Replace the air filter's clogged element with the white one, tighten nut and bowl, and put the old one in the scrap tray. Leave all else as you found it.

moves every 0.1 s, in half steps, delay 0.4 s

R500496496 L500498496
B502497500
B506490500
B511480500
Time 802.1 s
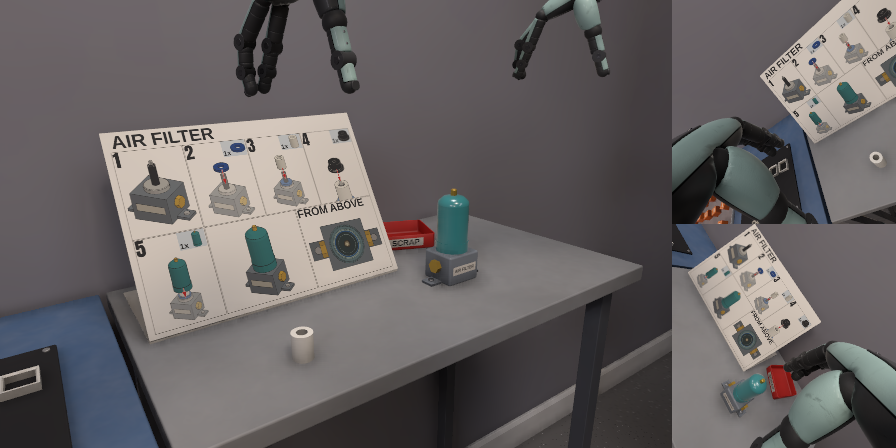C517 R570500413500600500422500563080t513490603i518589604m503590605e658469378 L493501355500600500578500437080t513510603i518411604m503411605e479442273

B517471500
B522462499
B527455499
L503498508 B530449499
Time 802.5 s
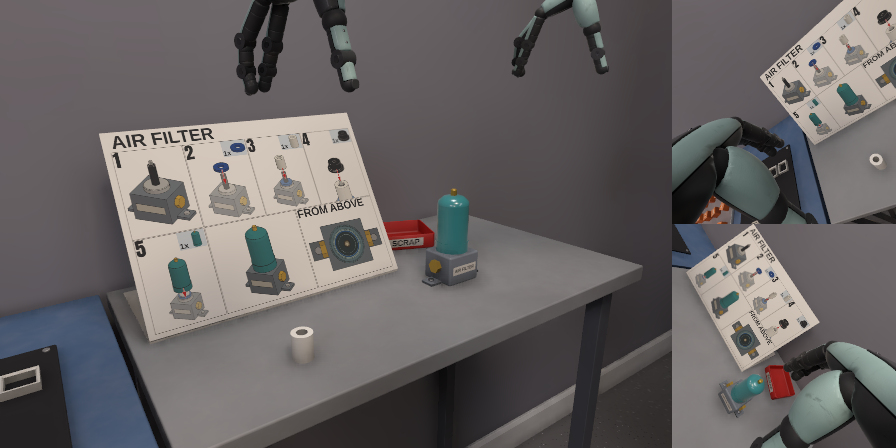C517 R570500415500600500422500563080t513490603i518589604m503590605e658468380 L493500357500600500578500437080t513510603i518411604m503411605e479442276

B532446499
B533444500
L501496494 B532444500
B531446499
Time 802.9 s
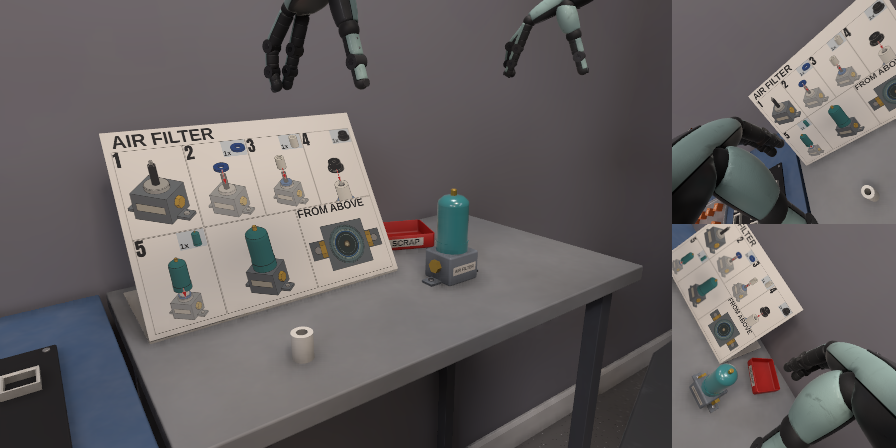C517 R573500433500600500423500563080t513490603i518589604m503590605e661468398 L496501375500600500577500437080t513510603i518411604m503411605e482442294

B529450499
B526455499
B522462500
B517471500
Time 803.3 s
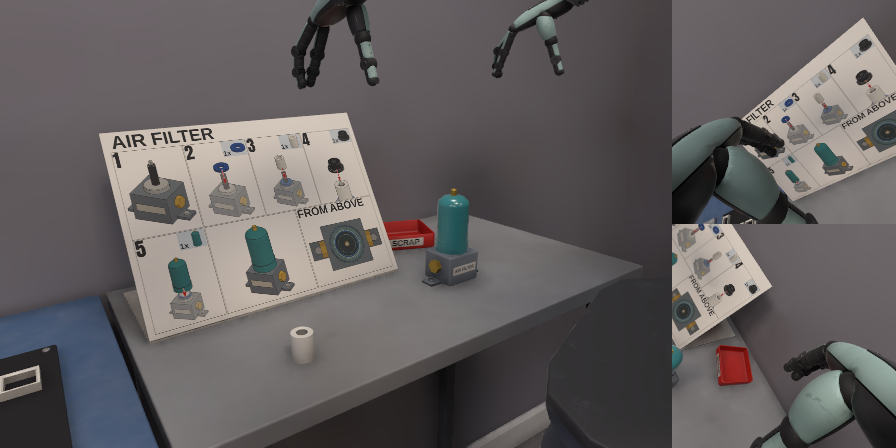C517 R578501465500600500423500563080t513490603i518589604m503590605e666469426 L501501407500600499577500437080t513510603i518411604m503411605e486442322

B512481500
B506491500
hold
hold
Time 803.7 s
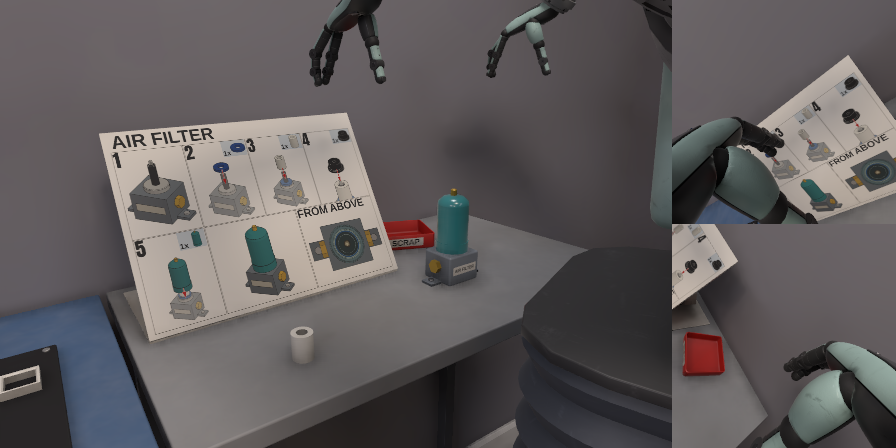C517 R582501487500600499423500564080t513490603i518589604m503590605e670469448 L505501429500600499577500436080t513510603i518411604m503411605e490442344

hold
hold
hold
hold
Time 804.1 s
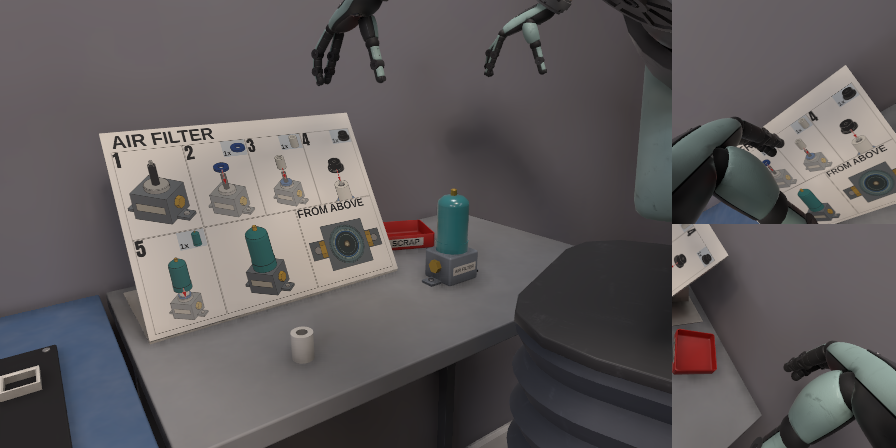C517 R583500490500600500423500564080t513490603i518589604m503590605e671469454 L505501432500600500577500436080t513510603i518411604m503411605e491441350

hold
hold
hold
hold
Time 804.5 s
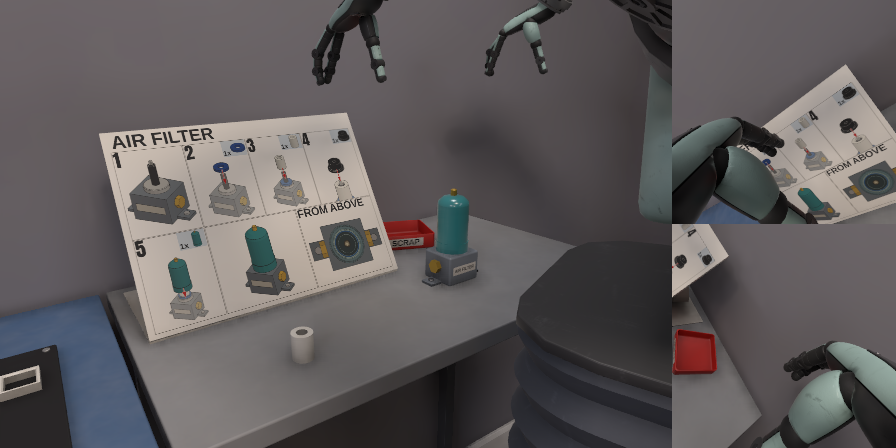C517 R583501490500600500423500564080t513490603i518589604m503590605e671469454 L505501432500600499577500436080t513510603i518411604m503411605e491442351

hold
R500500500e500492500 L500500500e500500504
Re500486500 Le500496504
Re502480498 Le500490504
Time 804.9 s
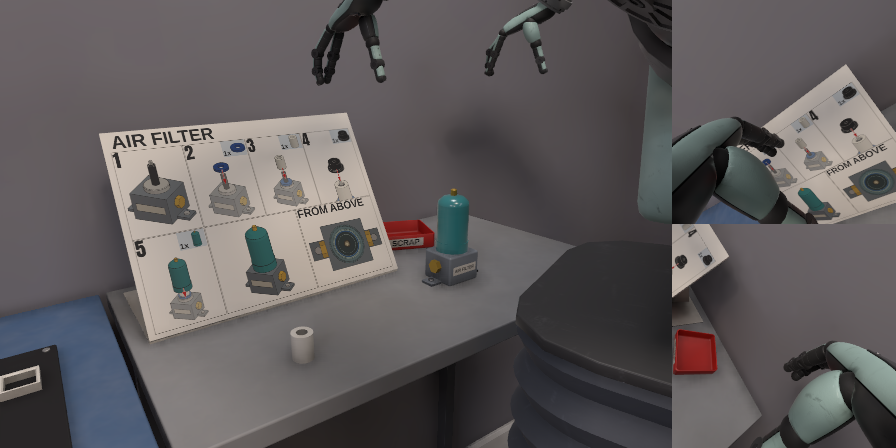C517 R583500489500600500423500564080t513490603i518589604m503590605e671469454 L505501432500600500577500436080t513510603i518411604m503411605e491442350

Re502474498 Le501490506
Re502468498 Le501488506
R502498496e502464498 L502500496e501486508
Re502460498 Le501484508
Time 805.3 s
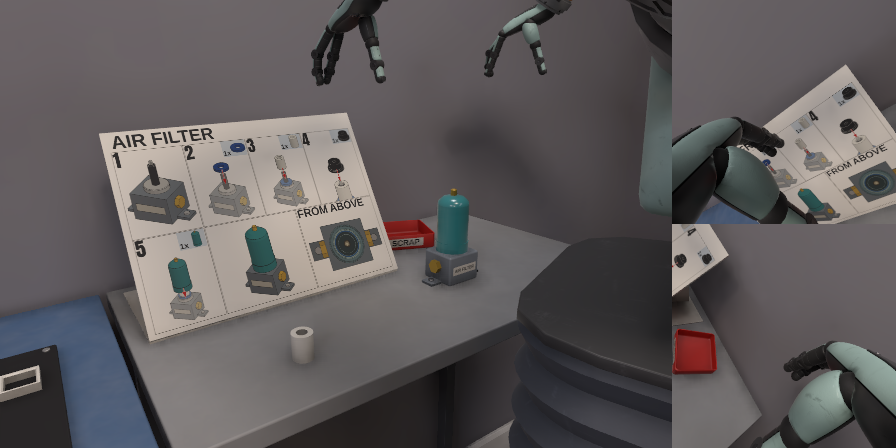C517 R583501490500600500423500564080t513490603i518589604m503590605e671467454 L505501432500600499577500436080t513510603i518411604m503411605e491441351

Re500458500 Le499484508
Re498454500 Le499482508
Re498452500 Le499482508
Re496452502 Le499484510
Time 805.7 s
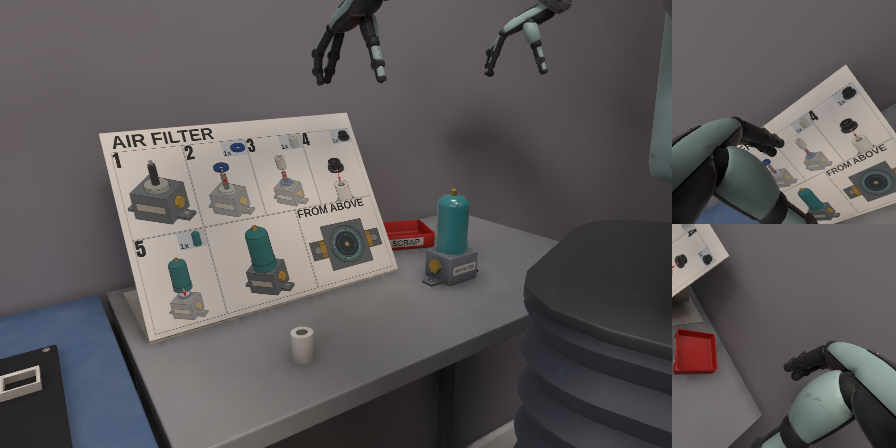C517 R583500490500600500423500564080t513490603i518589604m503590605e671461453 L505501432500600499577500436080t513510603i518411604m503411605e491438352

Re494450503 Le501482510
Re492450503 L500498496e501482510
Re492454505 Le499484510
Re490454505 Le499486510
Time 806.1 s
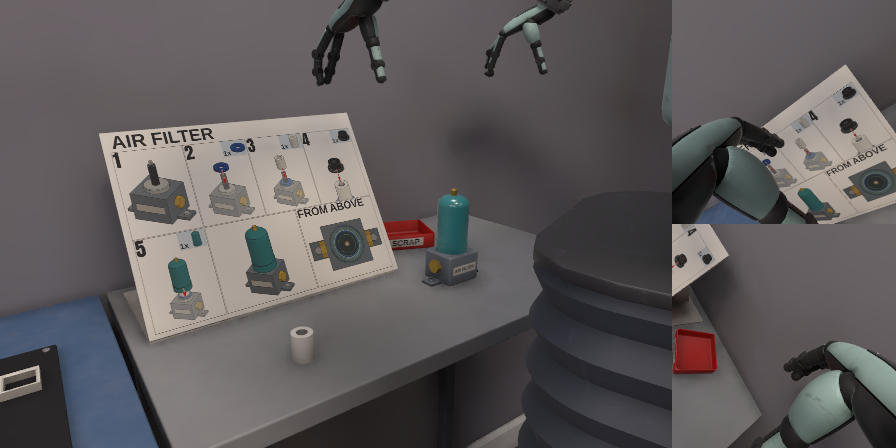C517 R583501490500600500423500564080t513490603i518589604m503590605e671451453 L505501432500600499577500436080t513510603i518411604m503411605e491434353

Re488456505 Le499486508
Re490464505 L500498496e501490508
R500494496e492472505 L500496496e501492506
Re492478503 Le501494506
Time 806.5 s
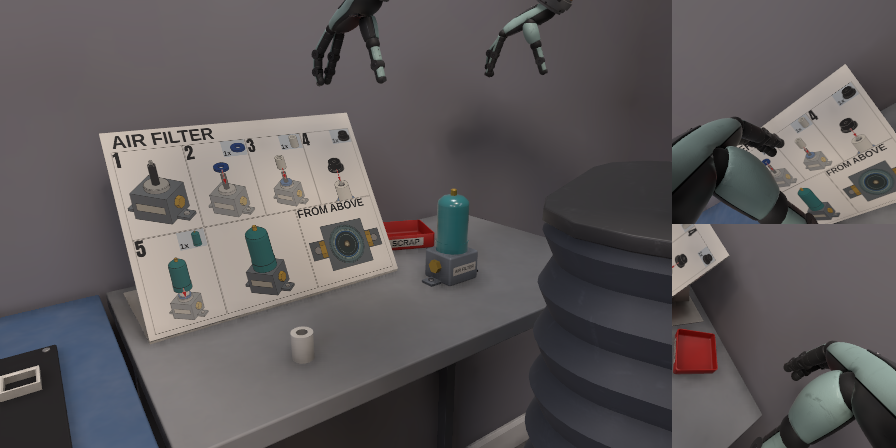C517 R583500490500600500423500564080t513490603i518589604m503590605e670441454 L505501432500600499577500436080t513510603i518411604m503411605e491430355

Re494482503 Le500496504
hold
hold
hold
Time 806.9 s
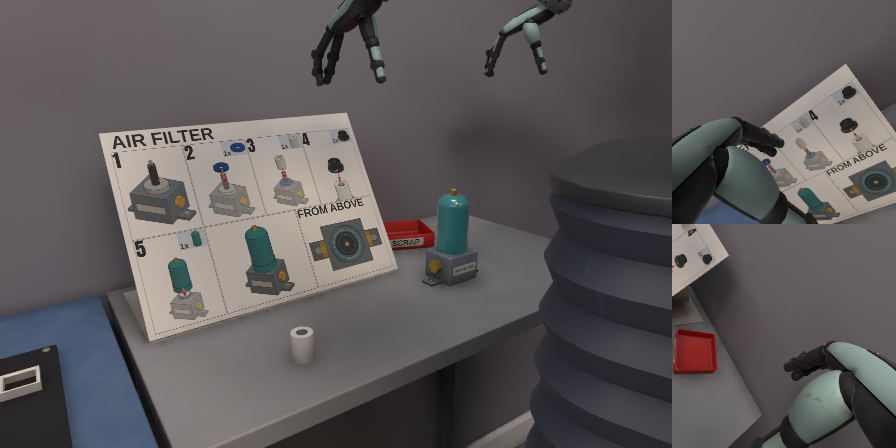C517 R583500490500600500423500564080t513490603i518589604m503590605e668432455 L505501432500600499577500436080t513510603i518411604m503411605e490427356

hold
hold
hold
hold
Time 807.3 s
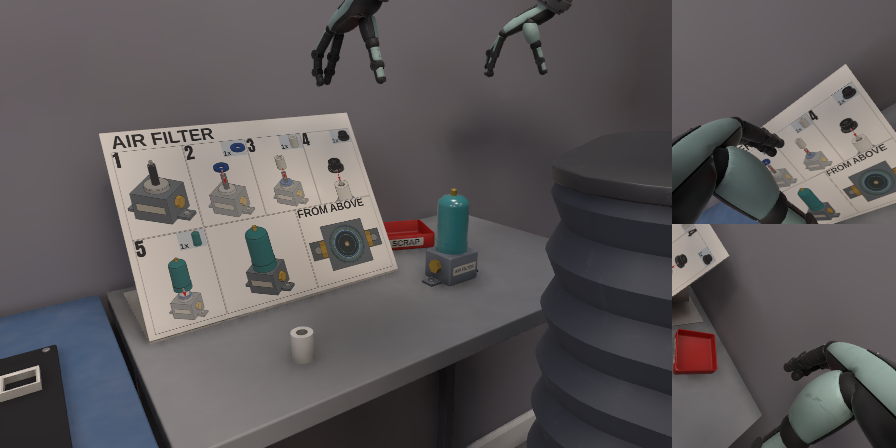C517 R583501490500600500423500564080t513490603i518589604m503590605e667430455 L505501432500600499577500436080t513510603i518411604m503411605e490426357

Ri501500500m501500500
Ri502500500
Rm502500500
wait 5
R499496494496502502500
R497496488489508511500
R492494481478518520500
R485490471467526531500
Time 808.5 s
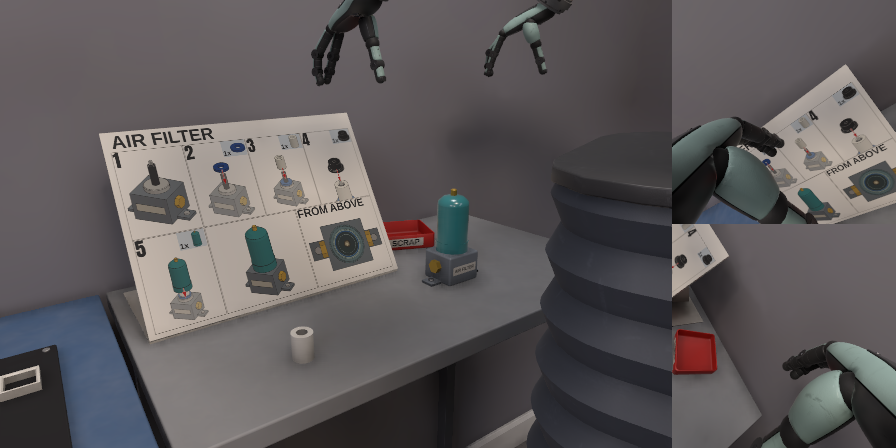C517 R583500490500600500423500564080t513490603i520589604m506590605e667430455 L505501432500600500577500436080t513510603i518411604m503411605e490426357

R481484468456534540500
R475476466443544550500
R469466469429552559500e527536489
R465452475416558568500e531546487
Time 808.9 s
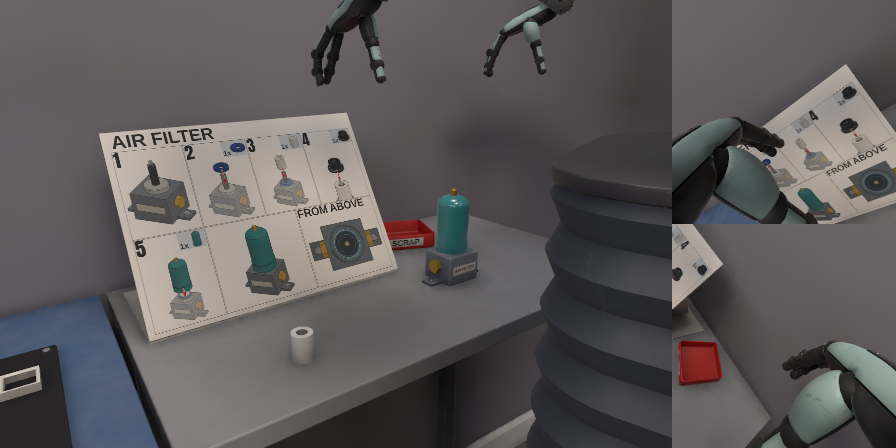C517 R581500488492599491428500569080t513490603i520589604m506590605e668431455 L505501432500600500577500436080t513510603i518411604m503411605e490426357

R465442489405564575500
R473438507393568581500
R484436526384572586500
R498448542372572589500
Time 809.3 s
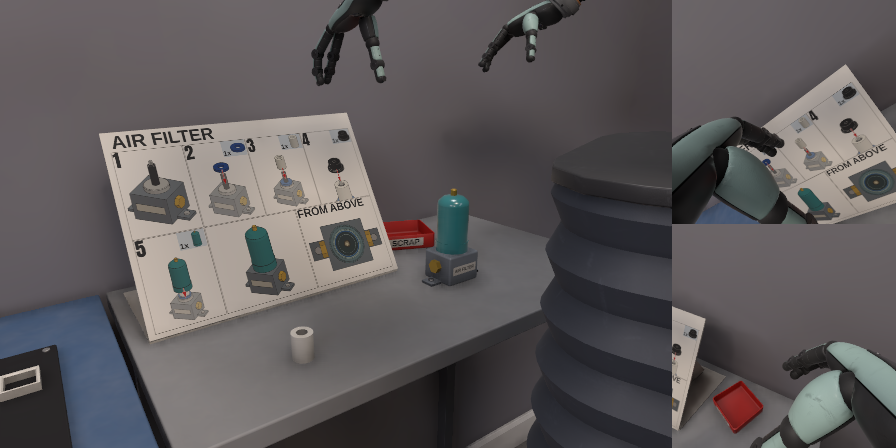C517 R575495480450578461452512587080t513490603i520589604m506590605e674436452 L505501432500600500577500436080t513510603i518411604m503411605e490426357

R510472557362570590500
R518506563356568590500
R521544554352566587500
R513582535349562581500
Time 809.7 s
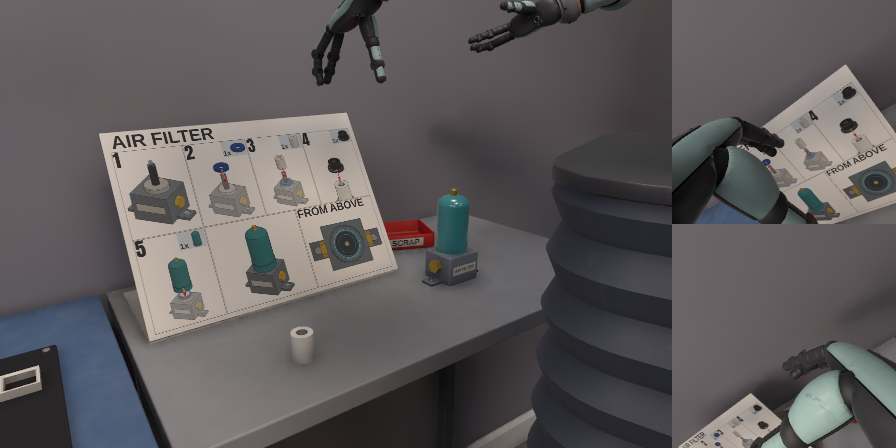C517 R567482481408510463474554580080t513490603i520589604m506590605e679448449 L505501432500600500577500436080t513510603i518411604m503411605e490426357

R501614506348558571500e468584501
R483632469351552561500e460576504
R465636431356548550500e452570507
R454626398363540537500e446562507
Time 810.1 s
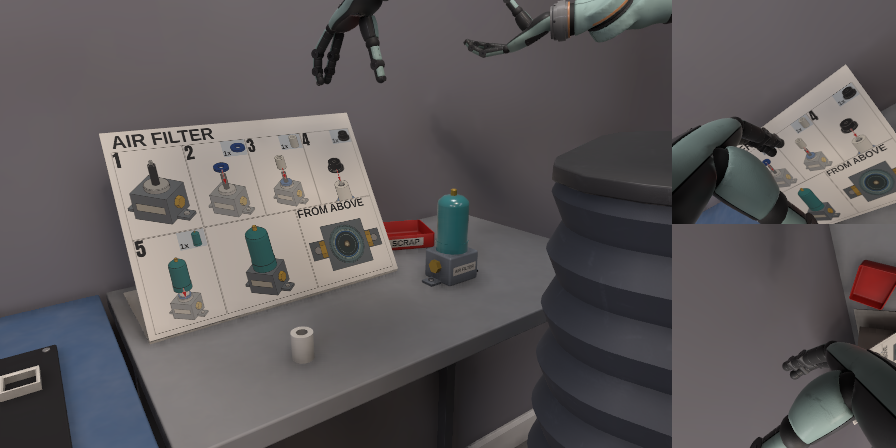C517 R571480499432450554444583507080t513490603i520589604m506590605e679467448 L505501432500600500577500436080t513510603i518411604m503411605e490426357

R448608374374534522500e447552509
R448584358385526511500e443544512
R454562354398520502500e445536511
R462542361413514494500e449530511
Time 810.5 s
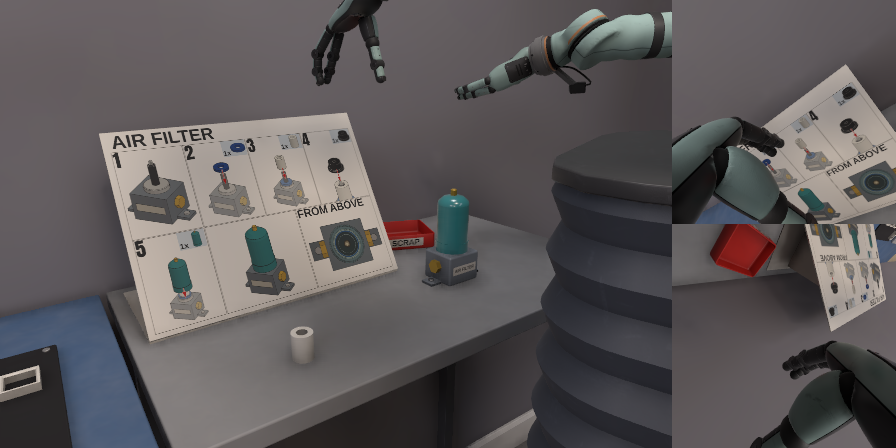C517 R569510495477522595408528471080t513490603i520589604m506590605e671486447 L505501432500600500577500436080t513510603i518411604m503411605e490426357

R472522376429508491500
R482510395443504489500
R490504419457502488500
R497500444471502491500
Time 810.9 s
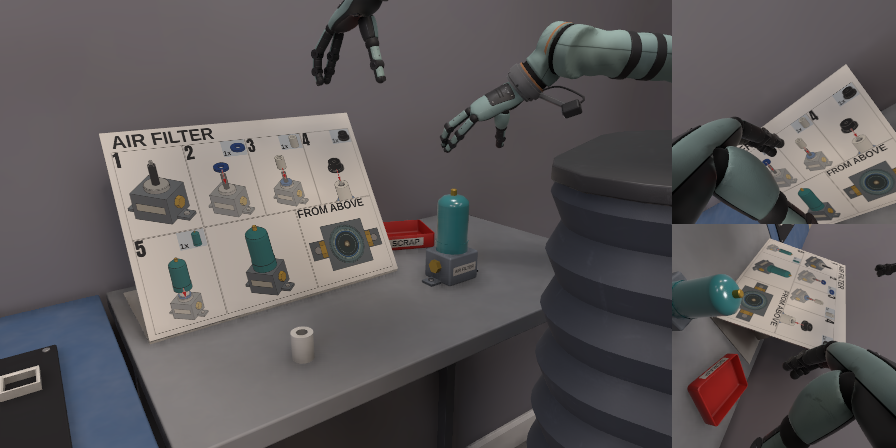C517 R558533464489587549401496484080t513490603i520589604m506590605e659498448 L505501432500600499577500436080t513510603i518411604m503411605e490426357

R499498470483500496500
R499496488
hold
hold
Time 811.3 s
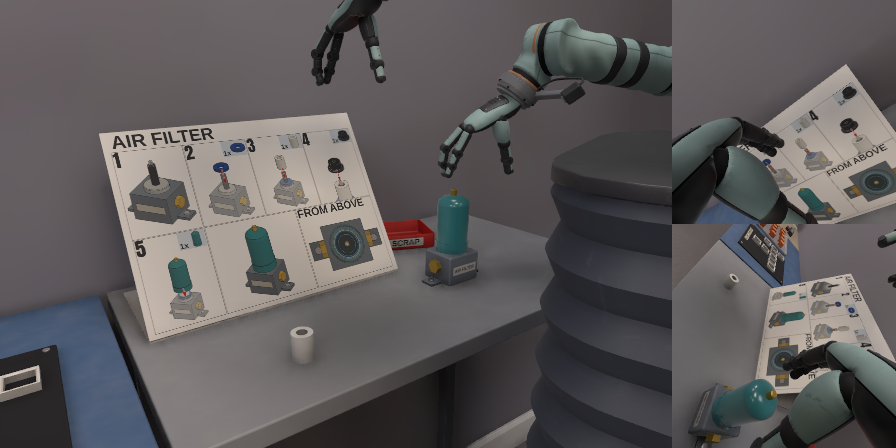C517 R554537441497599510401498489080t513490603i520589604m506590605e650502449 L505501432500600500577500436080t513510603i518411604m503411605e490426357

hold
hold
hold
R502494496
hold
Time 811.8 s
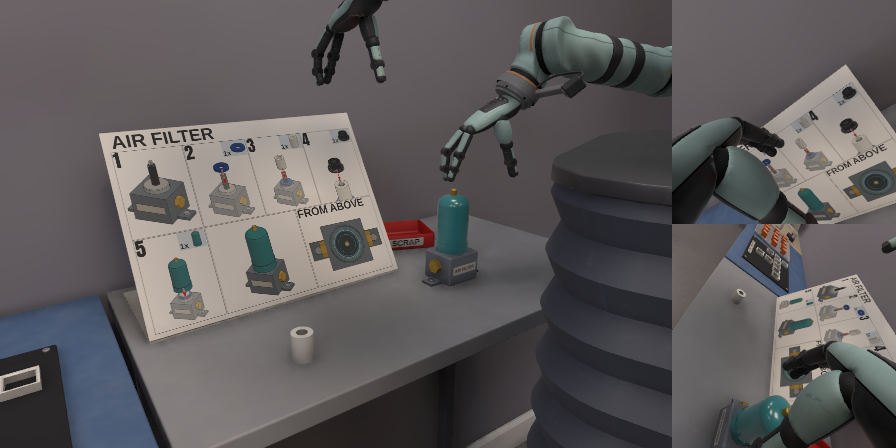C517 R554537436500600500401500490080t513490603i520589604m506590605e648502450 L505501432500600500577500436080t513510603i518411604m503411605e490426357

hold
R498498498500508500500i500499501 L499496494
R489500507500540500500t500506501i500491501m500494500e487532473 L488496481
R479500516500576500500t500511501i500487501m500488500e471560447 L474498464
R468506527502594500500t500508501m500488500e447572433 L454498442
R463514532502598500500t500505500i500497500m500495500e428574423 L438496422
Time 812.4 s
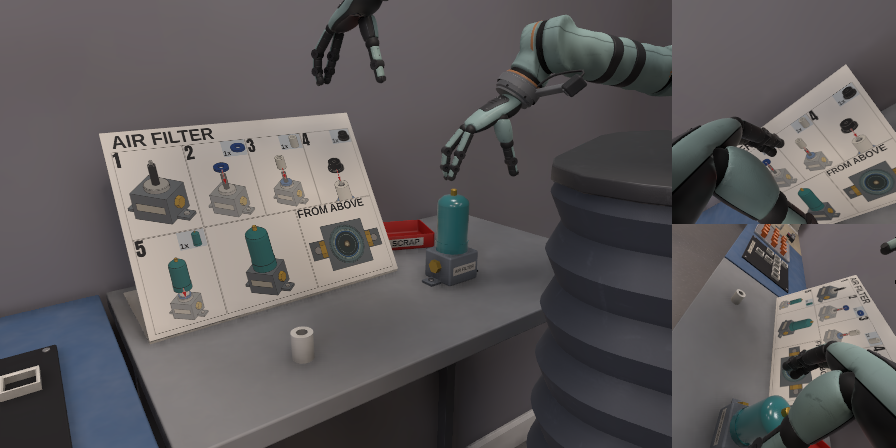C517 R554537436500600500401500490080t513490603i520589604m506590605e649502450 L505501432500600500577500436080t513510603i518411604m503411605e490426357

R470524521502598500500t500503500i500501500 L429498412
R483534510504598500500t500510501i500496500m500496500 L429498412
R494546503504598500500t500502500i500499500m500498500 L434496418
R502556498502594500500t500508500i500497500m500496500e440526417 L440496423
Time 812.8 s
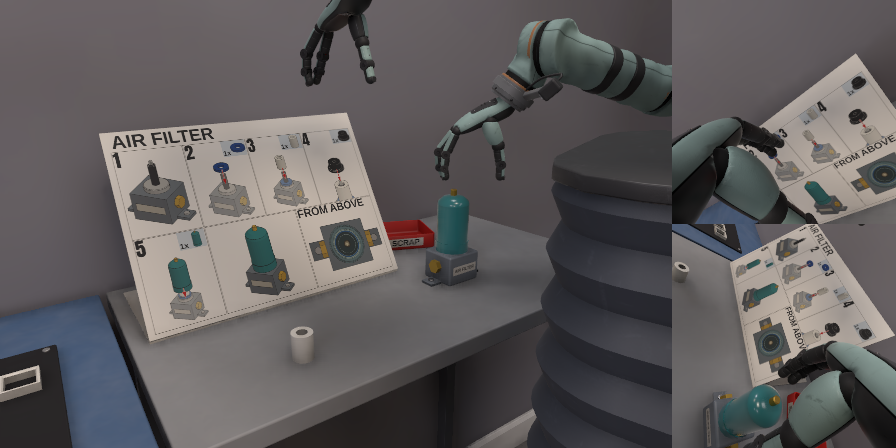C517 R550538440500600499407501536067t513499605i520577606m506579605e642513440 L500501425500600500577500436080t513510603i518411604m503411605e485425350

R504548498502582500500t500498499i500501500m499500500e448508457 L454498440
R504532502504564500500e452504462 L468498459
R502516500502536500500m500501500e469502471 L484498479
R502504500
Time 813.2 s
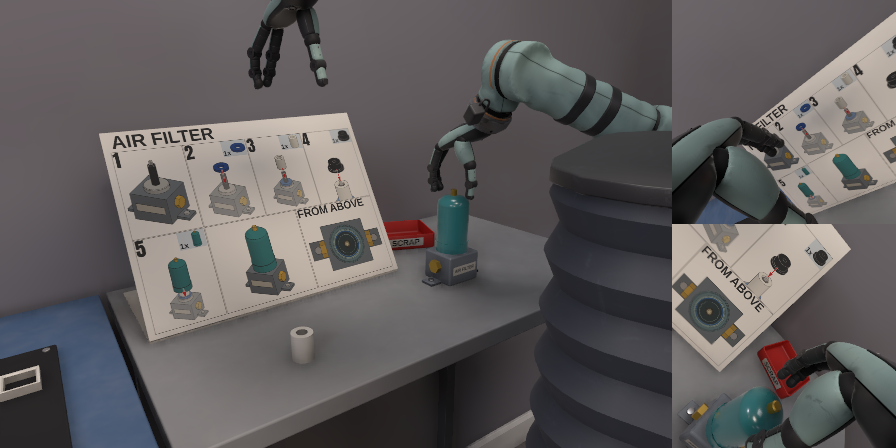C517 R545546444500600499456501590057t513505605i520575606m506576605e627526417 L484500407500600500577500436080t513510603i518411604m503411605e476424329

hold
hold
R504498500
hold
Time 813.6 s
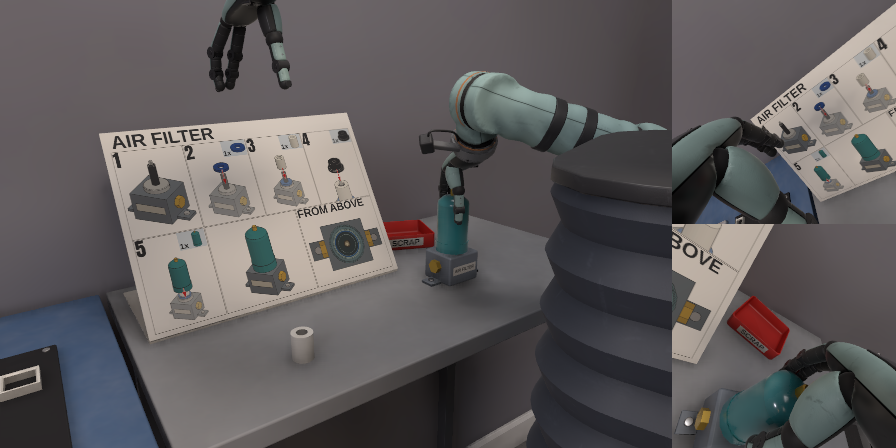C517 R545554443500600500501500600059t513504604i520575606m505575605e618528409 L477501397500600500577500436080t513510603i518411604m503411605e474425317

R504498500 L504496498
L504494498
hold
R502498500500502500500
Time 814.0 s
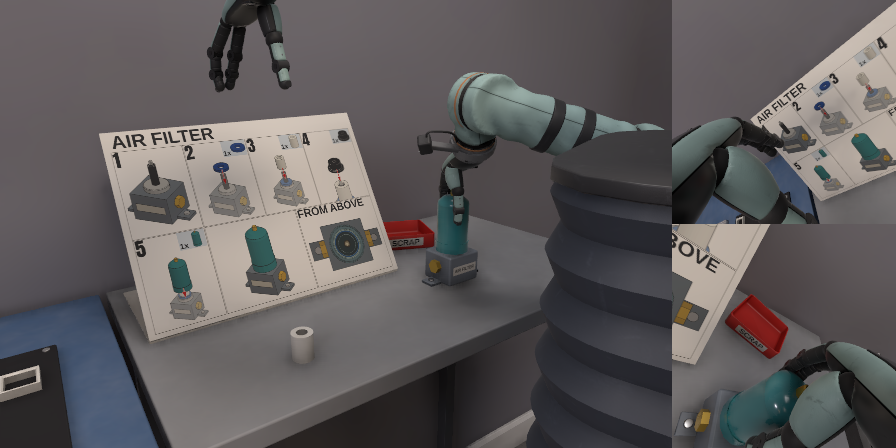C517 R546554443500600500501500600060t513503604i520575606m505575605e618528409 L477501397500600500577500436080t513510603i518411604m503411605e474425317

hold
hold
R502498500500498500500t500507500i500496500m500494500
R502498502t500513500i500490500m500489500
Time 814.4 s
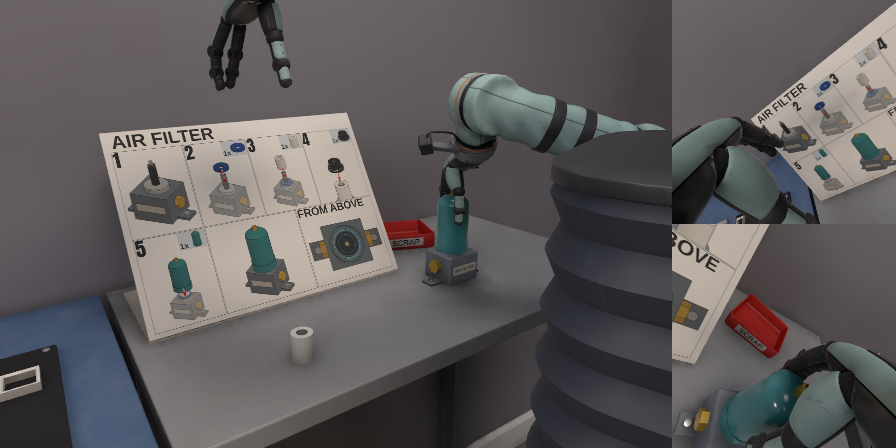C517 R546555443500600500501500600060t513503604i520575606m505575605e618528409 L477500397500600500577500436080t513510603i518411604m503411605e474424317

R502496502500498500500t500513500i500489500m500488500
R502496500500496500500t500512500i500489500m500488500
R502498500500488500500t500504500i500499500m500498499
R502498498500474500500t501516498i499494499m500493498
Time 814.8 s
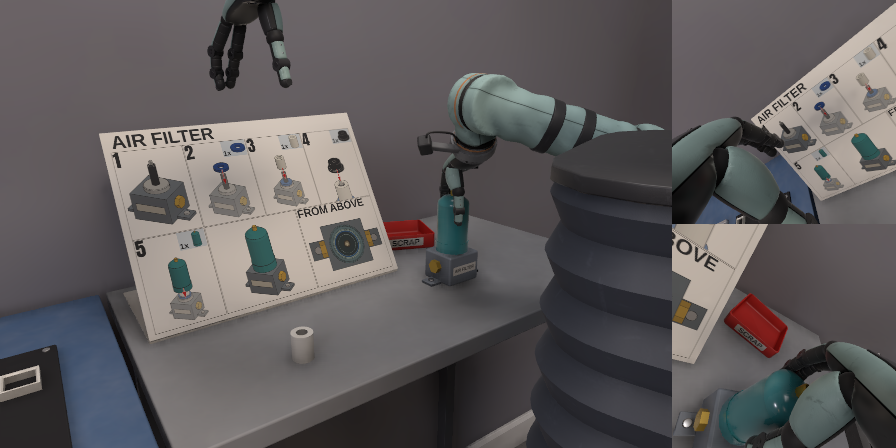C517 R546555443500600500502500600057t513504604i520575606m505574605e618528409 L477500397500600500577500436080t513510603i518411604m503411605e474424317

R500498498500438500500t501528494i499489498m500488496e559480587
R500498500500402500500t500531492i499486497m500486495
R502498500498384500500t498531491i499484497m500484495
R502498500498380500500t494530491e569398654
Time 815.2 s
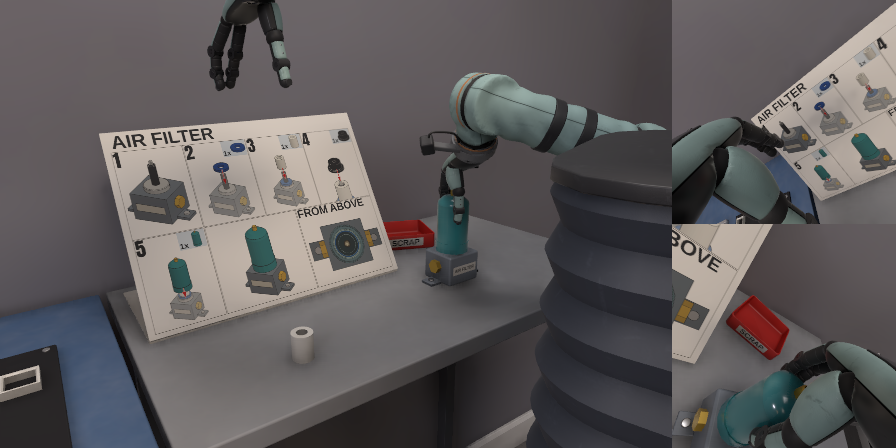C517 R546555444500600500497500600044t513510605i520567606m505566606e619527410 L477500397500600500577500436080t513510603i518411604m503411605e474425317

R502498500498380500500
R504498500498380498500
R504498500498382498500
R504498502496386500500
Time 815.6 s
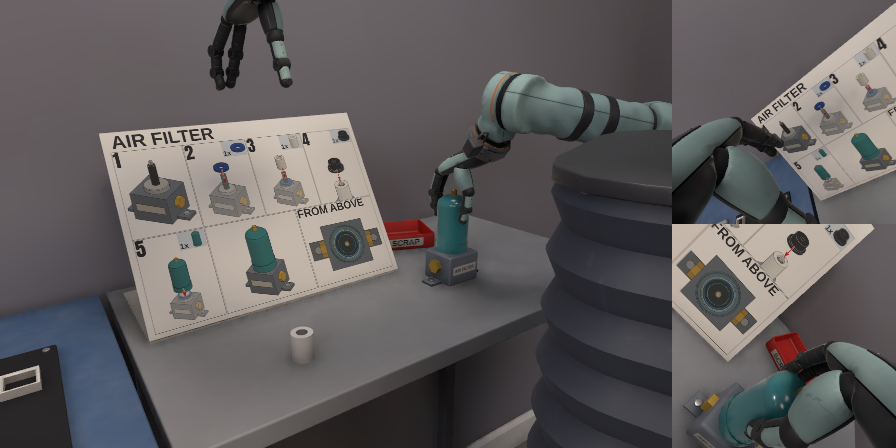C517 R546555444501600501438500579041t519513605i520567605m504566605e634518435 L477500397500600500577500436080t513510603i518411604m503411605e474425317

R504498504496394500500
R503498508498400500500
R501498506500398498500
R498498504498390498500
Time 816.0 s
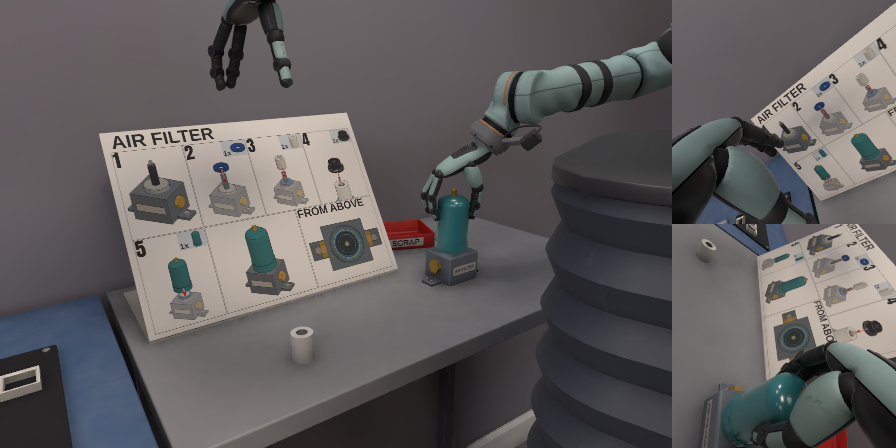C517 R546555443501600501401501511042t513512604i520566605m504567605e638494461 L477500397500600500577500436080t513510603i518411604m503411605e474425317

R498498502498384500500
R498498502498380500500 L502498502
R498498500500380498500
R496498498500380498500
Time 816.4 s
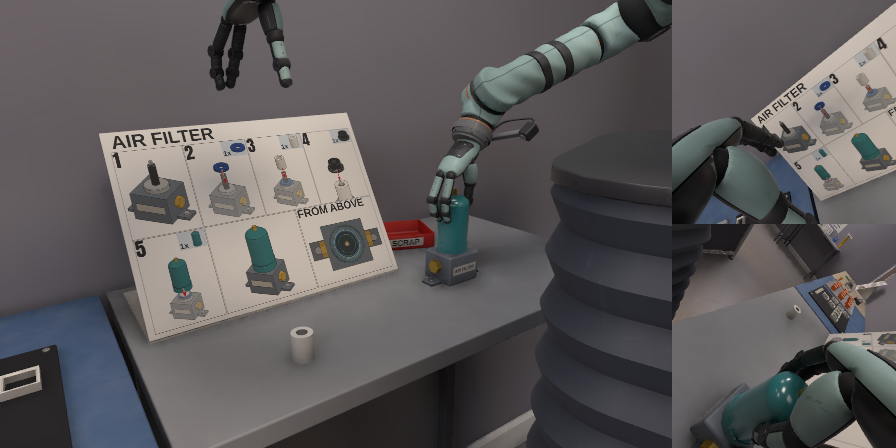C517 R546555443501600501422501437042t512513604i521566605m505568605e626479470 L477500397500600500577500436080t513510603i518411604m503411605e474425317

R496496496502382498500
R498496496502382500500
R500496496502380500500e425490473
R499496494502380498500
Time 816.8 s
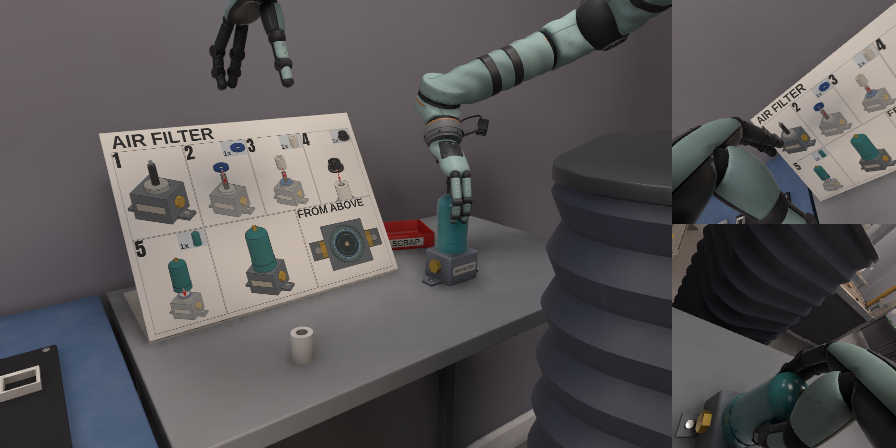C517 R546554444500600500509500400042t512513604i520566605m505568605e607482467 L477500397500600499577500436080t513510603i518411604m503411605e474425318

R499496494502380498500
R501498494500380500500e470498485
R501496494500408500500
R503496494502456500500
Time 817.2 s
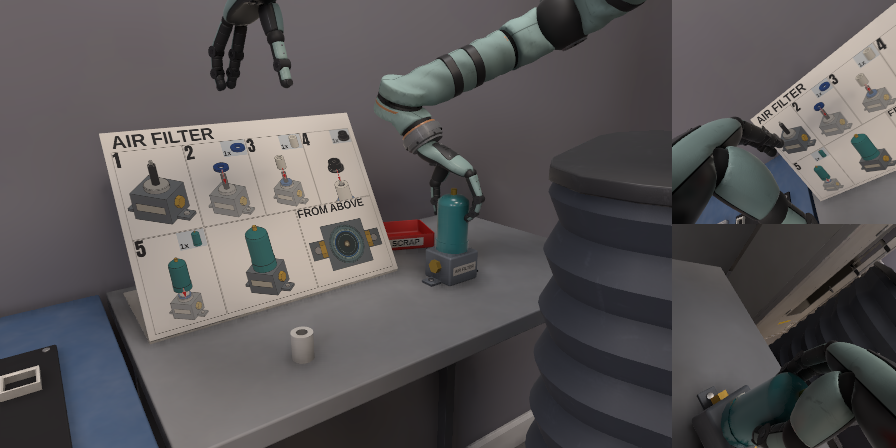C517 R546554444499600500583500445042t512512604i520566605m505567605e590481462 L477500397500600499577500436080t513510603i518411604m503411605e474424317

R503498494502488500500
hold
hold
R502496498
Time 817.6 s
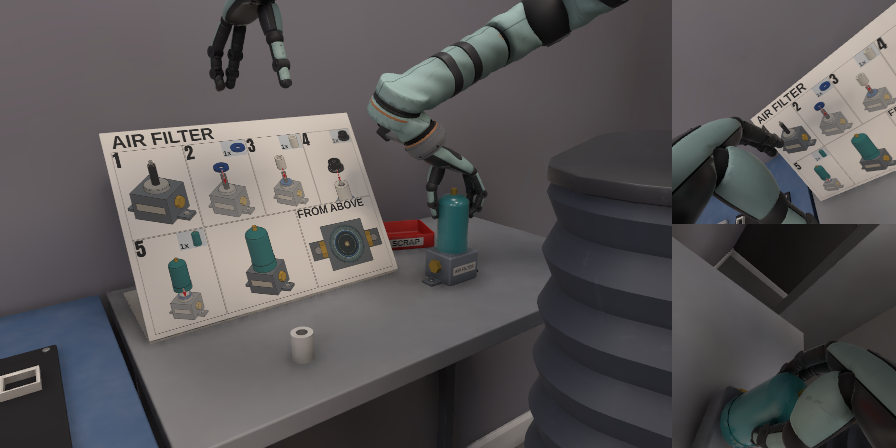C517 R546554444500600500599500517042t512512604i520566605m505567605e584480459 L477500397500600500577500436080t513510603i518411604m503411605e474424317

hold
hold
hold
R502496500
hold
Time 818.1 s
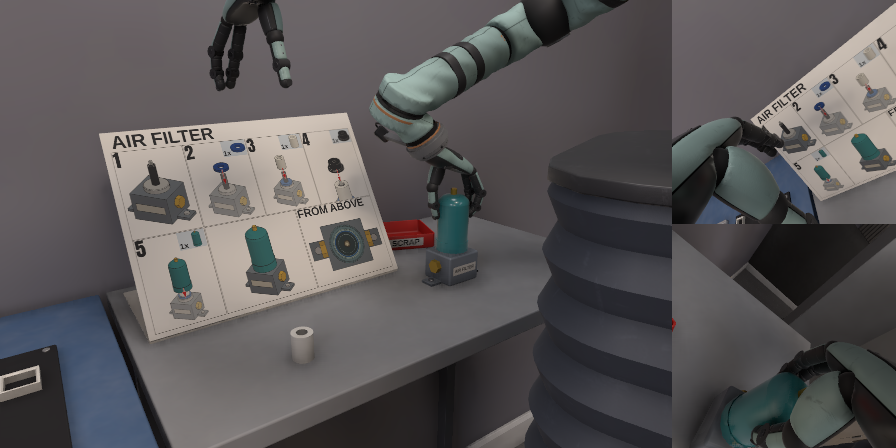C517 R545554444500600500596500528042t513512604i520566605m505567605e584480459 L477500397500600500577500436080t513510603i518411604m503411605e474424317

hold
hold
hold
Rt502531492m501484496
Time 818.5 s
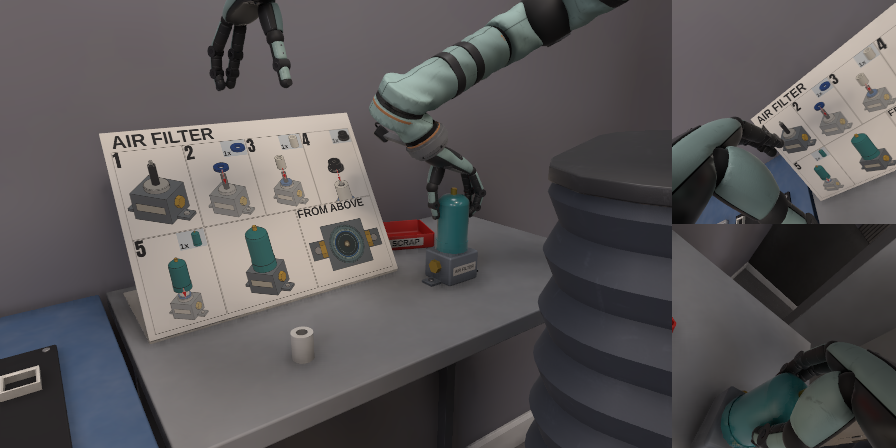C517 R545554444500600500596500528042t512512604i520565605m505567605e584480459 L477500397500600500577500436080t513510603i518411604m503411605e474424317

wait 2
R504498498t502525494i498489498m500487497
R506498495500502500500t501510499i499496500m500495499
R506496495500504500500t500499500i500501500m499500500
R504496496500514500500i500501500m500501500
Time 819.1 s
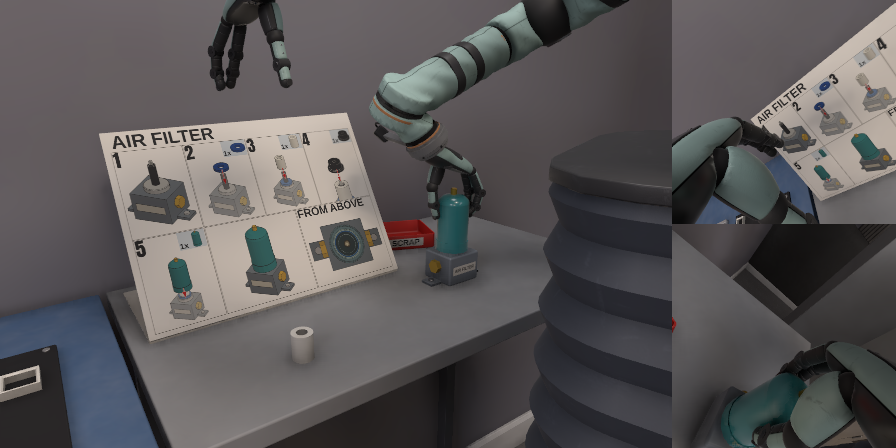C517 R545554444500600500596500528042t512512604i520565605m506567605e584480459 L477500397500600500577500436080t513510603i518411604m503411605e474424317

R504498496500552500500t499499500i500502500m500502500
R502498498500590500500t499499500i500502500m500503500
R502496500500606502500t500496500i500505500m500505500
R502496500500608502500t501492500i500508500m500507500
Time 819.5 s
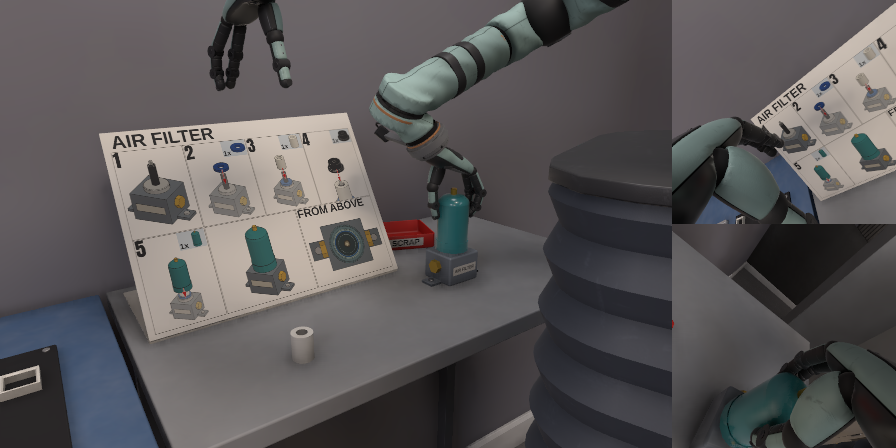C517 R546554444500600500596500526044t512510604i521566605m506567605e584480459 L477500397500600500577500436080t513510603i518411604m503411605e474424317

R502498502498610500500t501495500i499505500m500504500
R502498502498610500500t501498500
R504498500500610502500t501501500
R504496498500610502500
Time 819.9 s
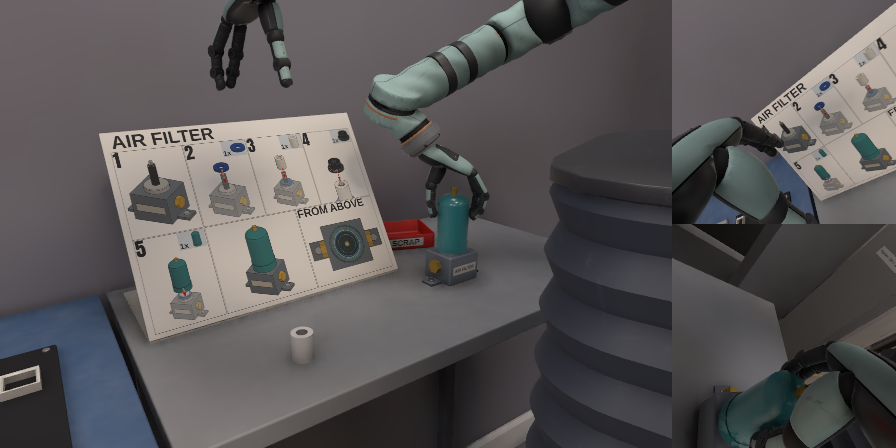C517 R546554444500600501595500470050t511507604i521569605m505571605e586479461 L477500397500600500577500436080t513510603i518411604m503411605e474424317

R502496500500610502500
R502498500500610502500t500501500e588496518
R502498500500610502500
R502496500500608502500
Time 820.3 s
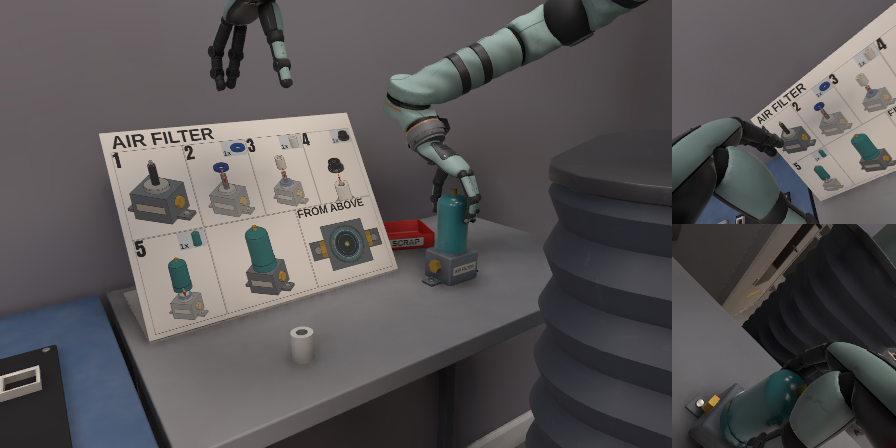C517 R546554444501600501542500409059t512503604i520574605m505575605e598480466 L477500397500600500577500436080t513510603i518411604m503411605e474424317

R502496500500600502500
R502498498500592504500
R501496494500588504500e548502495
R501494492498588502500
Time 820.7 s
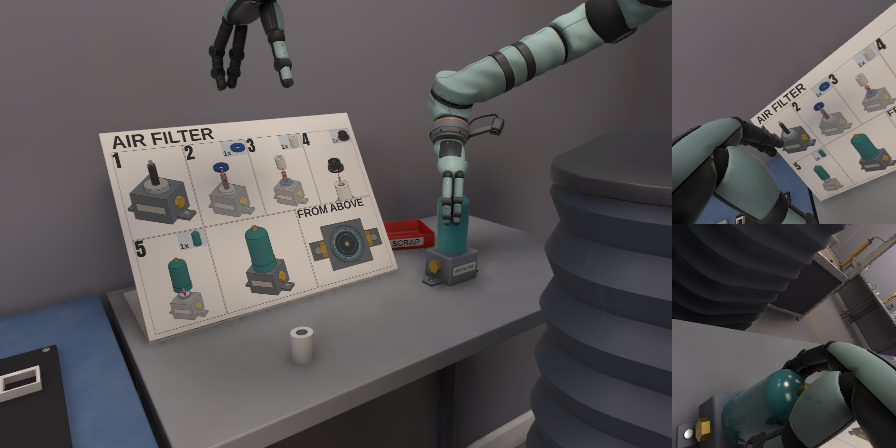C517 R546554444502600501462502408058t512504604i520574605m505575605e617479470 L477500397500600500577500436080t513510603i518411604m503411605e474425317

R501496494500592502500
R500498496502600504500
R498496500504608504500
R500494500504612502500
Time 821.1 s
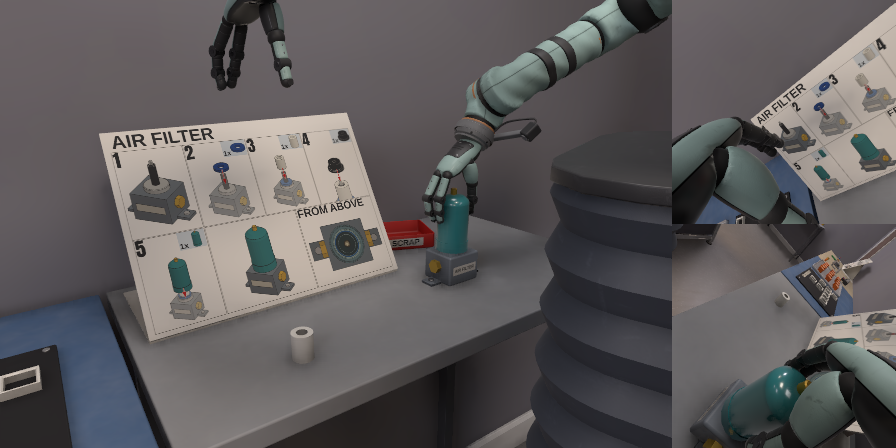C517 R546555444502600501410502456058t512504604i520574605m505575605e628477471 L477500397500600500577500436080t513510603i518411604m503411605e474425317

R500494500504612502500
R498496500506610501500
R500496500506610499500
R500494498504612500500
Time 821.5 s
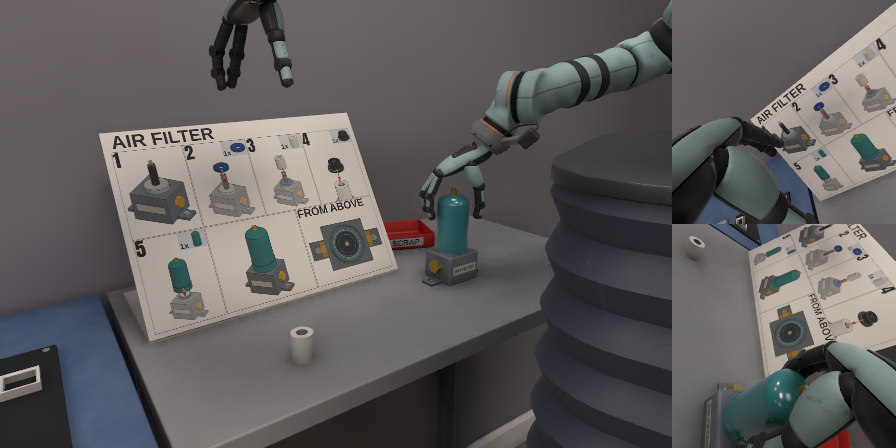C517 R546555444501600498404502528058t512504604i520574605m505575605e637495460 L477500397500600500577500436080t513510603i518411604m503411605e474424317

R502496498504600500500
R504498496504560498500
hold
R504498500504504500500
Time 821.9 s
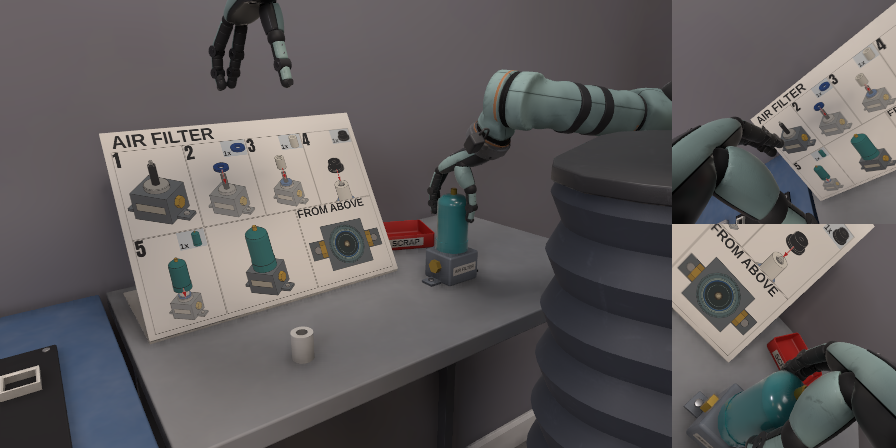C517 R546554444500600498456501590058t512504604i520574605m505575605e630518436 L477500397500600499577500436080t513510603i518411604m503411605e474425317

hold
hold
R502496500t500504500i500497500m500497500
R502496500500496498500t500509500i500492500m500491500
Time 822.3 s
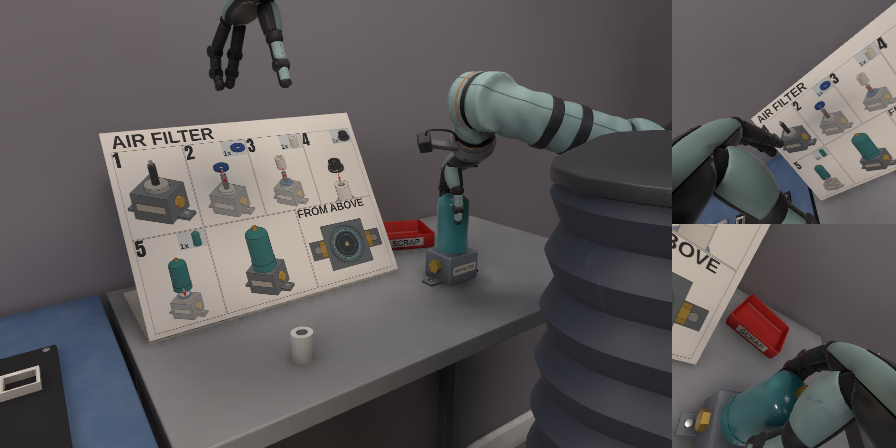C517 R545554443500600499501501600058t512504604i520574605m505575605e619526416 L477500396500600500577500436080t513510603i518411604m503411605e474425317

R502496498500488498500t500512500i500489500m500488500e510494525
R502496500500474500500t500511500i500488500m500488500
R500496502500436502500t500502500i500499500m500499500
R500498500500400500500t501511499i500496499m500497498
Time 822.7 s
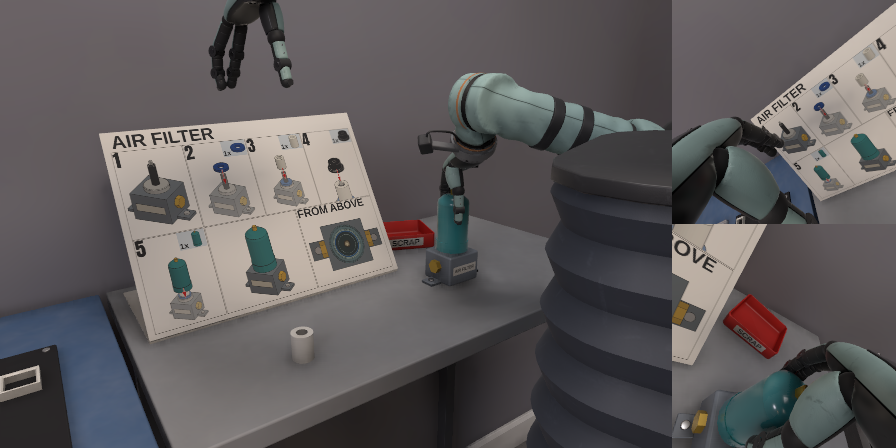C517 R546554444500600500502500600057t512505604i520574605m505574605e619526416 L477500397500600500577500436080t513510603i518411604m503411605e474425317

R504498500498386500500t502520497i499493499m500493498
R504498500496382500500t502522496i499491498m500491497e558382639
R502498500498382498500t501522496i499489499m500490498
R502498498498380498500t500522496m500489498
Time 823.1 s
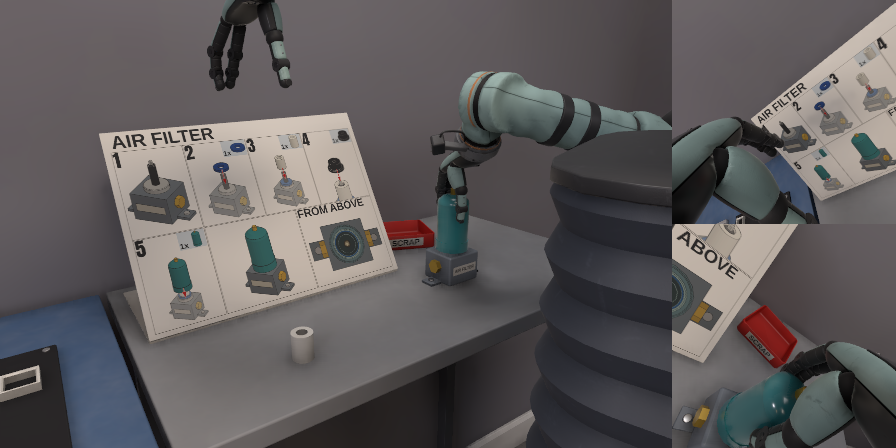C517 R545554444500600501476499597045t512509605i520566606m505566606e625523427 L477500397500600500577500436080t513510603i518411604m503411605e474425317

R504498498496384500500
R504498498496390500500i499488498
R504498498496402500500
R502498504498416498500
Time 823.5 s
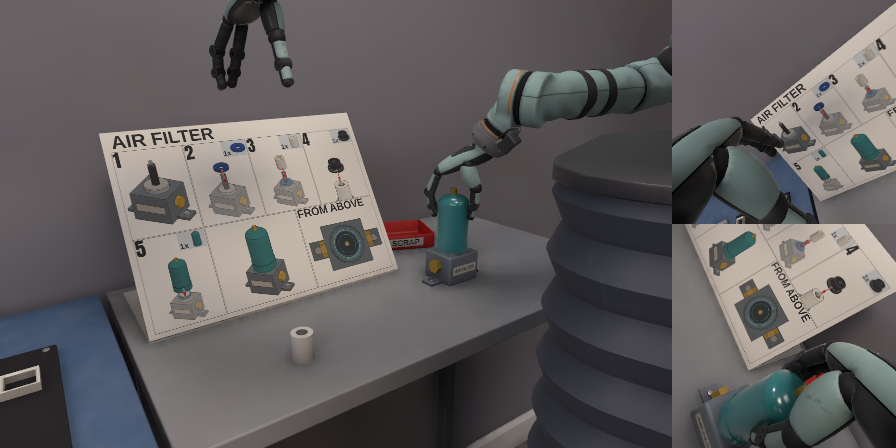C517 R546554444501600501410500544043t514511605i520567605m505567605e636500456 L477500397500600500577500436080t513510603i518411604m503411605e474425317

R502498504500422498500e455480510
R502498502500410498500
R502498500498392500500
R502498500498382500500
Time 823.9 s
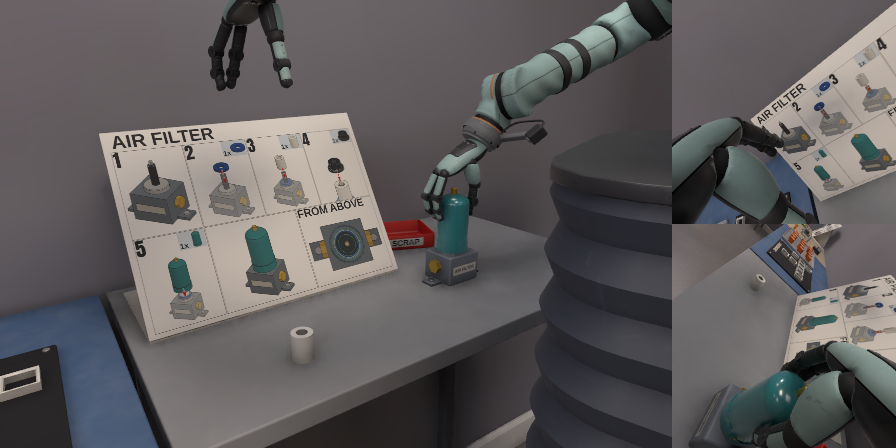C517 R546554443500600500407500464042t511512604i520567605m505567605e629476471 L477500397500600499577500436080t513510603i518411604m503411605e474424317

R502498500498380498500
R502498500500380498500
R502496498502380498500
R502496498502382498500
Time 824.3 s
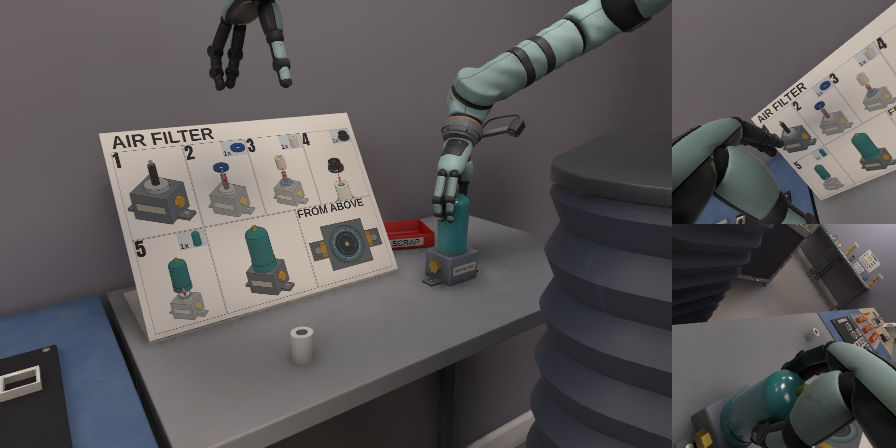C517 R546554444500600501451501413042t513512605i520568605m505568606e619476471 L477500396500600500577500436080t513510603i518411604m503411605e474424317

R502498498502382498500
R502498500502382500500e429494471
R502496500502382500500
R504496500502382500500
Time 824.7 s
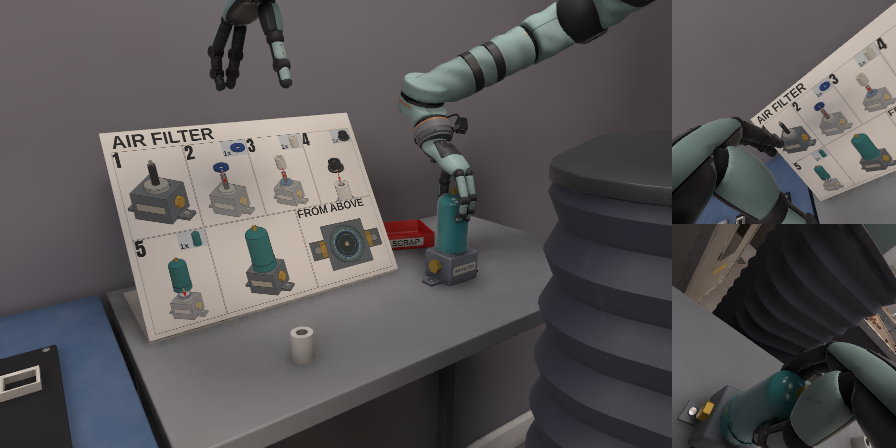C517 R546554444499600500528500404042t512513605i520568605m505568606e600479467 L477500397500600500577500436080t513510603i518411604m503411605e474424317

R502498500502386498500e475496486
R502498500502424498500
R504496500500470500500
hold
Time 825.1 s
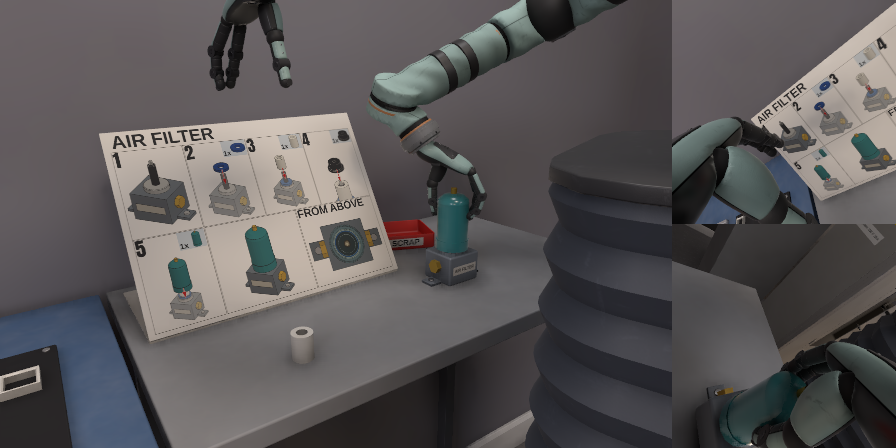C517 R546554444500600500596500472043t512512605i520567605m505567606e586478461 L477500397500600500577500436080t513510603i518411604m503411605e474424317

R502498500
hold
Rt502519497i498491499m501491498
Rt501508499i499496500m500496499
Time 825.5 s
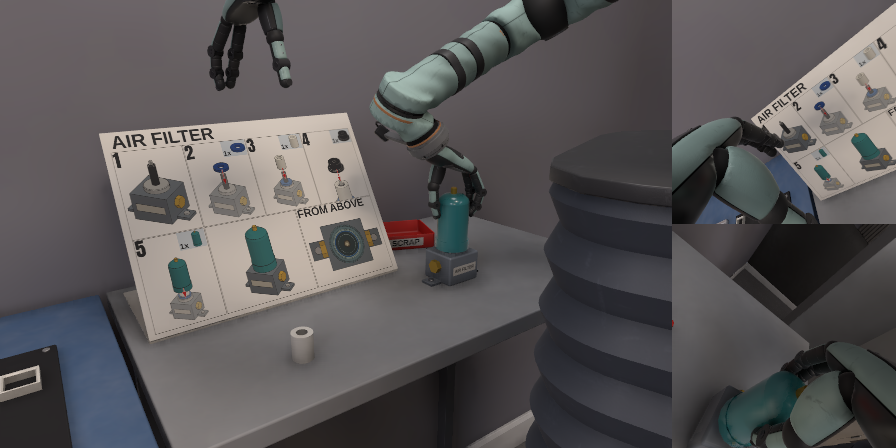C517 R546554444500600500596500529043t512511605i520566605m505566606e583478460 L477500396500600500577500436080t513510603i518411604m503411605e474424317

R502496500500502500500t500499500i500501500m500501500
R502496500500506500500t500499500
R502498500500512500500t500499500i500502500m500502500
R502498500500544500500t500499500i500502500m500502500
R504498500502584500500t500496500i500504500m500505500
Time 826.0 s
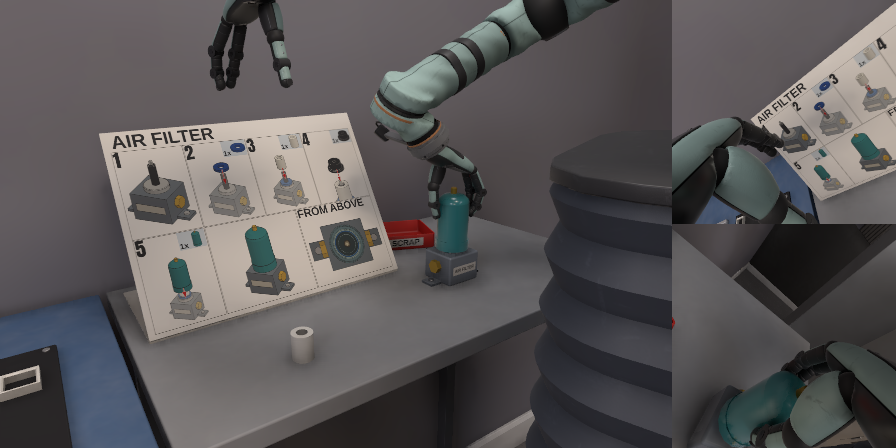C517 R546554444500600500596500529043t512511605i520567605m505567606e583478460 L477500397500600500577500436080t513510603i518411604m503411605e474424317

R504496500502604500500t501494500i500506500m500506500
R502496500500608502500t501496500
R502498498498608502500
R504498500498610500500
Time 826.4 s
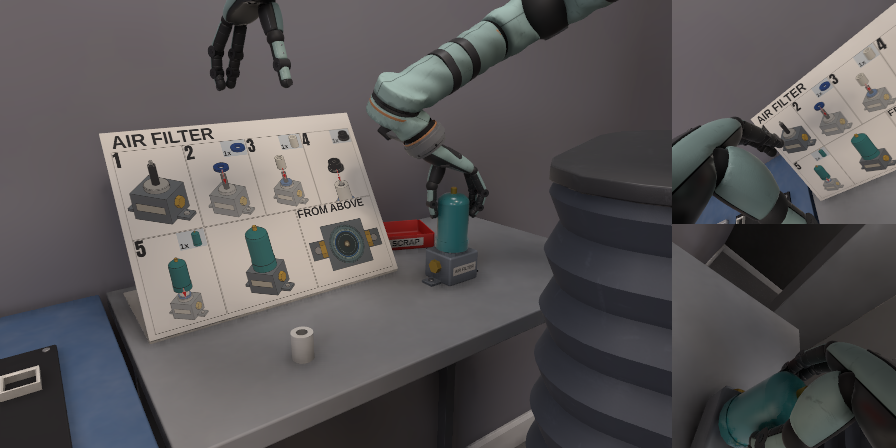C517 R546554444500600500600500504049t512508605i520569605m505569606e583477460 L477500397500600500577500436080t513510603i518411604m503411605e474424317

R504498500500610500500
R504498498500610502500
R504498500500610502500e585498524
R502496500500610502500
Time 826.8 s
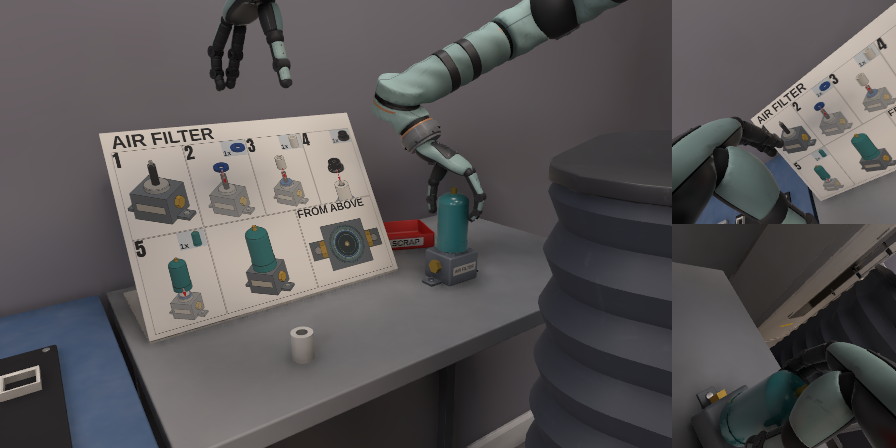C517 R546554444501600500571500430058t513504605i520575605m505575606e589477463 L477500397500600500577500436080t513510603i518411604m503411605e474424317

R502496498500608502500
R502498498500608502500e578482513
R502498498500600504500
R502496498500588504500
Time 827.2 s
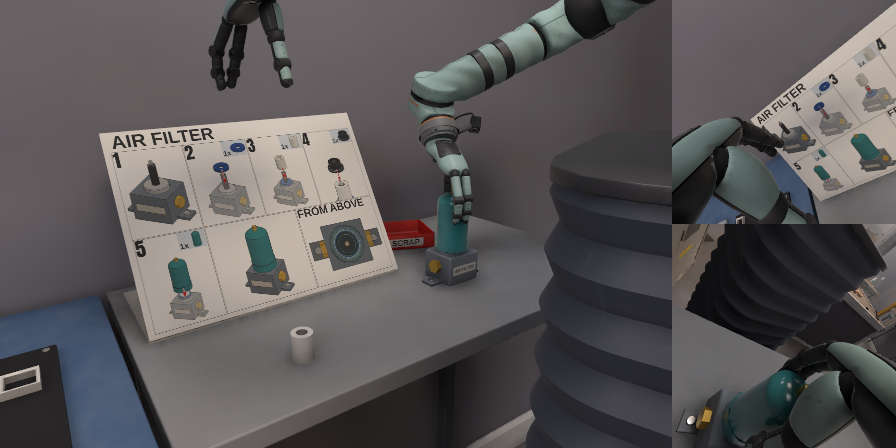C517 R546554444501600501496501400058t513504605i520575605m505575606e606477469 L477500397500600500577500436080t513510603i518411604m503411605e474424317

R502496496498580502500e534486503
R501496492498576502500e553540483
R501496492500578502500e565576466
R502498496502586502500e558590454
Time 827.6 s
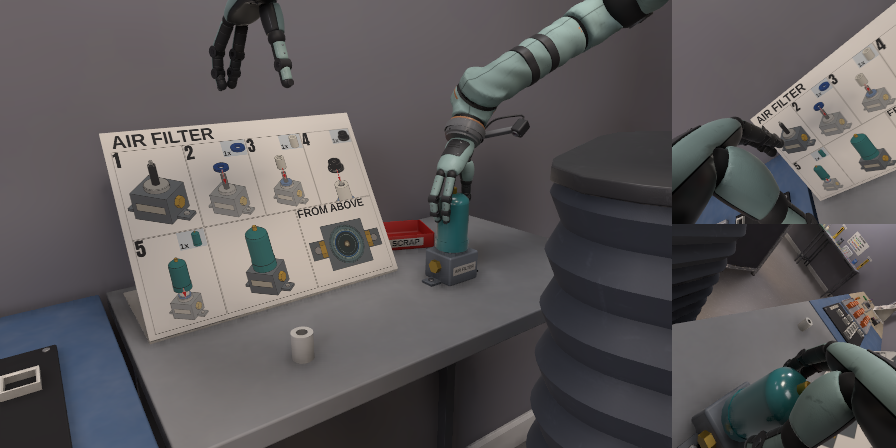C517 R546554445502600501427502432058t513504605i520575605m505575606e621473472 L477500397500600500577500436080t513510603i518411604m503411605e474425317

R500496498502598502500
R500496500504608504500
R500496500504610504500
R500496500504612502500
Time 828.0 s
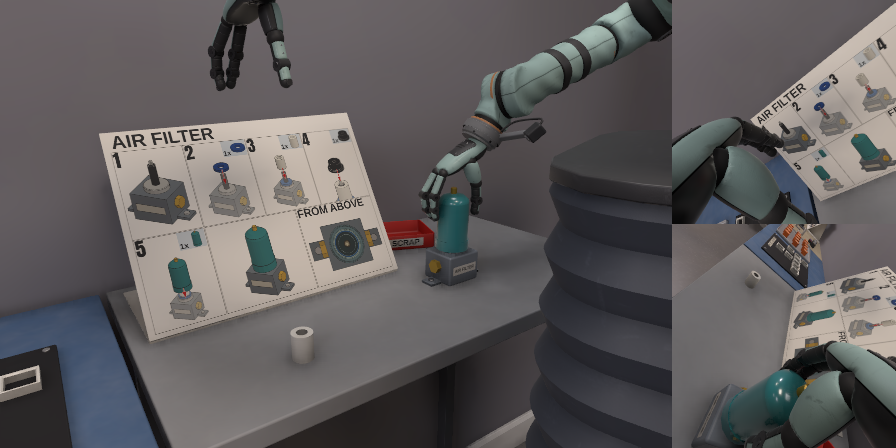C517 R546554444502600499401502484058t513504605i520575605m505575606e632479469 L477500397500600500577500436080t513510603i518411604m503411605e474424317

R500496498504612500500
R500496498504612500500
R500496498504610500500
R502496496504592498500e421556367
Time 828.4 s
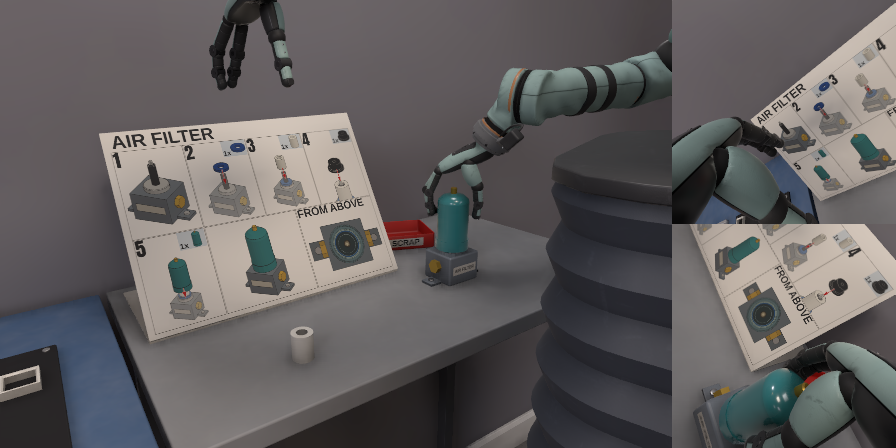C517 R546554444501600498414501550058t513504605i520575605m505575606e637501455 L477500397500600500577500436080t513510603i518411604m503411605e474425317

R503498494504550496500
R504498496504516498500
hold
R504498502
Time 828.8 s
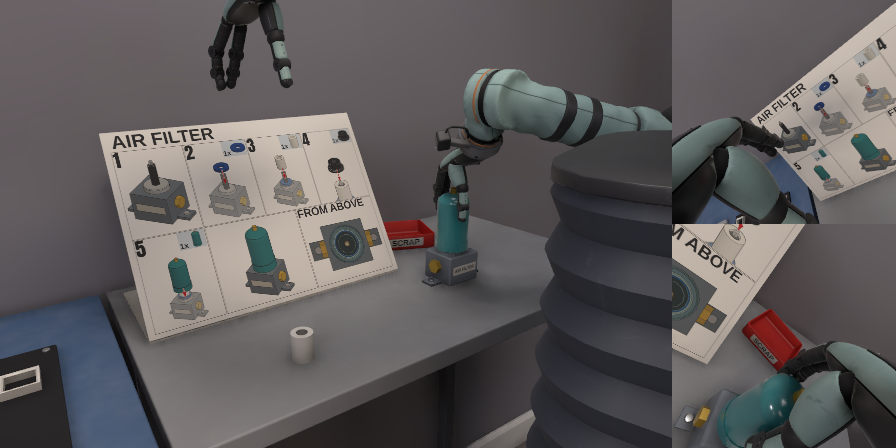C517 R545554444499600498480502598059t513504605i520575605m505575606e625523427 L477500397500600500577500436080t513510603i518411604m503411605e474425317

hold
Rt500501500i500499500m500498500
Rt500506500i500493500m500493500
R500496498500498500500t500511500i500488500m500488500
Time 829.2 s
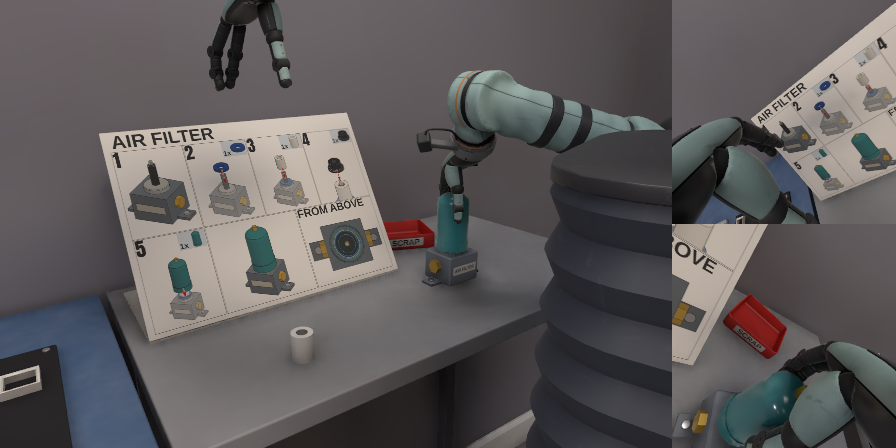C517 R546554444500600500502500600059t513504605i520575605m505575606e619526418 L477500397500600500577500436080t513510603i518411604m503411605e474424317

R502496498500490500500t500511500i500488500m500488500
R502498500500478500500t500502500i500492500
R502498500500444500500t500505499i499498499m500497498e547468590
R502498498500406500500t500514498i499496499m500495497
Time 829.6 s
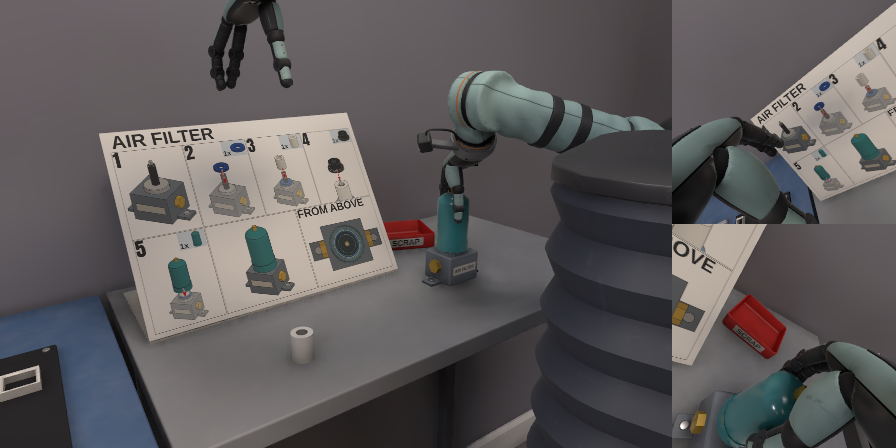C517 R546554444500600500502500600055t513505605i520573605m505572606e619526418 L477500397500600500577500436080t513510603i518411604m503411605e474424317

R504498498498386500500t501522497i499493499m500492497
R504496500498382500500t501520497i499492499
R502496500498382500500t501521496i499488498m501488497
R502498498496382498500
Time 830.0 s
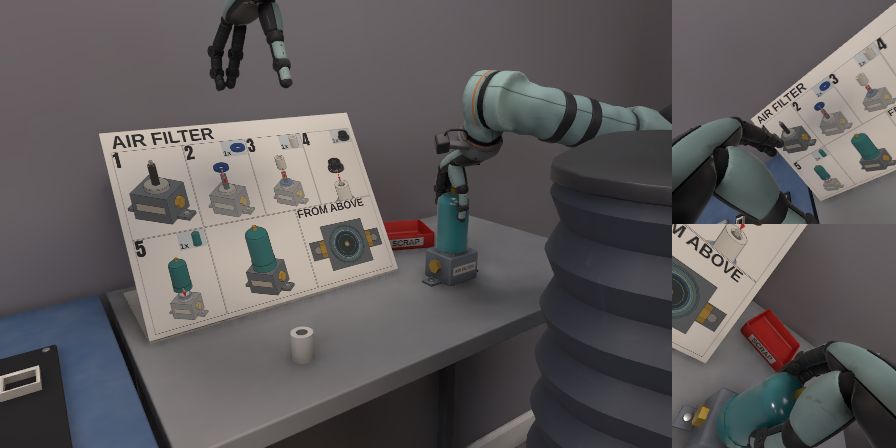C517 R546554444501600501471499596044t513509605i520566605m505566606e624523427 L477500397500600500577500436080t513510603i518411604m503411605e474424317

R504498498496386498500t499520496e490380581
R504498498496392500500
R504498498496402500500
R504496500498418500500t503520496
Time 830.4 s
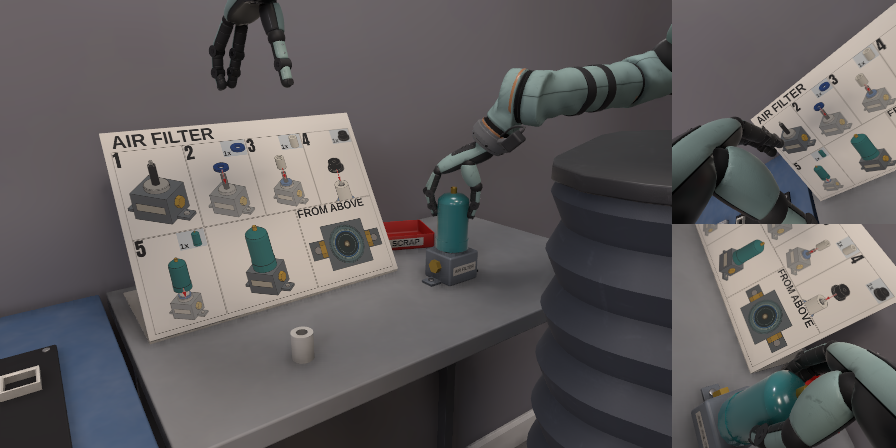C517 R546554444501600501407500537042t514511604i520567605m505567605e636500456 L477500397500600500577500436080t513510603i518411604m503411605e474425317

R502496504500426500500e447456517
R502498504500420498500e468508499
R504498502500402498500
R504498500498386500500
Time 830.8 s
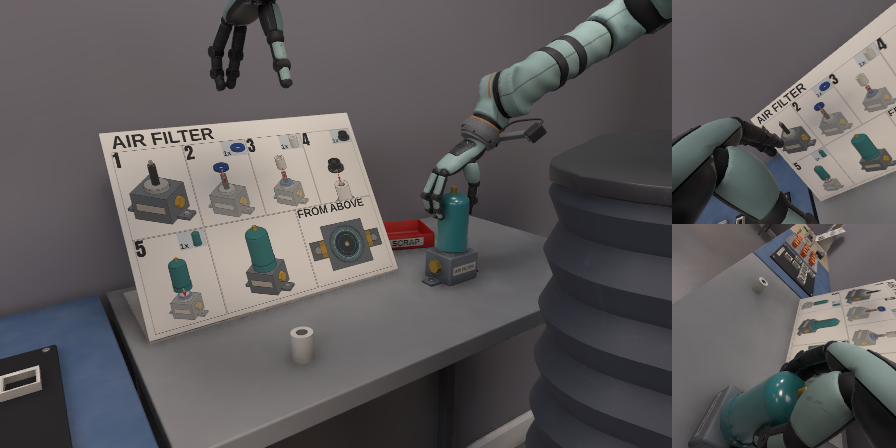C517 R546554443501600500405501469042t511511604i521566605m505567605e629476471 L477500397500600499577500436080t513510603i518411604m503411605e474424317

R502496500498382500500
R502496500500382498500
R502496500500380498500
R502496500502382498500e401498473
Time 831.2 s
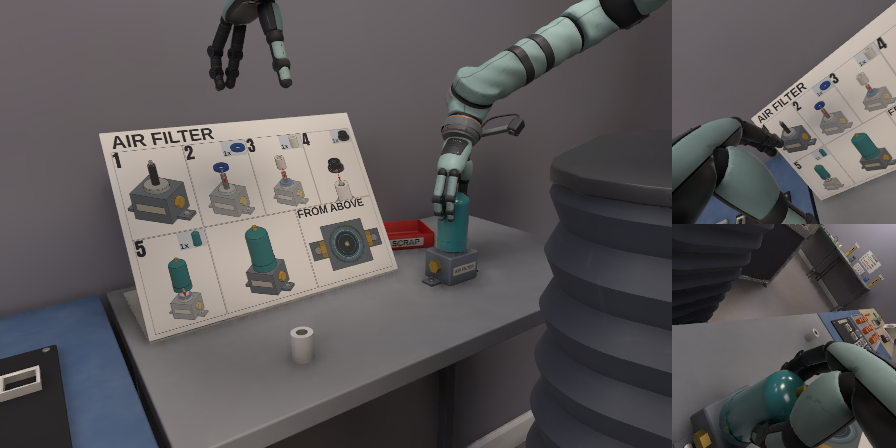C517 R546554444500600501451501413042t513512604i521567605m505567605e620474472 L477500396500600500577500436080t513510603i518411604m503411605e474424317

R502496500502382500500
R502496500502382500500
R502496500502382498500
R502496500502384500500
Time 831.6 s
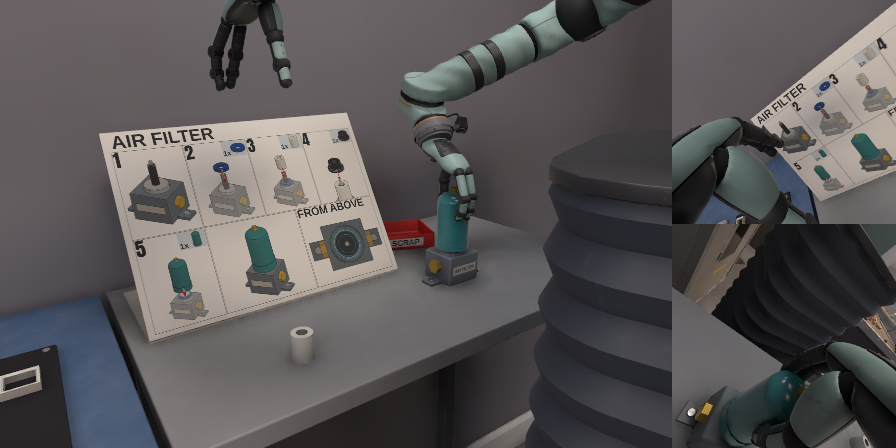C517 R546554444500600499538499408042t512512604i521567605m505567605e602478468 L477500397500600500577500436080t513510603i518411604m503411605e474424317

R502496500502384500500e470494485
R502496500502402500500
R502496500502448500500
hold
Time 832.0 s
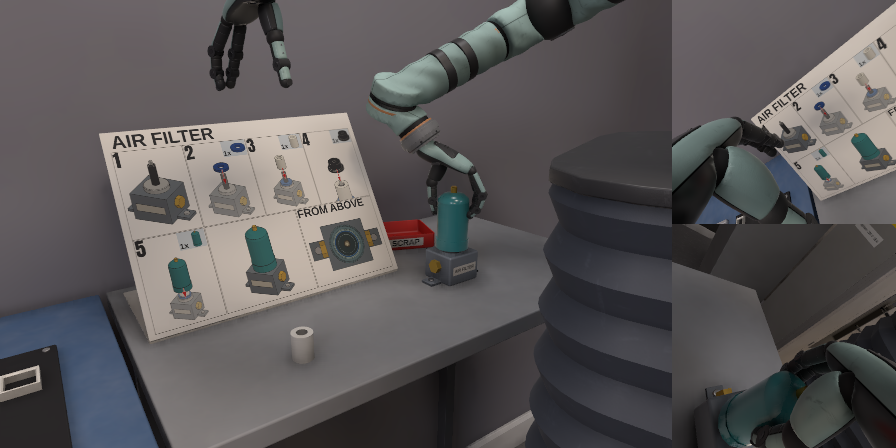C517 R546553444500600499596500473042t513511604i521566605m505567605e586477462 L477500397500600500577500436080t513510603i518411604m503411605e474424317

R502496500500500500500
hold
Rt501513499i499493500m500493499
Rt500502500i500499500m500499500
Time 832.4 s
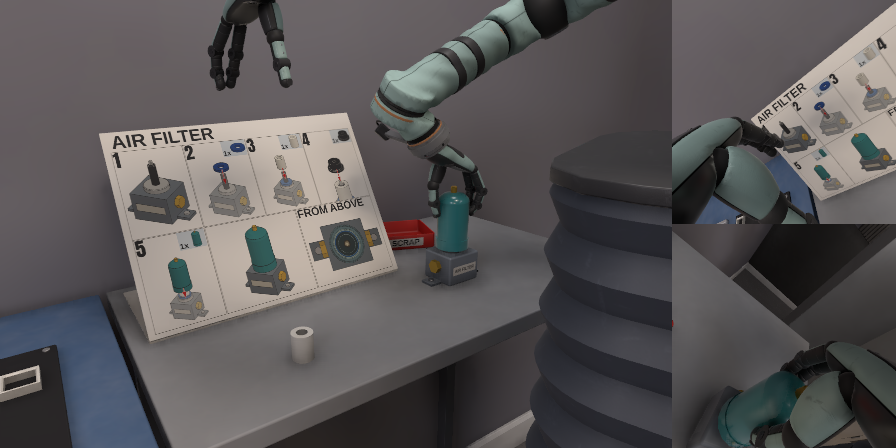C517 R546553444500600500596500528042t513511604i521566605m505566605e583477460 L477500397500600500577500436080t513510603i518411604m503411605e474424317

R502496500500502500500t500499500i500501500m500501500
R502498500500506500500t500499500i500502500m500501500
R502498500500526500500t500499500i500502500m500502500
R502498500500566500500t500498500i500503500m500502500
R502496500500596502500t501494500i500507500m500507500
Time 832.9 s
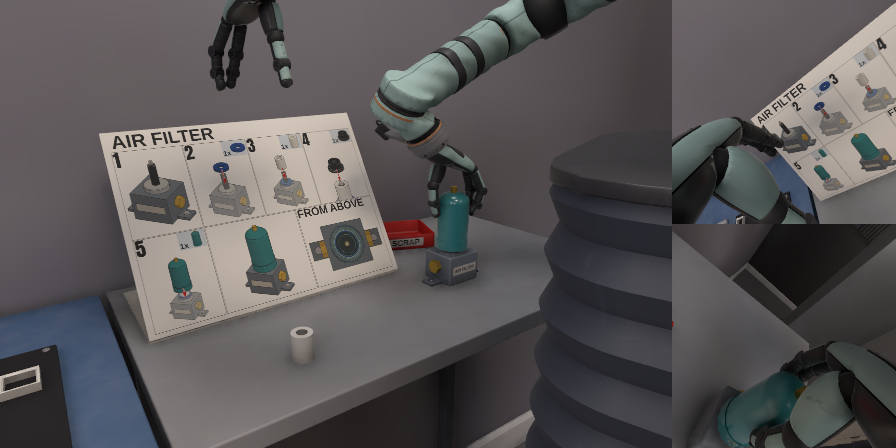C517 R546553444500600500596500528045t513509604i521567605m505567605e583477460 L477500397500600500577500436080t513510603i518411604m503411605e474424317

R502496500500606502500m500506500
R504498500500608500500t500497500i499504500
R504498500500610500500e546498524
R504498498498610502500t500501500
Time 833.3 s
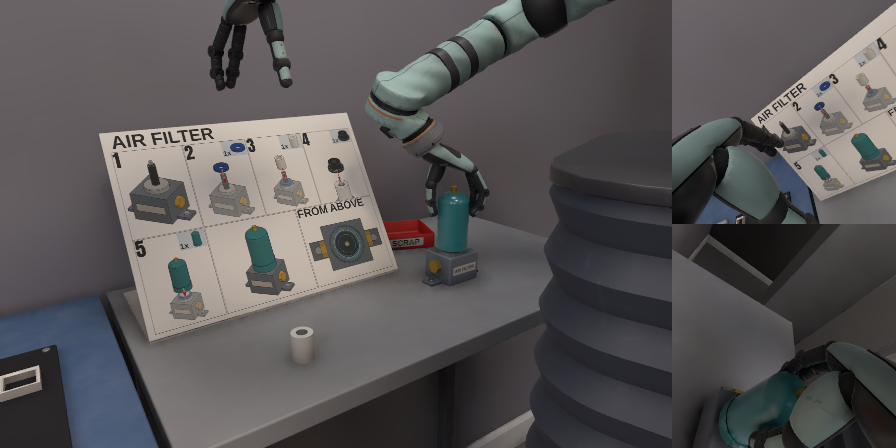C517 R546553444500600500600500494050t512507604i521570605m505569605e583477460 L477500397500600500577500436080t513510603i518411604m503411605e474424317

R502496498498608502500t500501500
R502496498500610502500
R502498500500610502500e586496522
R504498500498610502500
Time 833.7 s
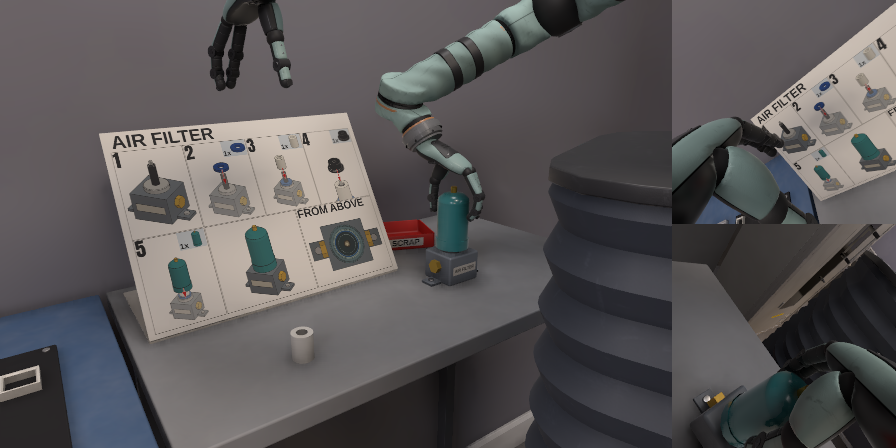C517 R546553444501600501563500423059t513503604i520575605m505575605e590476464 L477500397500600500577500436080t513510603i518411604m503411605e474424317

R504496498498610502500
R502498498500604502500e563474512
R502498498500588502500
R502496496500576502500
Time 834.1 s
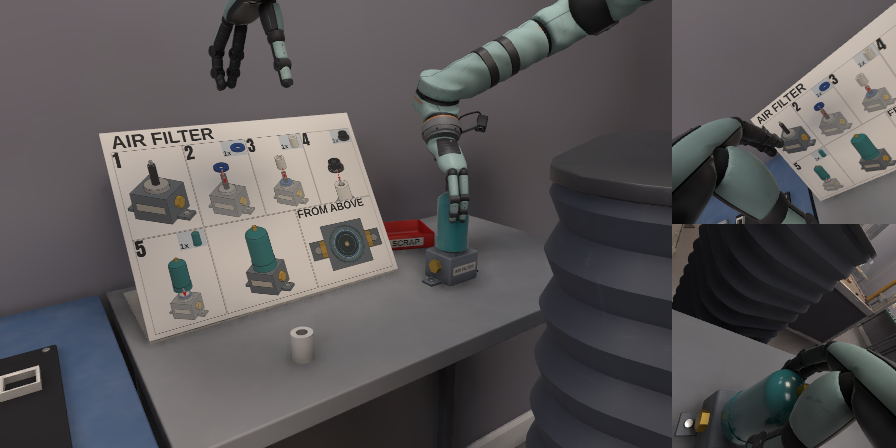C517 R546553444501600501486501401058t513504604i520575605m505575605e607476470 L477500397500600500577500436080t513510603i518411604m503411605e474424317

R501496494500572502500e534502499
R501496490498574502500e562556480
R501496494500578502500e569586465
R502496498502586502500
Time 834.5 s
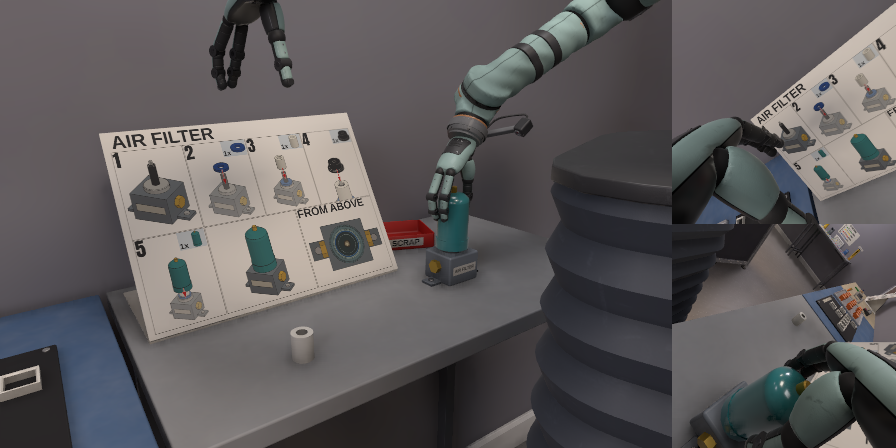C517 R546554445502600501423502436058t513504604i520575605m505575605e621470473 L477500397500600500577500436080t513510603i518411604m503411605e474424317

R502498500502598502500
R500496502504608504500
R498496500504612502500
R498496498504612502500
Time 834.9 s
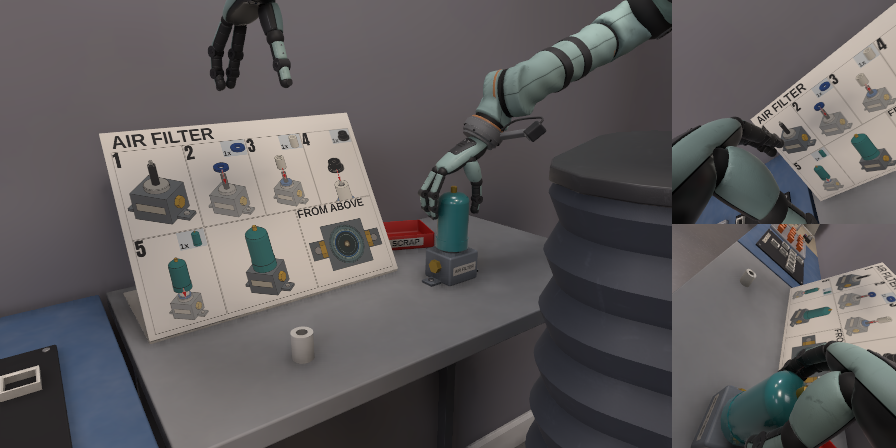C517 R546553444502600499401502488058t513504604i520575605m505575605e631479470 L477500397500600500577500436080t513510603i518411604m503411605e474424317

R500498498504610500500
R502498498504610498500
R502496496504610498500
R503498494504584498500e430554374
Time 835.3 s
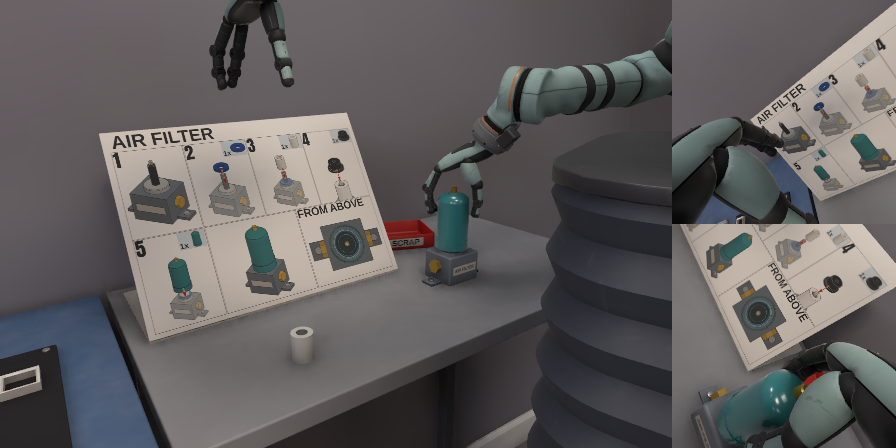C517 R546553444500600498422501563058t513504604i520575605m505575605e635501456 L477500397500600500577500436080t513510603i518411604m503411605e474425317

R505500493504540498500
R506500497502510498500
hold
hold
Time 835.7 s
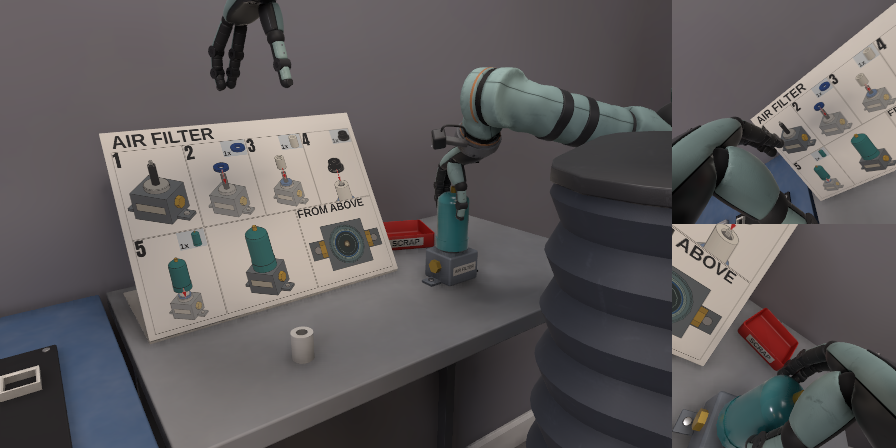C517 R545553445499600499484501599058t513504604i520575605m505575605e623523428 L477500397500600500577500436080t513510603i518411604m503411605e474425317

Rt500506500i500495500m501494500
R500496498500498500500t500512500i500490500m501489500
R500496498500488500500t500512500i500489500m500488500
R502496498500472500500t500499500i500489500m500488500
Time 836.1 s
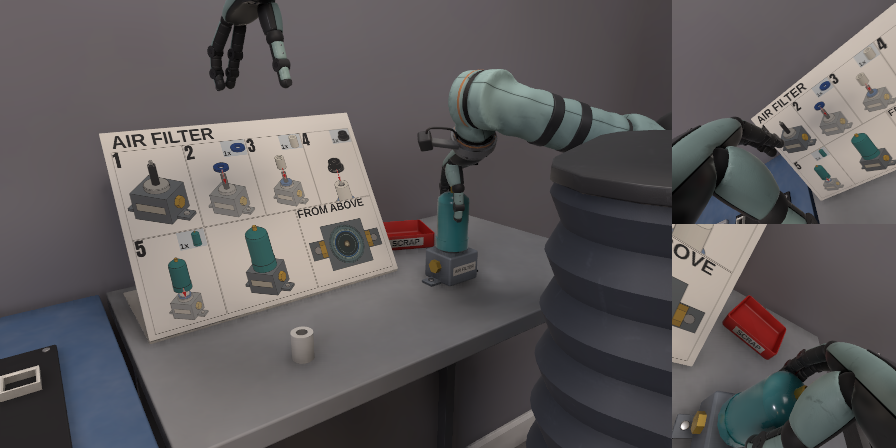C517 R546553444500600500502500600058t513504604i520575605m505575605e619525420 L477500397500600500577500436080t513510603i518411604m503411605e474425317

R502498500500436500500t500504500i500499500m500498499e550458600
R502498500500400500500t500513499i500497499m500495498
R504498498498386498500t501522497i499494499m500492497
R504498500498382498500t501523496i499492498m500491497e550380628
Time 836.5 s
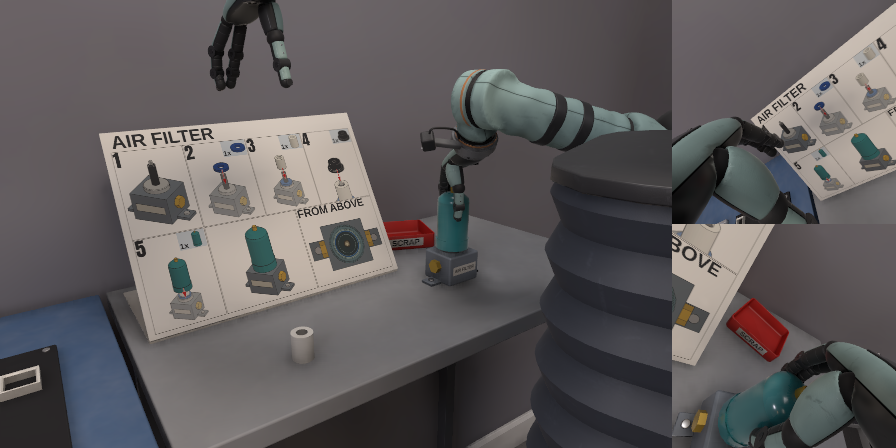C517 R546553444500600500495500600045t513510605i520567606m505567606e620525422 L477500397500600500577500436080t513510603i518411604m503411605e474424317

R504496500498380500500t500522496i499490499m500489497
R504498500496382500500m500488497
R502498498496388498500
R504498498496394498500i499489498
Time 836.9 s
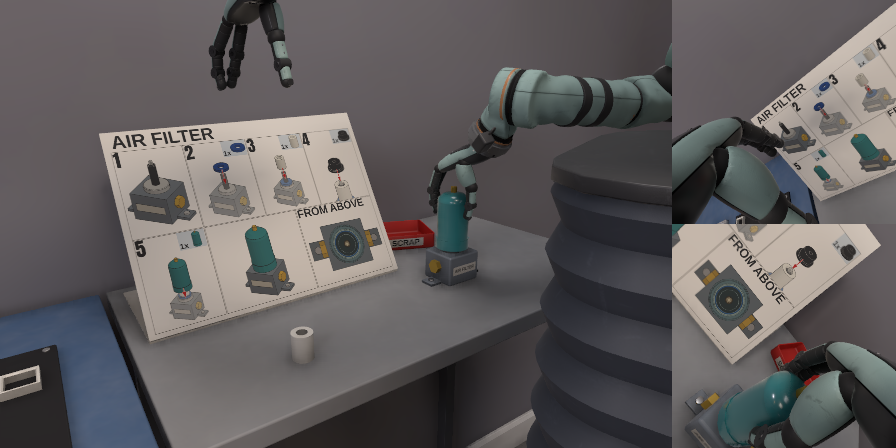C517 R546553444501600501438500579043t514510605i520566605m505566605e632510447 L477500397500600500577500436080t513510603i518411604m503411605e474425317

R504498500496408500500e433388551
R502496502498424500500
R502498504500432500500e447460513
R502498504502428498500e476518496
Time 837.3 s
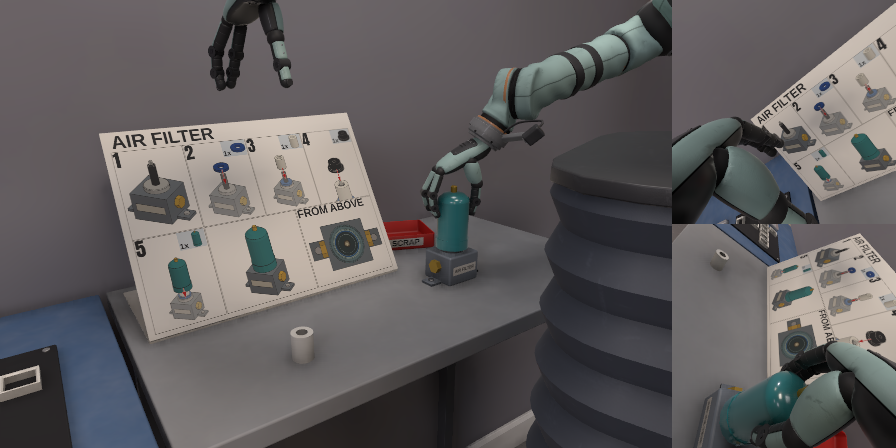C517 R546553443501600501400502492043t512512604i520567605m505567605e634485466 L477500397500600500577500436080t513510603i518411604m503411605e474425317

R502498502500408498500
R502498500496388498500
R502498500496382500500
R500498500498382500500
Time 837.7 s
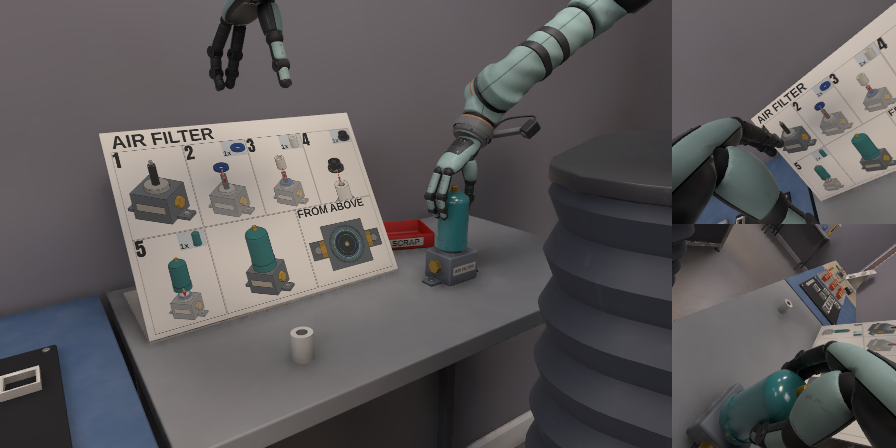C517 R546553444501600501421501438043t514512605i520567605m506567605e622468473 L477500397500600500577500436080t513510603i518411604m503411605e474424317

R500496500500380498500e399506476
R502496498502380498500
R502496498502382500500
R502496500502382500500e421496469
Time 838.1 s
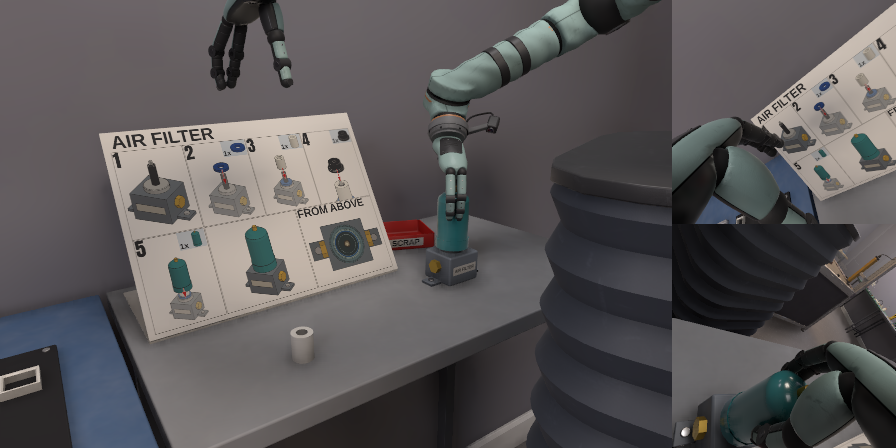C517 R546553444500600500491500400043t513512604i520567605m505568605e612476471 L477500397500600500577500436080t513510603i518411604m503411605e474425317

R502498500502380498500
R502498498502380498500
R502496498502382500500
R502494498502396500500
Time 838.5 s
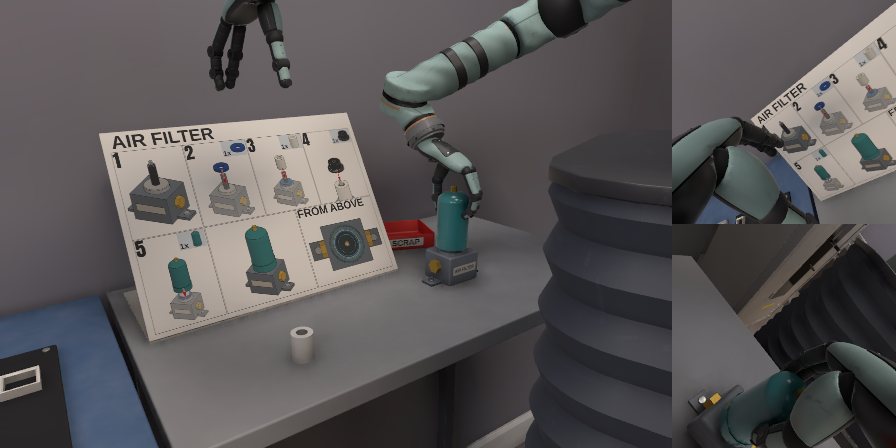C517 R546553444499600500572500431043t512511605i520567605m505567605e593477465 L477500397500600500577500436080t513510603i518411604m503411605e474424317

R500490498502440498500
R502488498
R502492500500498500500
hold
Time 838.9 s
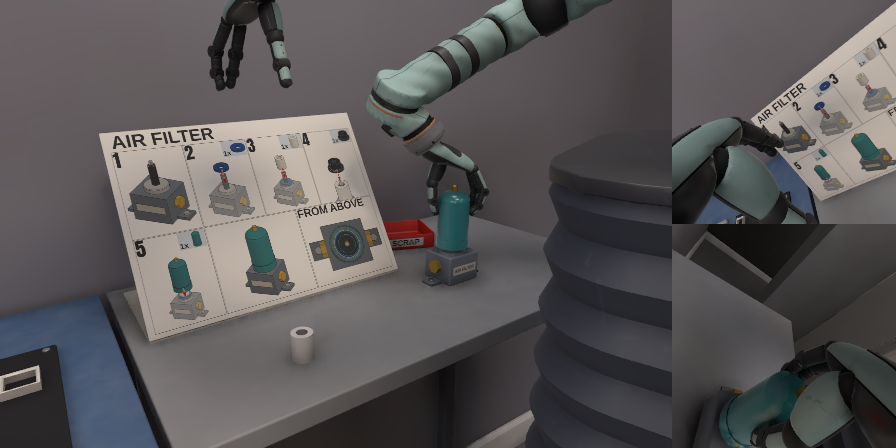C517 R546553444500600500599500512043t512511604i520566605m506567605e583476461 L477500397500600500577500436080t513510603i518411604m503411605e474424317

R502496498
hold
R502490498500506500500t501519497i499491499m500489498
R502472500500526500500t501517497i499492499m500490498
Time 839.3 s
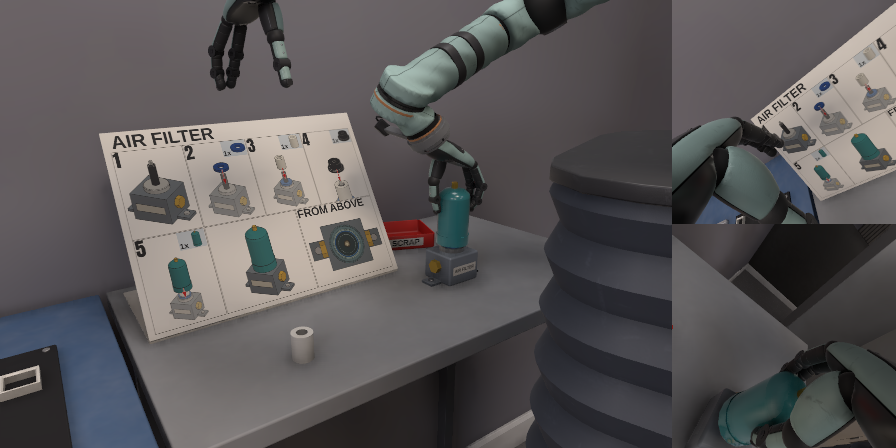C517 R546552444500600500596500528043t512511604i520566605m506567605e582475460 L477500397500600500577500436080t513510603i518411604m503411605e474424317

R502450500500546500500t501515498i499493500m500491498
R502430498500564500500t501514498
R498422496500578500500t501513498i499493499
R491434485500582500500i499494499m500492498
R477460468500582500500
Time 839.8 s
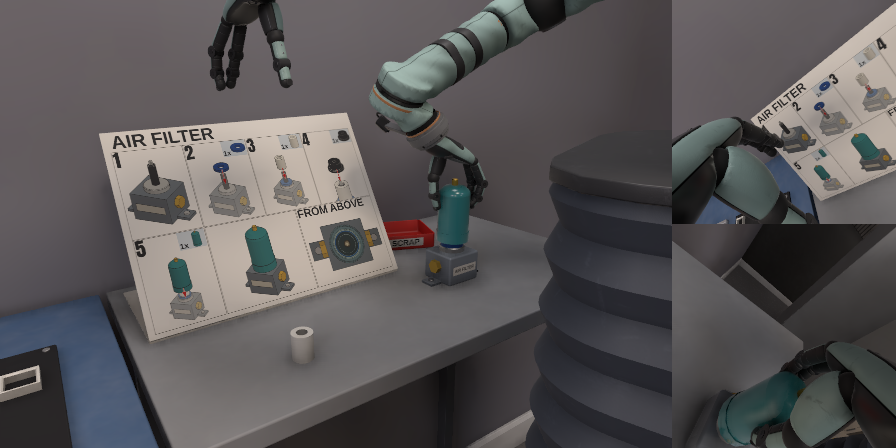C517 R546550444500600500597499524043t512511605i520566605m506567605e582473461 L477500397500600500577500436080t513510603i518411604m503411605e474424317

R459494448500582500500t501513499
R445524429498582500500
R440548423498582500500
R445566429500582502500i499495500m499493499e488556477
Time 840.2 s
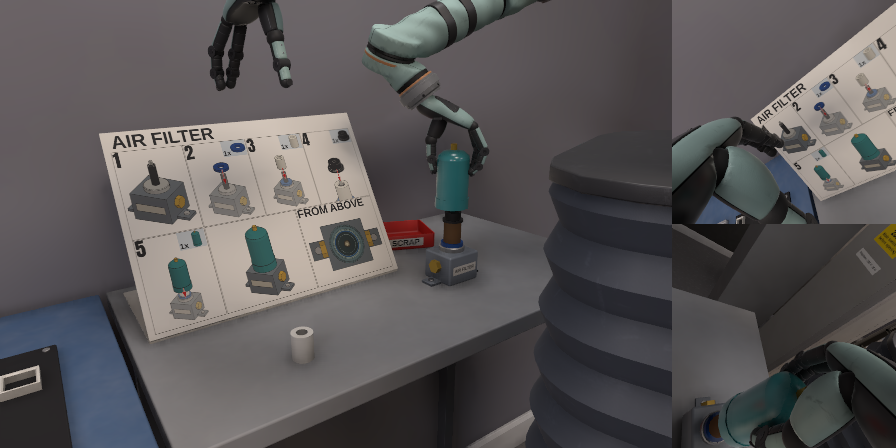C517 R545535442500600501594500466043t512510604i520566605m506567605e585462466 L477500397500600500577500436080t513510603i518411604m503411605e474424317

R452580436500582502500e498560478
R461586450500582504500m500493499e510564481
R477586466500582504500e525560490
R488576481500574504500e532548495
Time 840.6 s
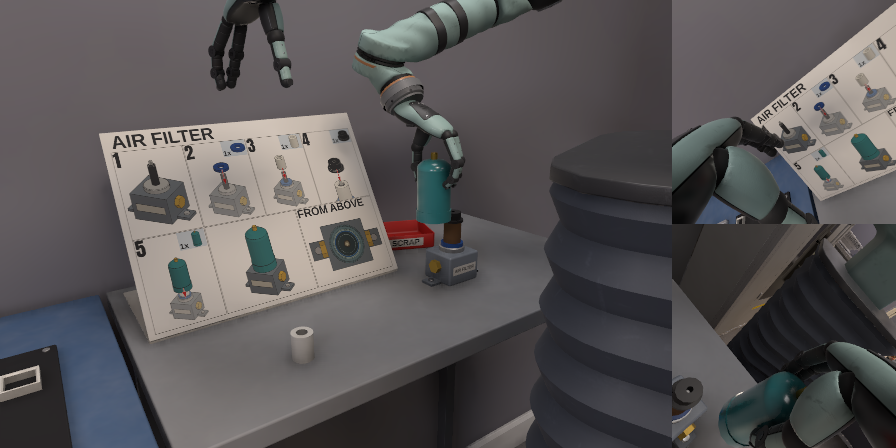C517 R534539429501600501558500418044t513510605i520566605m506567605e582468463 L477500397500600500577500436080t513510603i518411604m503411605e474424317

R497556490500550504500e526538496
R502536496500526504500e516524494
hold
R502502498
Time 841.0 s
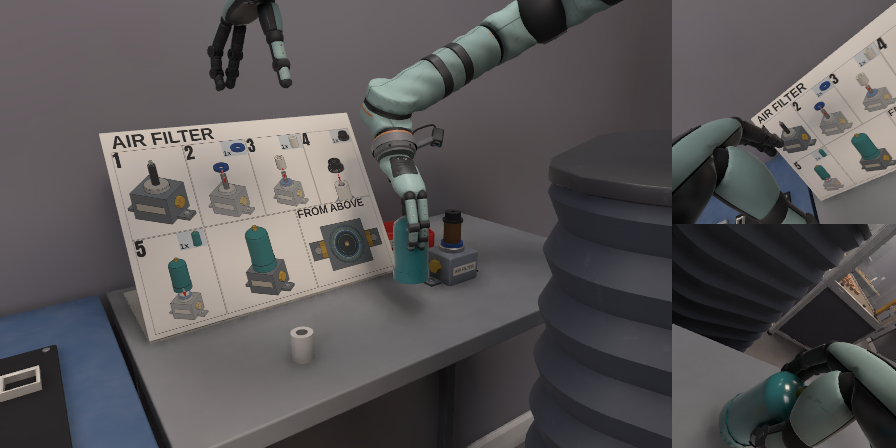C517 R525558418502600501500501400044t513510605i520567606m506567606e583480458 L477500397500600500577500436080t513510603i518411604m503411605e474424317

hold
hold
hold
Re517530492
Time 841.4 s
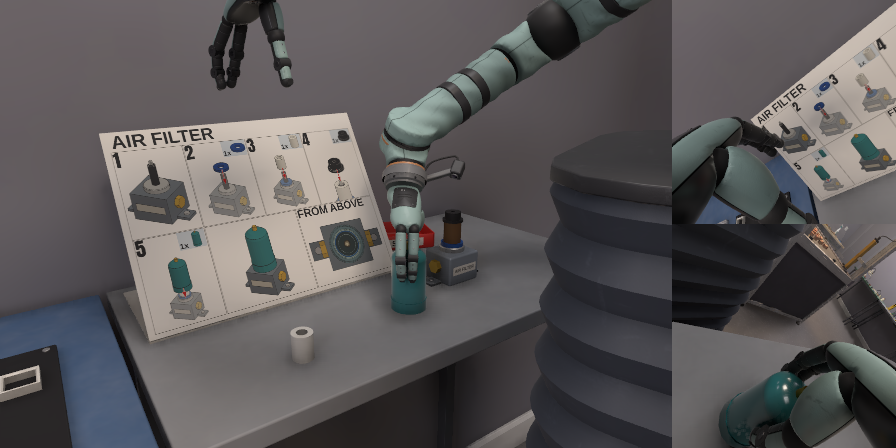C517 R524567417501600500476501403044t513510605i520567606m506567606e586485458 L477500397500600500577500436080t513510603i518411604m503411605e474424317

Re531552483
R502498498500502500500e530556477
Re527554471
Re525556465
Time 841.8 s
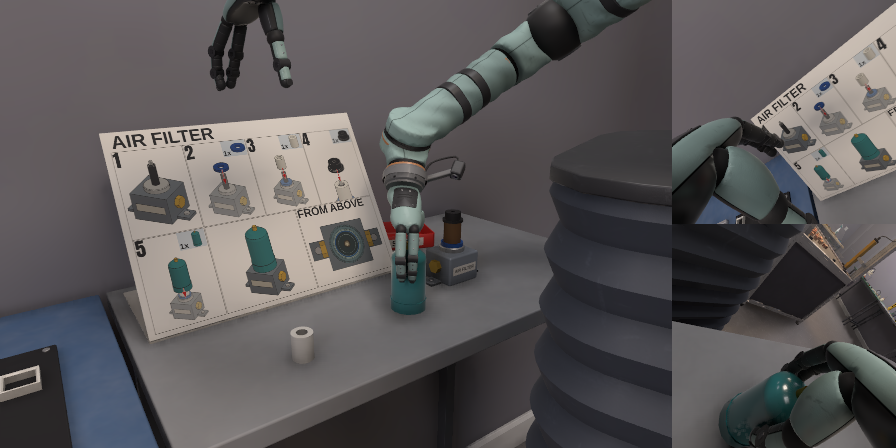C517 R524567417500600501476501403044t513510605i520566606m506567606e587485458 L477500397500600500577500436080t513510603i518411604m503411605e474424317

Re520554460
R500498500e513538469
hold
hold
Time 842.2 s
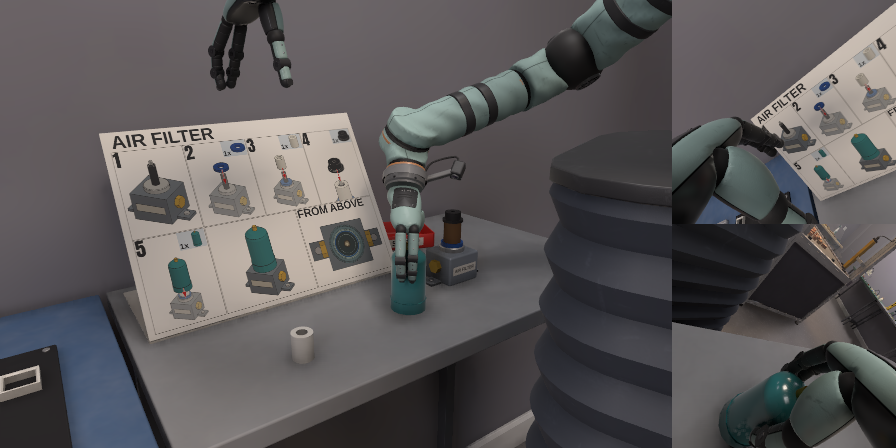C517 R524567417501600500475500403044t513510605i520566606m506567606e593497453 L477500397500600500577500436080t513510603i518411604m503411605e474424317

R502498500
hold
Rt500509499i500496499m500495499
Rt500503500i500499500m500498500
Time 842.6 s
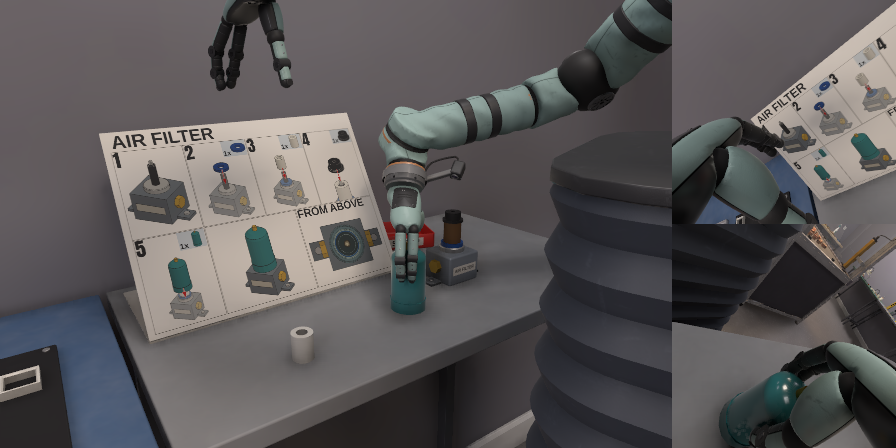C517 R524567417501600500475500403044t513510605i520566606m506567606e597505448 L477500397500600500577500436080t513510603i518411604m503411605e474425317

R502498498500498500500t500499500i500501500m500501500
Rt500499500i500501500m500501500
R502494500500502500500t500498500i500502500m500502500
R502478500500518500500t500498500i500503500m500503500
R502460498500540502500t500495500i500506500m500506500
R502444500502574500500i500506500
R504434502500600500500t500498500i500504500e572504517
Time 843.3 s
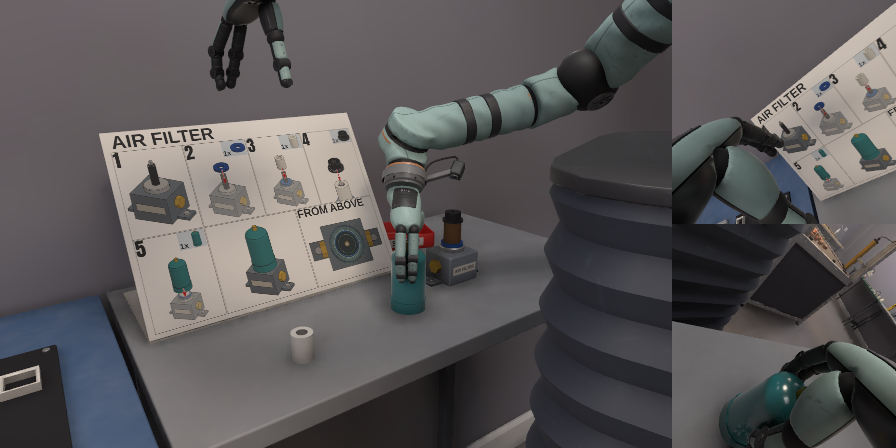C517 R524567417501600500476500403047t513508605i520568606m506568606e596505448 L477500397500600500577500436080t513510603i518411604m503411605e474425317

R511438505498612502500e576520497
R517448514500614502500e570534475
R532460535500614502500e568544457
R547468554500616502500e567550443
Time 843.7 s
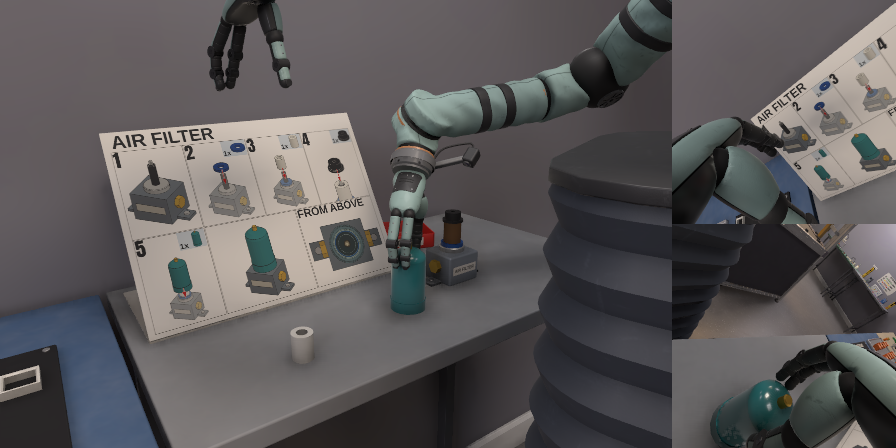C517 R524560417501600501447502416056t513504605i520573606m506573606e604504452 L477500397500600500577500436080t513510603i518411604m503411605e474424317

R557478567502616500500e555552428
R559488571502616500500
R559498569504616500500
R554510563504616498500
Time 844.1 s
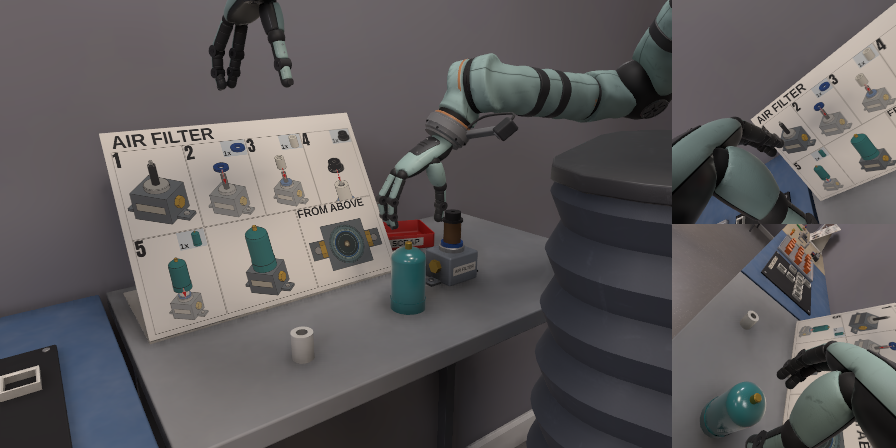C517 R528548422501600500401501484058t513504605i520575606m506574606e620510448 L477500397500600500577500436080t513510603i518411604m503411605e474424317

R543522546502616496500e459542387
R529532525502610496500e442524421
R515536511504582496500e449510451
R504534502504550496500e465506465
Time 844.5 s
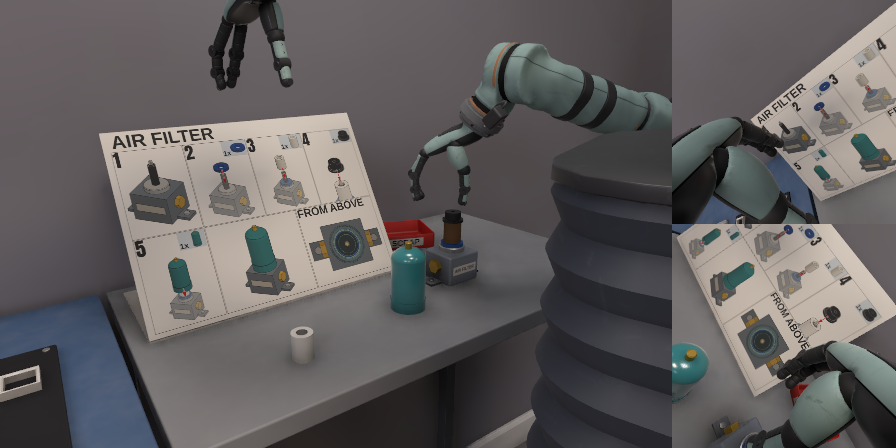C517 R540545437499600499425500566058t513504605i520575606m506574606e629521430 L477500397500600500577500436080t513510603i518411604m503411605e474424317

R502520498502524498500
R504506498
hold
hold
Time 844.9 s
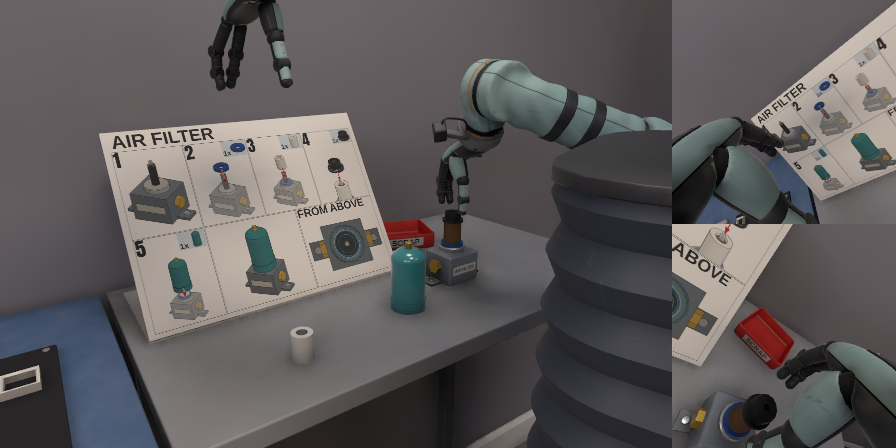C517 R546552444499600499491501600058t513504605i520575606m506574606e621527412 L477500397500600500577500436080t513510603i518411604m503411605e474425318

Rt500502500i500498500m500497500
R502498500500498500500t500508500i500493500m500492500
Rt500511500i500489500m500488500
R502498500500498500500t500511500i500489500m500488500
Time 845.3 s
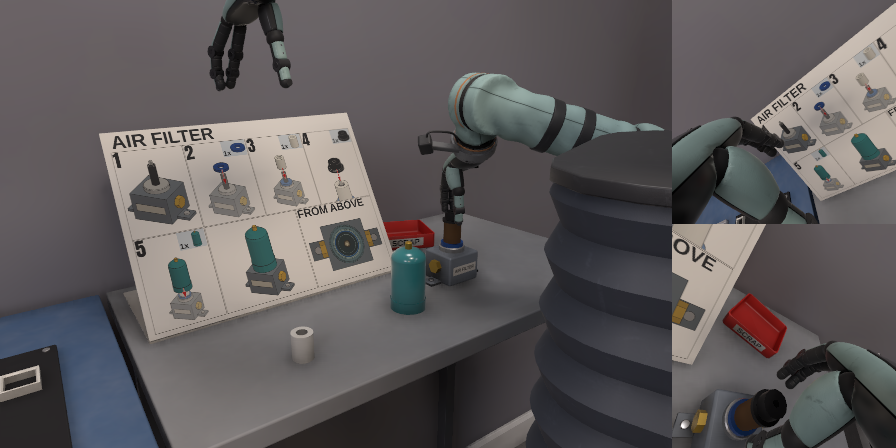C517 R546554444500600500502500600058t513504605i520575606m506574606e618528410 L477500397500600500577500436080t513510603i518411604m503411605e474425317

Rt500510500i500488500m500487500
R502498498500498500500t500510500i500487500m500487500
Rt500510500i500487500m500494500
R502496500500496500500t500511499i500493499m500495499
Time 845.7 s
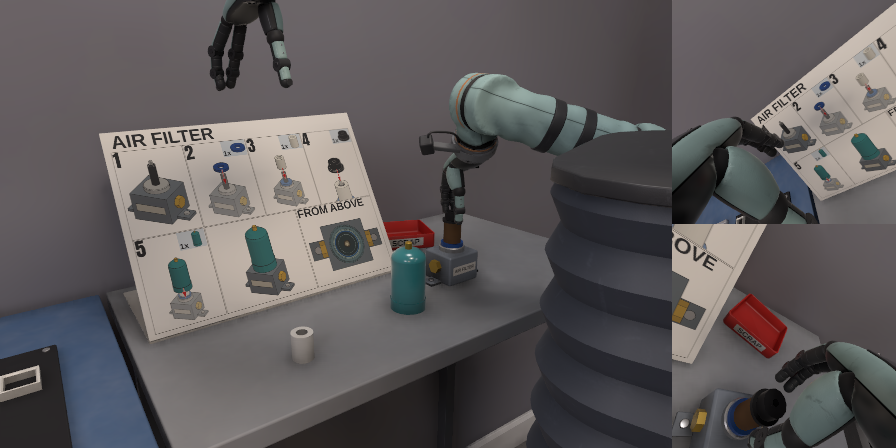C517 R546555444500600500501500600044t513510605i520568606m506567606e619528410 L477500397500600500577500436080t513510603i518411604m503411605e474425317

R502498498500490500500t500505498m499494497
R502498498500478500500t501515495i498492497m499490496
R500498500500440500500t503524491i497487495m499485493
R500498500500402500500t503526490i497485495m499484493e584448641
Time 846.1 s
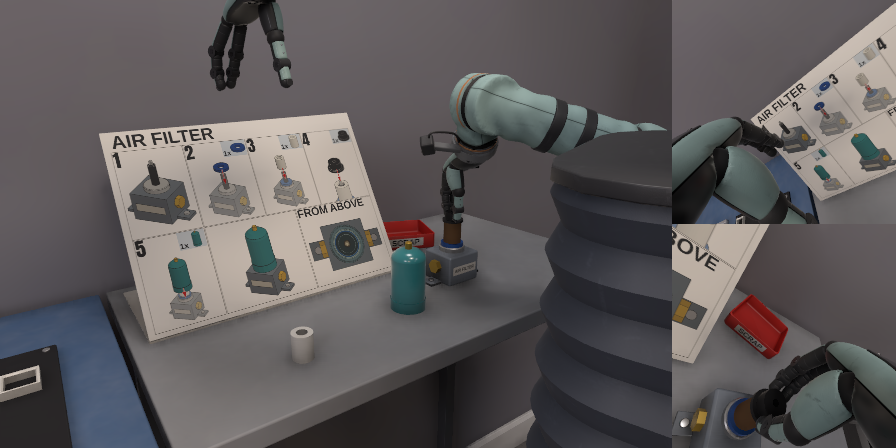C517 R546555444500600500500500600021t513521605i521554606m506555607e619528410 L477500397500600500577500436080t513510603i518411604m503411605e474425317

R500498500498384500500t504527490i498485495m499483493
R502498500496382498500
R502498498498382498500
R502500496498382498500m501484492
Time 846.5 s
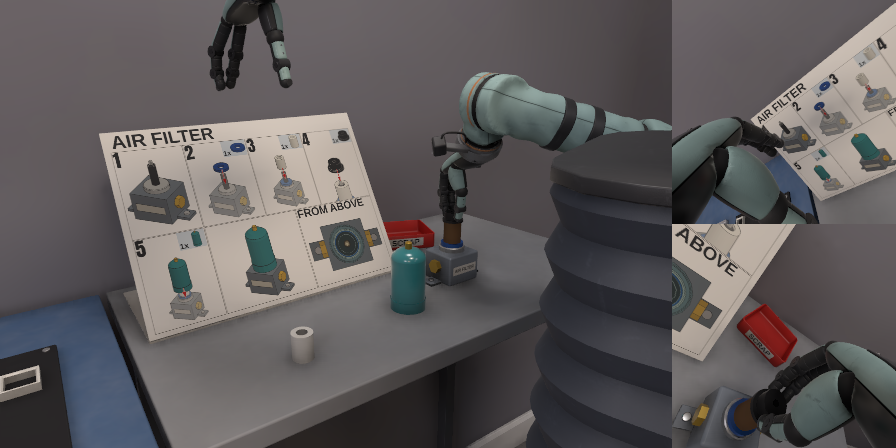C517 R546555444501600501476499597019t512522604i520553606m505555606e625526419 L477500397500600500577500436080t513510603i518411604m503411605e474425317

R504500496496382498500
R506500495496386498500
R506500497498394498500e436396566
R504500502500402498500
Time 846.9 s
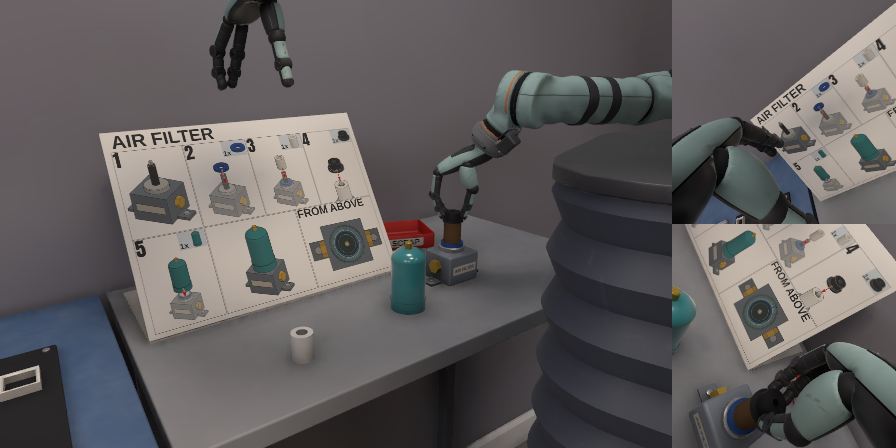C517 R546555444501600501410500544018t512522604i521553606m503554607e639506450 L477500397500600499577500436080t513510603i518411604m503411605e474425317

R504500502500400498500
R504500502498390498500
R504500500498382498500t507525490i496485494m499481491
R504500500500380500500
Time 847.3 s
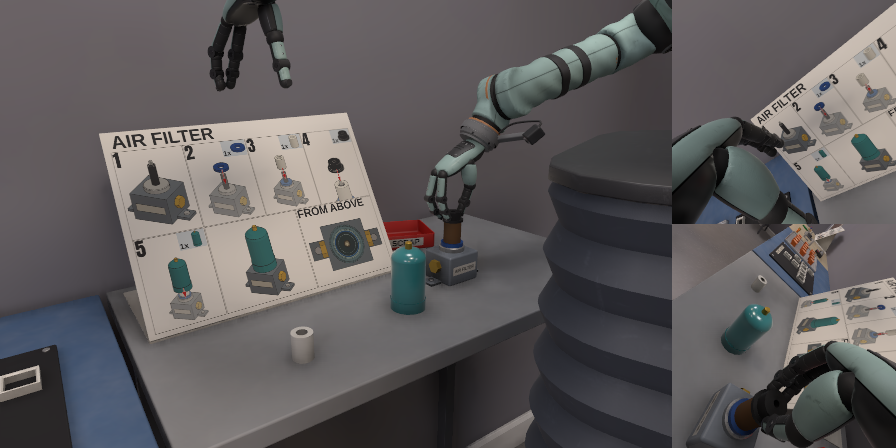C517 R545554444500600501408501460018t509523604i522552606m505555607e631481468 L477500397500600499577500436080t513510603i518411604m503411605e474424317

R504500500500382500500
R504498500502382498500
R504498500504382498500
R504498502502382500500
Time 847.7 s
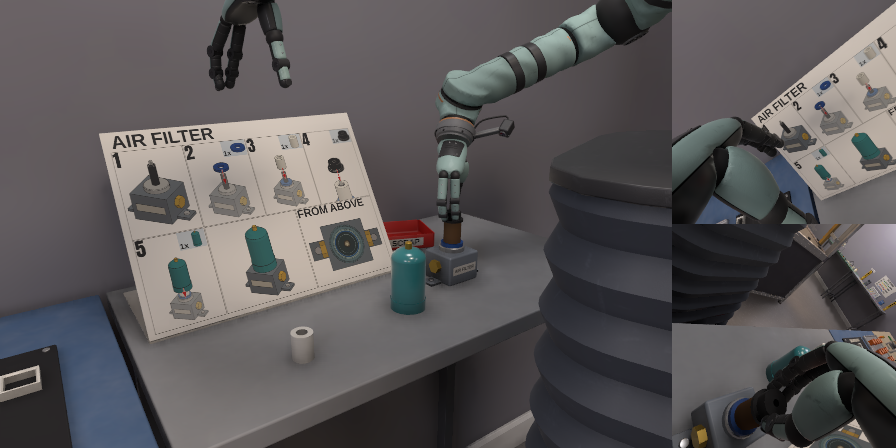C517 R545554444500600500466500406018t510523604i521553606m505555607e617481469 L477500396500600500577500436080t513510603i518411604m503411605e474424317

R504498502502382500500
R504498502502382500500
R502498502502382500500e454488480
R502498504502382500500
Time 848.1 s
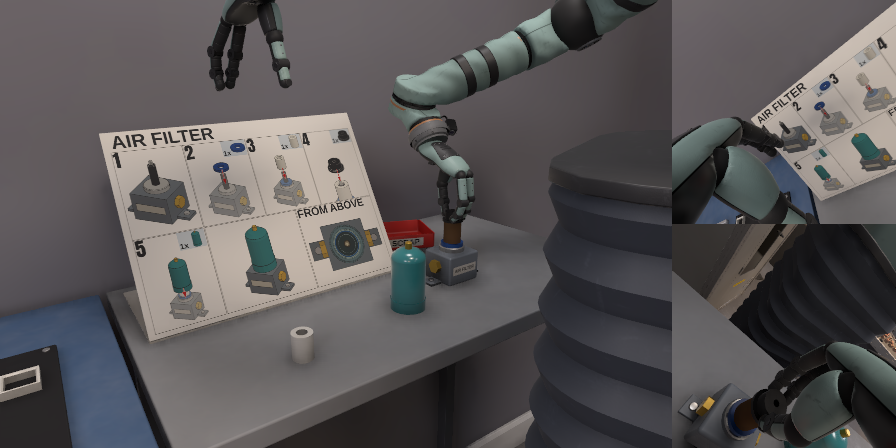C517 R545554443500600499552500414018t512522604i521553606m503554606e597482465 L477500397500600500577500436080t513510603i518411604m503411605e474424317

R500498502502410500500
R500498502500458500500
hold
hold
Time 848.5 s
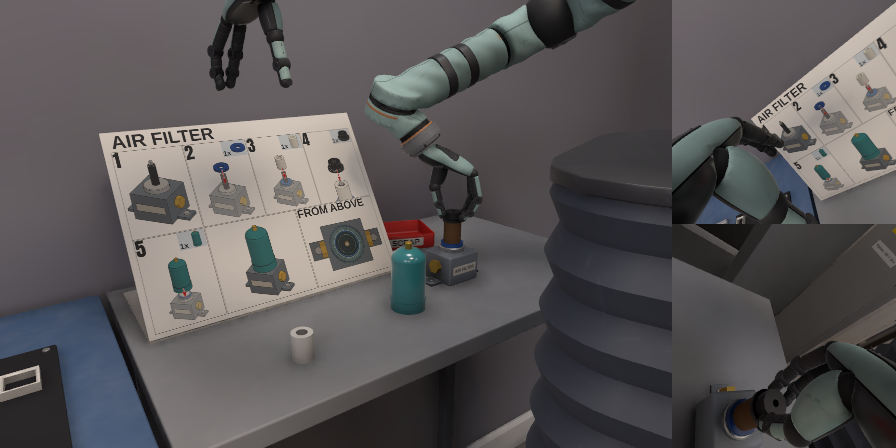C517 R546554443500600500599500487018t513522604i521553605m503553606e585480460 L477500396500600500577500436080t513510603i518411604m503411605e474424317

hold
R502498500500500500500
hold
hold
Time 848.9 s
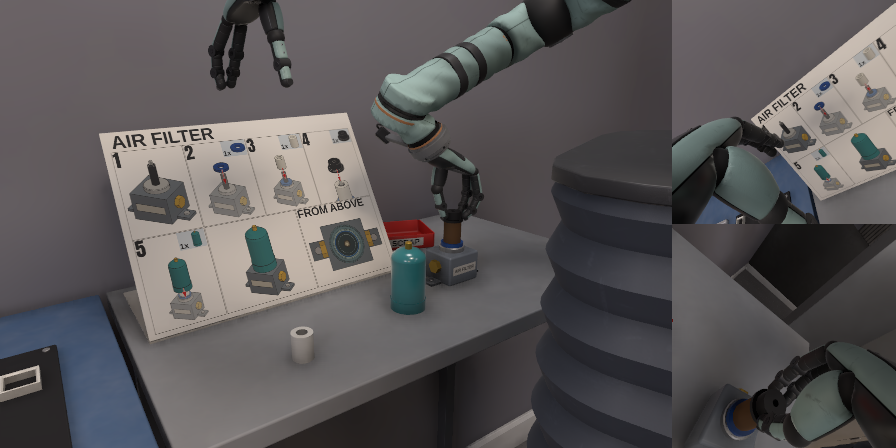C517 R546554443501600500596499529018t513522604i521553605m503553606e584480459 L477500397500600500577500436080t513510603i518411604m503411605e474424317

Rt503527490i497484494m502484492
R502498500500500500500
hold
Rm498485492
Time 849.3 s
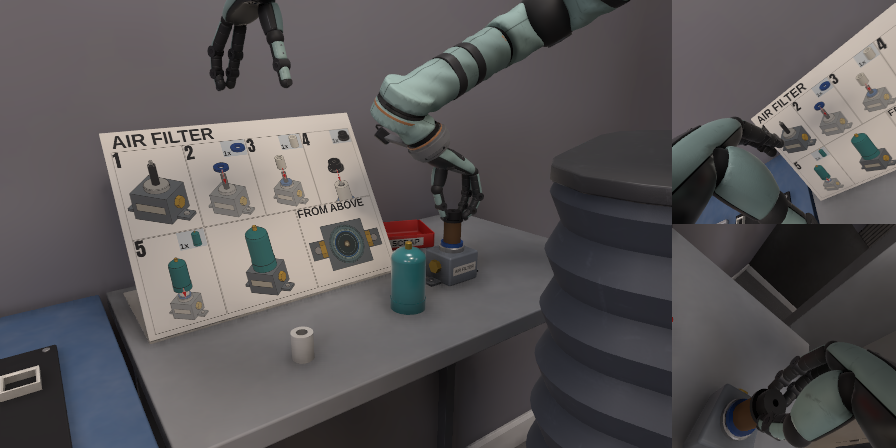C517 R546554443502600500596498530018t513522604i521553605m503553606e584480459 L477500397500600500577500436080t513510603i518411604m503411605e474424317

hold
Rt504520494i497489496m498489495
R500498500500504504500t502506499i499497499m501496499
R500498500502506504500t501499500i501500500m502500500
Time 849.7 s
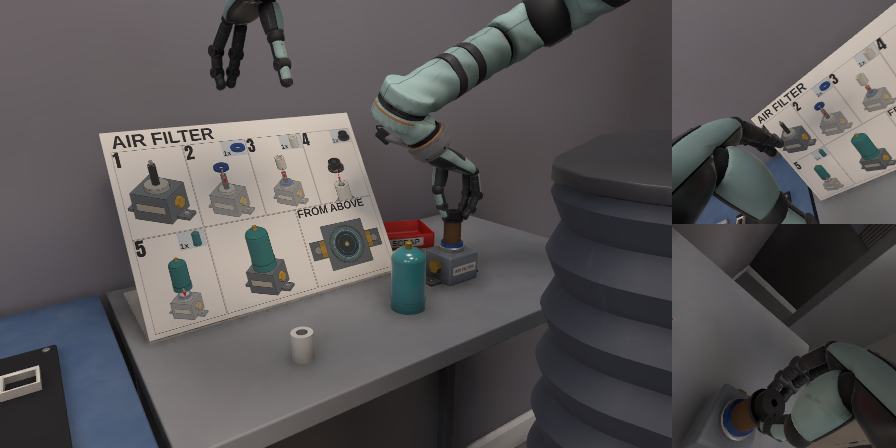C517 R547554443502600500595498530018t511522604i521552605m507554607e583480459 L477500396500600500577500436080t513510603i518411604m503411605e474424317

R500498500502508502500t501498500i501501500m502501500
R498498500500520502500t501498500i500502500m501502500
R498498500500556502500t501498500i500502500m501503500
R500498500500592502500t501495500i500506500m500508500
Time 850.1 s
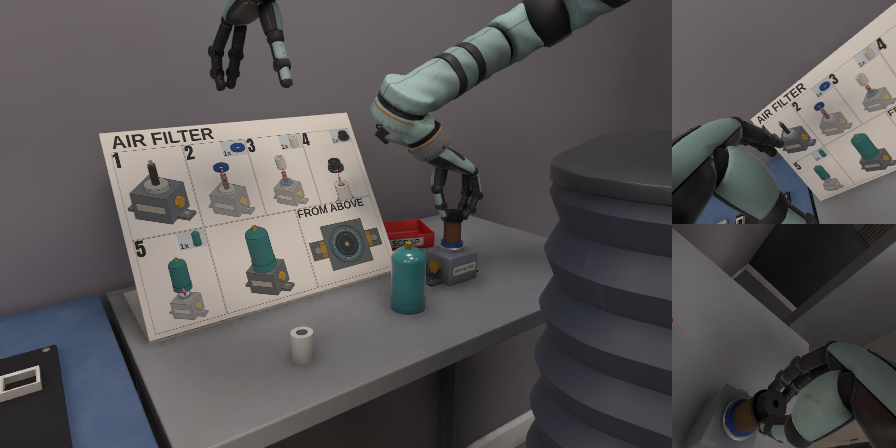C517 R546554443501600500596499529020t511521604i521553605m506554607e584480459 L477500397500600500577500436080t513510603i518411604m503411605e474424317

R500498500500608502500t501495500i499509500m499510499
R502498500500610500500t501497500i499507500m498507499
R504498498500608500500m499501499
R504496500500610502500t501500500
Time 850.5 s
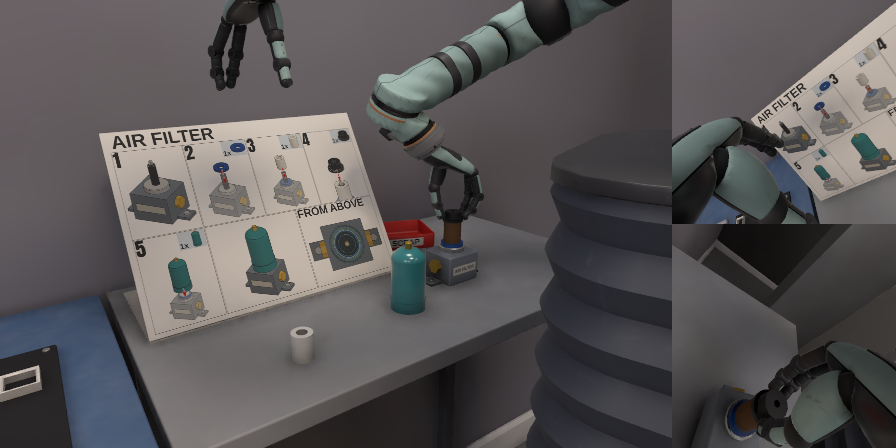C517 R546554443500600501600500498025t511518604i521556606m507558607e584480459 L477500397500600500577500436080t513510603i518411604m503411605e474424317

R502496500498610502500
R502498500498610502500t500501500
R502498502500610502500
R502498500500610502500e590496517
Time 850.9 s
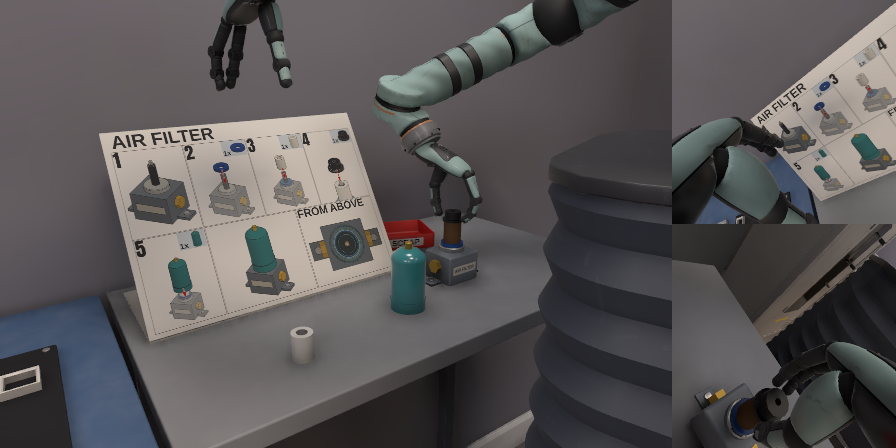C517 R545555444501600501567500426037t512515604i520563606m506565606e590480463 L477500397500600500577500436080t513510603i518411604m503411605e474424317

R504498500500610502500
R504496500500608502500
R502496500500600504500
R502496498500594504500
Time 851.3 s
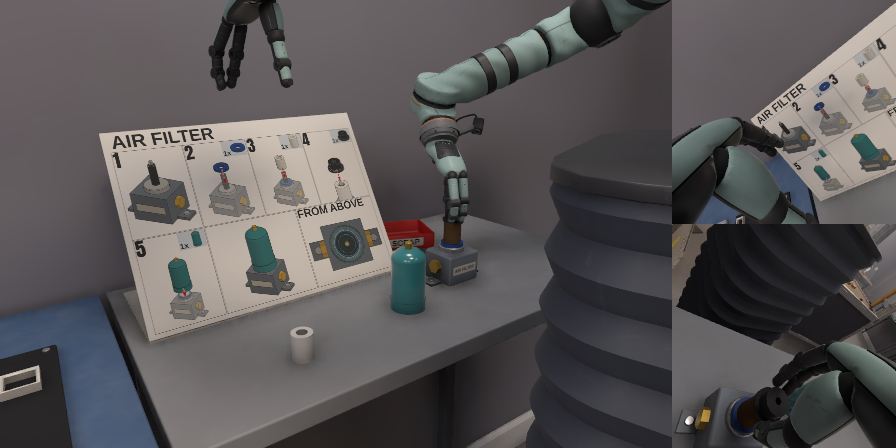C517 R545554444501600501500501400036t513515604i520564606m506564605e608481468 L477500397500600500577500436080t513510603i518411604m503411605e474424317

R503496494498590502500e548508493
R503496490498588502500i499499500
R501496492500594504500
R500496496502602504500
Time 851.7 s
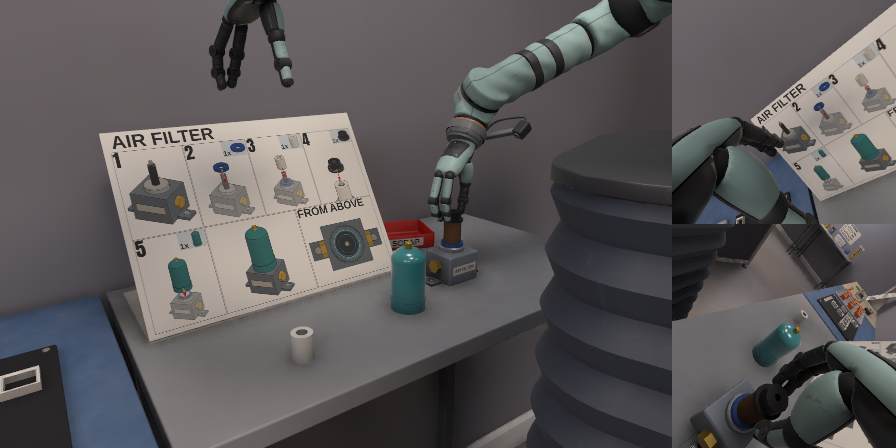C517 R546555445502600502422502437035t512516604i521564606m506564605e624477471 L477500397500600500577500436080t513510603i518411604m503411605e474424317

R500496500504608504500
R500494500504612502500
R502494498504612502500
R502496498504612502500
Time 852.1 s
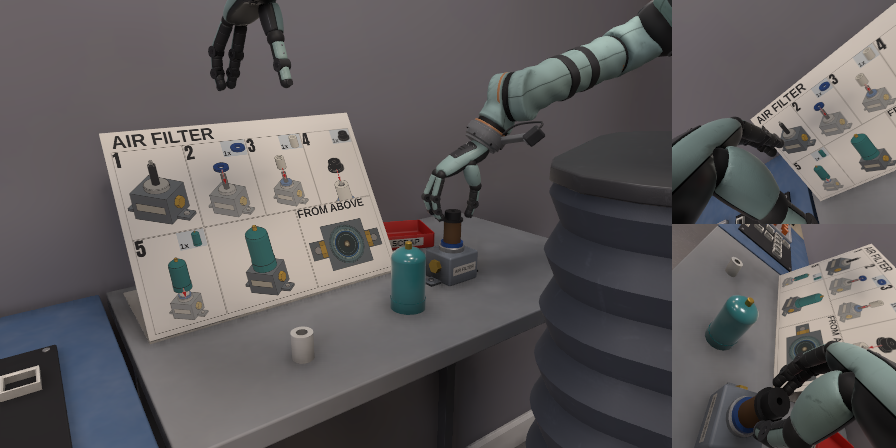C517 R546555444502600499400502501035t512516604i520563606m506564605e635485466 L477500397500600500577500436080t513510603i518411604m503411605e474425317

R500496498504612500500
R500496496504610500500
R501496494504592498500e419552367
R503496494504550498500
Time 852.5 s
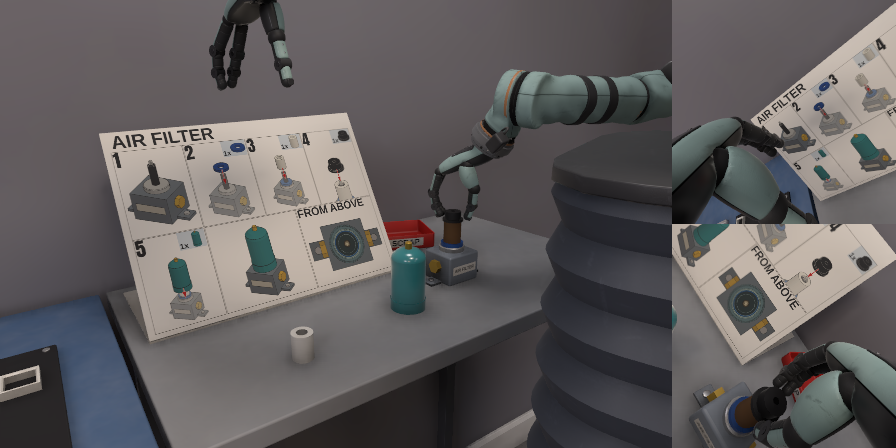C517 R546555444500600498433501575035t512516604i520563606m506564605e636508448 L477500397500600500577500436080t513510603i518411604m503411605e474425317

R504496498504516498500
hold
R504498502
hold
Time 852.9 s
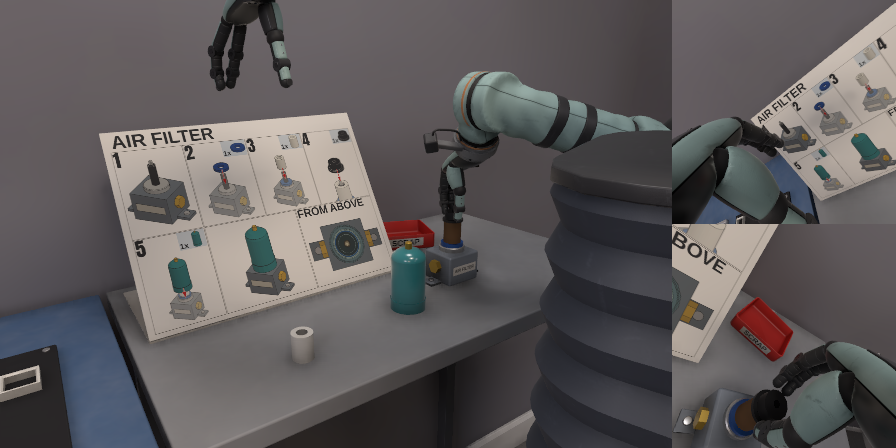C517 R546554444500600498499502600035t512516604i520563606m506564605e621526419 L477500397500600500577500436080t513510603i518411604m503411605e474425317

Rt500502500i500497500m499498500
Rt500507500i500492500m499492500
R502496498502498500500t500512500i500487500m500488500
R502498500500490502500t500511500i500493500m500488500
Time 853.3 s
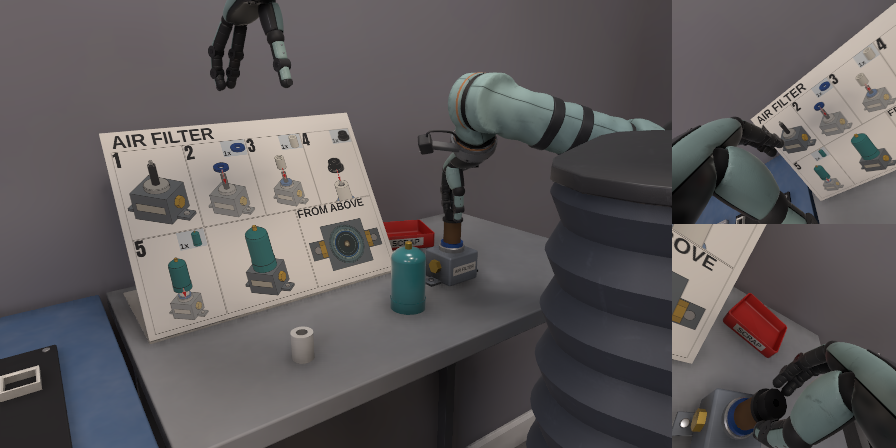C517 R546554444501600500502500600035t512516604i520563606m506564605e619526416 L477500397500600500577500436080t513510603i518411604m503411605e474424317

R502498500500478502500t500502500i500498499m500494499
R500498500500444500500t501505498i500495498m500497498
R500498500500406500500t501511497i499491498m500494497e572438640
R502498500498388500500t502518494i499489497m500491496
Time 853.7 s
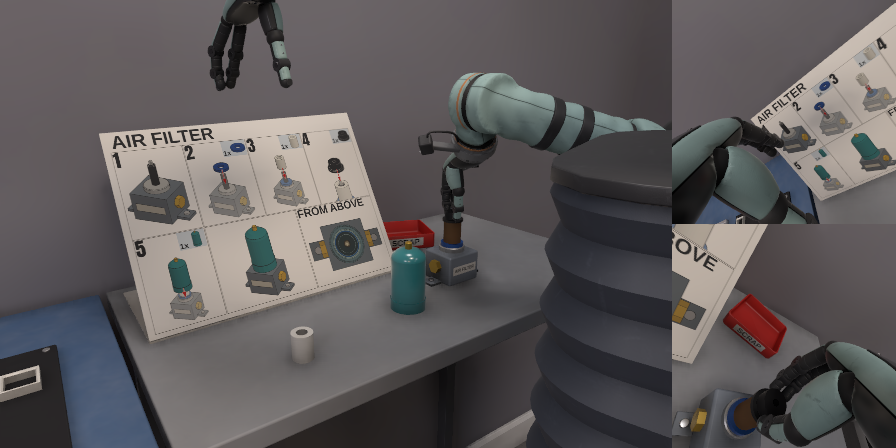C517 R546554444501600501500499600021t512522605i520555606m505556606e619526416 L477500397500600500577500436080t513510603i518411604m503411605e474424317

R502498500498382498500
R502498500498380498500
R504498498496380498500
R504500498496386498500t503517495m499490496e490380585
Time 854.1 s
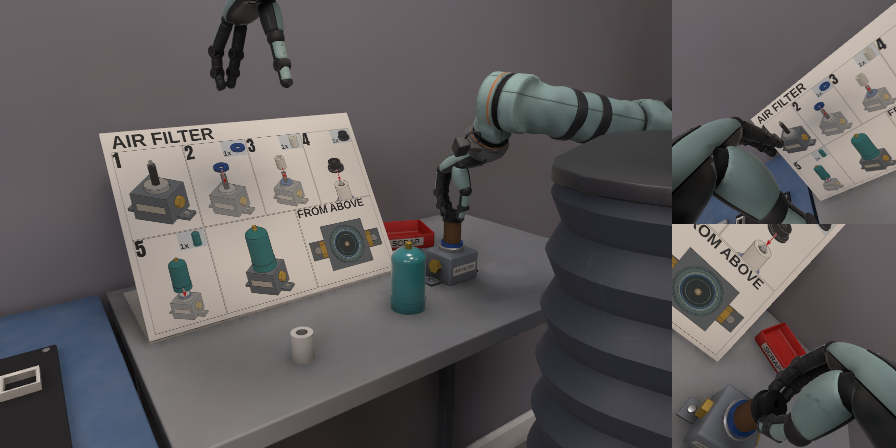C517 R546554444500600502451499587020t512522605i520554606m505555606e629520433 L477500397500600500577500436080t513510603i518411604m503411605e474425317

R504500498496394500500
R504500500498402500500
R504498502500414498500
R502498504500422498500e445466515
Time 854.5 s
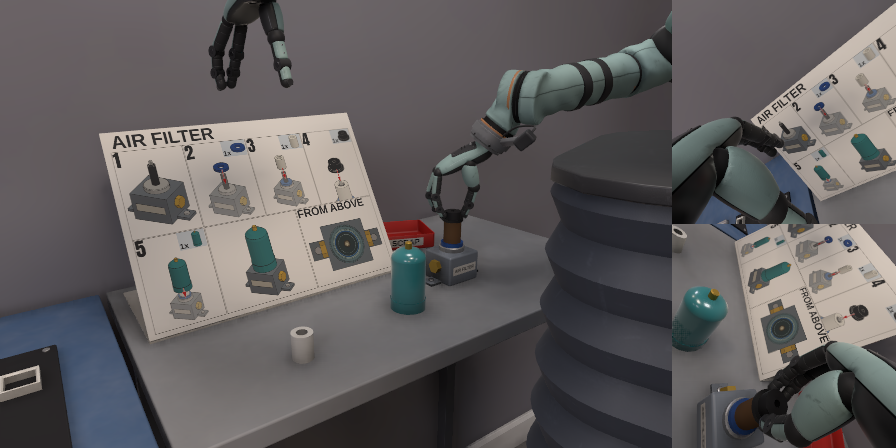C517 R546554444501600501401501516019t511523604i521553606m506556606e637496459 L477500397500600500577500436080t513510603i518411604m503411605e474425317

R502500504500414498500e463516495
R502500500500396500500
R502500500498386500500
R502500500498382498500
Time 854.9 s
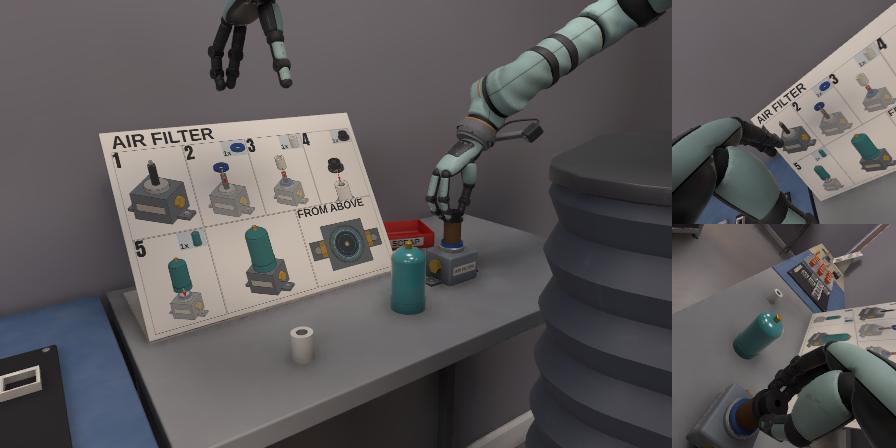C517 R545554444501600501414501448019t512523604i521554606m505556606e626474472 L477500397500600500577500436080t513510603i518411604m503411605e474424317

R502498498500382498500
R502498498502380500500
R502498498502382500500t505515496i497489497m500488495e405496473
R502498498502382500500
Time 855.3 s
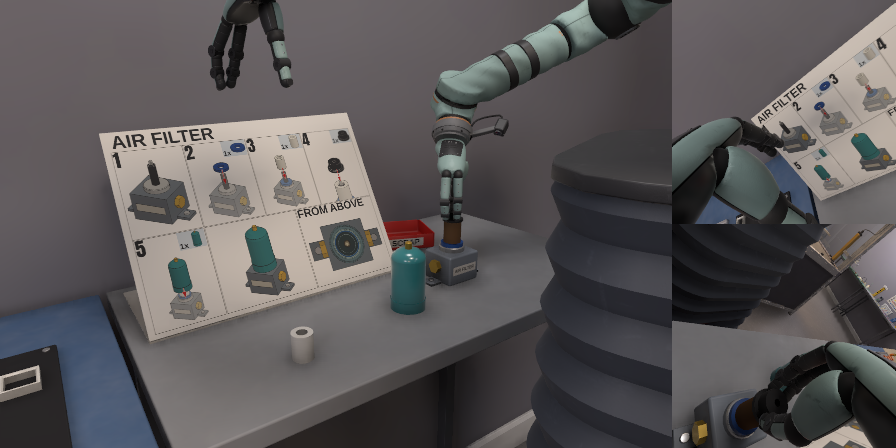C517 R545554444500600500465500406019t512524604i521554606m505556606e616478470 L477500397500600500577500436080t513510603i518411604m503411605e474424317

R502498500502380500500
R502498500502380500500
R502498500502382500500t502517495i498490497m501490495
R502498502502382500500e471494487
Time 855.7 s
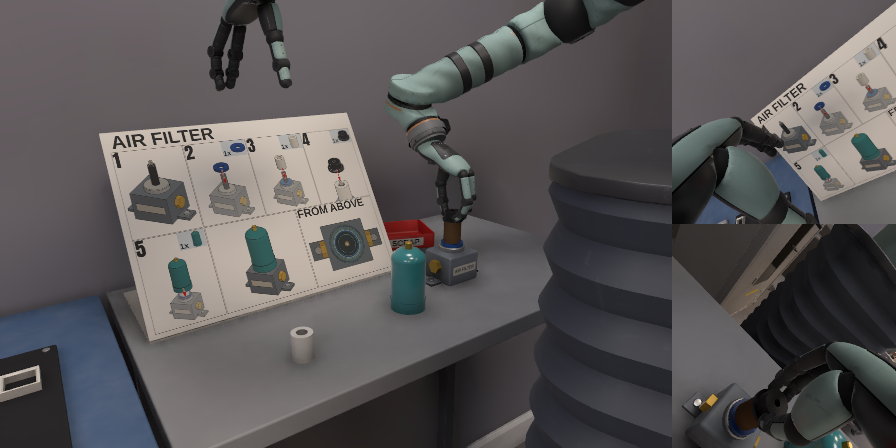C517 R546554443500600499560500420019t513523604i521554606m504556606e596479465 L477500397500600500577500436080t513510603i518411604m503411605e474424317

R502498502502408500500
R502498500502456500500
hold
hold
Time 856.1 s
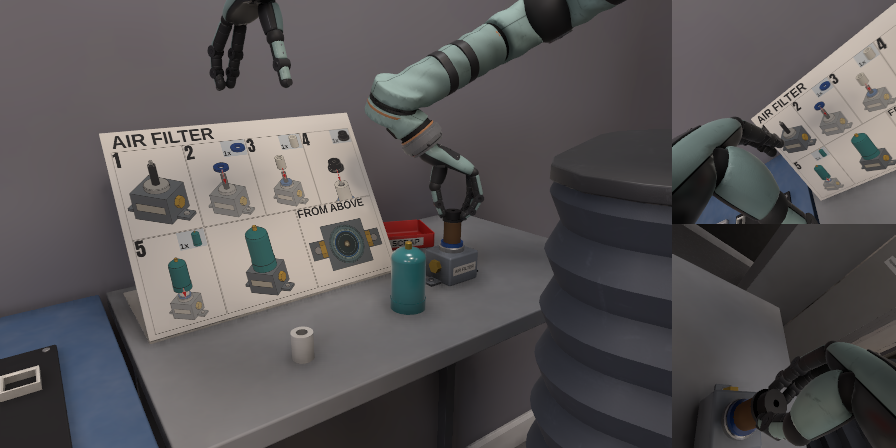C517 R546554443500600500600500498019t514522605i520554606m504555606e585479460 L477500397500600500577500436080t513510603i518411604m503411605e474424317

Rt501517495
Rt500509498i499495499m500495498
Rt501500500i500500501m500499500
R500498500500504500500t500499500i500501500m500501500
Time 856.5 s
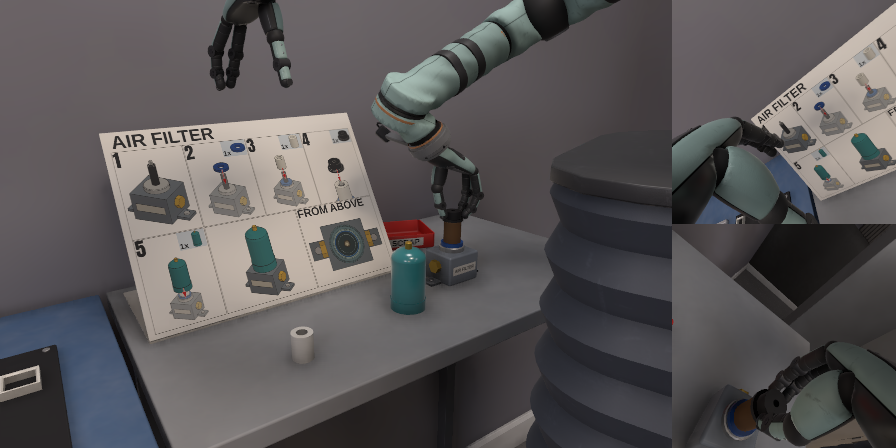C517 R546554443500600500596500528019t514522605i520554606m505555606e583478459 L477500397500600500577500436080t513510603i518411604m503411605e474424317

R500498500500508500500t500498500i500501500m500502500
R502498500500532500500t500498500i500502499m500503500
R502498498500572502500t501497500i500503500m500503500
R500498498500600502500t500494500i500509499m500506500
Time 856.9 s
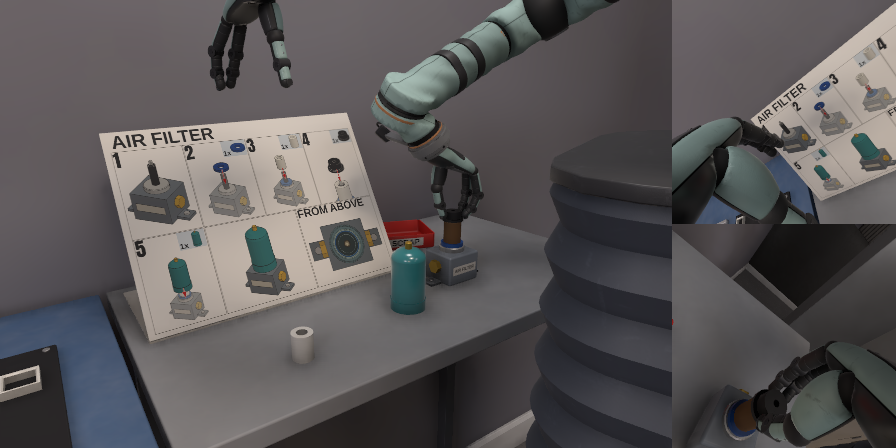C517 R546554443500600501596500528021t513521605i520555607m505555606e583478459 L477500397500600500577500436080t513510603i518411604m503411605e474424317

R502498500500608500500t500496500i500507500
R502496502500610500500
R502496500500610502500i500501500
R502498500498610502500
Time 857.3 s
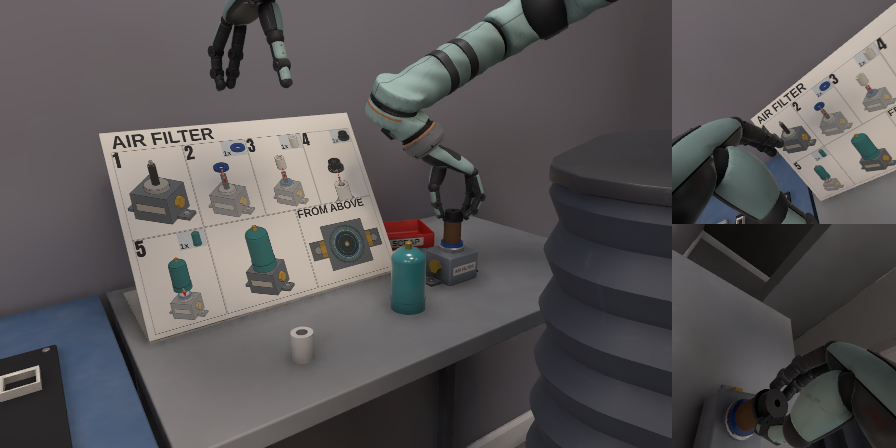C517 R546554443500600501600500490027t513518605i520558606m505559606e583477460 L477500397500600500577500436080t513510603i518411604m503411605e474424317

R504498502498608502500
R504498502500610502500e581500524
R502498500500610502500
R502496500500610502500
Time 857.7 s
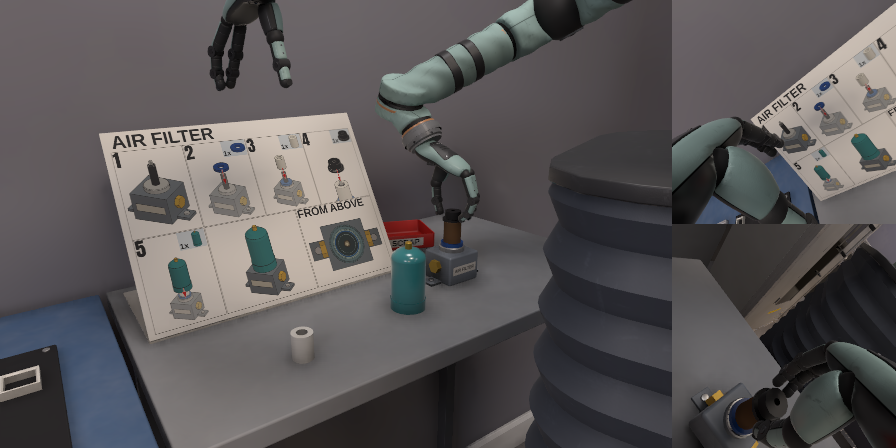C517 R545554444501600501560501420035t513515605i520563606m505563606e591477464 L477500397500600500577500436080t513510603i518411604m503411605e474424317

R502498500500610502500e582484514
R504498500500602504500
R504498500500590504500
R504496498498580502500
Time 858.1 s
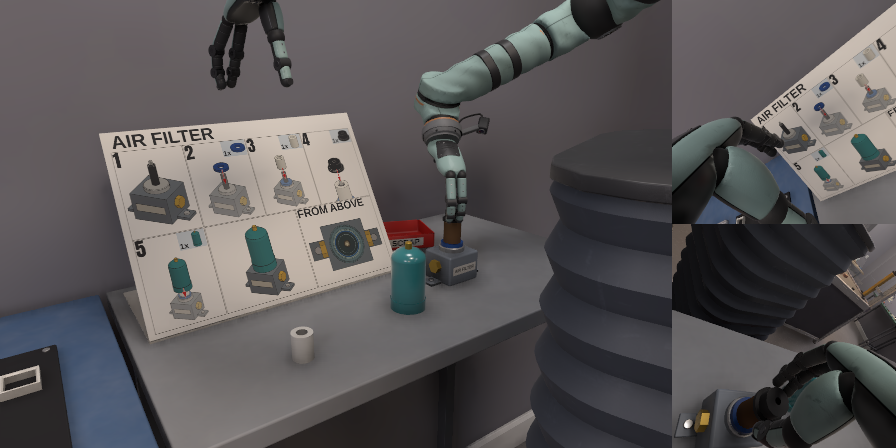C517 R545554444501600501482502402036t513515605i520563606m505563606e608477469 L477500397500600500577500436080t513510603i518411604m503411605e474424317

R503496492498578502500e545518492
R501496490498578502500e565570470
R502496496502582502500
R502496500504594502500
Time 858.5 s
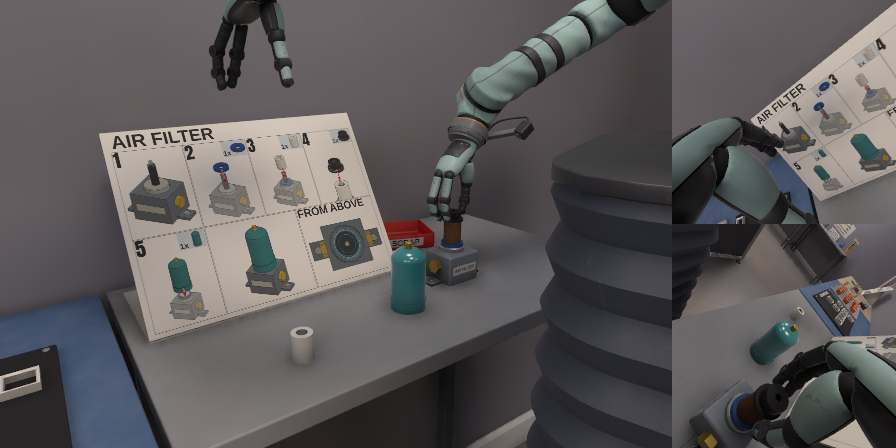C517 R546555445502600501420502440036t513515605i520564606m505563606e622473472 L477500397500600500577500436080t513510603i518411604m503411605e474424317

R502496500504606504500
R502496500504610504500
R500496500504610502500
R500496498504610500500
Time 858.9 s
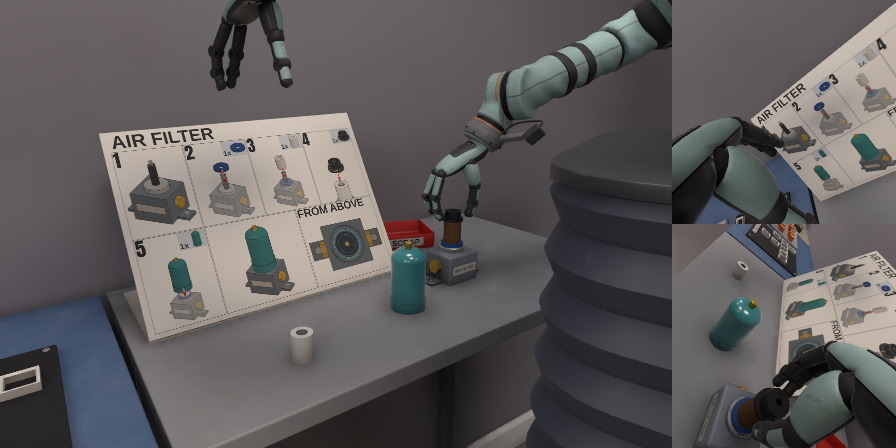C517 R546554444502600499400502496036t513515605i520564606m505563606e633483467 L477500397500600500577500436080t513510603i518411604m503411605e474424317

R502498496504612500500
R502498496504612500500
R504496496504602498500e416566355
R505498493504562498500
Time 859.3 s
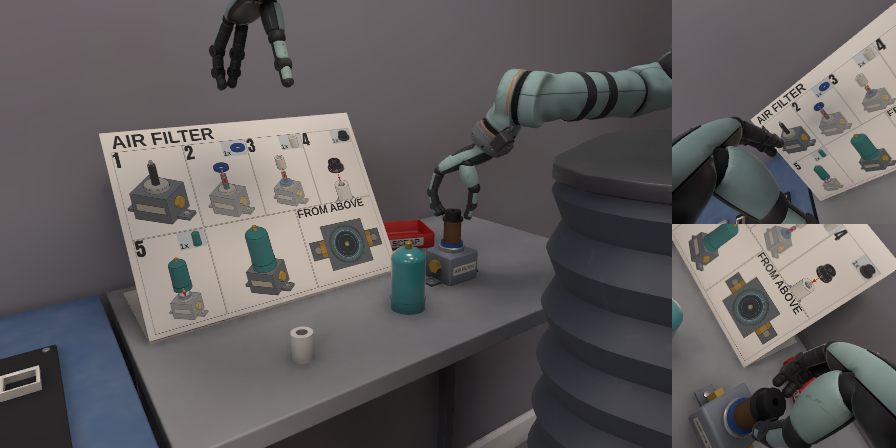C517 R546554444500600499429501570036t513515605i520564606m505563606e636505451 L477500397500600500577500436080t513510603i518411604m503411605e474424317

R504498496504522498500
hold
hold
Rt499504500i500496500m501496500
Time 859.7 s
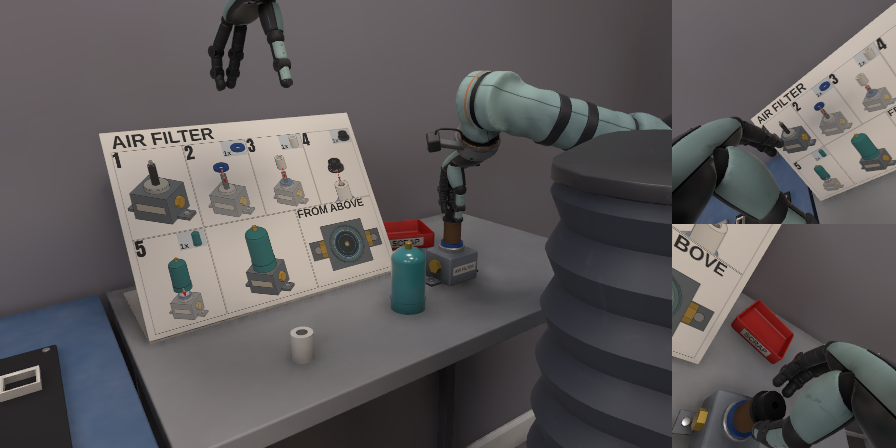C517 R546554444499600499498501600036t513515605i520564606m505563606e622525422 L477500397500600500577500436080t513510603i518411604m503411605e474424318

R502498498500496500500t499509500i500490500m501490500
R502498496500488500500t500513500i500487500m500487500
R502498498500472500500t500511499i500493499m500493499
R500498502500436500500t500501499e552464599
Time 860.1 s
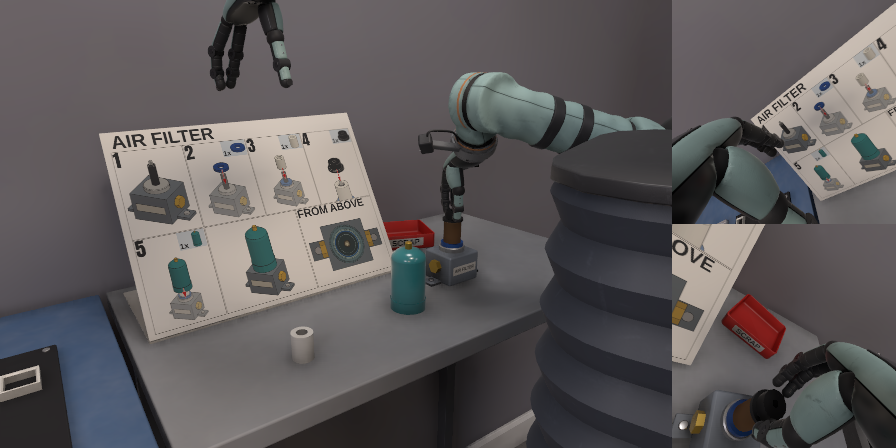C517 R546554444500600500502500600035t513515605i520563606m505563606e619526417 L477500397500600500577500436080t513510603i518411604m503411605e474424317

R500498502498402500500t501507497i499495498m500494497
R502498502498386498500t502514496i498492498m500491496
R502498500498382498500t502518495i498491498m499490496e553380636
R502498498498380500500
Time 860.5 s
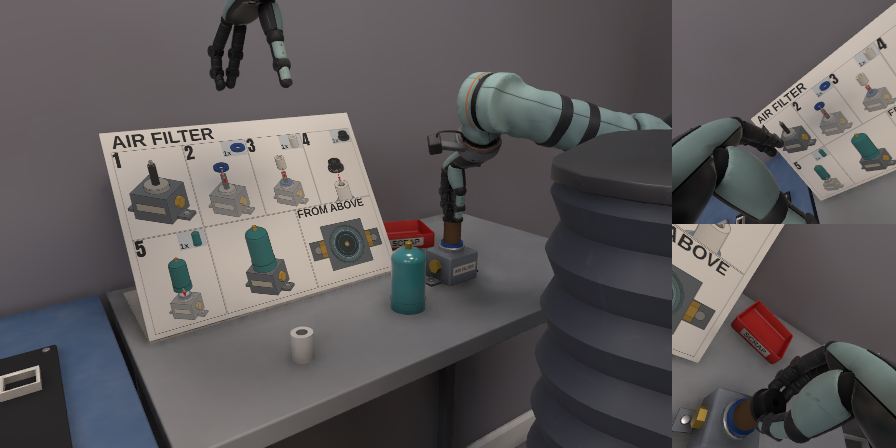C517 R546554444500600501485499599021t512522605i521555606m505556607e622525421 L477500396500600500577500436080t513510603i518411604m503411605e474424317

R504498498496382498500
R504498498496388498500m500490496
R504500498498394498500i499491497
R504500498498406500500
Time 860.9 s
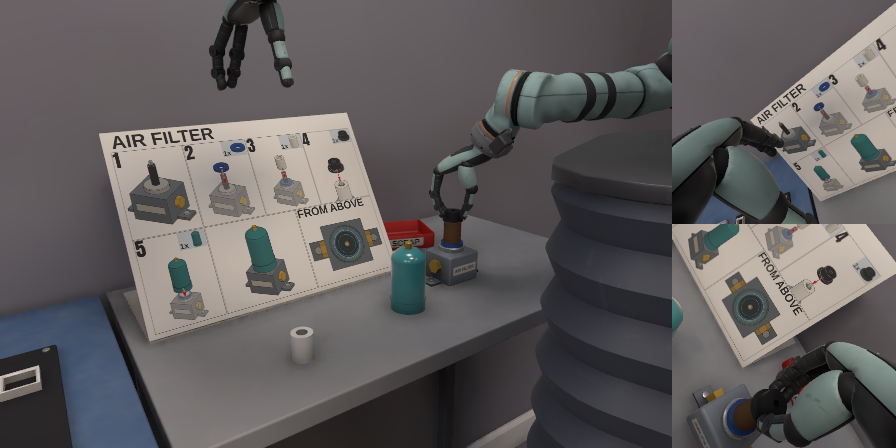C517 R546554444501600501416500554020t513522604i520554606m505555606e635506451 L477500397500600500577500436080t513510603i518411604m503411605e474424317

R504500502498420500500
R502498504500426498500e449464515
R502500504502418498500e463520495
R502500500500398498500
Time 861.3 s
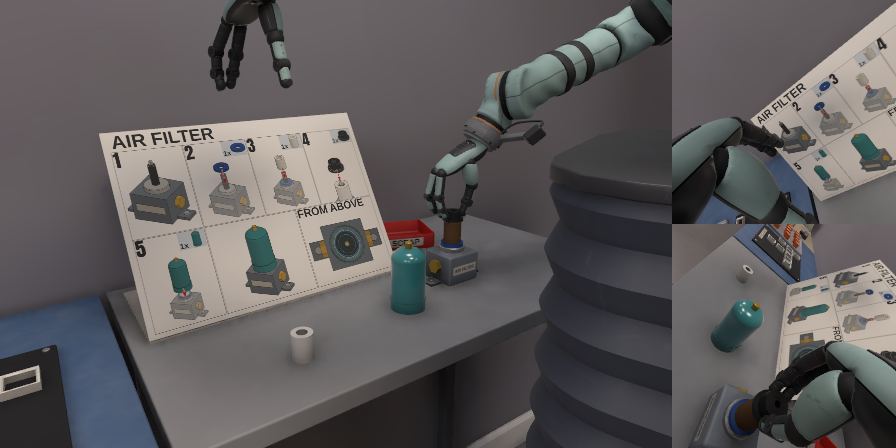C517 R545554444501600501404501473020t511522604i520554605m505556606e632481468 L477500397500600500577500436080t513510603i518411604m503411605e474424317

R504498500498386498500
R502498500498382500500
R502498500500380500500m500487495
R502498498502380500500e397502476
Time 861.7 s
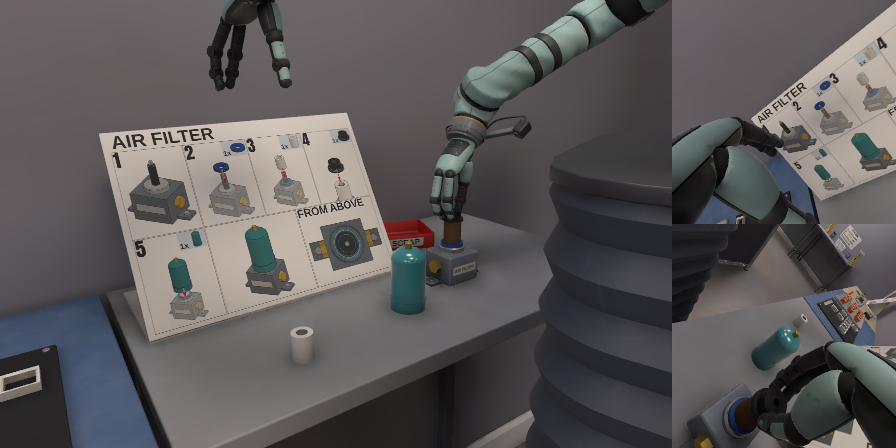C517 R545554444501600501437501423020t512523604i520555606m505556606e622473472 L477500396500600500577500436080t513510603i518411604m503411605e474424317

R502498498502382498500
R502498500502384498500
R504498500502382500500
R504498500502382500500
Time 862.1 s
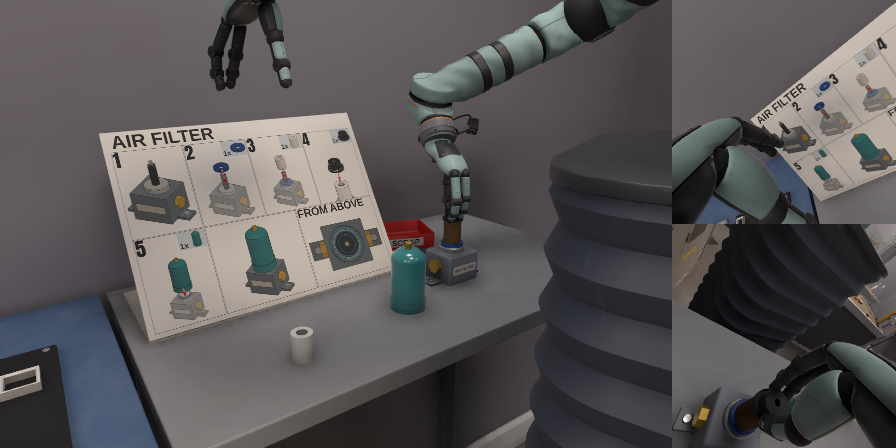C517 R545554444499600499521499402019t511523604i520555605m505556606e606478468 L477500397500600500577500436080t513510603i518411604m503411605e474424317

R502498500502382500500
R502498500502382502500e475496486
R502498500502410502500
R502498500502458500500
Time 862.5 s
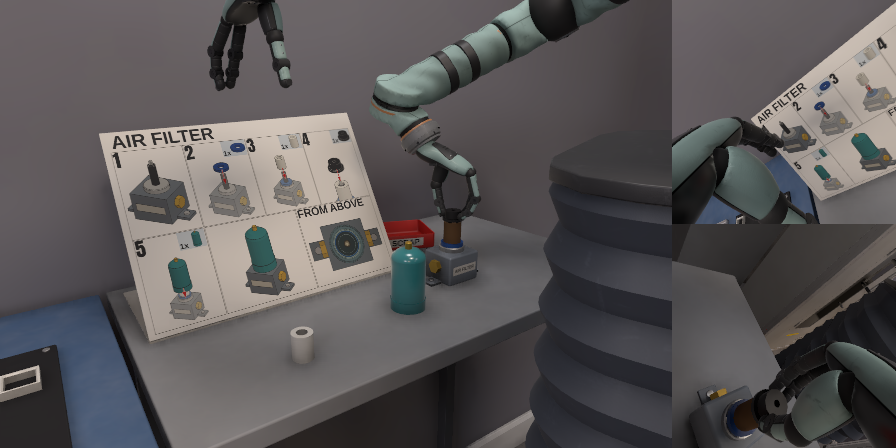C517 R546554443500600499589499455019t512522604i520554605m505555606e588478462 L477500397500600500577500436080t513510603i518411604m503411605e474424317

hold
R500498500500500500500
hold
Rt501509498i499496499m500495498
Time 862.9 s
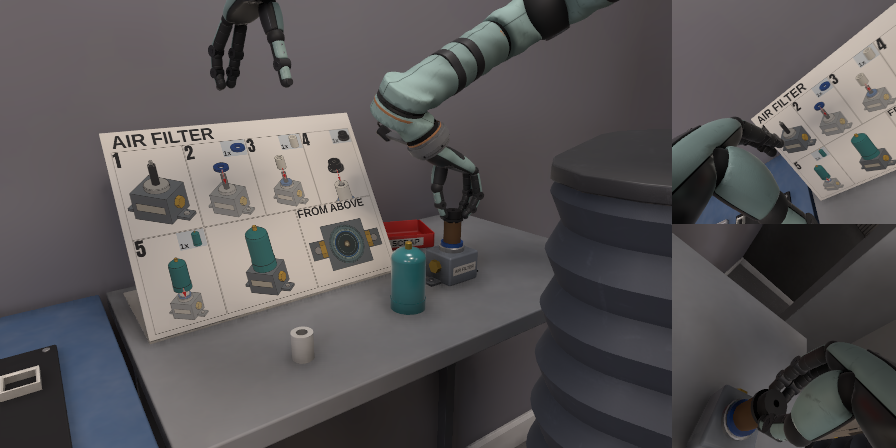C517 R546554443500600500596500527019t512522605i520554605m505555606e583478460 L477500397500600500577500436080t513510603i518411604m503411605e474424317

Rt500499500i500499500m500499500
R500498500500504502500i500501500m500501500
R502498500500508502500t500498500i500501500m500502500
R502498500500534500500t500498500i500502500m500503500
R500498500500574500500t500497500i500503500m500503500
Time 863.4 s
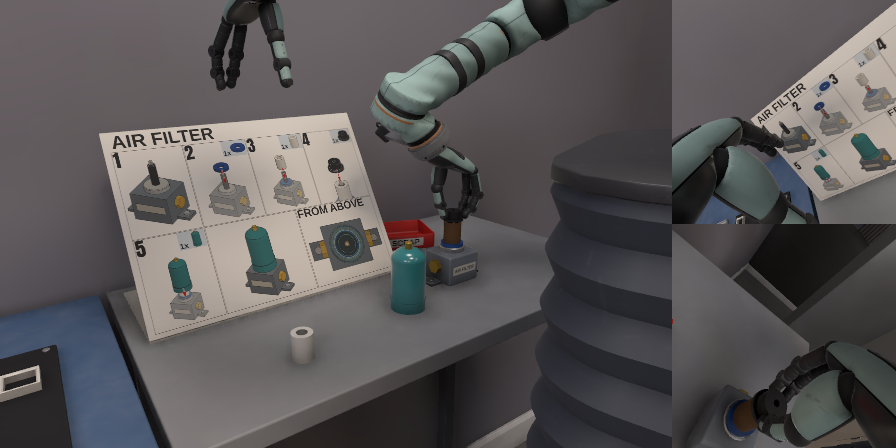C517 R546554443501600500596499529020t512522605i520554605m505555606e582478459 L477500397500600500577500436080t513510603i518411604m503411605e474424317

R500496500500600502500t501494500i500507500m500507500
R502496500500608502500t501496500m500506499
R502498500500608500500t501498500m500504499
R502498500500610500500
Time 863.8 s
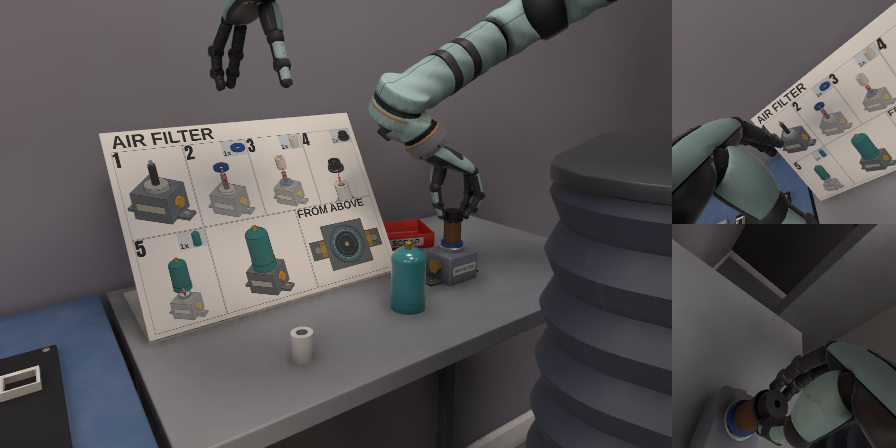C517 R546554443501600500600499509025t512519605i520556606m505558606e583477459 L477500397500600500577500436080t513510603i518411604m503411605e474424317

R502496500500610502500
R504498500498610502500
R504498500498610502500
R502496502500610502500e586496522
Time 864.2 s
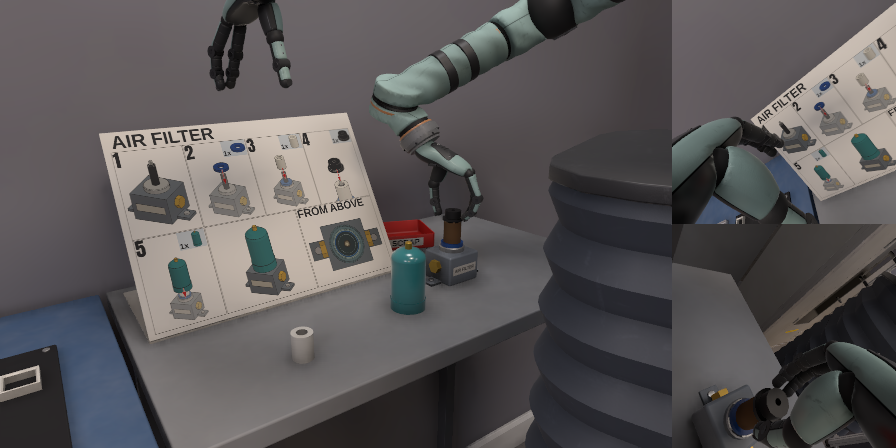C517 R545554444501600501575500434035t513515605i520563606m505563605e588477463 L477500397500600500577500436080t513510603i518411604m503411605e474424317

R502496500500610502500
R504498500500608502500
R504498500500602502500e565480510
R502498498500590504500
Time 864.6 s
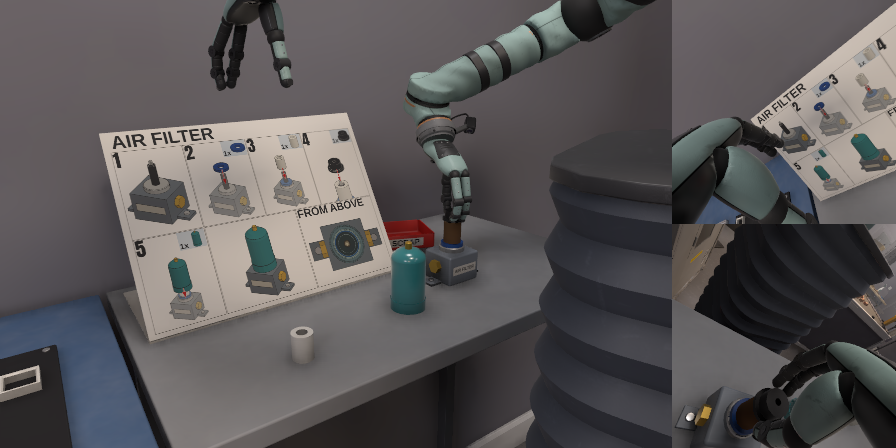C517 R545554444501600501502501400035t513515605i520563606m505564605e604478468 L477500397500600500577500436080t513510603i518411604m503411605e474424317

R502496498500582504500
R503496494498578502500e542512494
R501496490498576502500e566568472
R501496494500582502500e568594453
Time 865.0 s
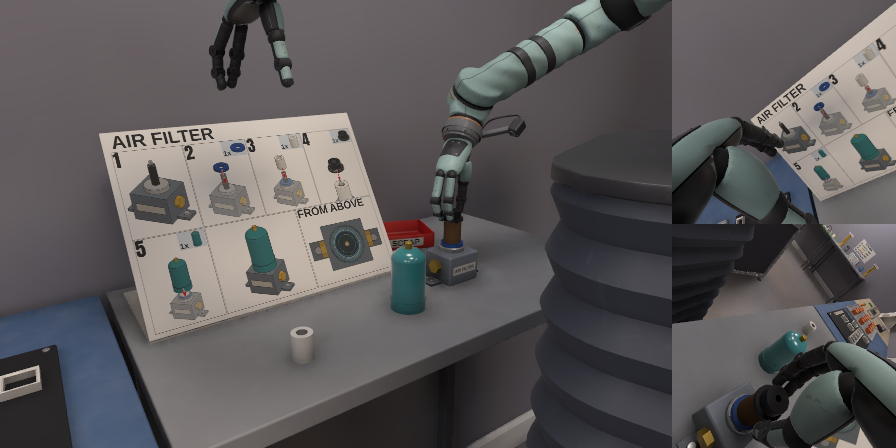C517 R546554445502600501431502428035t513515605i520563606m505564605e620475472 L477500397500600500577500436080t513510603i518411604m503411605e474424317

R504496500502594502500
R504496502504606502500
R502498500504610502500
R500496498504612502500
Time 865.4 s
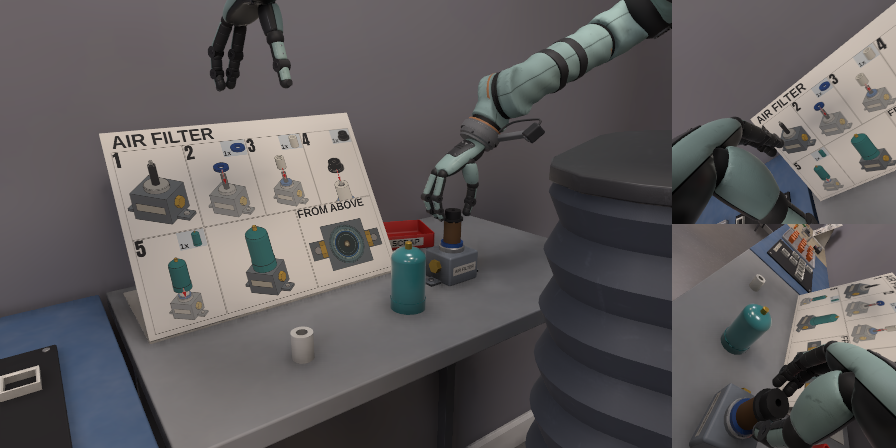C517 R546554444502600499402502479035t513515605i520563606m505564605e630478470 L477500397500600500577500436080t513510603i518411604m503411605e474424317

R500496498506612501500
R502496496506610499500
R502496496504610500500
R504498496504602498500e415564364
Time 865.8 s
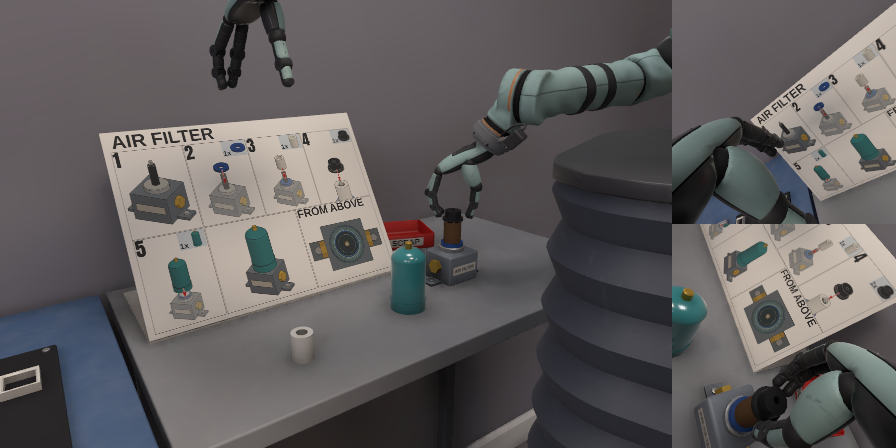C517 R546554444501600498411502545035t513515605i520563606m505564605e637500456 L477500397500600500577500436080t513510603i518411604m503411605e474424317

R503498494504564498500
R502498496504522498500
hold
R504498500
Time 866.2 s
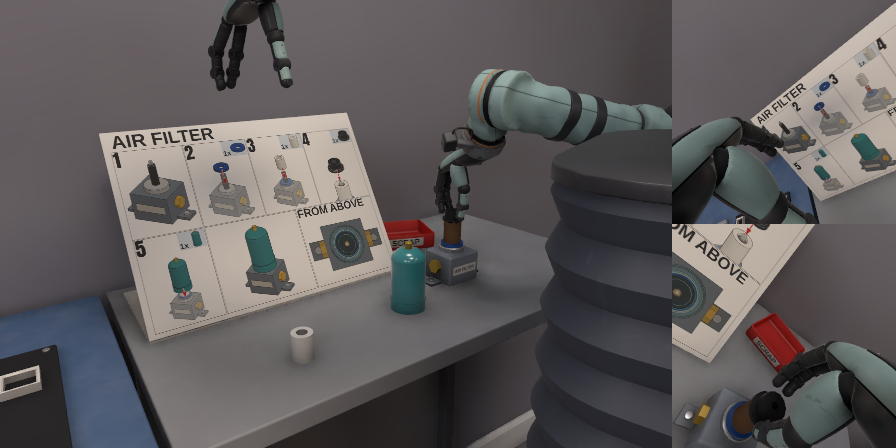C517 R546554444499600499483501599035t513515605i520563606m505564605e626522428 L477500397500600500577500436080t513510603i518411604m503411605e474424318

R504496500500500500500t500504500i500496500m500497500
Rt500510500i500491500m500492500
R502498498500498500500t500513500i500487500m500488500
R502498498500494500500t500511500i500493500m500488500
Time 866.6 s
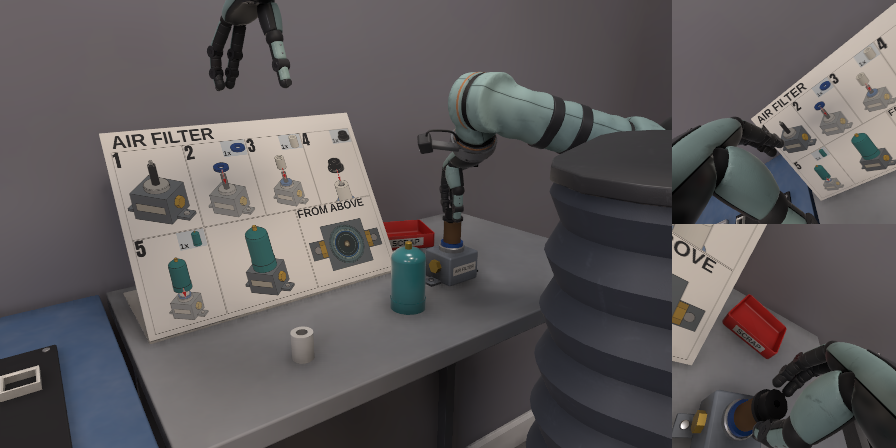C517 R546554444500600500502500600035t513515605i520563606m505564605e619526418 L477500397500600500577500436080t513510603i518411604m503411605e474424317

R502498500500484500500t500499499i500498499m500495500e515492531
R500498500500446500500t500506498i499494498m500498498
R500500500500408500500t501513496i498491498m500495497e570434640
R502498500498390500500t502518495i498490497m500492496
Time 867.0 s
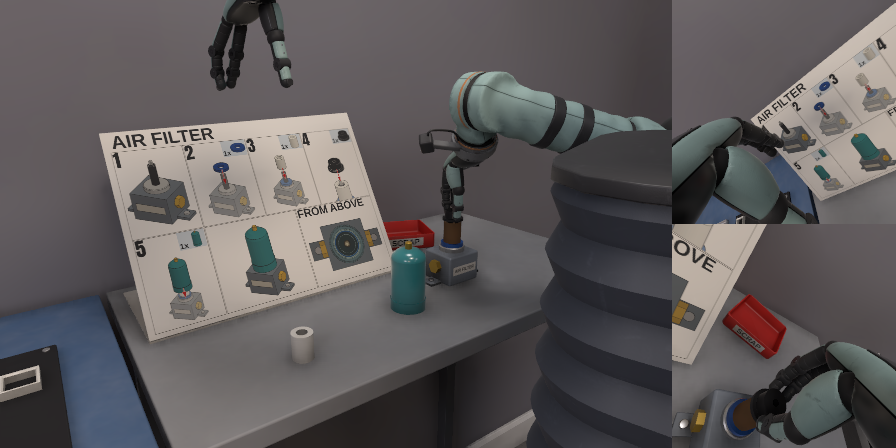C517 R546554444500600500501500600022t513521605i520555606m505556605e619526418 L477500397500600500577500436080t513510603i518411604m503411605e474424317

R504498500498386498500t503519494m500491496
R504498500498386498500i499490497
R502498500496386498500
R502500498496384498500
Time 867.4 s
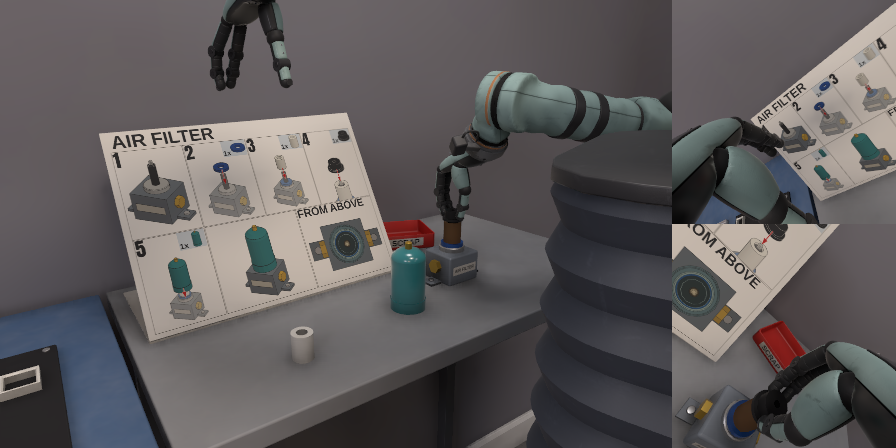C517 R546554444500600501454499589020t512522605i520553606m505556606e628519435 L477500397500600500577500436080t513510603i518411604m503411605e474424317

R504500498498388500500
R504500500498404500500
R502498500498422498500e428400545
R502500502500428498500e432434527
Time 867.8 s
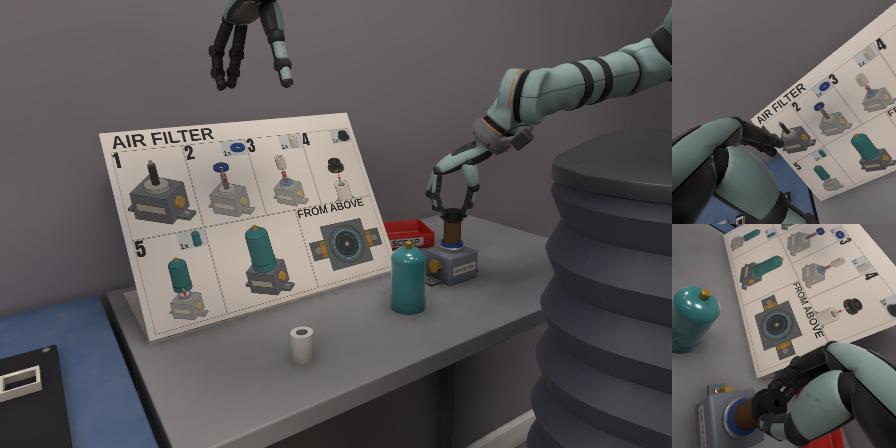C517 R546554444501600501403501522019t512523604i521554606m505556606e636495460 L477500397500600500577500436080t513510603i518411604m503411605e474424317

R502500504502420498500e460494504
R502500502500406498500
R502500500498396500500
R502500500498390500500t504516495i497488496m500489496
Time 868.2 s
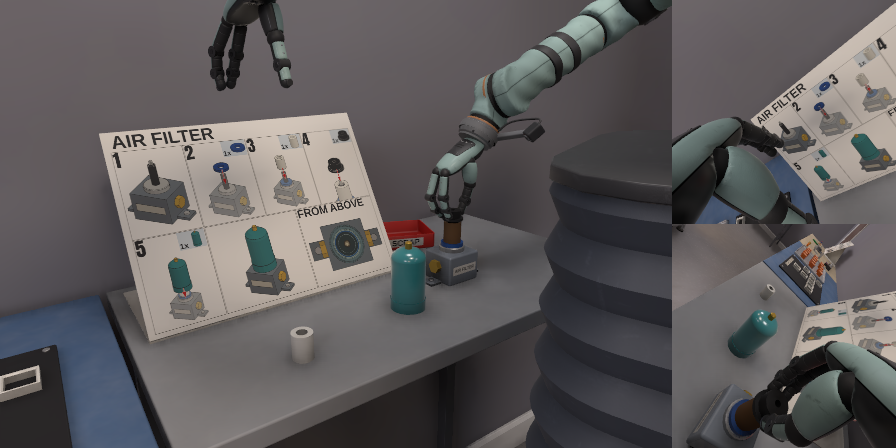C517 R546554444500600500411500455019t511523604i521554606m505557606e627473472 L477500397500600499577500436080t513510603i518411604m503411605e474424317

R502498500500386500500
R502498498502386500500
R502498498502386500500
R502498498502386500500e409494473
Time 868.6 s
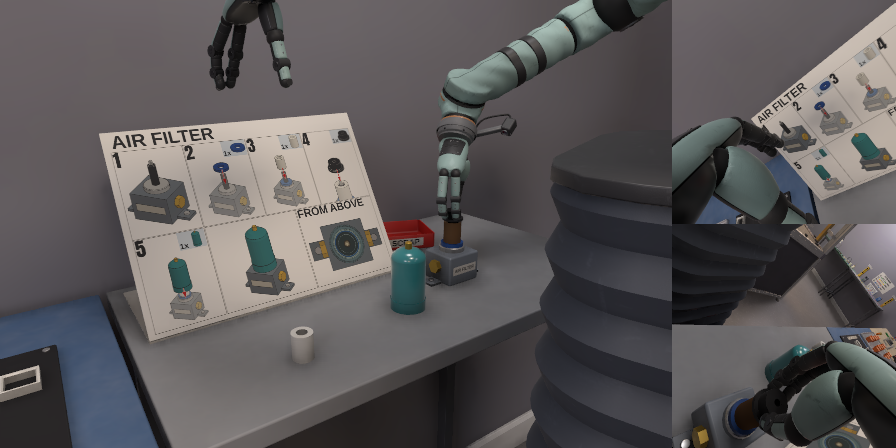C517 R546554444500600500462500407019t511524604i521554606m505557606e617475471 L477500397500600500577500436080t513510603i518411604m503411605e474424317

R502498498502384500500
R504498500502384500500
R504498500502386500500
R502498500502386500500
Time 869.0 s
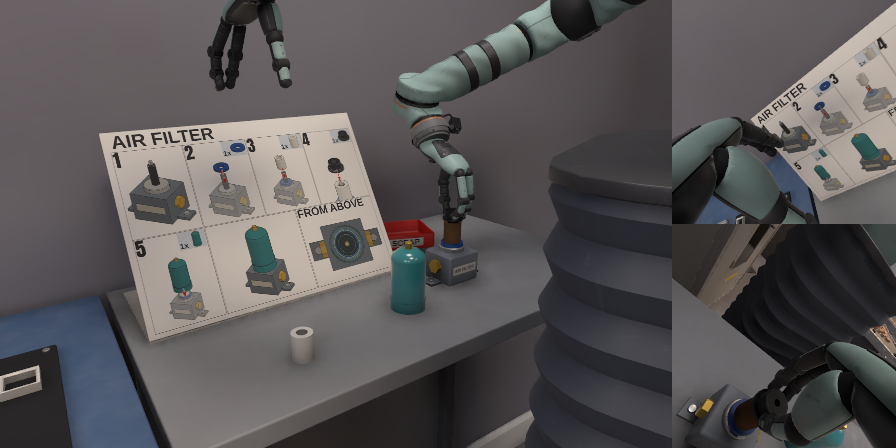C517 R545554443500600499545499411019t512523604i521554606m505556606e599478467 L477500397500600500577500436080t513510603i518411604m503411605e474424317

R502498500502386500500t505518495m500491496
R502498500502388500500e485498491
R502494500502418500500
R502488500502464500500
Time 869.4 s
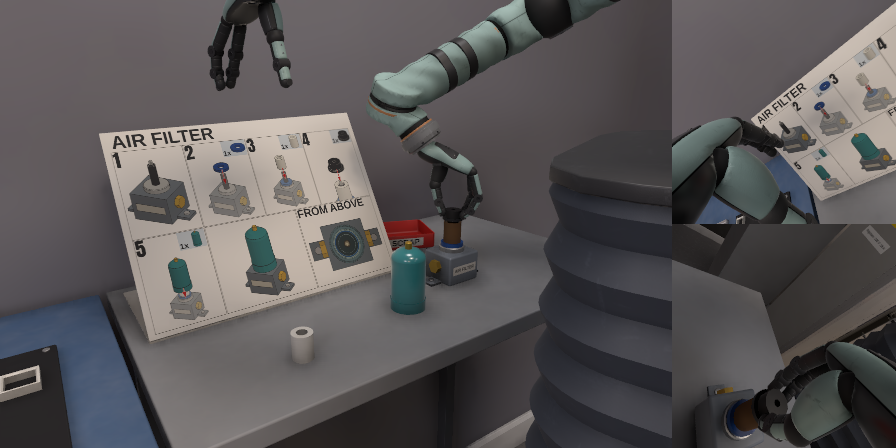C517 R546554443500600499597500477019t512523604i521553606m505555606e586477462 L477500397500600500577500436080t513510603i518411604m503411605e474424317

R502490500
R502494500t502518495m500495499
hold
hold
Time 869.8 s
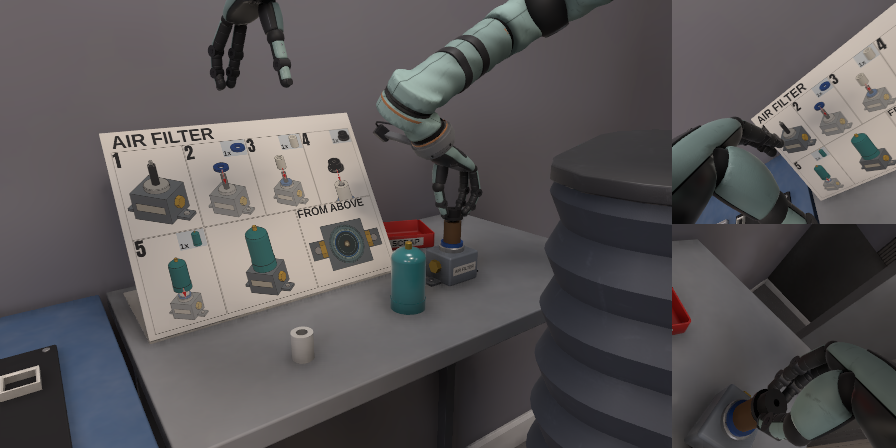C517 R546553443500600500591500542019t513523604i521553606m505555606e583476460 L477500397500600500577500436080t513510603i518411604m503411605e474424317

hold
hold
hold
R502496498
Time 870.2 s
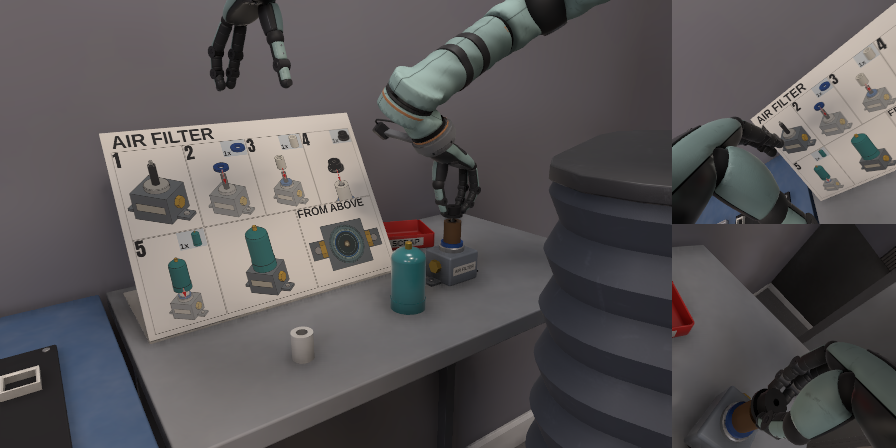C517 R546552444500600500589500545018t514523605i521554606m505553605e582476460 L477500397500600500577500436080t513510603i518411604m503411605e474424317

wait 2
R502496498
R504482498500502500500t500515496i498489497m500497499
R507472493500506500500t500513496i498490497m500498499
R520482474500508500500t500511497i498491497m500499499
R534504455500510500500t501510497i498492497
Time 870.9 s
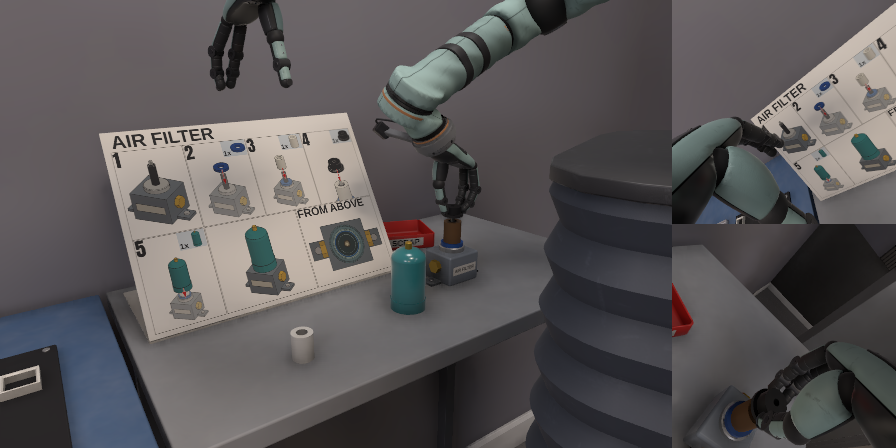C517 R546552443500600500589500545018t514523605i521554606m505553605e582475460 L477500397500600500577500436080t513510603i518411604m503411605e474424317

R545532443500512500500t502509498
R550558437500512498500i498492498m500498500
R547576443498510500500t502507499i499494499m500499500
R538584456498510500500
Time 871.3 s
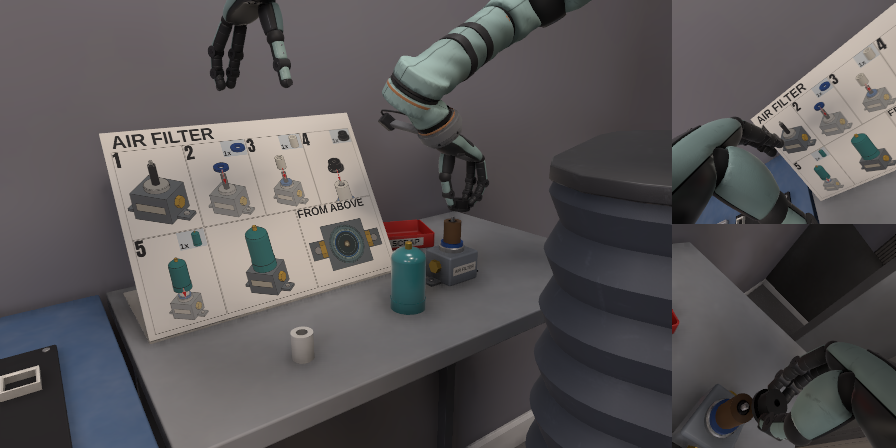C517 R549549440500600501591500541018t512523605i521554606m505554605e582472461 L477500397500600500577500436080t513510603i518411604m503411605e474424317

R525582471500512500500
R514574483500510500500t501508498i498493498
R505554493500506502500
R502534498
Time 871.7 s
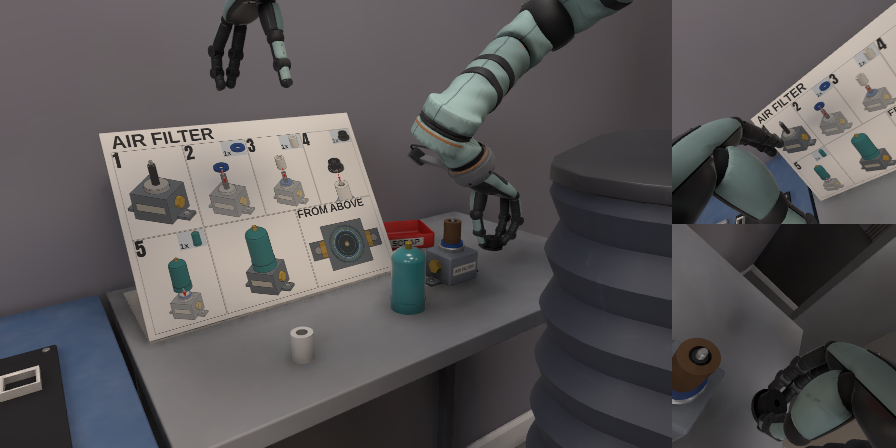C517 R559563427500600500594500533019t513522605i521554606m505554605e584482458 L477500397500600500577500436080t513510603i518411604m503411605e474424317

R502514500500502502500
Rt502507499i499494498
Rt502508498
Ri499494498
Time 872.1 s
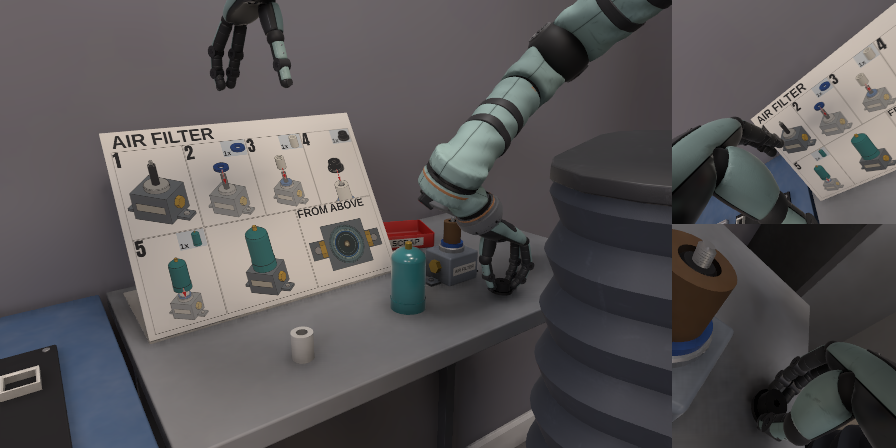C517 R561578425501600500596499527019t513522605i520554606m505554605e586494451 L477500397500600500577500436080t513510603i518411604m503411605e474424317

Rt501506499i499495499
R502500498500498500500t500502500i500498500
Rt500499500i500501500m500501500
R502498500t500499500m500502500
R502492500t500498500i500502500m500503500
R500476500500510500500t500498500i500503500m500504501
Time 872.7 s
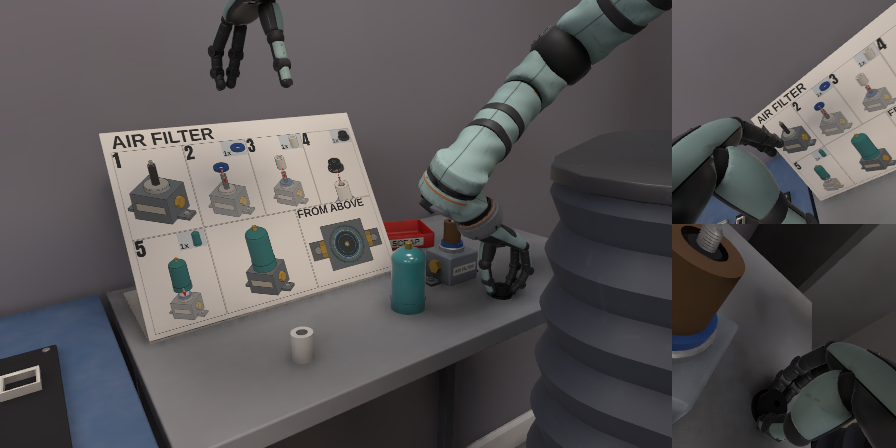C517 R561579425500600500596500527019t513522605i520554606m505554605e587495451 L477500397500600500577500436080t513510603i518411604m503411605e474424317

R500454500500522500500t500495500i500507500m500506501
R495426511500538500500t500491499i499511499m500510500
R484406524500552500500t500493500
R470402539500558500500t500496500
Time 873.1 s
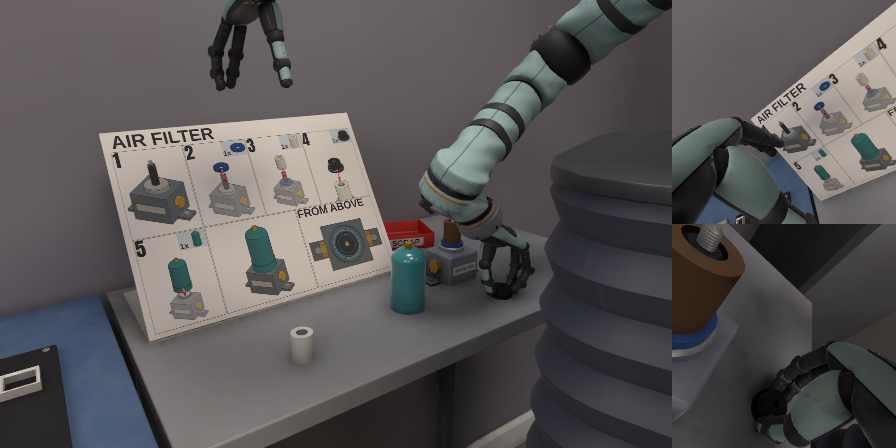C517 R561579424501600500596499527023t513520605i521556606m505556605e587495451 L477500397500600500577500436080t513510603i518411604m503411605e474424317

R457410554498558500500t500499500i500501500
R450432565498560500500
R450460565500560498500
R464500548500558500500
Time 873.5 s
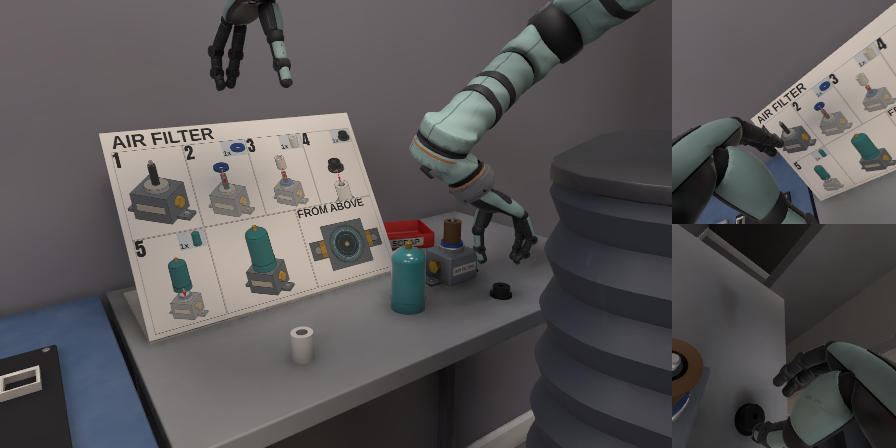C517 R559564427500600501600500501040t512513604i520565605m505565605e587485458 L477500397500600500577500436080t513510603i518411604m503411605e474424317

R480534526500556502500
R493544511500542502500
R500540502502524500500
R504522498502510500500
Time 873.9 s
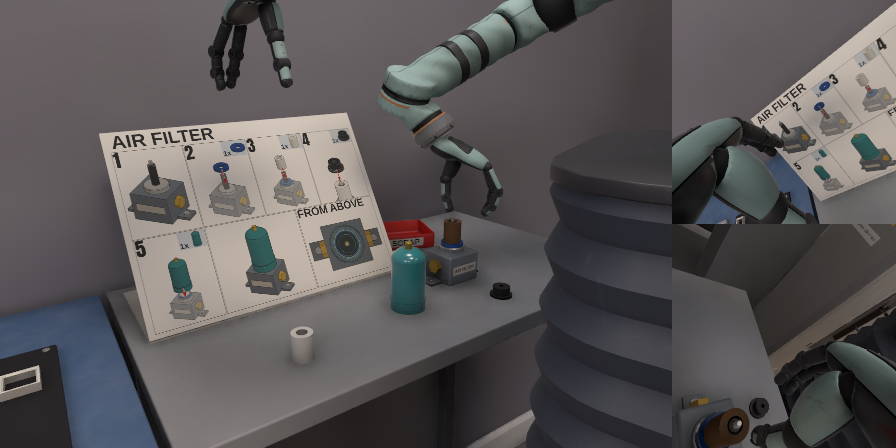C517 R549550440501600500590500457042t512512605i520567605m505567605e588474464 L477500397500600500577500436080t513510603i518411604m503411605e474424317

hold
R502498498500500502500
hold
Rt500503500i500497500m500498500 L502500498t500498501i500502501m500503500
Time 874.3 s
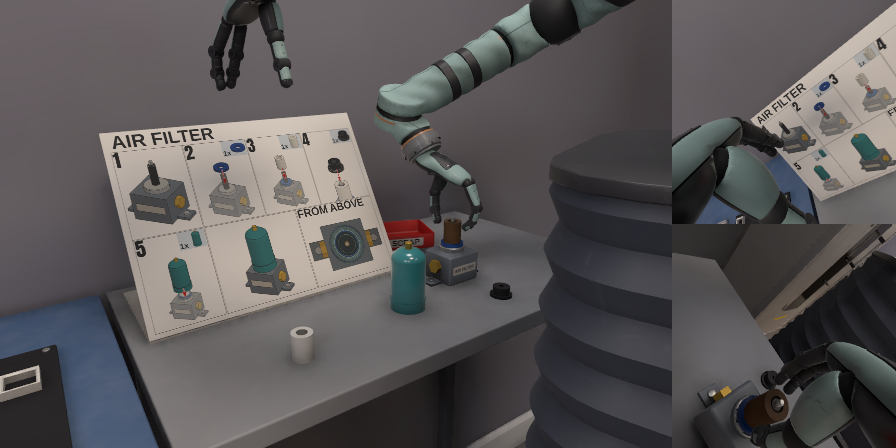C517 R546559444501600500572499431042t512512604i520566605m505567605e589480462 L477500397500600500577500436080t513510603i518411604m503411605e474424317

Rt500509500i500492500m500492500 L507510493500504500500t500492501i500508501m500508500
Rt500512500i500488500m500488500 L515528487500510500500t500489501i500511501m500512500
Rt500512500i500488500m500488500 L518556480502518502500t500487500i500512500m500512500
Rt500510500m500490500 L522582476502526500500t500489500i500511500m500512500
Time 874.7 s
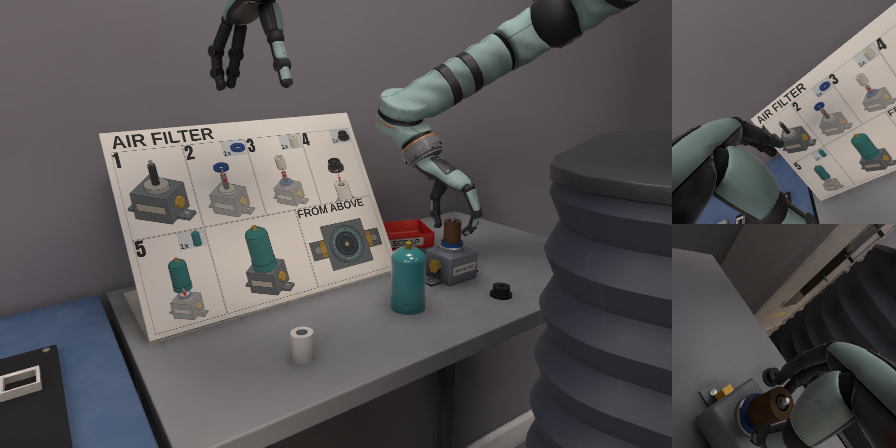C517 R546560444500600500572500430042t512512604i520566605m505567605e589481462 L477500397500600500577500436080t513510603i518411604m503411605e474424317

R500494498t501504499i500499499m500499499 L522596474500530500500t500497500i500501500m500501500
R500490500t501510496i499498498m500498497 L522602474500532500500t500491500i500506500m500504500
R502480500t502517494i499495497m500495496 L522602478502532500500t500497500i500503500m500503500e493572493
R502466500t501515495 L520602480502530500500t500494500i500503500m500503500
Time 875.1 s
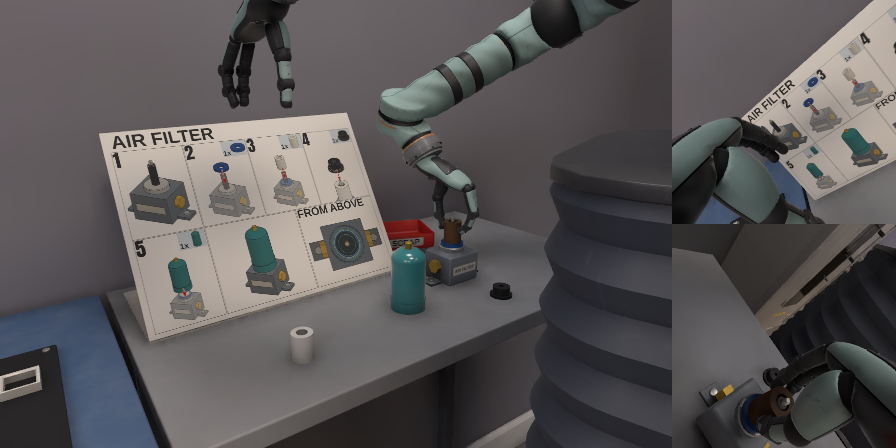C517 R546560444500600500572500430022t512521605i520556606m505557606e589481462 L479508395500600500572500431064t513499605i518423606m503422605e472429316

R502452498t501514496i499491498m500492498 L518604480500530500500t500501500m500502500
R502444500500506500500 L516604482500530500500t500501500
R497452514500534500500 L515598487502532500500e509570505
R489466533500566500500 L509590489502530500500e509556507
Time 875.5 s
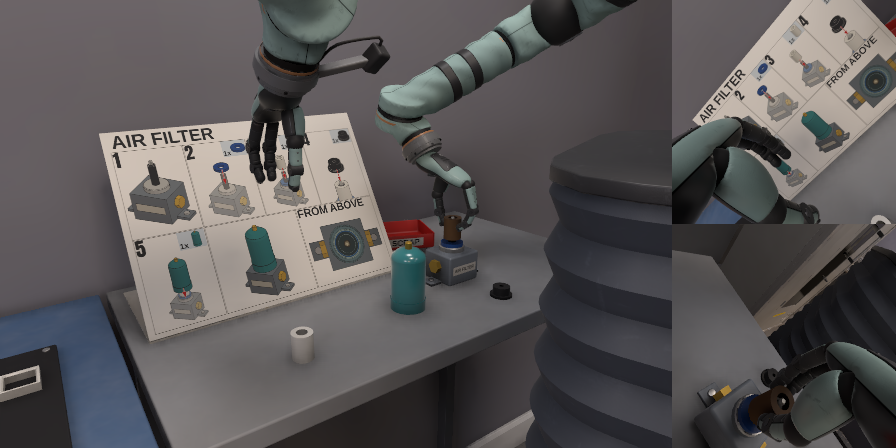C517 R546558444500600500572500430021t513523604i520556605m505557605e590479463 L484530389500600500554500416048t513490605i518430606m503428605e470445313

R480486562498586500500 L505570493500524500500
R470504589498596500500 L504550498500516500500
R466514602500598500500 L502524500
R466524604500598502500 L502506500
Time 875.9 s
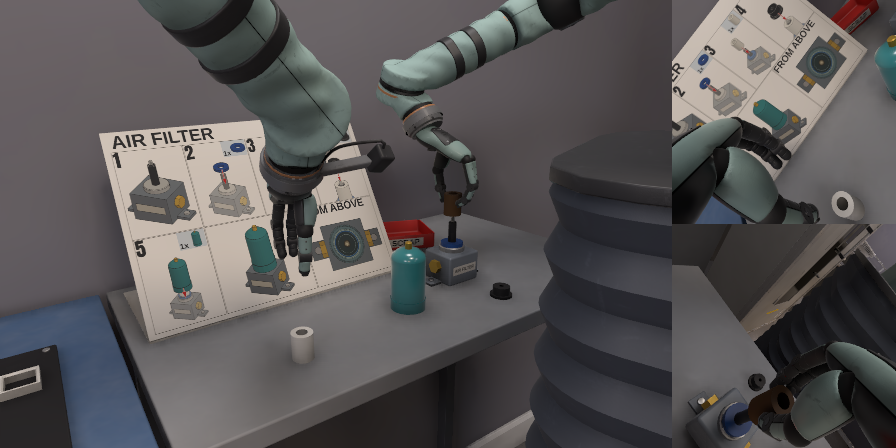C517 R545548445500600501563501423020t513523604i521556605m506557605e593473467 L487553386500600500533500406048t513491605i518430606m503430605e470461313

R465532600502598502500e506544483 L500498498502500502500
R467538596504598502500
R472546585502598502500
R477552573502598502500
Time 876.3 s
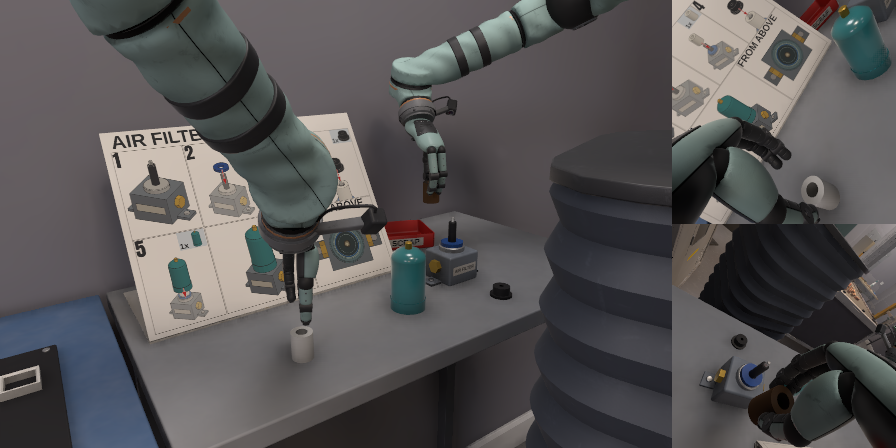C517 R539548462501600500499500400020t513523604i521556605m506556605e599474468 L488565385500600500521500402048t513491605i518430606m503430605e472469314

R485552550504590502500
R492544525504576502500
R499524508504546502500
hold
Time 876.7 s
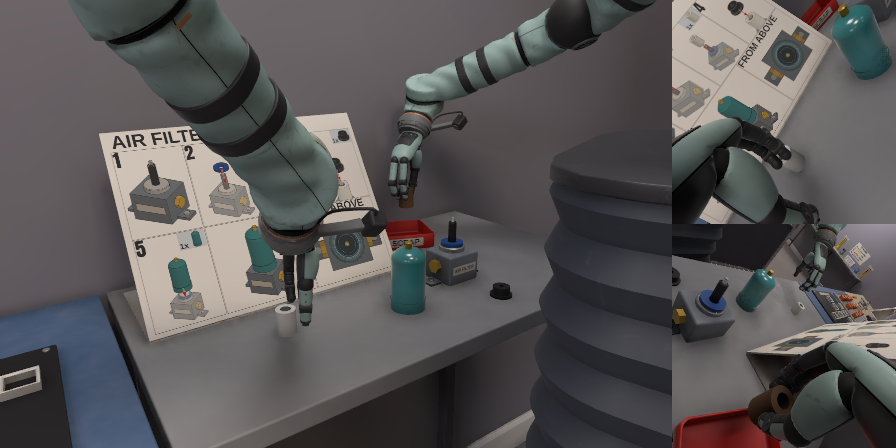C517 R531556483501600499432500427020t513523604i521555605m506556605e598482465 L488565385499600500520501402048t513491605i518430606m503430605e472469313

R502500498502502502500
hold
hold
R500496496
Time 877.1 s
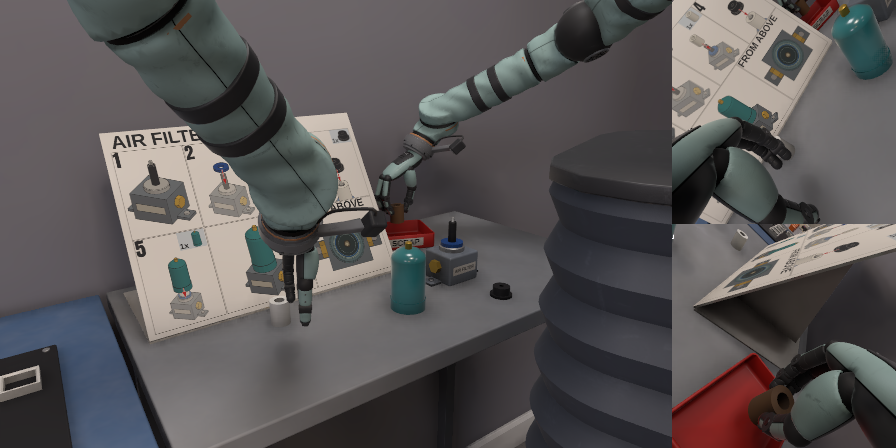C517 R529566491501600499404501472020t513523604i521555605m506556605e602486464 L488565385499600500521501402048t513491605i518430606m503430605e472469313

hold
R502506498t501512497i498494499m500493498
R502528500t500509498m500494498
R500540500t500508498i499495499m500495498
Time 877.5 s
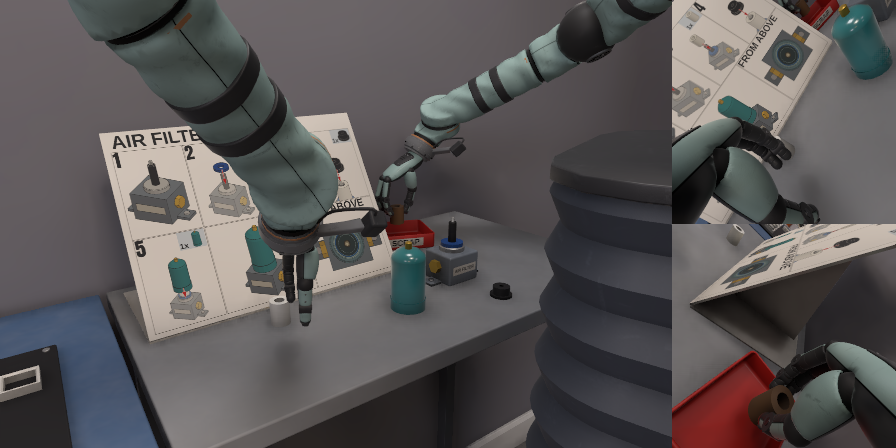C517 R529566491500600500404500473020t513523604i521555605m506556605e603486464 L488565385499600500521501402048t513491605i518430606m503430605e472469314

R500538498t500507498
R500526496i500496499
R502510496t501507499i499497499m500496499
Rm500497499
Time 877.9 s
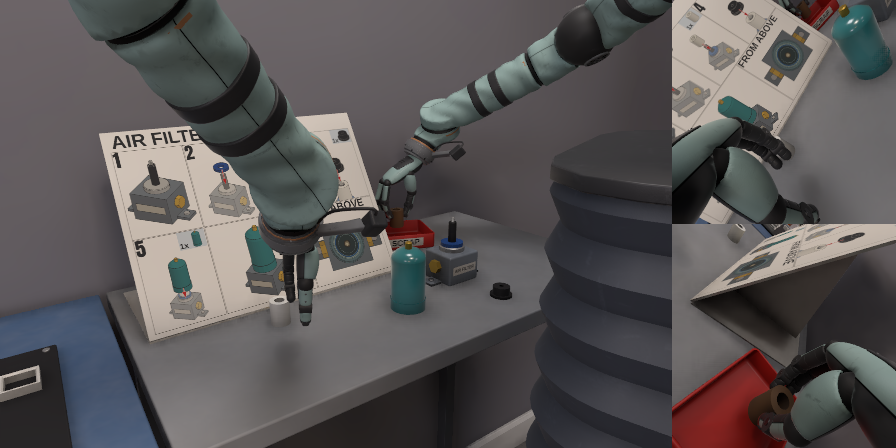C517 R529569491500600500404500473021t513523604i520556605m506556605e601489462 L488565385499600500521501402048t513491605i518430606m503430605e472469313

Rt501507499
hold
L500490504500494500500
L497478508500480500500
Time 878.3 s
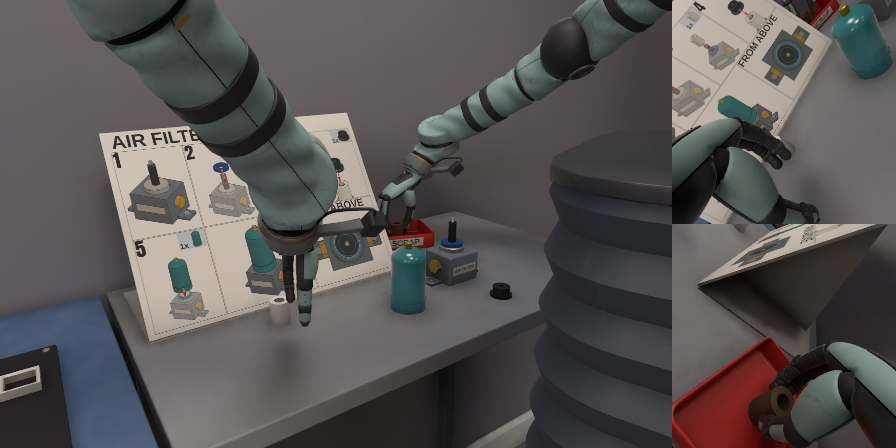C517 R528575491500600500404500473021t513521604i520555605m506556605e594493457 L488565385499600500521501402048t513491605i518430606m503430605e472469314

L494474519500456500500
Rt500506499 L487474531500424500500e508522525
Ri500498500 L482478542500404500500e517536547
L481484550500398500500e526546564
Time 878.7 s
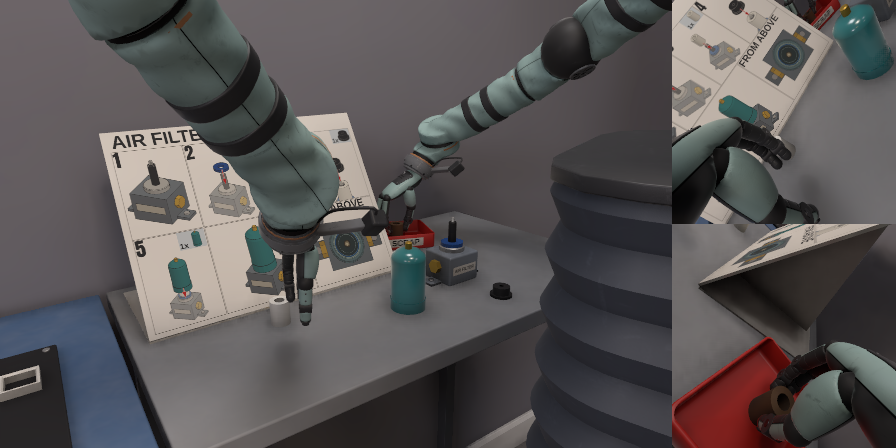C517 R528575491500600500404500473022t513522605i520556605m506556605e594493457 L488564386499600501522501403048t513491605i518430606m503430605e472469314

L479492554500398500500e538552579
L479498554500398502500e549550590
L481506548498396502500e559546595
L484510540498396502500e570540596
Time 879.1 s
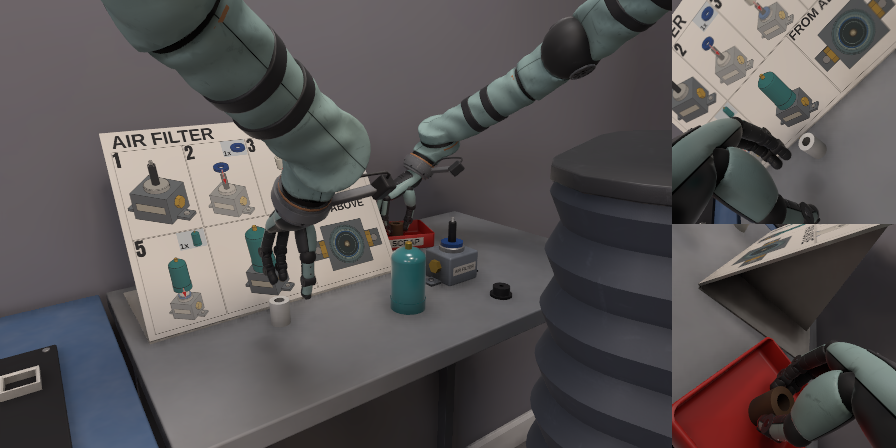C517 R528575491500600500404500473022t512521605i520556605m506556605e594493457 L484559392500600500567500426048t513491605i518430606m503430605e474473319

L491516529500410502500
L498524516500436502500
L499522506500462502500
L500510500500484502500
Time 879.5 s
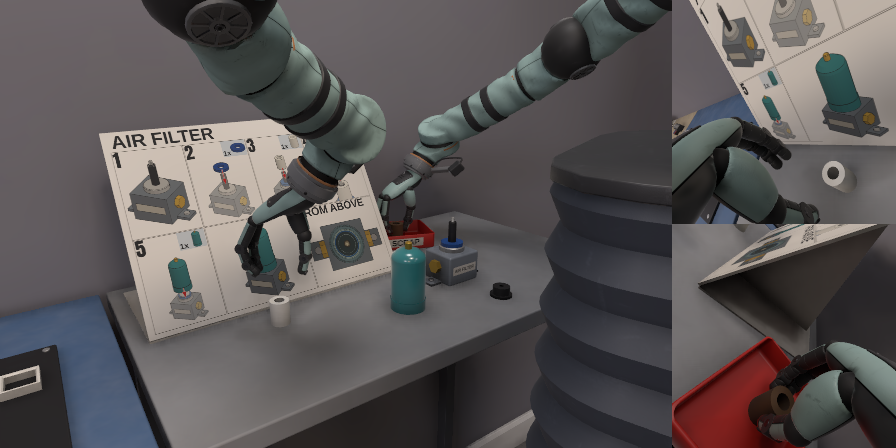C517 R528575491500600500404500473022t513522605i520556606m506556605e594493457 L479560403501600500600499495048t513491605i518430606m503430605e483484337

hold
hold
hold
hold
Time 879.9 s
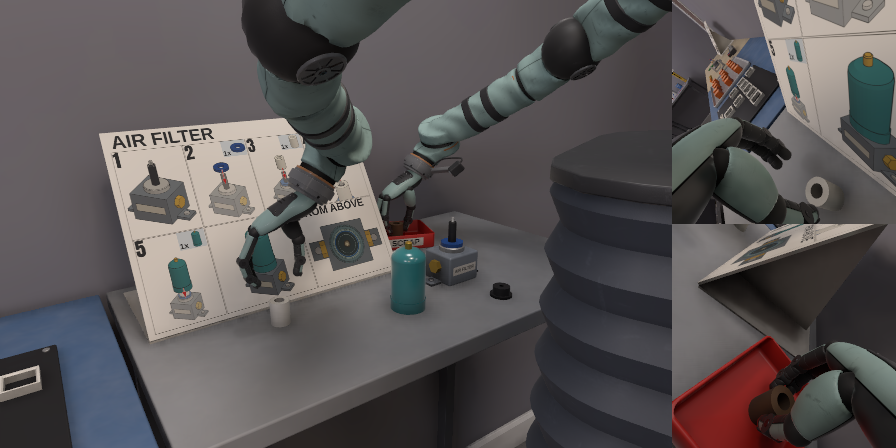C517 R528575491500600500404500473022t513522605i520556606m506556605e594493457 L477564408501600500590500544048t513491605i518430606m503430605e496489350

hold
L498496498
hold
L500498498
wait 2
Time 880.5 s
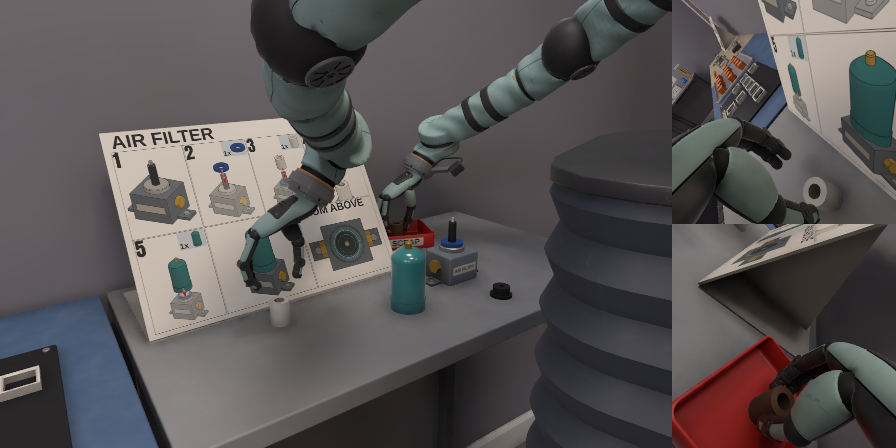C517 R528575491500600500404500473022t513522605i520556606m506556605e594493457 L477565408500600500589500545048t513491605i518430606m503430605e496490351

L504520500t500498500i500502500m500503500
L506542501i500501500m500501500
L504546500t500493499i500504499m500502499
L502540498502500500500t500497500i500503500m500503500
Rt501506499i499497499m499498500 L502522498t500495500i500504500m500503500
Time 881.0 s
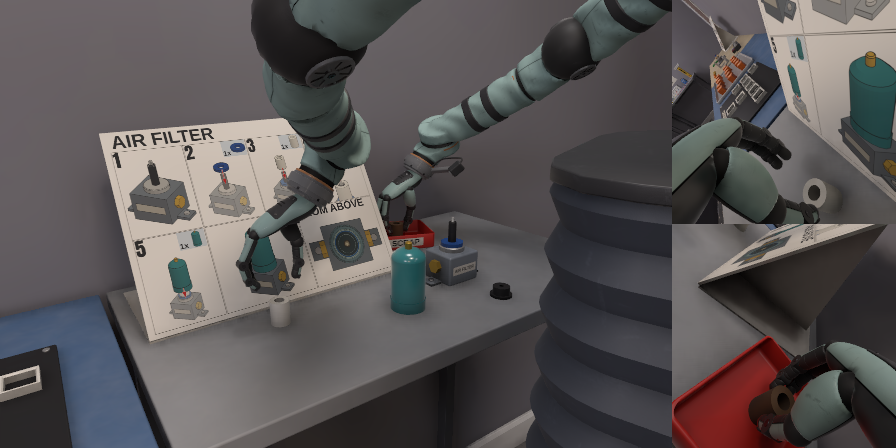C517 R528575491500600500404500473022t513522605i520556606m506556605e594493457 L477565408500600500589500545048t513491605i518430606m503430605e496490351

Lt500501500i500501500m500501500
hold
L500498496
Rt501504499 Lt500498500i500503500m500503500
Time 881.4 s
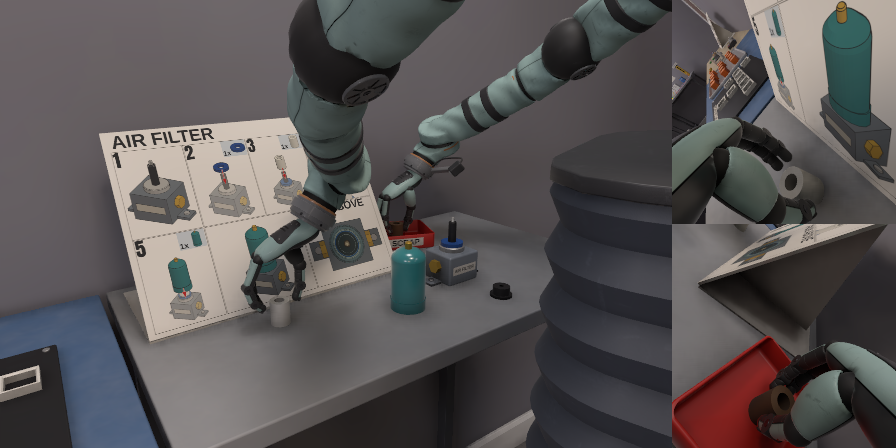C517 R528575491500600500404500473022t513522605i520556606m506556605e594493457 L478574409500600500589500545041t513487604i518433605m504432605e504494354

Rt500501500i500499500m500499500 Lt500492500i500508500m500508500
Rt500499500i500501500m500501500 Lt500488500i500512500m500512500
R502496496t500499500i500502500m500502500 L500496496500498500500t500489500i500512500m500512500
R502490496t500498500i500502500m500502500 Lt500490500i500505500m500507500
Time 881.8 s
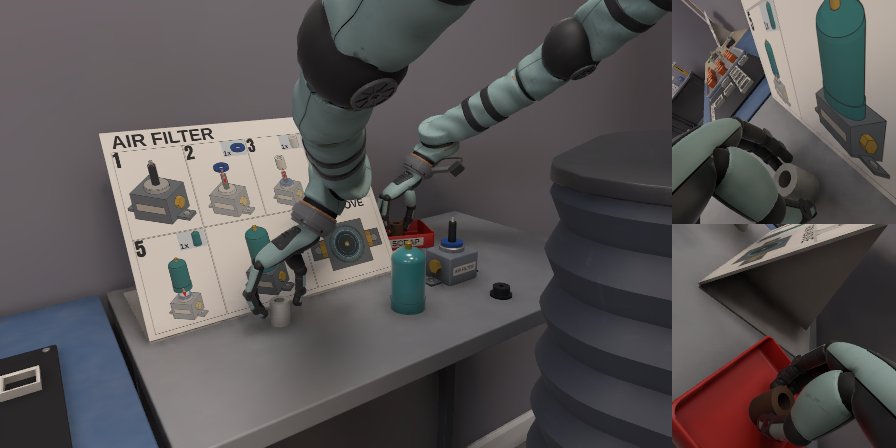C517 R528575491500600500404500473022t513522605i520556605m505557605e594493457 L478576409500600500589500545040t513487604i518435605m504434605e504494355

R502476496t500498500i500503500m500503500 L502494498t500497499i500501499m500500499
R502460498t500495500i500506500m500505500e529472529 L502490498500502500500t501491497i500505498m500501498
R502440496t500491500i500509500m500509500 L502478496500510500500t501485495i499509497m500504498
R502432496 L504464498500522500500t501484495i499510497m500505498
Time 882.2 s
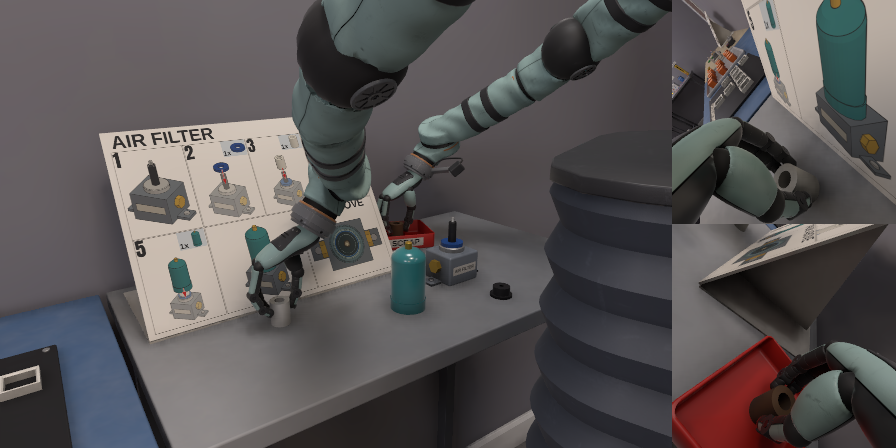C517 R528576491500600500404500473024t513520605i520557605m505558605e594493457 L477576408500600500589500546022t513479605i518444606m503444606e504494355

R501456494 L515454505500538500500t501484495i499512496m500507498e453474472
Rt500498500 L533448513500554500500e453468474
L557444525500562500500e464468485
R502498498 L576444537500562498500i500511497m501506498e480470500
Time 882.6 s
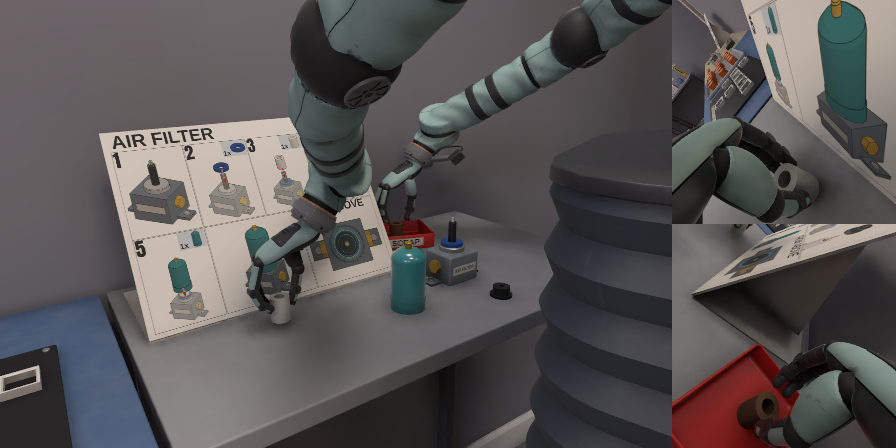C517 R528568491500600501404500473035t512515605i520564606m505564606e601487463 L478574409500600500590500543021t513478604i518444605m503444605e502493353

L589448544500562498500e493474515
Rm501500500 L595452547500562500500e502476522
L597458547500564500500e509478527
L599462547500564498500e513478531
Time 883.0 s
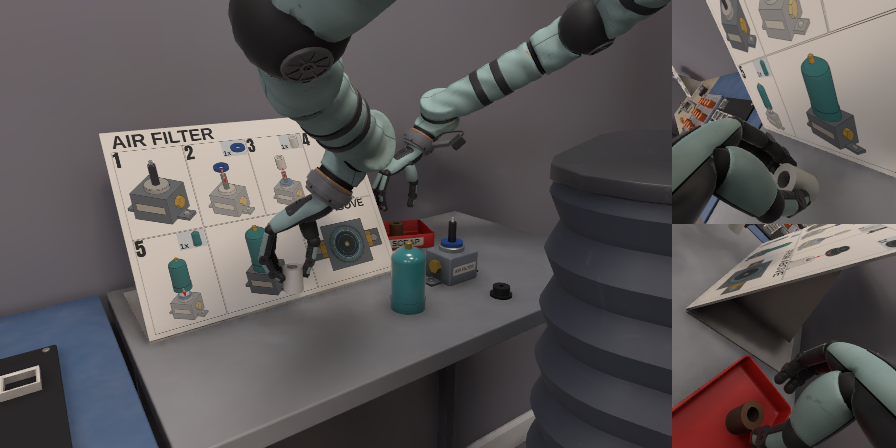C517 R528563491500600500404500473044t512511605i520567605m505568605e604483466 L483565411499600500599501513020t513477604i518445605m503444605e492487348

L597466547500562498500e519480534
L599470549500562500500e524480536
L599472549502564500500e528480538
L599476549502564498500e530480537
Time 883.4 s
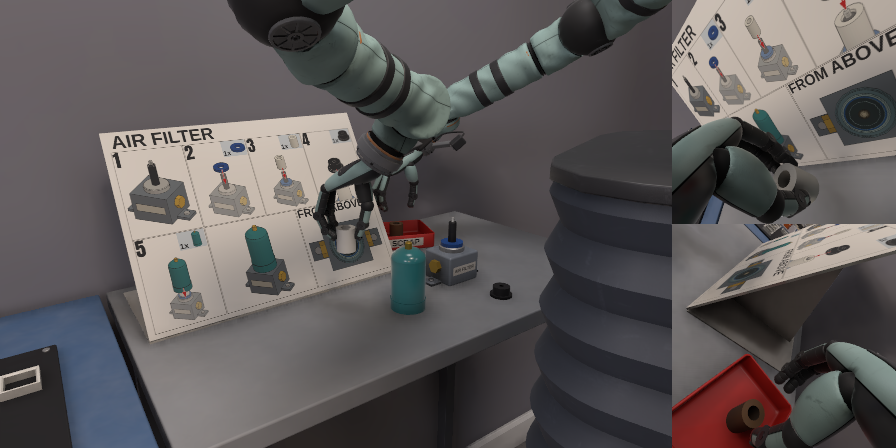C517 R529563491500600500404500473045t512510605i520567605m506568605e604484466 L505553423499600500592501460020t513478604i519445605m503444605e492482352

L593482545500564498500
L582492540500562498500
L559502528502556498500
L536510517502548498500
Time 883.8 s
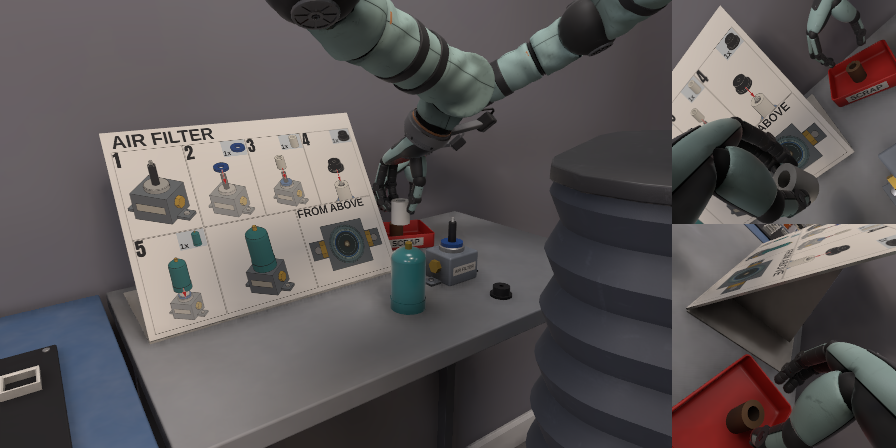C517 R528563491500600500404500473045t512510605i520567605m506568605e604484466 L526547434499600500563500423020t513478604i519445605m503444605e497478360

L515508507502528498500
hold
hold
hold
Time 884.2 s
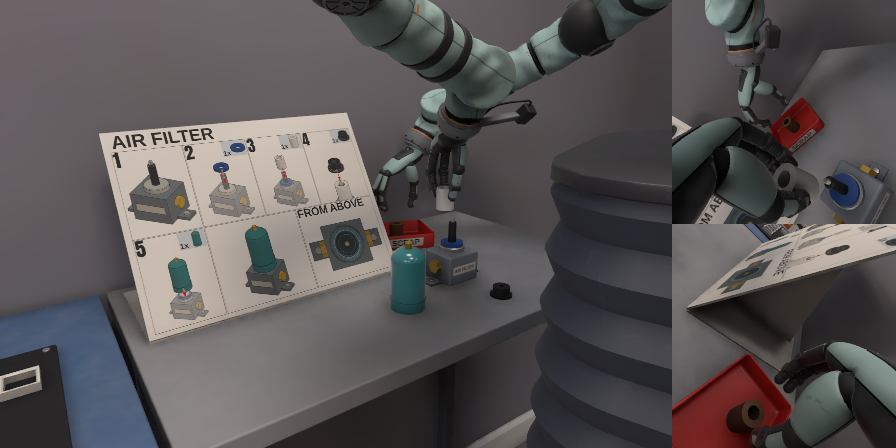C517 R529563491500600500404500473045t512510605i520567605m506568605e604484466 L544546443499600499523499403020t513478604i519445605m503444605e504475367

L502496498502500500500
hold
R500496496
R499494494 L500498496
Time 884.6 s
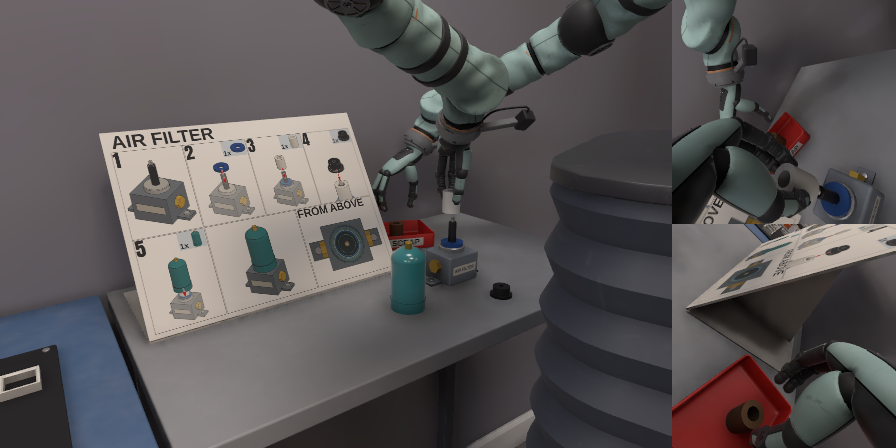C517 R528563491500600500404500473045t512510605i520567605m506568605e604484466 L545548444500600500510500401020t513478604i519445605m503444605e504475367

hold
hold
hold
L500500496
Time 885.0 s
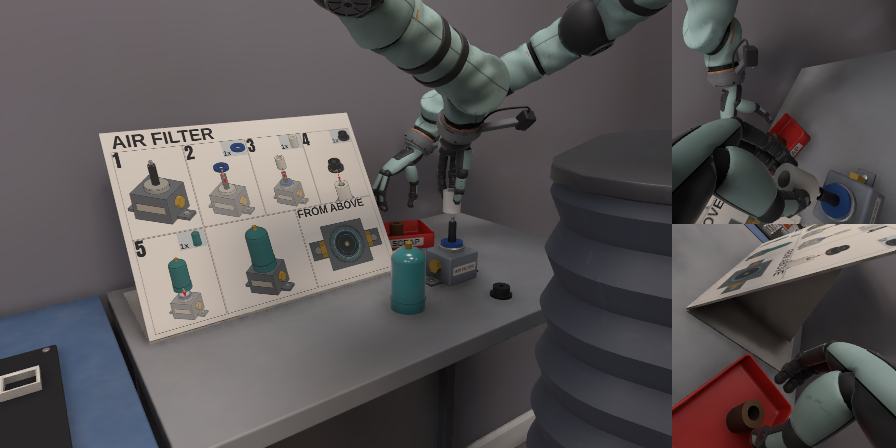C517 R529563491500600500404500473045t512510605i520567605m506568605e604484466 L546548444500600501510500401020t513478604i519445605m503444605e504475367

L502504496
L502506496
L502508496
L502508496e509500507
L502508496e509500507
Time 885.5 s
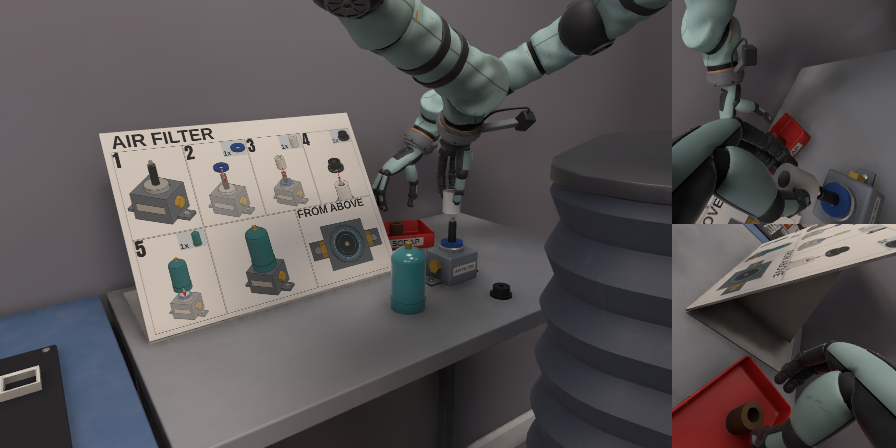C517 R528563491500600500404500473045t512510605i520567605m506568605e604483466 L546548444500600501510501401020t513478604i519445605m503444605e504475367

L502508498e506506501
L502508496
L500508496
L500508496
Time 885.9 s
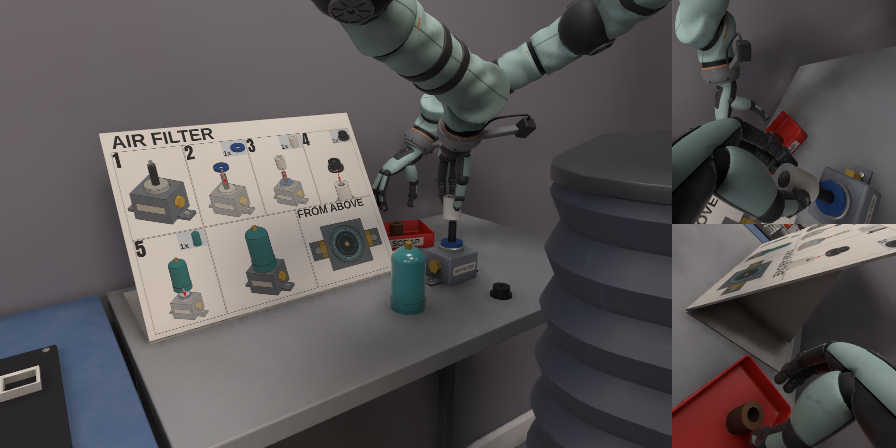C517 R528563491500600500404500473045t512510605i520567605m506568605e604483466 L546550444500600500510500401020t513478604i519445605m503444605e505476367

L500508496
L500508498t502484496i498511497
L502508498
L502508496
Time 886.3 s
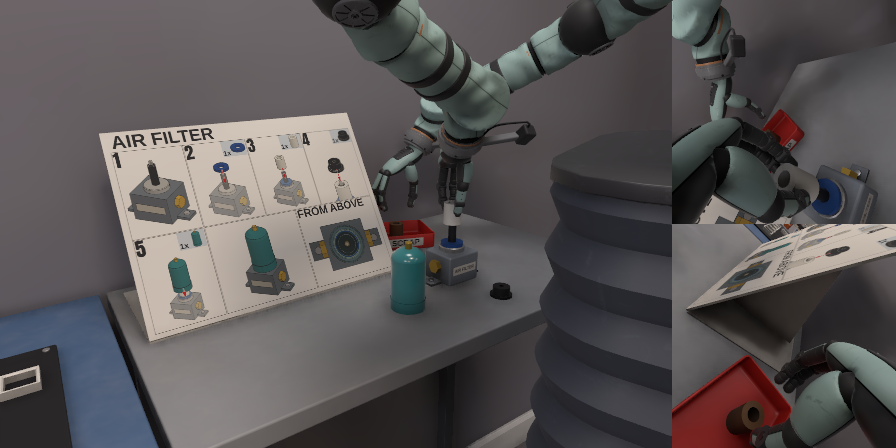C517 R528563491500600500404500473045t512510605i520567605m506568605e604484466 L546553444500600500510500401020t513478604i519445605m503444605e506478367

L500508496500500500500
L500508498
L502508498
L502508496
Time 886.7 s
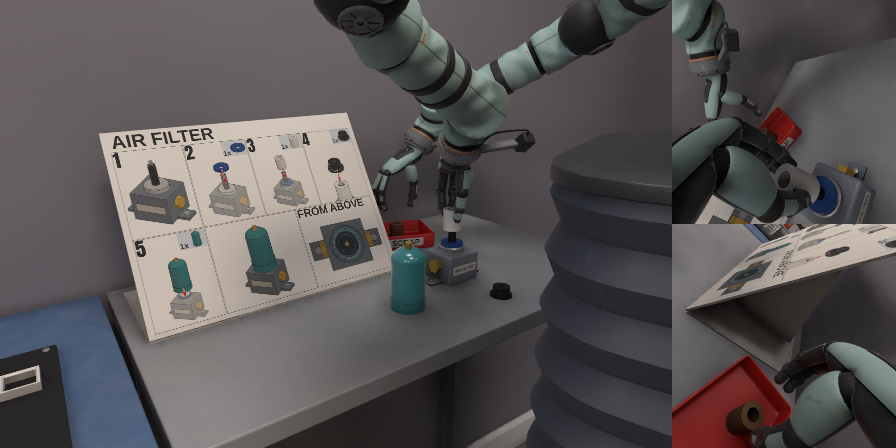C517 R528563491500600500404500473045t512510605i520567605m506568605e604483466 L546555444500600500510500401020t513478604i517445605m503445605e507479367

L500508496
L500508496
L500508496
hold
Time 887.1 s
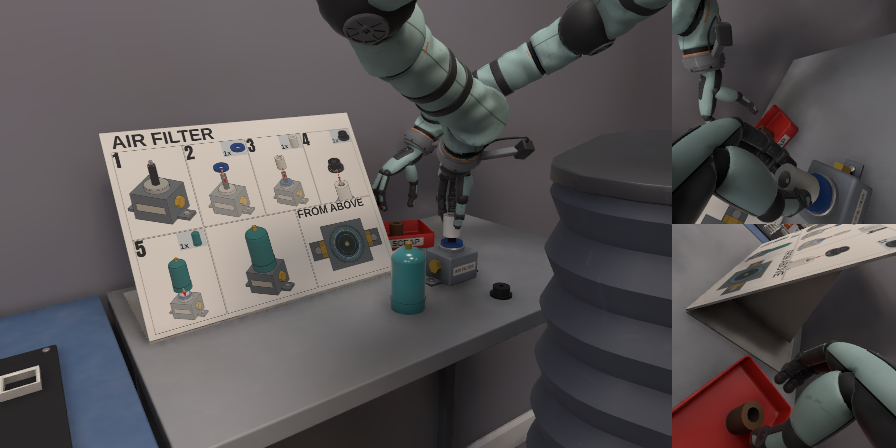C517 R528563491500600500404500473045t512510605i520567605m506568605e604483466 L546558444500600500510500401020t514478605i517445605m503445605e508481367

hold
hold
hold
Re501518492
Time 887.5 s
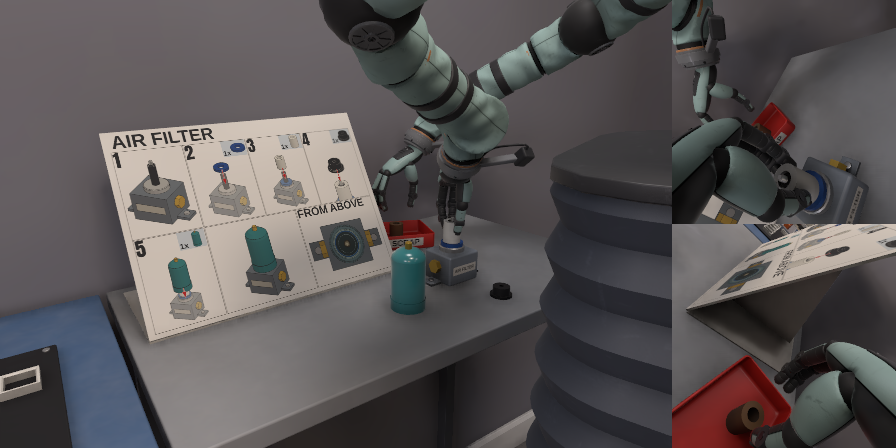C517 R528563491500600500404500473045t512510605i520567605m506568605e604483466 L546560444500600500510500401020t514478605i517445605m503445605e509483366

R500496496e504532483
Re504534482
Re502534482
Re500534480 Lt500484495
Re496534476
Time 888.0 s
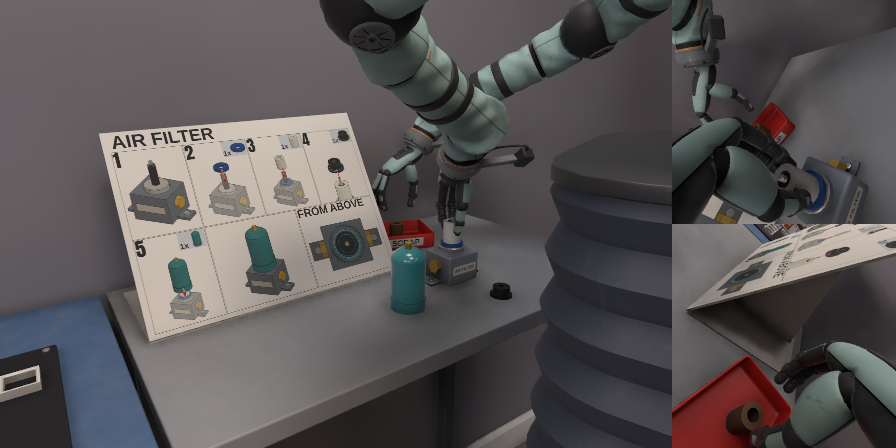C517 R528563491500600500404500473045t512510605i520567605m506568605e605485465 L546560444500600500510500401020t514478605i517445605m503445605e509483366

R500496498e494532476
Re492520483
hold
hold
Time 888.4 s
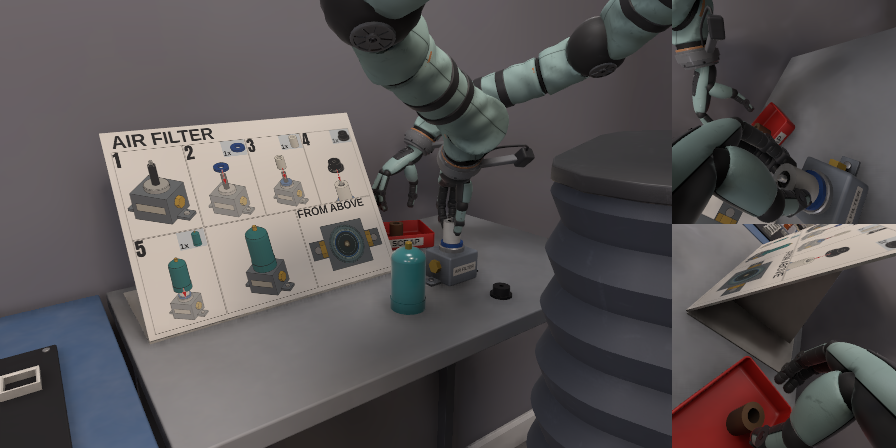C517 R528563491500600500404500473045t512510605i520567605m506568605e606492461 L546560444500600500510500401020t513478604i517445605m503445605e509483366

hold
Lt500485496
Lt500493498i500505498m500503499
R502494496500498500500 L500500498500498500500t501500500i500499500m500499500
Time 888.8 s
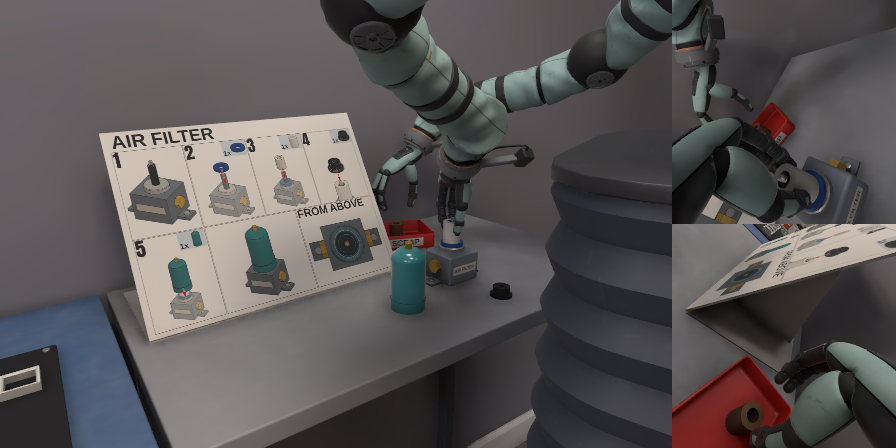C517 R528563491500600500404500473045t512510605i520567605m506568605e605497458 L546560444500600500510500401020t513478604i517445605m503445605e509483366

R509484493500488500500 L500498498t500501500
R521476490500472500500 L500492496t500501500i500498500m500498500
R546476475500438500500 L500478498t500502500i500498500m500498500
R570480457500408500500 L500460496t500503500i500497500m500496500
R583486442500394498500 L492450485500498500500t500508500i500491500m500491500
R584490432500392498500 L483448468500494500500t500512500i500486500m500487500e459466488
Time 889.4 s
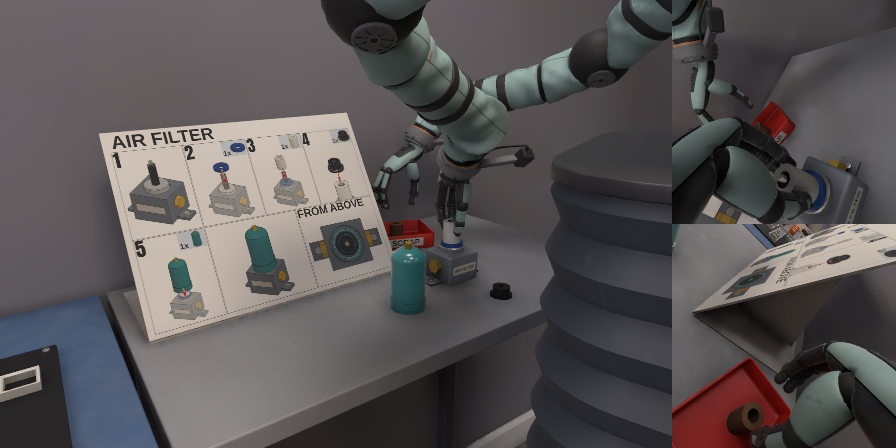C517 R529562490500600500405500469045t512510605i520567605m506568605e606496458 L546560444500600500511500401023t513480605i517444605m503444605e509483366

R575494420498392498500 L466452441500492500500t500511500i500487500m500488500e441466472
R566500413498390496500 L450456418500492500500
R555502408498390496500 L441462405498492500500i500497500
R547504403498392496500 L436468400498492500500
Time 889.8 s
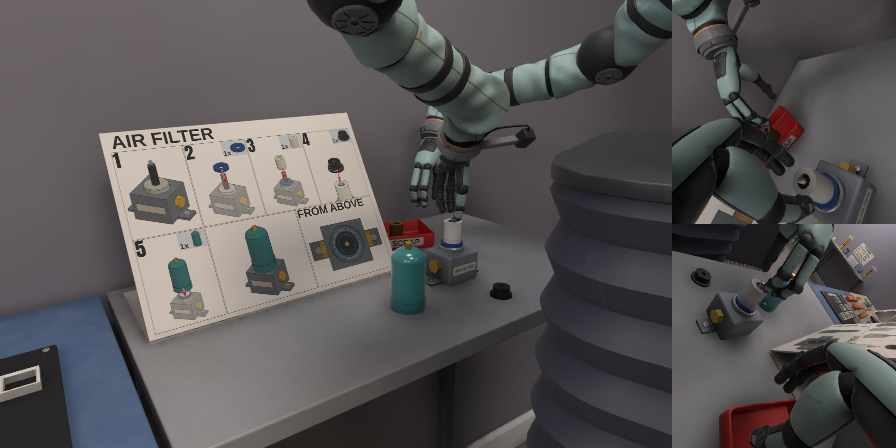C517 R545558481500600501448501415045t512510605i520567605m506568605e610495460 L545552442500600500512500401036t513485605i517437606m503436605e505479366

R534508398498392496500 L436474400498492500500e434474420
R524512395498390498500 L438478399498490500500e442474415
R514516394498390498500 L438482399498490500500e447472409
R504518393500392498500e446512479 L438484397498492498500e454472400
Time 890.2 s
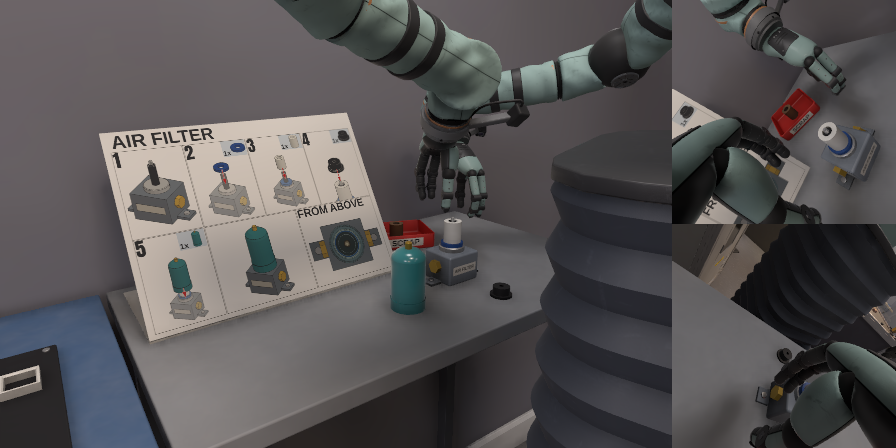C517 R558559463499600501527501404045t512510605i520567605m506568605e615497460 L534543425500600501518501402054t513494605i517427606m503427605e490473355

R495520402500392498500e430500483 L436488396498492500500e462472393
R488522419500398498500e426496481 L436490398498490500500e471472390
R491526445500422498500e444502477 L440496401498490500500e481474391
R493526469500448498500e466506479 L445500411498492500500e492474398
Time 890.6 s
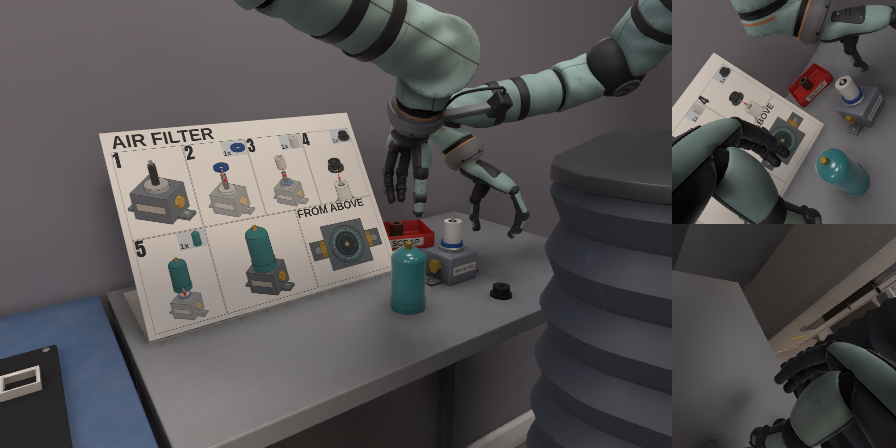C517 R563562441499600500589501454045t512510605i520567605m506568605e611500457 L520539403500600501525501403055t513494605i517427606m503427605e477468335

R499514486498474500500e485504487 L459510432498492500500e500484422
L475514454498492500500
L490508479
L497502494
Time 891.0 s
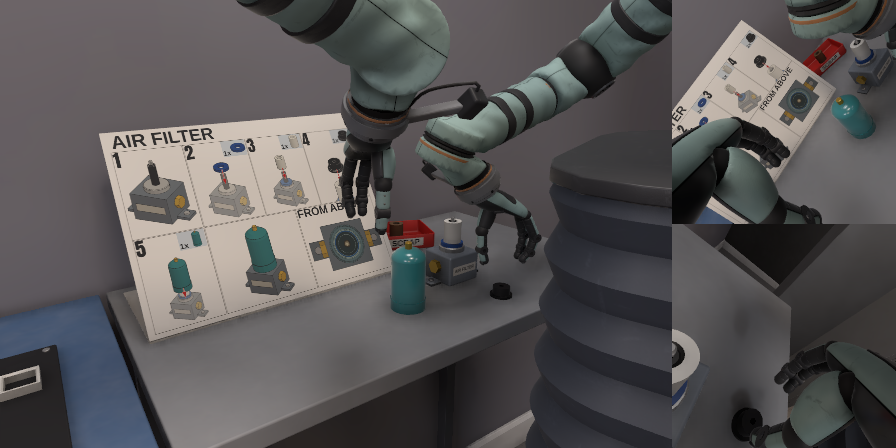C517 R561567426500600501599500515045t512510605i520567605m506568605e598501452 L508538384500600501531501405055t513494605i517427606m503427605e470462311

R502500502500500500500
L502498500
hold
R502496498
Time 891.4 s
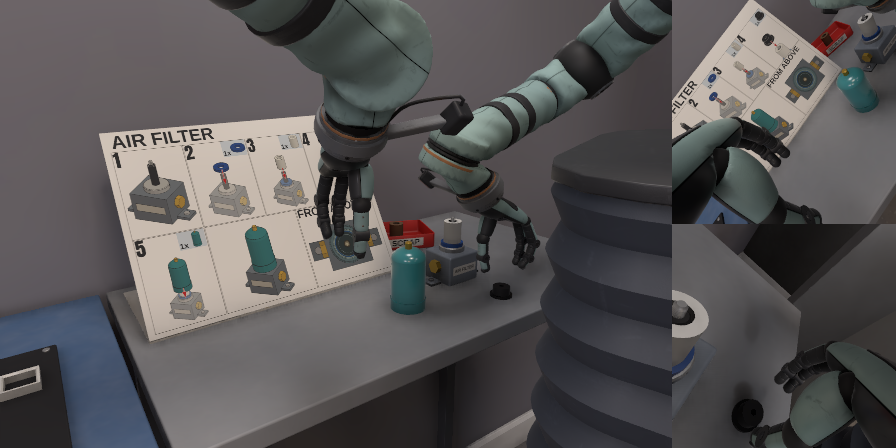C517 R561569424500600500596500527045t512510605i520567605m506568605e596501451 L502540373500600500535500406055t513494605i517427606m503427605e471460299

L504498500
hold
hold
hold
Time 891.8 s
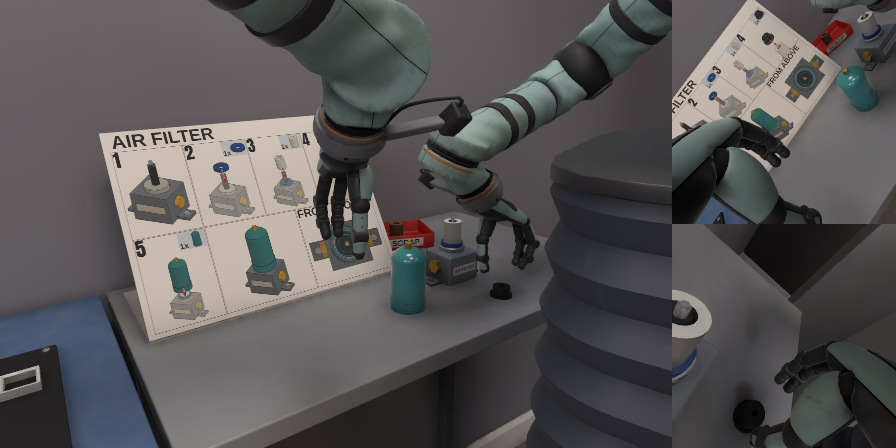C517 R561570425500600500596500527045t512510605i520567605m506568605e596501451 L501540373500600500535500406055t513494605i517427606m503427605e471460299

R502518500t500505500i500496500m500495500
R504538500i500498500m500497500 L504496500
R504540500t500502500i500498500
R502534500t500502500i500498500m500498500
R502520500t501508499i500495500m499495499
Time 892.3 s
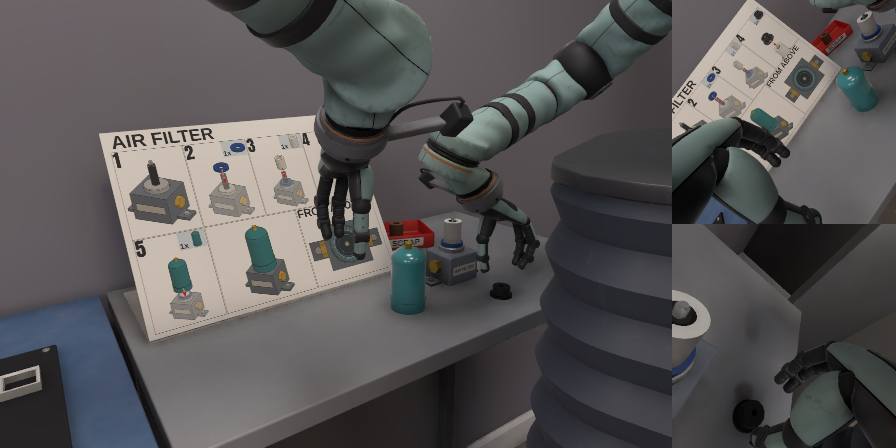C517 R561570425500600500596500527045t512510605i520567605m506568605e596501451 L502540373500600500535500406055t513494605i517427606m503427605e471460299

Rt500503500i500498500m500498500
Rt500499500
Rm500502500
Ri500501500m500501500 L502498500
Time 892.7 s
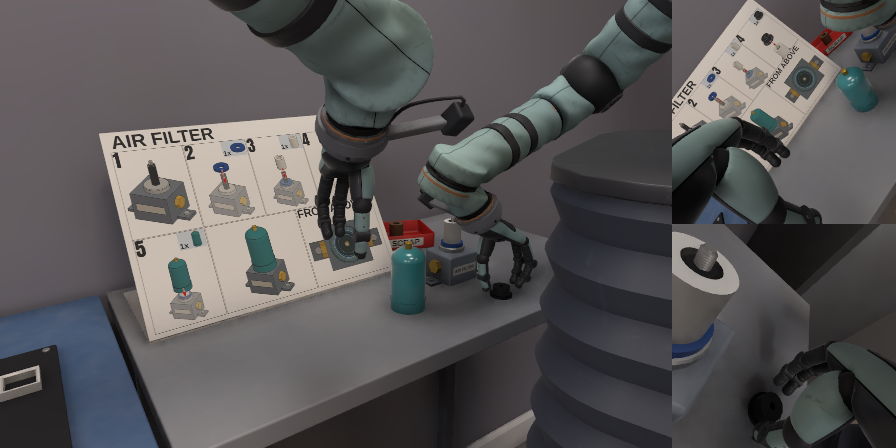C517 R561578425501600500596499527038t512514605i520565606m506565605e597507445 L502540373500600500535500406055t513494605i517427606m503427605e471460299

hold
R502498502
R502500502
hold
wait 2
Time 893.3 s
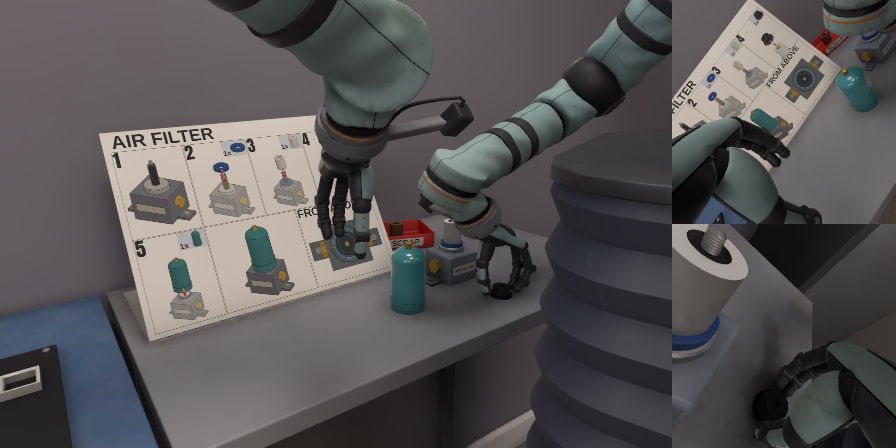C517 R561579425500600500596500527035t513515605i520563606m505563605e598507445 L502540373500600500535500406055t513494605i517427606m503427605e471461299

Rt500506500i500494500m500494500
Rt500512500i500488500m500489500
Rt500512500i500487500m500488500
Rt500502499i500498499m500499499
R502496500t501507498i499499499m500497498
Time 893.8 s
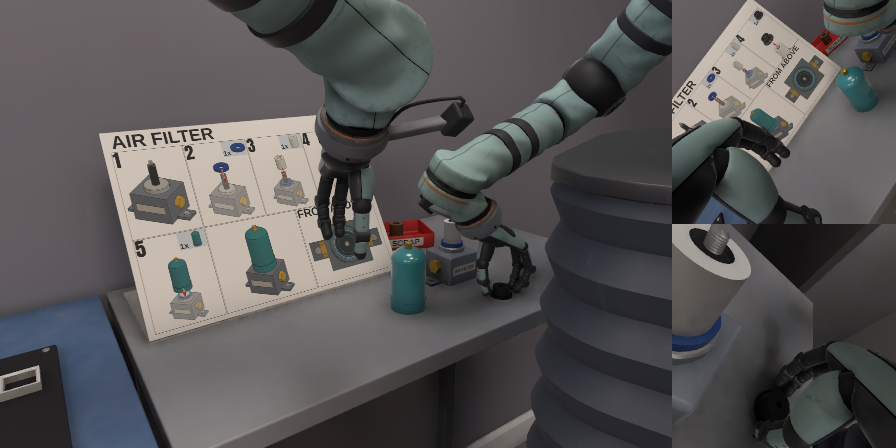C517 R561579425500600500596500527035t513516605i520563606m506563605e598507445 L502540373500600500535500406055t513494605i517427606m503427605e471461299

R502492498t501514495i499497498m499494497
R502480500t501511497m499494498
R502466502t501511497i499495498m500492497
R497440506m500492497
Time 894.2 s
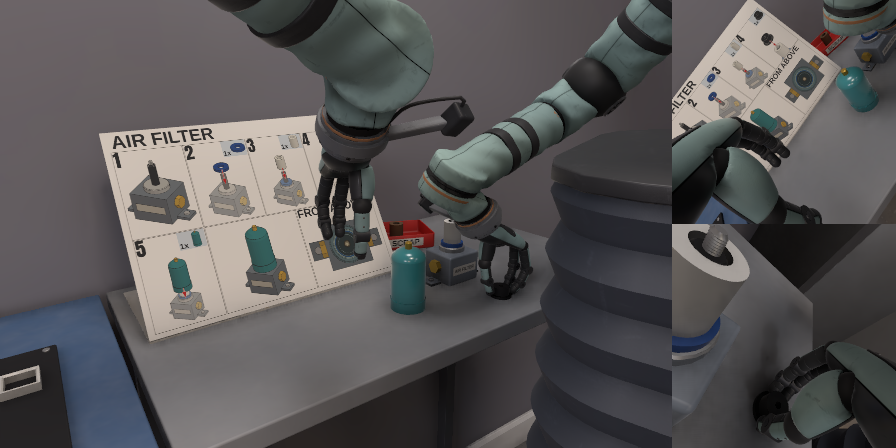C517 R561579425500600500596500527021t512521605i520553606m506556606e598507445 L502540373500600500535500406055t513494605i517427606m503427605e471461299

R488418517t501512497i499494499m500491497
R479410528t501513496
R470412539t501515496i499493498m500490496
R464416548500498498500e467422535
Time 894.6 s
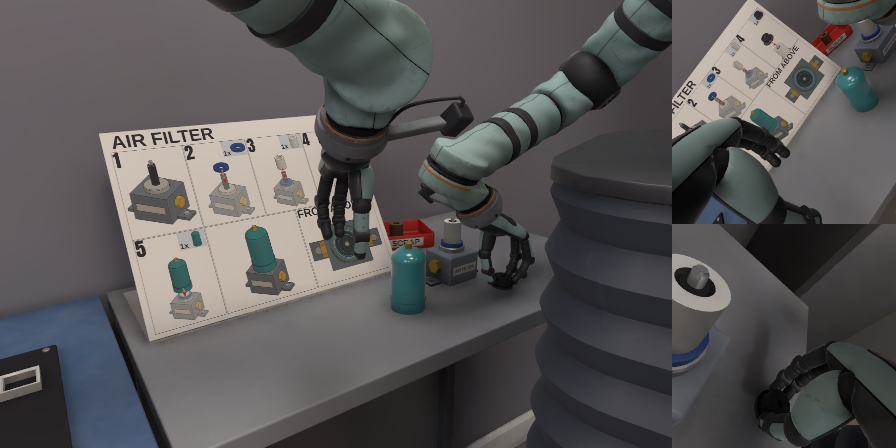C517 R561574425500600500596500527020t513523604i520554605m505557606e597505448 L502540373500600500535500406055t513494605i517427606m503427605e471461299

R461424550e473428529
R462442548m499490496e476442518
R468460543500500500500t501510497i500496499m499492497e477452510
R477484530e484476502
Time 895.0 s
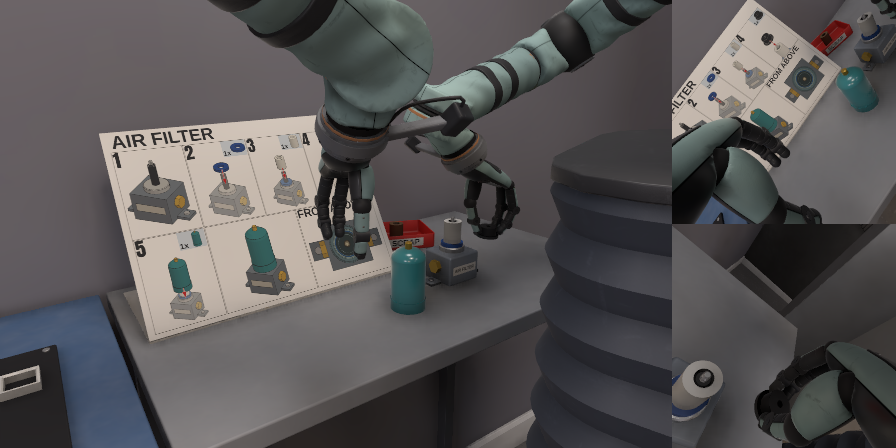C517 R555555432500600500596500527019t513523604i520554605m506557606e592490457 L502540373500600500535500406055t513494605i517427606m503427605e471461299

R488504517
R497508508t501511497i499495499
Ri499496499
hold
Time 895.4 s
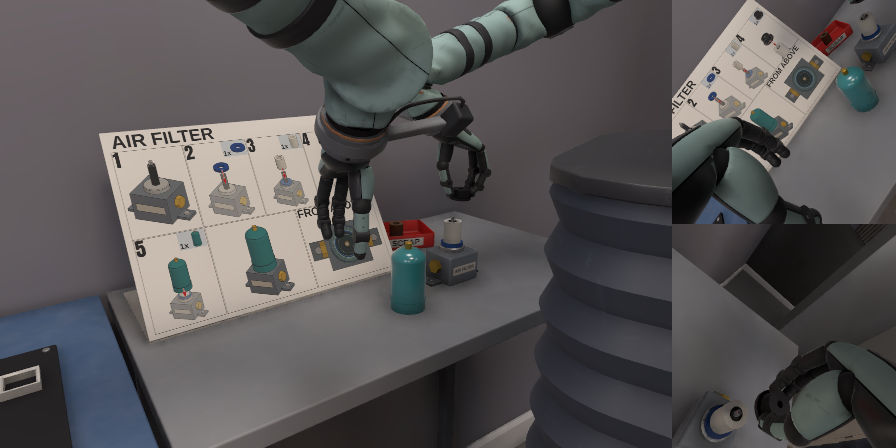C517 R547544442500600500596500528019t513523604i520554605m505557606e586477462 L502540373500600500535500406055t513494605i517427606m503427605e471461299

hold
R502512500500500498500
R502524502497500494500
R502526500
R502524500
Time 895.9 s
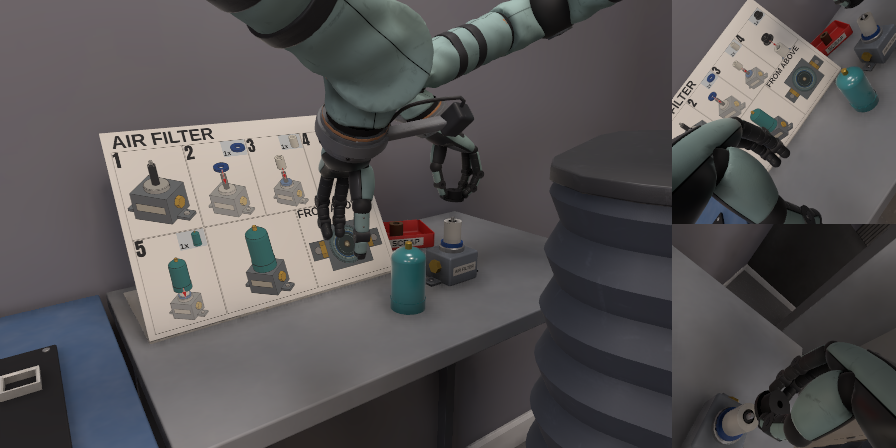C517 R546546444500600500596500528019t513523604i520554605m505557606e585477461 L502540373500600500535500406055t513494605i517427606m503427605e471461299

R502516500
R502510498
R502508498
R502506500
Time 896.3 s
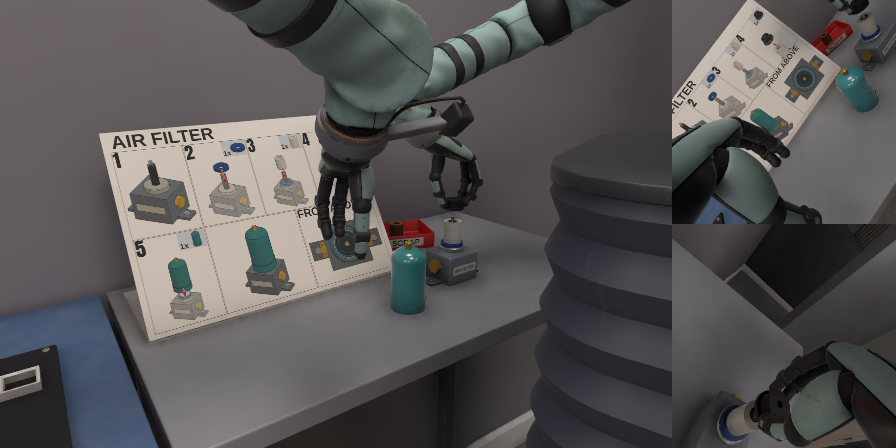C517 R546549444503600499596497528020t513523604i520554605m505557606e585480459 L502540373500600500535500406055t513494605i517427606m503427605e471461299

hold
hold
R502500500502516504500t501514496i500494498m500490496
R504500498503540506500t501515496i499494498
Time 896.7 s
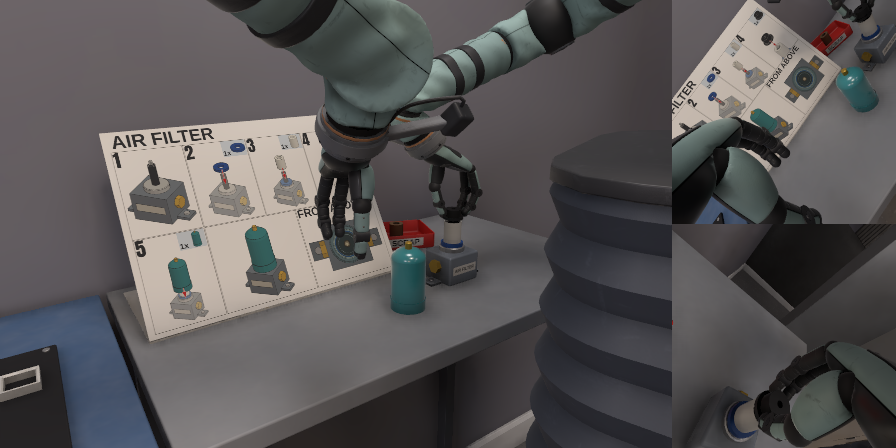C517 R546554444503600499596498528020t513523604i520554605m505557606e585483458 L502540373500600500535500406055t513494605i517427606m503427605e471461299

R504500498503572506500m500489496
R502500500500602504500t501516496
R502500500500614502500
R502500500500618500500
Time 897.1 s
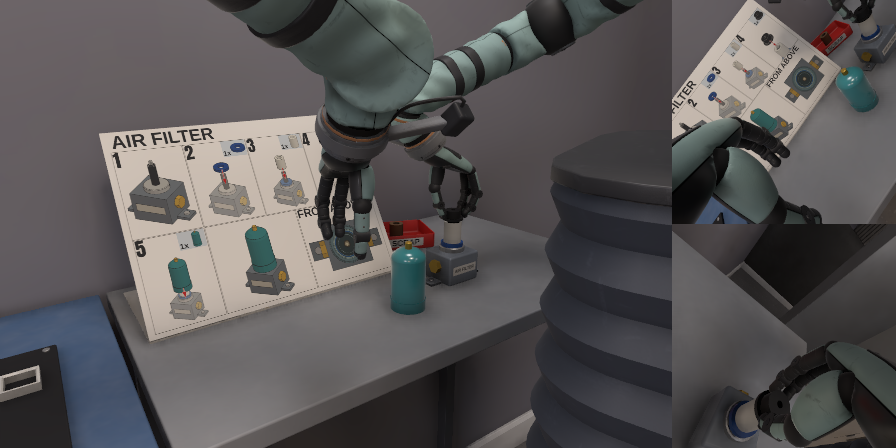C517 R546554444503600499596498527020t513523604i520554605m505557605e585483458 L502540373500600500535500406055t513494605i517427606m503427605e471461299

R502500498500618500500
R502500500500616502500
R502500500500618502500
R502500500500618502500
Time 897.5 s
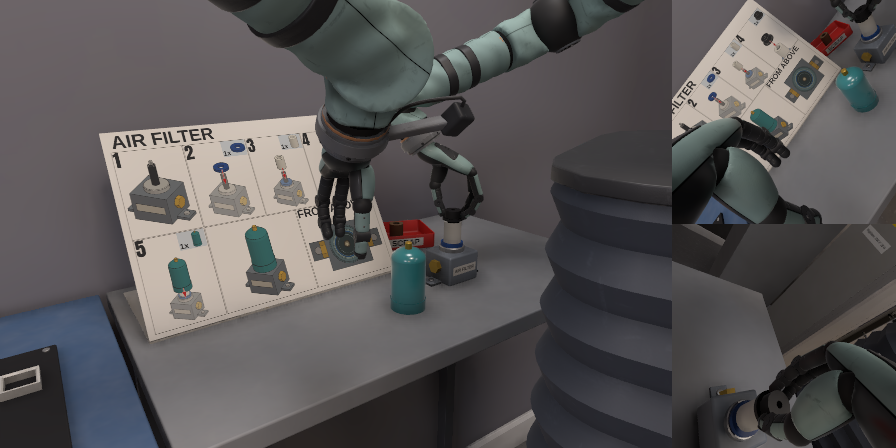C517 R546554444500600500590500457020t512523604i520554605m506557605e589482461 L502540373500600500535500406055t513494605i517427606m503427605e471461299

R500500500500618502500
R500502500500618502500
R502502502500618502500
R502502502500616500500
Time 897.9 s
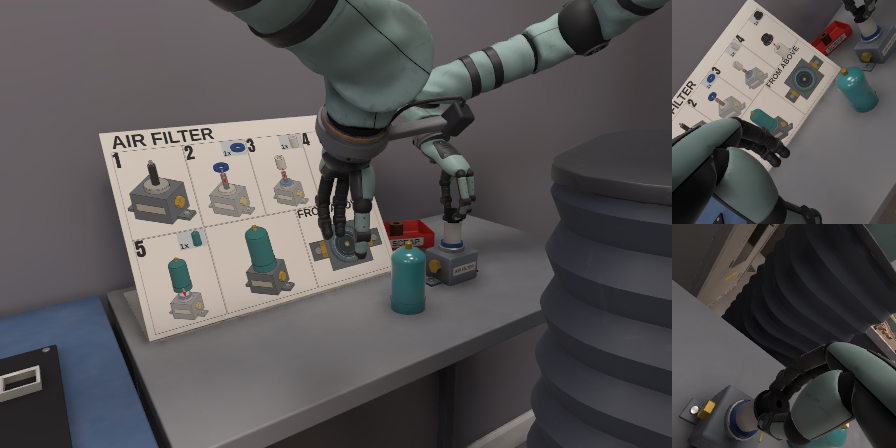C517 R546554444500600500524500403020t513523605i520554605m506557605e604484466 L502540373500600500535500406055t513494605i517427606m503427605e471461299

R502502500500612500500e565506490
R502502498500606502500e565552462
R502502498500608502500
R502502500500614502500
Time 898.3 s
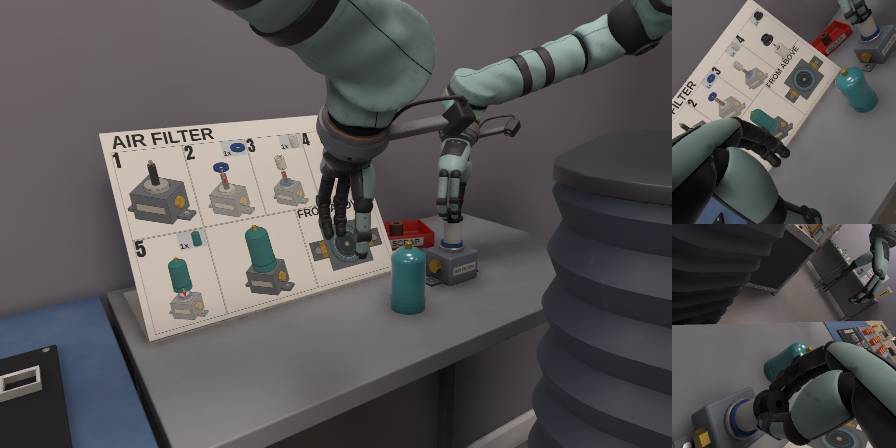C517 R546554444500600501439501420020t513523605i520554605m506557605e625484468 L502540373500600500535500406055t513494605i517427606m503427605e471461299

R500500500500620502500
R500500500502620502500
R500500502502618502500
R500500502500618500500
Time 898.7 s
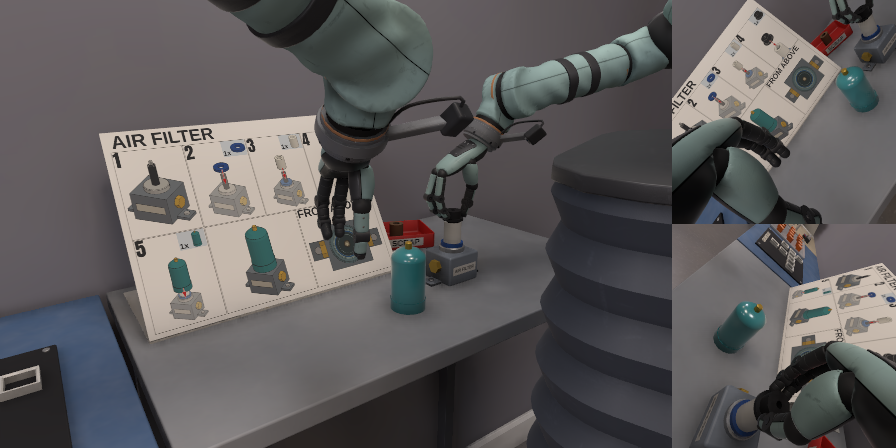C517 R546554443501600500400501490020t513523605i520554605m506557605e638493461 L502540373500600500535500406055t513494605i517427606m503427605e471460299

R500500502500620500500
R502500500502616500500e398546355
R502500498502578498500t500517494i500496499m499491496
R502500498502530498500
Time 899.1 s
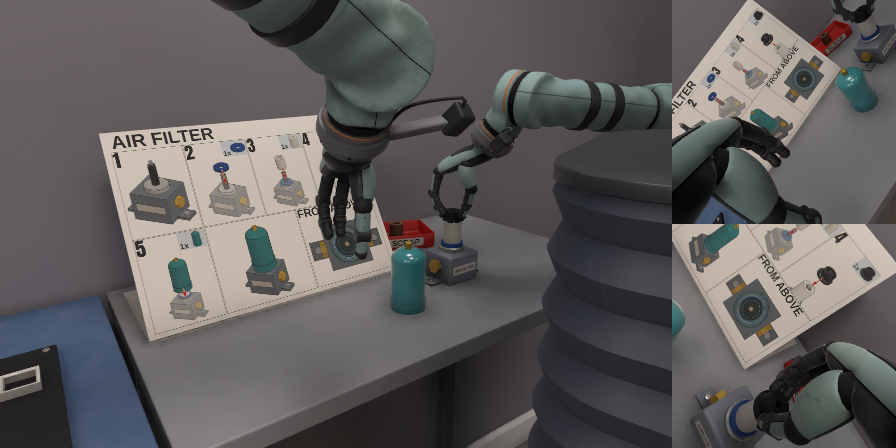C517 R545554444500600500430500571020t513523605i520554605m506557605e636516437 L502540373500600500535500406055t513494605i517427606m503427605e471461299

R504500500
hold
Rt502513496
R504498500t500506499i500498500m500496499
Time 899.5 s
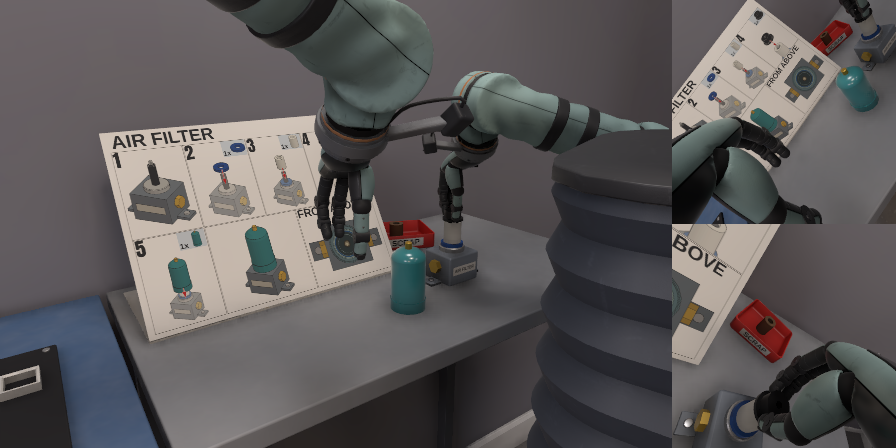C517 R545554444500600500499500600020t512523605i520554605m506557605e618527409 L502540373500600500535500406055t513494605i517427606m503427605e471461299

R502496500t499500500i500501500m500501500
R502494500500496500500t499499500i500501500
R502496500500490500500t499498500i500502500m500502500
R502498500498456500500t500498500i500502500m500503500e544492560
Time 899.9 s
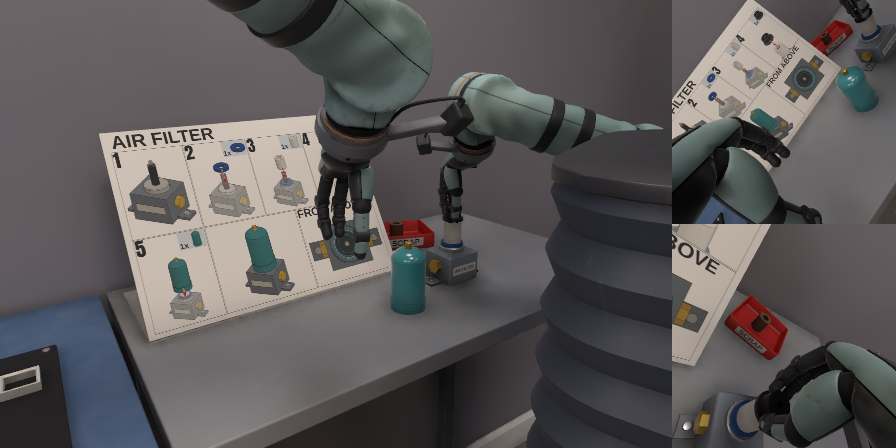C517 R545554444500600501501499600020t512523604i520553605m505557605e617527408 L502540373500600500535500406055t513494605i517427606m503427605e471461299

R502496500498416500500t500496500i500505500m500505500
R504496502500396500500t501495500i500507500e590446644
R504498502498390500500
R506498499496390500500
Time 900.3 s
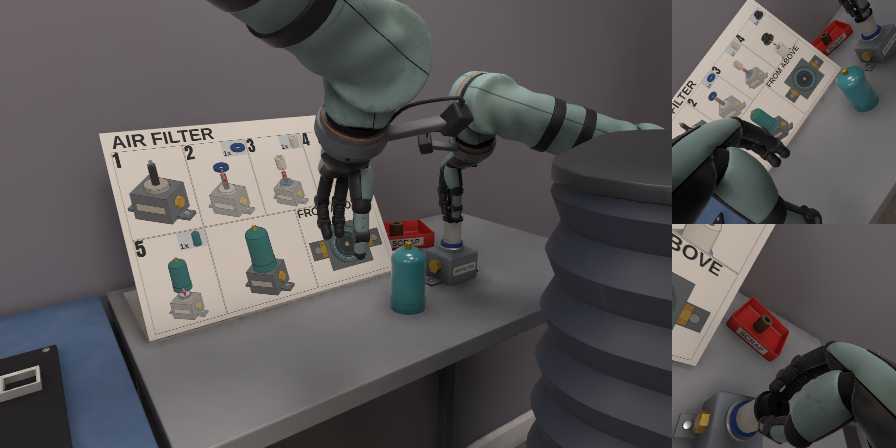C517 R545554444500600501498499600023t511521604i520555605m505558605e618527409 L502540373500600500535500406055t513494605i517427606m503427605e471461299

R506496497496390500500t501499500
R504496496496388500500
R502496496496388500500
R504494500496392500500
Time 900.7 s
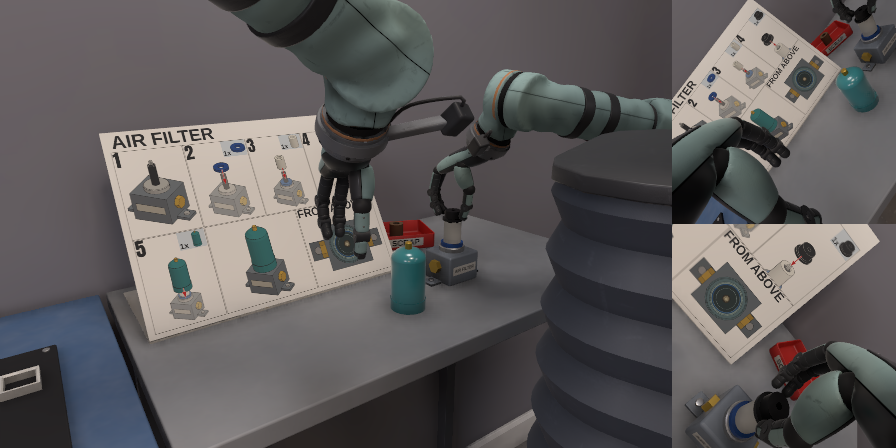C517 R545554444501600501433500574033t512517604i520562605m505563605e634517436 L502540373500600500535500406055t513494605i517427606m503427605e471460299

R504494504496396500500
R503494508498396500500
R501494506498394500500
R498494500496390500500
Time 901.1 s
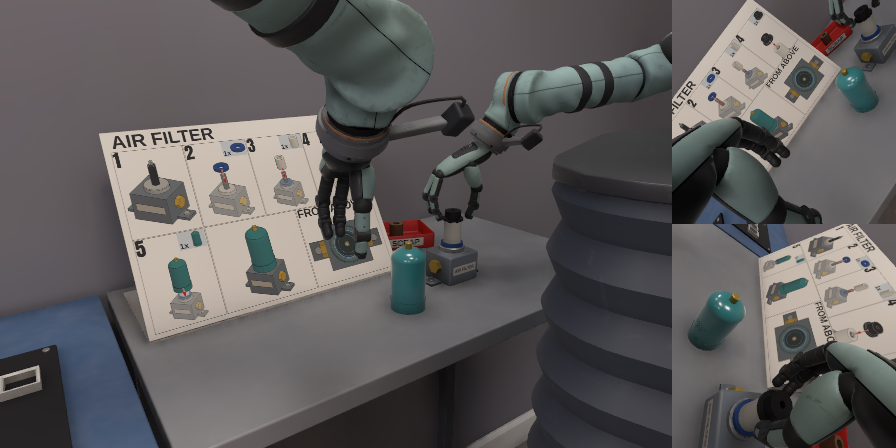C517 R546555443501600501400501500034t513516604i520563605m505563605e638495459 L502540373500600500535500406055t513494605i517427606m503427605e471461299

R500492496496390500500
R500492496498390500500
R500496498500388498500
R498496500500388498500
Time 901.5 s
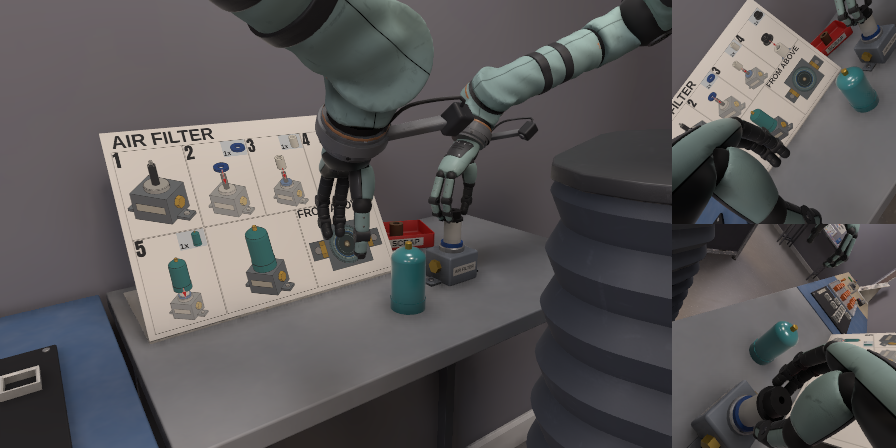C517 R546555444501600502430502429034t513516604i520563605m505563605e627481469 L502540373500600500535500406055t513494605i517427606m503427605e471461299

R498496500500390498500
R500496498502390498500
R500496498502390500500
R500496500502390500500
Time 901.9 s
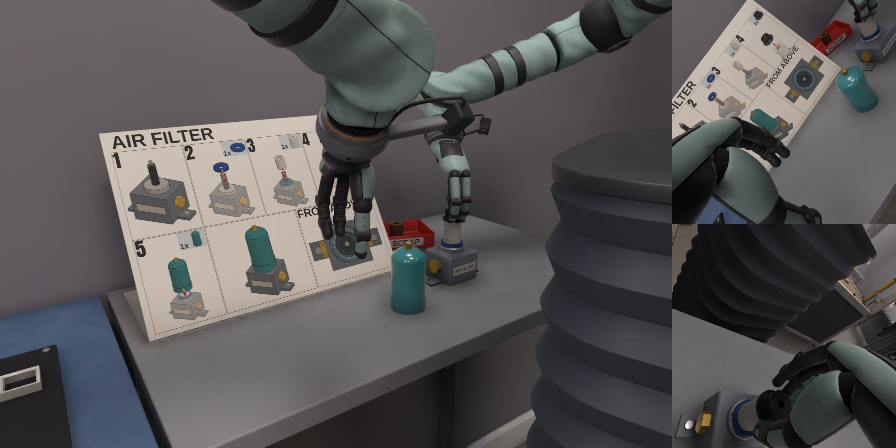C517 R546554444499600500495500400034t513516604i520563605m505563605e609483467 L502540373500600500535500406055t513494605i517427606m503427605e471461299

R500496500502390498500
R500496498502390498500
R500496498502390500500
R500496500502422500500
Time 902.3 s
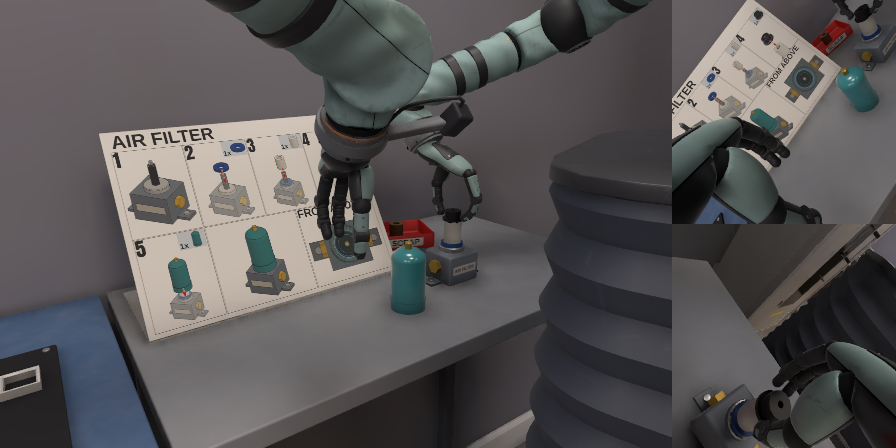C517 R546554444500600500571500429034t513516604i520563605m505563605e592482462 L502540373500600500535500406055t513494605i517427606m503427605e471461299

R500496498502468500500
hold
R502498500
R502498500500500500500t500501500i500499500m500499500
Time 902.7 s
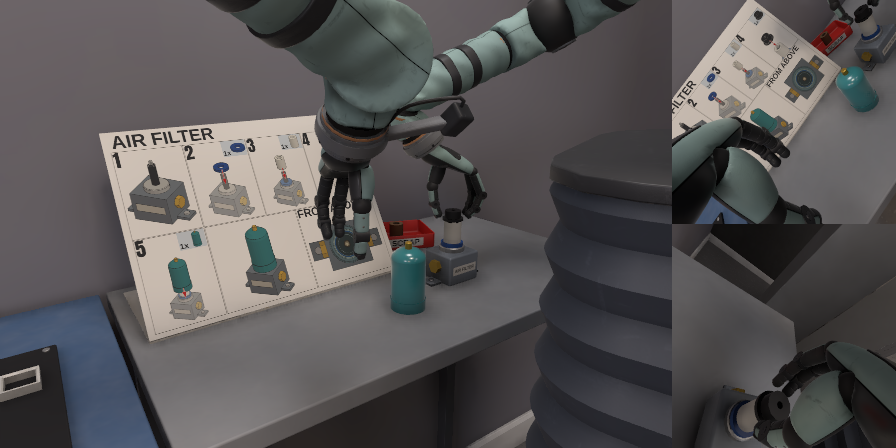C517 R546554444500600500599500514034t513516604i520563605m505563605e586482459 L502540373500600500535500406055t513494605i517427606m503427605e471461299

Rt500507500i500493500m500493500
R502498500500502500500t500512500i500488500m500488500
R504498500500510500500t500511500i500488500m500488500
R504496500500520500500t500499500i499500500m500499499
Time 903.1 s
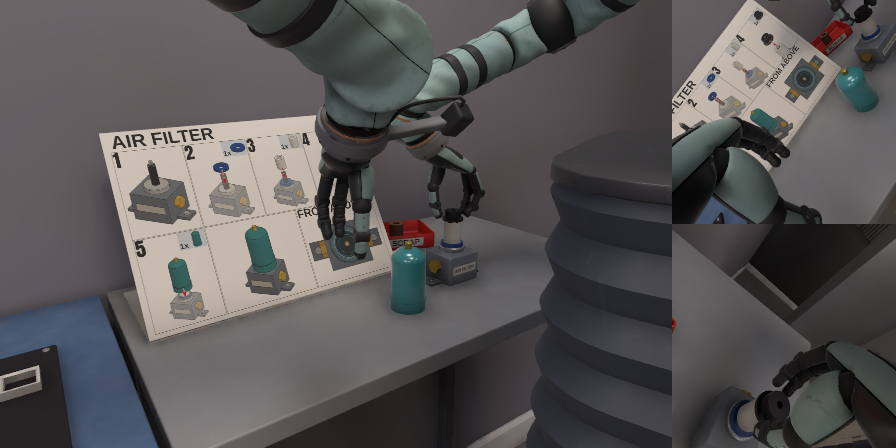C517 R545554444500600500596500528034t513516604i520563605m505563605e585483459 L502540373500600500535500406055t513494605i517427606m503427605e471461299

R502498498500552500500t501506498i499501499m500497497
R502500498500590502500t501512495i499499498m499495496
R504498500500610502500t501510497m500496498
R504498500498616500500t501509497i499496499m500494498
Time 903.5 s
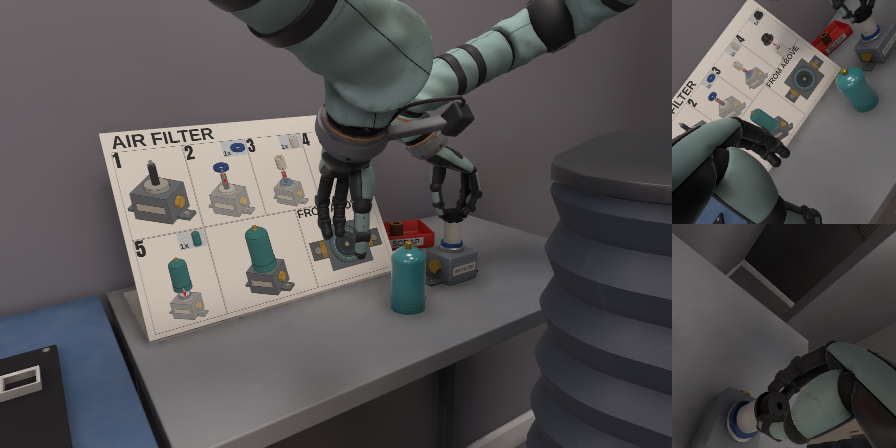C517 R546554444500600500597500523020t513522605i521553606m506557607e585482459 L502540373500600500535500406055t513494605i517427606m503427605e471461299

R504496500498618500500t501511497i499496499m500493498
R504496498500618502500t501512497i499495499
R504496498500618502500
R504498498500618502500t501513496i499493498m499490497
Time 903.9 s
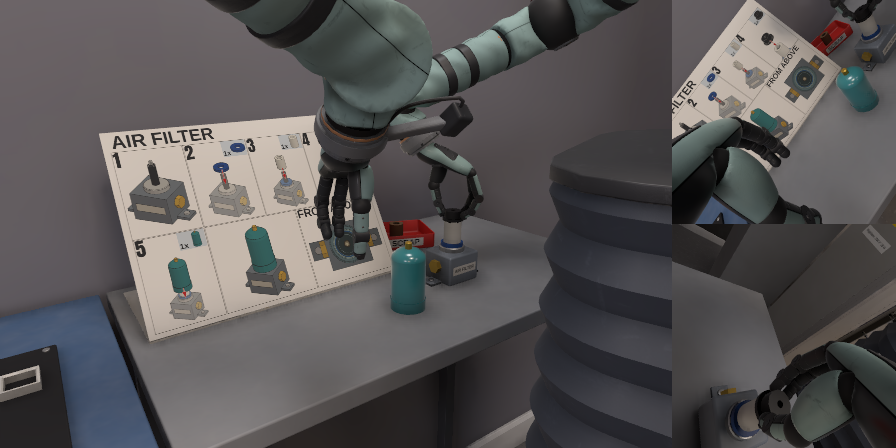C517 R546554444500600501590500457020t513523604i520555605m505558605e587481460 L502540373500600500535500406055t513494605i517427606m503427605e471461299

R502498498500618502500t501514496
R502498498500618502500
R502498500500618500500e589488509
R502498500500618500500
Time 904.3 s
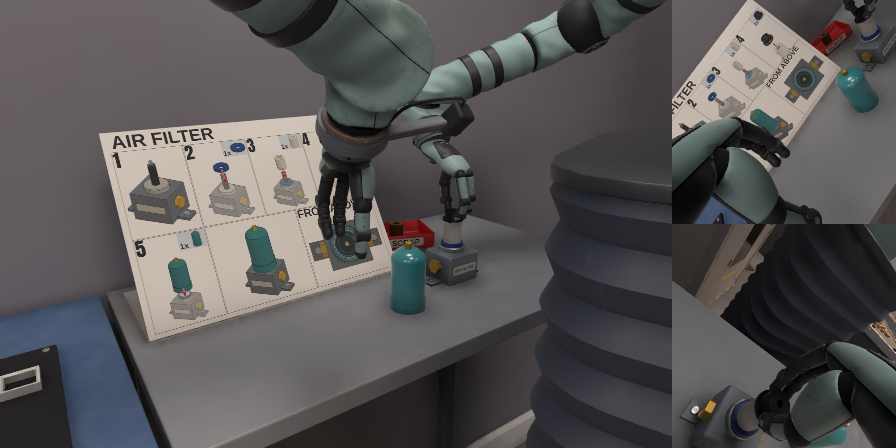C517 R546554444500600500533500406020t513524604i520555605m506558605e602483466 L502540373500600500535500406055t513494605i517427606m503427605e471461299

R502500500502612502500
R502498498500602502500e559520484
R502498496498600502500
R500498496500608502500
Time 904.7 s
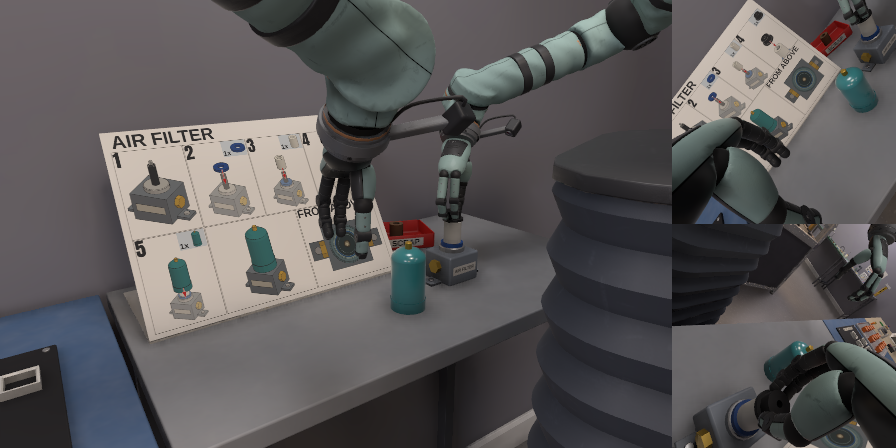C517 R546554444501600500438501422020t513524604i520555605m505558605e622482469 L502540373500600500535500406055t513494605i517427606m503427605e471461299

R500498498502616502500
R500498500504618502500
R498496500504620502500
R498496502502620500500
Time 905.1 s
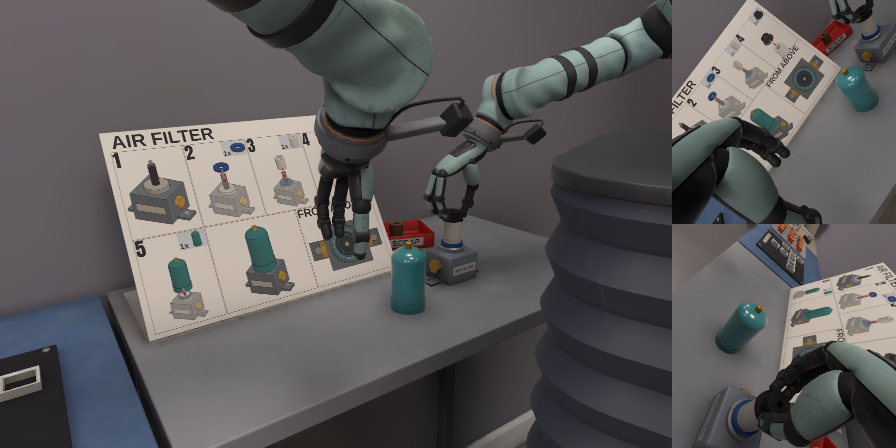C517 R546554443501600499401501490019t513523604i520554605m505557605e635486465 L502540373500600500535500406055t513494605i517427606m503427605e471461299

R500496502502620500500
R500496502504618500500
R502496500504600498500
R502496500502554498500t501516495i499496499m500493497
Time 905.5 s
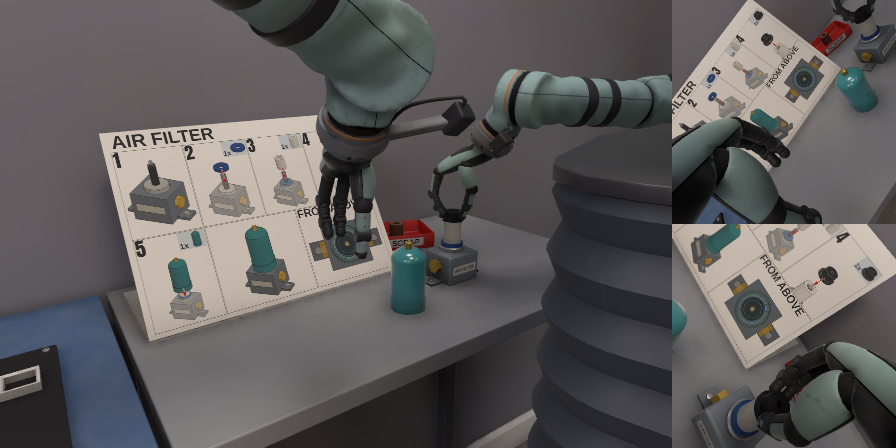C517 R545554443500600499430501571019t513523604i520554605m505557605e637510446 L502540373500600500535500406055t513494605i517427606m503427605e471461299

hold
R504496500502502500500
hold
hold
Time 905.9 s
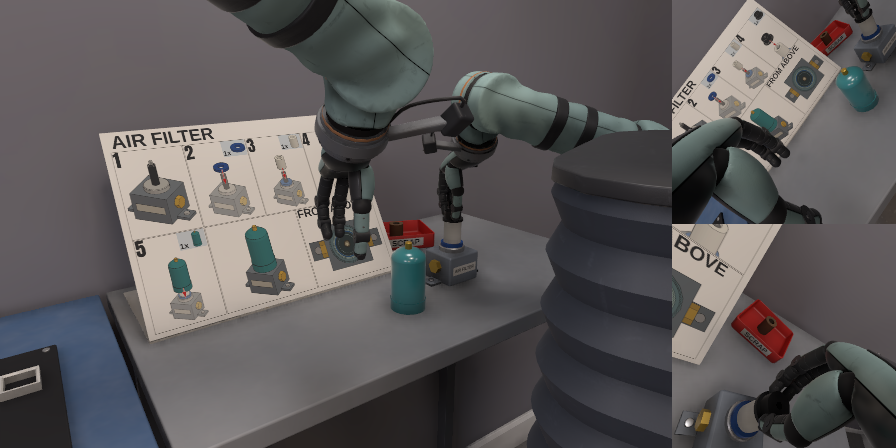C517 R545554444500600499499501600019t512523604i520553604m505557605e620527414 L502540373500600500535500406055t513494605i517427606m503427605e471461299

Rt501509498i500497499m500495498
R504496502500498500500t500502500i500499500m500499500
R504496502500494500500t500499500i500501500m500501500
R502496500500486500500t500499500i500502500m500502500
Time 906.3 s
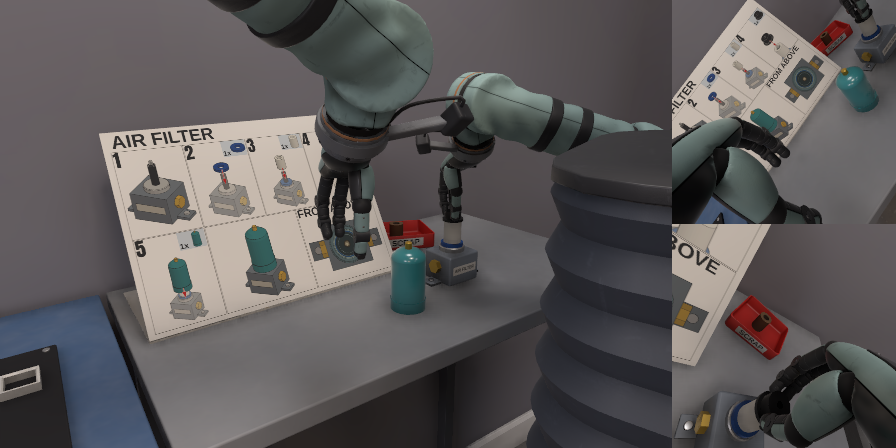C517 R545554444500600500502500600019t511523604i520553605m505557605e617527410 L502540373500600500535500406055t513494605i517427606m503427605e471461299

R502498500500450500500t500498500i500502500m500503500e549484574
R502498500500410500500t500498500i500503500m500504500
R506498501498392500500t500495500i500506500m500505500
R506498501498390500500t501494500i500506500m500503500e572408646
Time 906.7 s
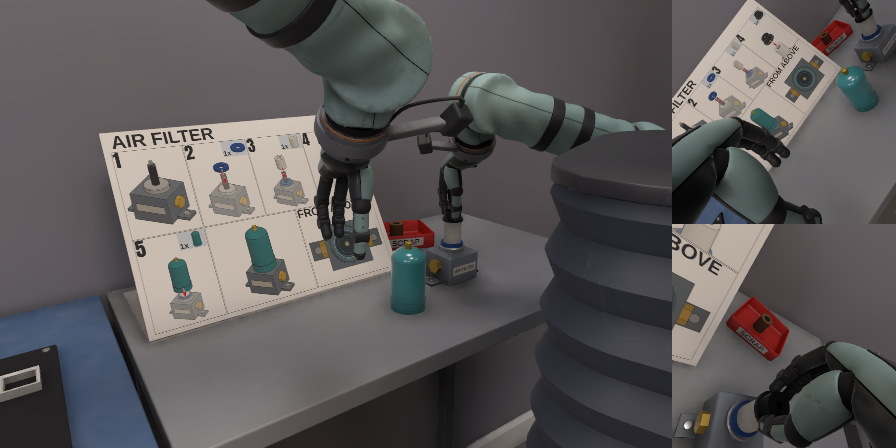C517 R545554444500600500498500600022t511522604i520555605m505558605e618527411 L502540373500600500535500406055t513494605i517427606m503427605e471461299

R506498499498390500500t501496500m501501500
R504496498496390500500
R504496496496388498500i500501500
R504496498496390498500
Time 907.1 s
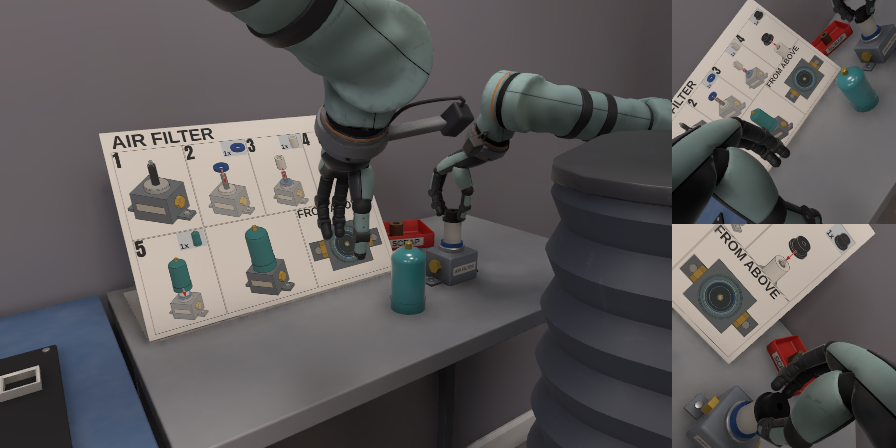C517 R545554444500600501438499578030t511518604i520559605m505563605e632519434 L502540373500600500535500406055t513494605i517427606m503427605e471461299

R504494500496398500500
R502494502496406502500
R503494506498408500500
R501494506498406500500
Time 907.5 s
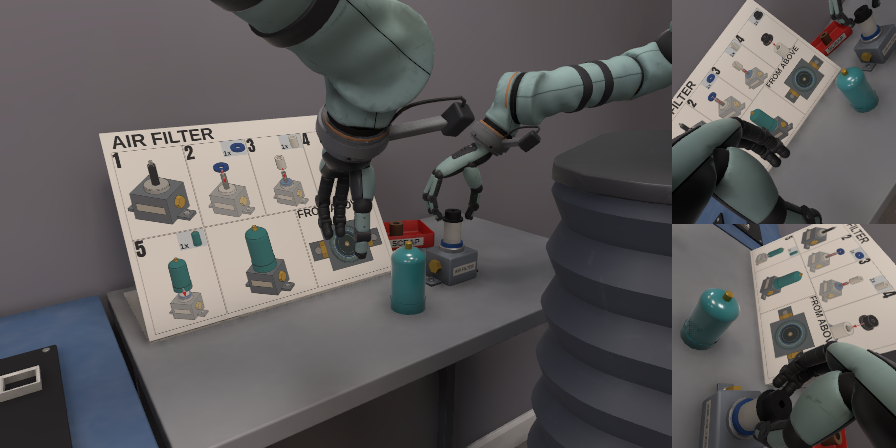C517 R546555443502600501400502506035t512515604i520562605m506563605e638497458 L502540373500600500535500406055t513494605i517427606m503427605e471461299

R500494500498400500500
R500494496496392500500
R500494498498390498500
R500494498500390498500
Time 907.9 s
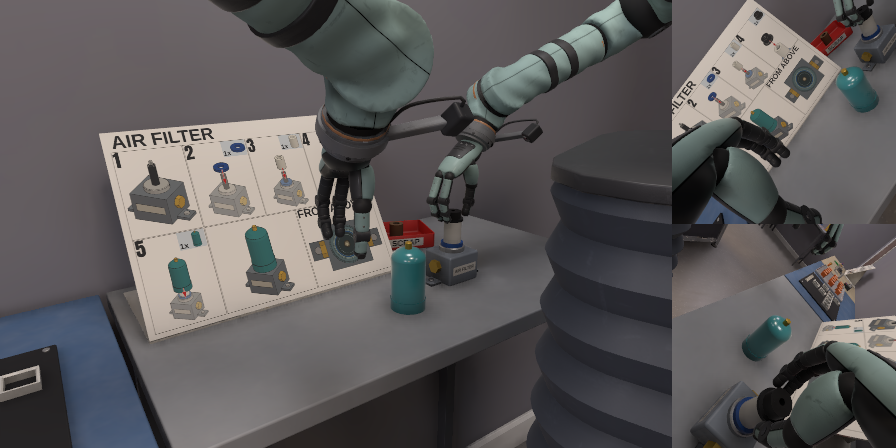C517 R546555444501600502421502439035t512515604i520563605m506563605e628478470 L502540373500600500535500406055t513494605i517427606m503427605e471461299

R498496498500388498500e402498483
R498496498500388498500
R500496498500390498500
R500496498502390500500
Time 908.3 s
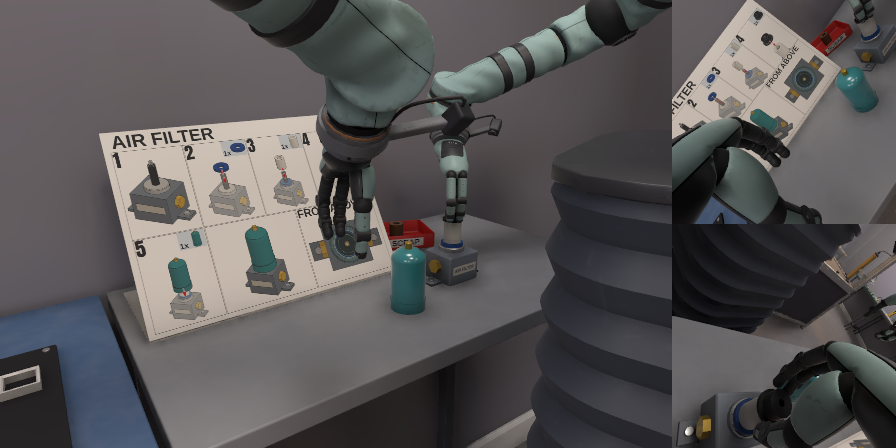C517 R546554444500600501489500401035t512515604i520563605m506563605e614480469 L502540373500600500535500406055t513494605i517427606m503427605e471461299

R500496500502390500500
R500496500502390498500
R500496498502390498500
R500496498502388500500e471492487
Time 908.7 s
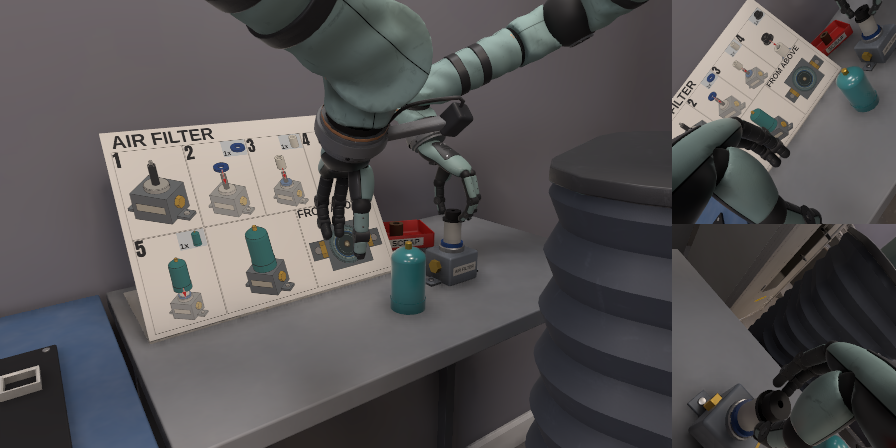C517 R546554444499600499566500425035t512515604i520563605m506563605e596480465 L502540373500600500535500406055t513494605i517427606m503427605e471461299

R500498498502410500500
R500496498502454500500
hold
R502498500
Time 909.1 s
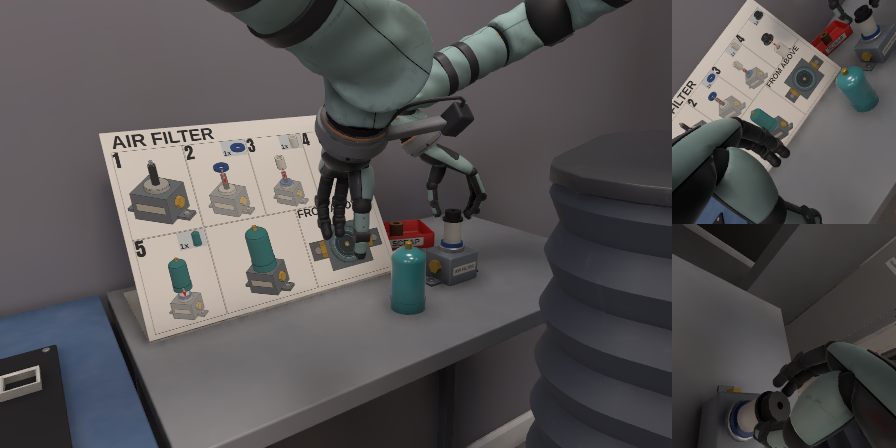C517 R546554444500600499600500498035t512515604i520563605m506563605e585480460 L502540373500600500535500406055t513494605i517427606m503427605e471461299

hold
Rt500505500i500496500m500494499
R502498500500502500500t500511500i500490500m500489499
R504498500500506500500t500512500i500489500m500488500
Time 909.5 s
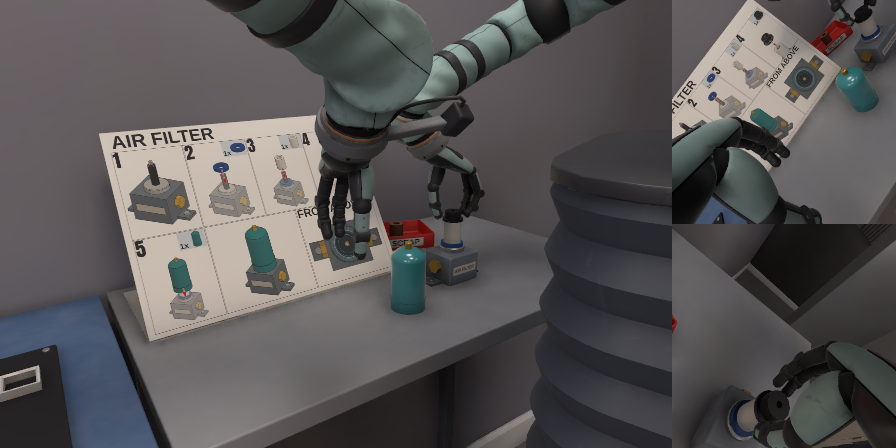C517 R545554444500600500596500529035t512515604i520563605m506563605e583479459 L502540373500600500535500406055t513494605i517427606m503427605e471461299

R504496500500516500500t500510500i500490500m500495500
R502498498500542500500t501503499i500502500m499498499
R502500498500580500500t501510497i499501499m499496497
R504498498500606500500m499495497
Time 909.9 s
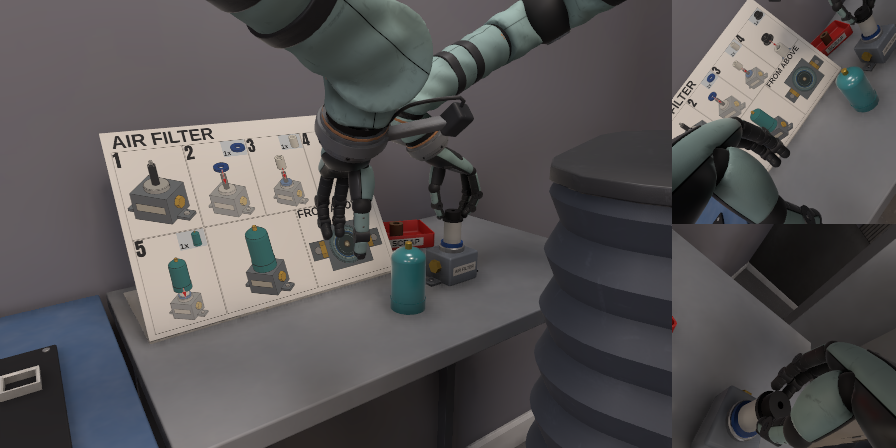C517 R546554444500600500596500527023t512521604i520556605m506558606e583479459 L502540373500600500535500406055t513494605i517427606m503427605e471461299

R504498500500616502500t501510497i499497499m500493497
R504498500500618502500t501511497i499496499
R506498497498618502500t501512496i499495498m500491496
R504498498500616502500
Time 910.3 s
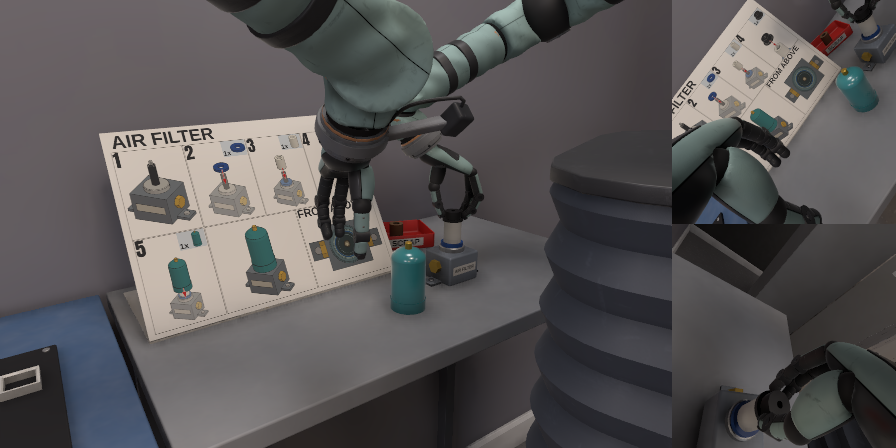C517 R546554444500600500599500484021t513523605i520555605m505558606e584478460 L502540373500600500535500406055t513494605i517427606m503427605e471461299

R502498498500616500500t501515496i499493499m499489497e585498526
R502496498500616502500
R502498498500618502500
R502498500500618502500
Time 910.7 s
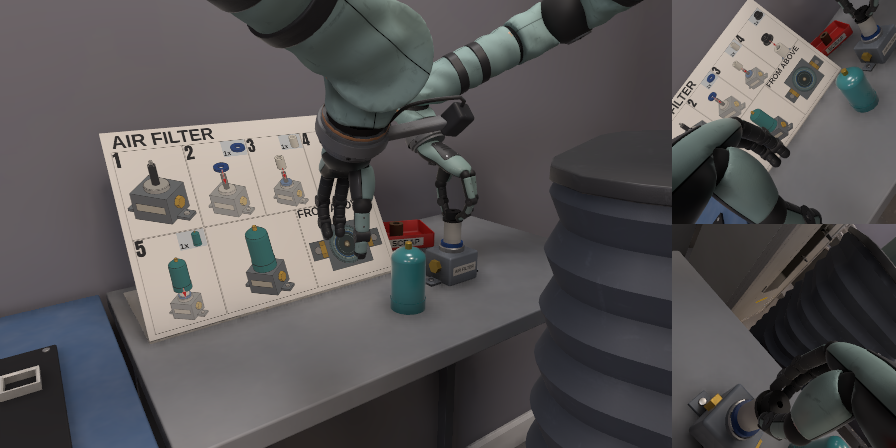C517 R546554444500600500549500413020t513523604i520554604m506558605e594479465 L502540373500600500535500406055t513494605i517427606m503427605e471461299

R502500500502616502500
R500500502502610502500t499514496i499493498
R502500498500596502500
R502500496498584502500
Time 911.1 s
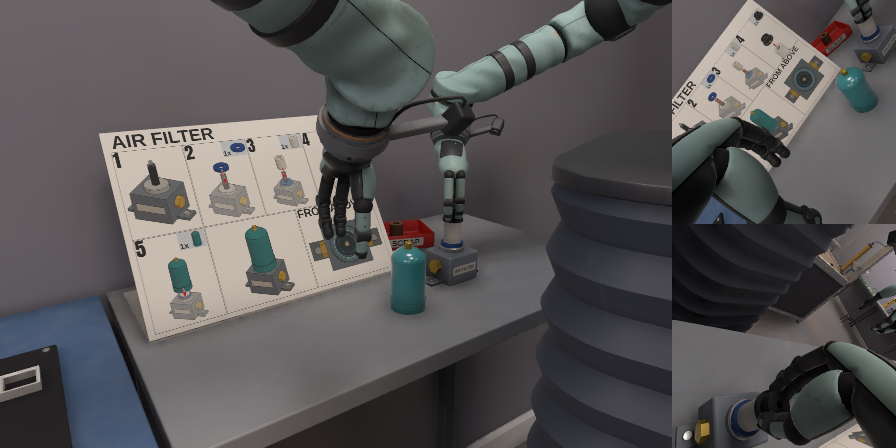C517 R546554444501600500462501407019t514524604i520554605m505557606e614478470 L502540373500600500535500406055t513494605i517427606m503427605e471461299

R500500496498590500500
R500500498502606500500
R500498500504616502500
R500498502504620502500
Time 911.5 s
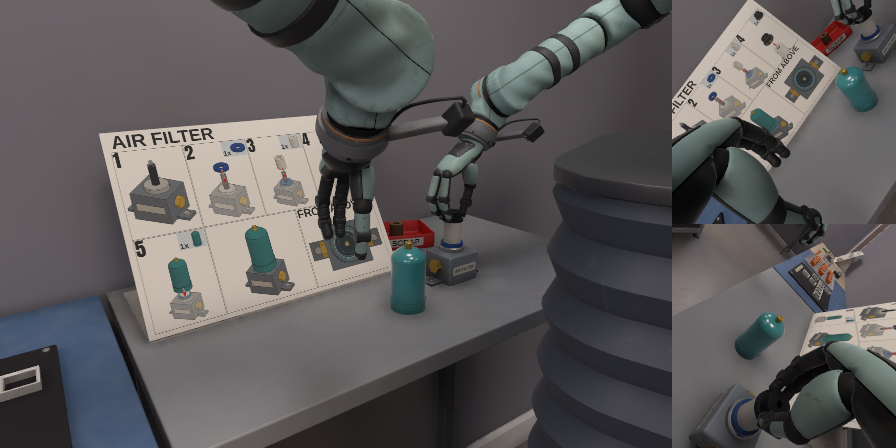C517 R546554443501600500408501461019t513524605i520554605m505557606e627474471 L502540373500600500535500406055t513494605i517427606m503427605e471461299

R500498502504620502500
R500498502504618500500
R500498504502618500500
R500496504502618500500
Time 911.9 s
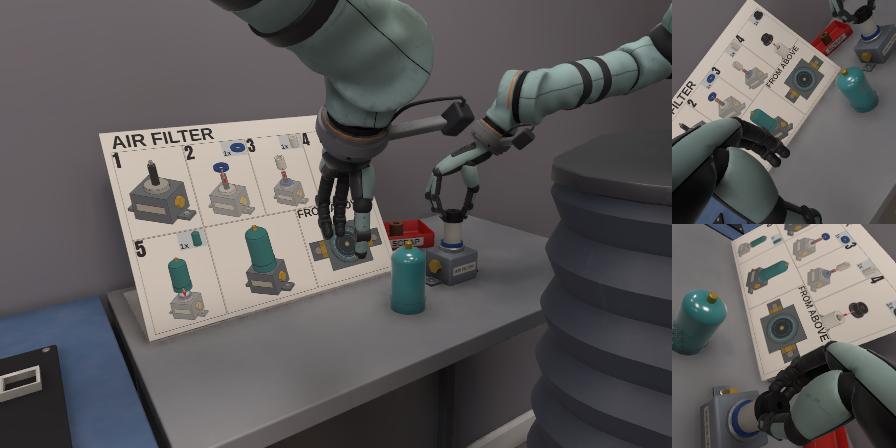C517 R545554443501600499408501539019t512523605i520553605m505557606e636494461 L502540373500600500535500406055t513494605i517427606m503427605e471461299

R504498500504588498500t501517495i499496499
R504498498504538496500
R504498500502508498500
hold
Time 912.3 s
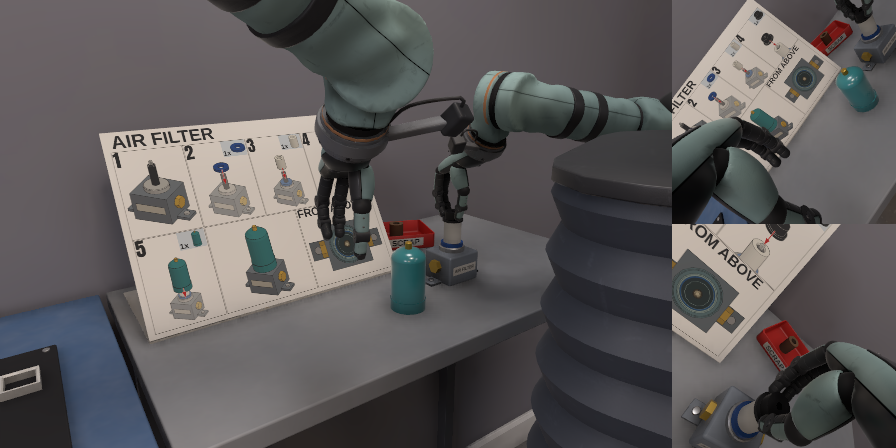C517 R545554444499600498474501597019t511522605i520552605m505556606e628519435 L502540373500600500535500406055t513494605i517427606m503427605e471461299

Rt502515495i499495498
Rt501507498i500498499m500495498
Rt499500500i500501500m500501500
R504496500500496500500t500499500
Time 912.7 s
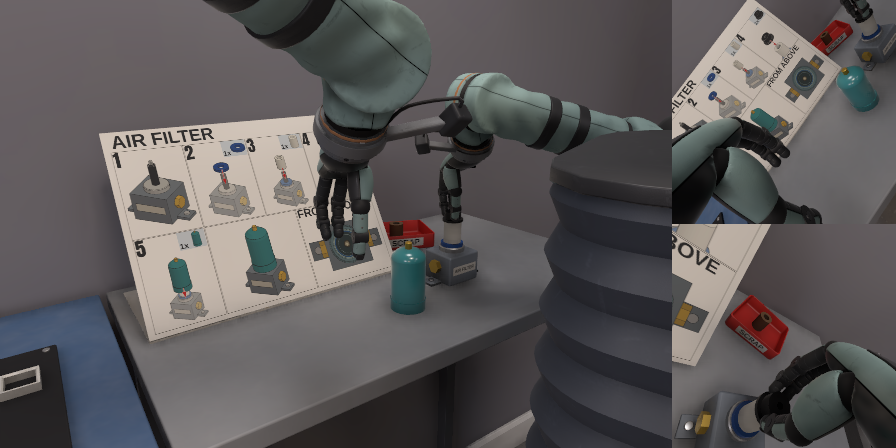C517 R545554444500600500502500600019t510523604i520553605m505557606e618526418 L502540373500600500535500406055t513494605i517427606m503427605e471461299

R504496500500492500500t500499500i500502500m500502500
R502498502500464500500t500498500i500502500m500503500
R502496500500424500500t500497500i500503500m500504500e561454615
R504496500500400500500t501494500i500507500m500506500
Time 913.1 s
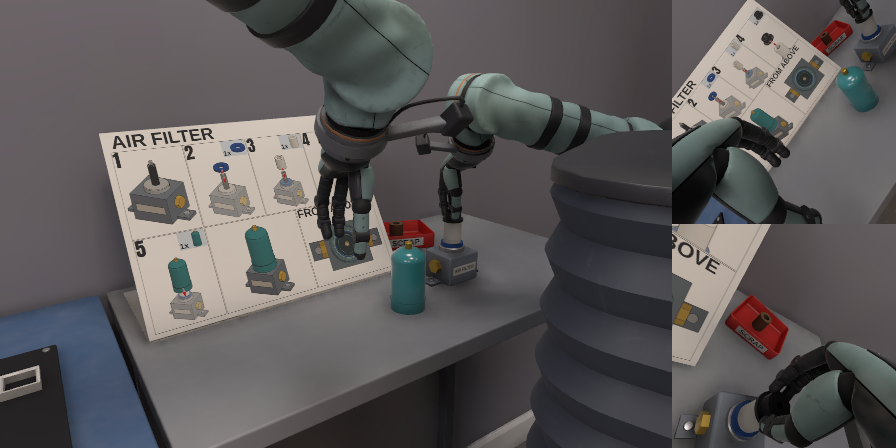C517 R545554444500600500501500600021t510522605i520554605m505557606e618526418 L502540373500600500535500406055t513494605i517427606m503427605e471461299

R506498499498394500500m500503500
R504498500498392500500t501497500e550392624
R504496500498390500500t501499500i500502500
R504496498496390498500t501500500
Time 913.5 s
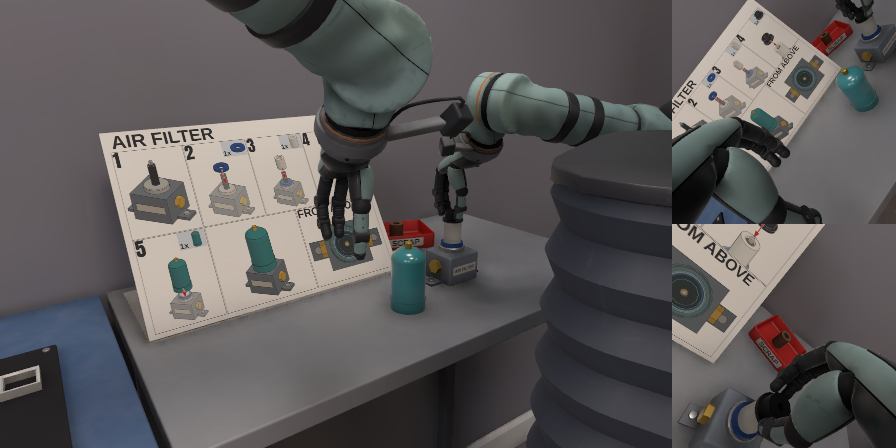C517 R545554443500600501472499596026t511520605i520556605m505560606e625522430 L502540373500600500535500406055t513494605i517427606m503427605e471461299

R504496496496390500500
R504494498496400500500m501500500
R502494502496414500500
R502494502496422500500e430398545
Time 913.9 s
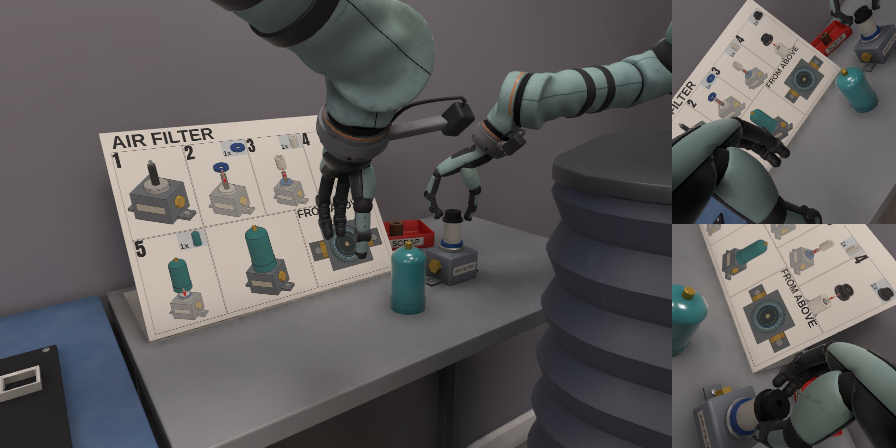C517 R546555443501600501407501537035t512515605i520563605m505563606e636500456 L502540373500600500535500406055t513494605i517427606m503427605e471461299

R500494504498426500500
R499494506500430500500e464486505
R500494500500430500500
R504496496498418500500
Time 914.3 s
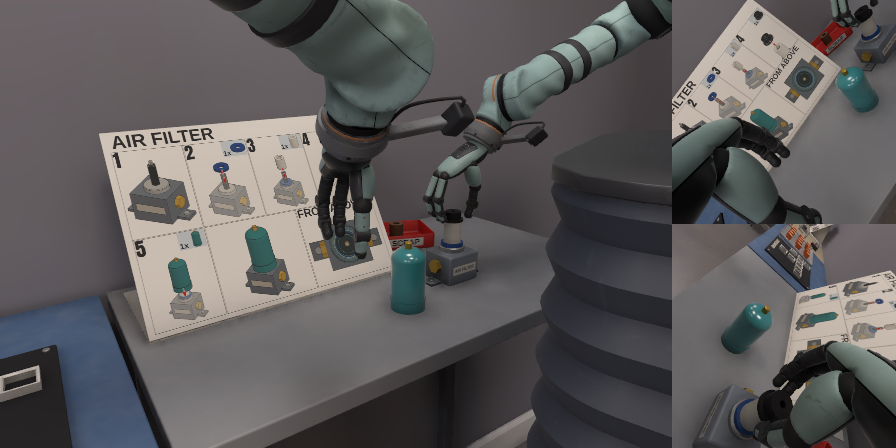C517 R546555443501600500403501474035t512515605i520563605m506563606e630479470 L502540373500600500535500406055t513494605i517427606m503427605e471461299

R502498498498404500500
R500496498498394500500
R500496498500392500500
R498496500502392500500
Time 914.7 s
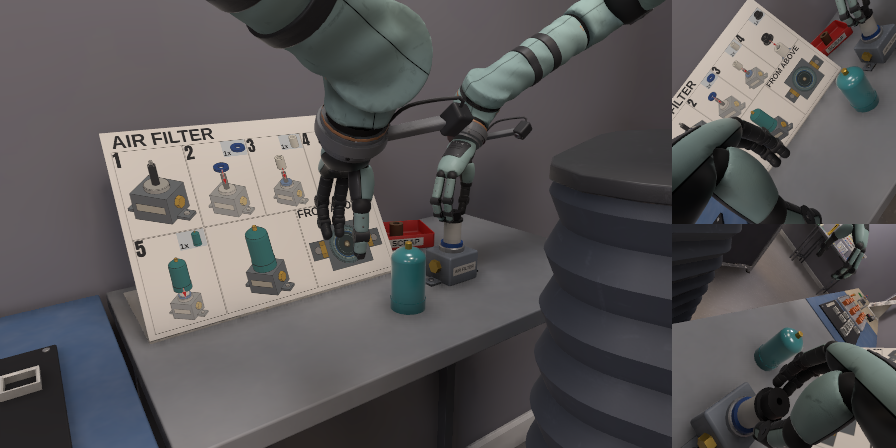C517 R546555444501600501436501423035t512515605i520563605m506563606e621472472 L502540373500600500535500406055t513494605i517427606m503427605e471461299

R498498500502392498500
R500498500504392498500e409496473
R502496500504392498500
R502496500504392500500
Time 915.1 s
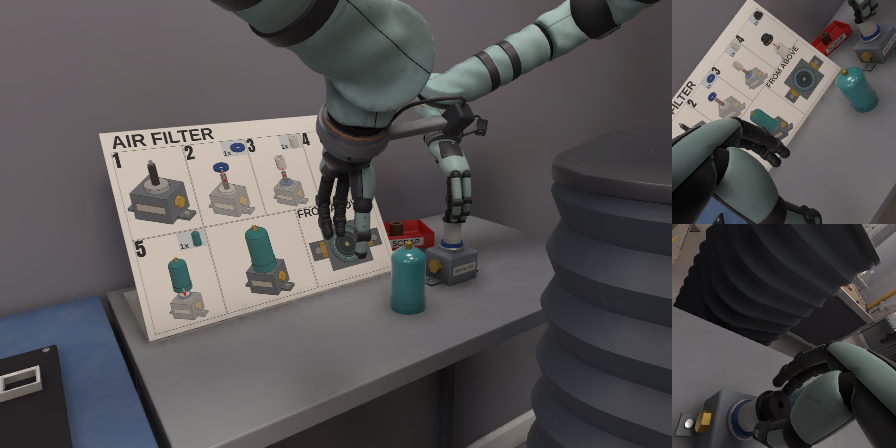C517 R546554444499600499510499401035t512515605i520563605m506563606e608477469 L502540373500600500535500406055t513494605i517427606m503427605e471461299

R500496500504392500500
R500498500504394500500
R500498502502392500500
R500498500502392500500e481494492
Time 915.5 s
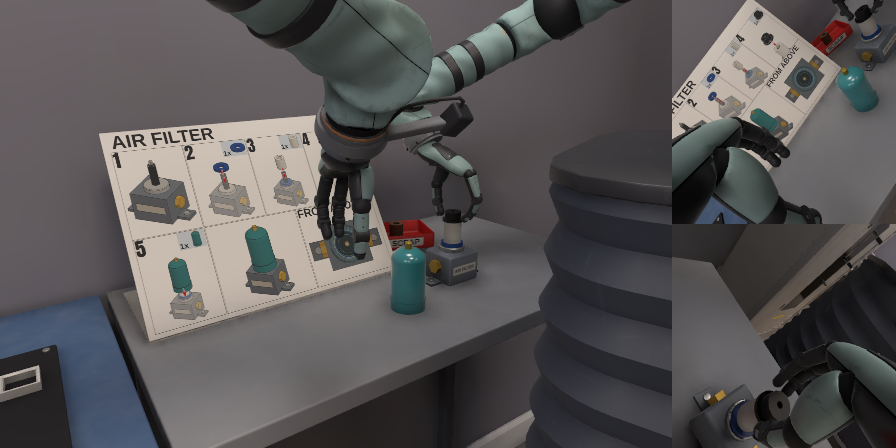C517 R546554444499600499579500439035t512515605i520563605m506563606e591477464 L502540373500600500535500406055t513494605i517427606m503427605e471461299

R500498500504394500500
R500496500504424500500
R500496498502470502500
R502498500
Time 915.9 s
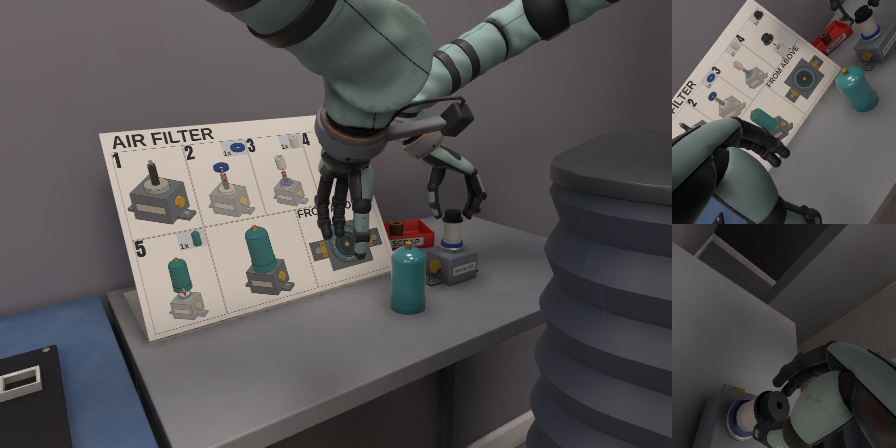C517 R546554444500600498599500516035t512515605i520563605m506563606e583478460 L502540373500600500535500406055t513494605i517427606m503427605e471461299

R502498500500500500500
hold
Rt500501500i500499500m500498500
Rt500507500i500494500m500492500
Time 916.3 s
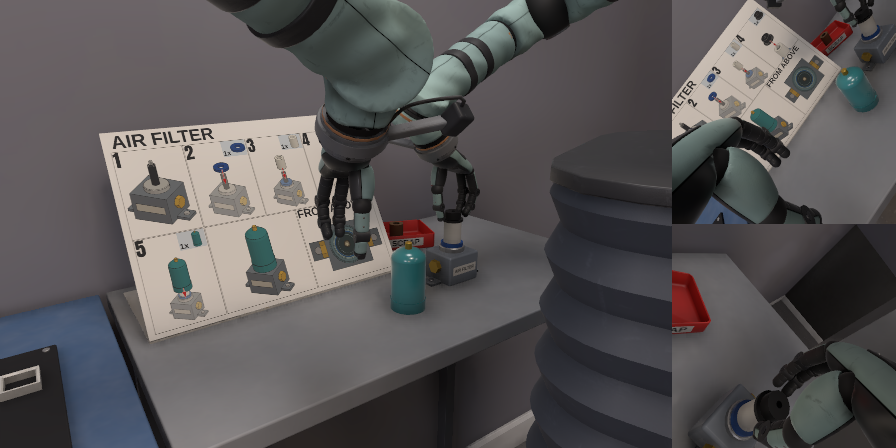C517 R545554444500600500583500556035t512515605i520563605m506563606e583477460 L502540373500600500535500406055t513494605i517427606m503427605e471461299

Rt500512500i500488500m500487500
R504498500500504500500t500512500i500488500m500488499
R502498500500510500500t500504500i500499500m500497499
R502500500500540502500t501511496i499499498m499493496
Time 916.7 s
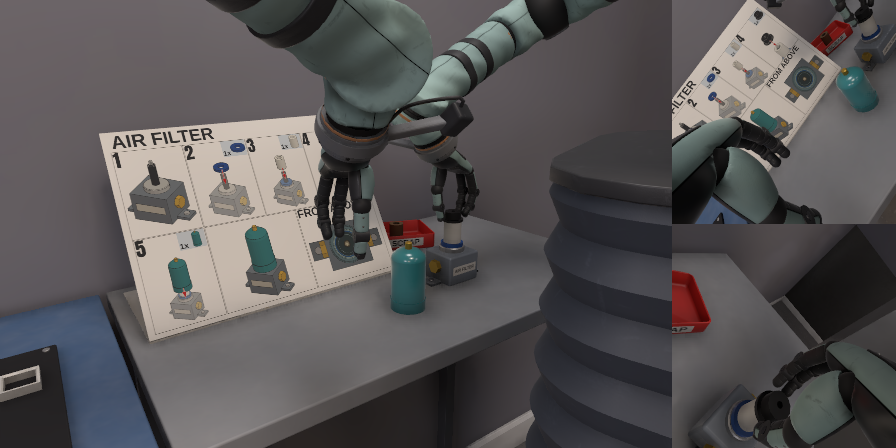C517 R545554444500600500582500557034t513516605i520562605m506562606e583477460 L502540373500600500535500406055t513494605i517427606m503427605e471461299

R502500500500582502500t502521492i498495497m499489494
R502498500500604500500t502519493m499489495
R504498500500608500500t502520493i499494498m499487495
R504498500500610502500t502522492i499492498m499485494
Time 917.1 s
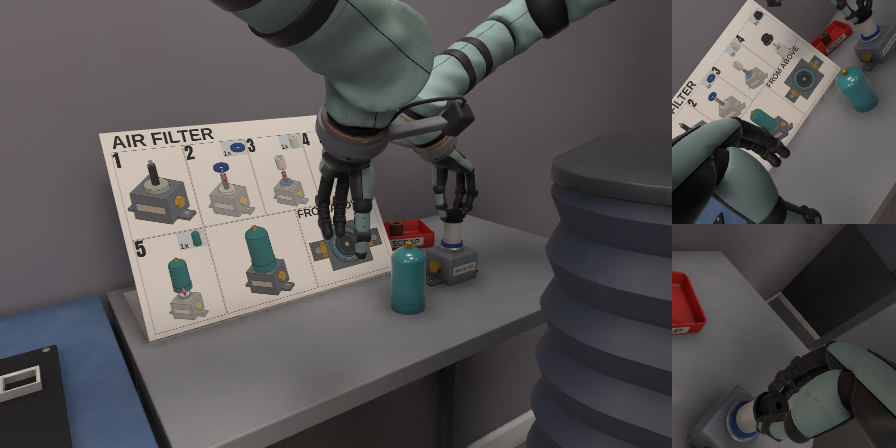C517 R546554444500600500584500554021t512521606i521554606m506556607e583477460 L502540373500600500535500406055t513494605i517427606m503427605e471461299

R504498500500610502500t502523491i499491497m499484493
R504498498500610502500
R504498498500610502500
R502498498500610502500
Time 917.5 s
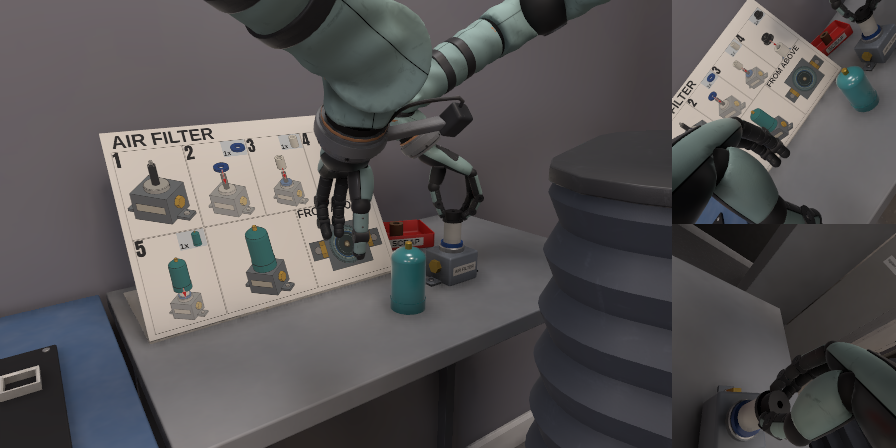C517 R546554444500600500599500486019t513524604i520554604m506558606e583476460 L502540373500600500535500406055t513494605i517427606m503427605e471461299

R502498498500608502500e579496527
R502498498500608502500
R500498498500610500500
R500498500500610500500e580484514
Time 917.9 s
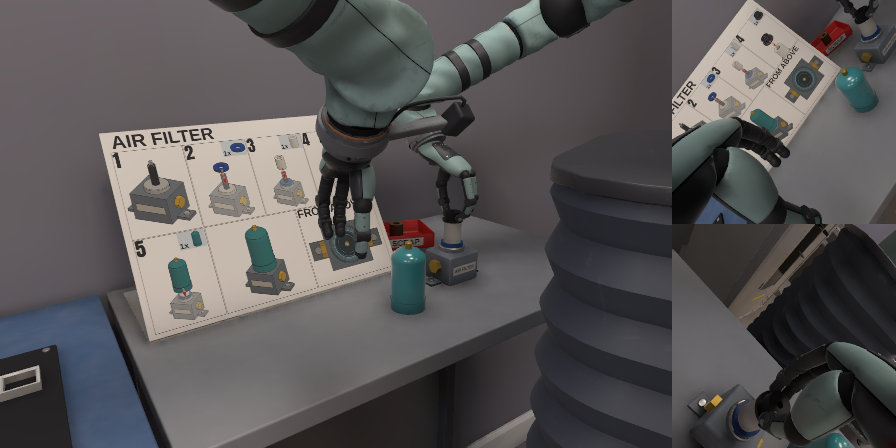C517 R546554444500600500556500417019t513524604i520553604m505558606e594477466 L502540373500600500535500406055t513494605i517427606m503427605e471461299

R500498500502608502500
R500498500502596502500
R500498500500580502500
R502498498498568502500e528498499
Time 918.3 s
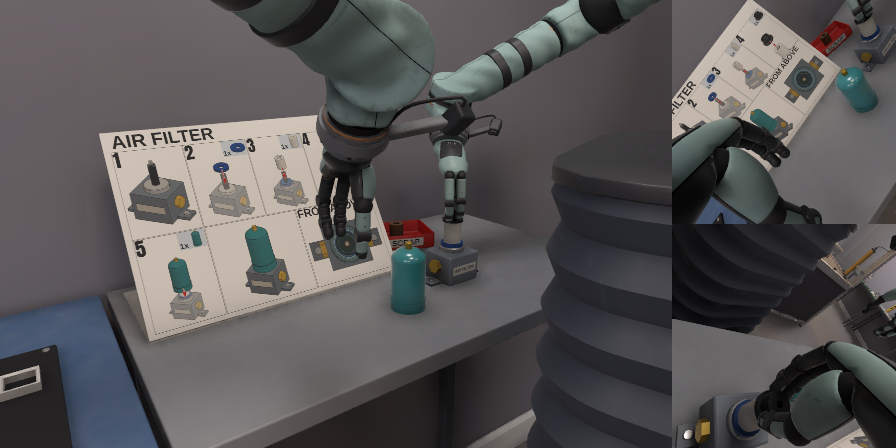C517 R546554444501600500466500406019t514524604i520554604m505558606e612476471 L502540373500600500535500406055t513494605i517427606m503427605e471461299

R502500496498570500500t499522491e562560478
R500498496500586500500
R500498498504600500500
R500498500504608500500
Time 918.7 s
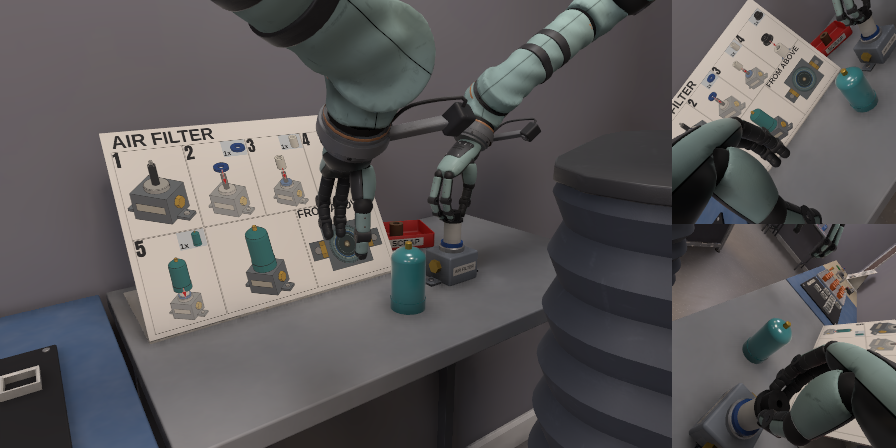C517 R546555443501600500414501449019t514524604i520554604m505558606e621469473 L502540373500600500535500406055t513494605i517427606m503427605e471461299

R500498502502612502500
R498498502502612502500
R500496504502604500500
R502496504502584498500
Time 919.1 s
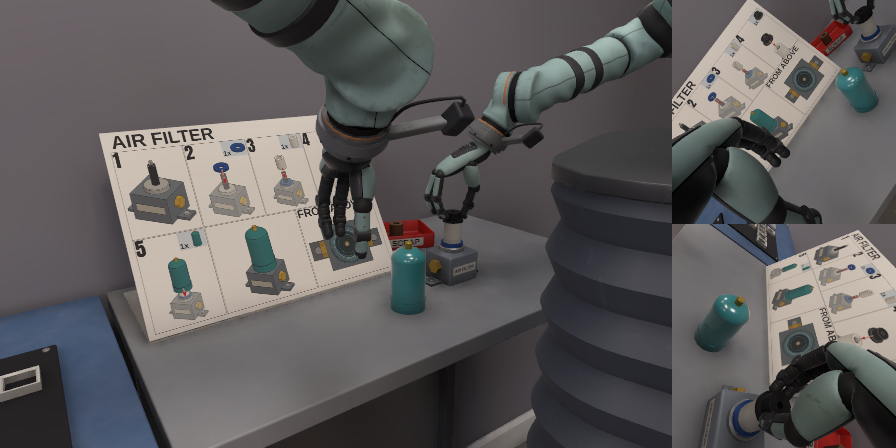C517 R546555443501600499401501514019t512524604i520553604m505558606e634486466 L502540373500600500535500406055t513494605i517427606m503427605e471461299

R502496502502568498500e460562423
R502496502502560500500t502522492i499494499m499486495
R504496502502560500500t501516495i499498500m499489496
R504496502502560498500
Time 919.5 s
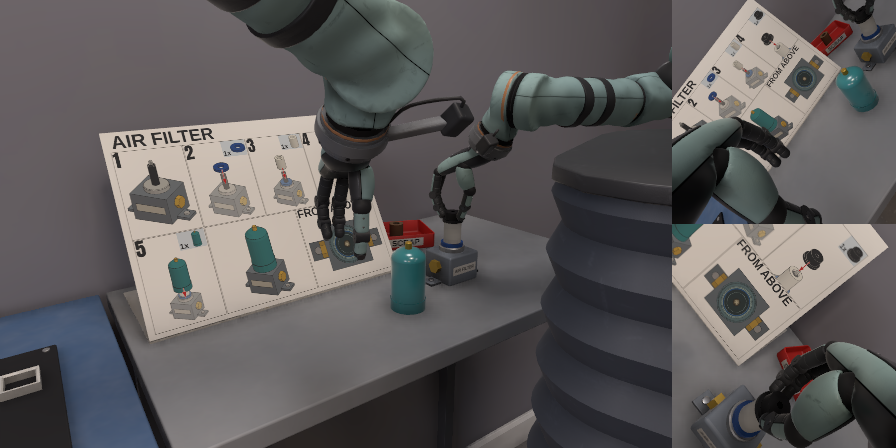C517 R545555443499600499441501580019t512524604i520553604m505557606e633509448 L502540373500600500535500406055t513494605i517427606m503427605e471461299

R504498502500560498500t503518494i499497499m500488495
R504498502500560500500t504521493i499495498m500487495e442520417
R504498500502552500500t505523492i499494498m499486494
R504498500502526500500t506524491i499493498m499485494
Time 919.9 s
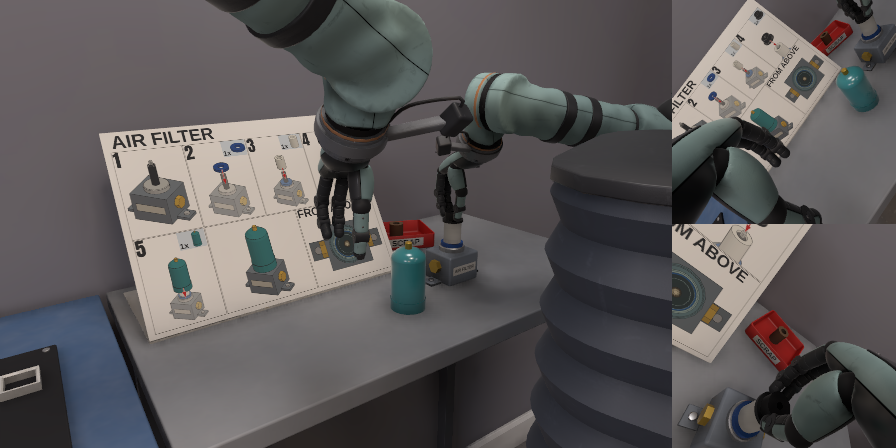C517 R545555444499600500484500599019t510523604i520553605m505557606e625521430 L502540373500600500535500406055t513494605i517427606m503427605e471461299

R504498500500506500500m499485493
Rt507524491
hold
Rt504515496i499496499m498490497
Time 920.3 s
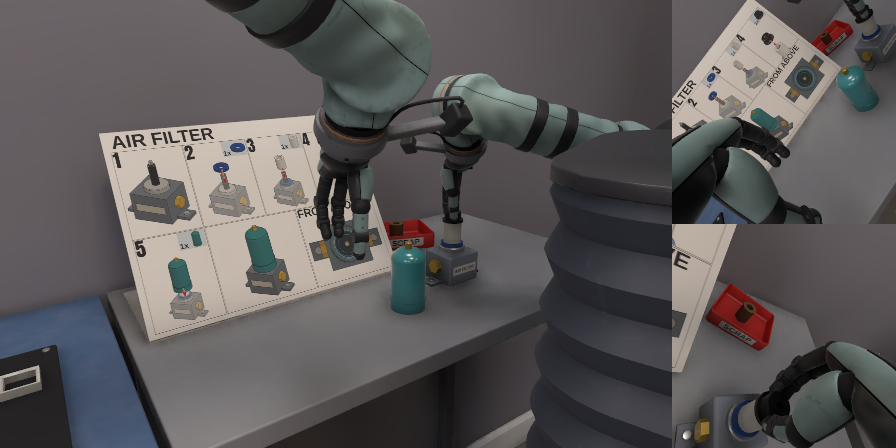C517 R545555444500600500523500597019t509523604i520553604m506557606e613526412 L501540373500600500535500406055t513494605i517427606m503427605e471461299

Rt500503500i500499500m499498500
R502496500t500499500i500501500m500501500
Rt500499500i500502500m501502500
R504490502498496500500t501498500i500502500m501503500
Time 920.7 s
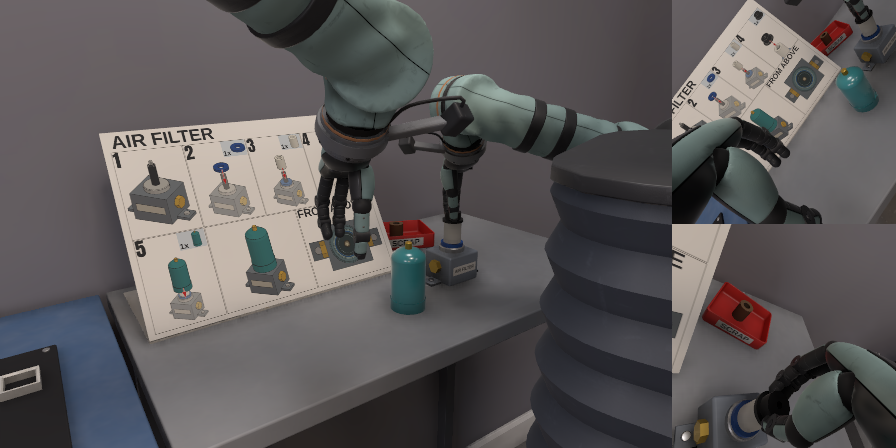C517 R545555444500600501524499597019t509523604i520553604m507557606e612527411 L502540373500600500535500406055t513494605i517427606m503427605e471461299

R504476500500486500500t500498500i500502500m500503500
R498466496500466500500t502493499i500507500m500507499e522496536
R489460487500436500500t503488500i500513500m499511499e540486577
R479462472500412500500t503484500i500518500m499514499e544472606
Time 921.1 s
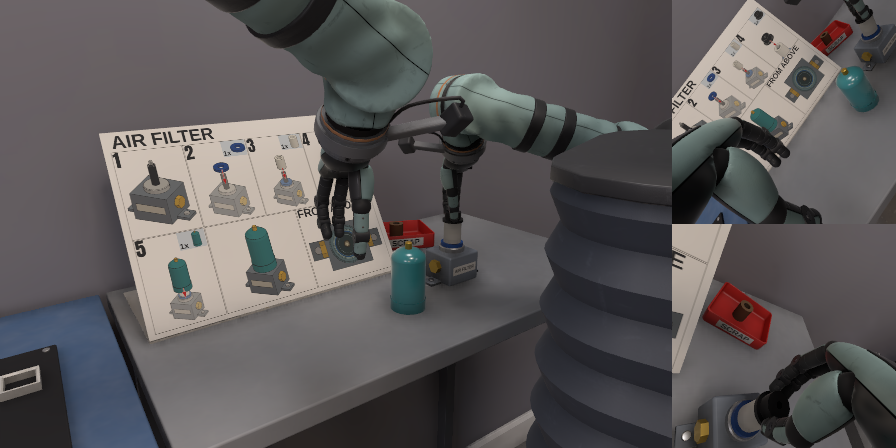C517 R545554444500600500524500597023t508521604i520555605m507559606e612527411 L502540373500600500535500406055t513494605i517427606m503427605e471461299

R463470451498402500500t502486501i500515501m499512500e527458612
R451480434498400500500i500510500e502450604
R445490427498400500500t501496500e485444594
R445502427496400498500e474440585
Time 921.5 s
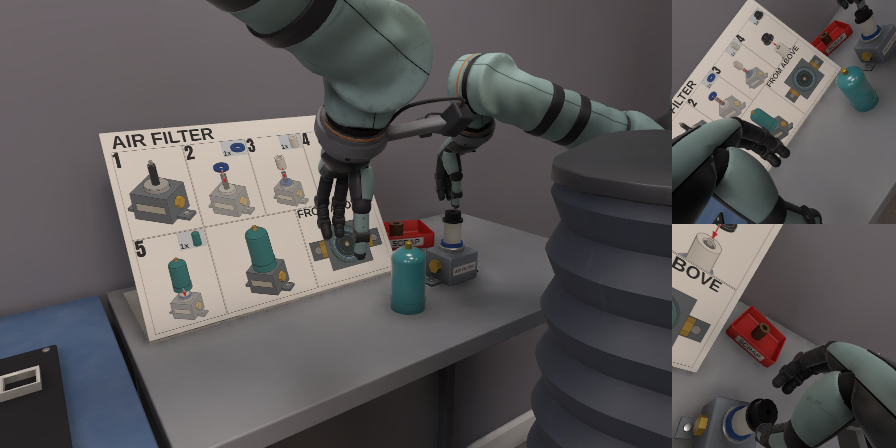C517 R544548443500600501497499600036t510515604i520562605m507566605e617525419 L502540373500600500535500406055t513494605i517427606m503427605e471461299

R449510433496400498500e471438575
R461518446496410500500e474446559
R477526466496434502500e486462538
R491524485496458502500
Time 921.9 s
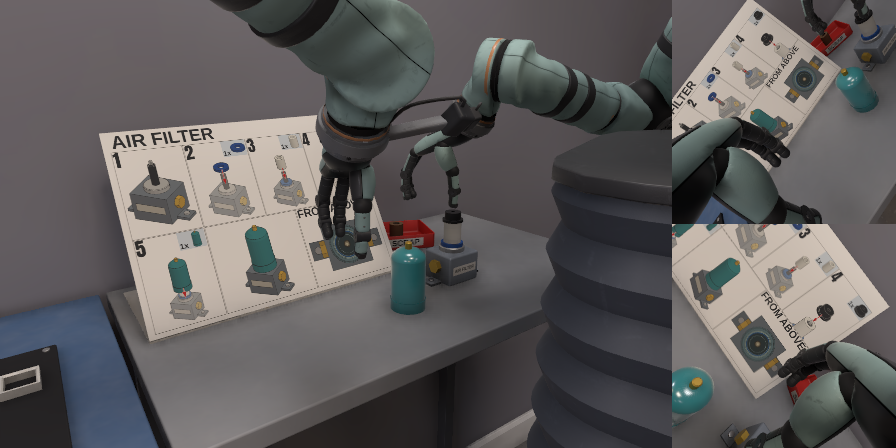C517 R532544428500600502424499565063t512501605i520577605m506577605e618515441 L502540373500600500535500406055t513494605i517427606m503427605e471461299

R499512494498480502500
R502502498
hold
hold
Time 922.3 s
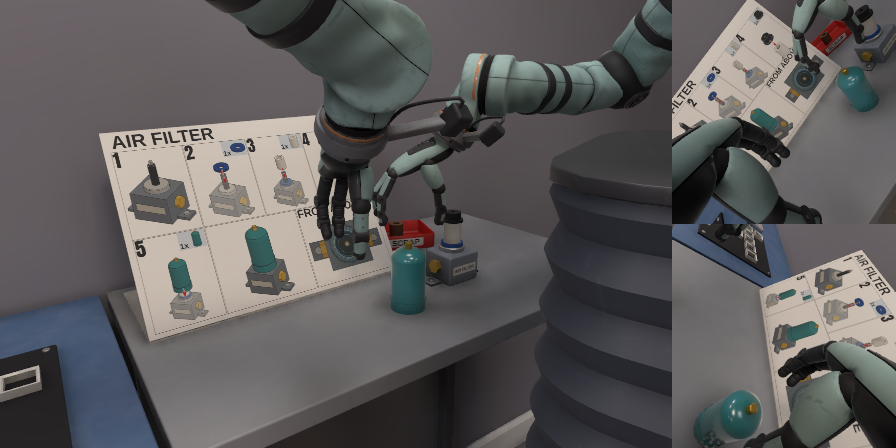C517 R525549418501600501401500513064t513501604i520578605m506578605e612505452 L502540373500600500535500406055t513494605i517427606m503427605e471461299

Re505510491
Re517538464
R502496498e524560437
Re525564423
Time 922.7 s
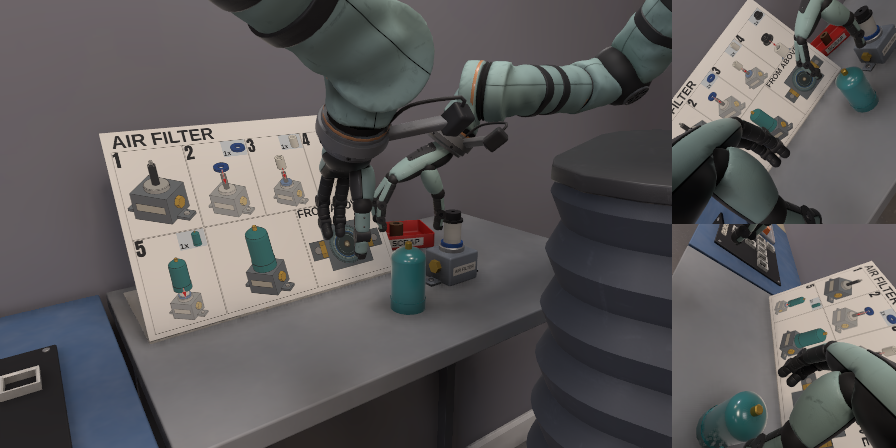C517 R524551418500600500400500508064t513501604i520578605m506578605e612504454 L502540373500600500535500406055t513494605i517427606m503427605e471461299

Re520560414
Re514552414
R502500500e505530445
Re500510480
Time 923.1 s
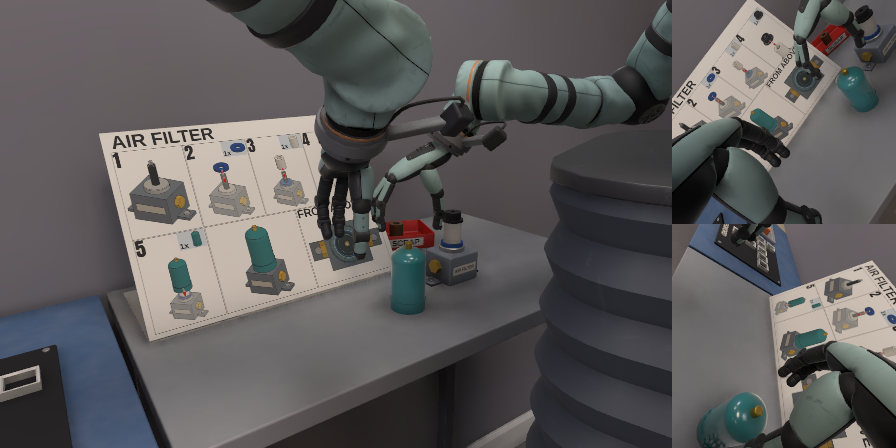C517 R524550418500600500400500507064t513501604i520578605m506578605e615511447 L502540373500600500535500406055t513494605i517427606m503427605e471461299

hold
hold
hold
R502514500500500500500t500502500i500499500
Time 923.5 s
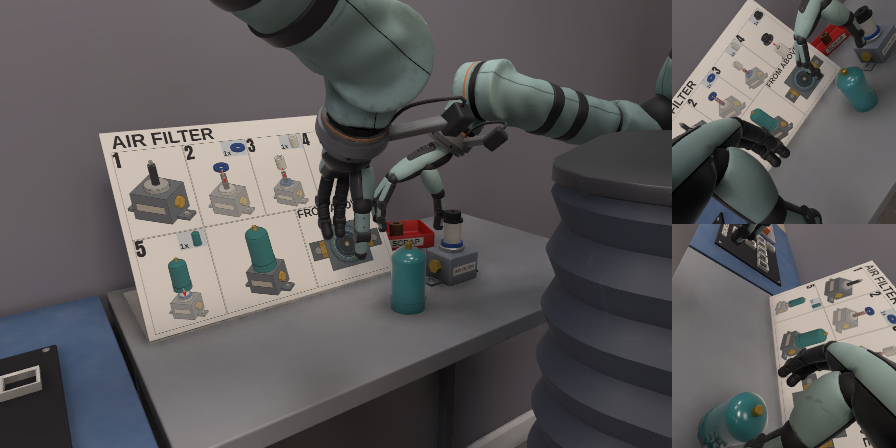C517 R524551417500600500400500507064t513501604i520578605m506578605e618521431 L502540373500600500535500406055t513494605i517427606m503427605e471461299

R500534498t500509501i499495501m500496500
R500552498t500503500i500497500m500498500
R500562500t500506500i500496500m500497500
R502554500t500498500i500500499m500499500
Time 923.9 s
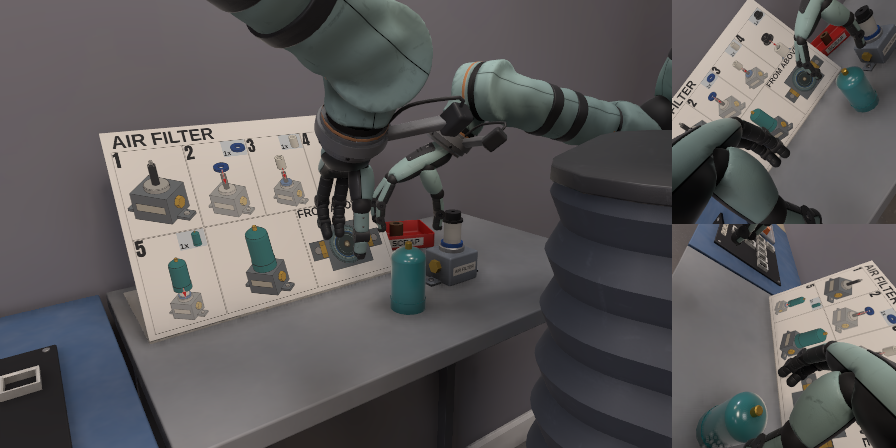C517 R524551418500600500400500508064t513501604i520578605m506578605e618521431 L502540373500600500535500406055t513494605i517427606m503427605e471461299

R502536500i500501500
R502516500t500497500
hold
hold
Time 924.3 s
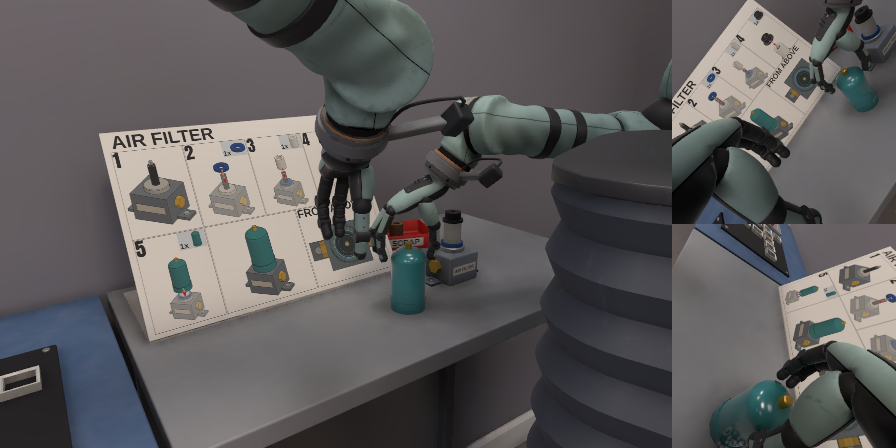C517 R524563418500600500400500508054t513507605i520573605m506575605e619522429 L502540373500600500535500406055t513494605i517427606m503427605e471461299

hold
Rt500504500i500494500m500494500
R504498498t500510500i500489500m500489500
Rt500511500i500488500m500488500
Rt500510500i500488500m500489500
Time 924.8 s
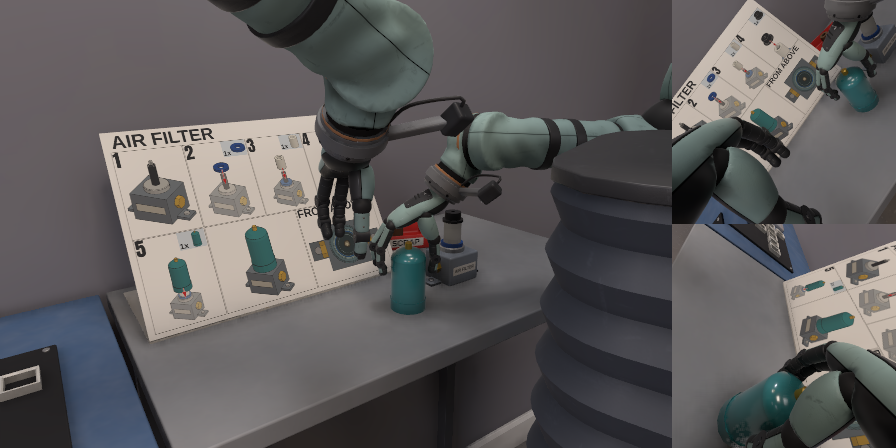C517 R524567417500600500400500508058t513504605i520575605m506574605e620522428 L502540373500600500535500406055t513494605i517427606m503427605e471461299

R502496500500498500500t500503500i500499500m500499499
R502490500500496500500t501513498i499497499m500497498
R502478500500484500500t502521496i499494498m500493497
R502464502500464500500t501521496i499491498m499491497
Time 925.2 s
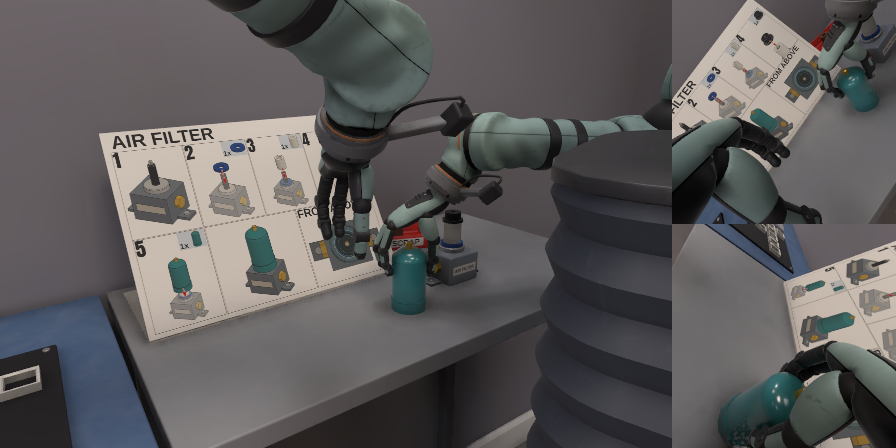C517 R524567417500600500400500508044t513509605i520566606m506566606e620522428 L502540373500600500535500406055t513494605i517427606m503427605e471461299

R507446505500432500500t501521496i499488498m499487497
R513430513500402500500
R523422526498390498500e465400614
R530422537498388498500e462408584
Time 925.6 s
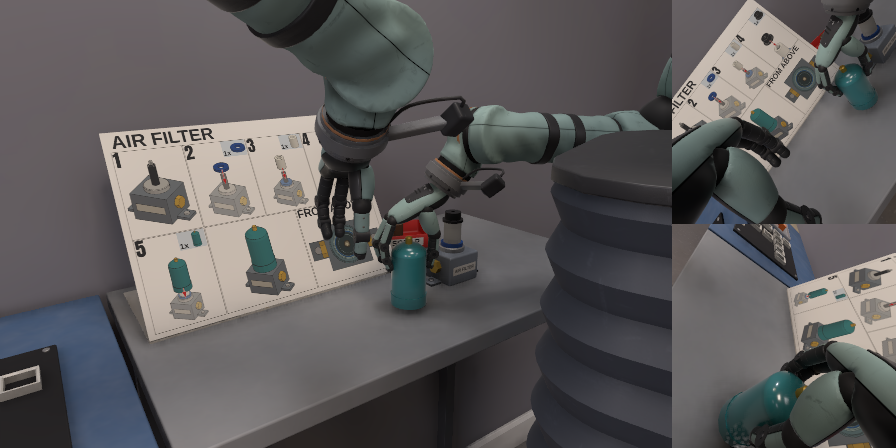C517 R524564417500600500400500498043t513511604i521567605m506567605e620521431 L502540373500600500535500406055t513494605i517427606m503427605e471461299

R536426543498388498500e460420560
R541430546498388498500e454428545
R545438552498386498500e449434533
R548446556498386498500
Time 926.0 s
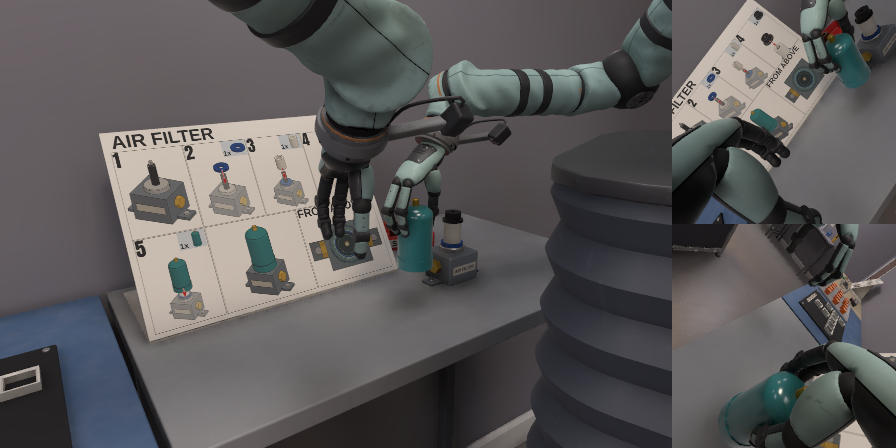C517 R527552420500600502419501441042t513511604i521566605m505566605e615505453 L502540373500600500535500406055t513494605i517427606m503427605e471461299

R546460556498386496500
R543476552500386496500
R534498541502386498500
R525516528502386498500
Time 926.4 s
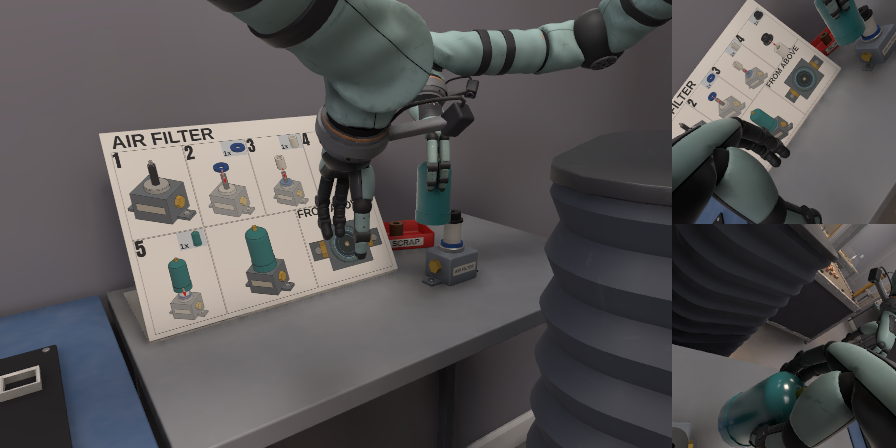C517 R537537432499600501501501400042t513510604i521566605m505566605e606489463 L502540373500600500535500406055t513494605i517427606m503427605e471461299

R513530515502386498500e446480485
R506540503502390500500e448482485
R502538500502398500500e458490484
R502532500502414498500e477506486
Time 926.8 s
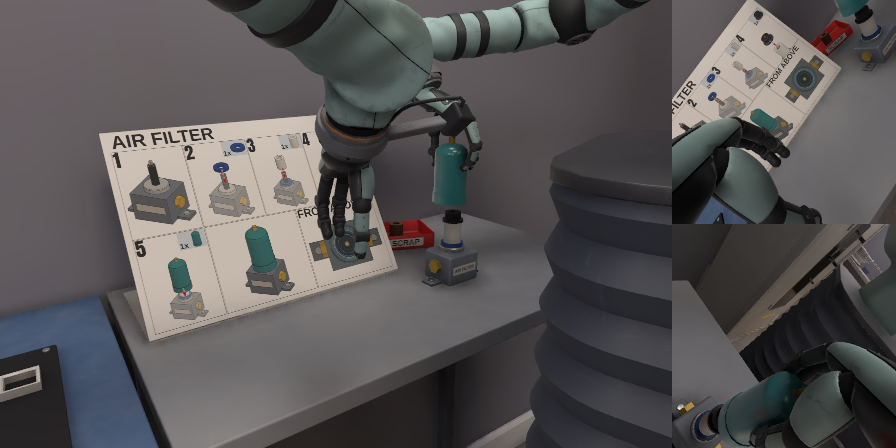C517 R545534443499600500576501435042t513510604i521566605m505566605e597479466 L502540373500600500535500406055t513494605i517427606m503427605e471461299

R502516500502450500500e489508491
R504504498500482500500
hold
R502498500
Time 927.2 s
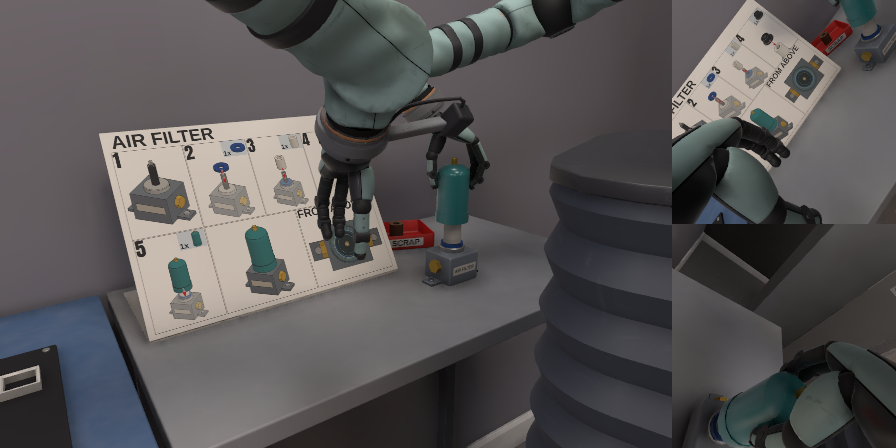C517 R546543444500600500600500509042t513510604i521566605m505566605e587476463 L502540373500600500535500406055t513494605i517427606m503427605e471461299

R502502500
R502516500
R504532498
R504538498
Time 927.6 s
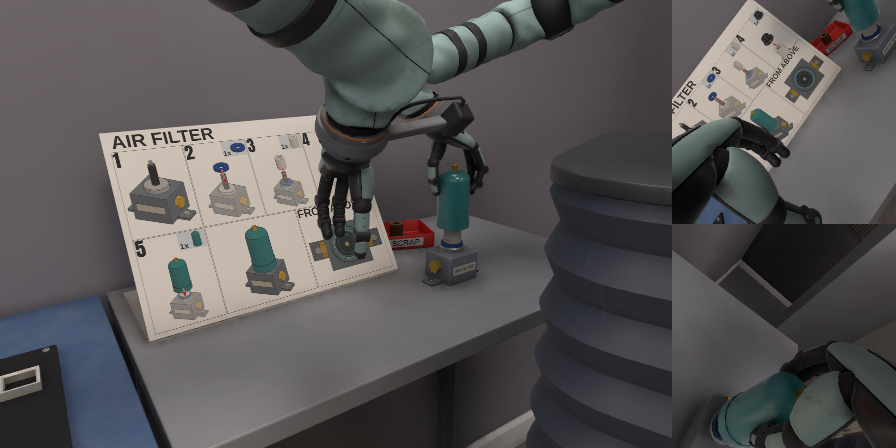C517 R546544444500600500597500524042t513510604i521566605m505566605e586477462 L502540373500600500535500406055t513494605i517427606m503427605e471461299

R502532498
R502516500
hold
R502500498
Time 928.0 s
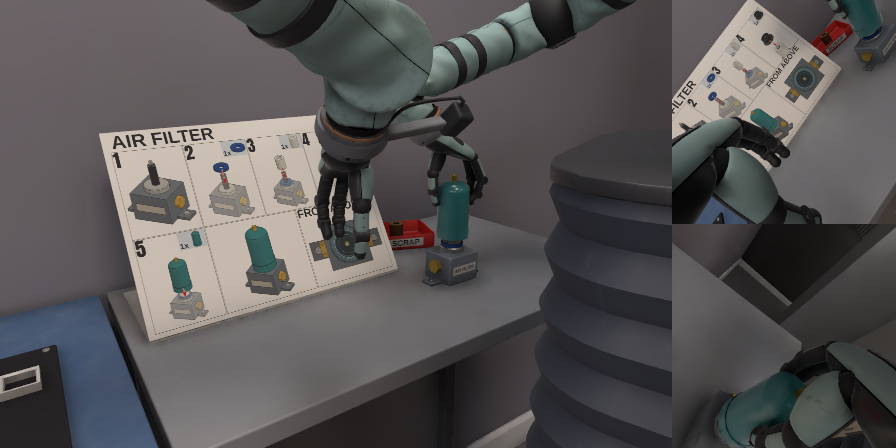C517 R546550444501600499597499524042t513510604i521566605m505566605e586481460 L502540373500600500535500406055t513494605i517427606m503427605e471461299

hold
R502498498500504502500t500521496i498488498m501489497
R502498498500518502500
R502500498500538500500
R502500498500572500500
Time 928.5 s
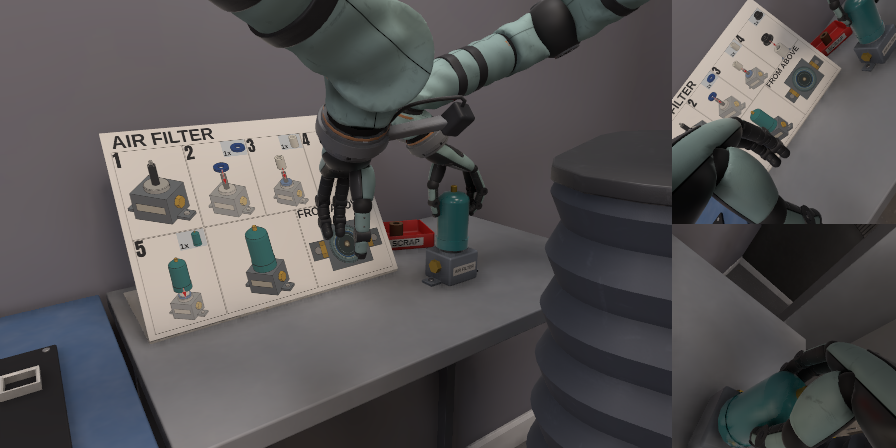C517 R546553444500600500597500524042t513511604i521566605m505566605e587485458 L502540373500600500535500406055t513494605i517427606m503427605e471461299

R500500498500600500500
R500500498500612500500
R500500498500616502500
R500500500500616502500
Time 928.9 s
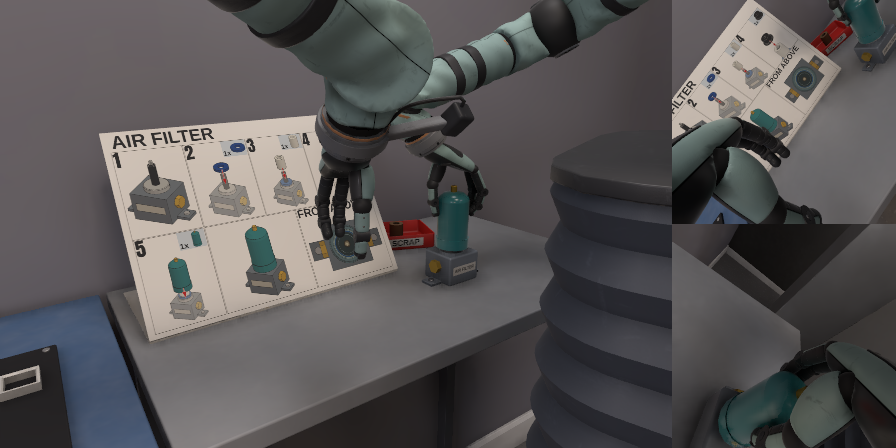C517 R546553444500600500600500510043t512510604i521565605m506566605e587484459 L502540373500600500535500406055t513494605i517427606m503427605e471461299

R500500500498618500500
R498500500498618500500
R498500500500616502500
R500500502500616502500
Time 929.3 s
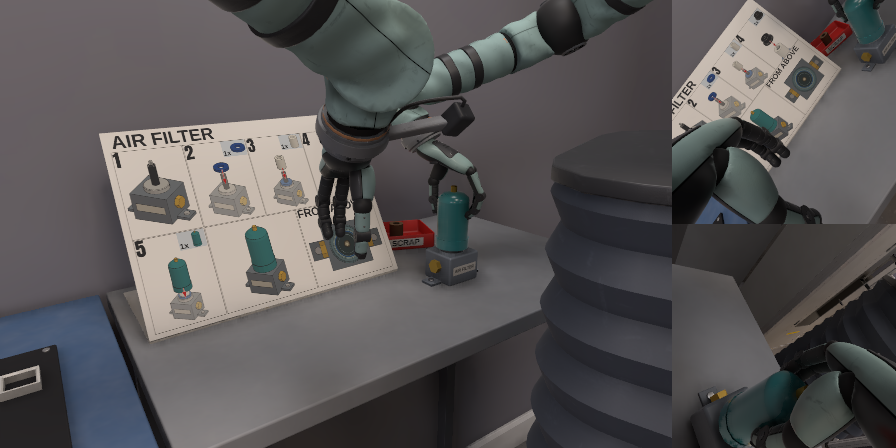C517 R546553444500600501576500435043t512511604i521566605m506566605e593484462 L502540373500600500535500406055t513494605i517427606m503427605e471461299

R500500504500616502500
R500500504500616502500e592504497
R502500504500616502500t502521496i497488498
R502500504500614502500e569510485
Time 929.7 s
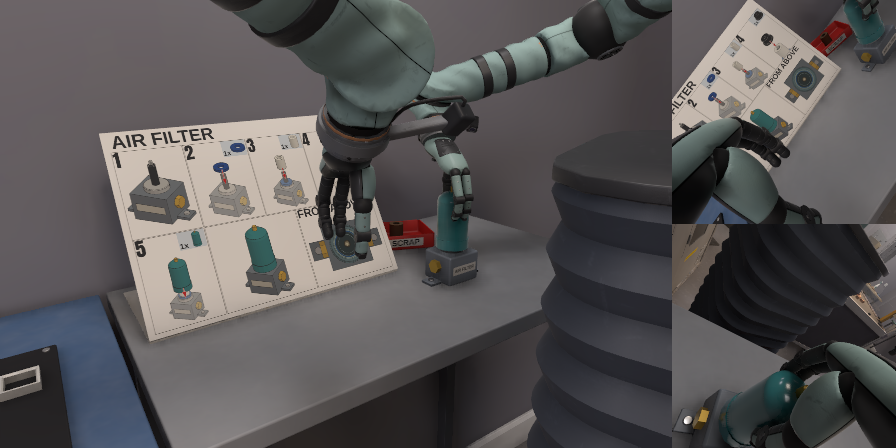C517 R546553443501600501499501400043t512510604i521566605m506566605e611486466 L502540373500600500535500406055t513494605i517427606m503427605e471461299

R502502502500610502500
R504500500500612502500
R504500500500614502500
R504500502502618504500
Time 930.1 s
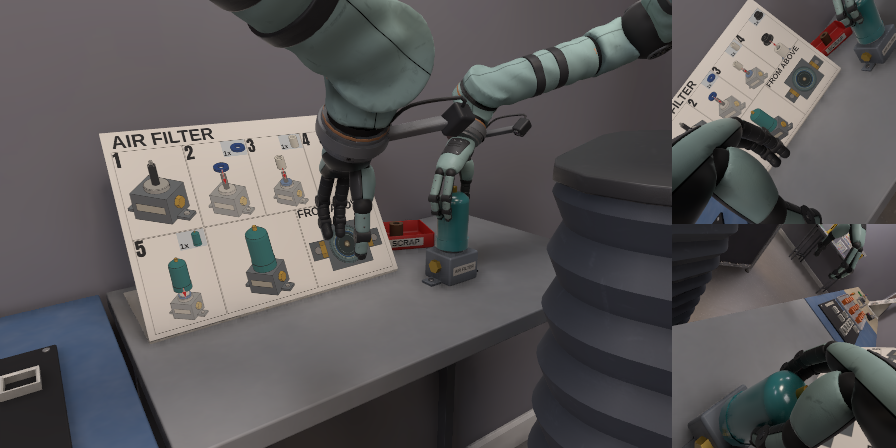C517 R545553444501600501423502436043t513511604i521566605m506566605e630486466 L502540373500600500535500406055t513494605i517427606m503427605e471461299

R504498502502618502500
R502498502502618502500
R502498500504618500500
R504498500502618500500
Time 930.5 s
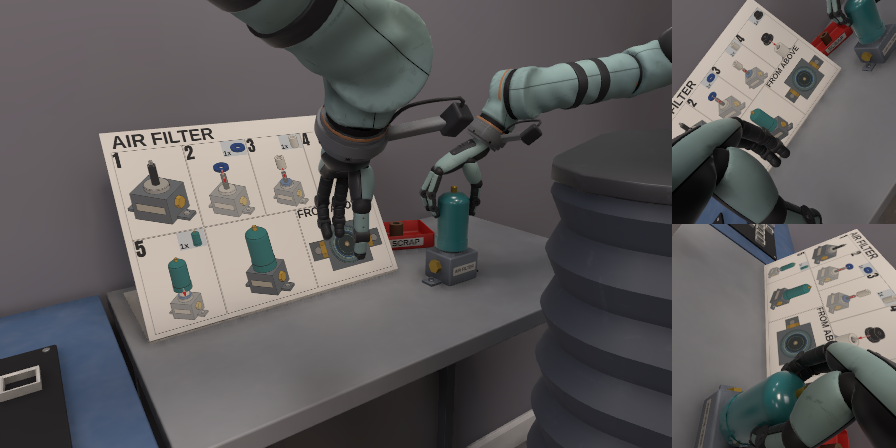C517 R545554444501600499401501515043t513510604i520566605m506566605e640499456 L502540373500600500535500406055t513494605i517427606m503427605e471461299

R504500500502612500500e403544367
R504498498502572498500
R504498498502526498500
hold
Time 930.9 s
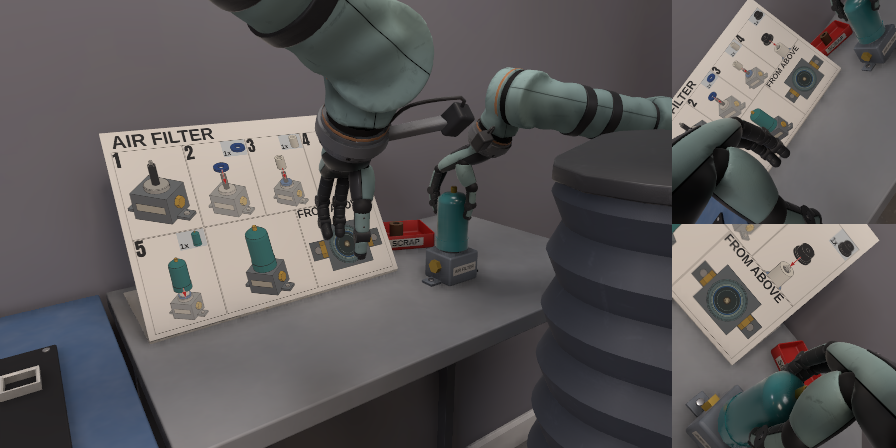C517 R546554444500600499449501586043t514510604i519566605m506565605e632522428 L502540373500600500535500406055t513494605i517427606m503427605e471461299

hold
R504496498t500518498i499491499m500492499
R502494498t500507500i500497500m500497500
R500496498500496500500t499499500i499500500m500500499
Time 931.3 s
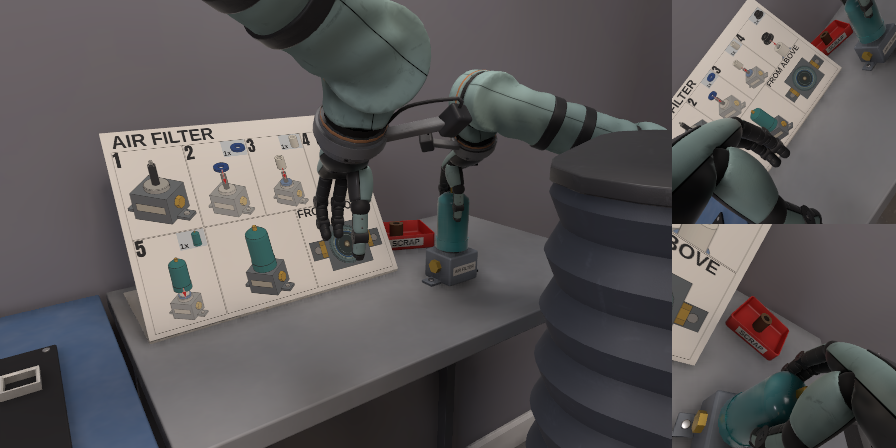C517 R546554444500600499500501600043t513510604i519566605m506565605e618527409 L501540373500600500535500406055t513494605i517427606m503427605e471461299

R502496498500484500500t500499500i500501500m500501500e517496527
R502496500500448502500t500498500i500501500m500501500
R500496500500412502500t500497500i500501500m500501500e580462625
R502498500500396500500t500495500i500504500m500504500
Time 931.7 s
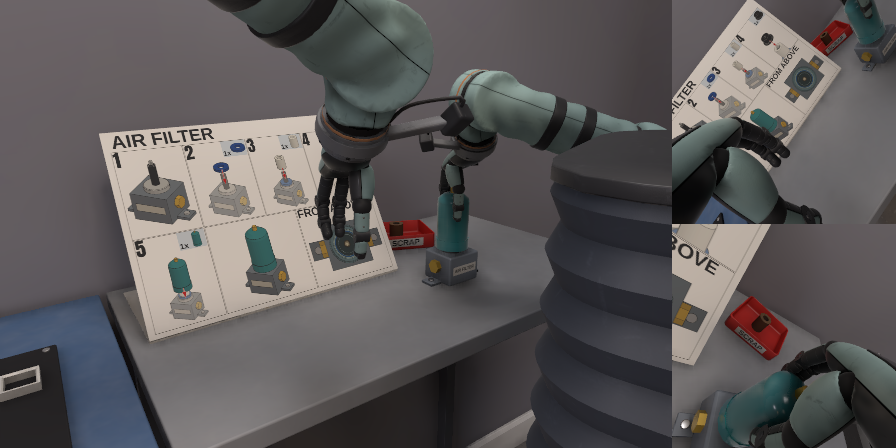C517 R546554444500600500500500600044t513510604i520566605m506566606e618527409 L502540373500600500535500406055t513494605i517427606m503427605e471461299

R504498502498392500500t500495500i500506500m500506500
R504496502498390500500t500497500
R504496498498390500500t500499500
R502496496496390500500
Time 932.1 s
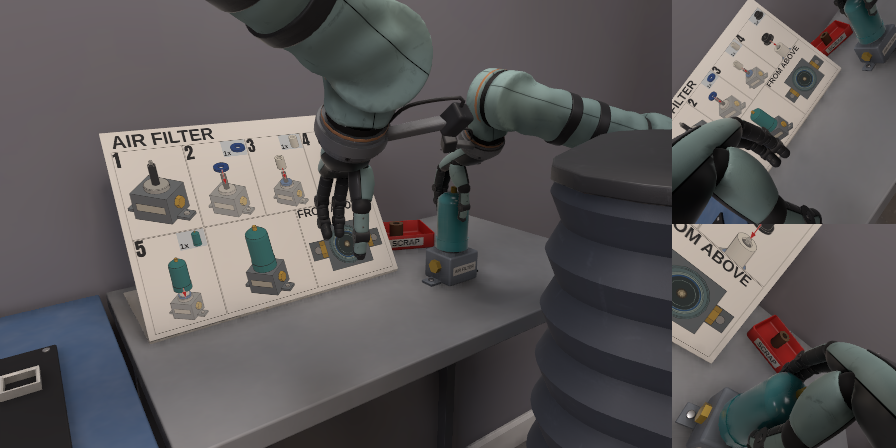C517 R545553444500600501463499593048t513507604i520568605m506569605e628524424 L502540373500600500535500406055t513494605i517427606m503427605e471461299

R502494498496392500500t500501500
R502494502496394500500
R500494504496396500500
R499494506498398500500
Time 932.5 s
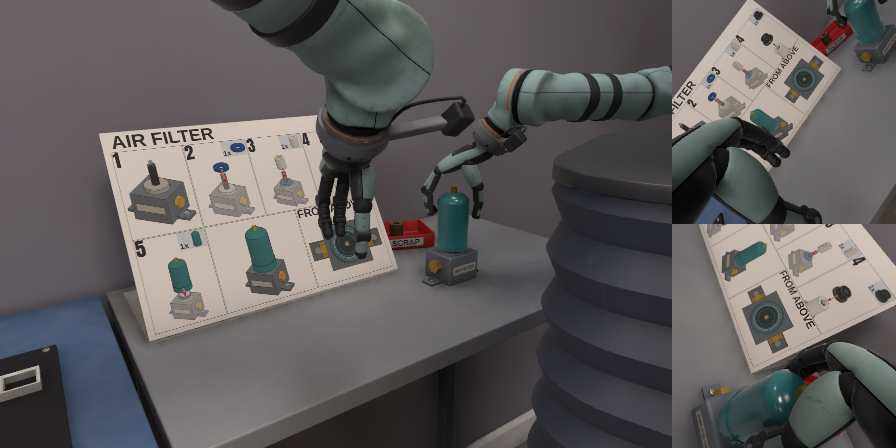C517 R546554444501600501407500537058t513503604i520574605m506574605e639504451 L502540373500600500535500406055t513494605i517427606m503427605e471461299

R498494504498394500500
R498492498496392500500
R500492496496390500500
R500494496498390500500
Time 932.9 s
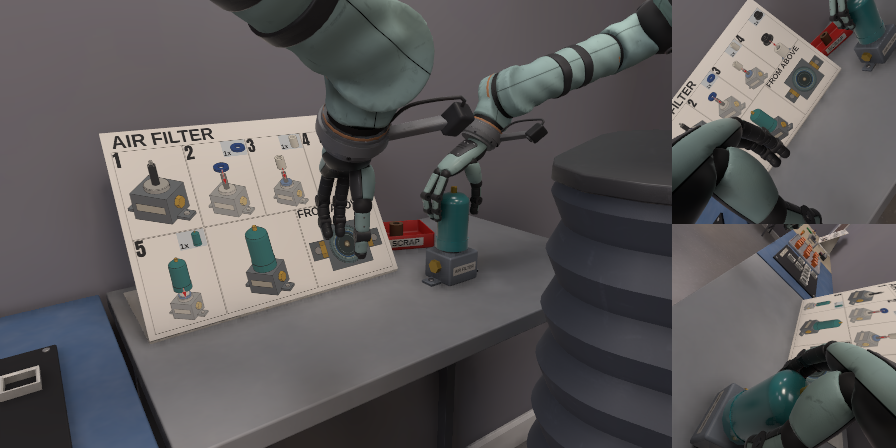C517 R546554443501600501409501458058t513504604i520574605m506574605e632482468 L502540373500600500535500406055t513494605i517427606m503427605e471461299

R498496496500392500500
R498496496502392498500
R500496498502390498500
R500496498502390498500
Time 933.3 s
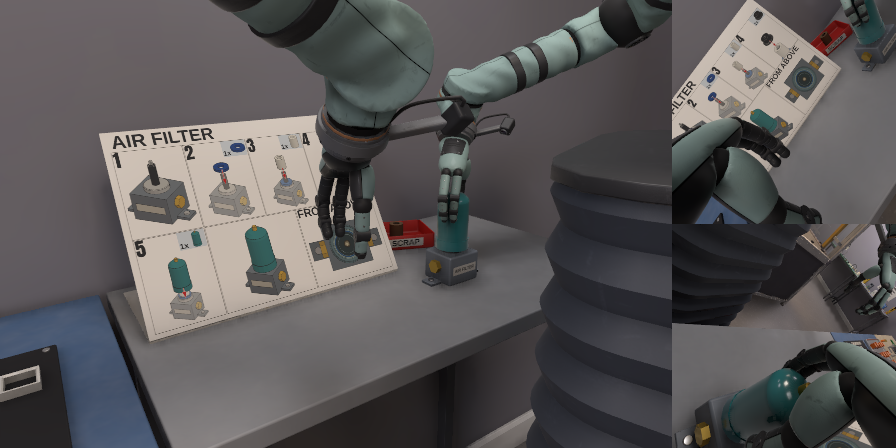C517 R546554444500600500467500406058t513504604i520574605m506574605e618482469 L502540373500600500535500406055t513494605i517427606m503427605e471461299

R500496498502392500500
R500496498502392500500
R502496498502390498500
R502496498502390498500
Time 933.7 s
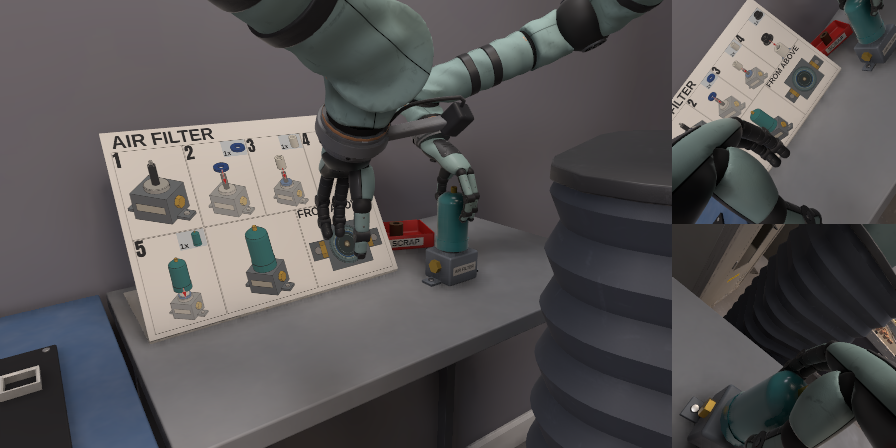C517 R546554444499600500546500411058t513504604i520574605m506574605e599482465 L502540373500600500535500406055t513494605i517427606m503427605e471461299

R500496498502396500500
R500496498502432500500
R500498500500474500500
R500498500
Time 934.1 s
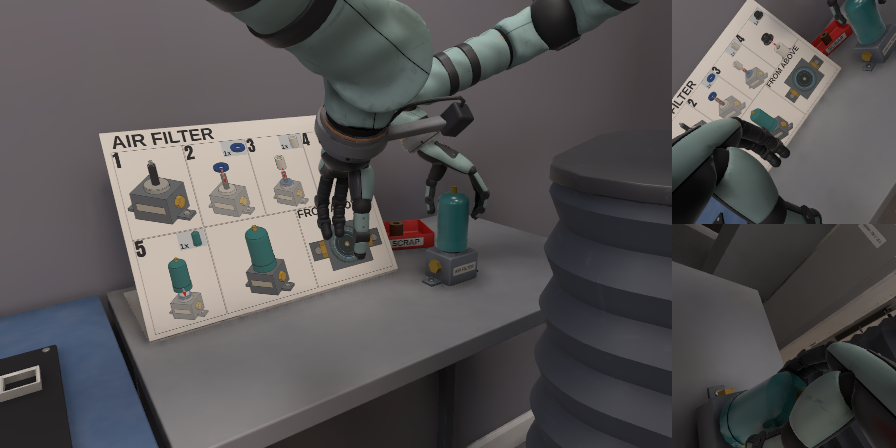C517 R546554444500600500596500473058t513504604i520574605m506574605e588481460 L502540373500600500535500406055t513494605i517427606m503427605e471461299

hold
Rt500502500i500498500m500498500
Rt500508500i500492500m500492500
R504496498502502500500t500512500i500488500m500488500
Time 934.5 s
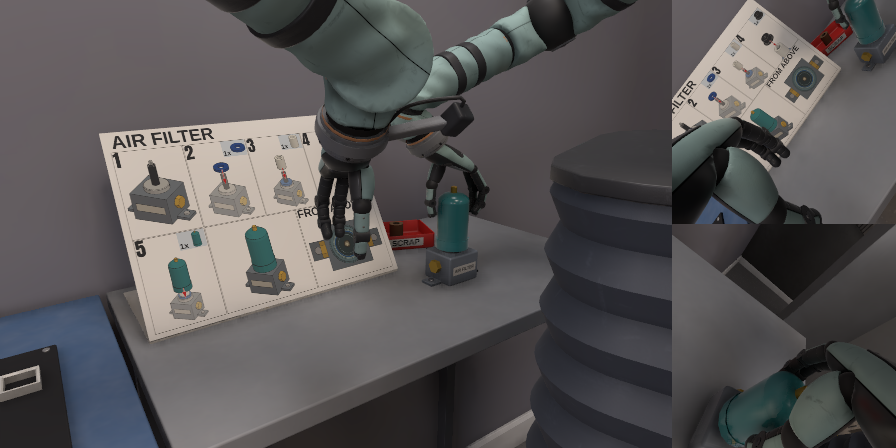C517 R546553444500600500597500523058t513504604i520574605m506574605e586482459 L502540373500600500535500406055t513494605i517427606m503427605e471461299

R504496500502504500500t500512500i500488500m500488500
R502498500500512500500t500501500i500499500m500499500
R502498500500552500500t500510499i500497499m499496498
R502498498500594500500t502518497i499494499m499493497
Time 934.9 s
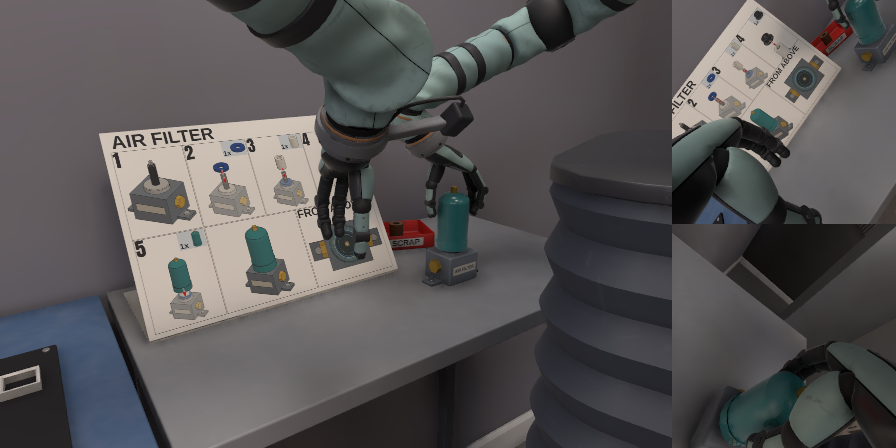C517 R545553444500600500597500523052t513506605i520571605m506572605e585482459 L502540373500600500535500406055t513494605i517427606m503427605e471461299

R500498498500612502500t502522496i499491499m499491497
R502498500500616502500t502522496i499489499m500489498
R504498500498618502500i499488498m500488497
R502498500498618502500
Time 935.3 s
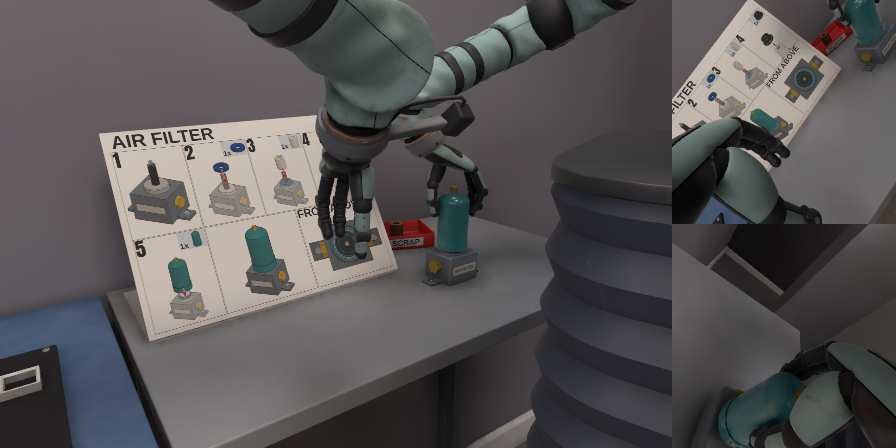C517 R546553444500600500600500505045t512509605i520567605m506567606e585481459 L502540373500600500535500406055t513494605i517427606m503427605e471461299

R502498500500616500500
R502498500500616500500
R502498500500618502500
R502498500500618502500e598494513
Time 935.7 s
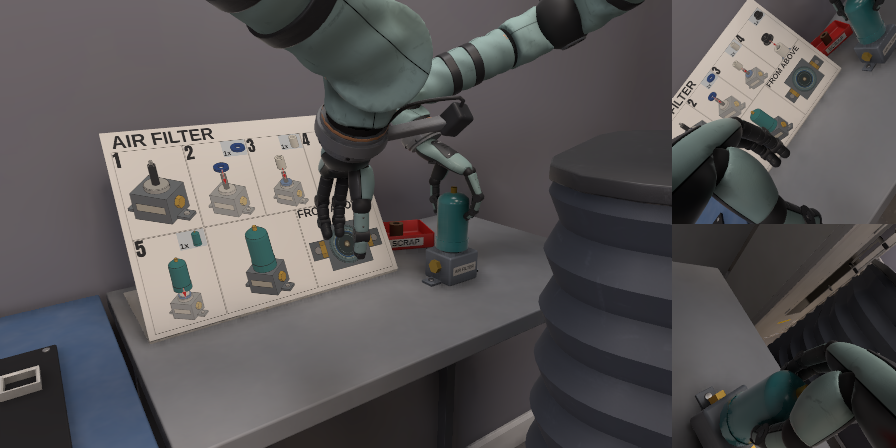C517 R546553444500600501568500427043t513512604i521567605m506568605e594481463 L502540373500600500535500406055t513494605i517427606m503427605e471461299

R502498502500616502500
R502498502502616504500
R502500500502608504500e564492500
R504498498500600502500e559526482
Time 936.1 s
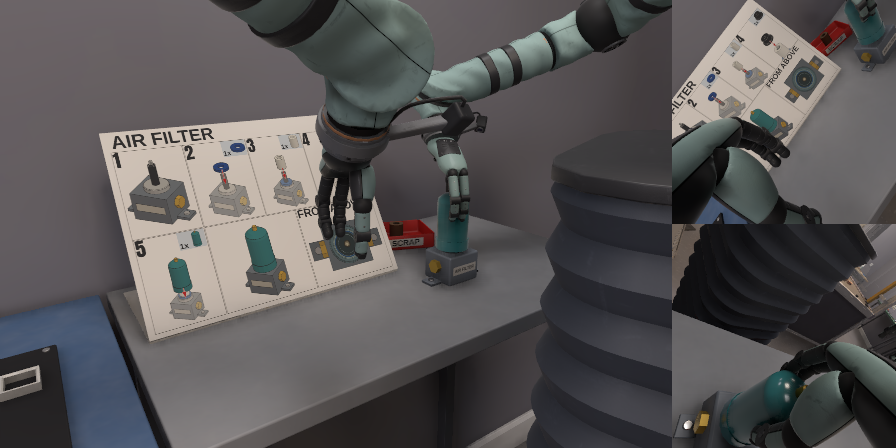C517 R546554444501600501485501401043t513512604i521566605m506567605e613483468 L502540373500600500535500406055t513494605i517427606m503427605e471461299

R502498498498600502500
R502498498502610502500
R502498500504616502500
R500498500504620504500
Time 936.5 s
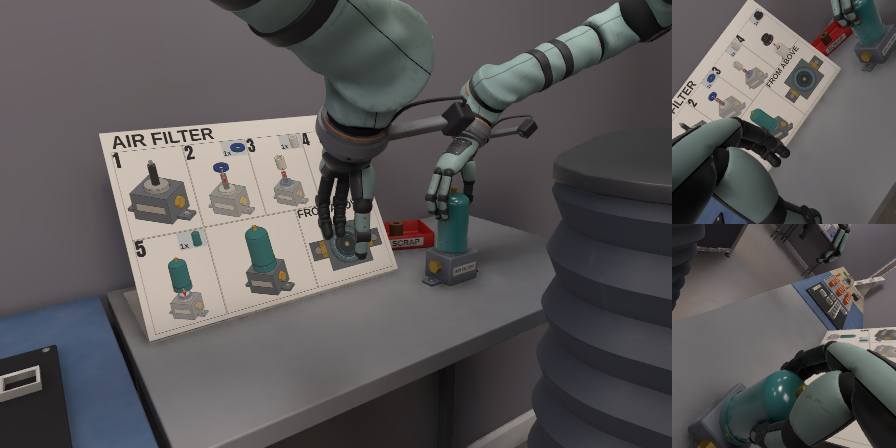C517 R546554444501600501415502447042t514512605i521567605m506567605e629480469 L502540373500600500535500406055t513494605i517427606m503427605e471461299

R500496500504620502500
R500496500504620500500
R500496502504618500500
R502496502504618500500
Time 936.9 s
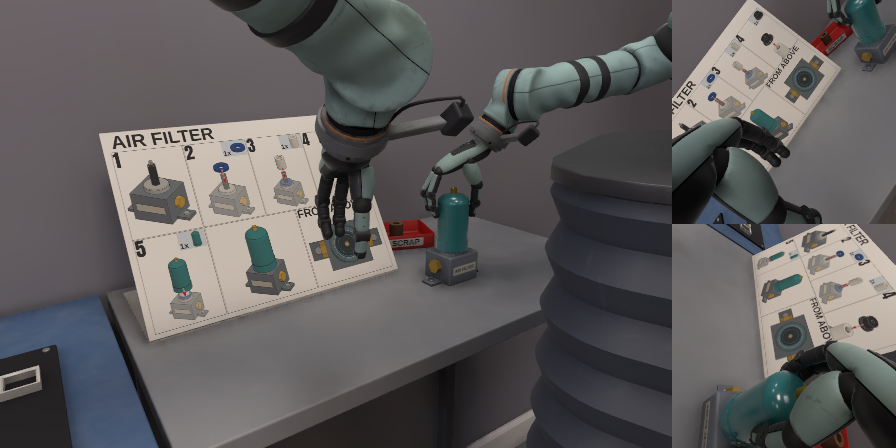C517 R546554444501600498403502525042t514512605i521566605m506567605e638498458 L502540373500600500535500406055t513494605i517427606m503427605e471461299

R504496498504592498500
R504496498504546496500t502524496i498491499m500491499
hold
hold
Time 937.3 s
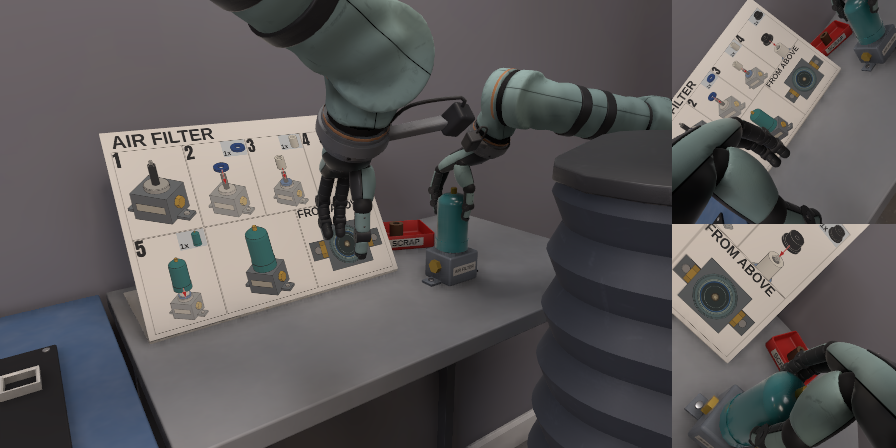C517 R545554444499600498459502591043t513510605i521565605m506566605e629521430 L502540373500600500535500406055t513494605i517427606m503427605e471461299

hold
Rt502521496i499489498m500489497
Rt501516497i499492499m500491498
Rt500506500i500497500m500497500
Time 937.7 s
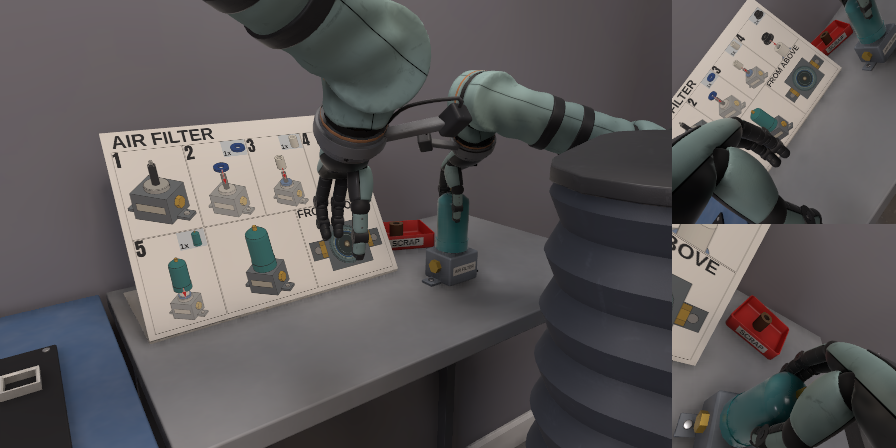C517 R545554444500600499501501600043t513511605i520566605m506567606e618527412 L501540373500600500535500406055t513494605i517427606m503427605e471461299

R502496500502498500500t499500500i500501500m500501500
R502496500500494500500t500499500i500502500m500502500
R502498500500484500500t500499500i500502500m500502500
R502498500500450500500t500498500i500502500m500502500e550480578
R502498500500412500500t500495500i500505500m500505500
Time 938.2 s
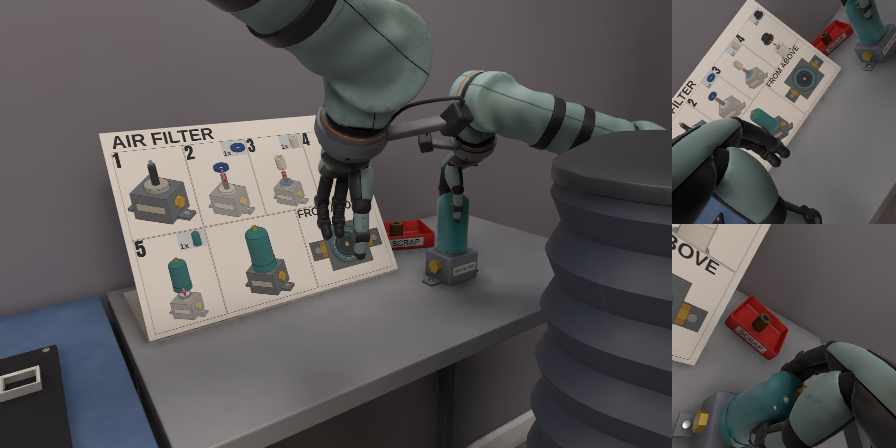C517 R546554444500600500500500600044t513510605i520566605m506567606e618527412 L502540373500600500535500406055t513494605i517427606m503427605e471461299

R504498502498394500500t499494500i500506500m500505500
R506498501498392500500t499496500 L504498502500498500500
R504496500498392500500t499499500
R502496498496390500500e531388612
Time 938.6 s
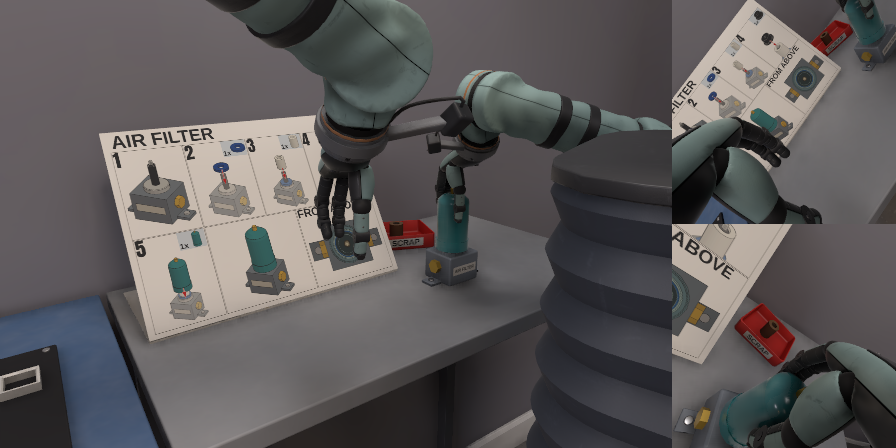C517 R545554444500600501482499598048t514508605i520569605m506570606e623525420 L502540373500600500535500406055t513494605i517427606m503427605e471461299

R502496498496390500500
R502496498496392500500
R502494500496398500500 L500496498
R502494502496406500500
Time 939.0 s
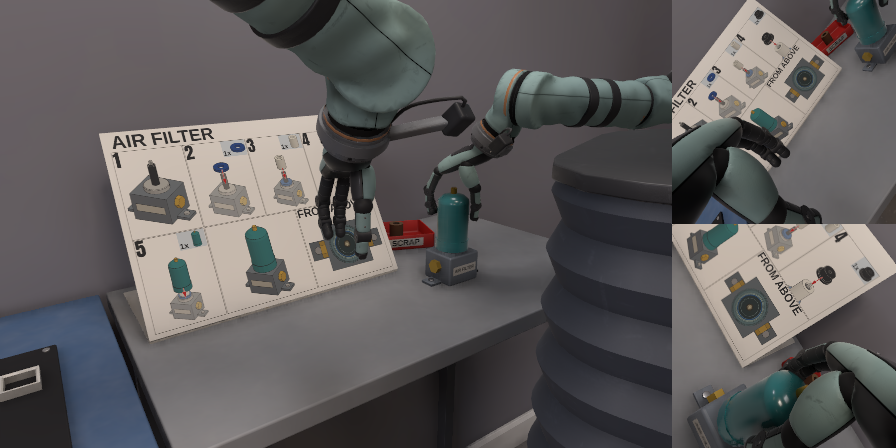C517 R546554444501600502417500555058t513503605i520575605m506574606e637508448 L502540373500600500536500407055t513494605i517427606m503427605e471461299

R501494506498412500500
R501494506498410500500
R498494498498404500500
R498494496498398500500
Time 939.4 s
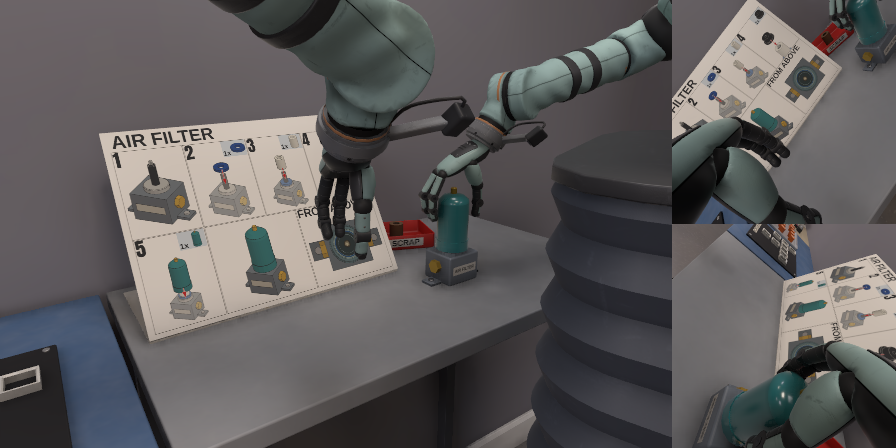C517 R546554443501600501401501487058t512504605i520575605m506575606e634485467 L502540373500600500536500407055t513494605i517427606m503427605e471461299

R500494496498392498500
R500494496498390498500
R500496498500390498500e404500483
R498496498500392500500
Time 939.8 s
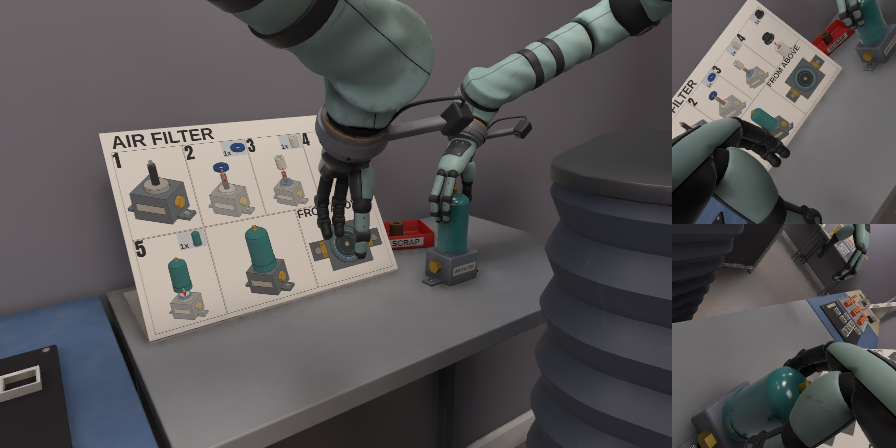C517 R546554444500600501439501421058t512504605i520575605m506575606e623477471 L502540373500600500536500407055t513494605i517427606m503427605e471461299

R498496496500392500500
R500496496502390498500
R502496498502390498500
R502496498502390500500
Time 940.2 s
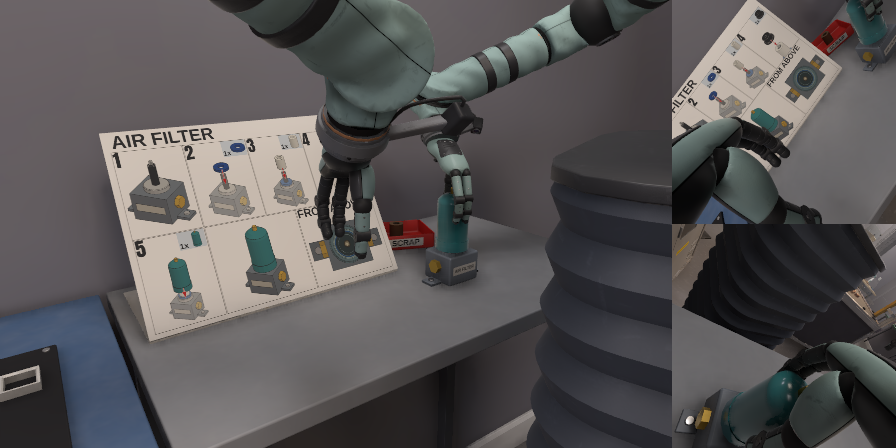C517 R546554444500600500516500401058t512504605i520575605m506575606e605480468 L502540373500600500536500407055t513494605i517427606m503427605e471461299

R502496500502392500500
R500496500502392500500e464492485
R500498498502408500500
R502498498502450500500
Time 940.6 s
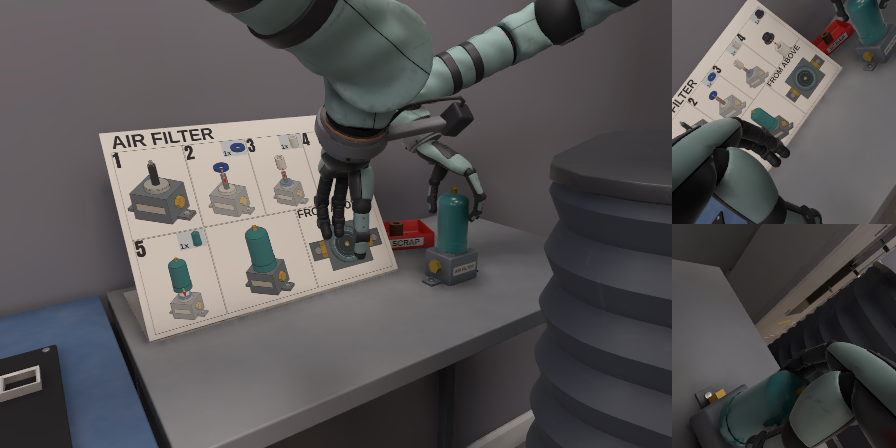C517 R546554444500600499583500444058t512504605i520575605m506575606e590479462 L502540373500600500536500407055t513494605i517427606m503427605e471461299

R502496498502486500500
hold
R502498500
Rt500503500i500496500m500496500
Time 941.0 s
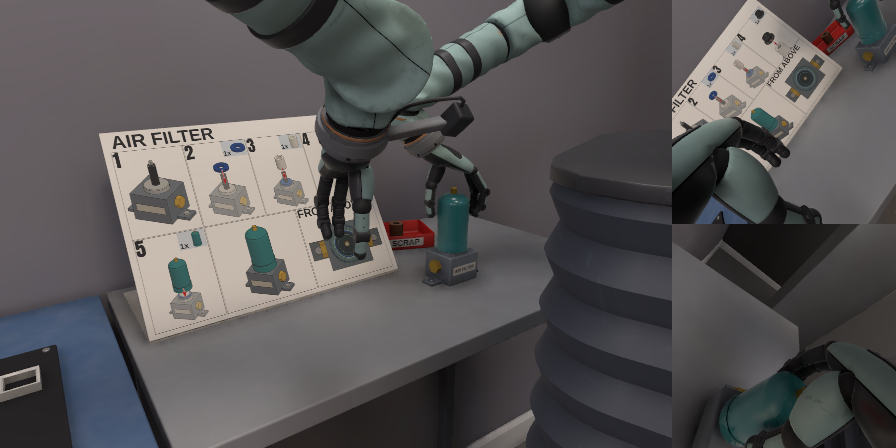C517 R546554444500600500598501517058t512504605i520575605m506575606e584478460 L502540373500600500536500407055t513494605i517427606m503427605e471461299

Rt500508500i500490500m500490500
R502498500500502500500t500510500i500488500m500488500
R502498500500506500500t500510500i500488500m500487500
R502498500500526500500t500500499i499499500m500497499
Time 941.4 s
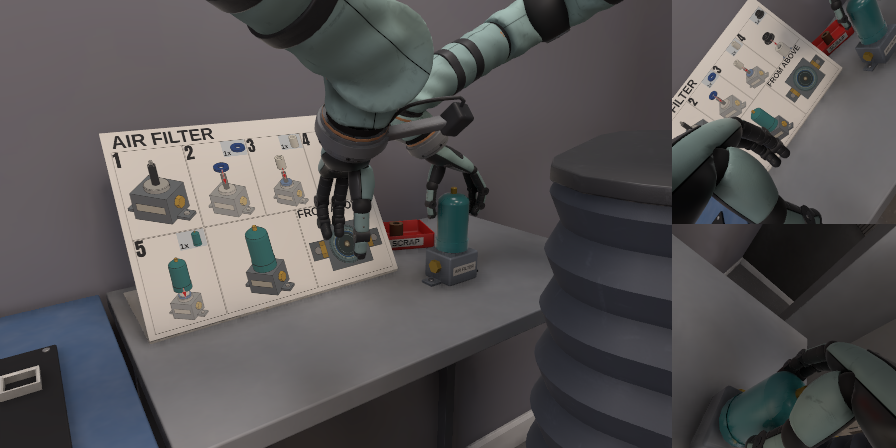C517 R546554444500600500597500523058t512504605i520575605m506574606e583478460 L502540373500600500536500407055t513494605i517427606m503427605e471461299

R502498498500570500500t501508499i499497499m499495498
R500498498500604500500t502518498i498494499m499492497
R500498500498616500500t502521497i499491499m499490497
R502496500498618502500m500489497
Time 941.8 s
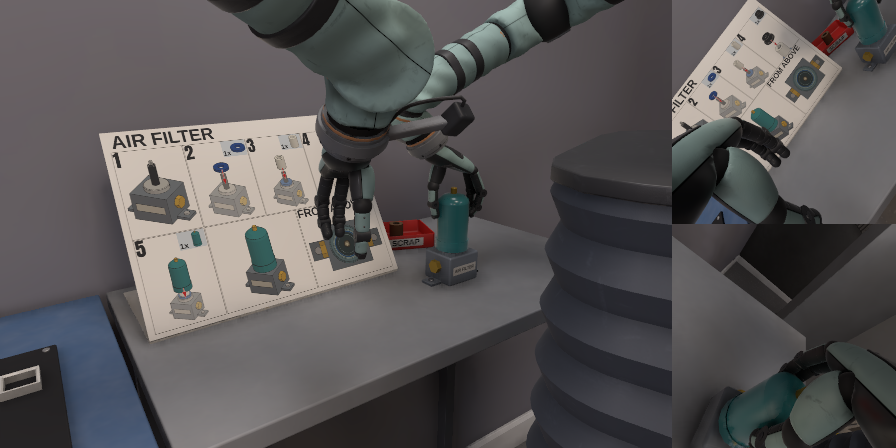C517 R546554444500600500598500519044t512509605i521566606m506567607e583478460 L502540373500600500536500407055t513494605i517427606m503427605e471461299

R502496500500618502500t501520496i499487498m500487496
R502498500500616500500
R502498500500618502500e583498528
R502496500500618502500
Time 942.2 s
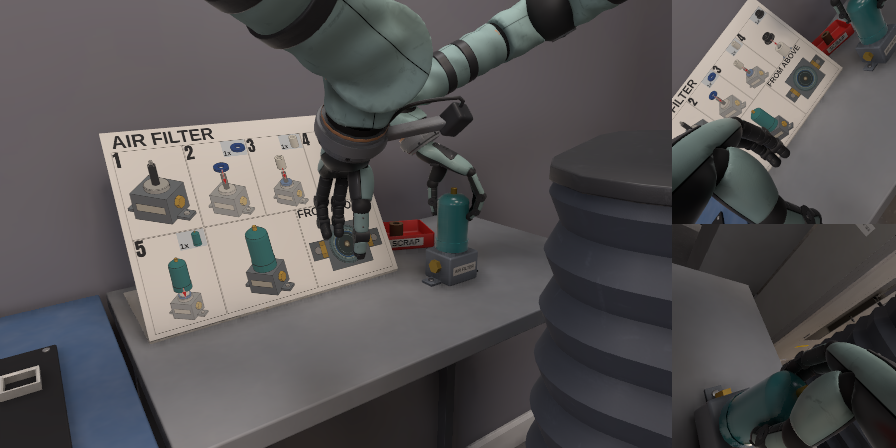C517 R546554444500600500584500445043t513511605i520567606m505567606e587478462 L502540373500600500536500407055t513494605i517427606m503427605e471461299

R500496502500618502500
R502498502500618502500
R502498504500618502500e578474513
R502498504502612502500
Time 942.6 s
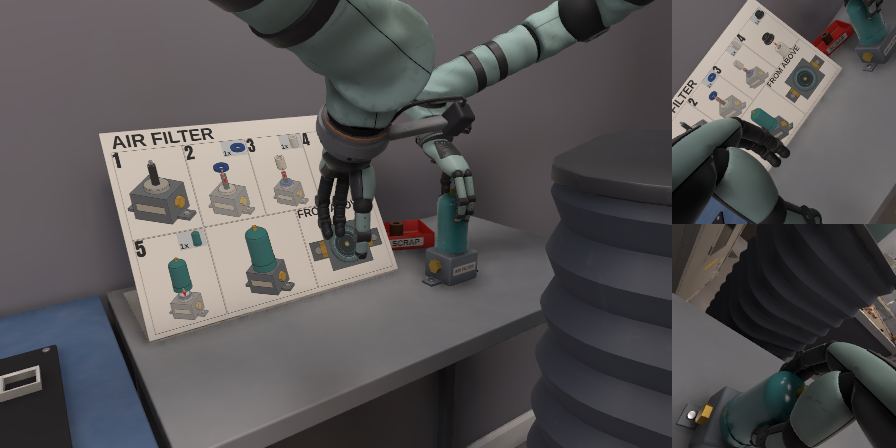C517 R546554444501600501510501401042t512511604i521566605m505567605e602478468 L502540373500600500536500407055t513494605i517427606m503427605e471461299

R504498500500596502500e546490502
R504498498498584504500e562542480
R504498498500586502500
R504498500502602502500
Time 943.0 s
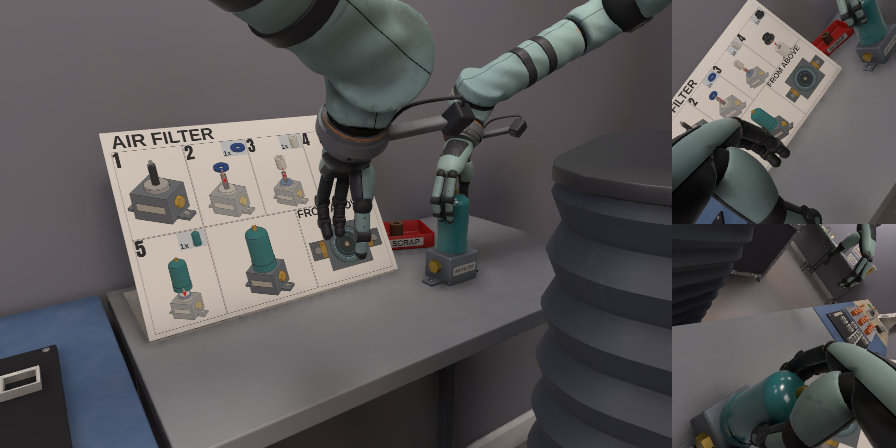C517 R546554444502600501429502429042t513512604i521566605m505567605e621475471 L502540373500600500536500407055t513494605i517427606m503427605e471461299

R502496500504616502500
R502496502504620502500
R502496502504620502500
R502496500504620502500
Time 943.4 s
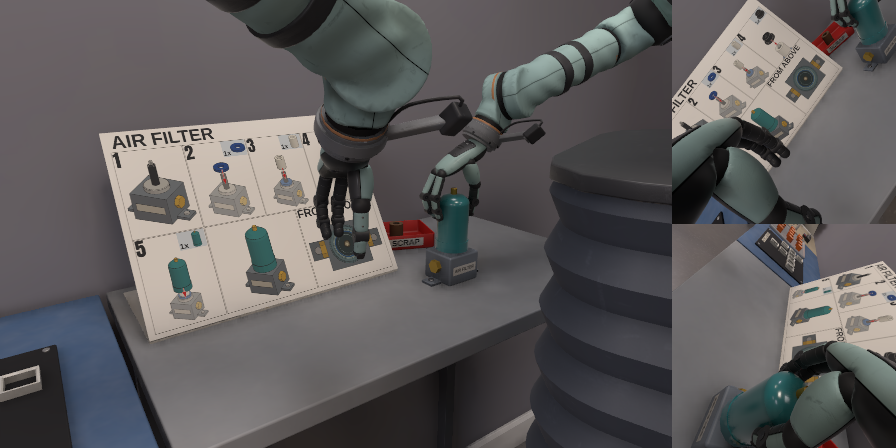C517 R546554443502600499401502490042t512511604i521566605m505567605e632481468 L502540373500600500536500407055t513494605i517427606m503427605e471461299

R502496500504620502500
R502496502504620500500
R504496500504596498500
R504496496504548498500i498491498m500490498
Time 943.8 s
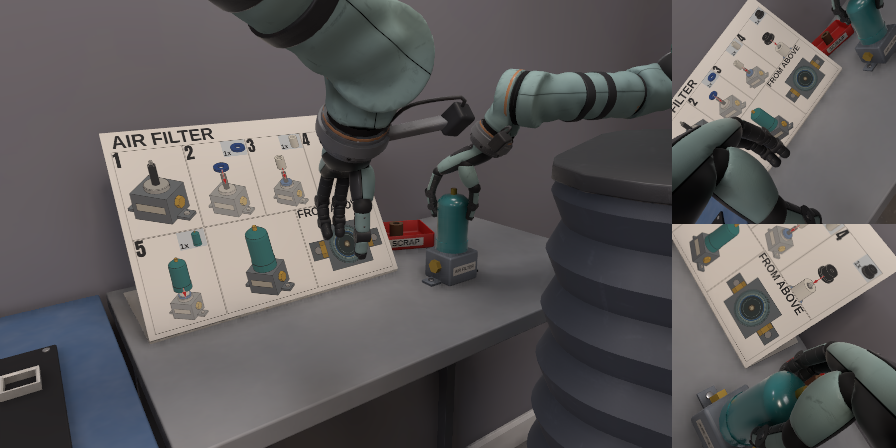C517 R545554444500600498430501571042t513511604i521566605m505566605e635506451 L502540373500600500536500407055t513494605i517427606m503427605e471461299

R504496496504514498500t502523496i498490498
hold
hold
Rt501512499i499494499m500493499
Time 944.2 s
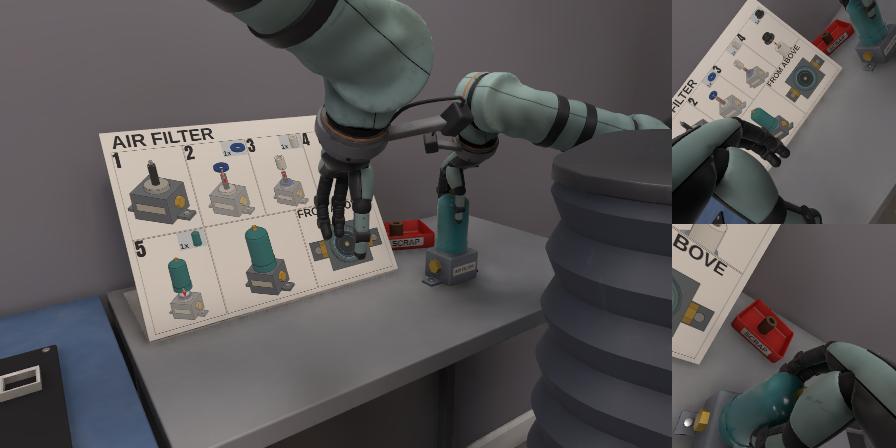C517 R545554444499600499498501600042t512510604i521565605m505566605e621525420 L502540373500600500536500407055t513494605i517427606m503427605e471461299

R502494500500498500500t499501500i500499500m500499500
R502496500500494500500t499499500i500501500m500501500
R502496500502484500500t499499500i500501500m500502500e515494531
R502496500500448500500t499498500i500502500m500502500
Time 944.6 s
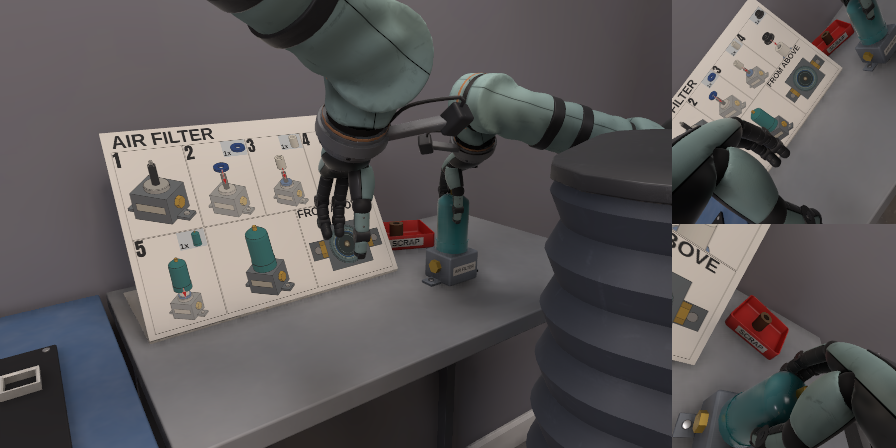C517 R546554444500600500500500600043t513510604i521566605m505566606e619526417 L502540373500600500536500407055t513494605i517427606m503427605e471461299

R502496500500412500500t499498500i500502500m500502500
R504496500500396500500t500494500i500507500m500506500e570414646
R504498502498390500500t501496500i499506500
R504498502496390500500m500504499
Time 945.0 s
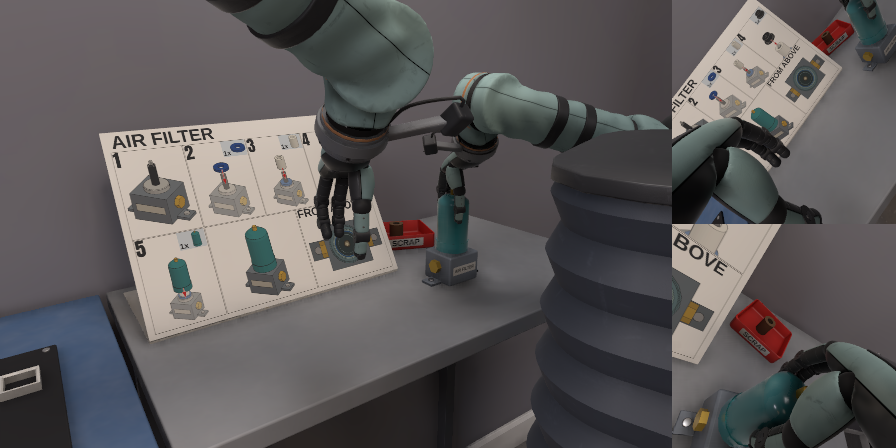C517 R545554444500600500489500599047t512508604i521568605m505569606e621525420 L502540373500600500536500407055t513494605i517427606m503427605e471461299

R504496500496390500500
R502494496498390500500
R502494498498394500500
R502494500496406500500
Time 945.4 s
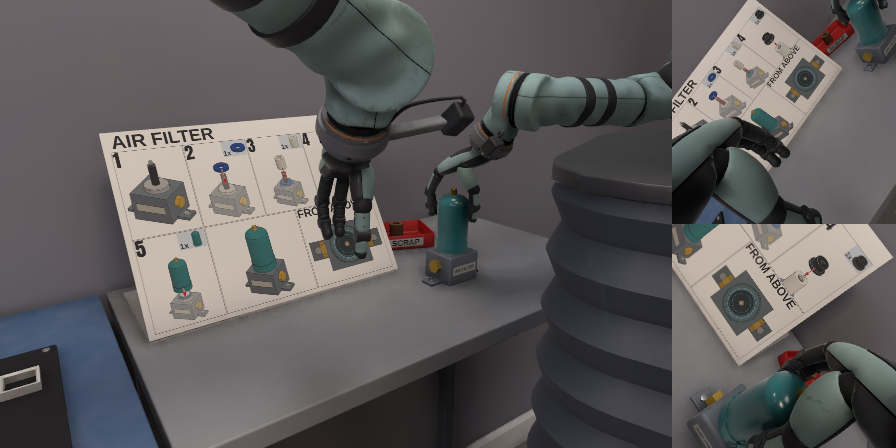C517 R546555444501600501423500563057t512504604i520574605m505574606e634509448 L502540373500600500536500407055t513494605i517427606m503427605e471461299

R500494502496418500500e437400550
R500494504498424500500
R499494506500426500500
R498494502500424500500
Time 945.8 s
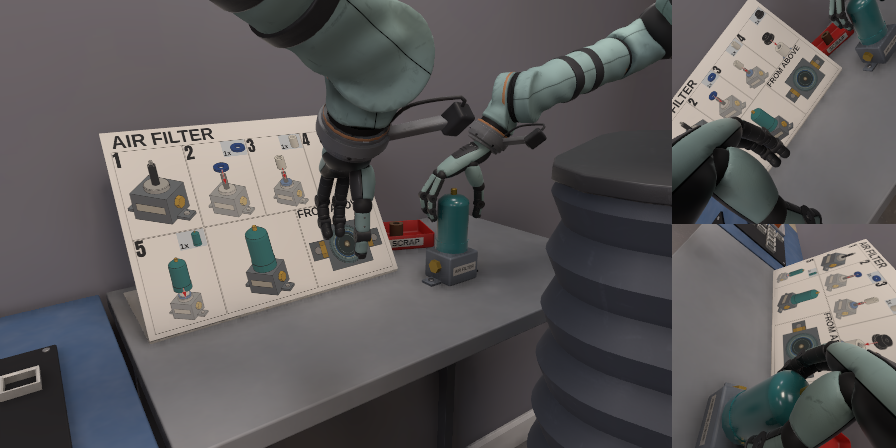C517 R546555443501600501401501488058t513504604i520574605m505575605e635487465 L502540373500600500536500407055t513494605i517427606m503427605e471461299

R500494496498416500500
R501494494498404500500
R500496496498396500500
R498496498498392500500
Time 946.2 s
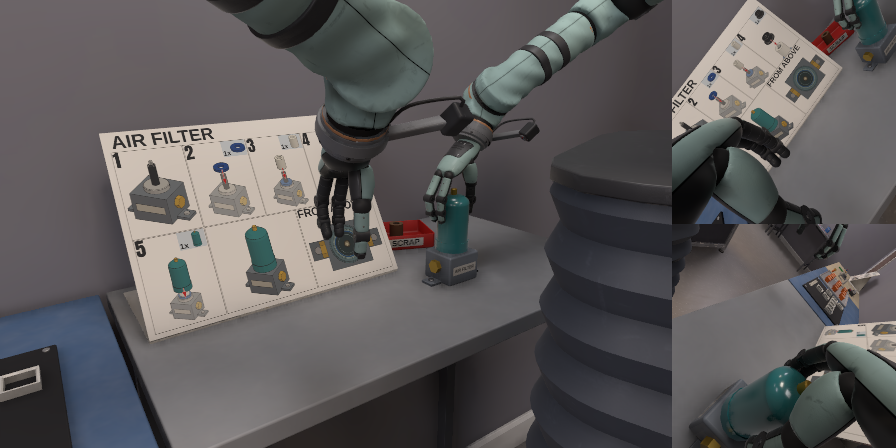C517 R546555445501600501423501437058t513504604i520574605m505575605e623470473 L502540373500600500536500407055t513494605i517427606m503427605e471461299

R498496496500390498500
R500496496502390498500
R500498498502390500500e411498472
R500496498502392500500
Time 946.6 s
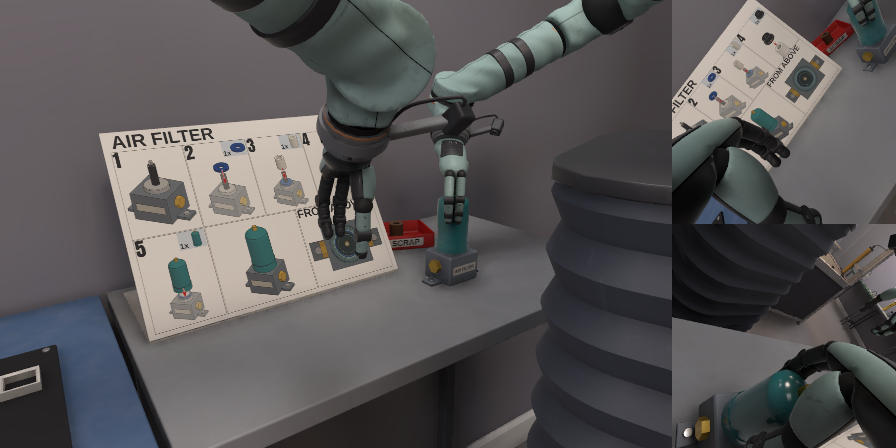C517 R546554444499600500475500403058t513504604i520574605m505575605e613476471 L502540373500600500536500407055t513494605i517427606m503427605e471461299

R502496498502392500500
R502496500502390500500
R502496500504390498500
R500498498504390500500
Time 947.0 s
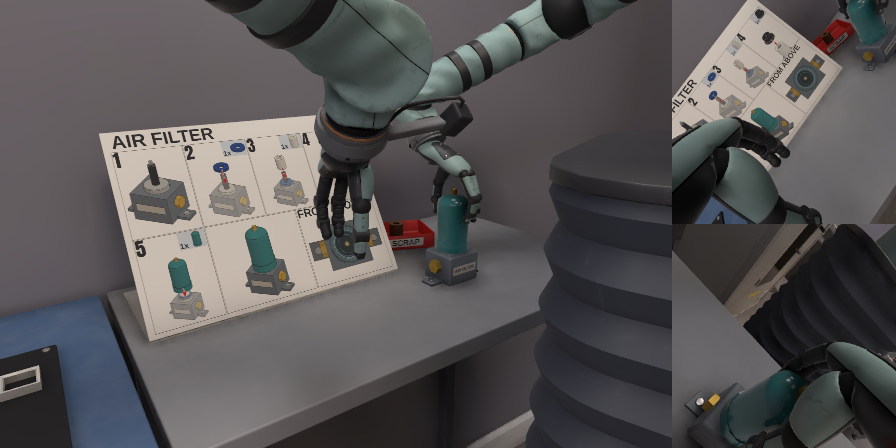C517 R546554444499600499562500421058t513504604i520574605m505575605e595477466 L502540373500600500536500407055t513494605i517427606m503427605e471461299

R500498498502408500500
R500496498502450500500
R500496500502484500500
hold
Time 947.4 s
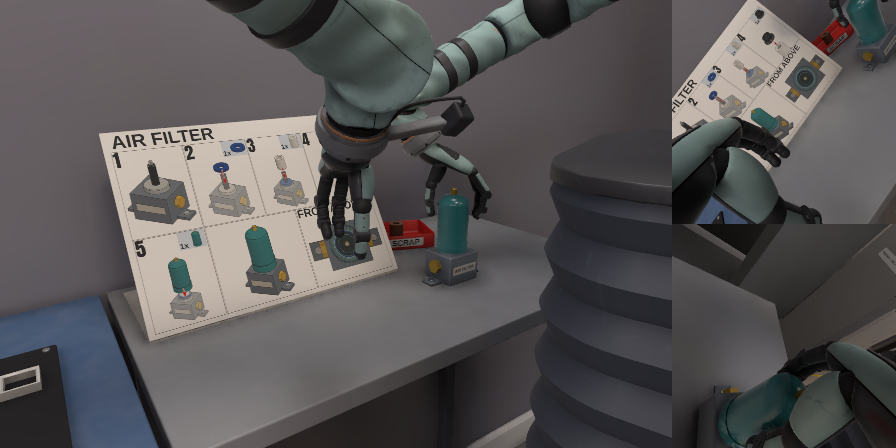C517 R546554444500600499598500481058t513504604i520574605m505575605e584477461 L502540373500600500536500407055t513494605i517427606m503427605e471461299

R502498500
Rt500505500i500496500m500495500
Rt500511500i500490500m500490500
R502498500500504500500t500512500i500488500m500488500
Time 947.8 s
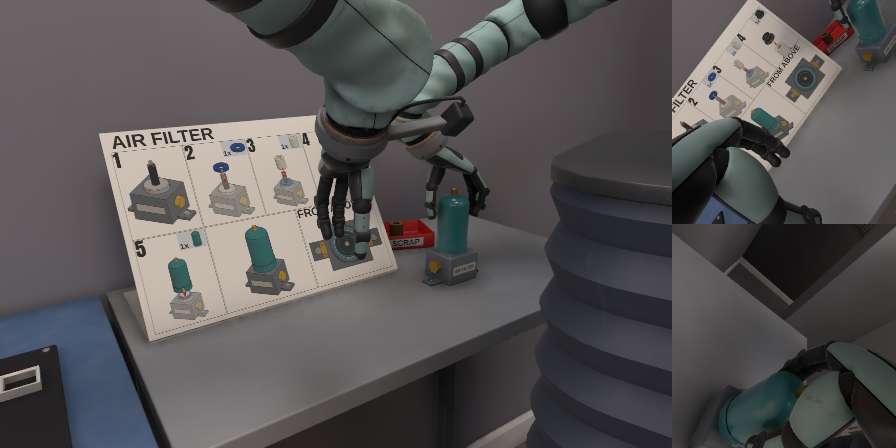C517 R546554444500600500597500524058t513504604i520574605m505575605e583477459 L502540373500600500536500407055t513494605i517427606m503427605e471461299

R502498500500508500500t500511500i500488500m500488500
R502496500500524500500t501510499i499496499m500496499
R502498498500564500500t503526495i499489498m500489497
R502498498500596502500t504540487i498483496m499483494
R502498500500608502500t504540486i498481496m499482494
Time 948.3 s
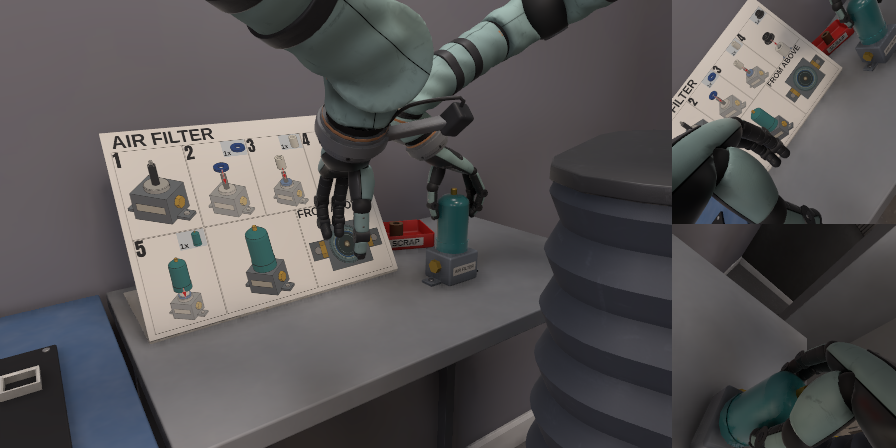C517 R546554444500600500597500522045t512510605i520567606m505568605e582477459 L502540373500600500536500407055t513494605i517427606m503427605e471461299

R502498500498610500500t504541485i497478495m499479493
R504496498498608500500t504540485
R502498498500608502500e563498528
R502498498500608502500
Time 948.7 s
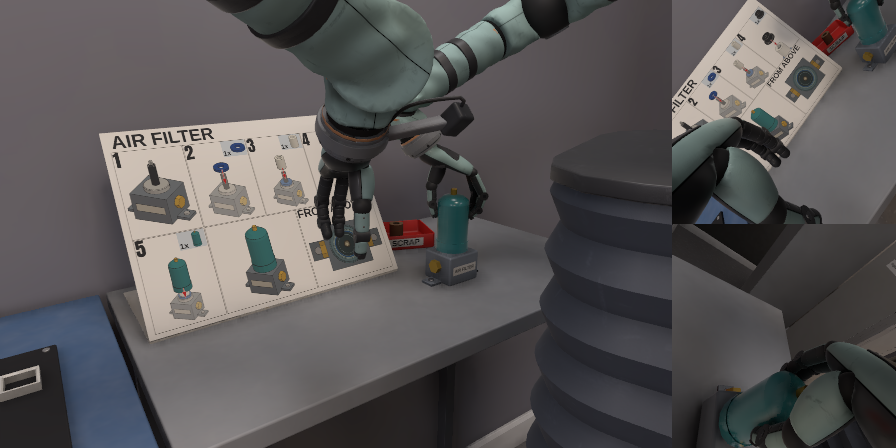C517 R546554444500600501598500479042t513512605i521566605m505567605e584477461 L502540373500600500536500407055t513494605i517427606m503427605e471461299

R502498498500608500500
R500498500500608500500
R500498500500608502500e586492516
R502498500500608502500
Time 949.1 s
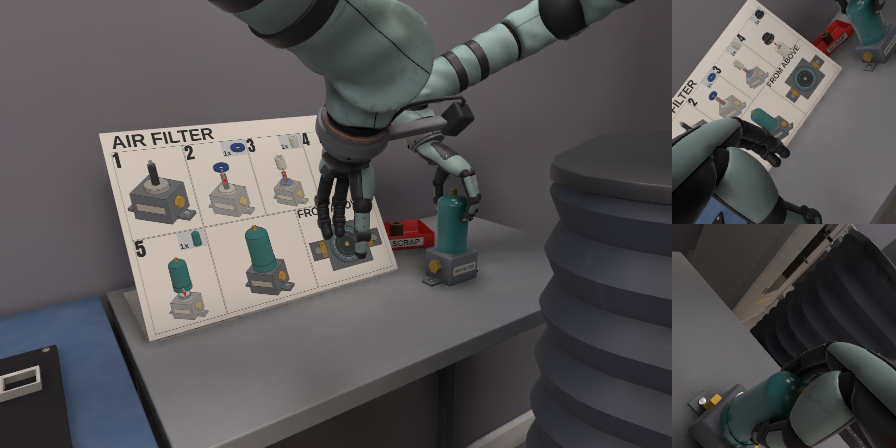C517 R546554444500600500550500413041t513513605i520566605m505567605e595477466 L502540373500600500536500407055t513494605i517427606m503427605e471461299

R502498500500602502500e561472512
R500498502502588502500
R502498502502576502500
R502498498500570502500e538508496
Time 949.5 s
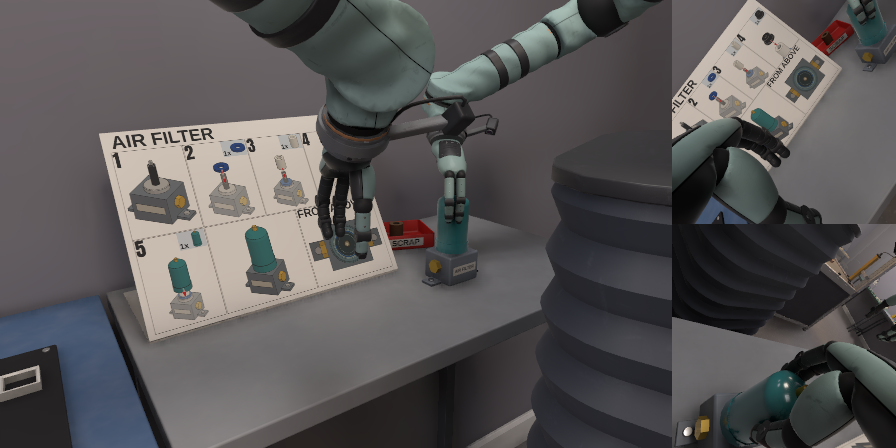C517 R546554444501600500470501405041t514513605i520567606m505567605e613476471 L502540373500600500536500407055t513494605i517427606m503427605e471461299

R502498496498574502500e570574471
R502498498500584500500
R502498500504596500500 L504496498
R502498500506604501500
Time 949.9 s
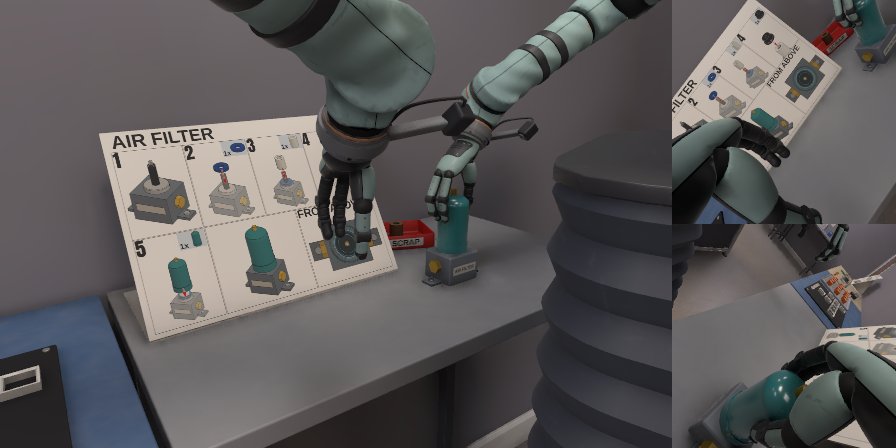C517 R546554444501600500416501446041t515513605i520567606m505567605e622469473 L502540373500600500536500407055t513494605i517427606m503427605e471461299

R502498502504596502500t502540485
R502496502504578502500
R502496502504566500500
R502498504502562500500
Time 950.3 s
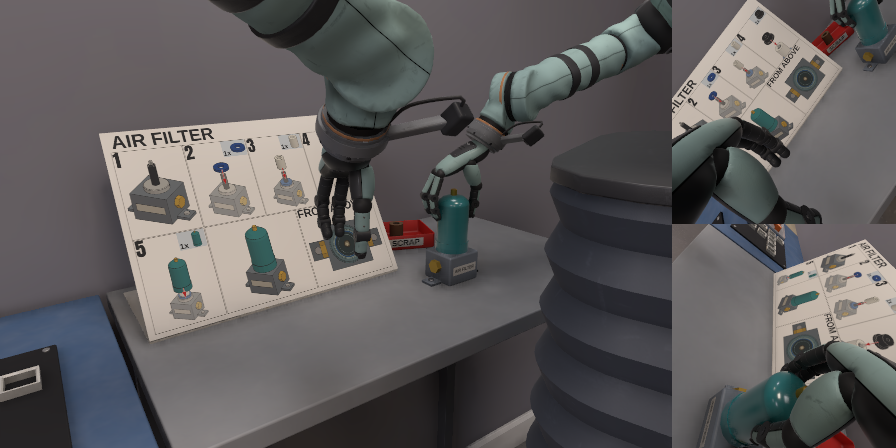C517 R546554443501600498400501506041t513512605i520566606m505566605e635487465 L502540373500600500536500407055t513494605i517427606m503427605e471461299

R504496504502562500500
R506496503502562498500t509541485i497480495
R506496503502550498500
R508496503502534498500t514540485m498477492
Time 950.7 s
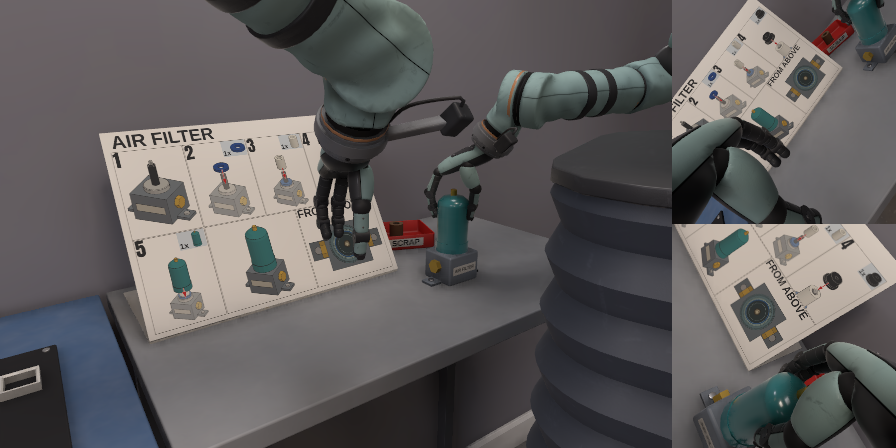C517 R545554443500600499422500563041t509512604i521565606m505567605e635505452 L502540373500600500536500407055t513494605i517427606m503427605e471461299

R504498500500492500500
Rt518540485
hold
Rt516540484i495479494
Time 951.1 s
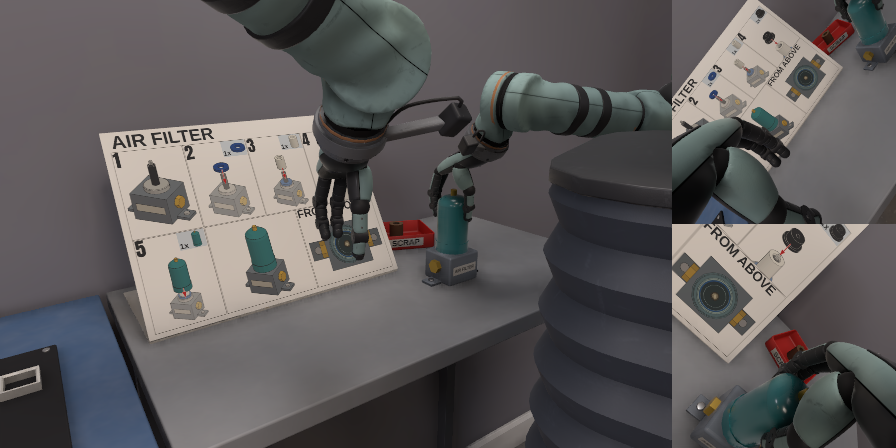C517 R545555443500600499454501589040t503513604i522564606m506568605e630517438 L501540373500600500536500407055t513494605i517427606m503427605e471461299

hold
R502498498500500500500t517541484
hold
hold
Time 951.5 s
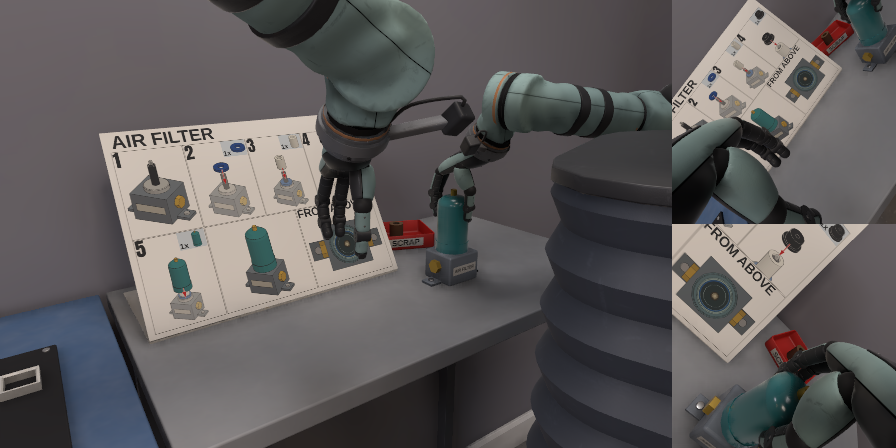C517 R545555443499600499451500587040t506513604i523565606m505567605e631516439 L502540373500600500536500407055t513494605i517427606m503427605e471461299

Rt518541484
Rt515535490i496482496m499482495
Rt506514499i498493499m500493499
R502496500t499500500i500501500m501500500
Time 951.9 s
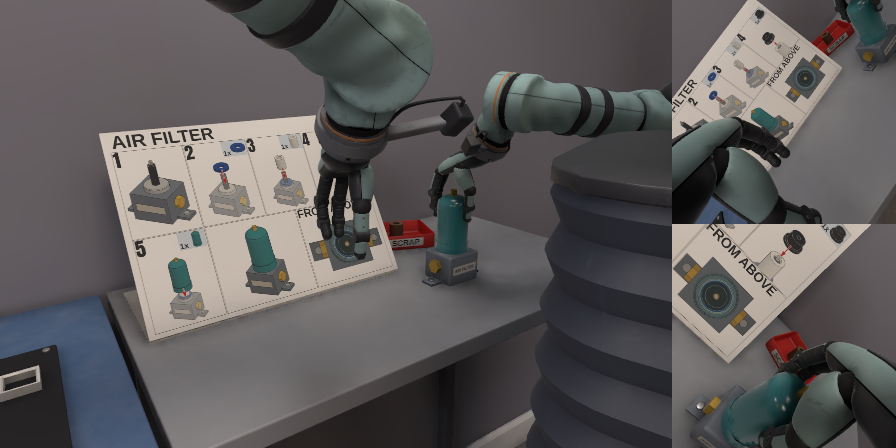C517 R545555443499600499450500587040t507513604i522565605m505567605e631516440 L502540373500600500536500407055t513494605i517427606m503427605e471461299

Rt499499500m500501500
R504494500t500499500i500502500m500501500
R504480500t500499500i500502500m500502500
R502464500t501496499i499505500m500505500
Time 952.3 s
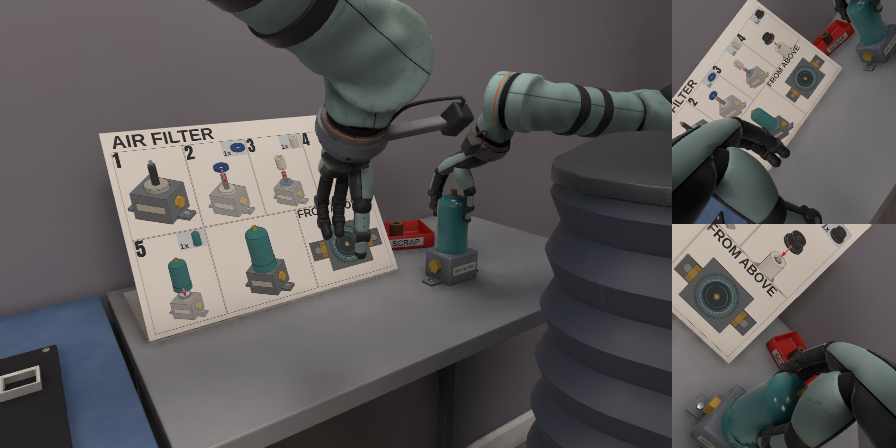C517 R545555443499600499450500586042t507512604i522565606m505568606e631516440 L502540373500600500536500407055t513494605i517427606m503427605e471461299

R502442498500496500500t504491500i498510500m500510500
R502422500500488500500t505488500i498513500m500514500e491492515
R513422509500482498500t504486500i499515499m500515499e505480528
R530430519502480498500i499509499e525472534
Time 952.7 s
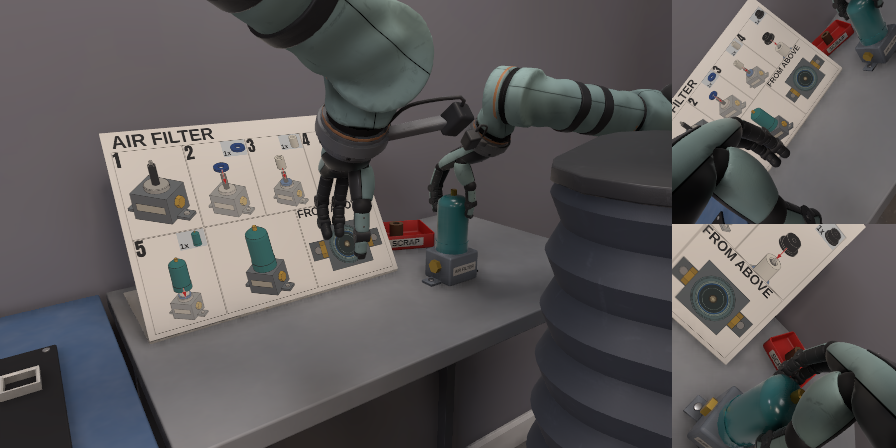C517 R545552443499600499451500587047t506509604i523568606m505570606e631516439 L502540373500600500536500407055t513494605i517427606m503427605e471461299

R552438535500480500500t502496500m500503500
R571448547500480500500m500499500
R579464551500480500500m500497500
R577482549500480498500
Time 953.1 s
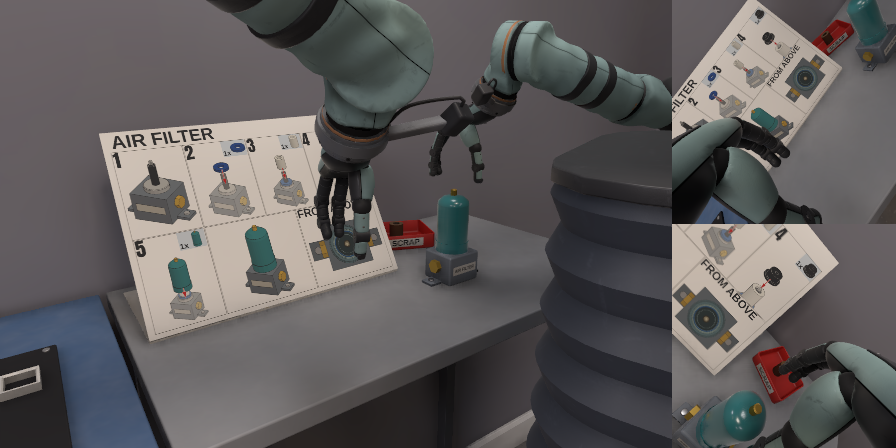C517 R547537445500600499442501582078t511495604i521584605m505586605e630515442 L502540373500600500536500407055t513494605i517427606m503427605e471461299

R558500537502480498500
R534514523502482500500
R517512510500490500500
R506502503500496500500
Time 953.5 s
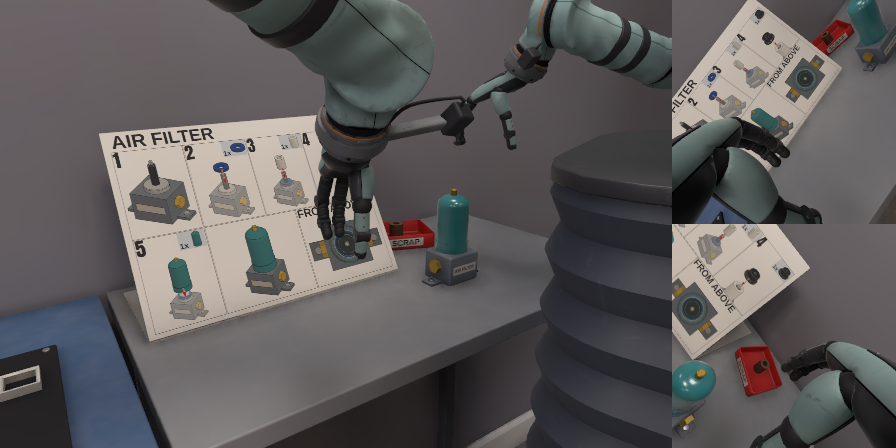C517 R562527455500600499430500572080t513493604i520586605m505586605e648502450 L502540373500600500536500407055t513494605i517427606m503427605e471461299

hold
hold
hold
hold
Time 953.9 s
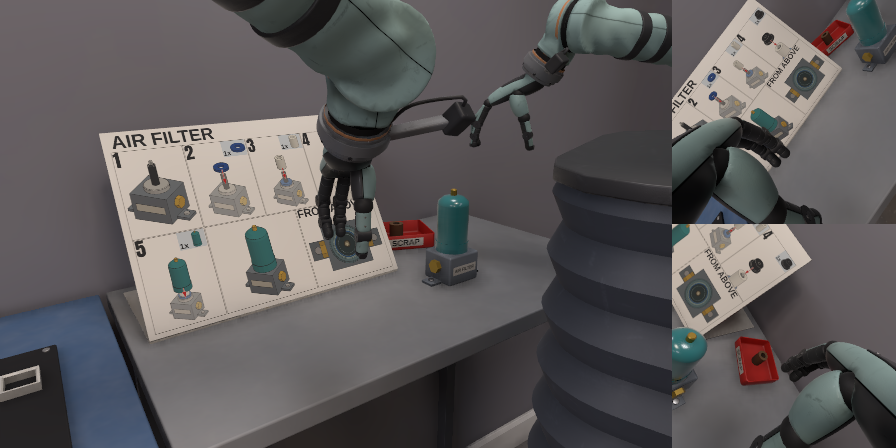C517 R569529460500600500423500564080t513493604i520586605m505586605e661493451 L502540373500600500536500407055t513494605i517427606m503427605e471461299

hold
hold
hold
hold
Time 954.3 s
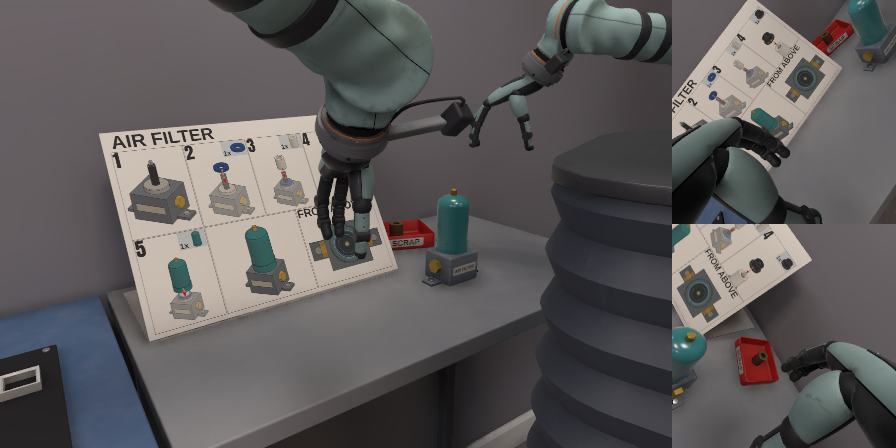C517 R569530460500600500423500564080t513493604i520586605m505586605e661493451 L502540373500600500536500407055t513494605i517427606m503427605e471461299

hold
hold
hold
hold
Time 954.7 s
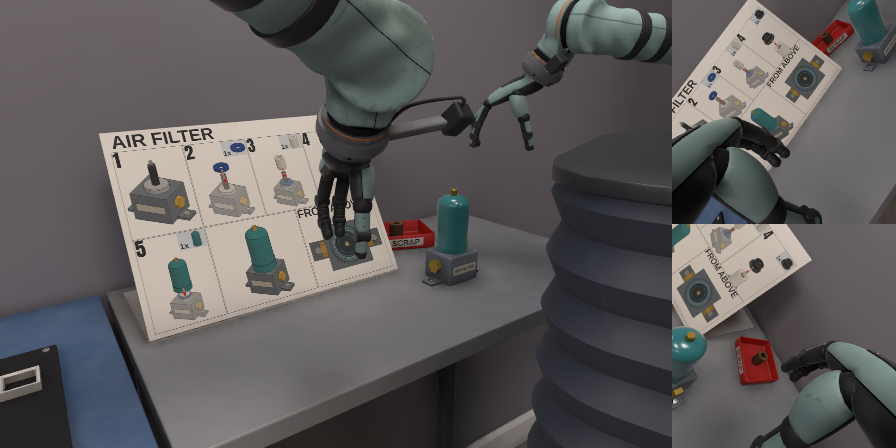C517 R569530460500600500423500564080t513493604i520586605m505586605e661493451 L502540373500600500536500407055t513494605i517427606m503427605e471461299

done
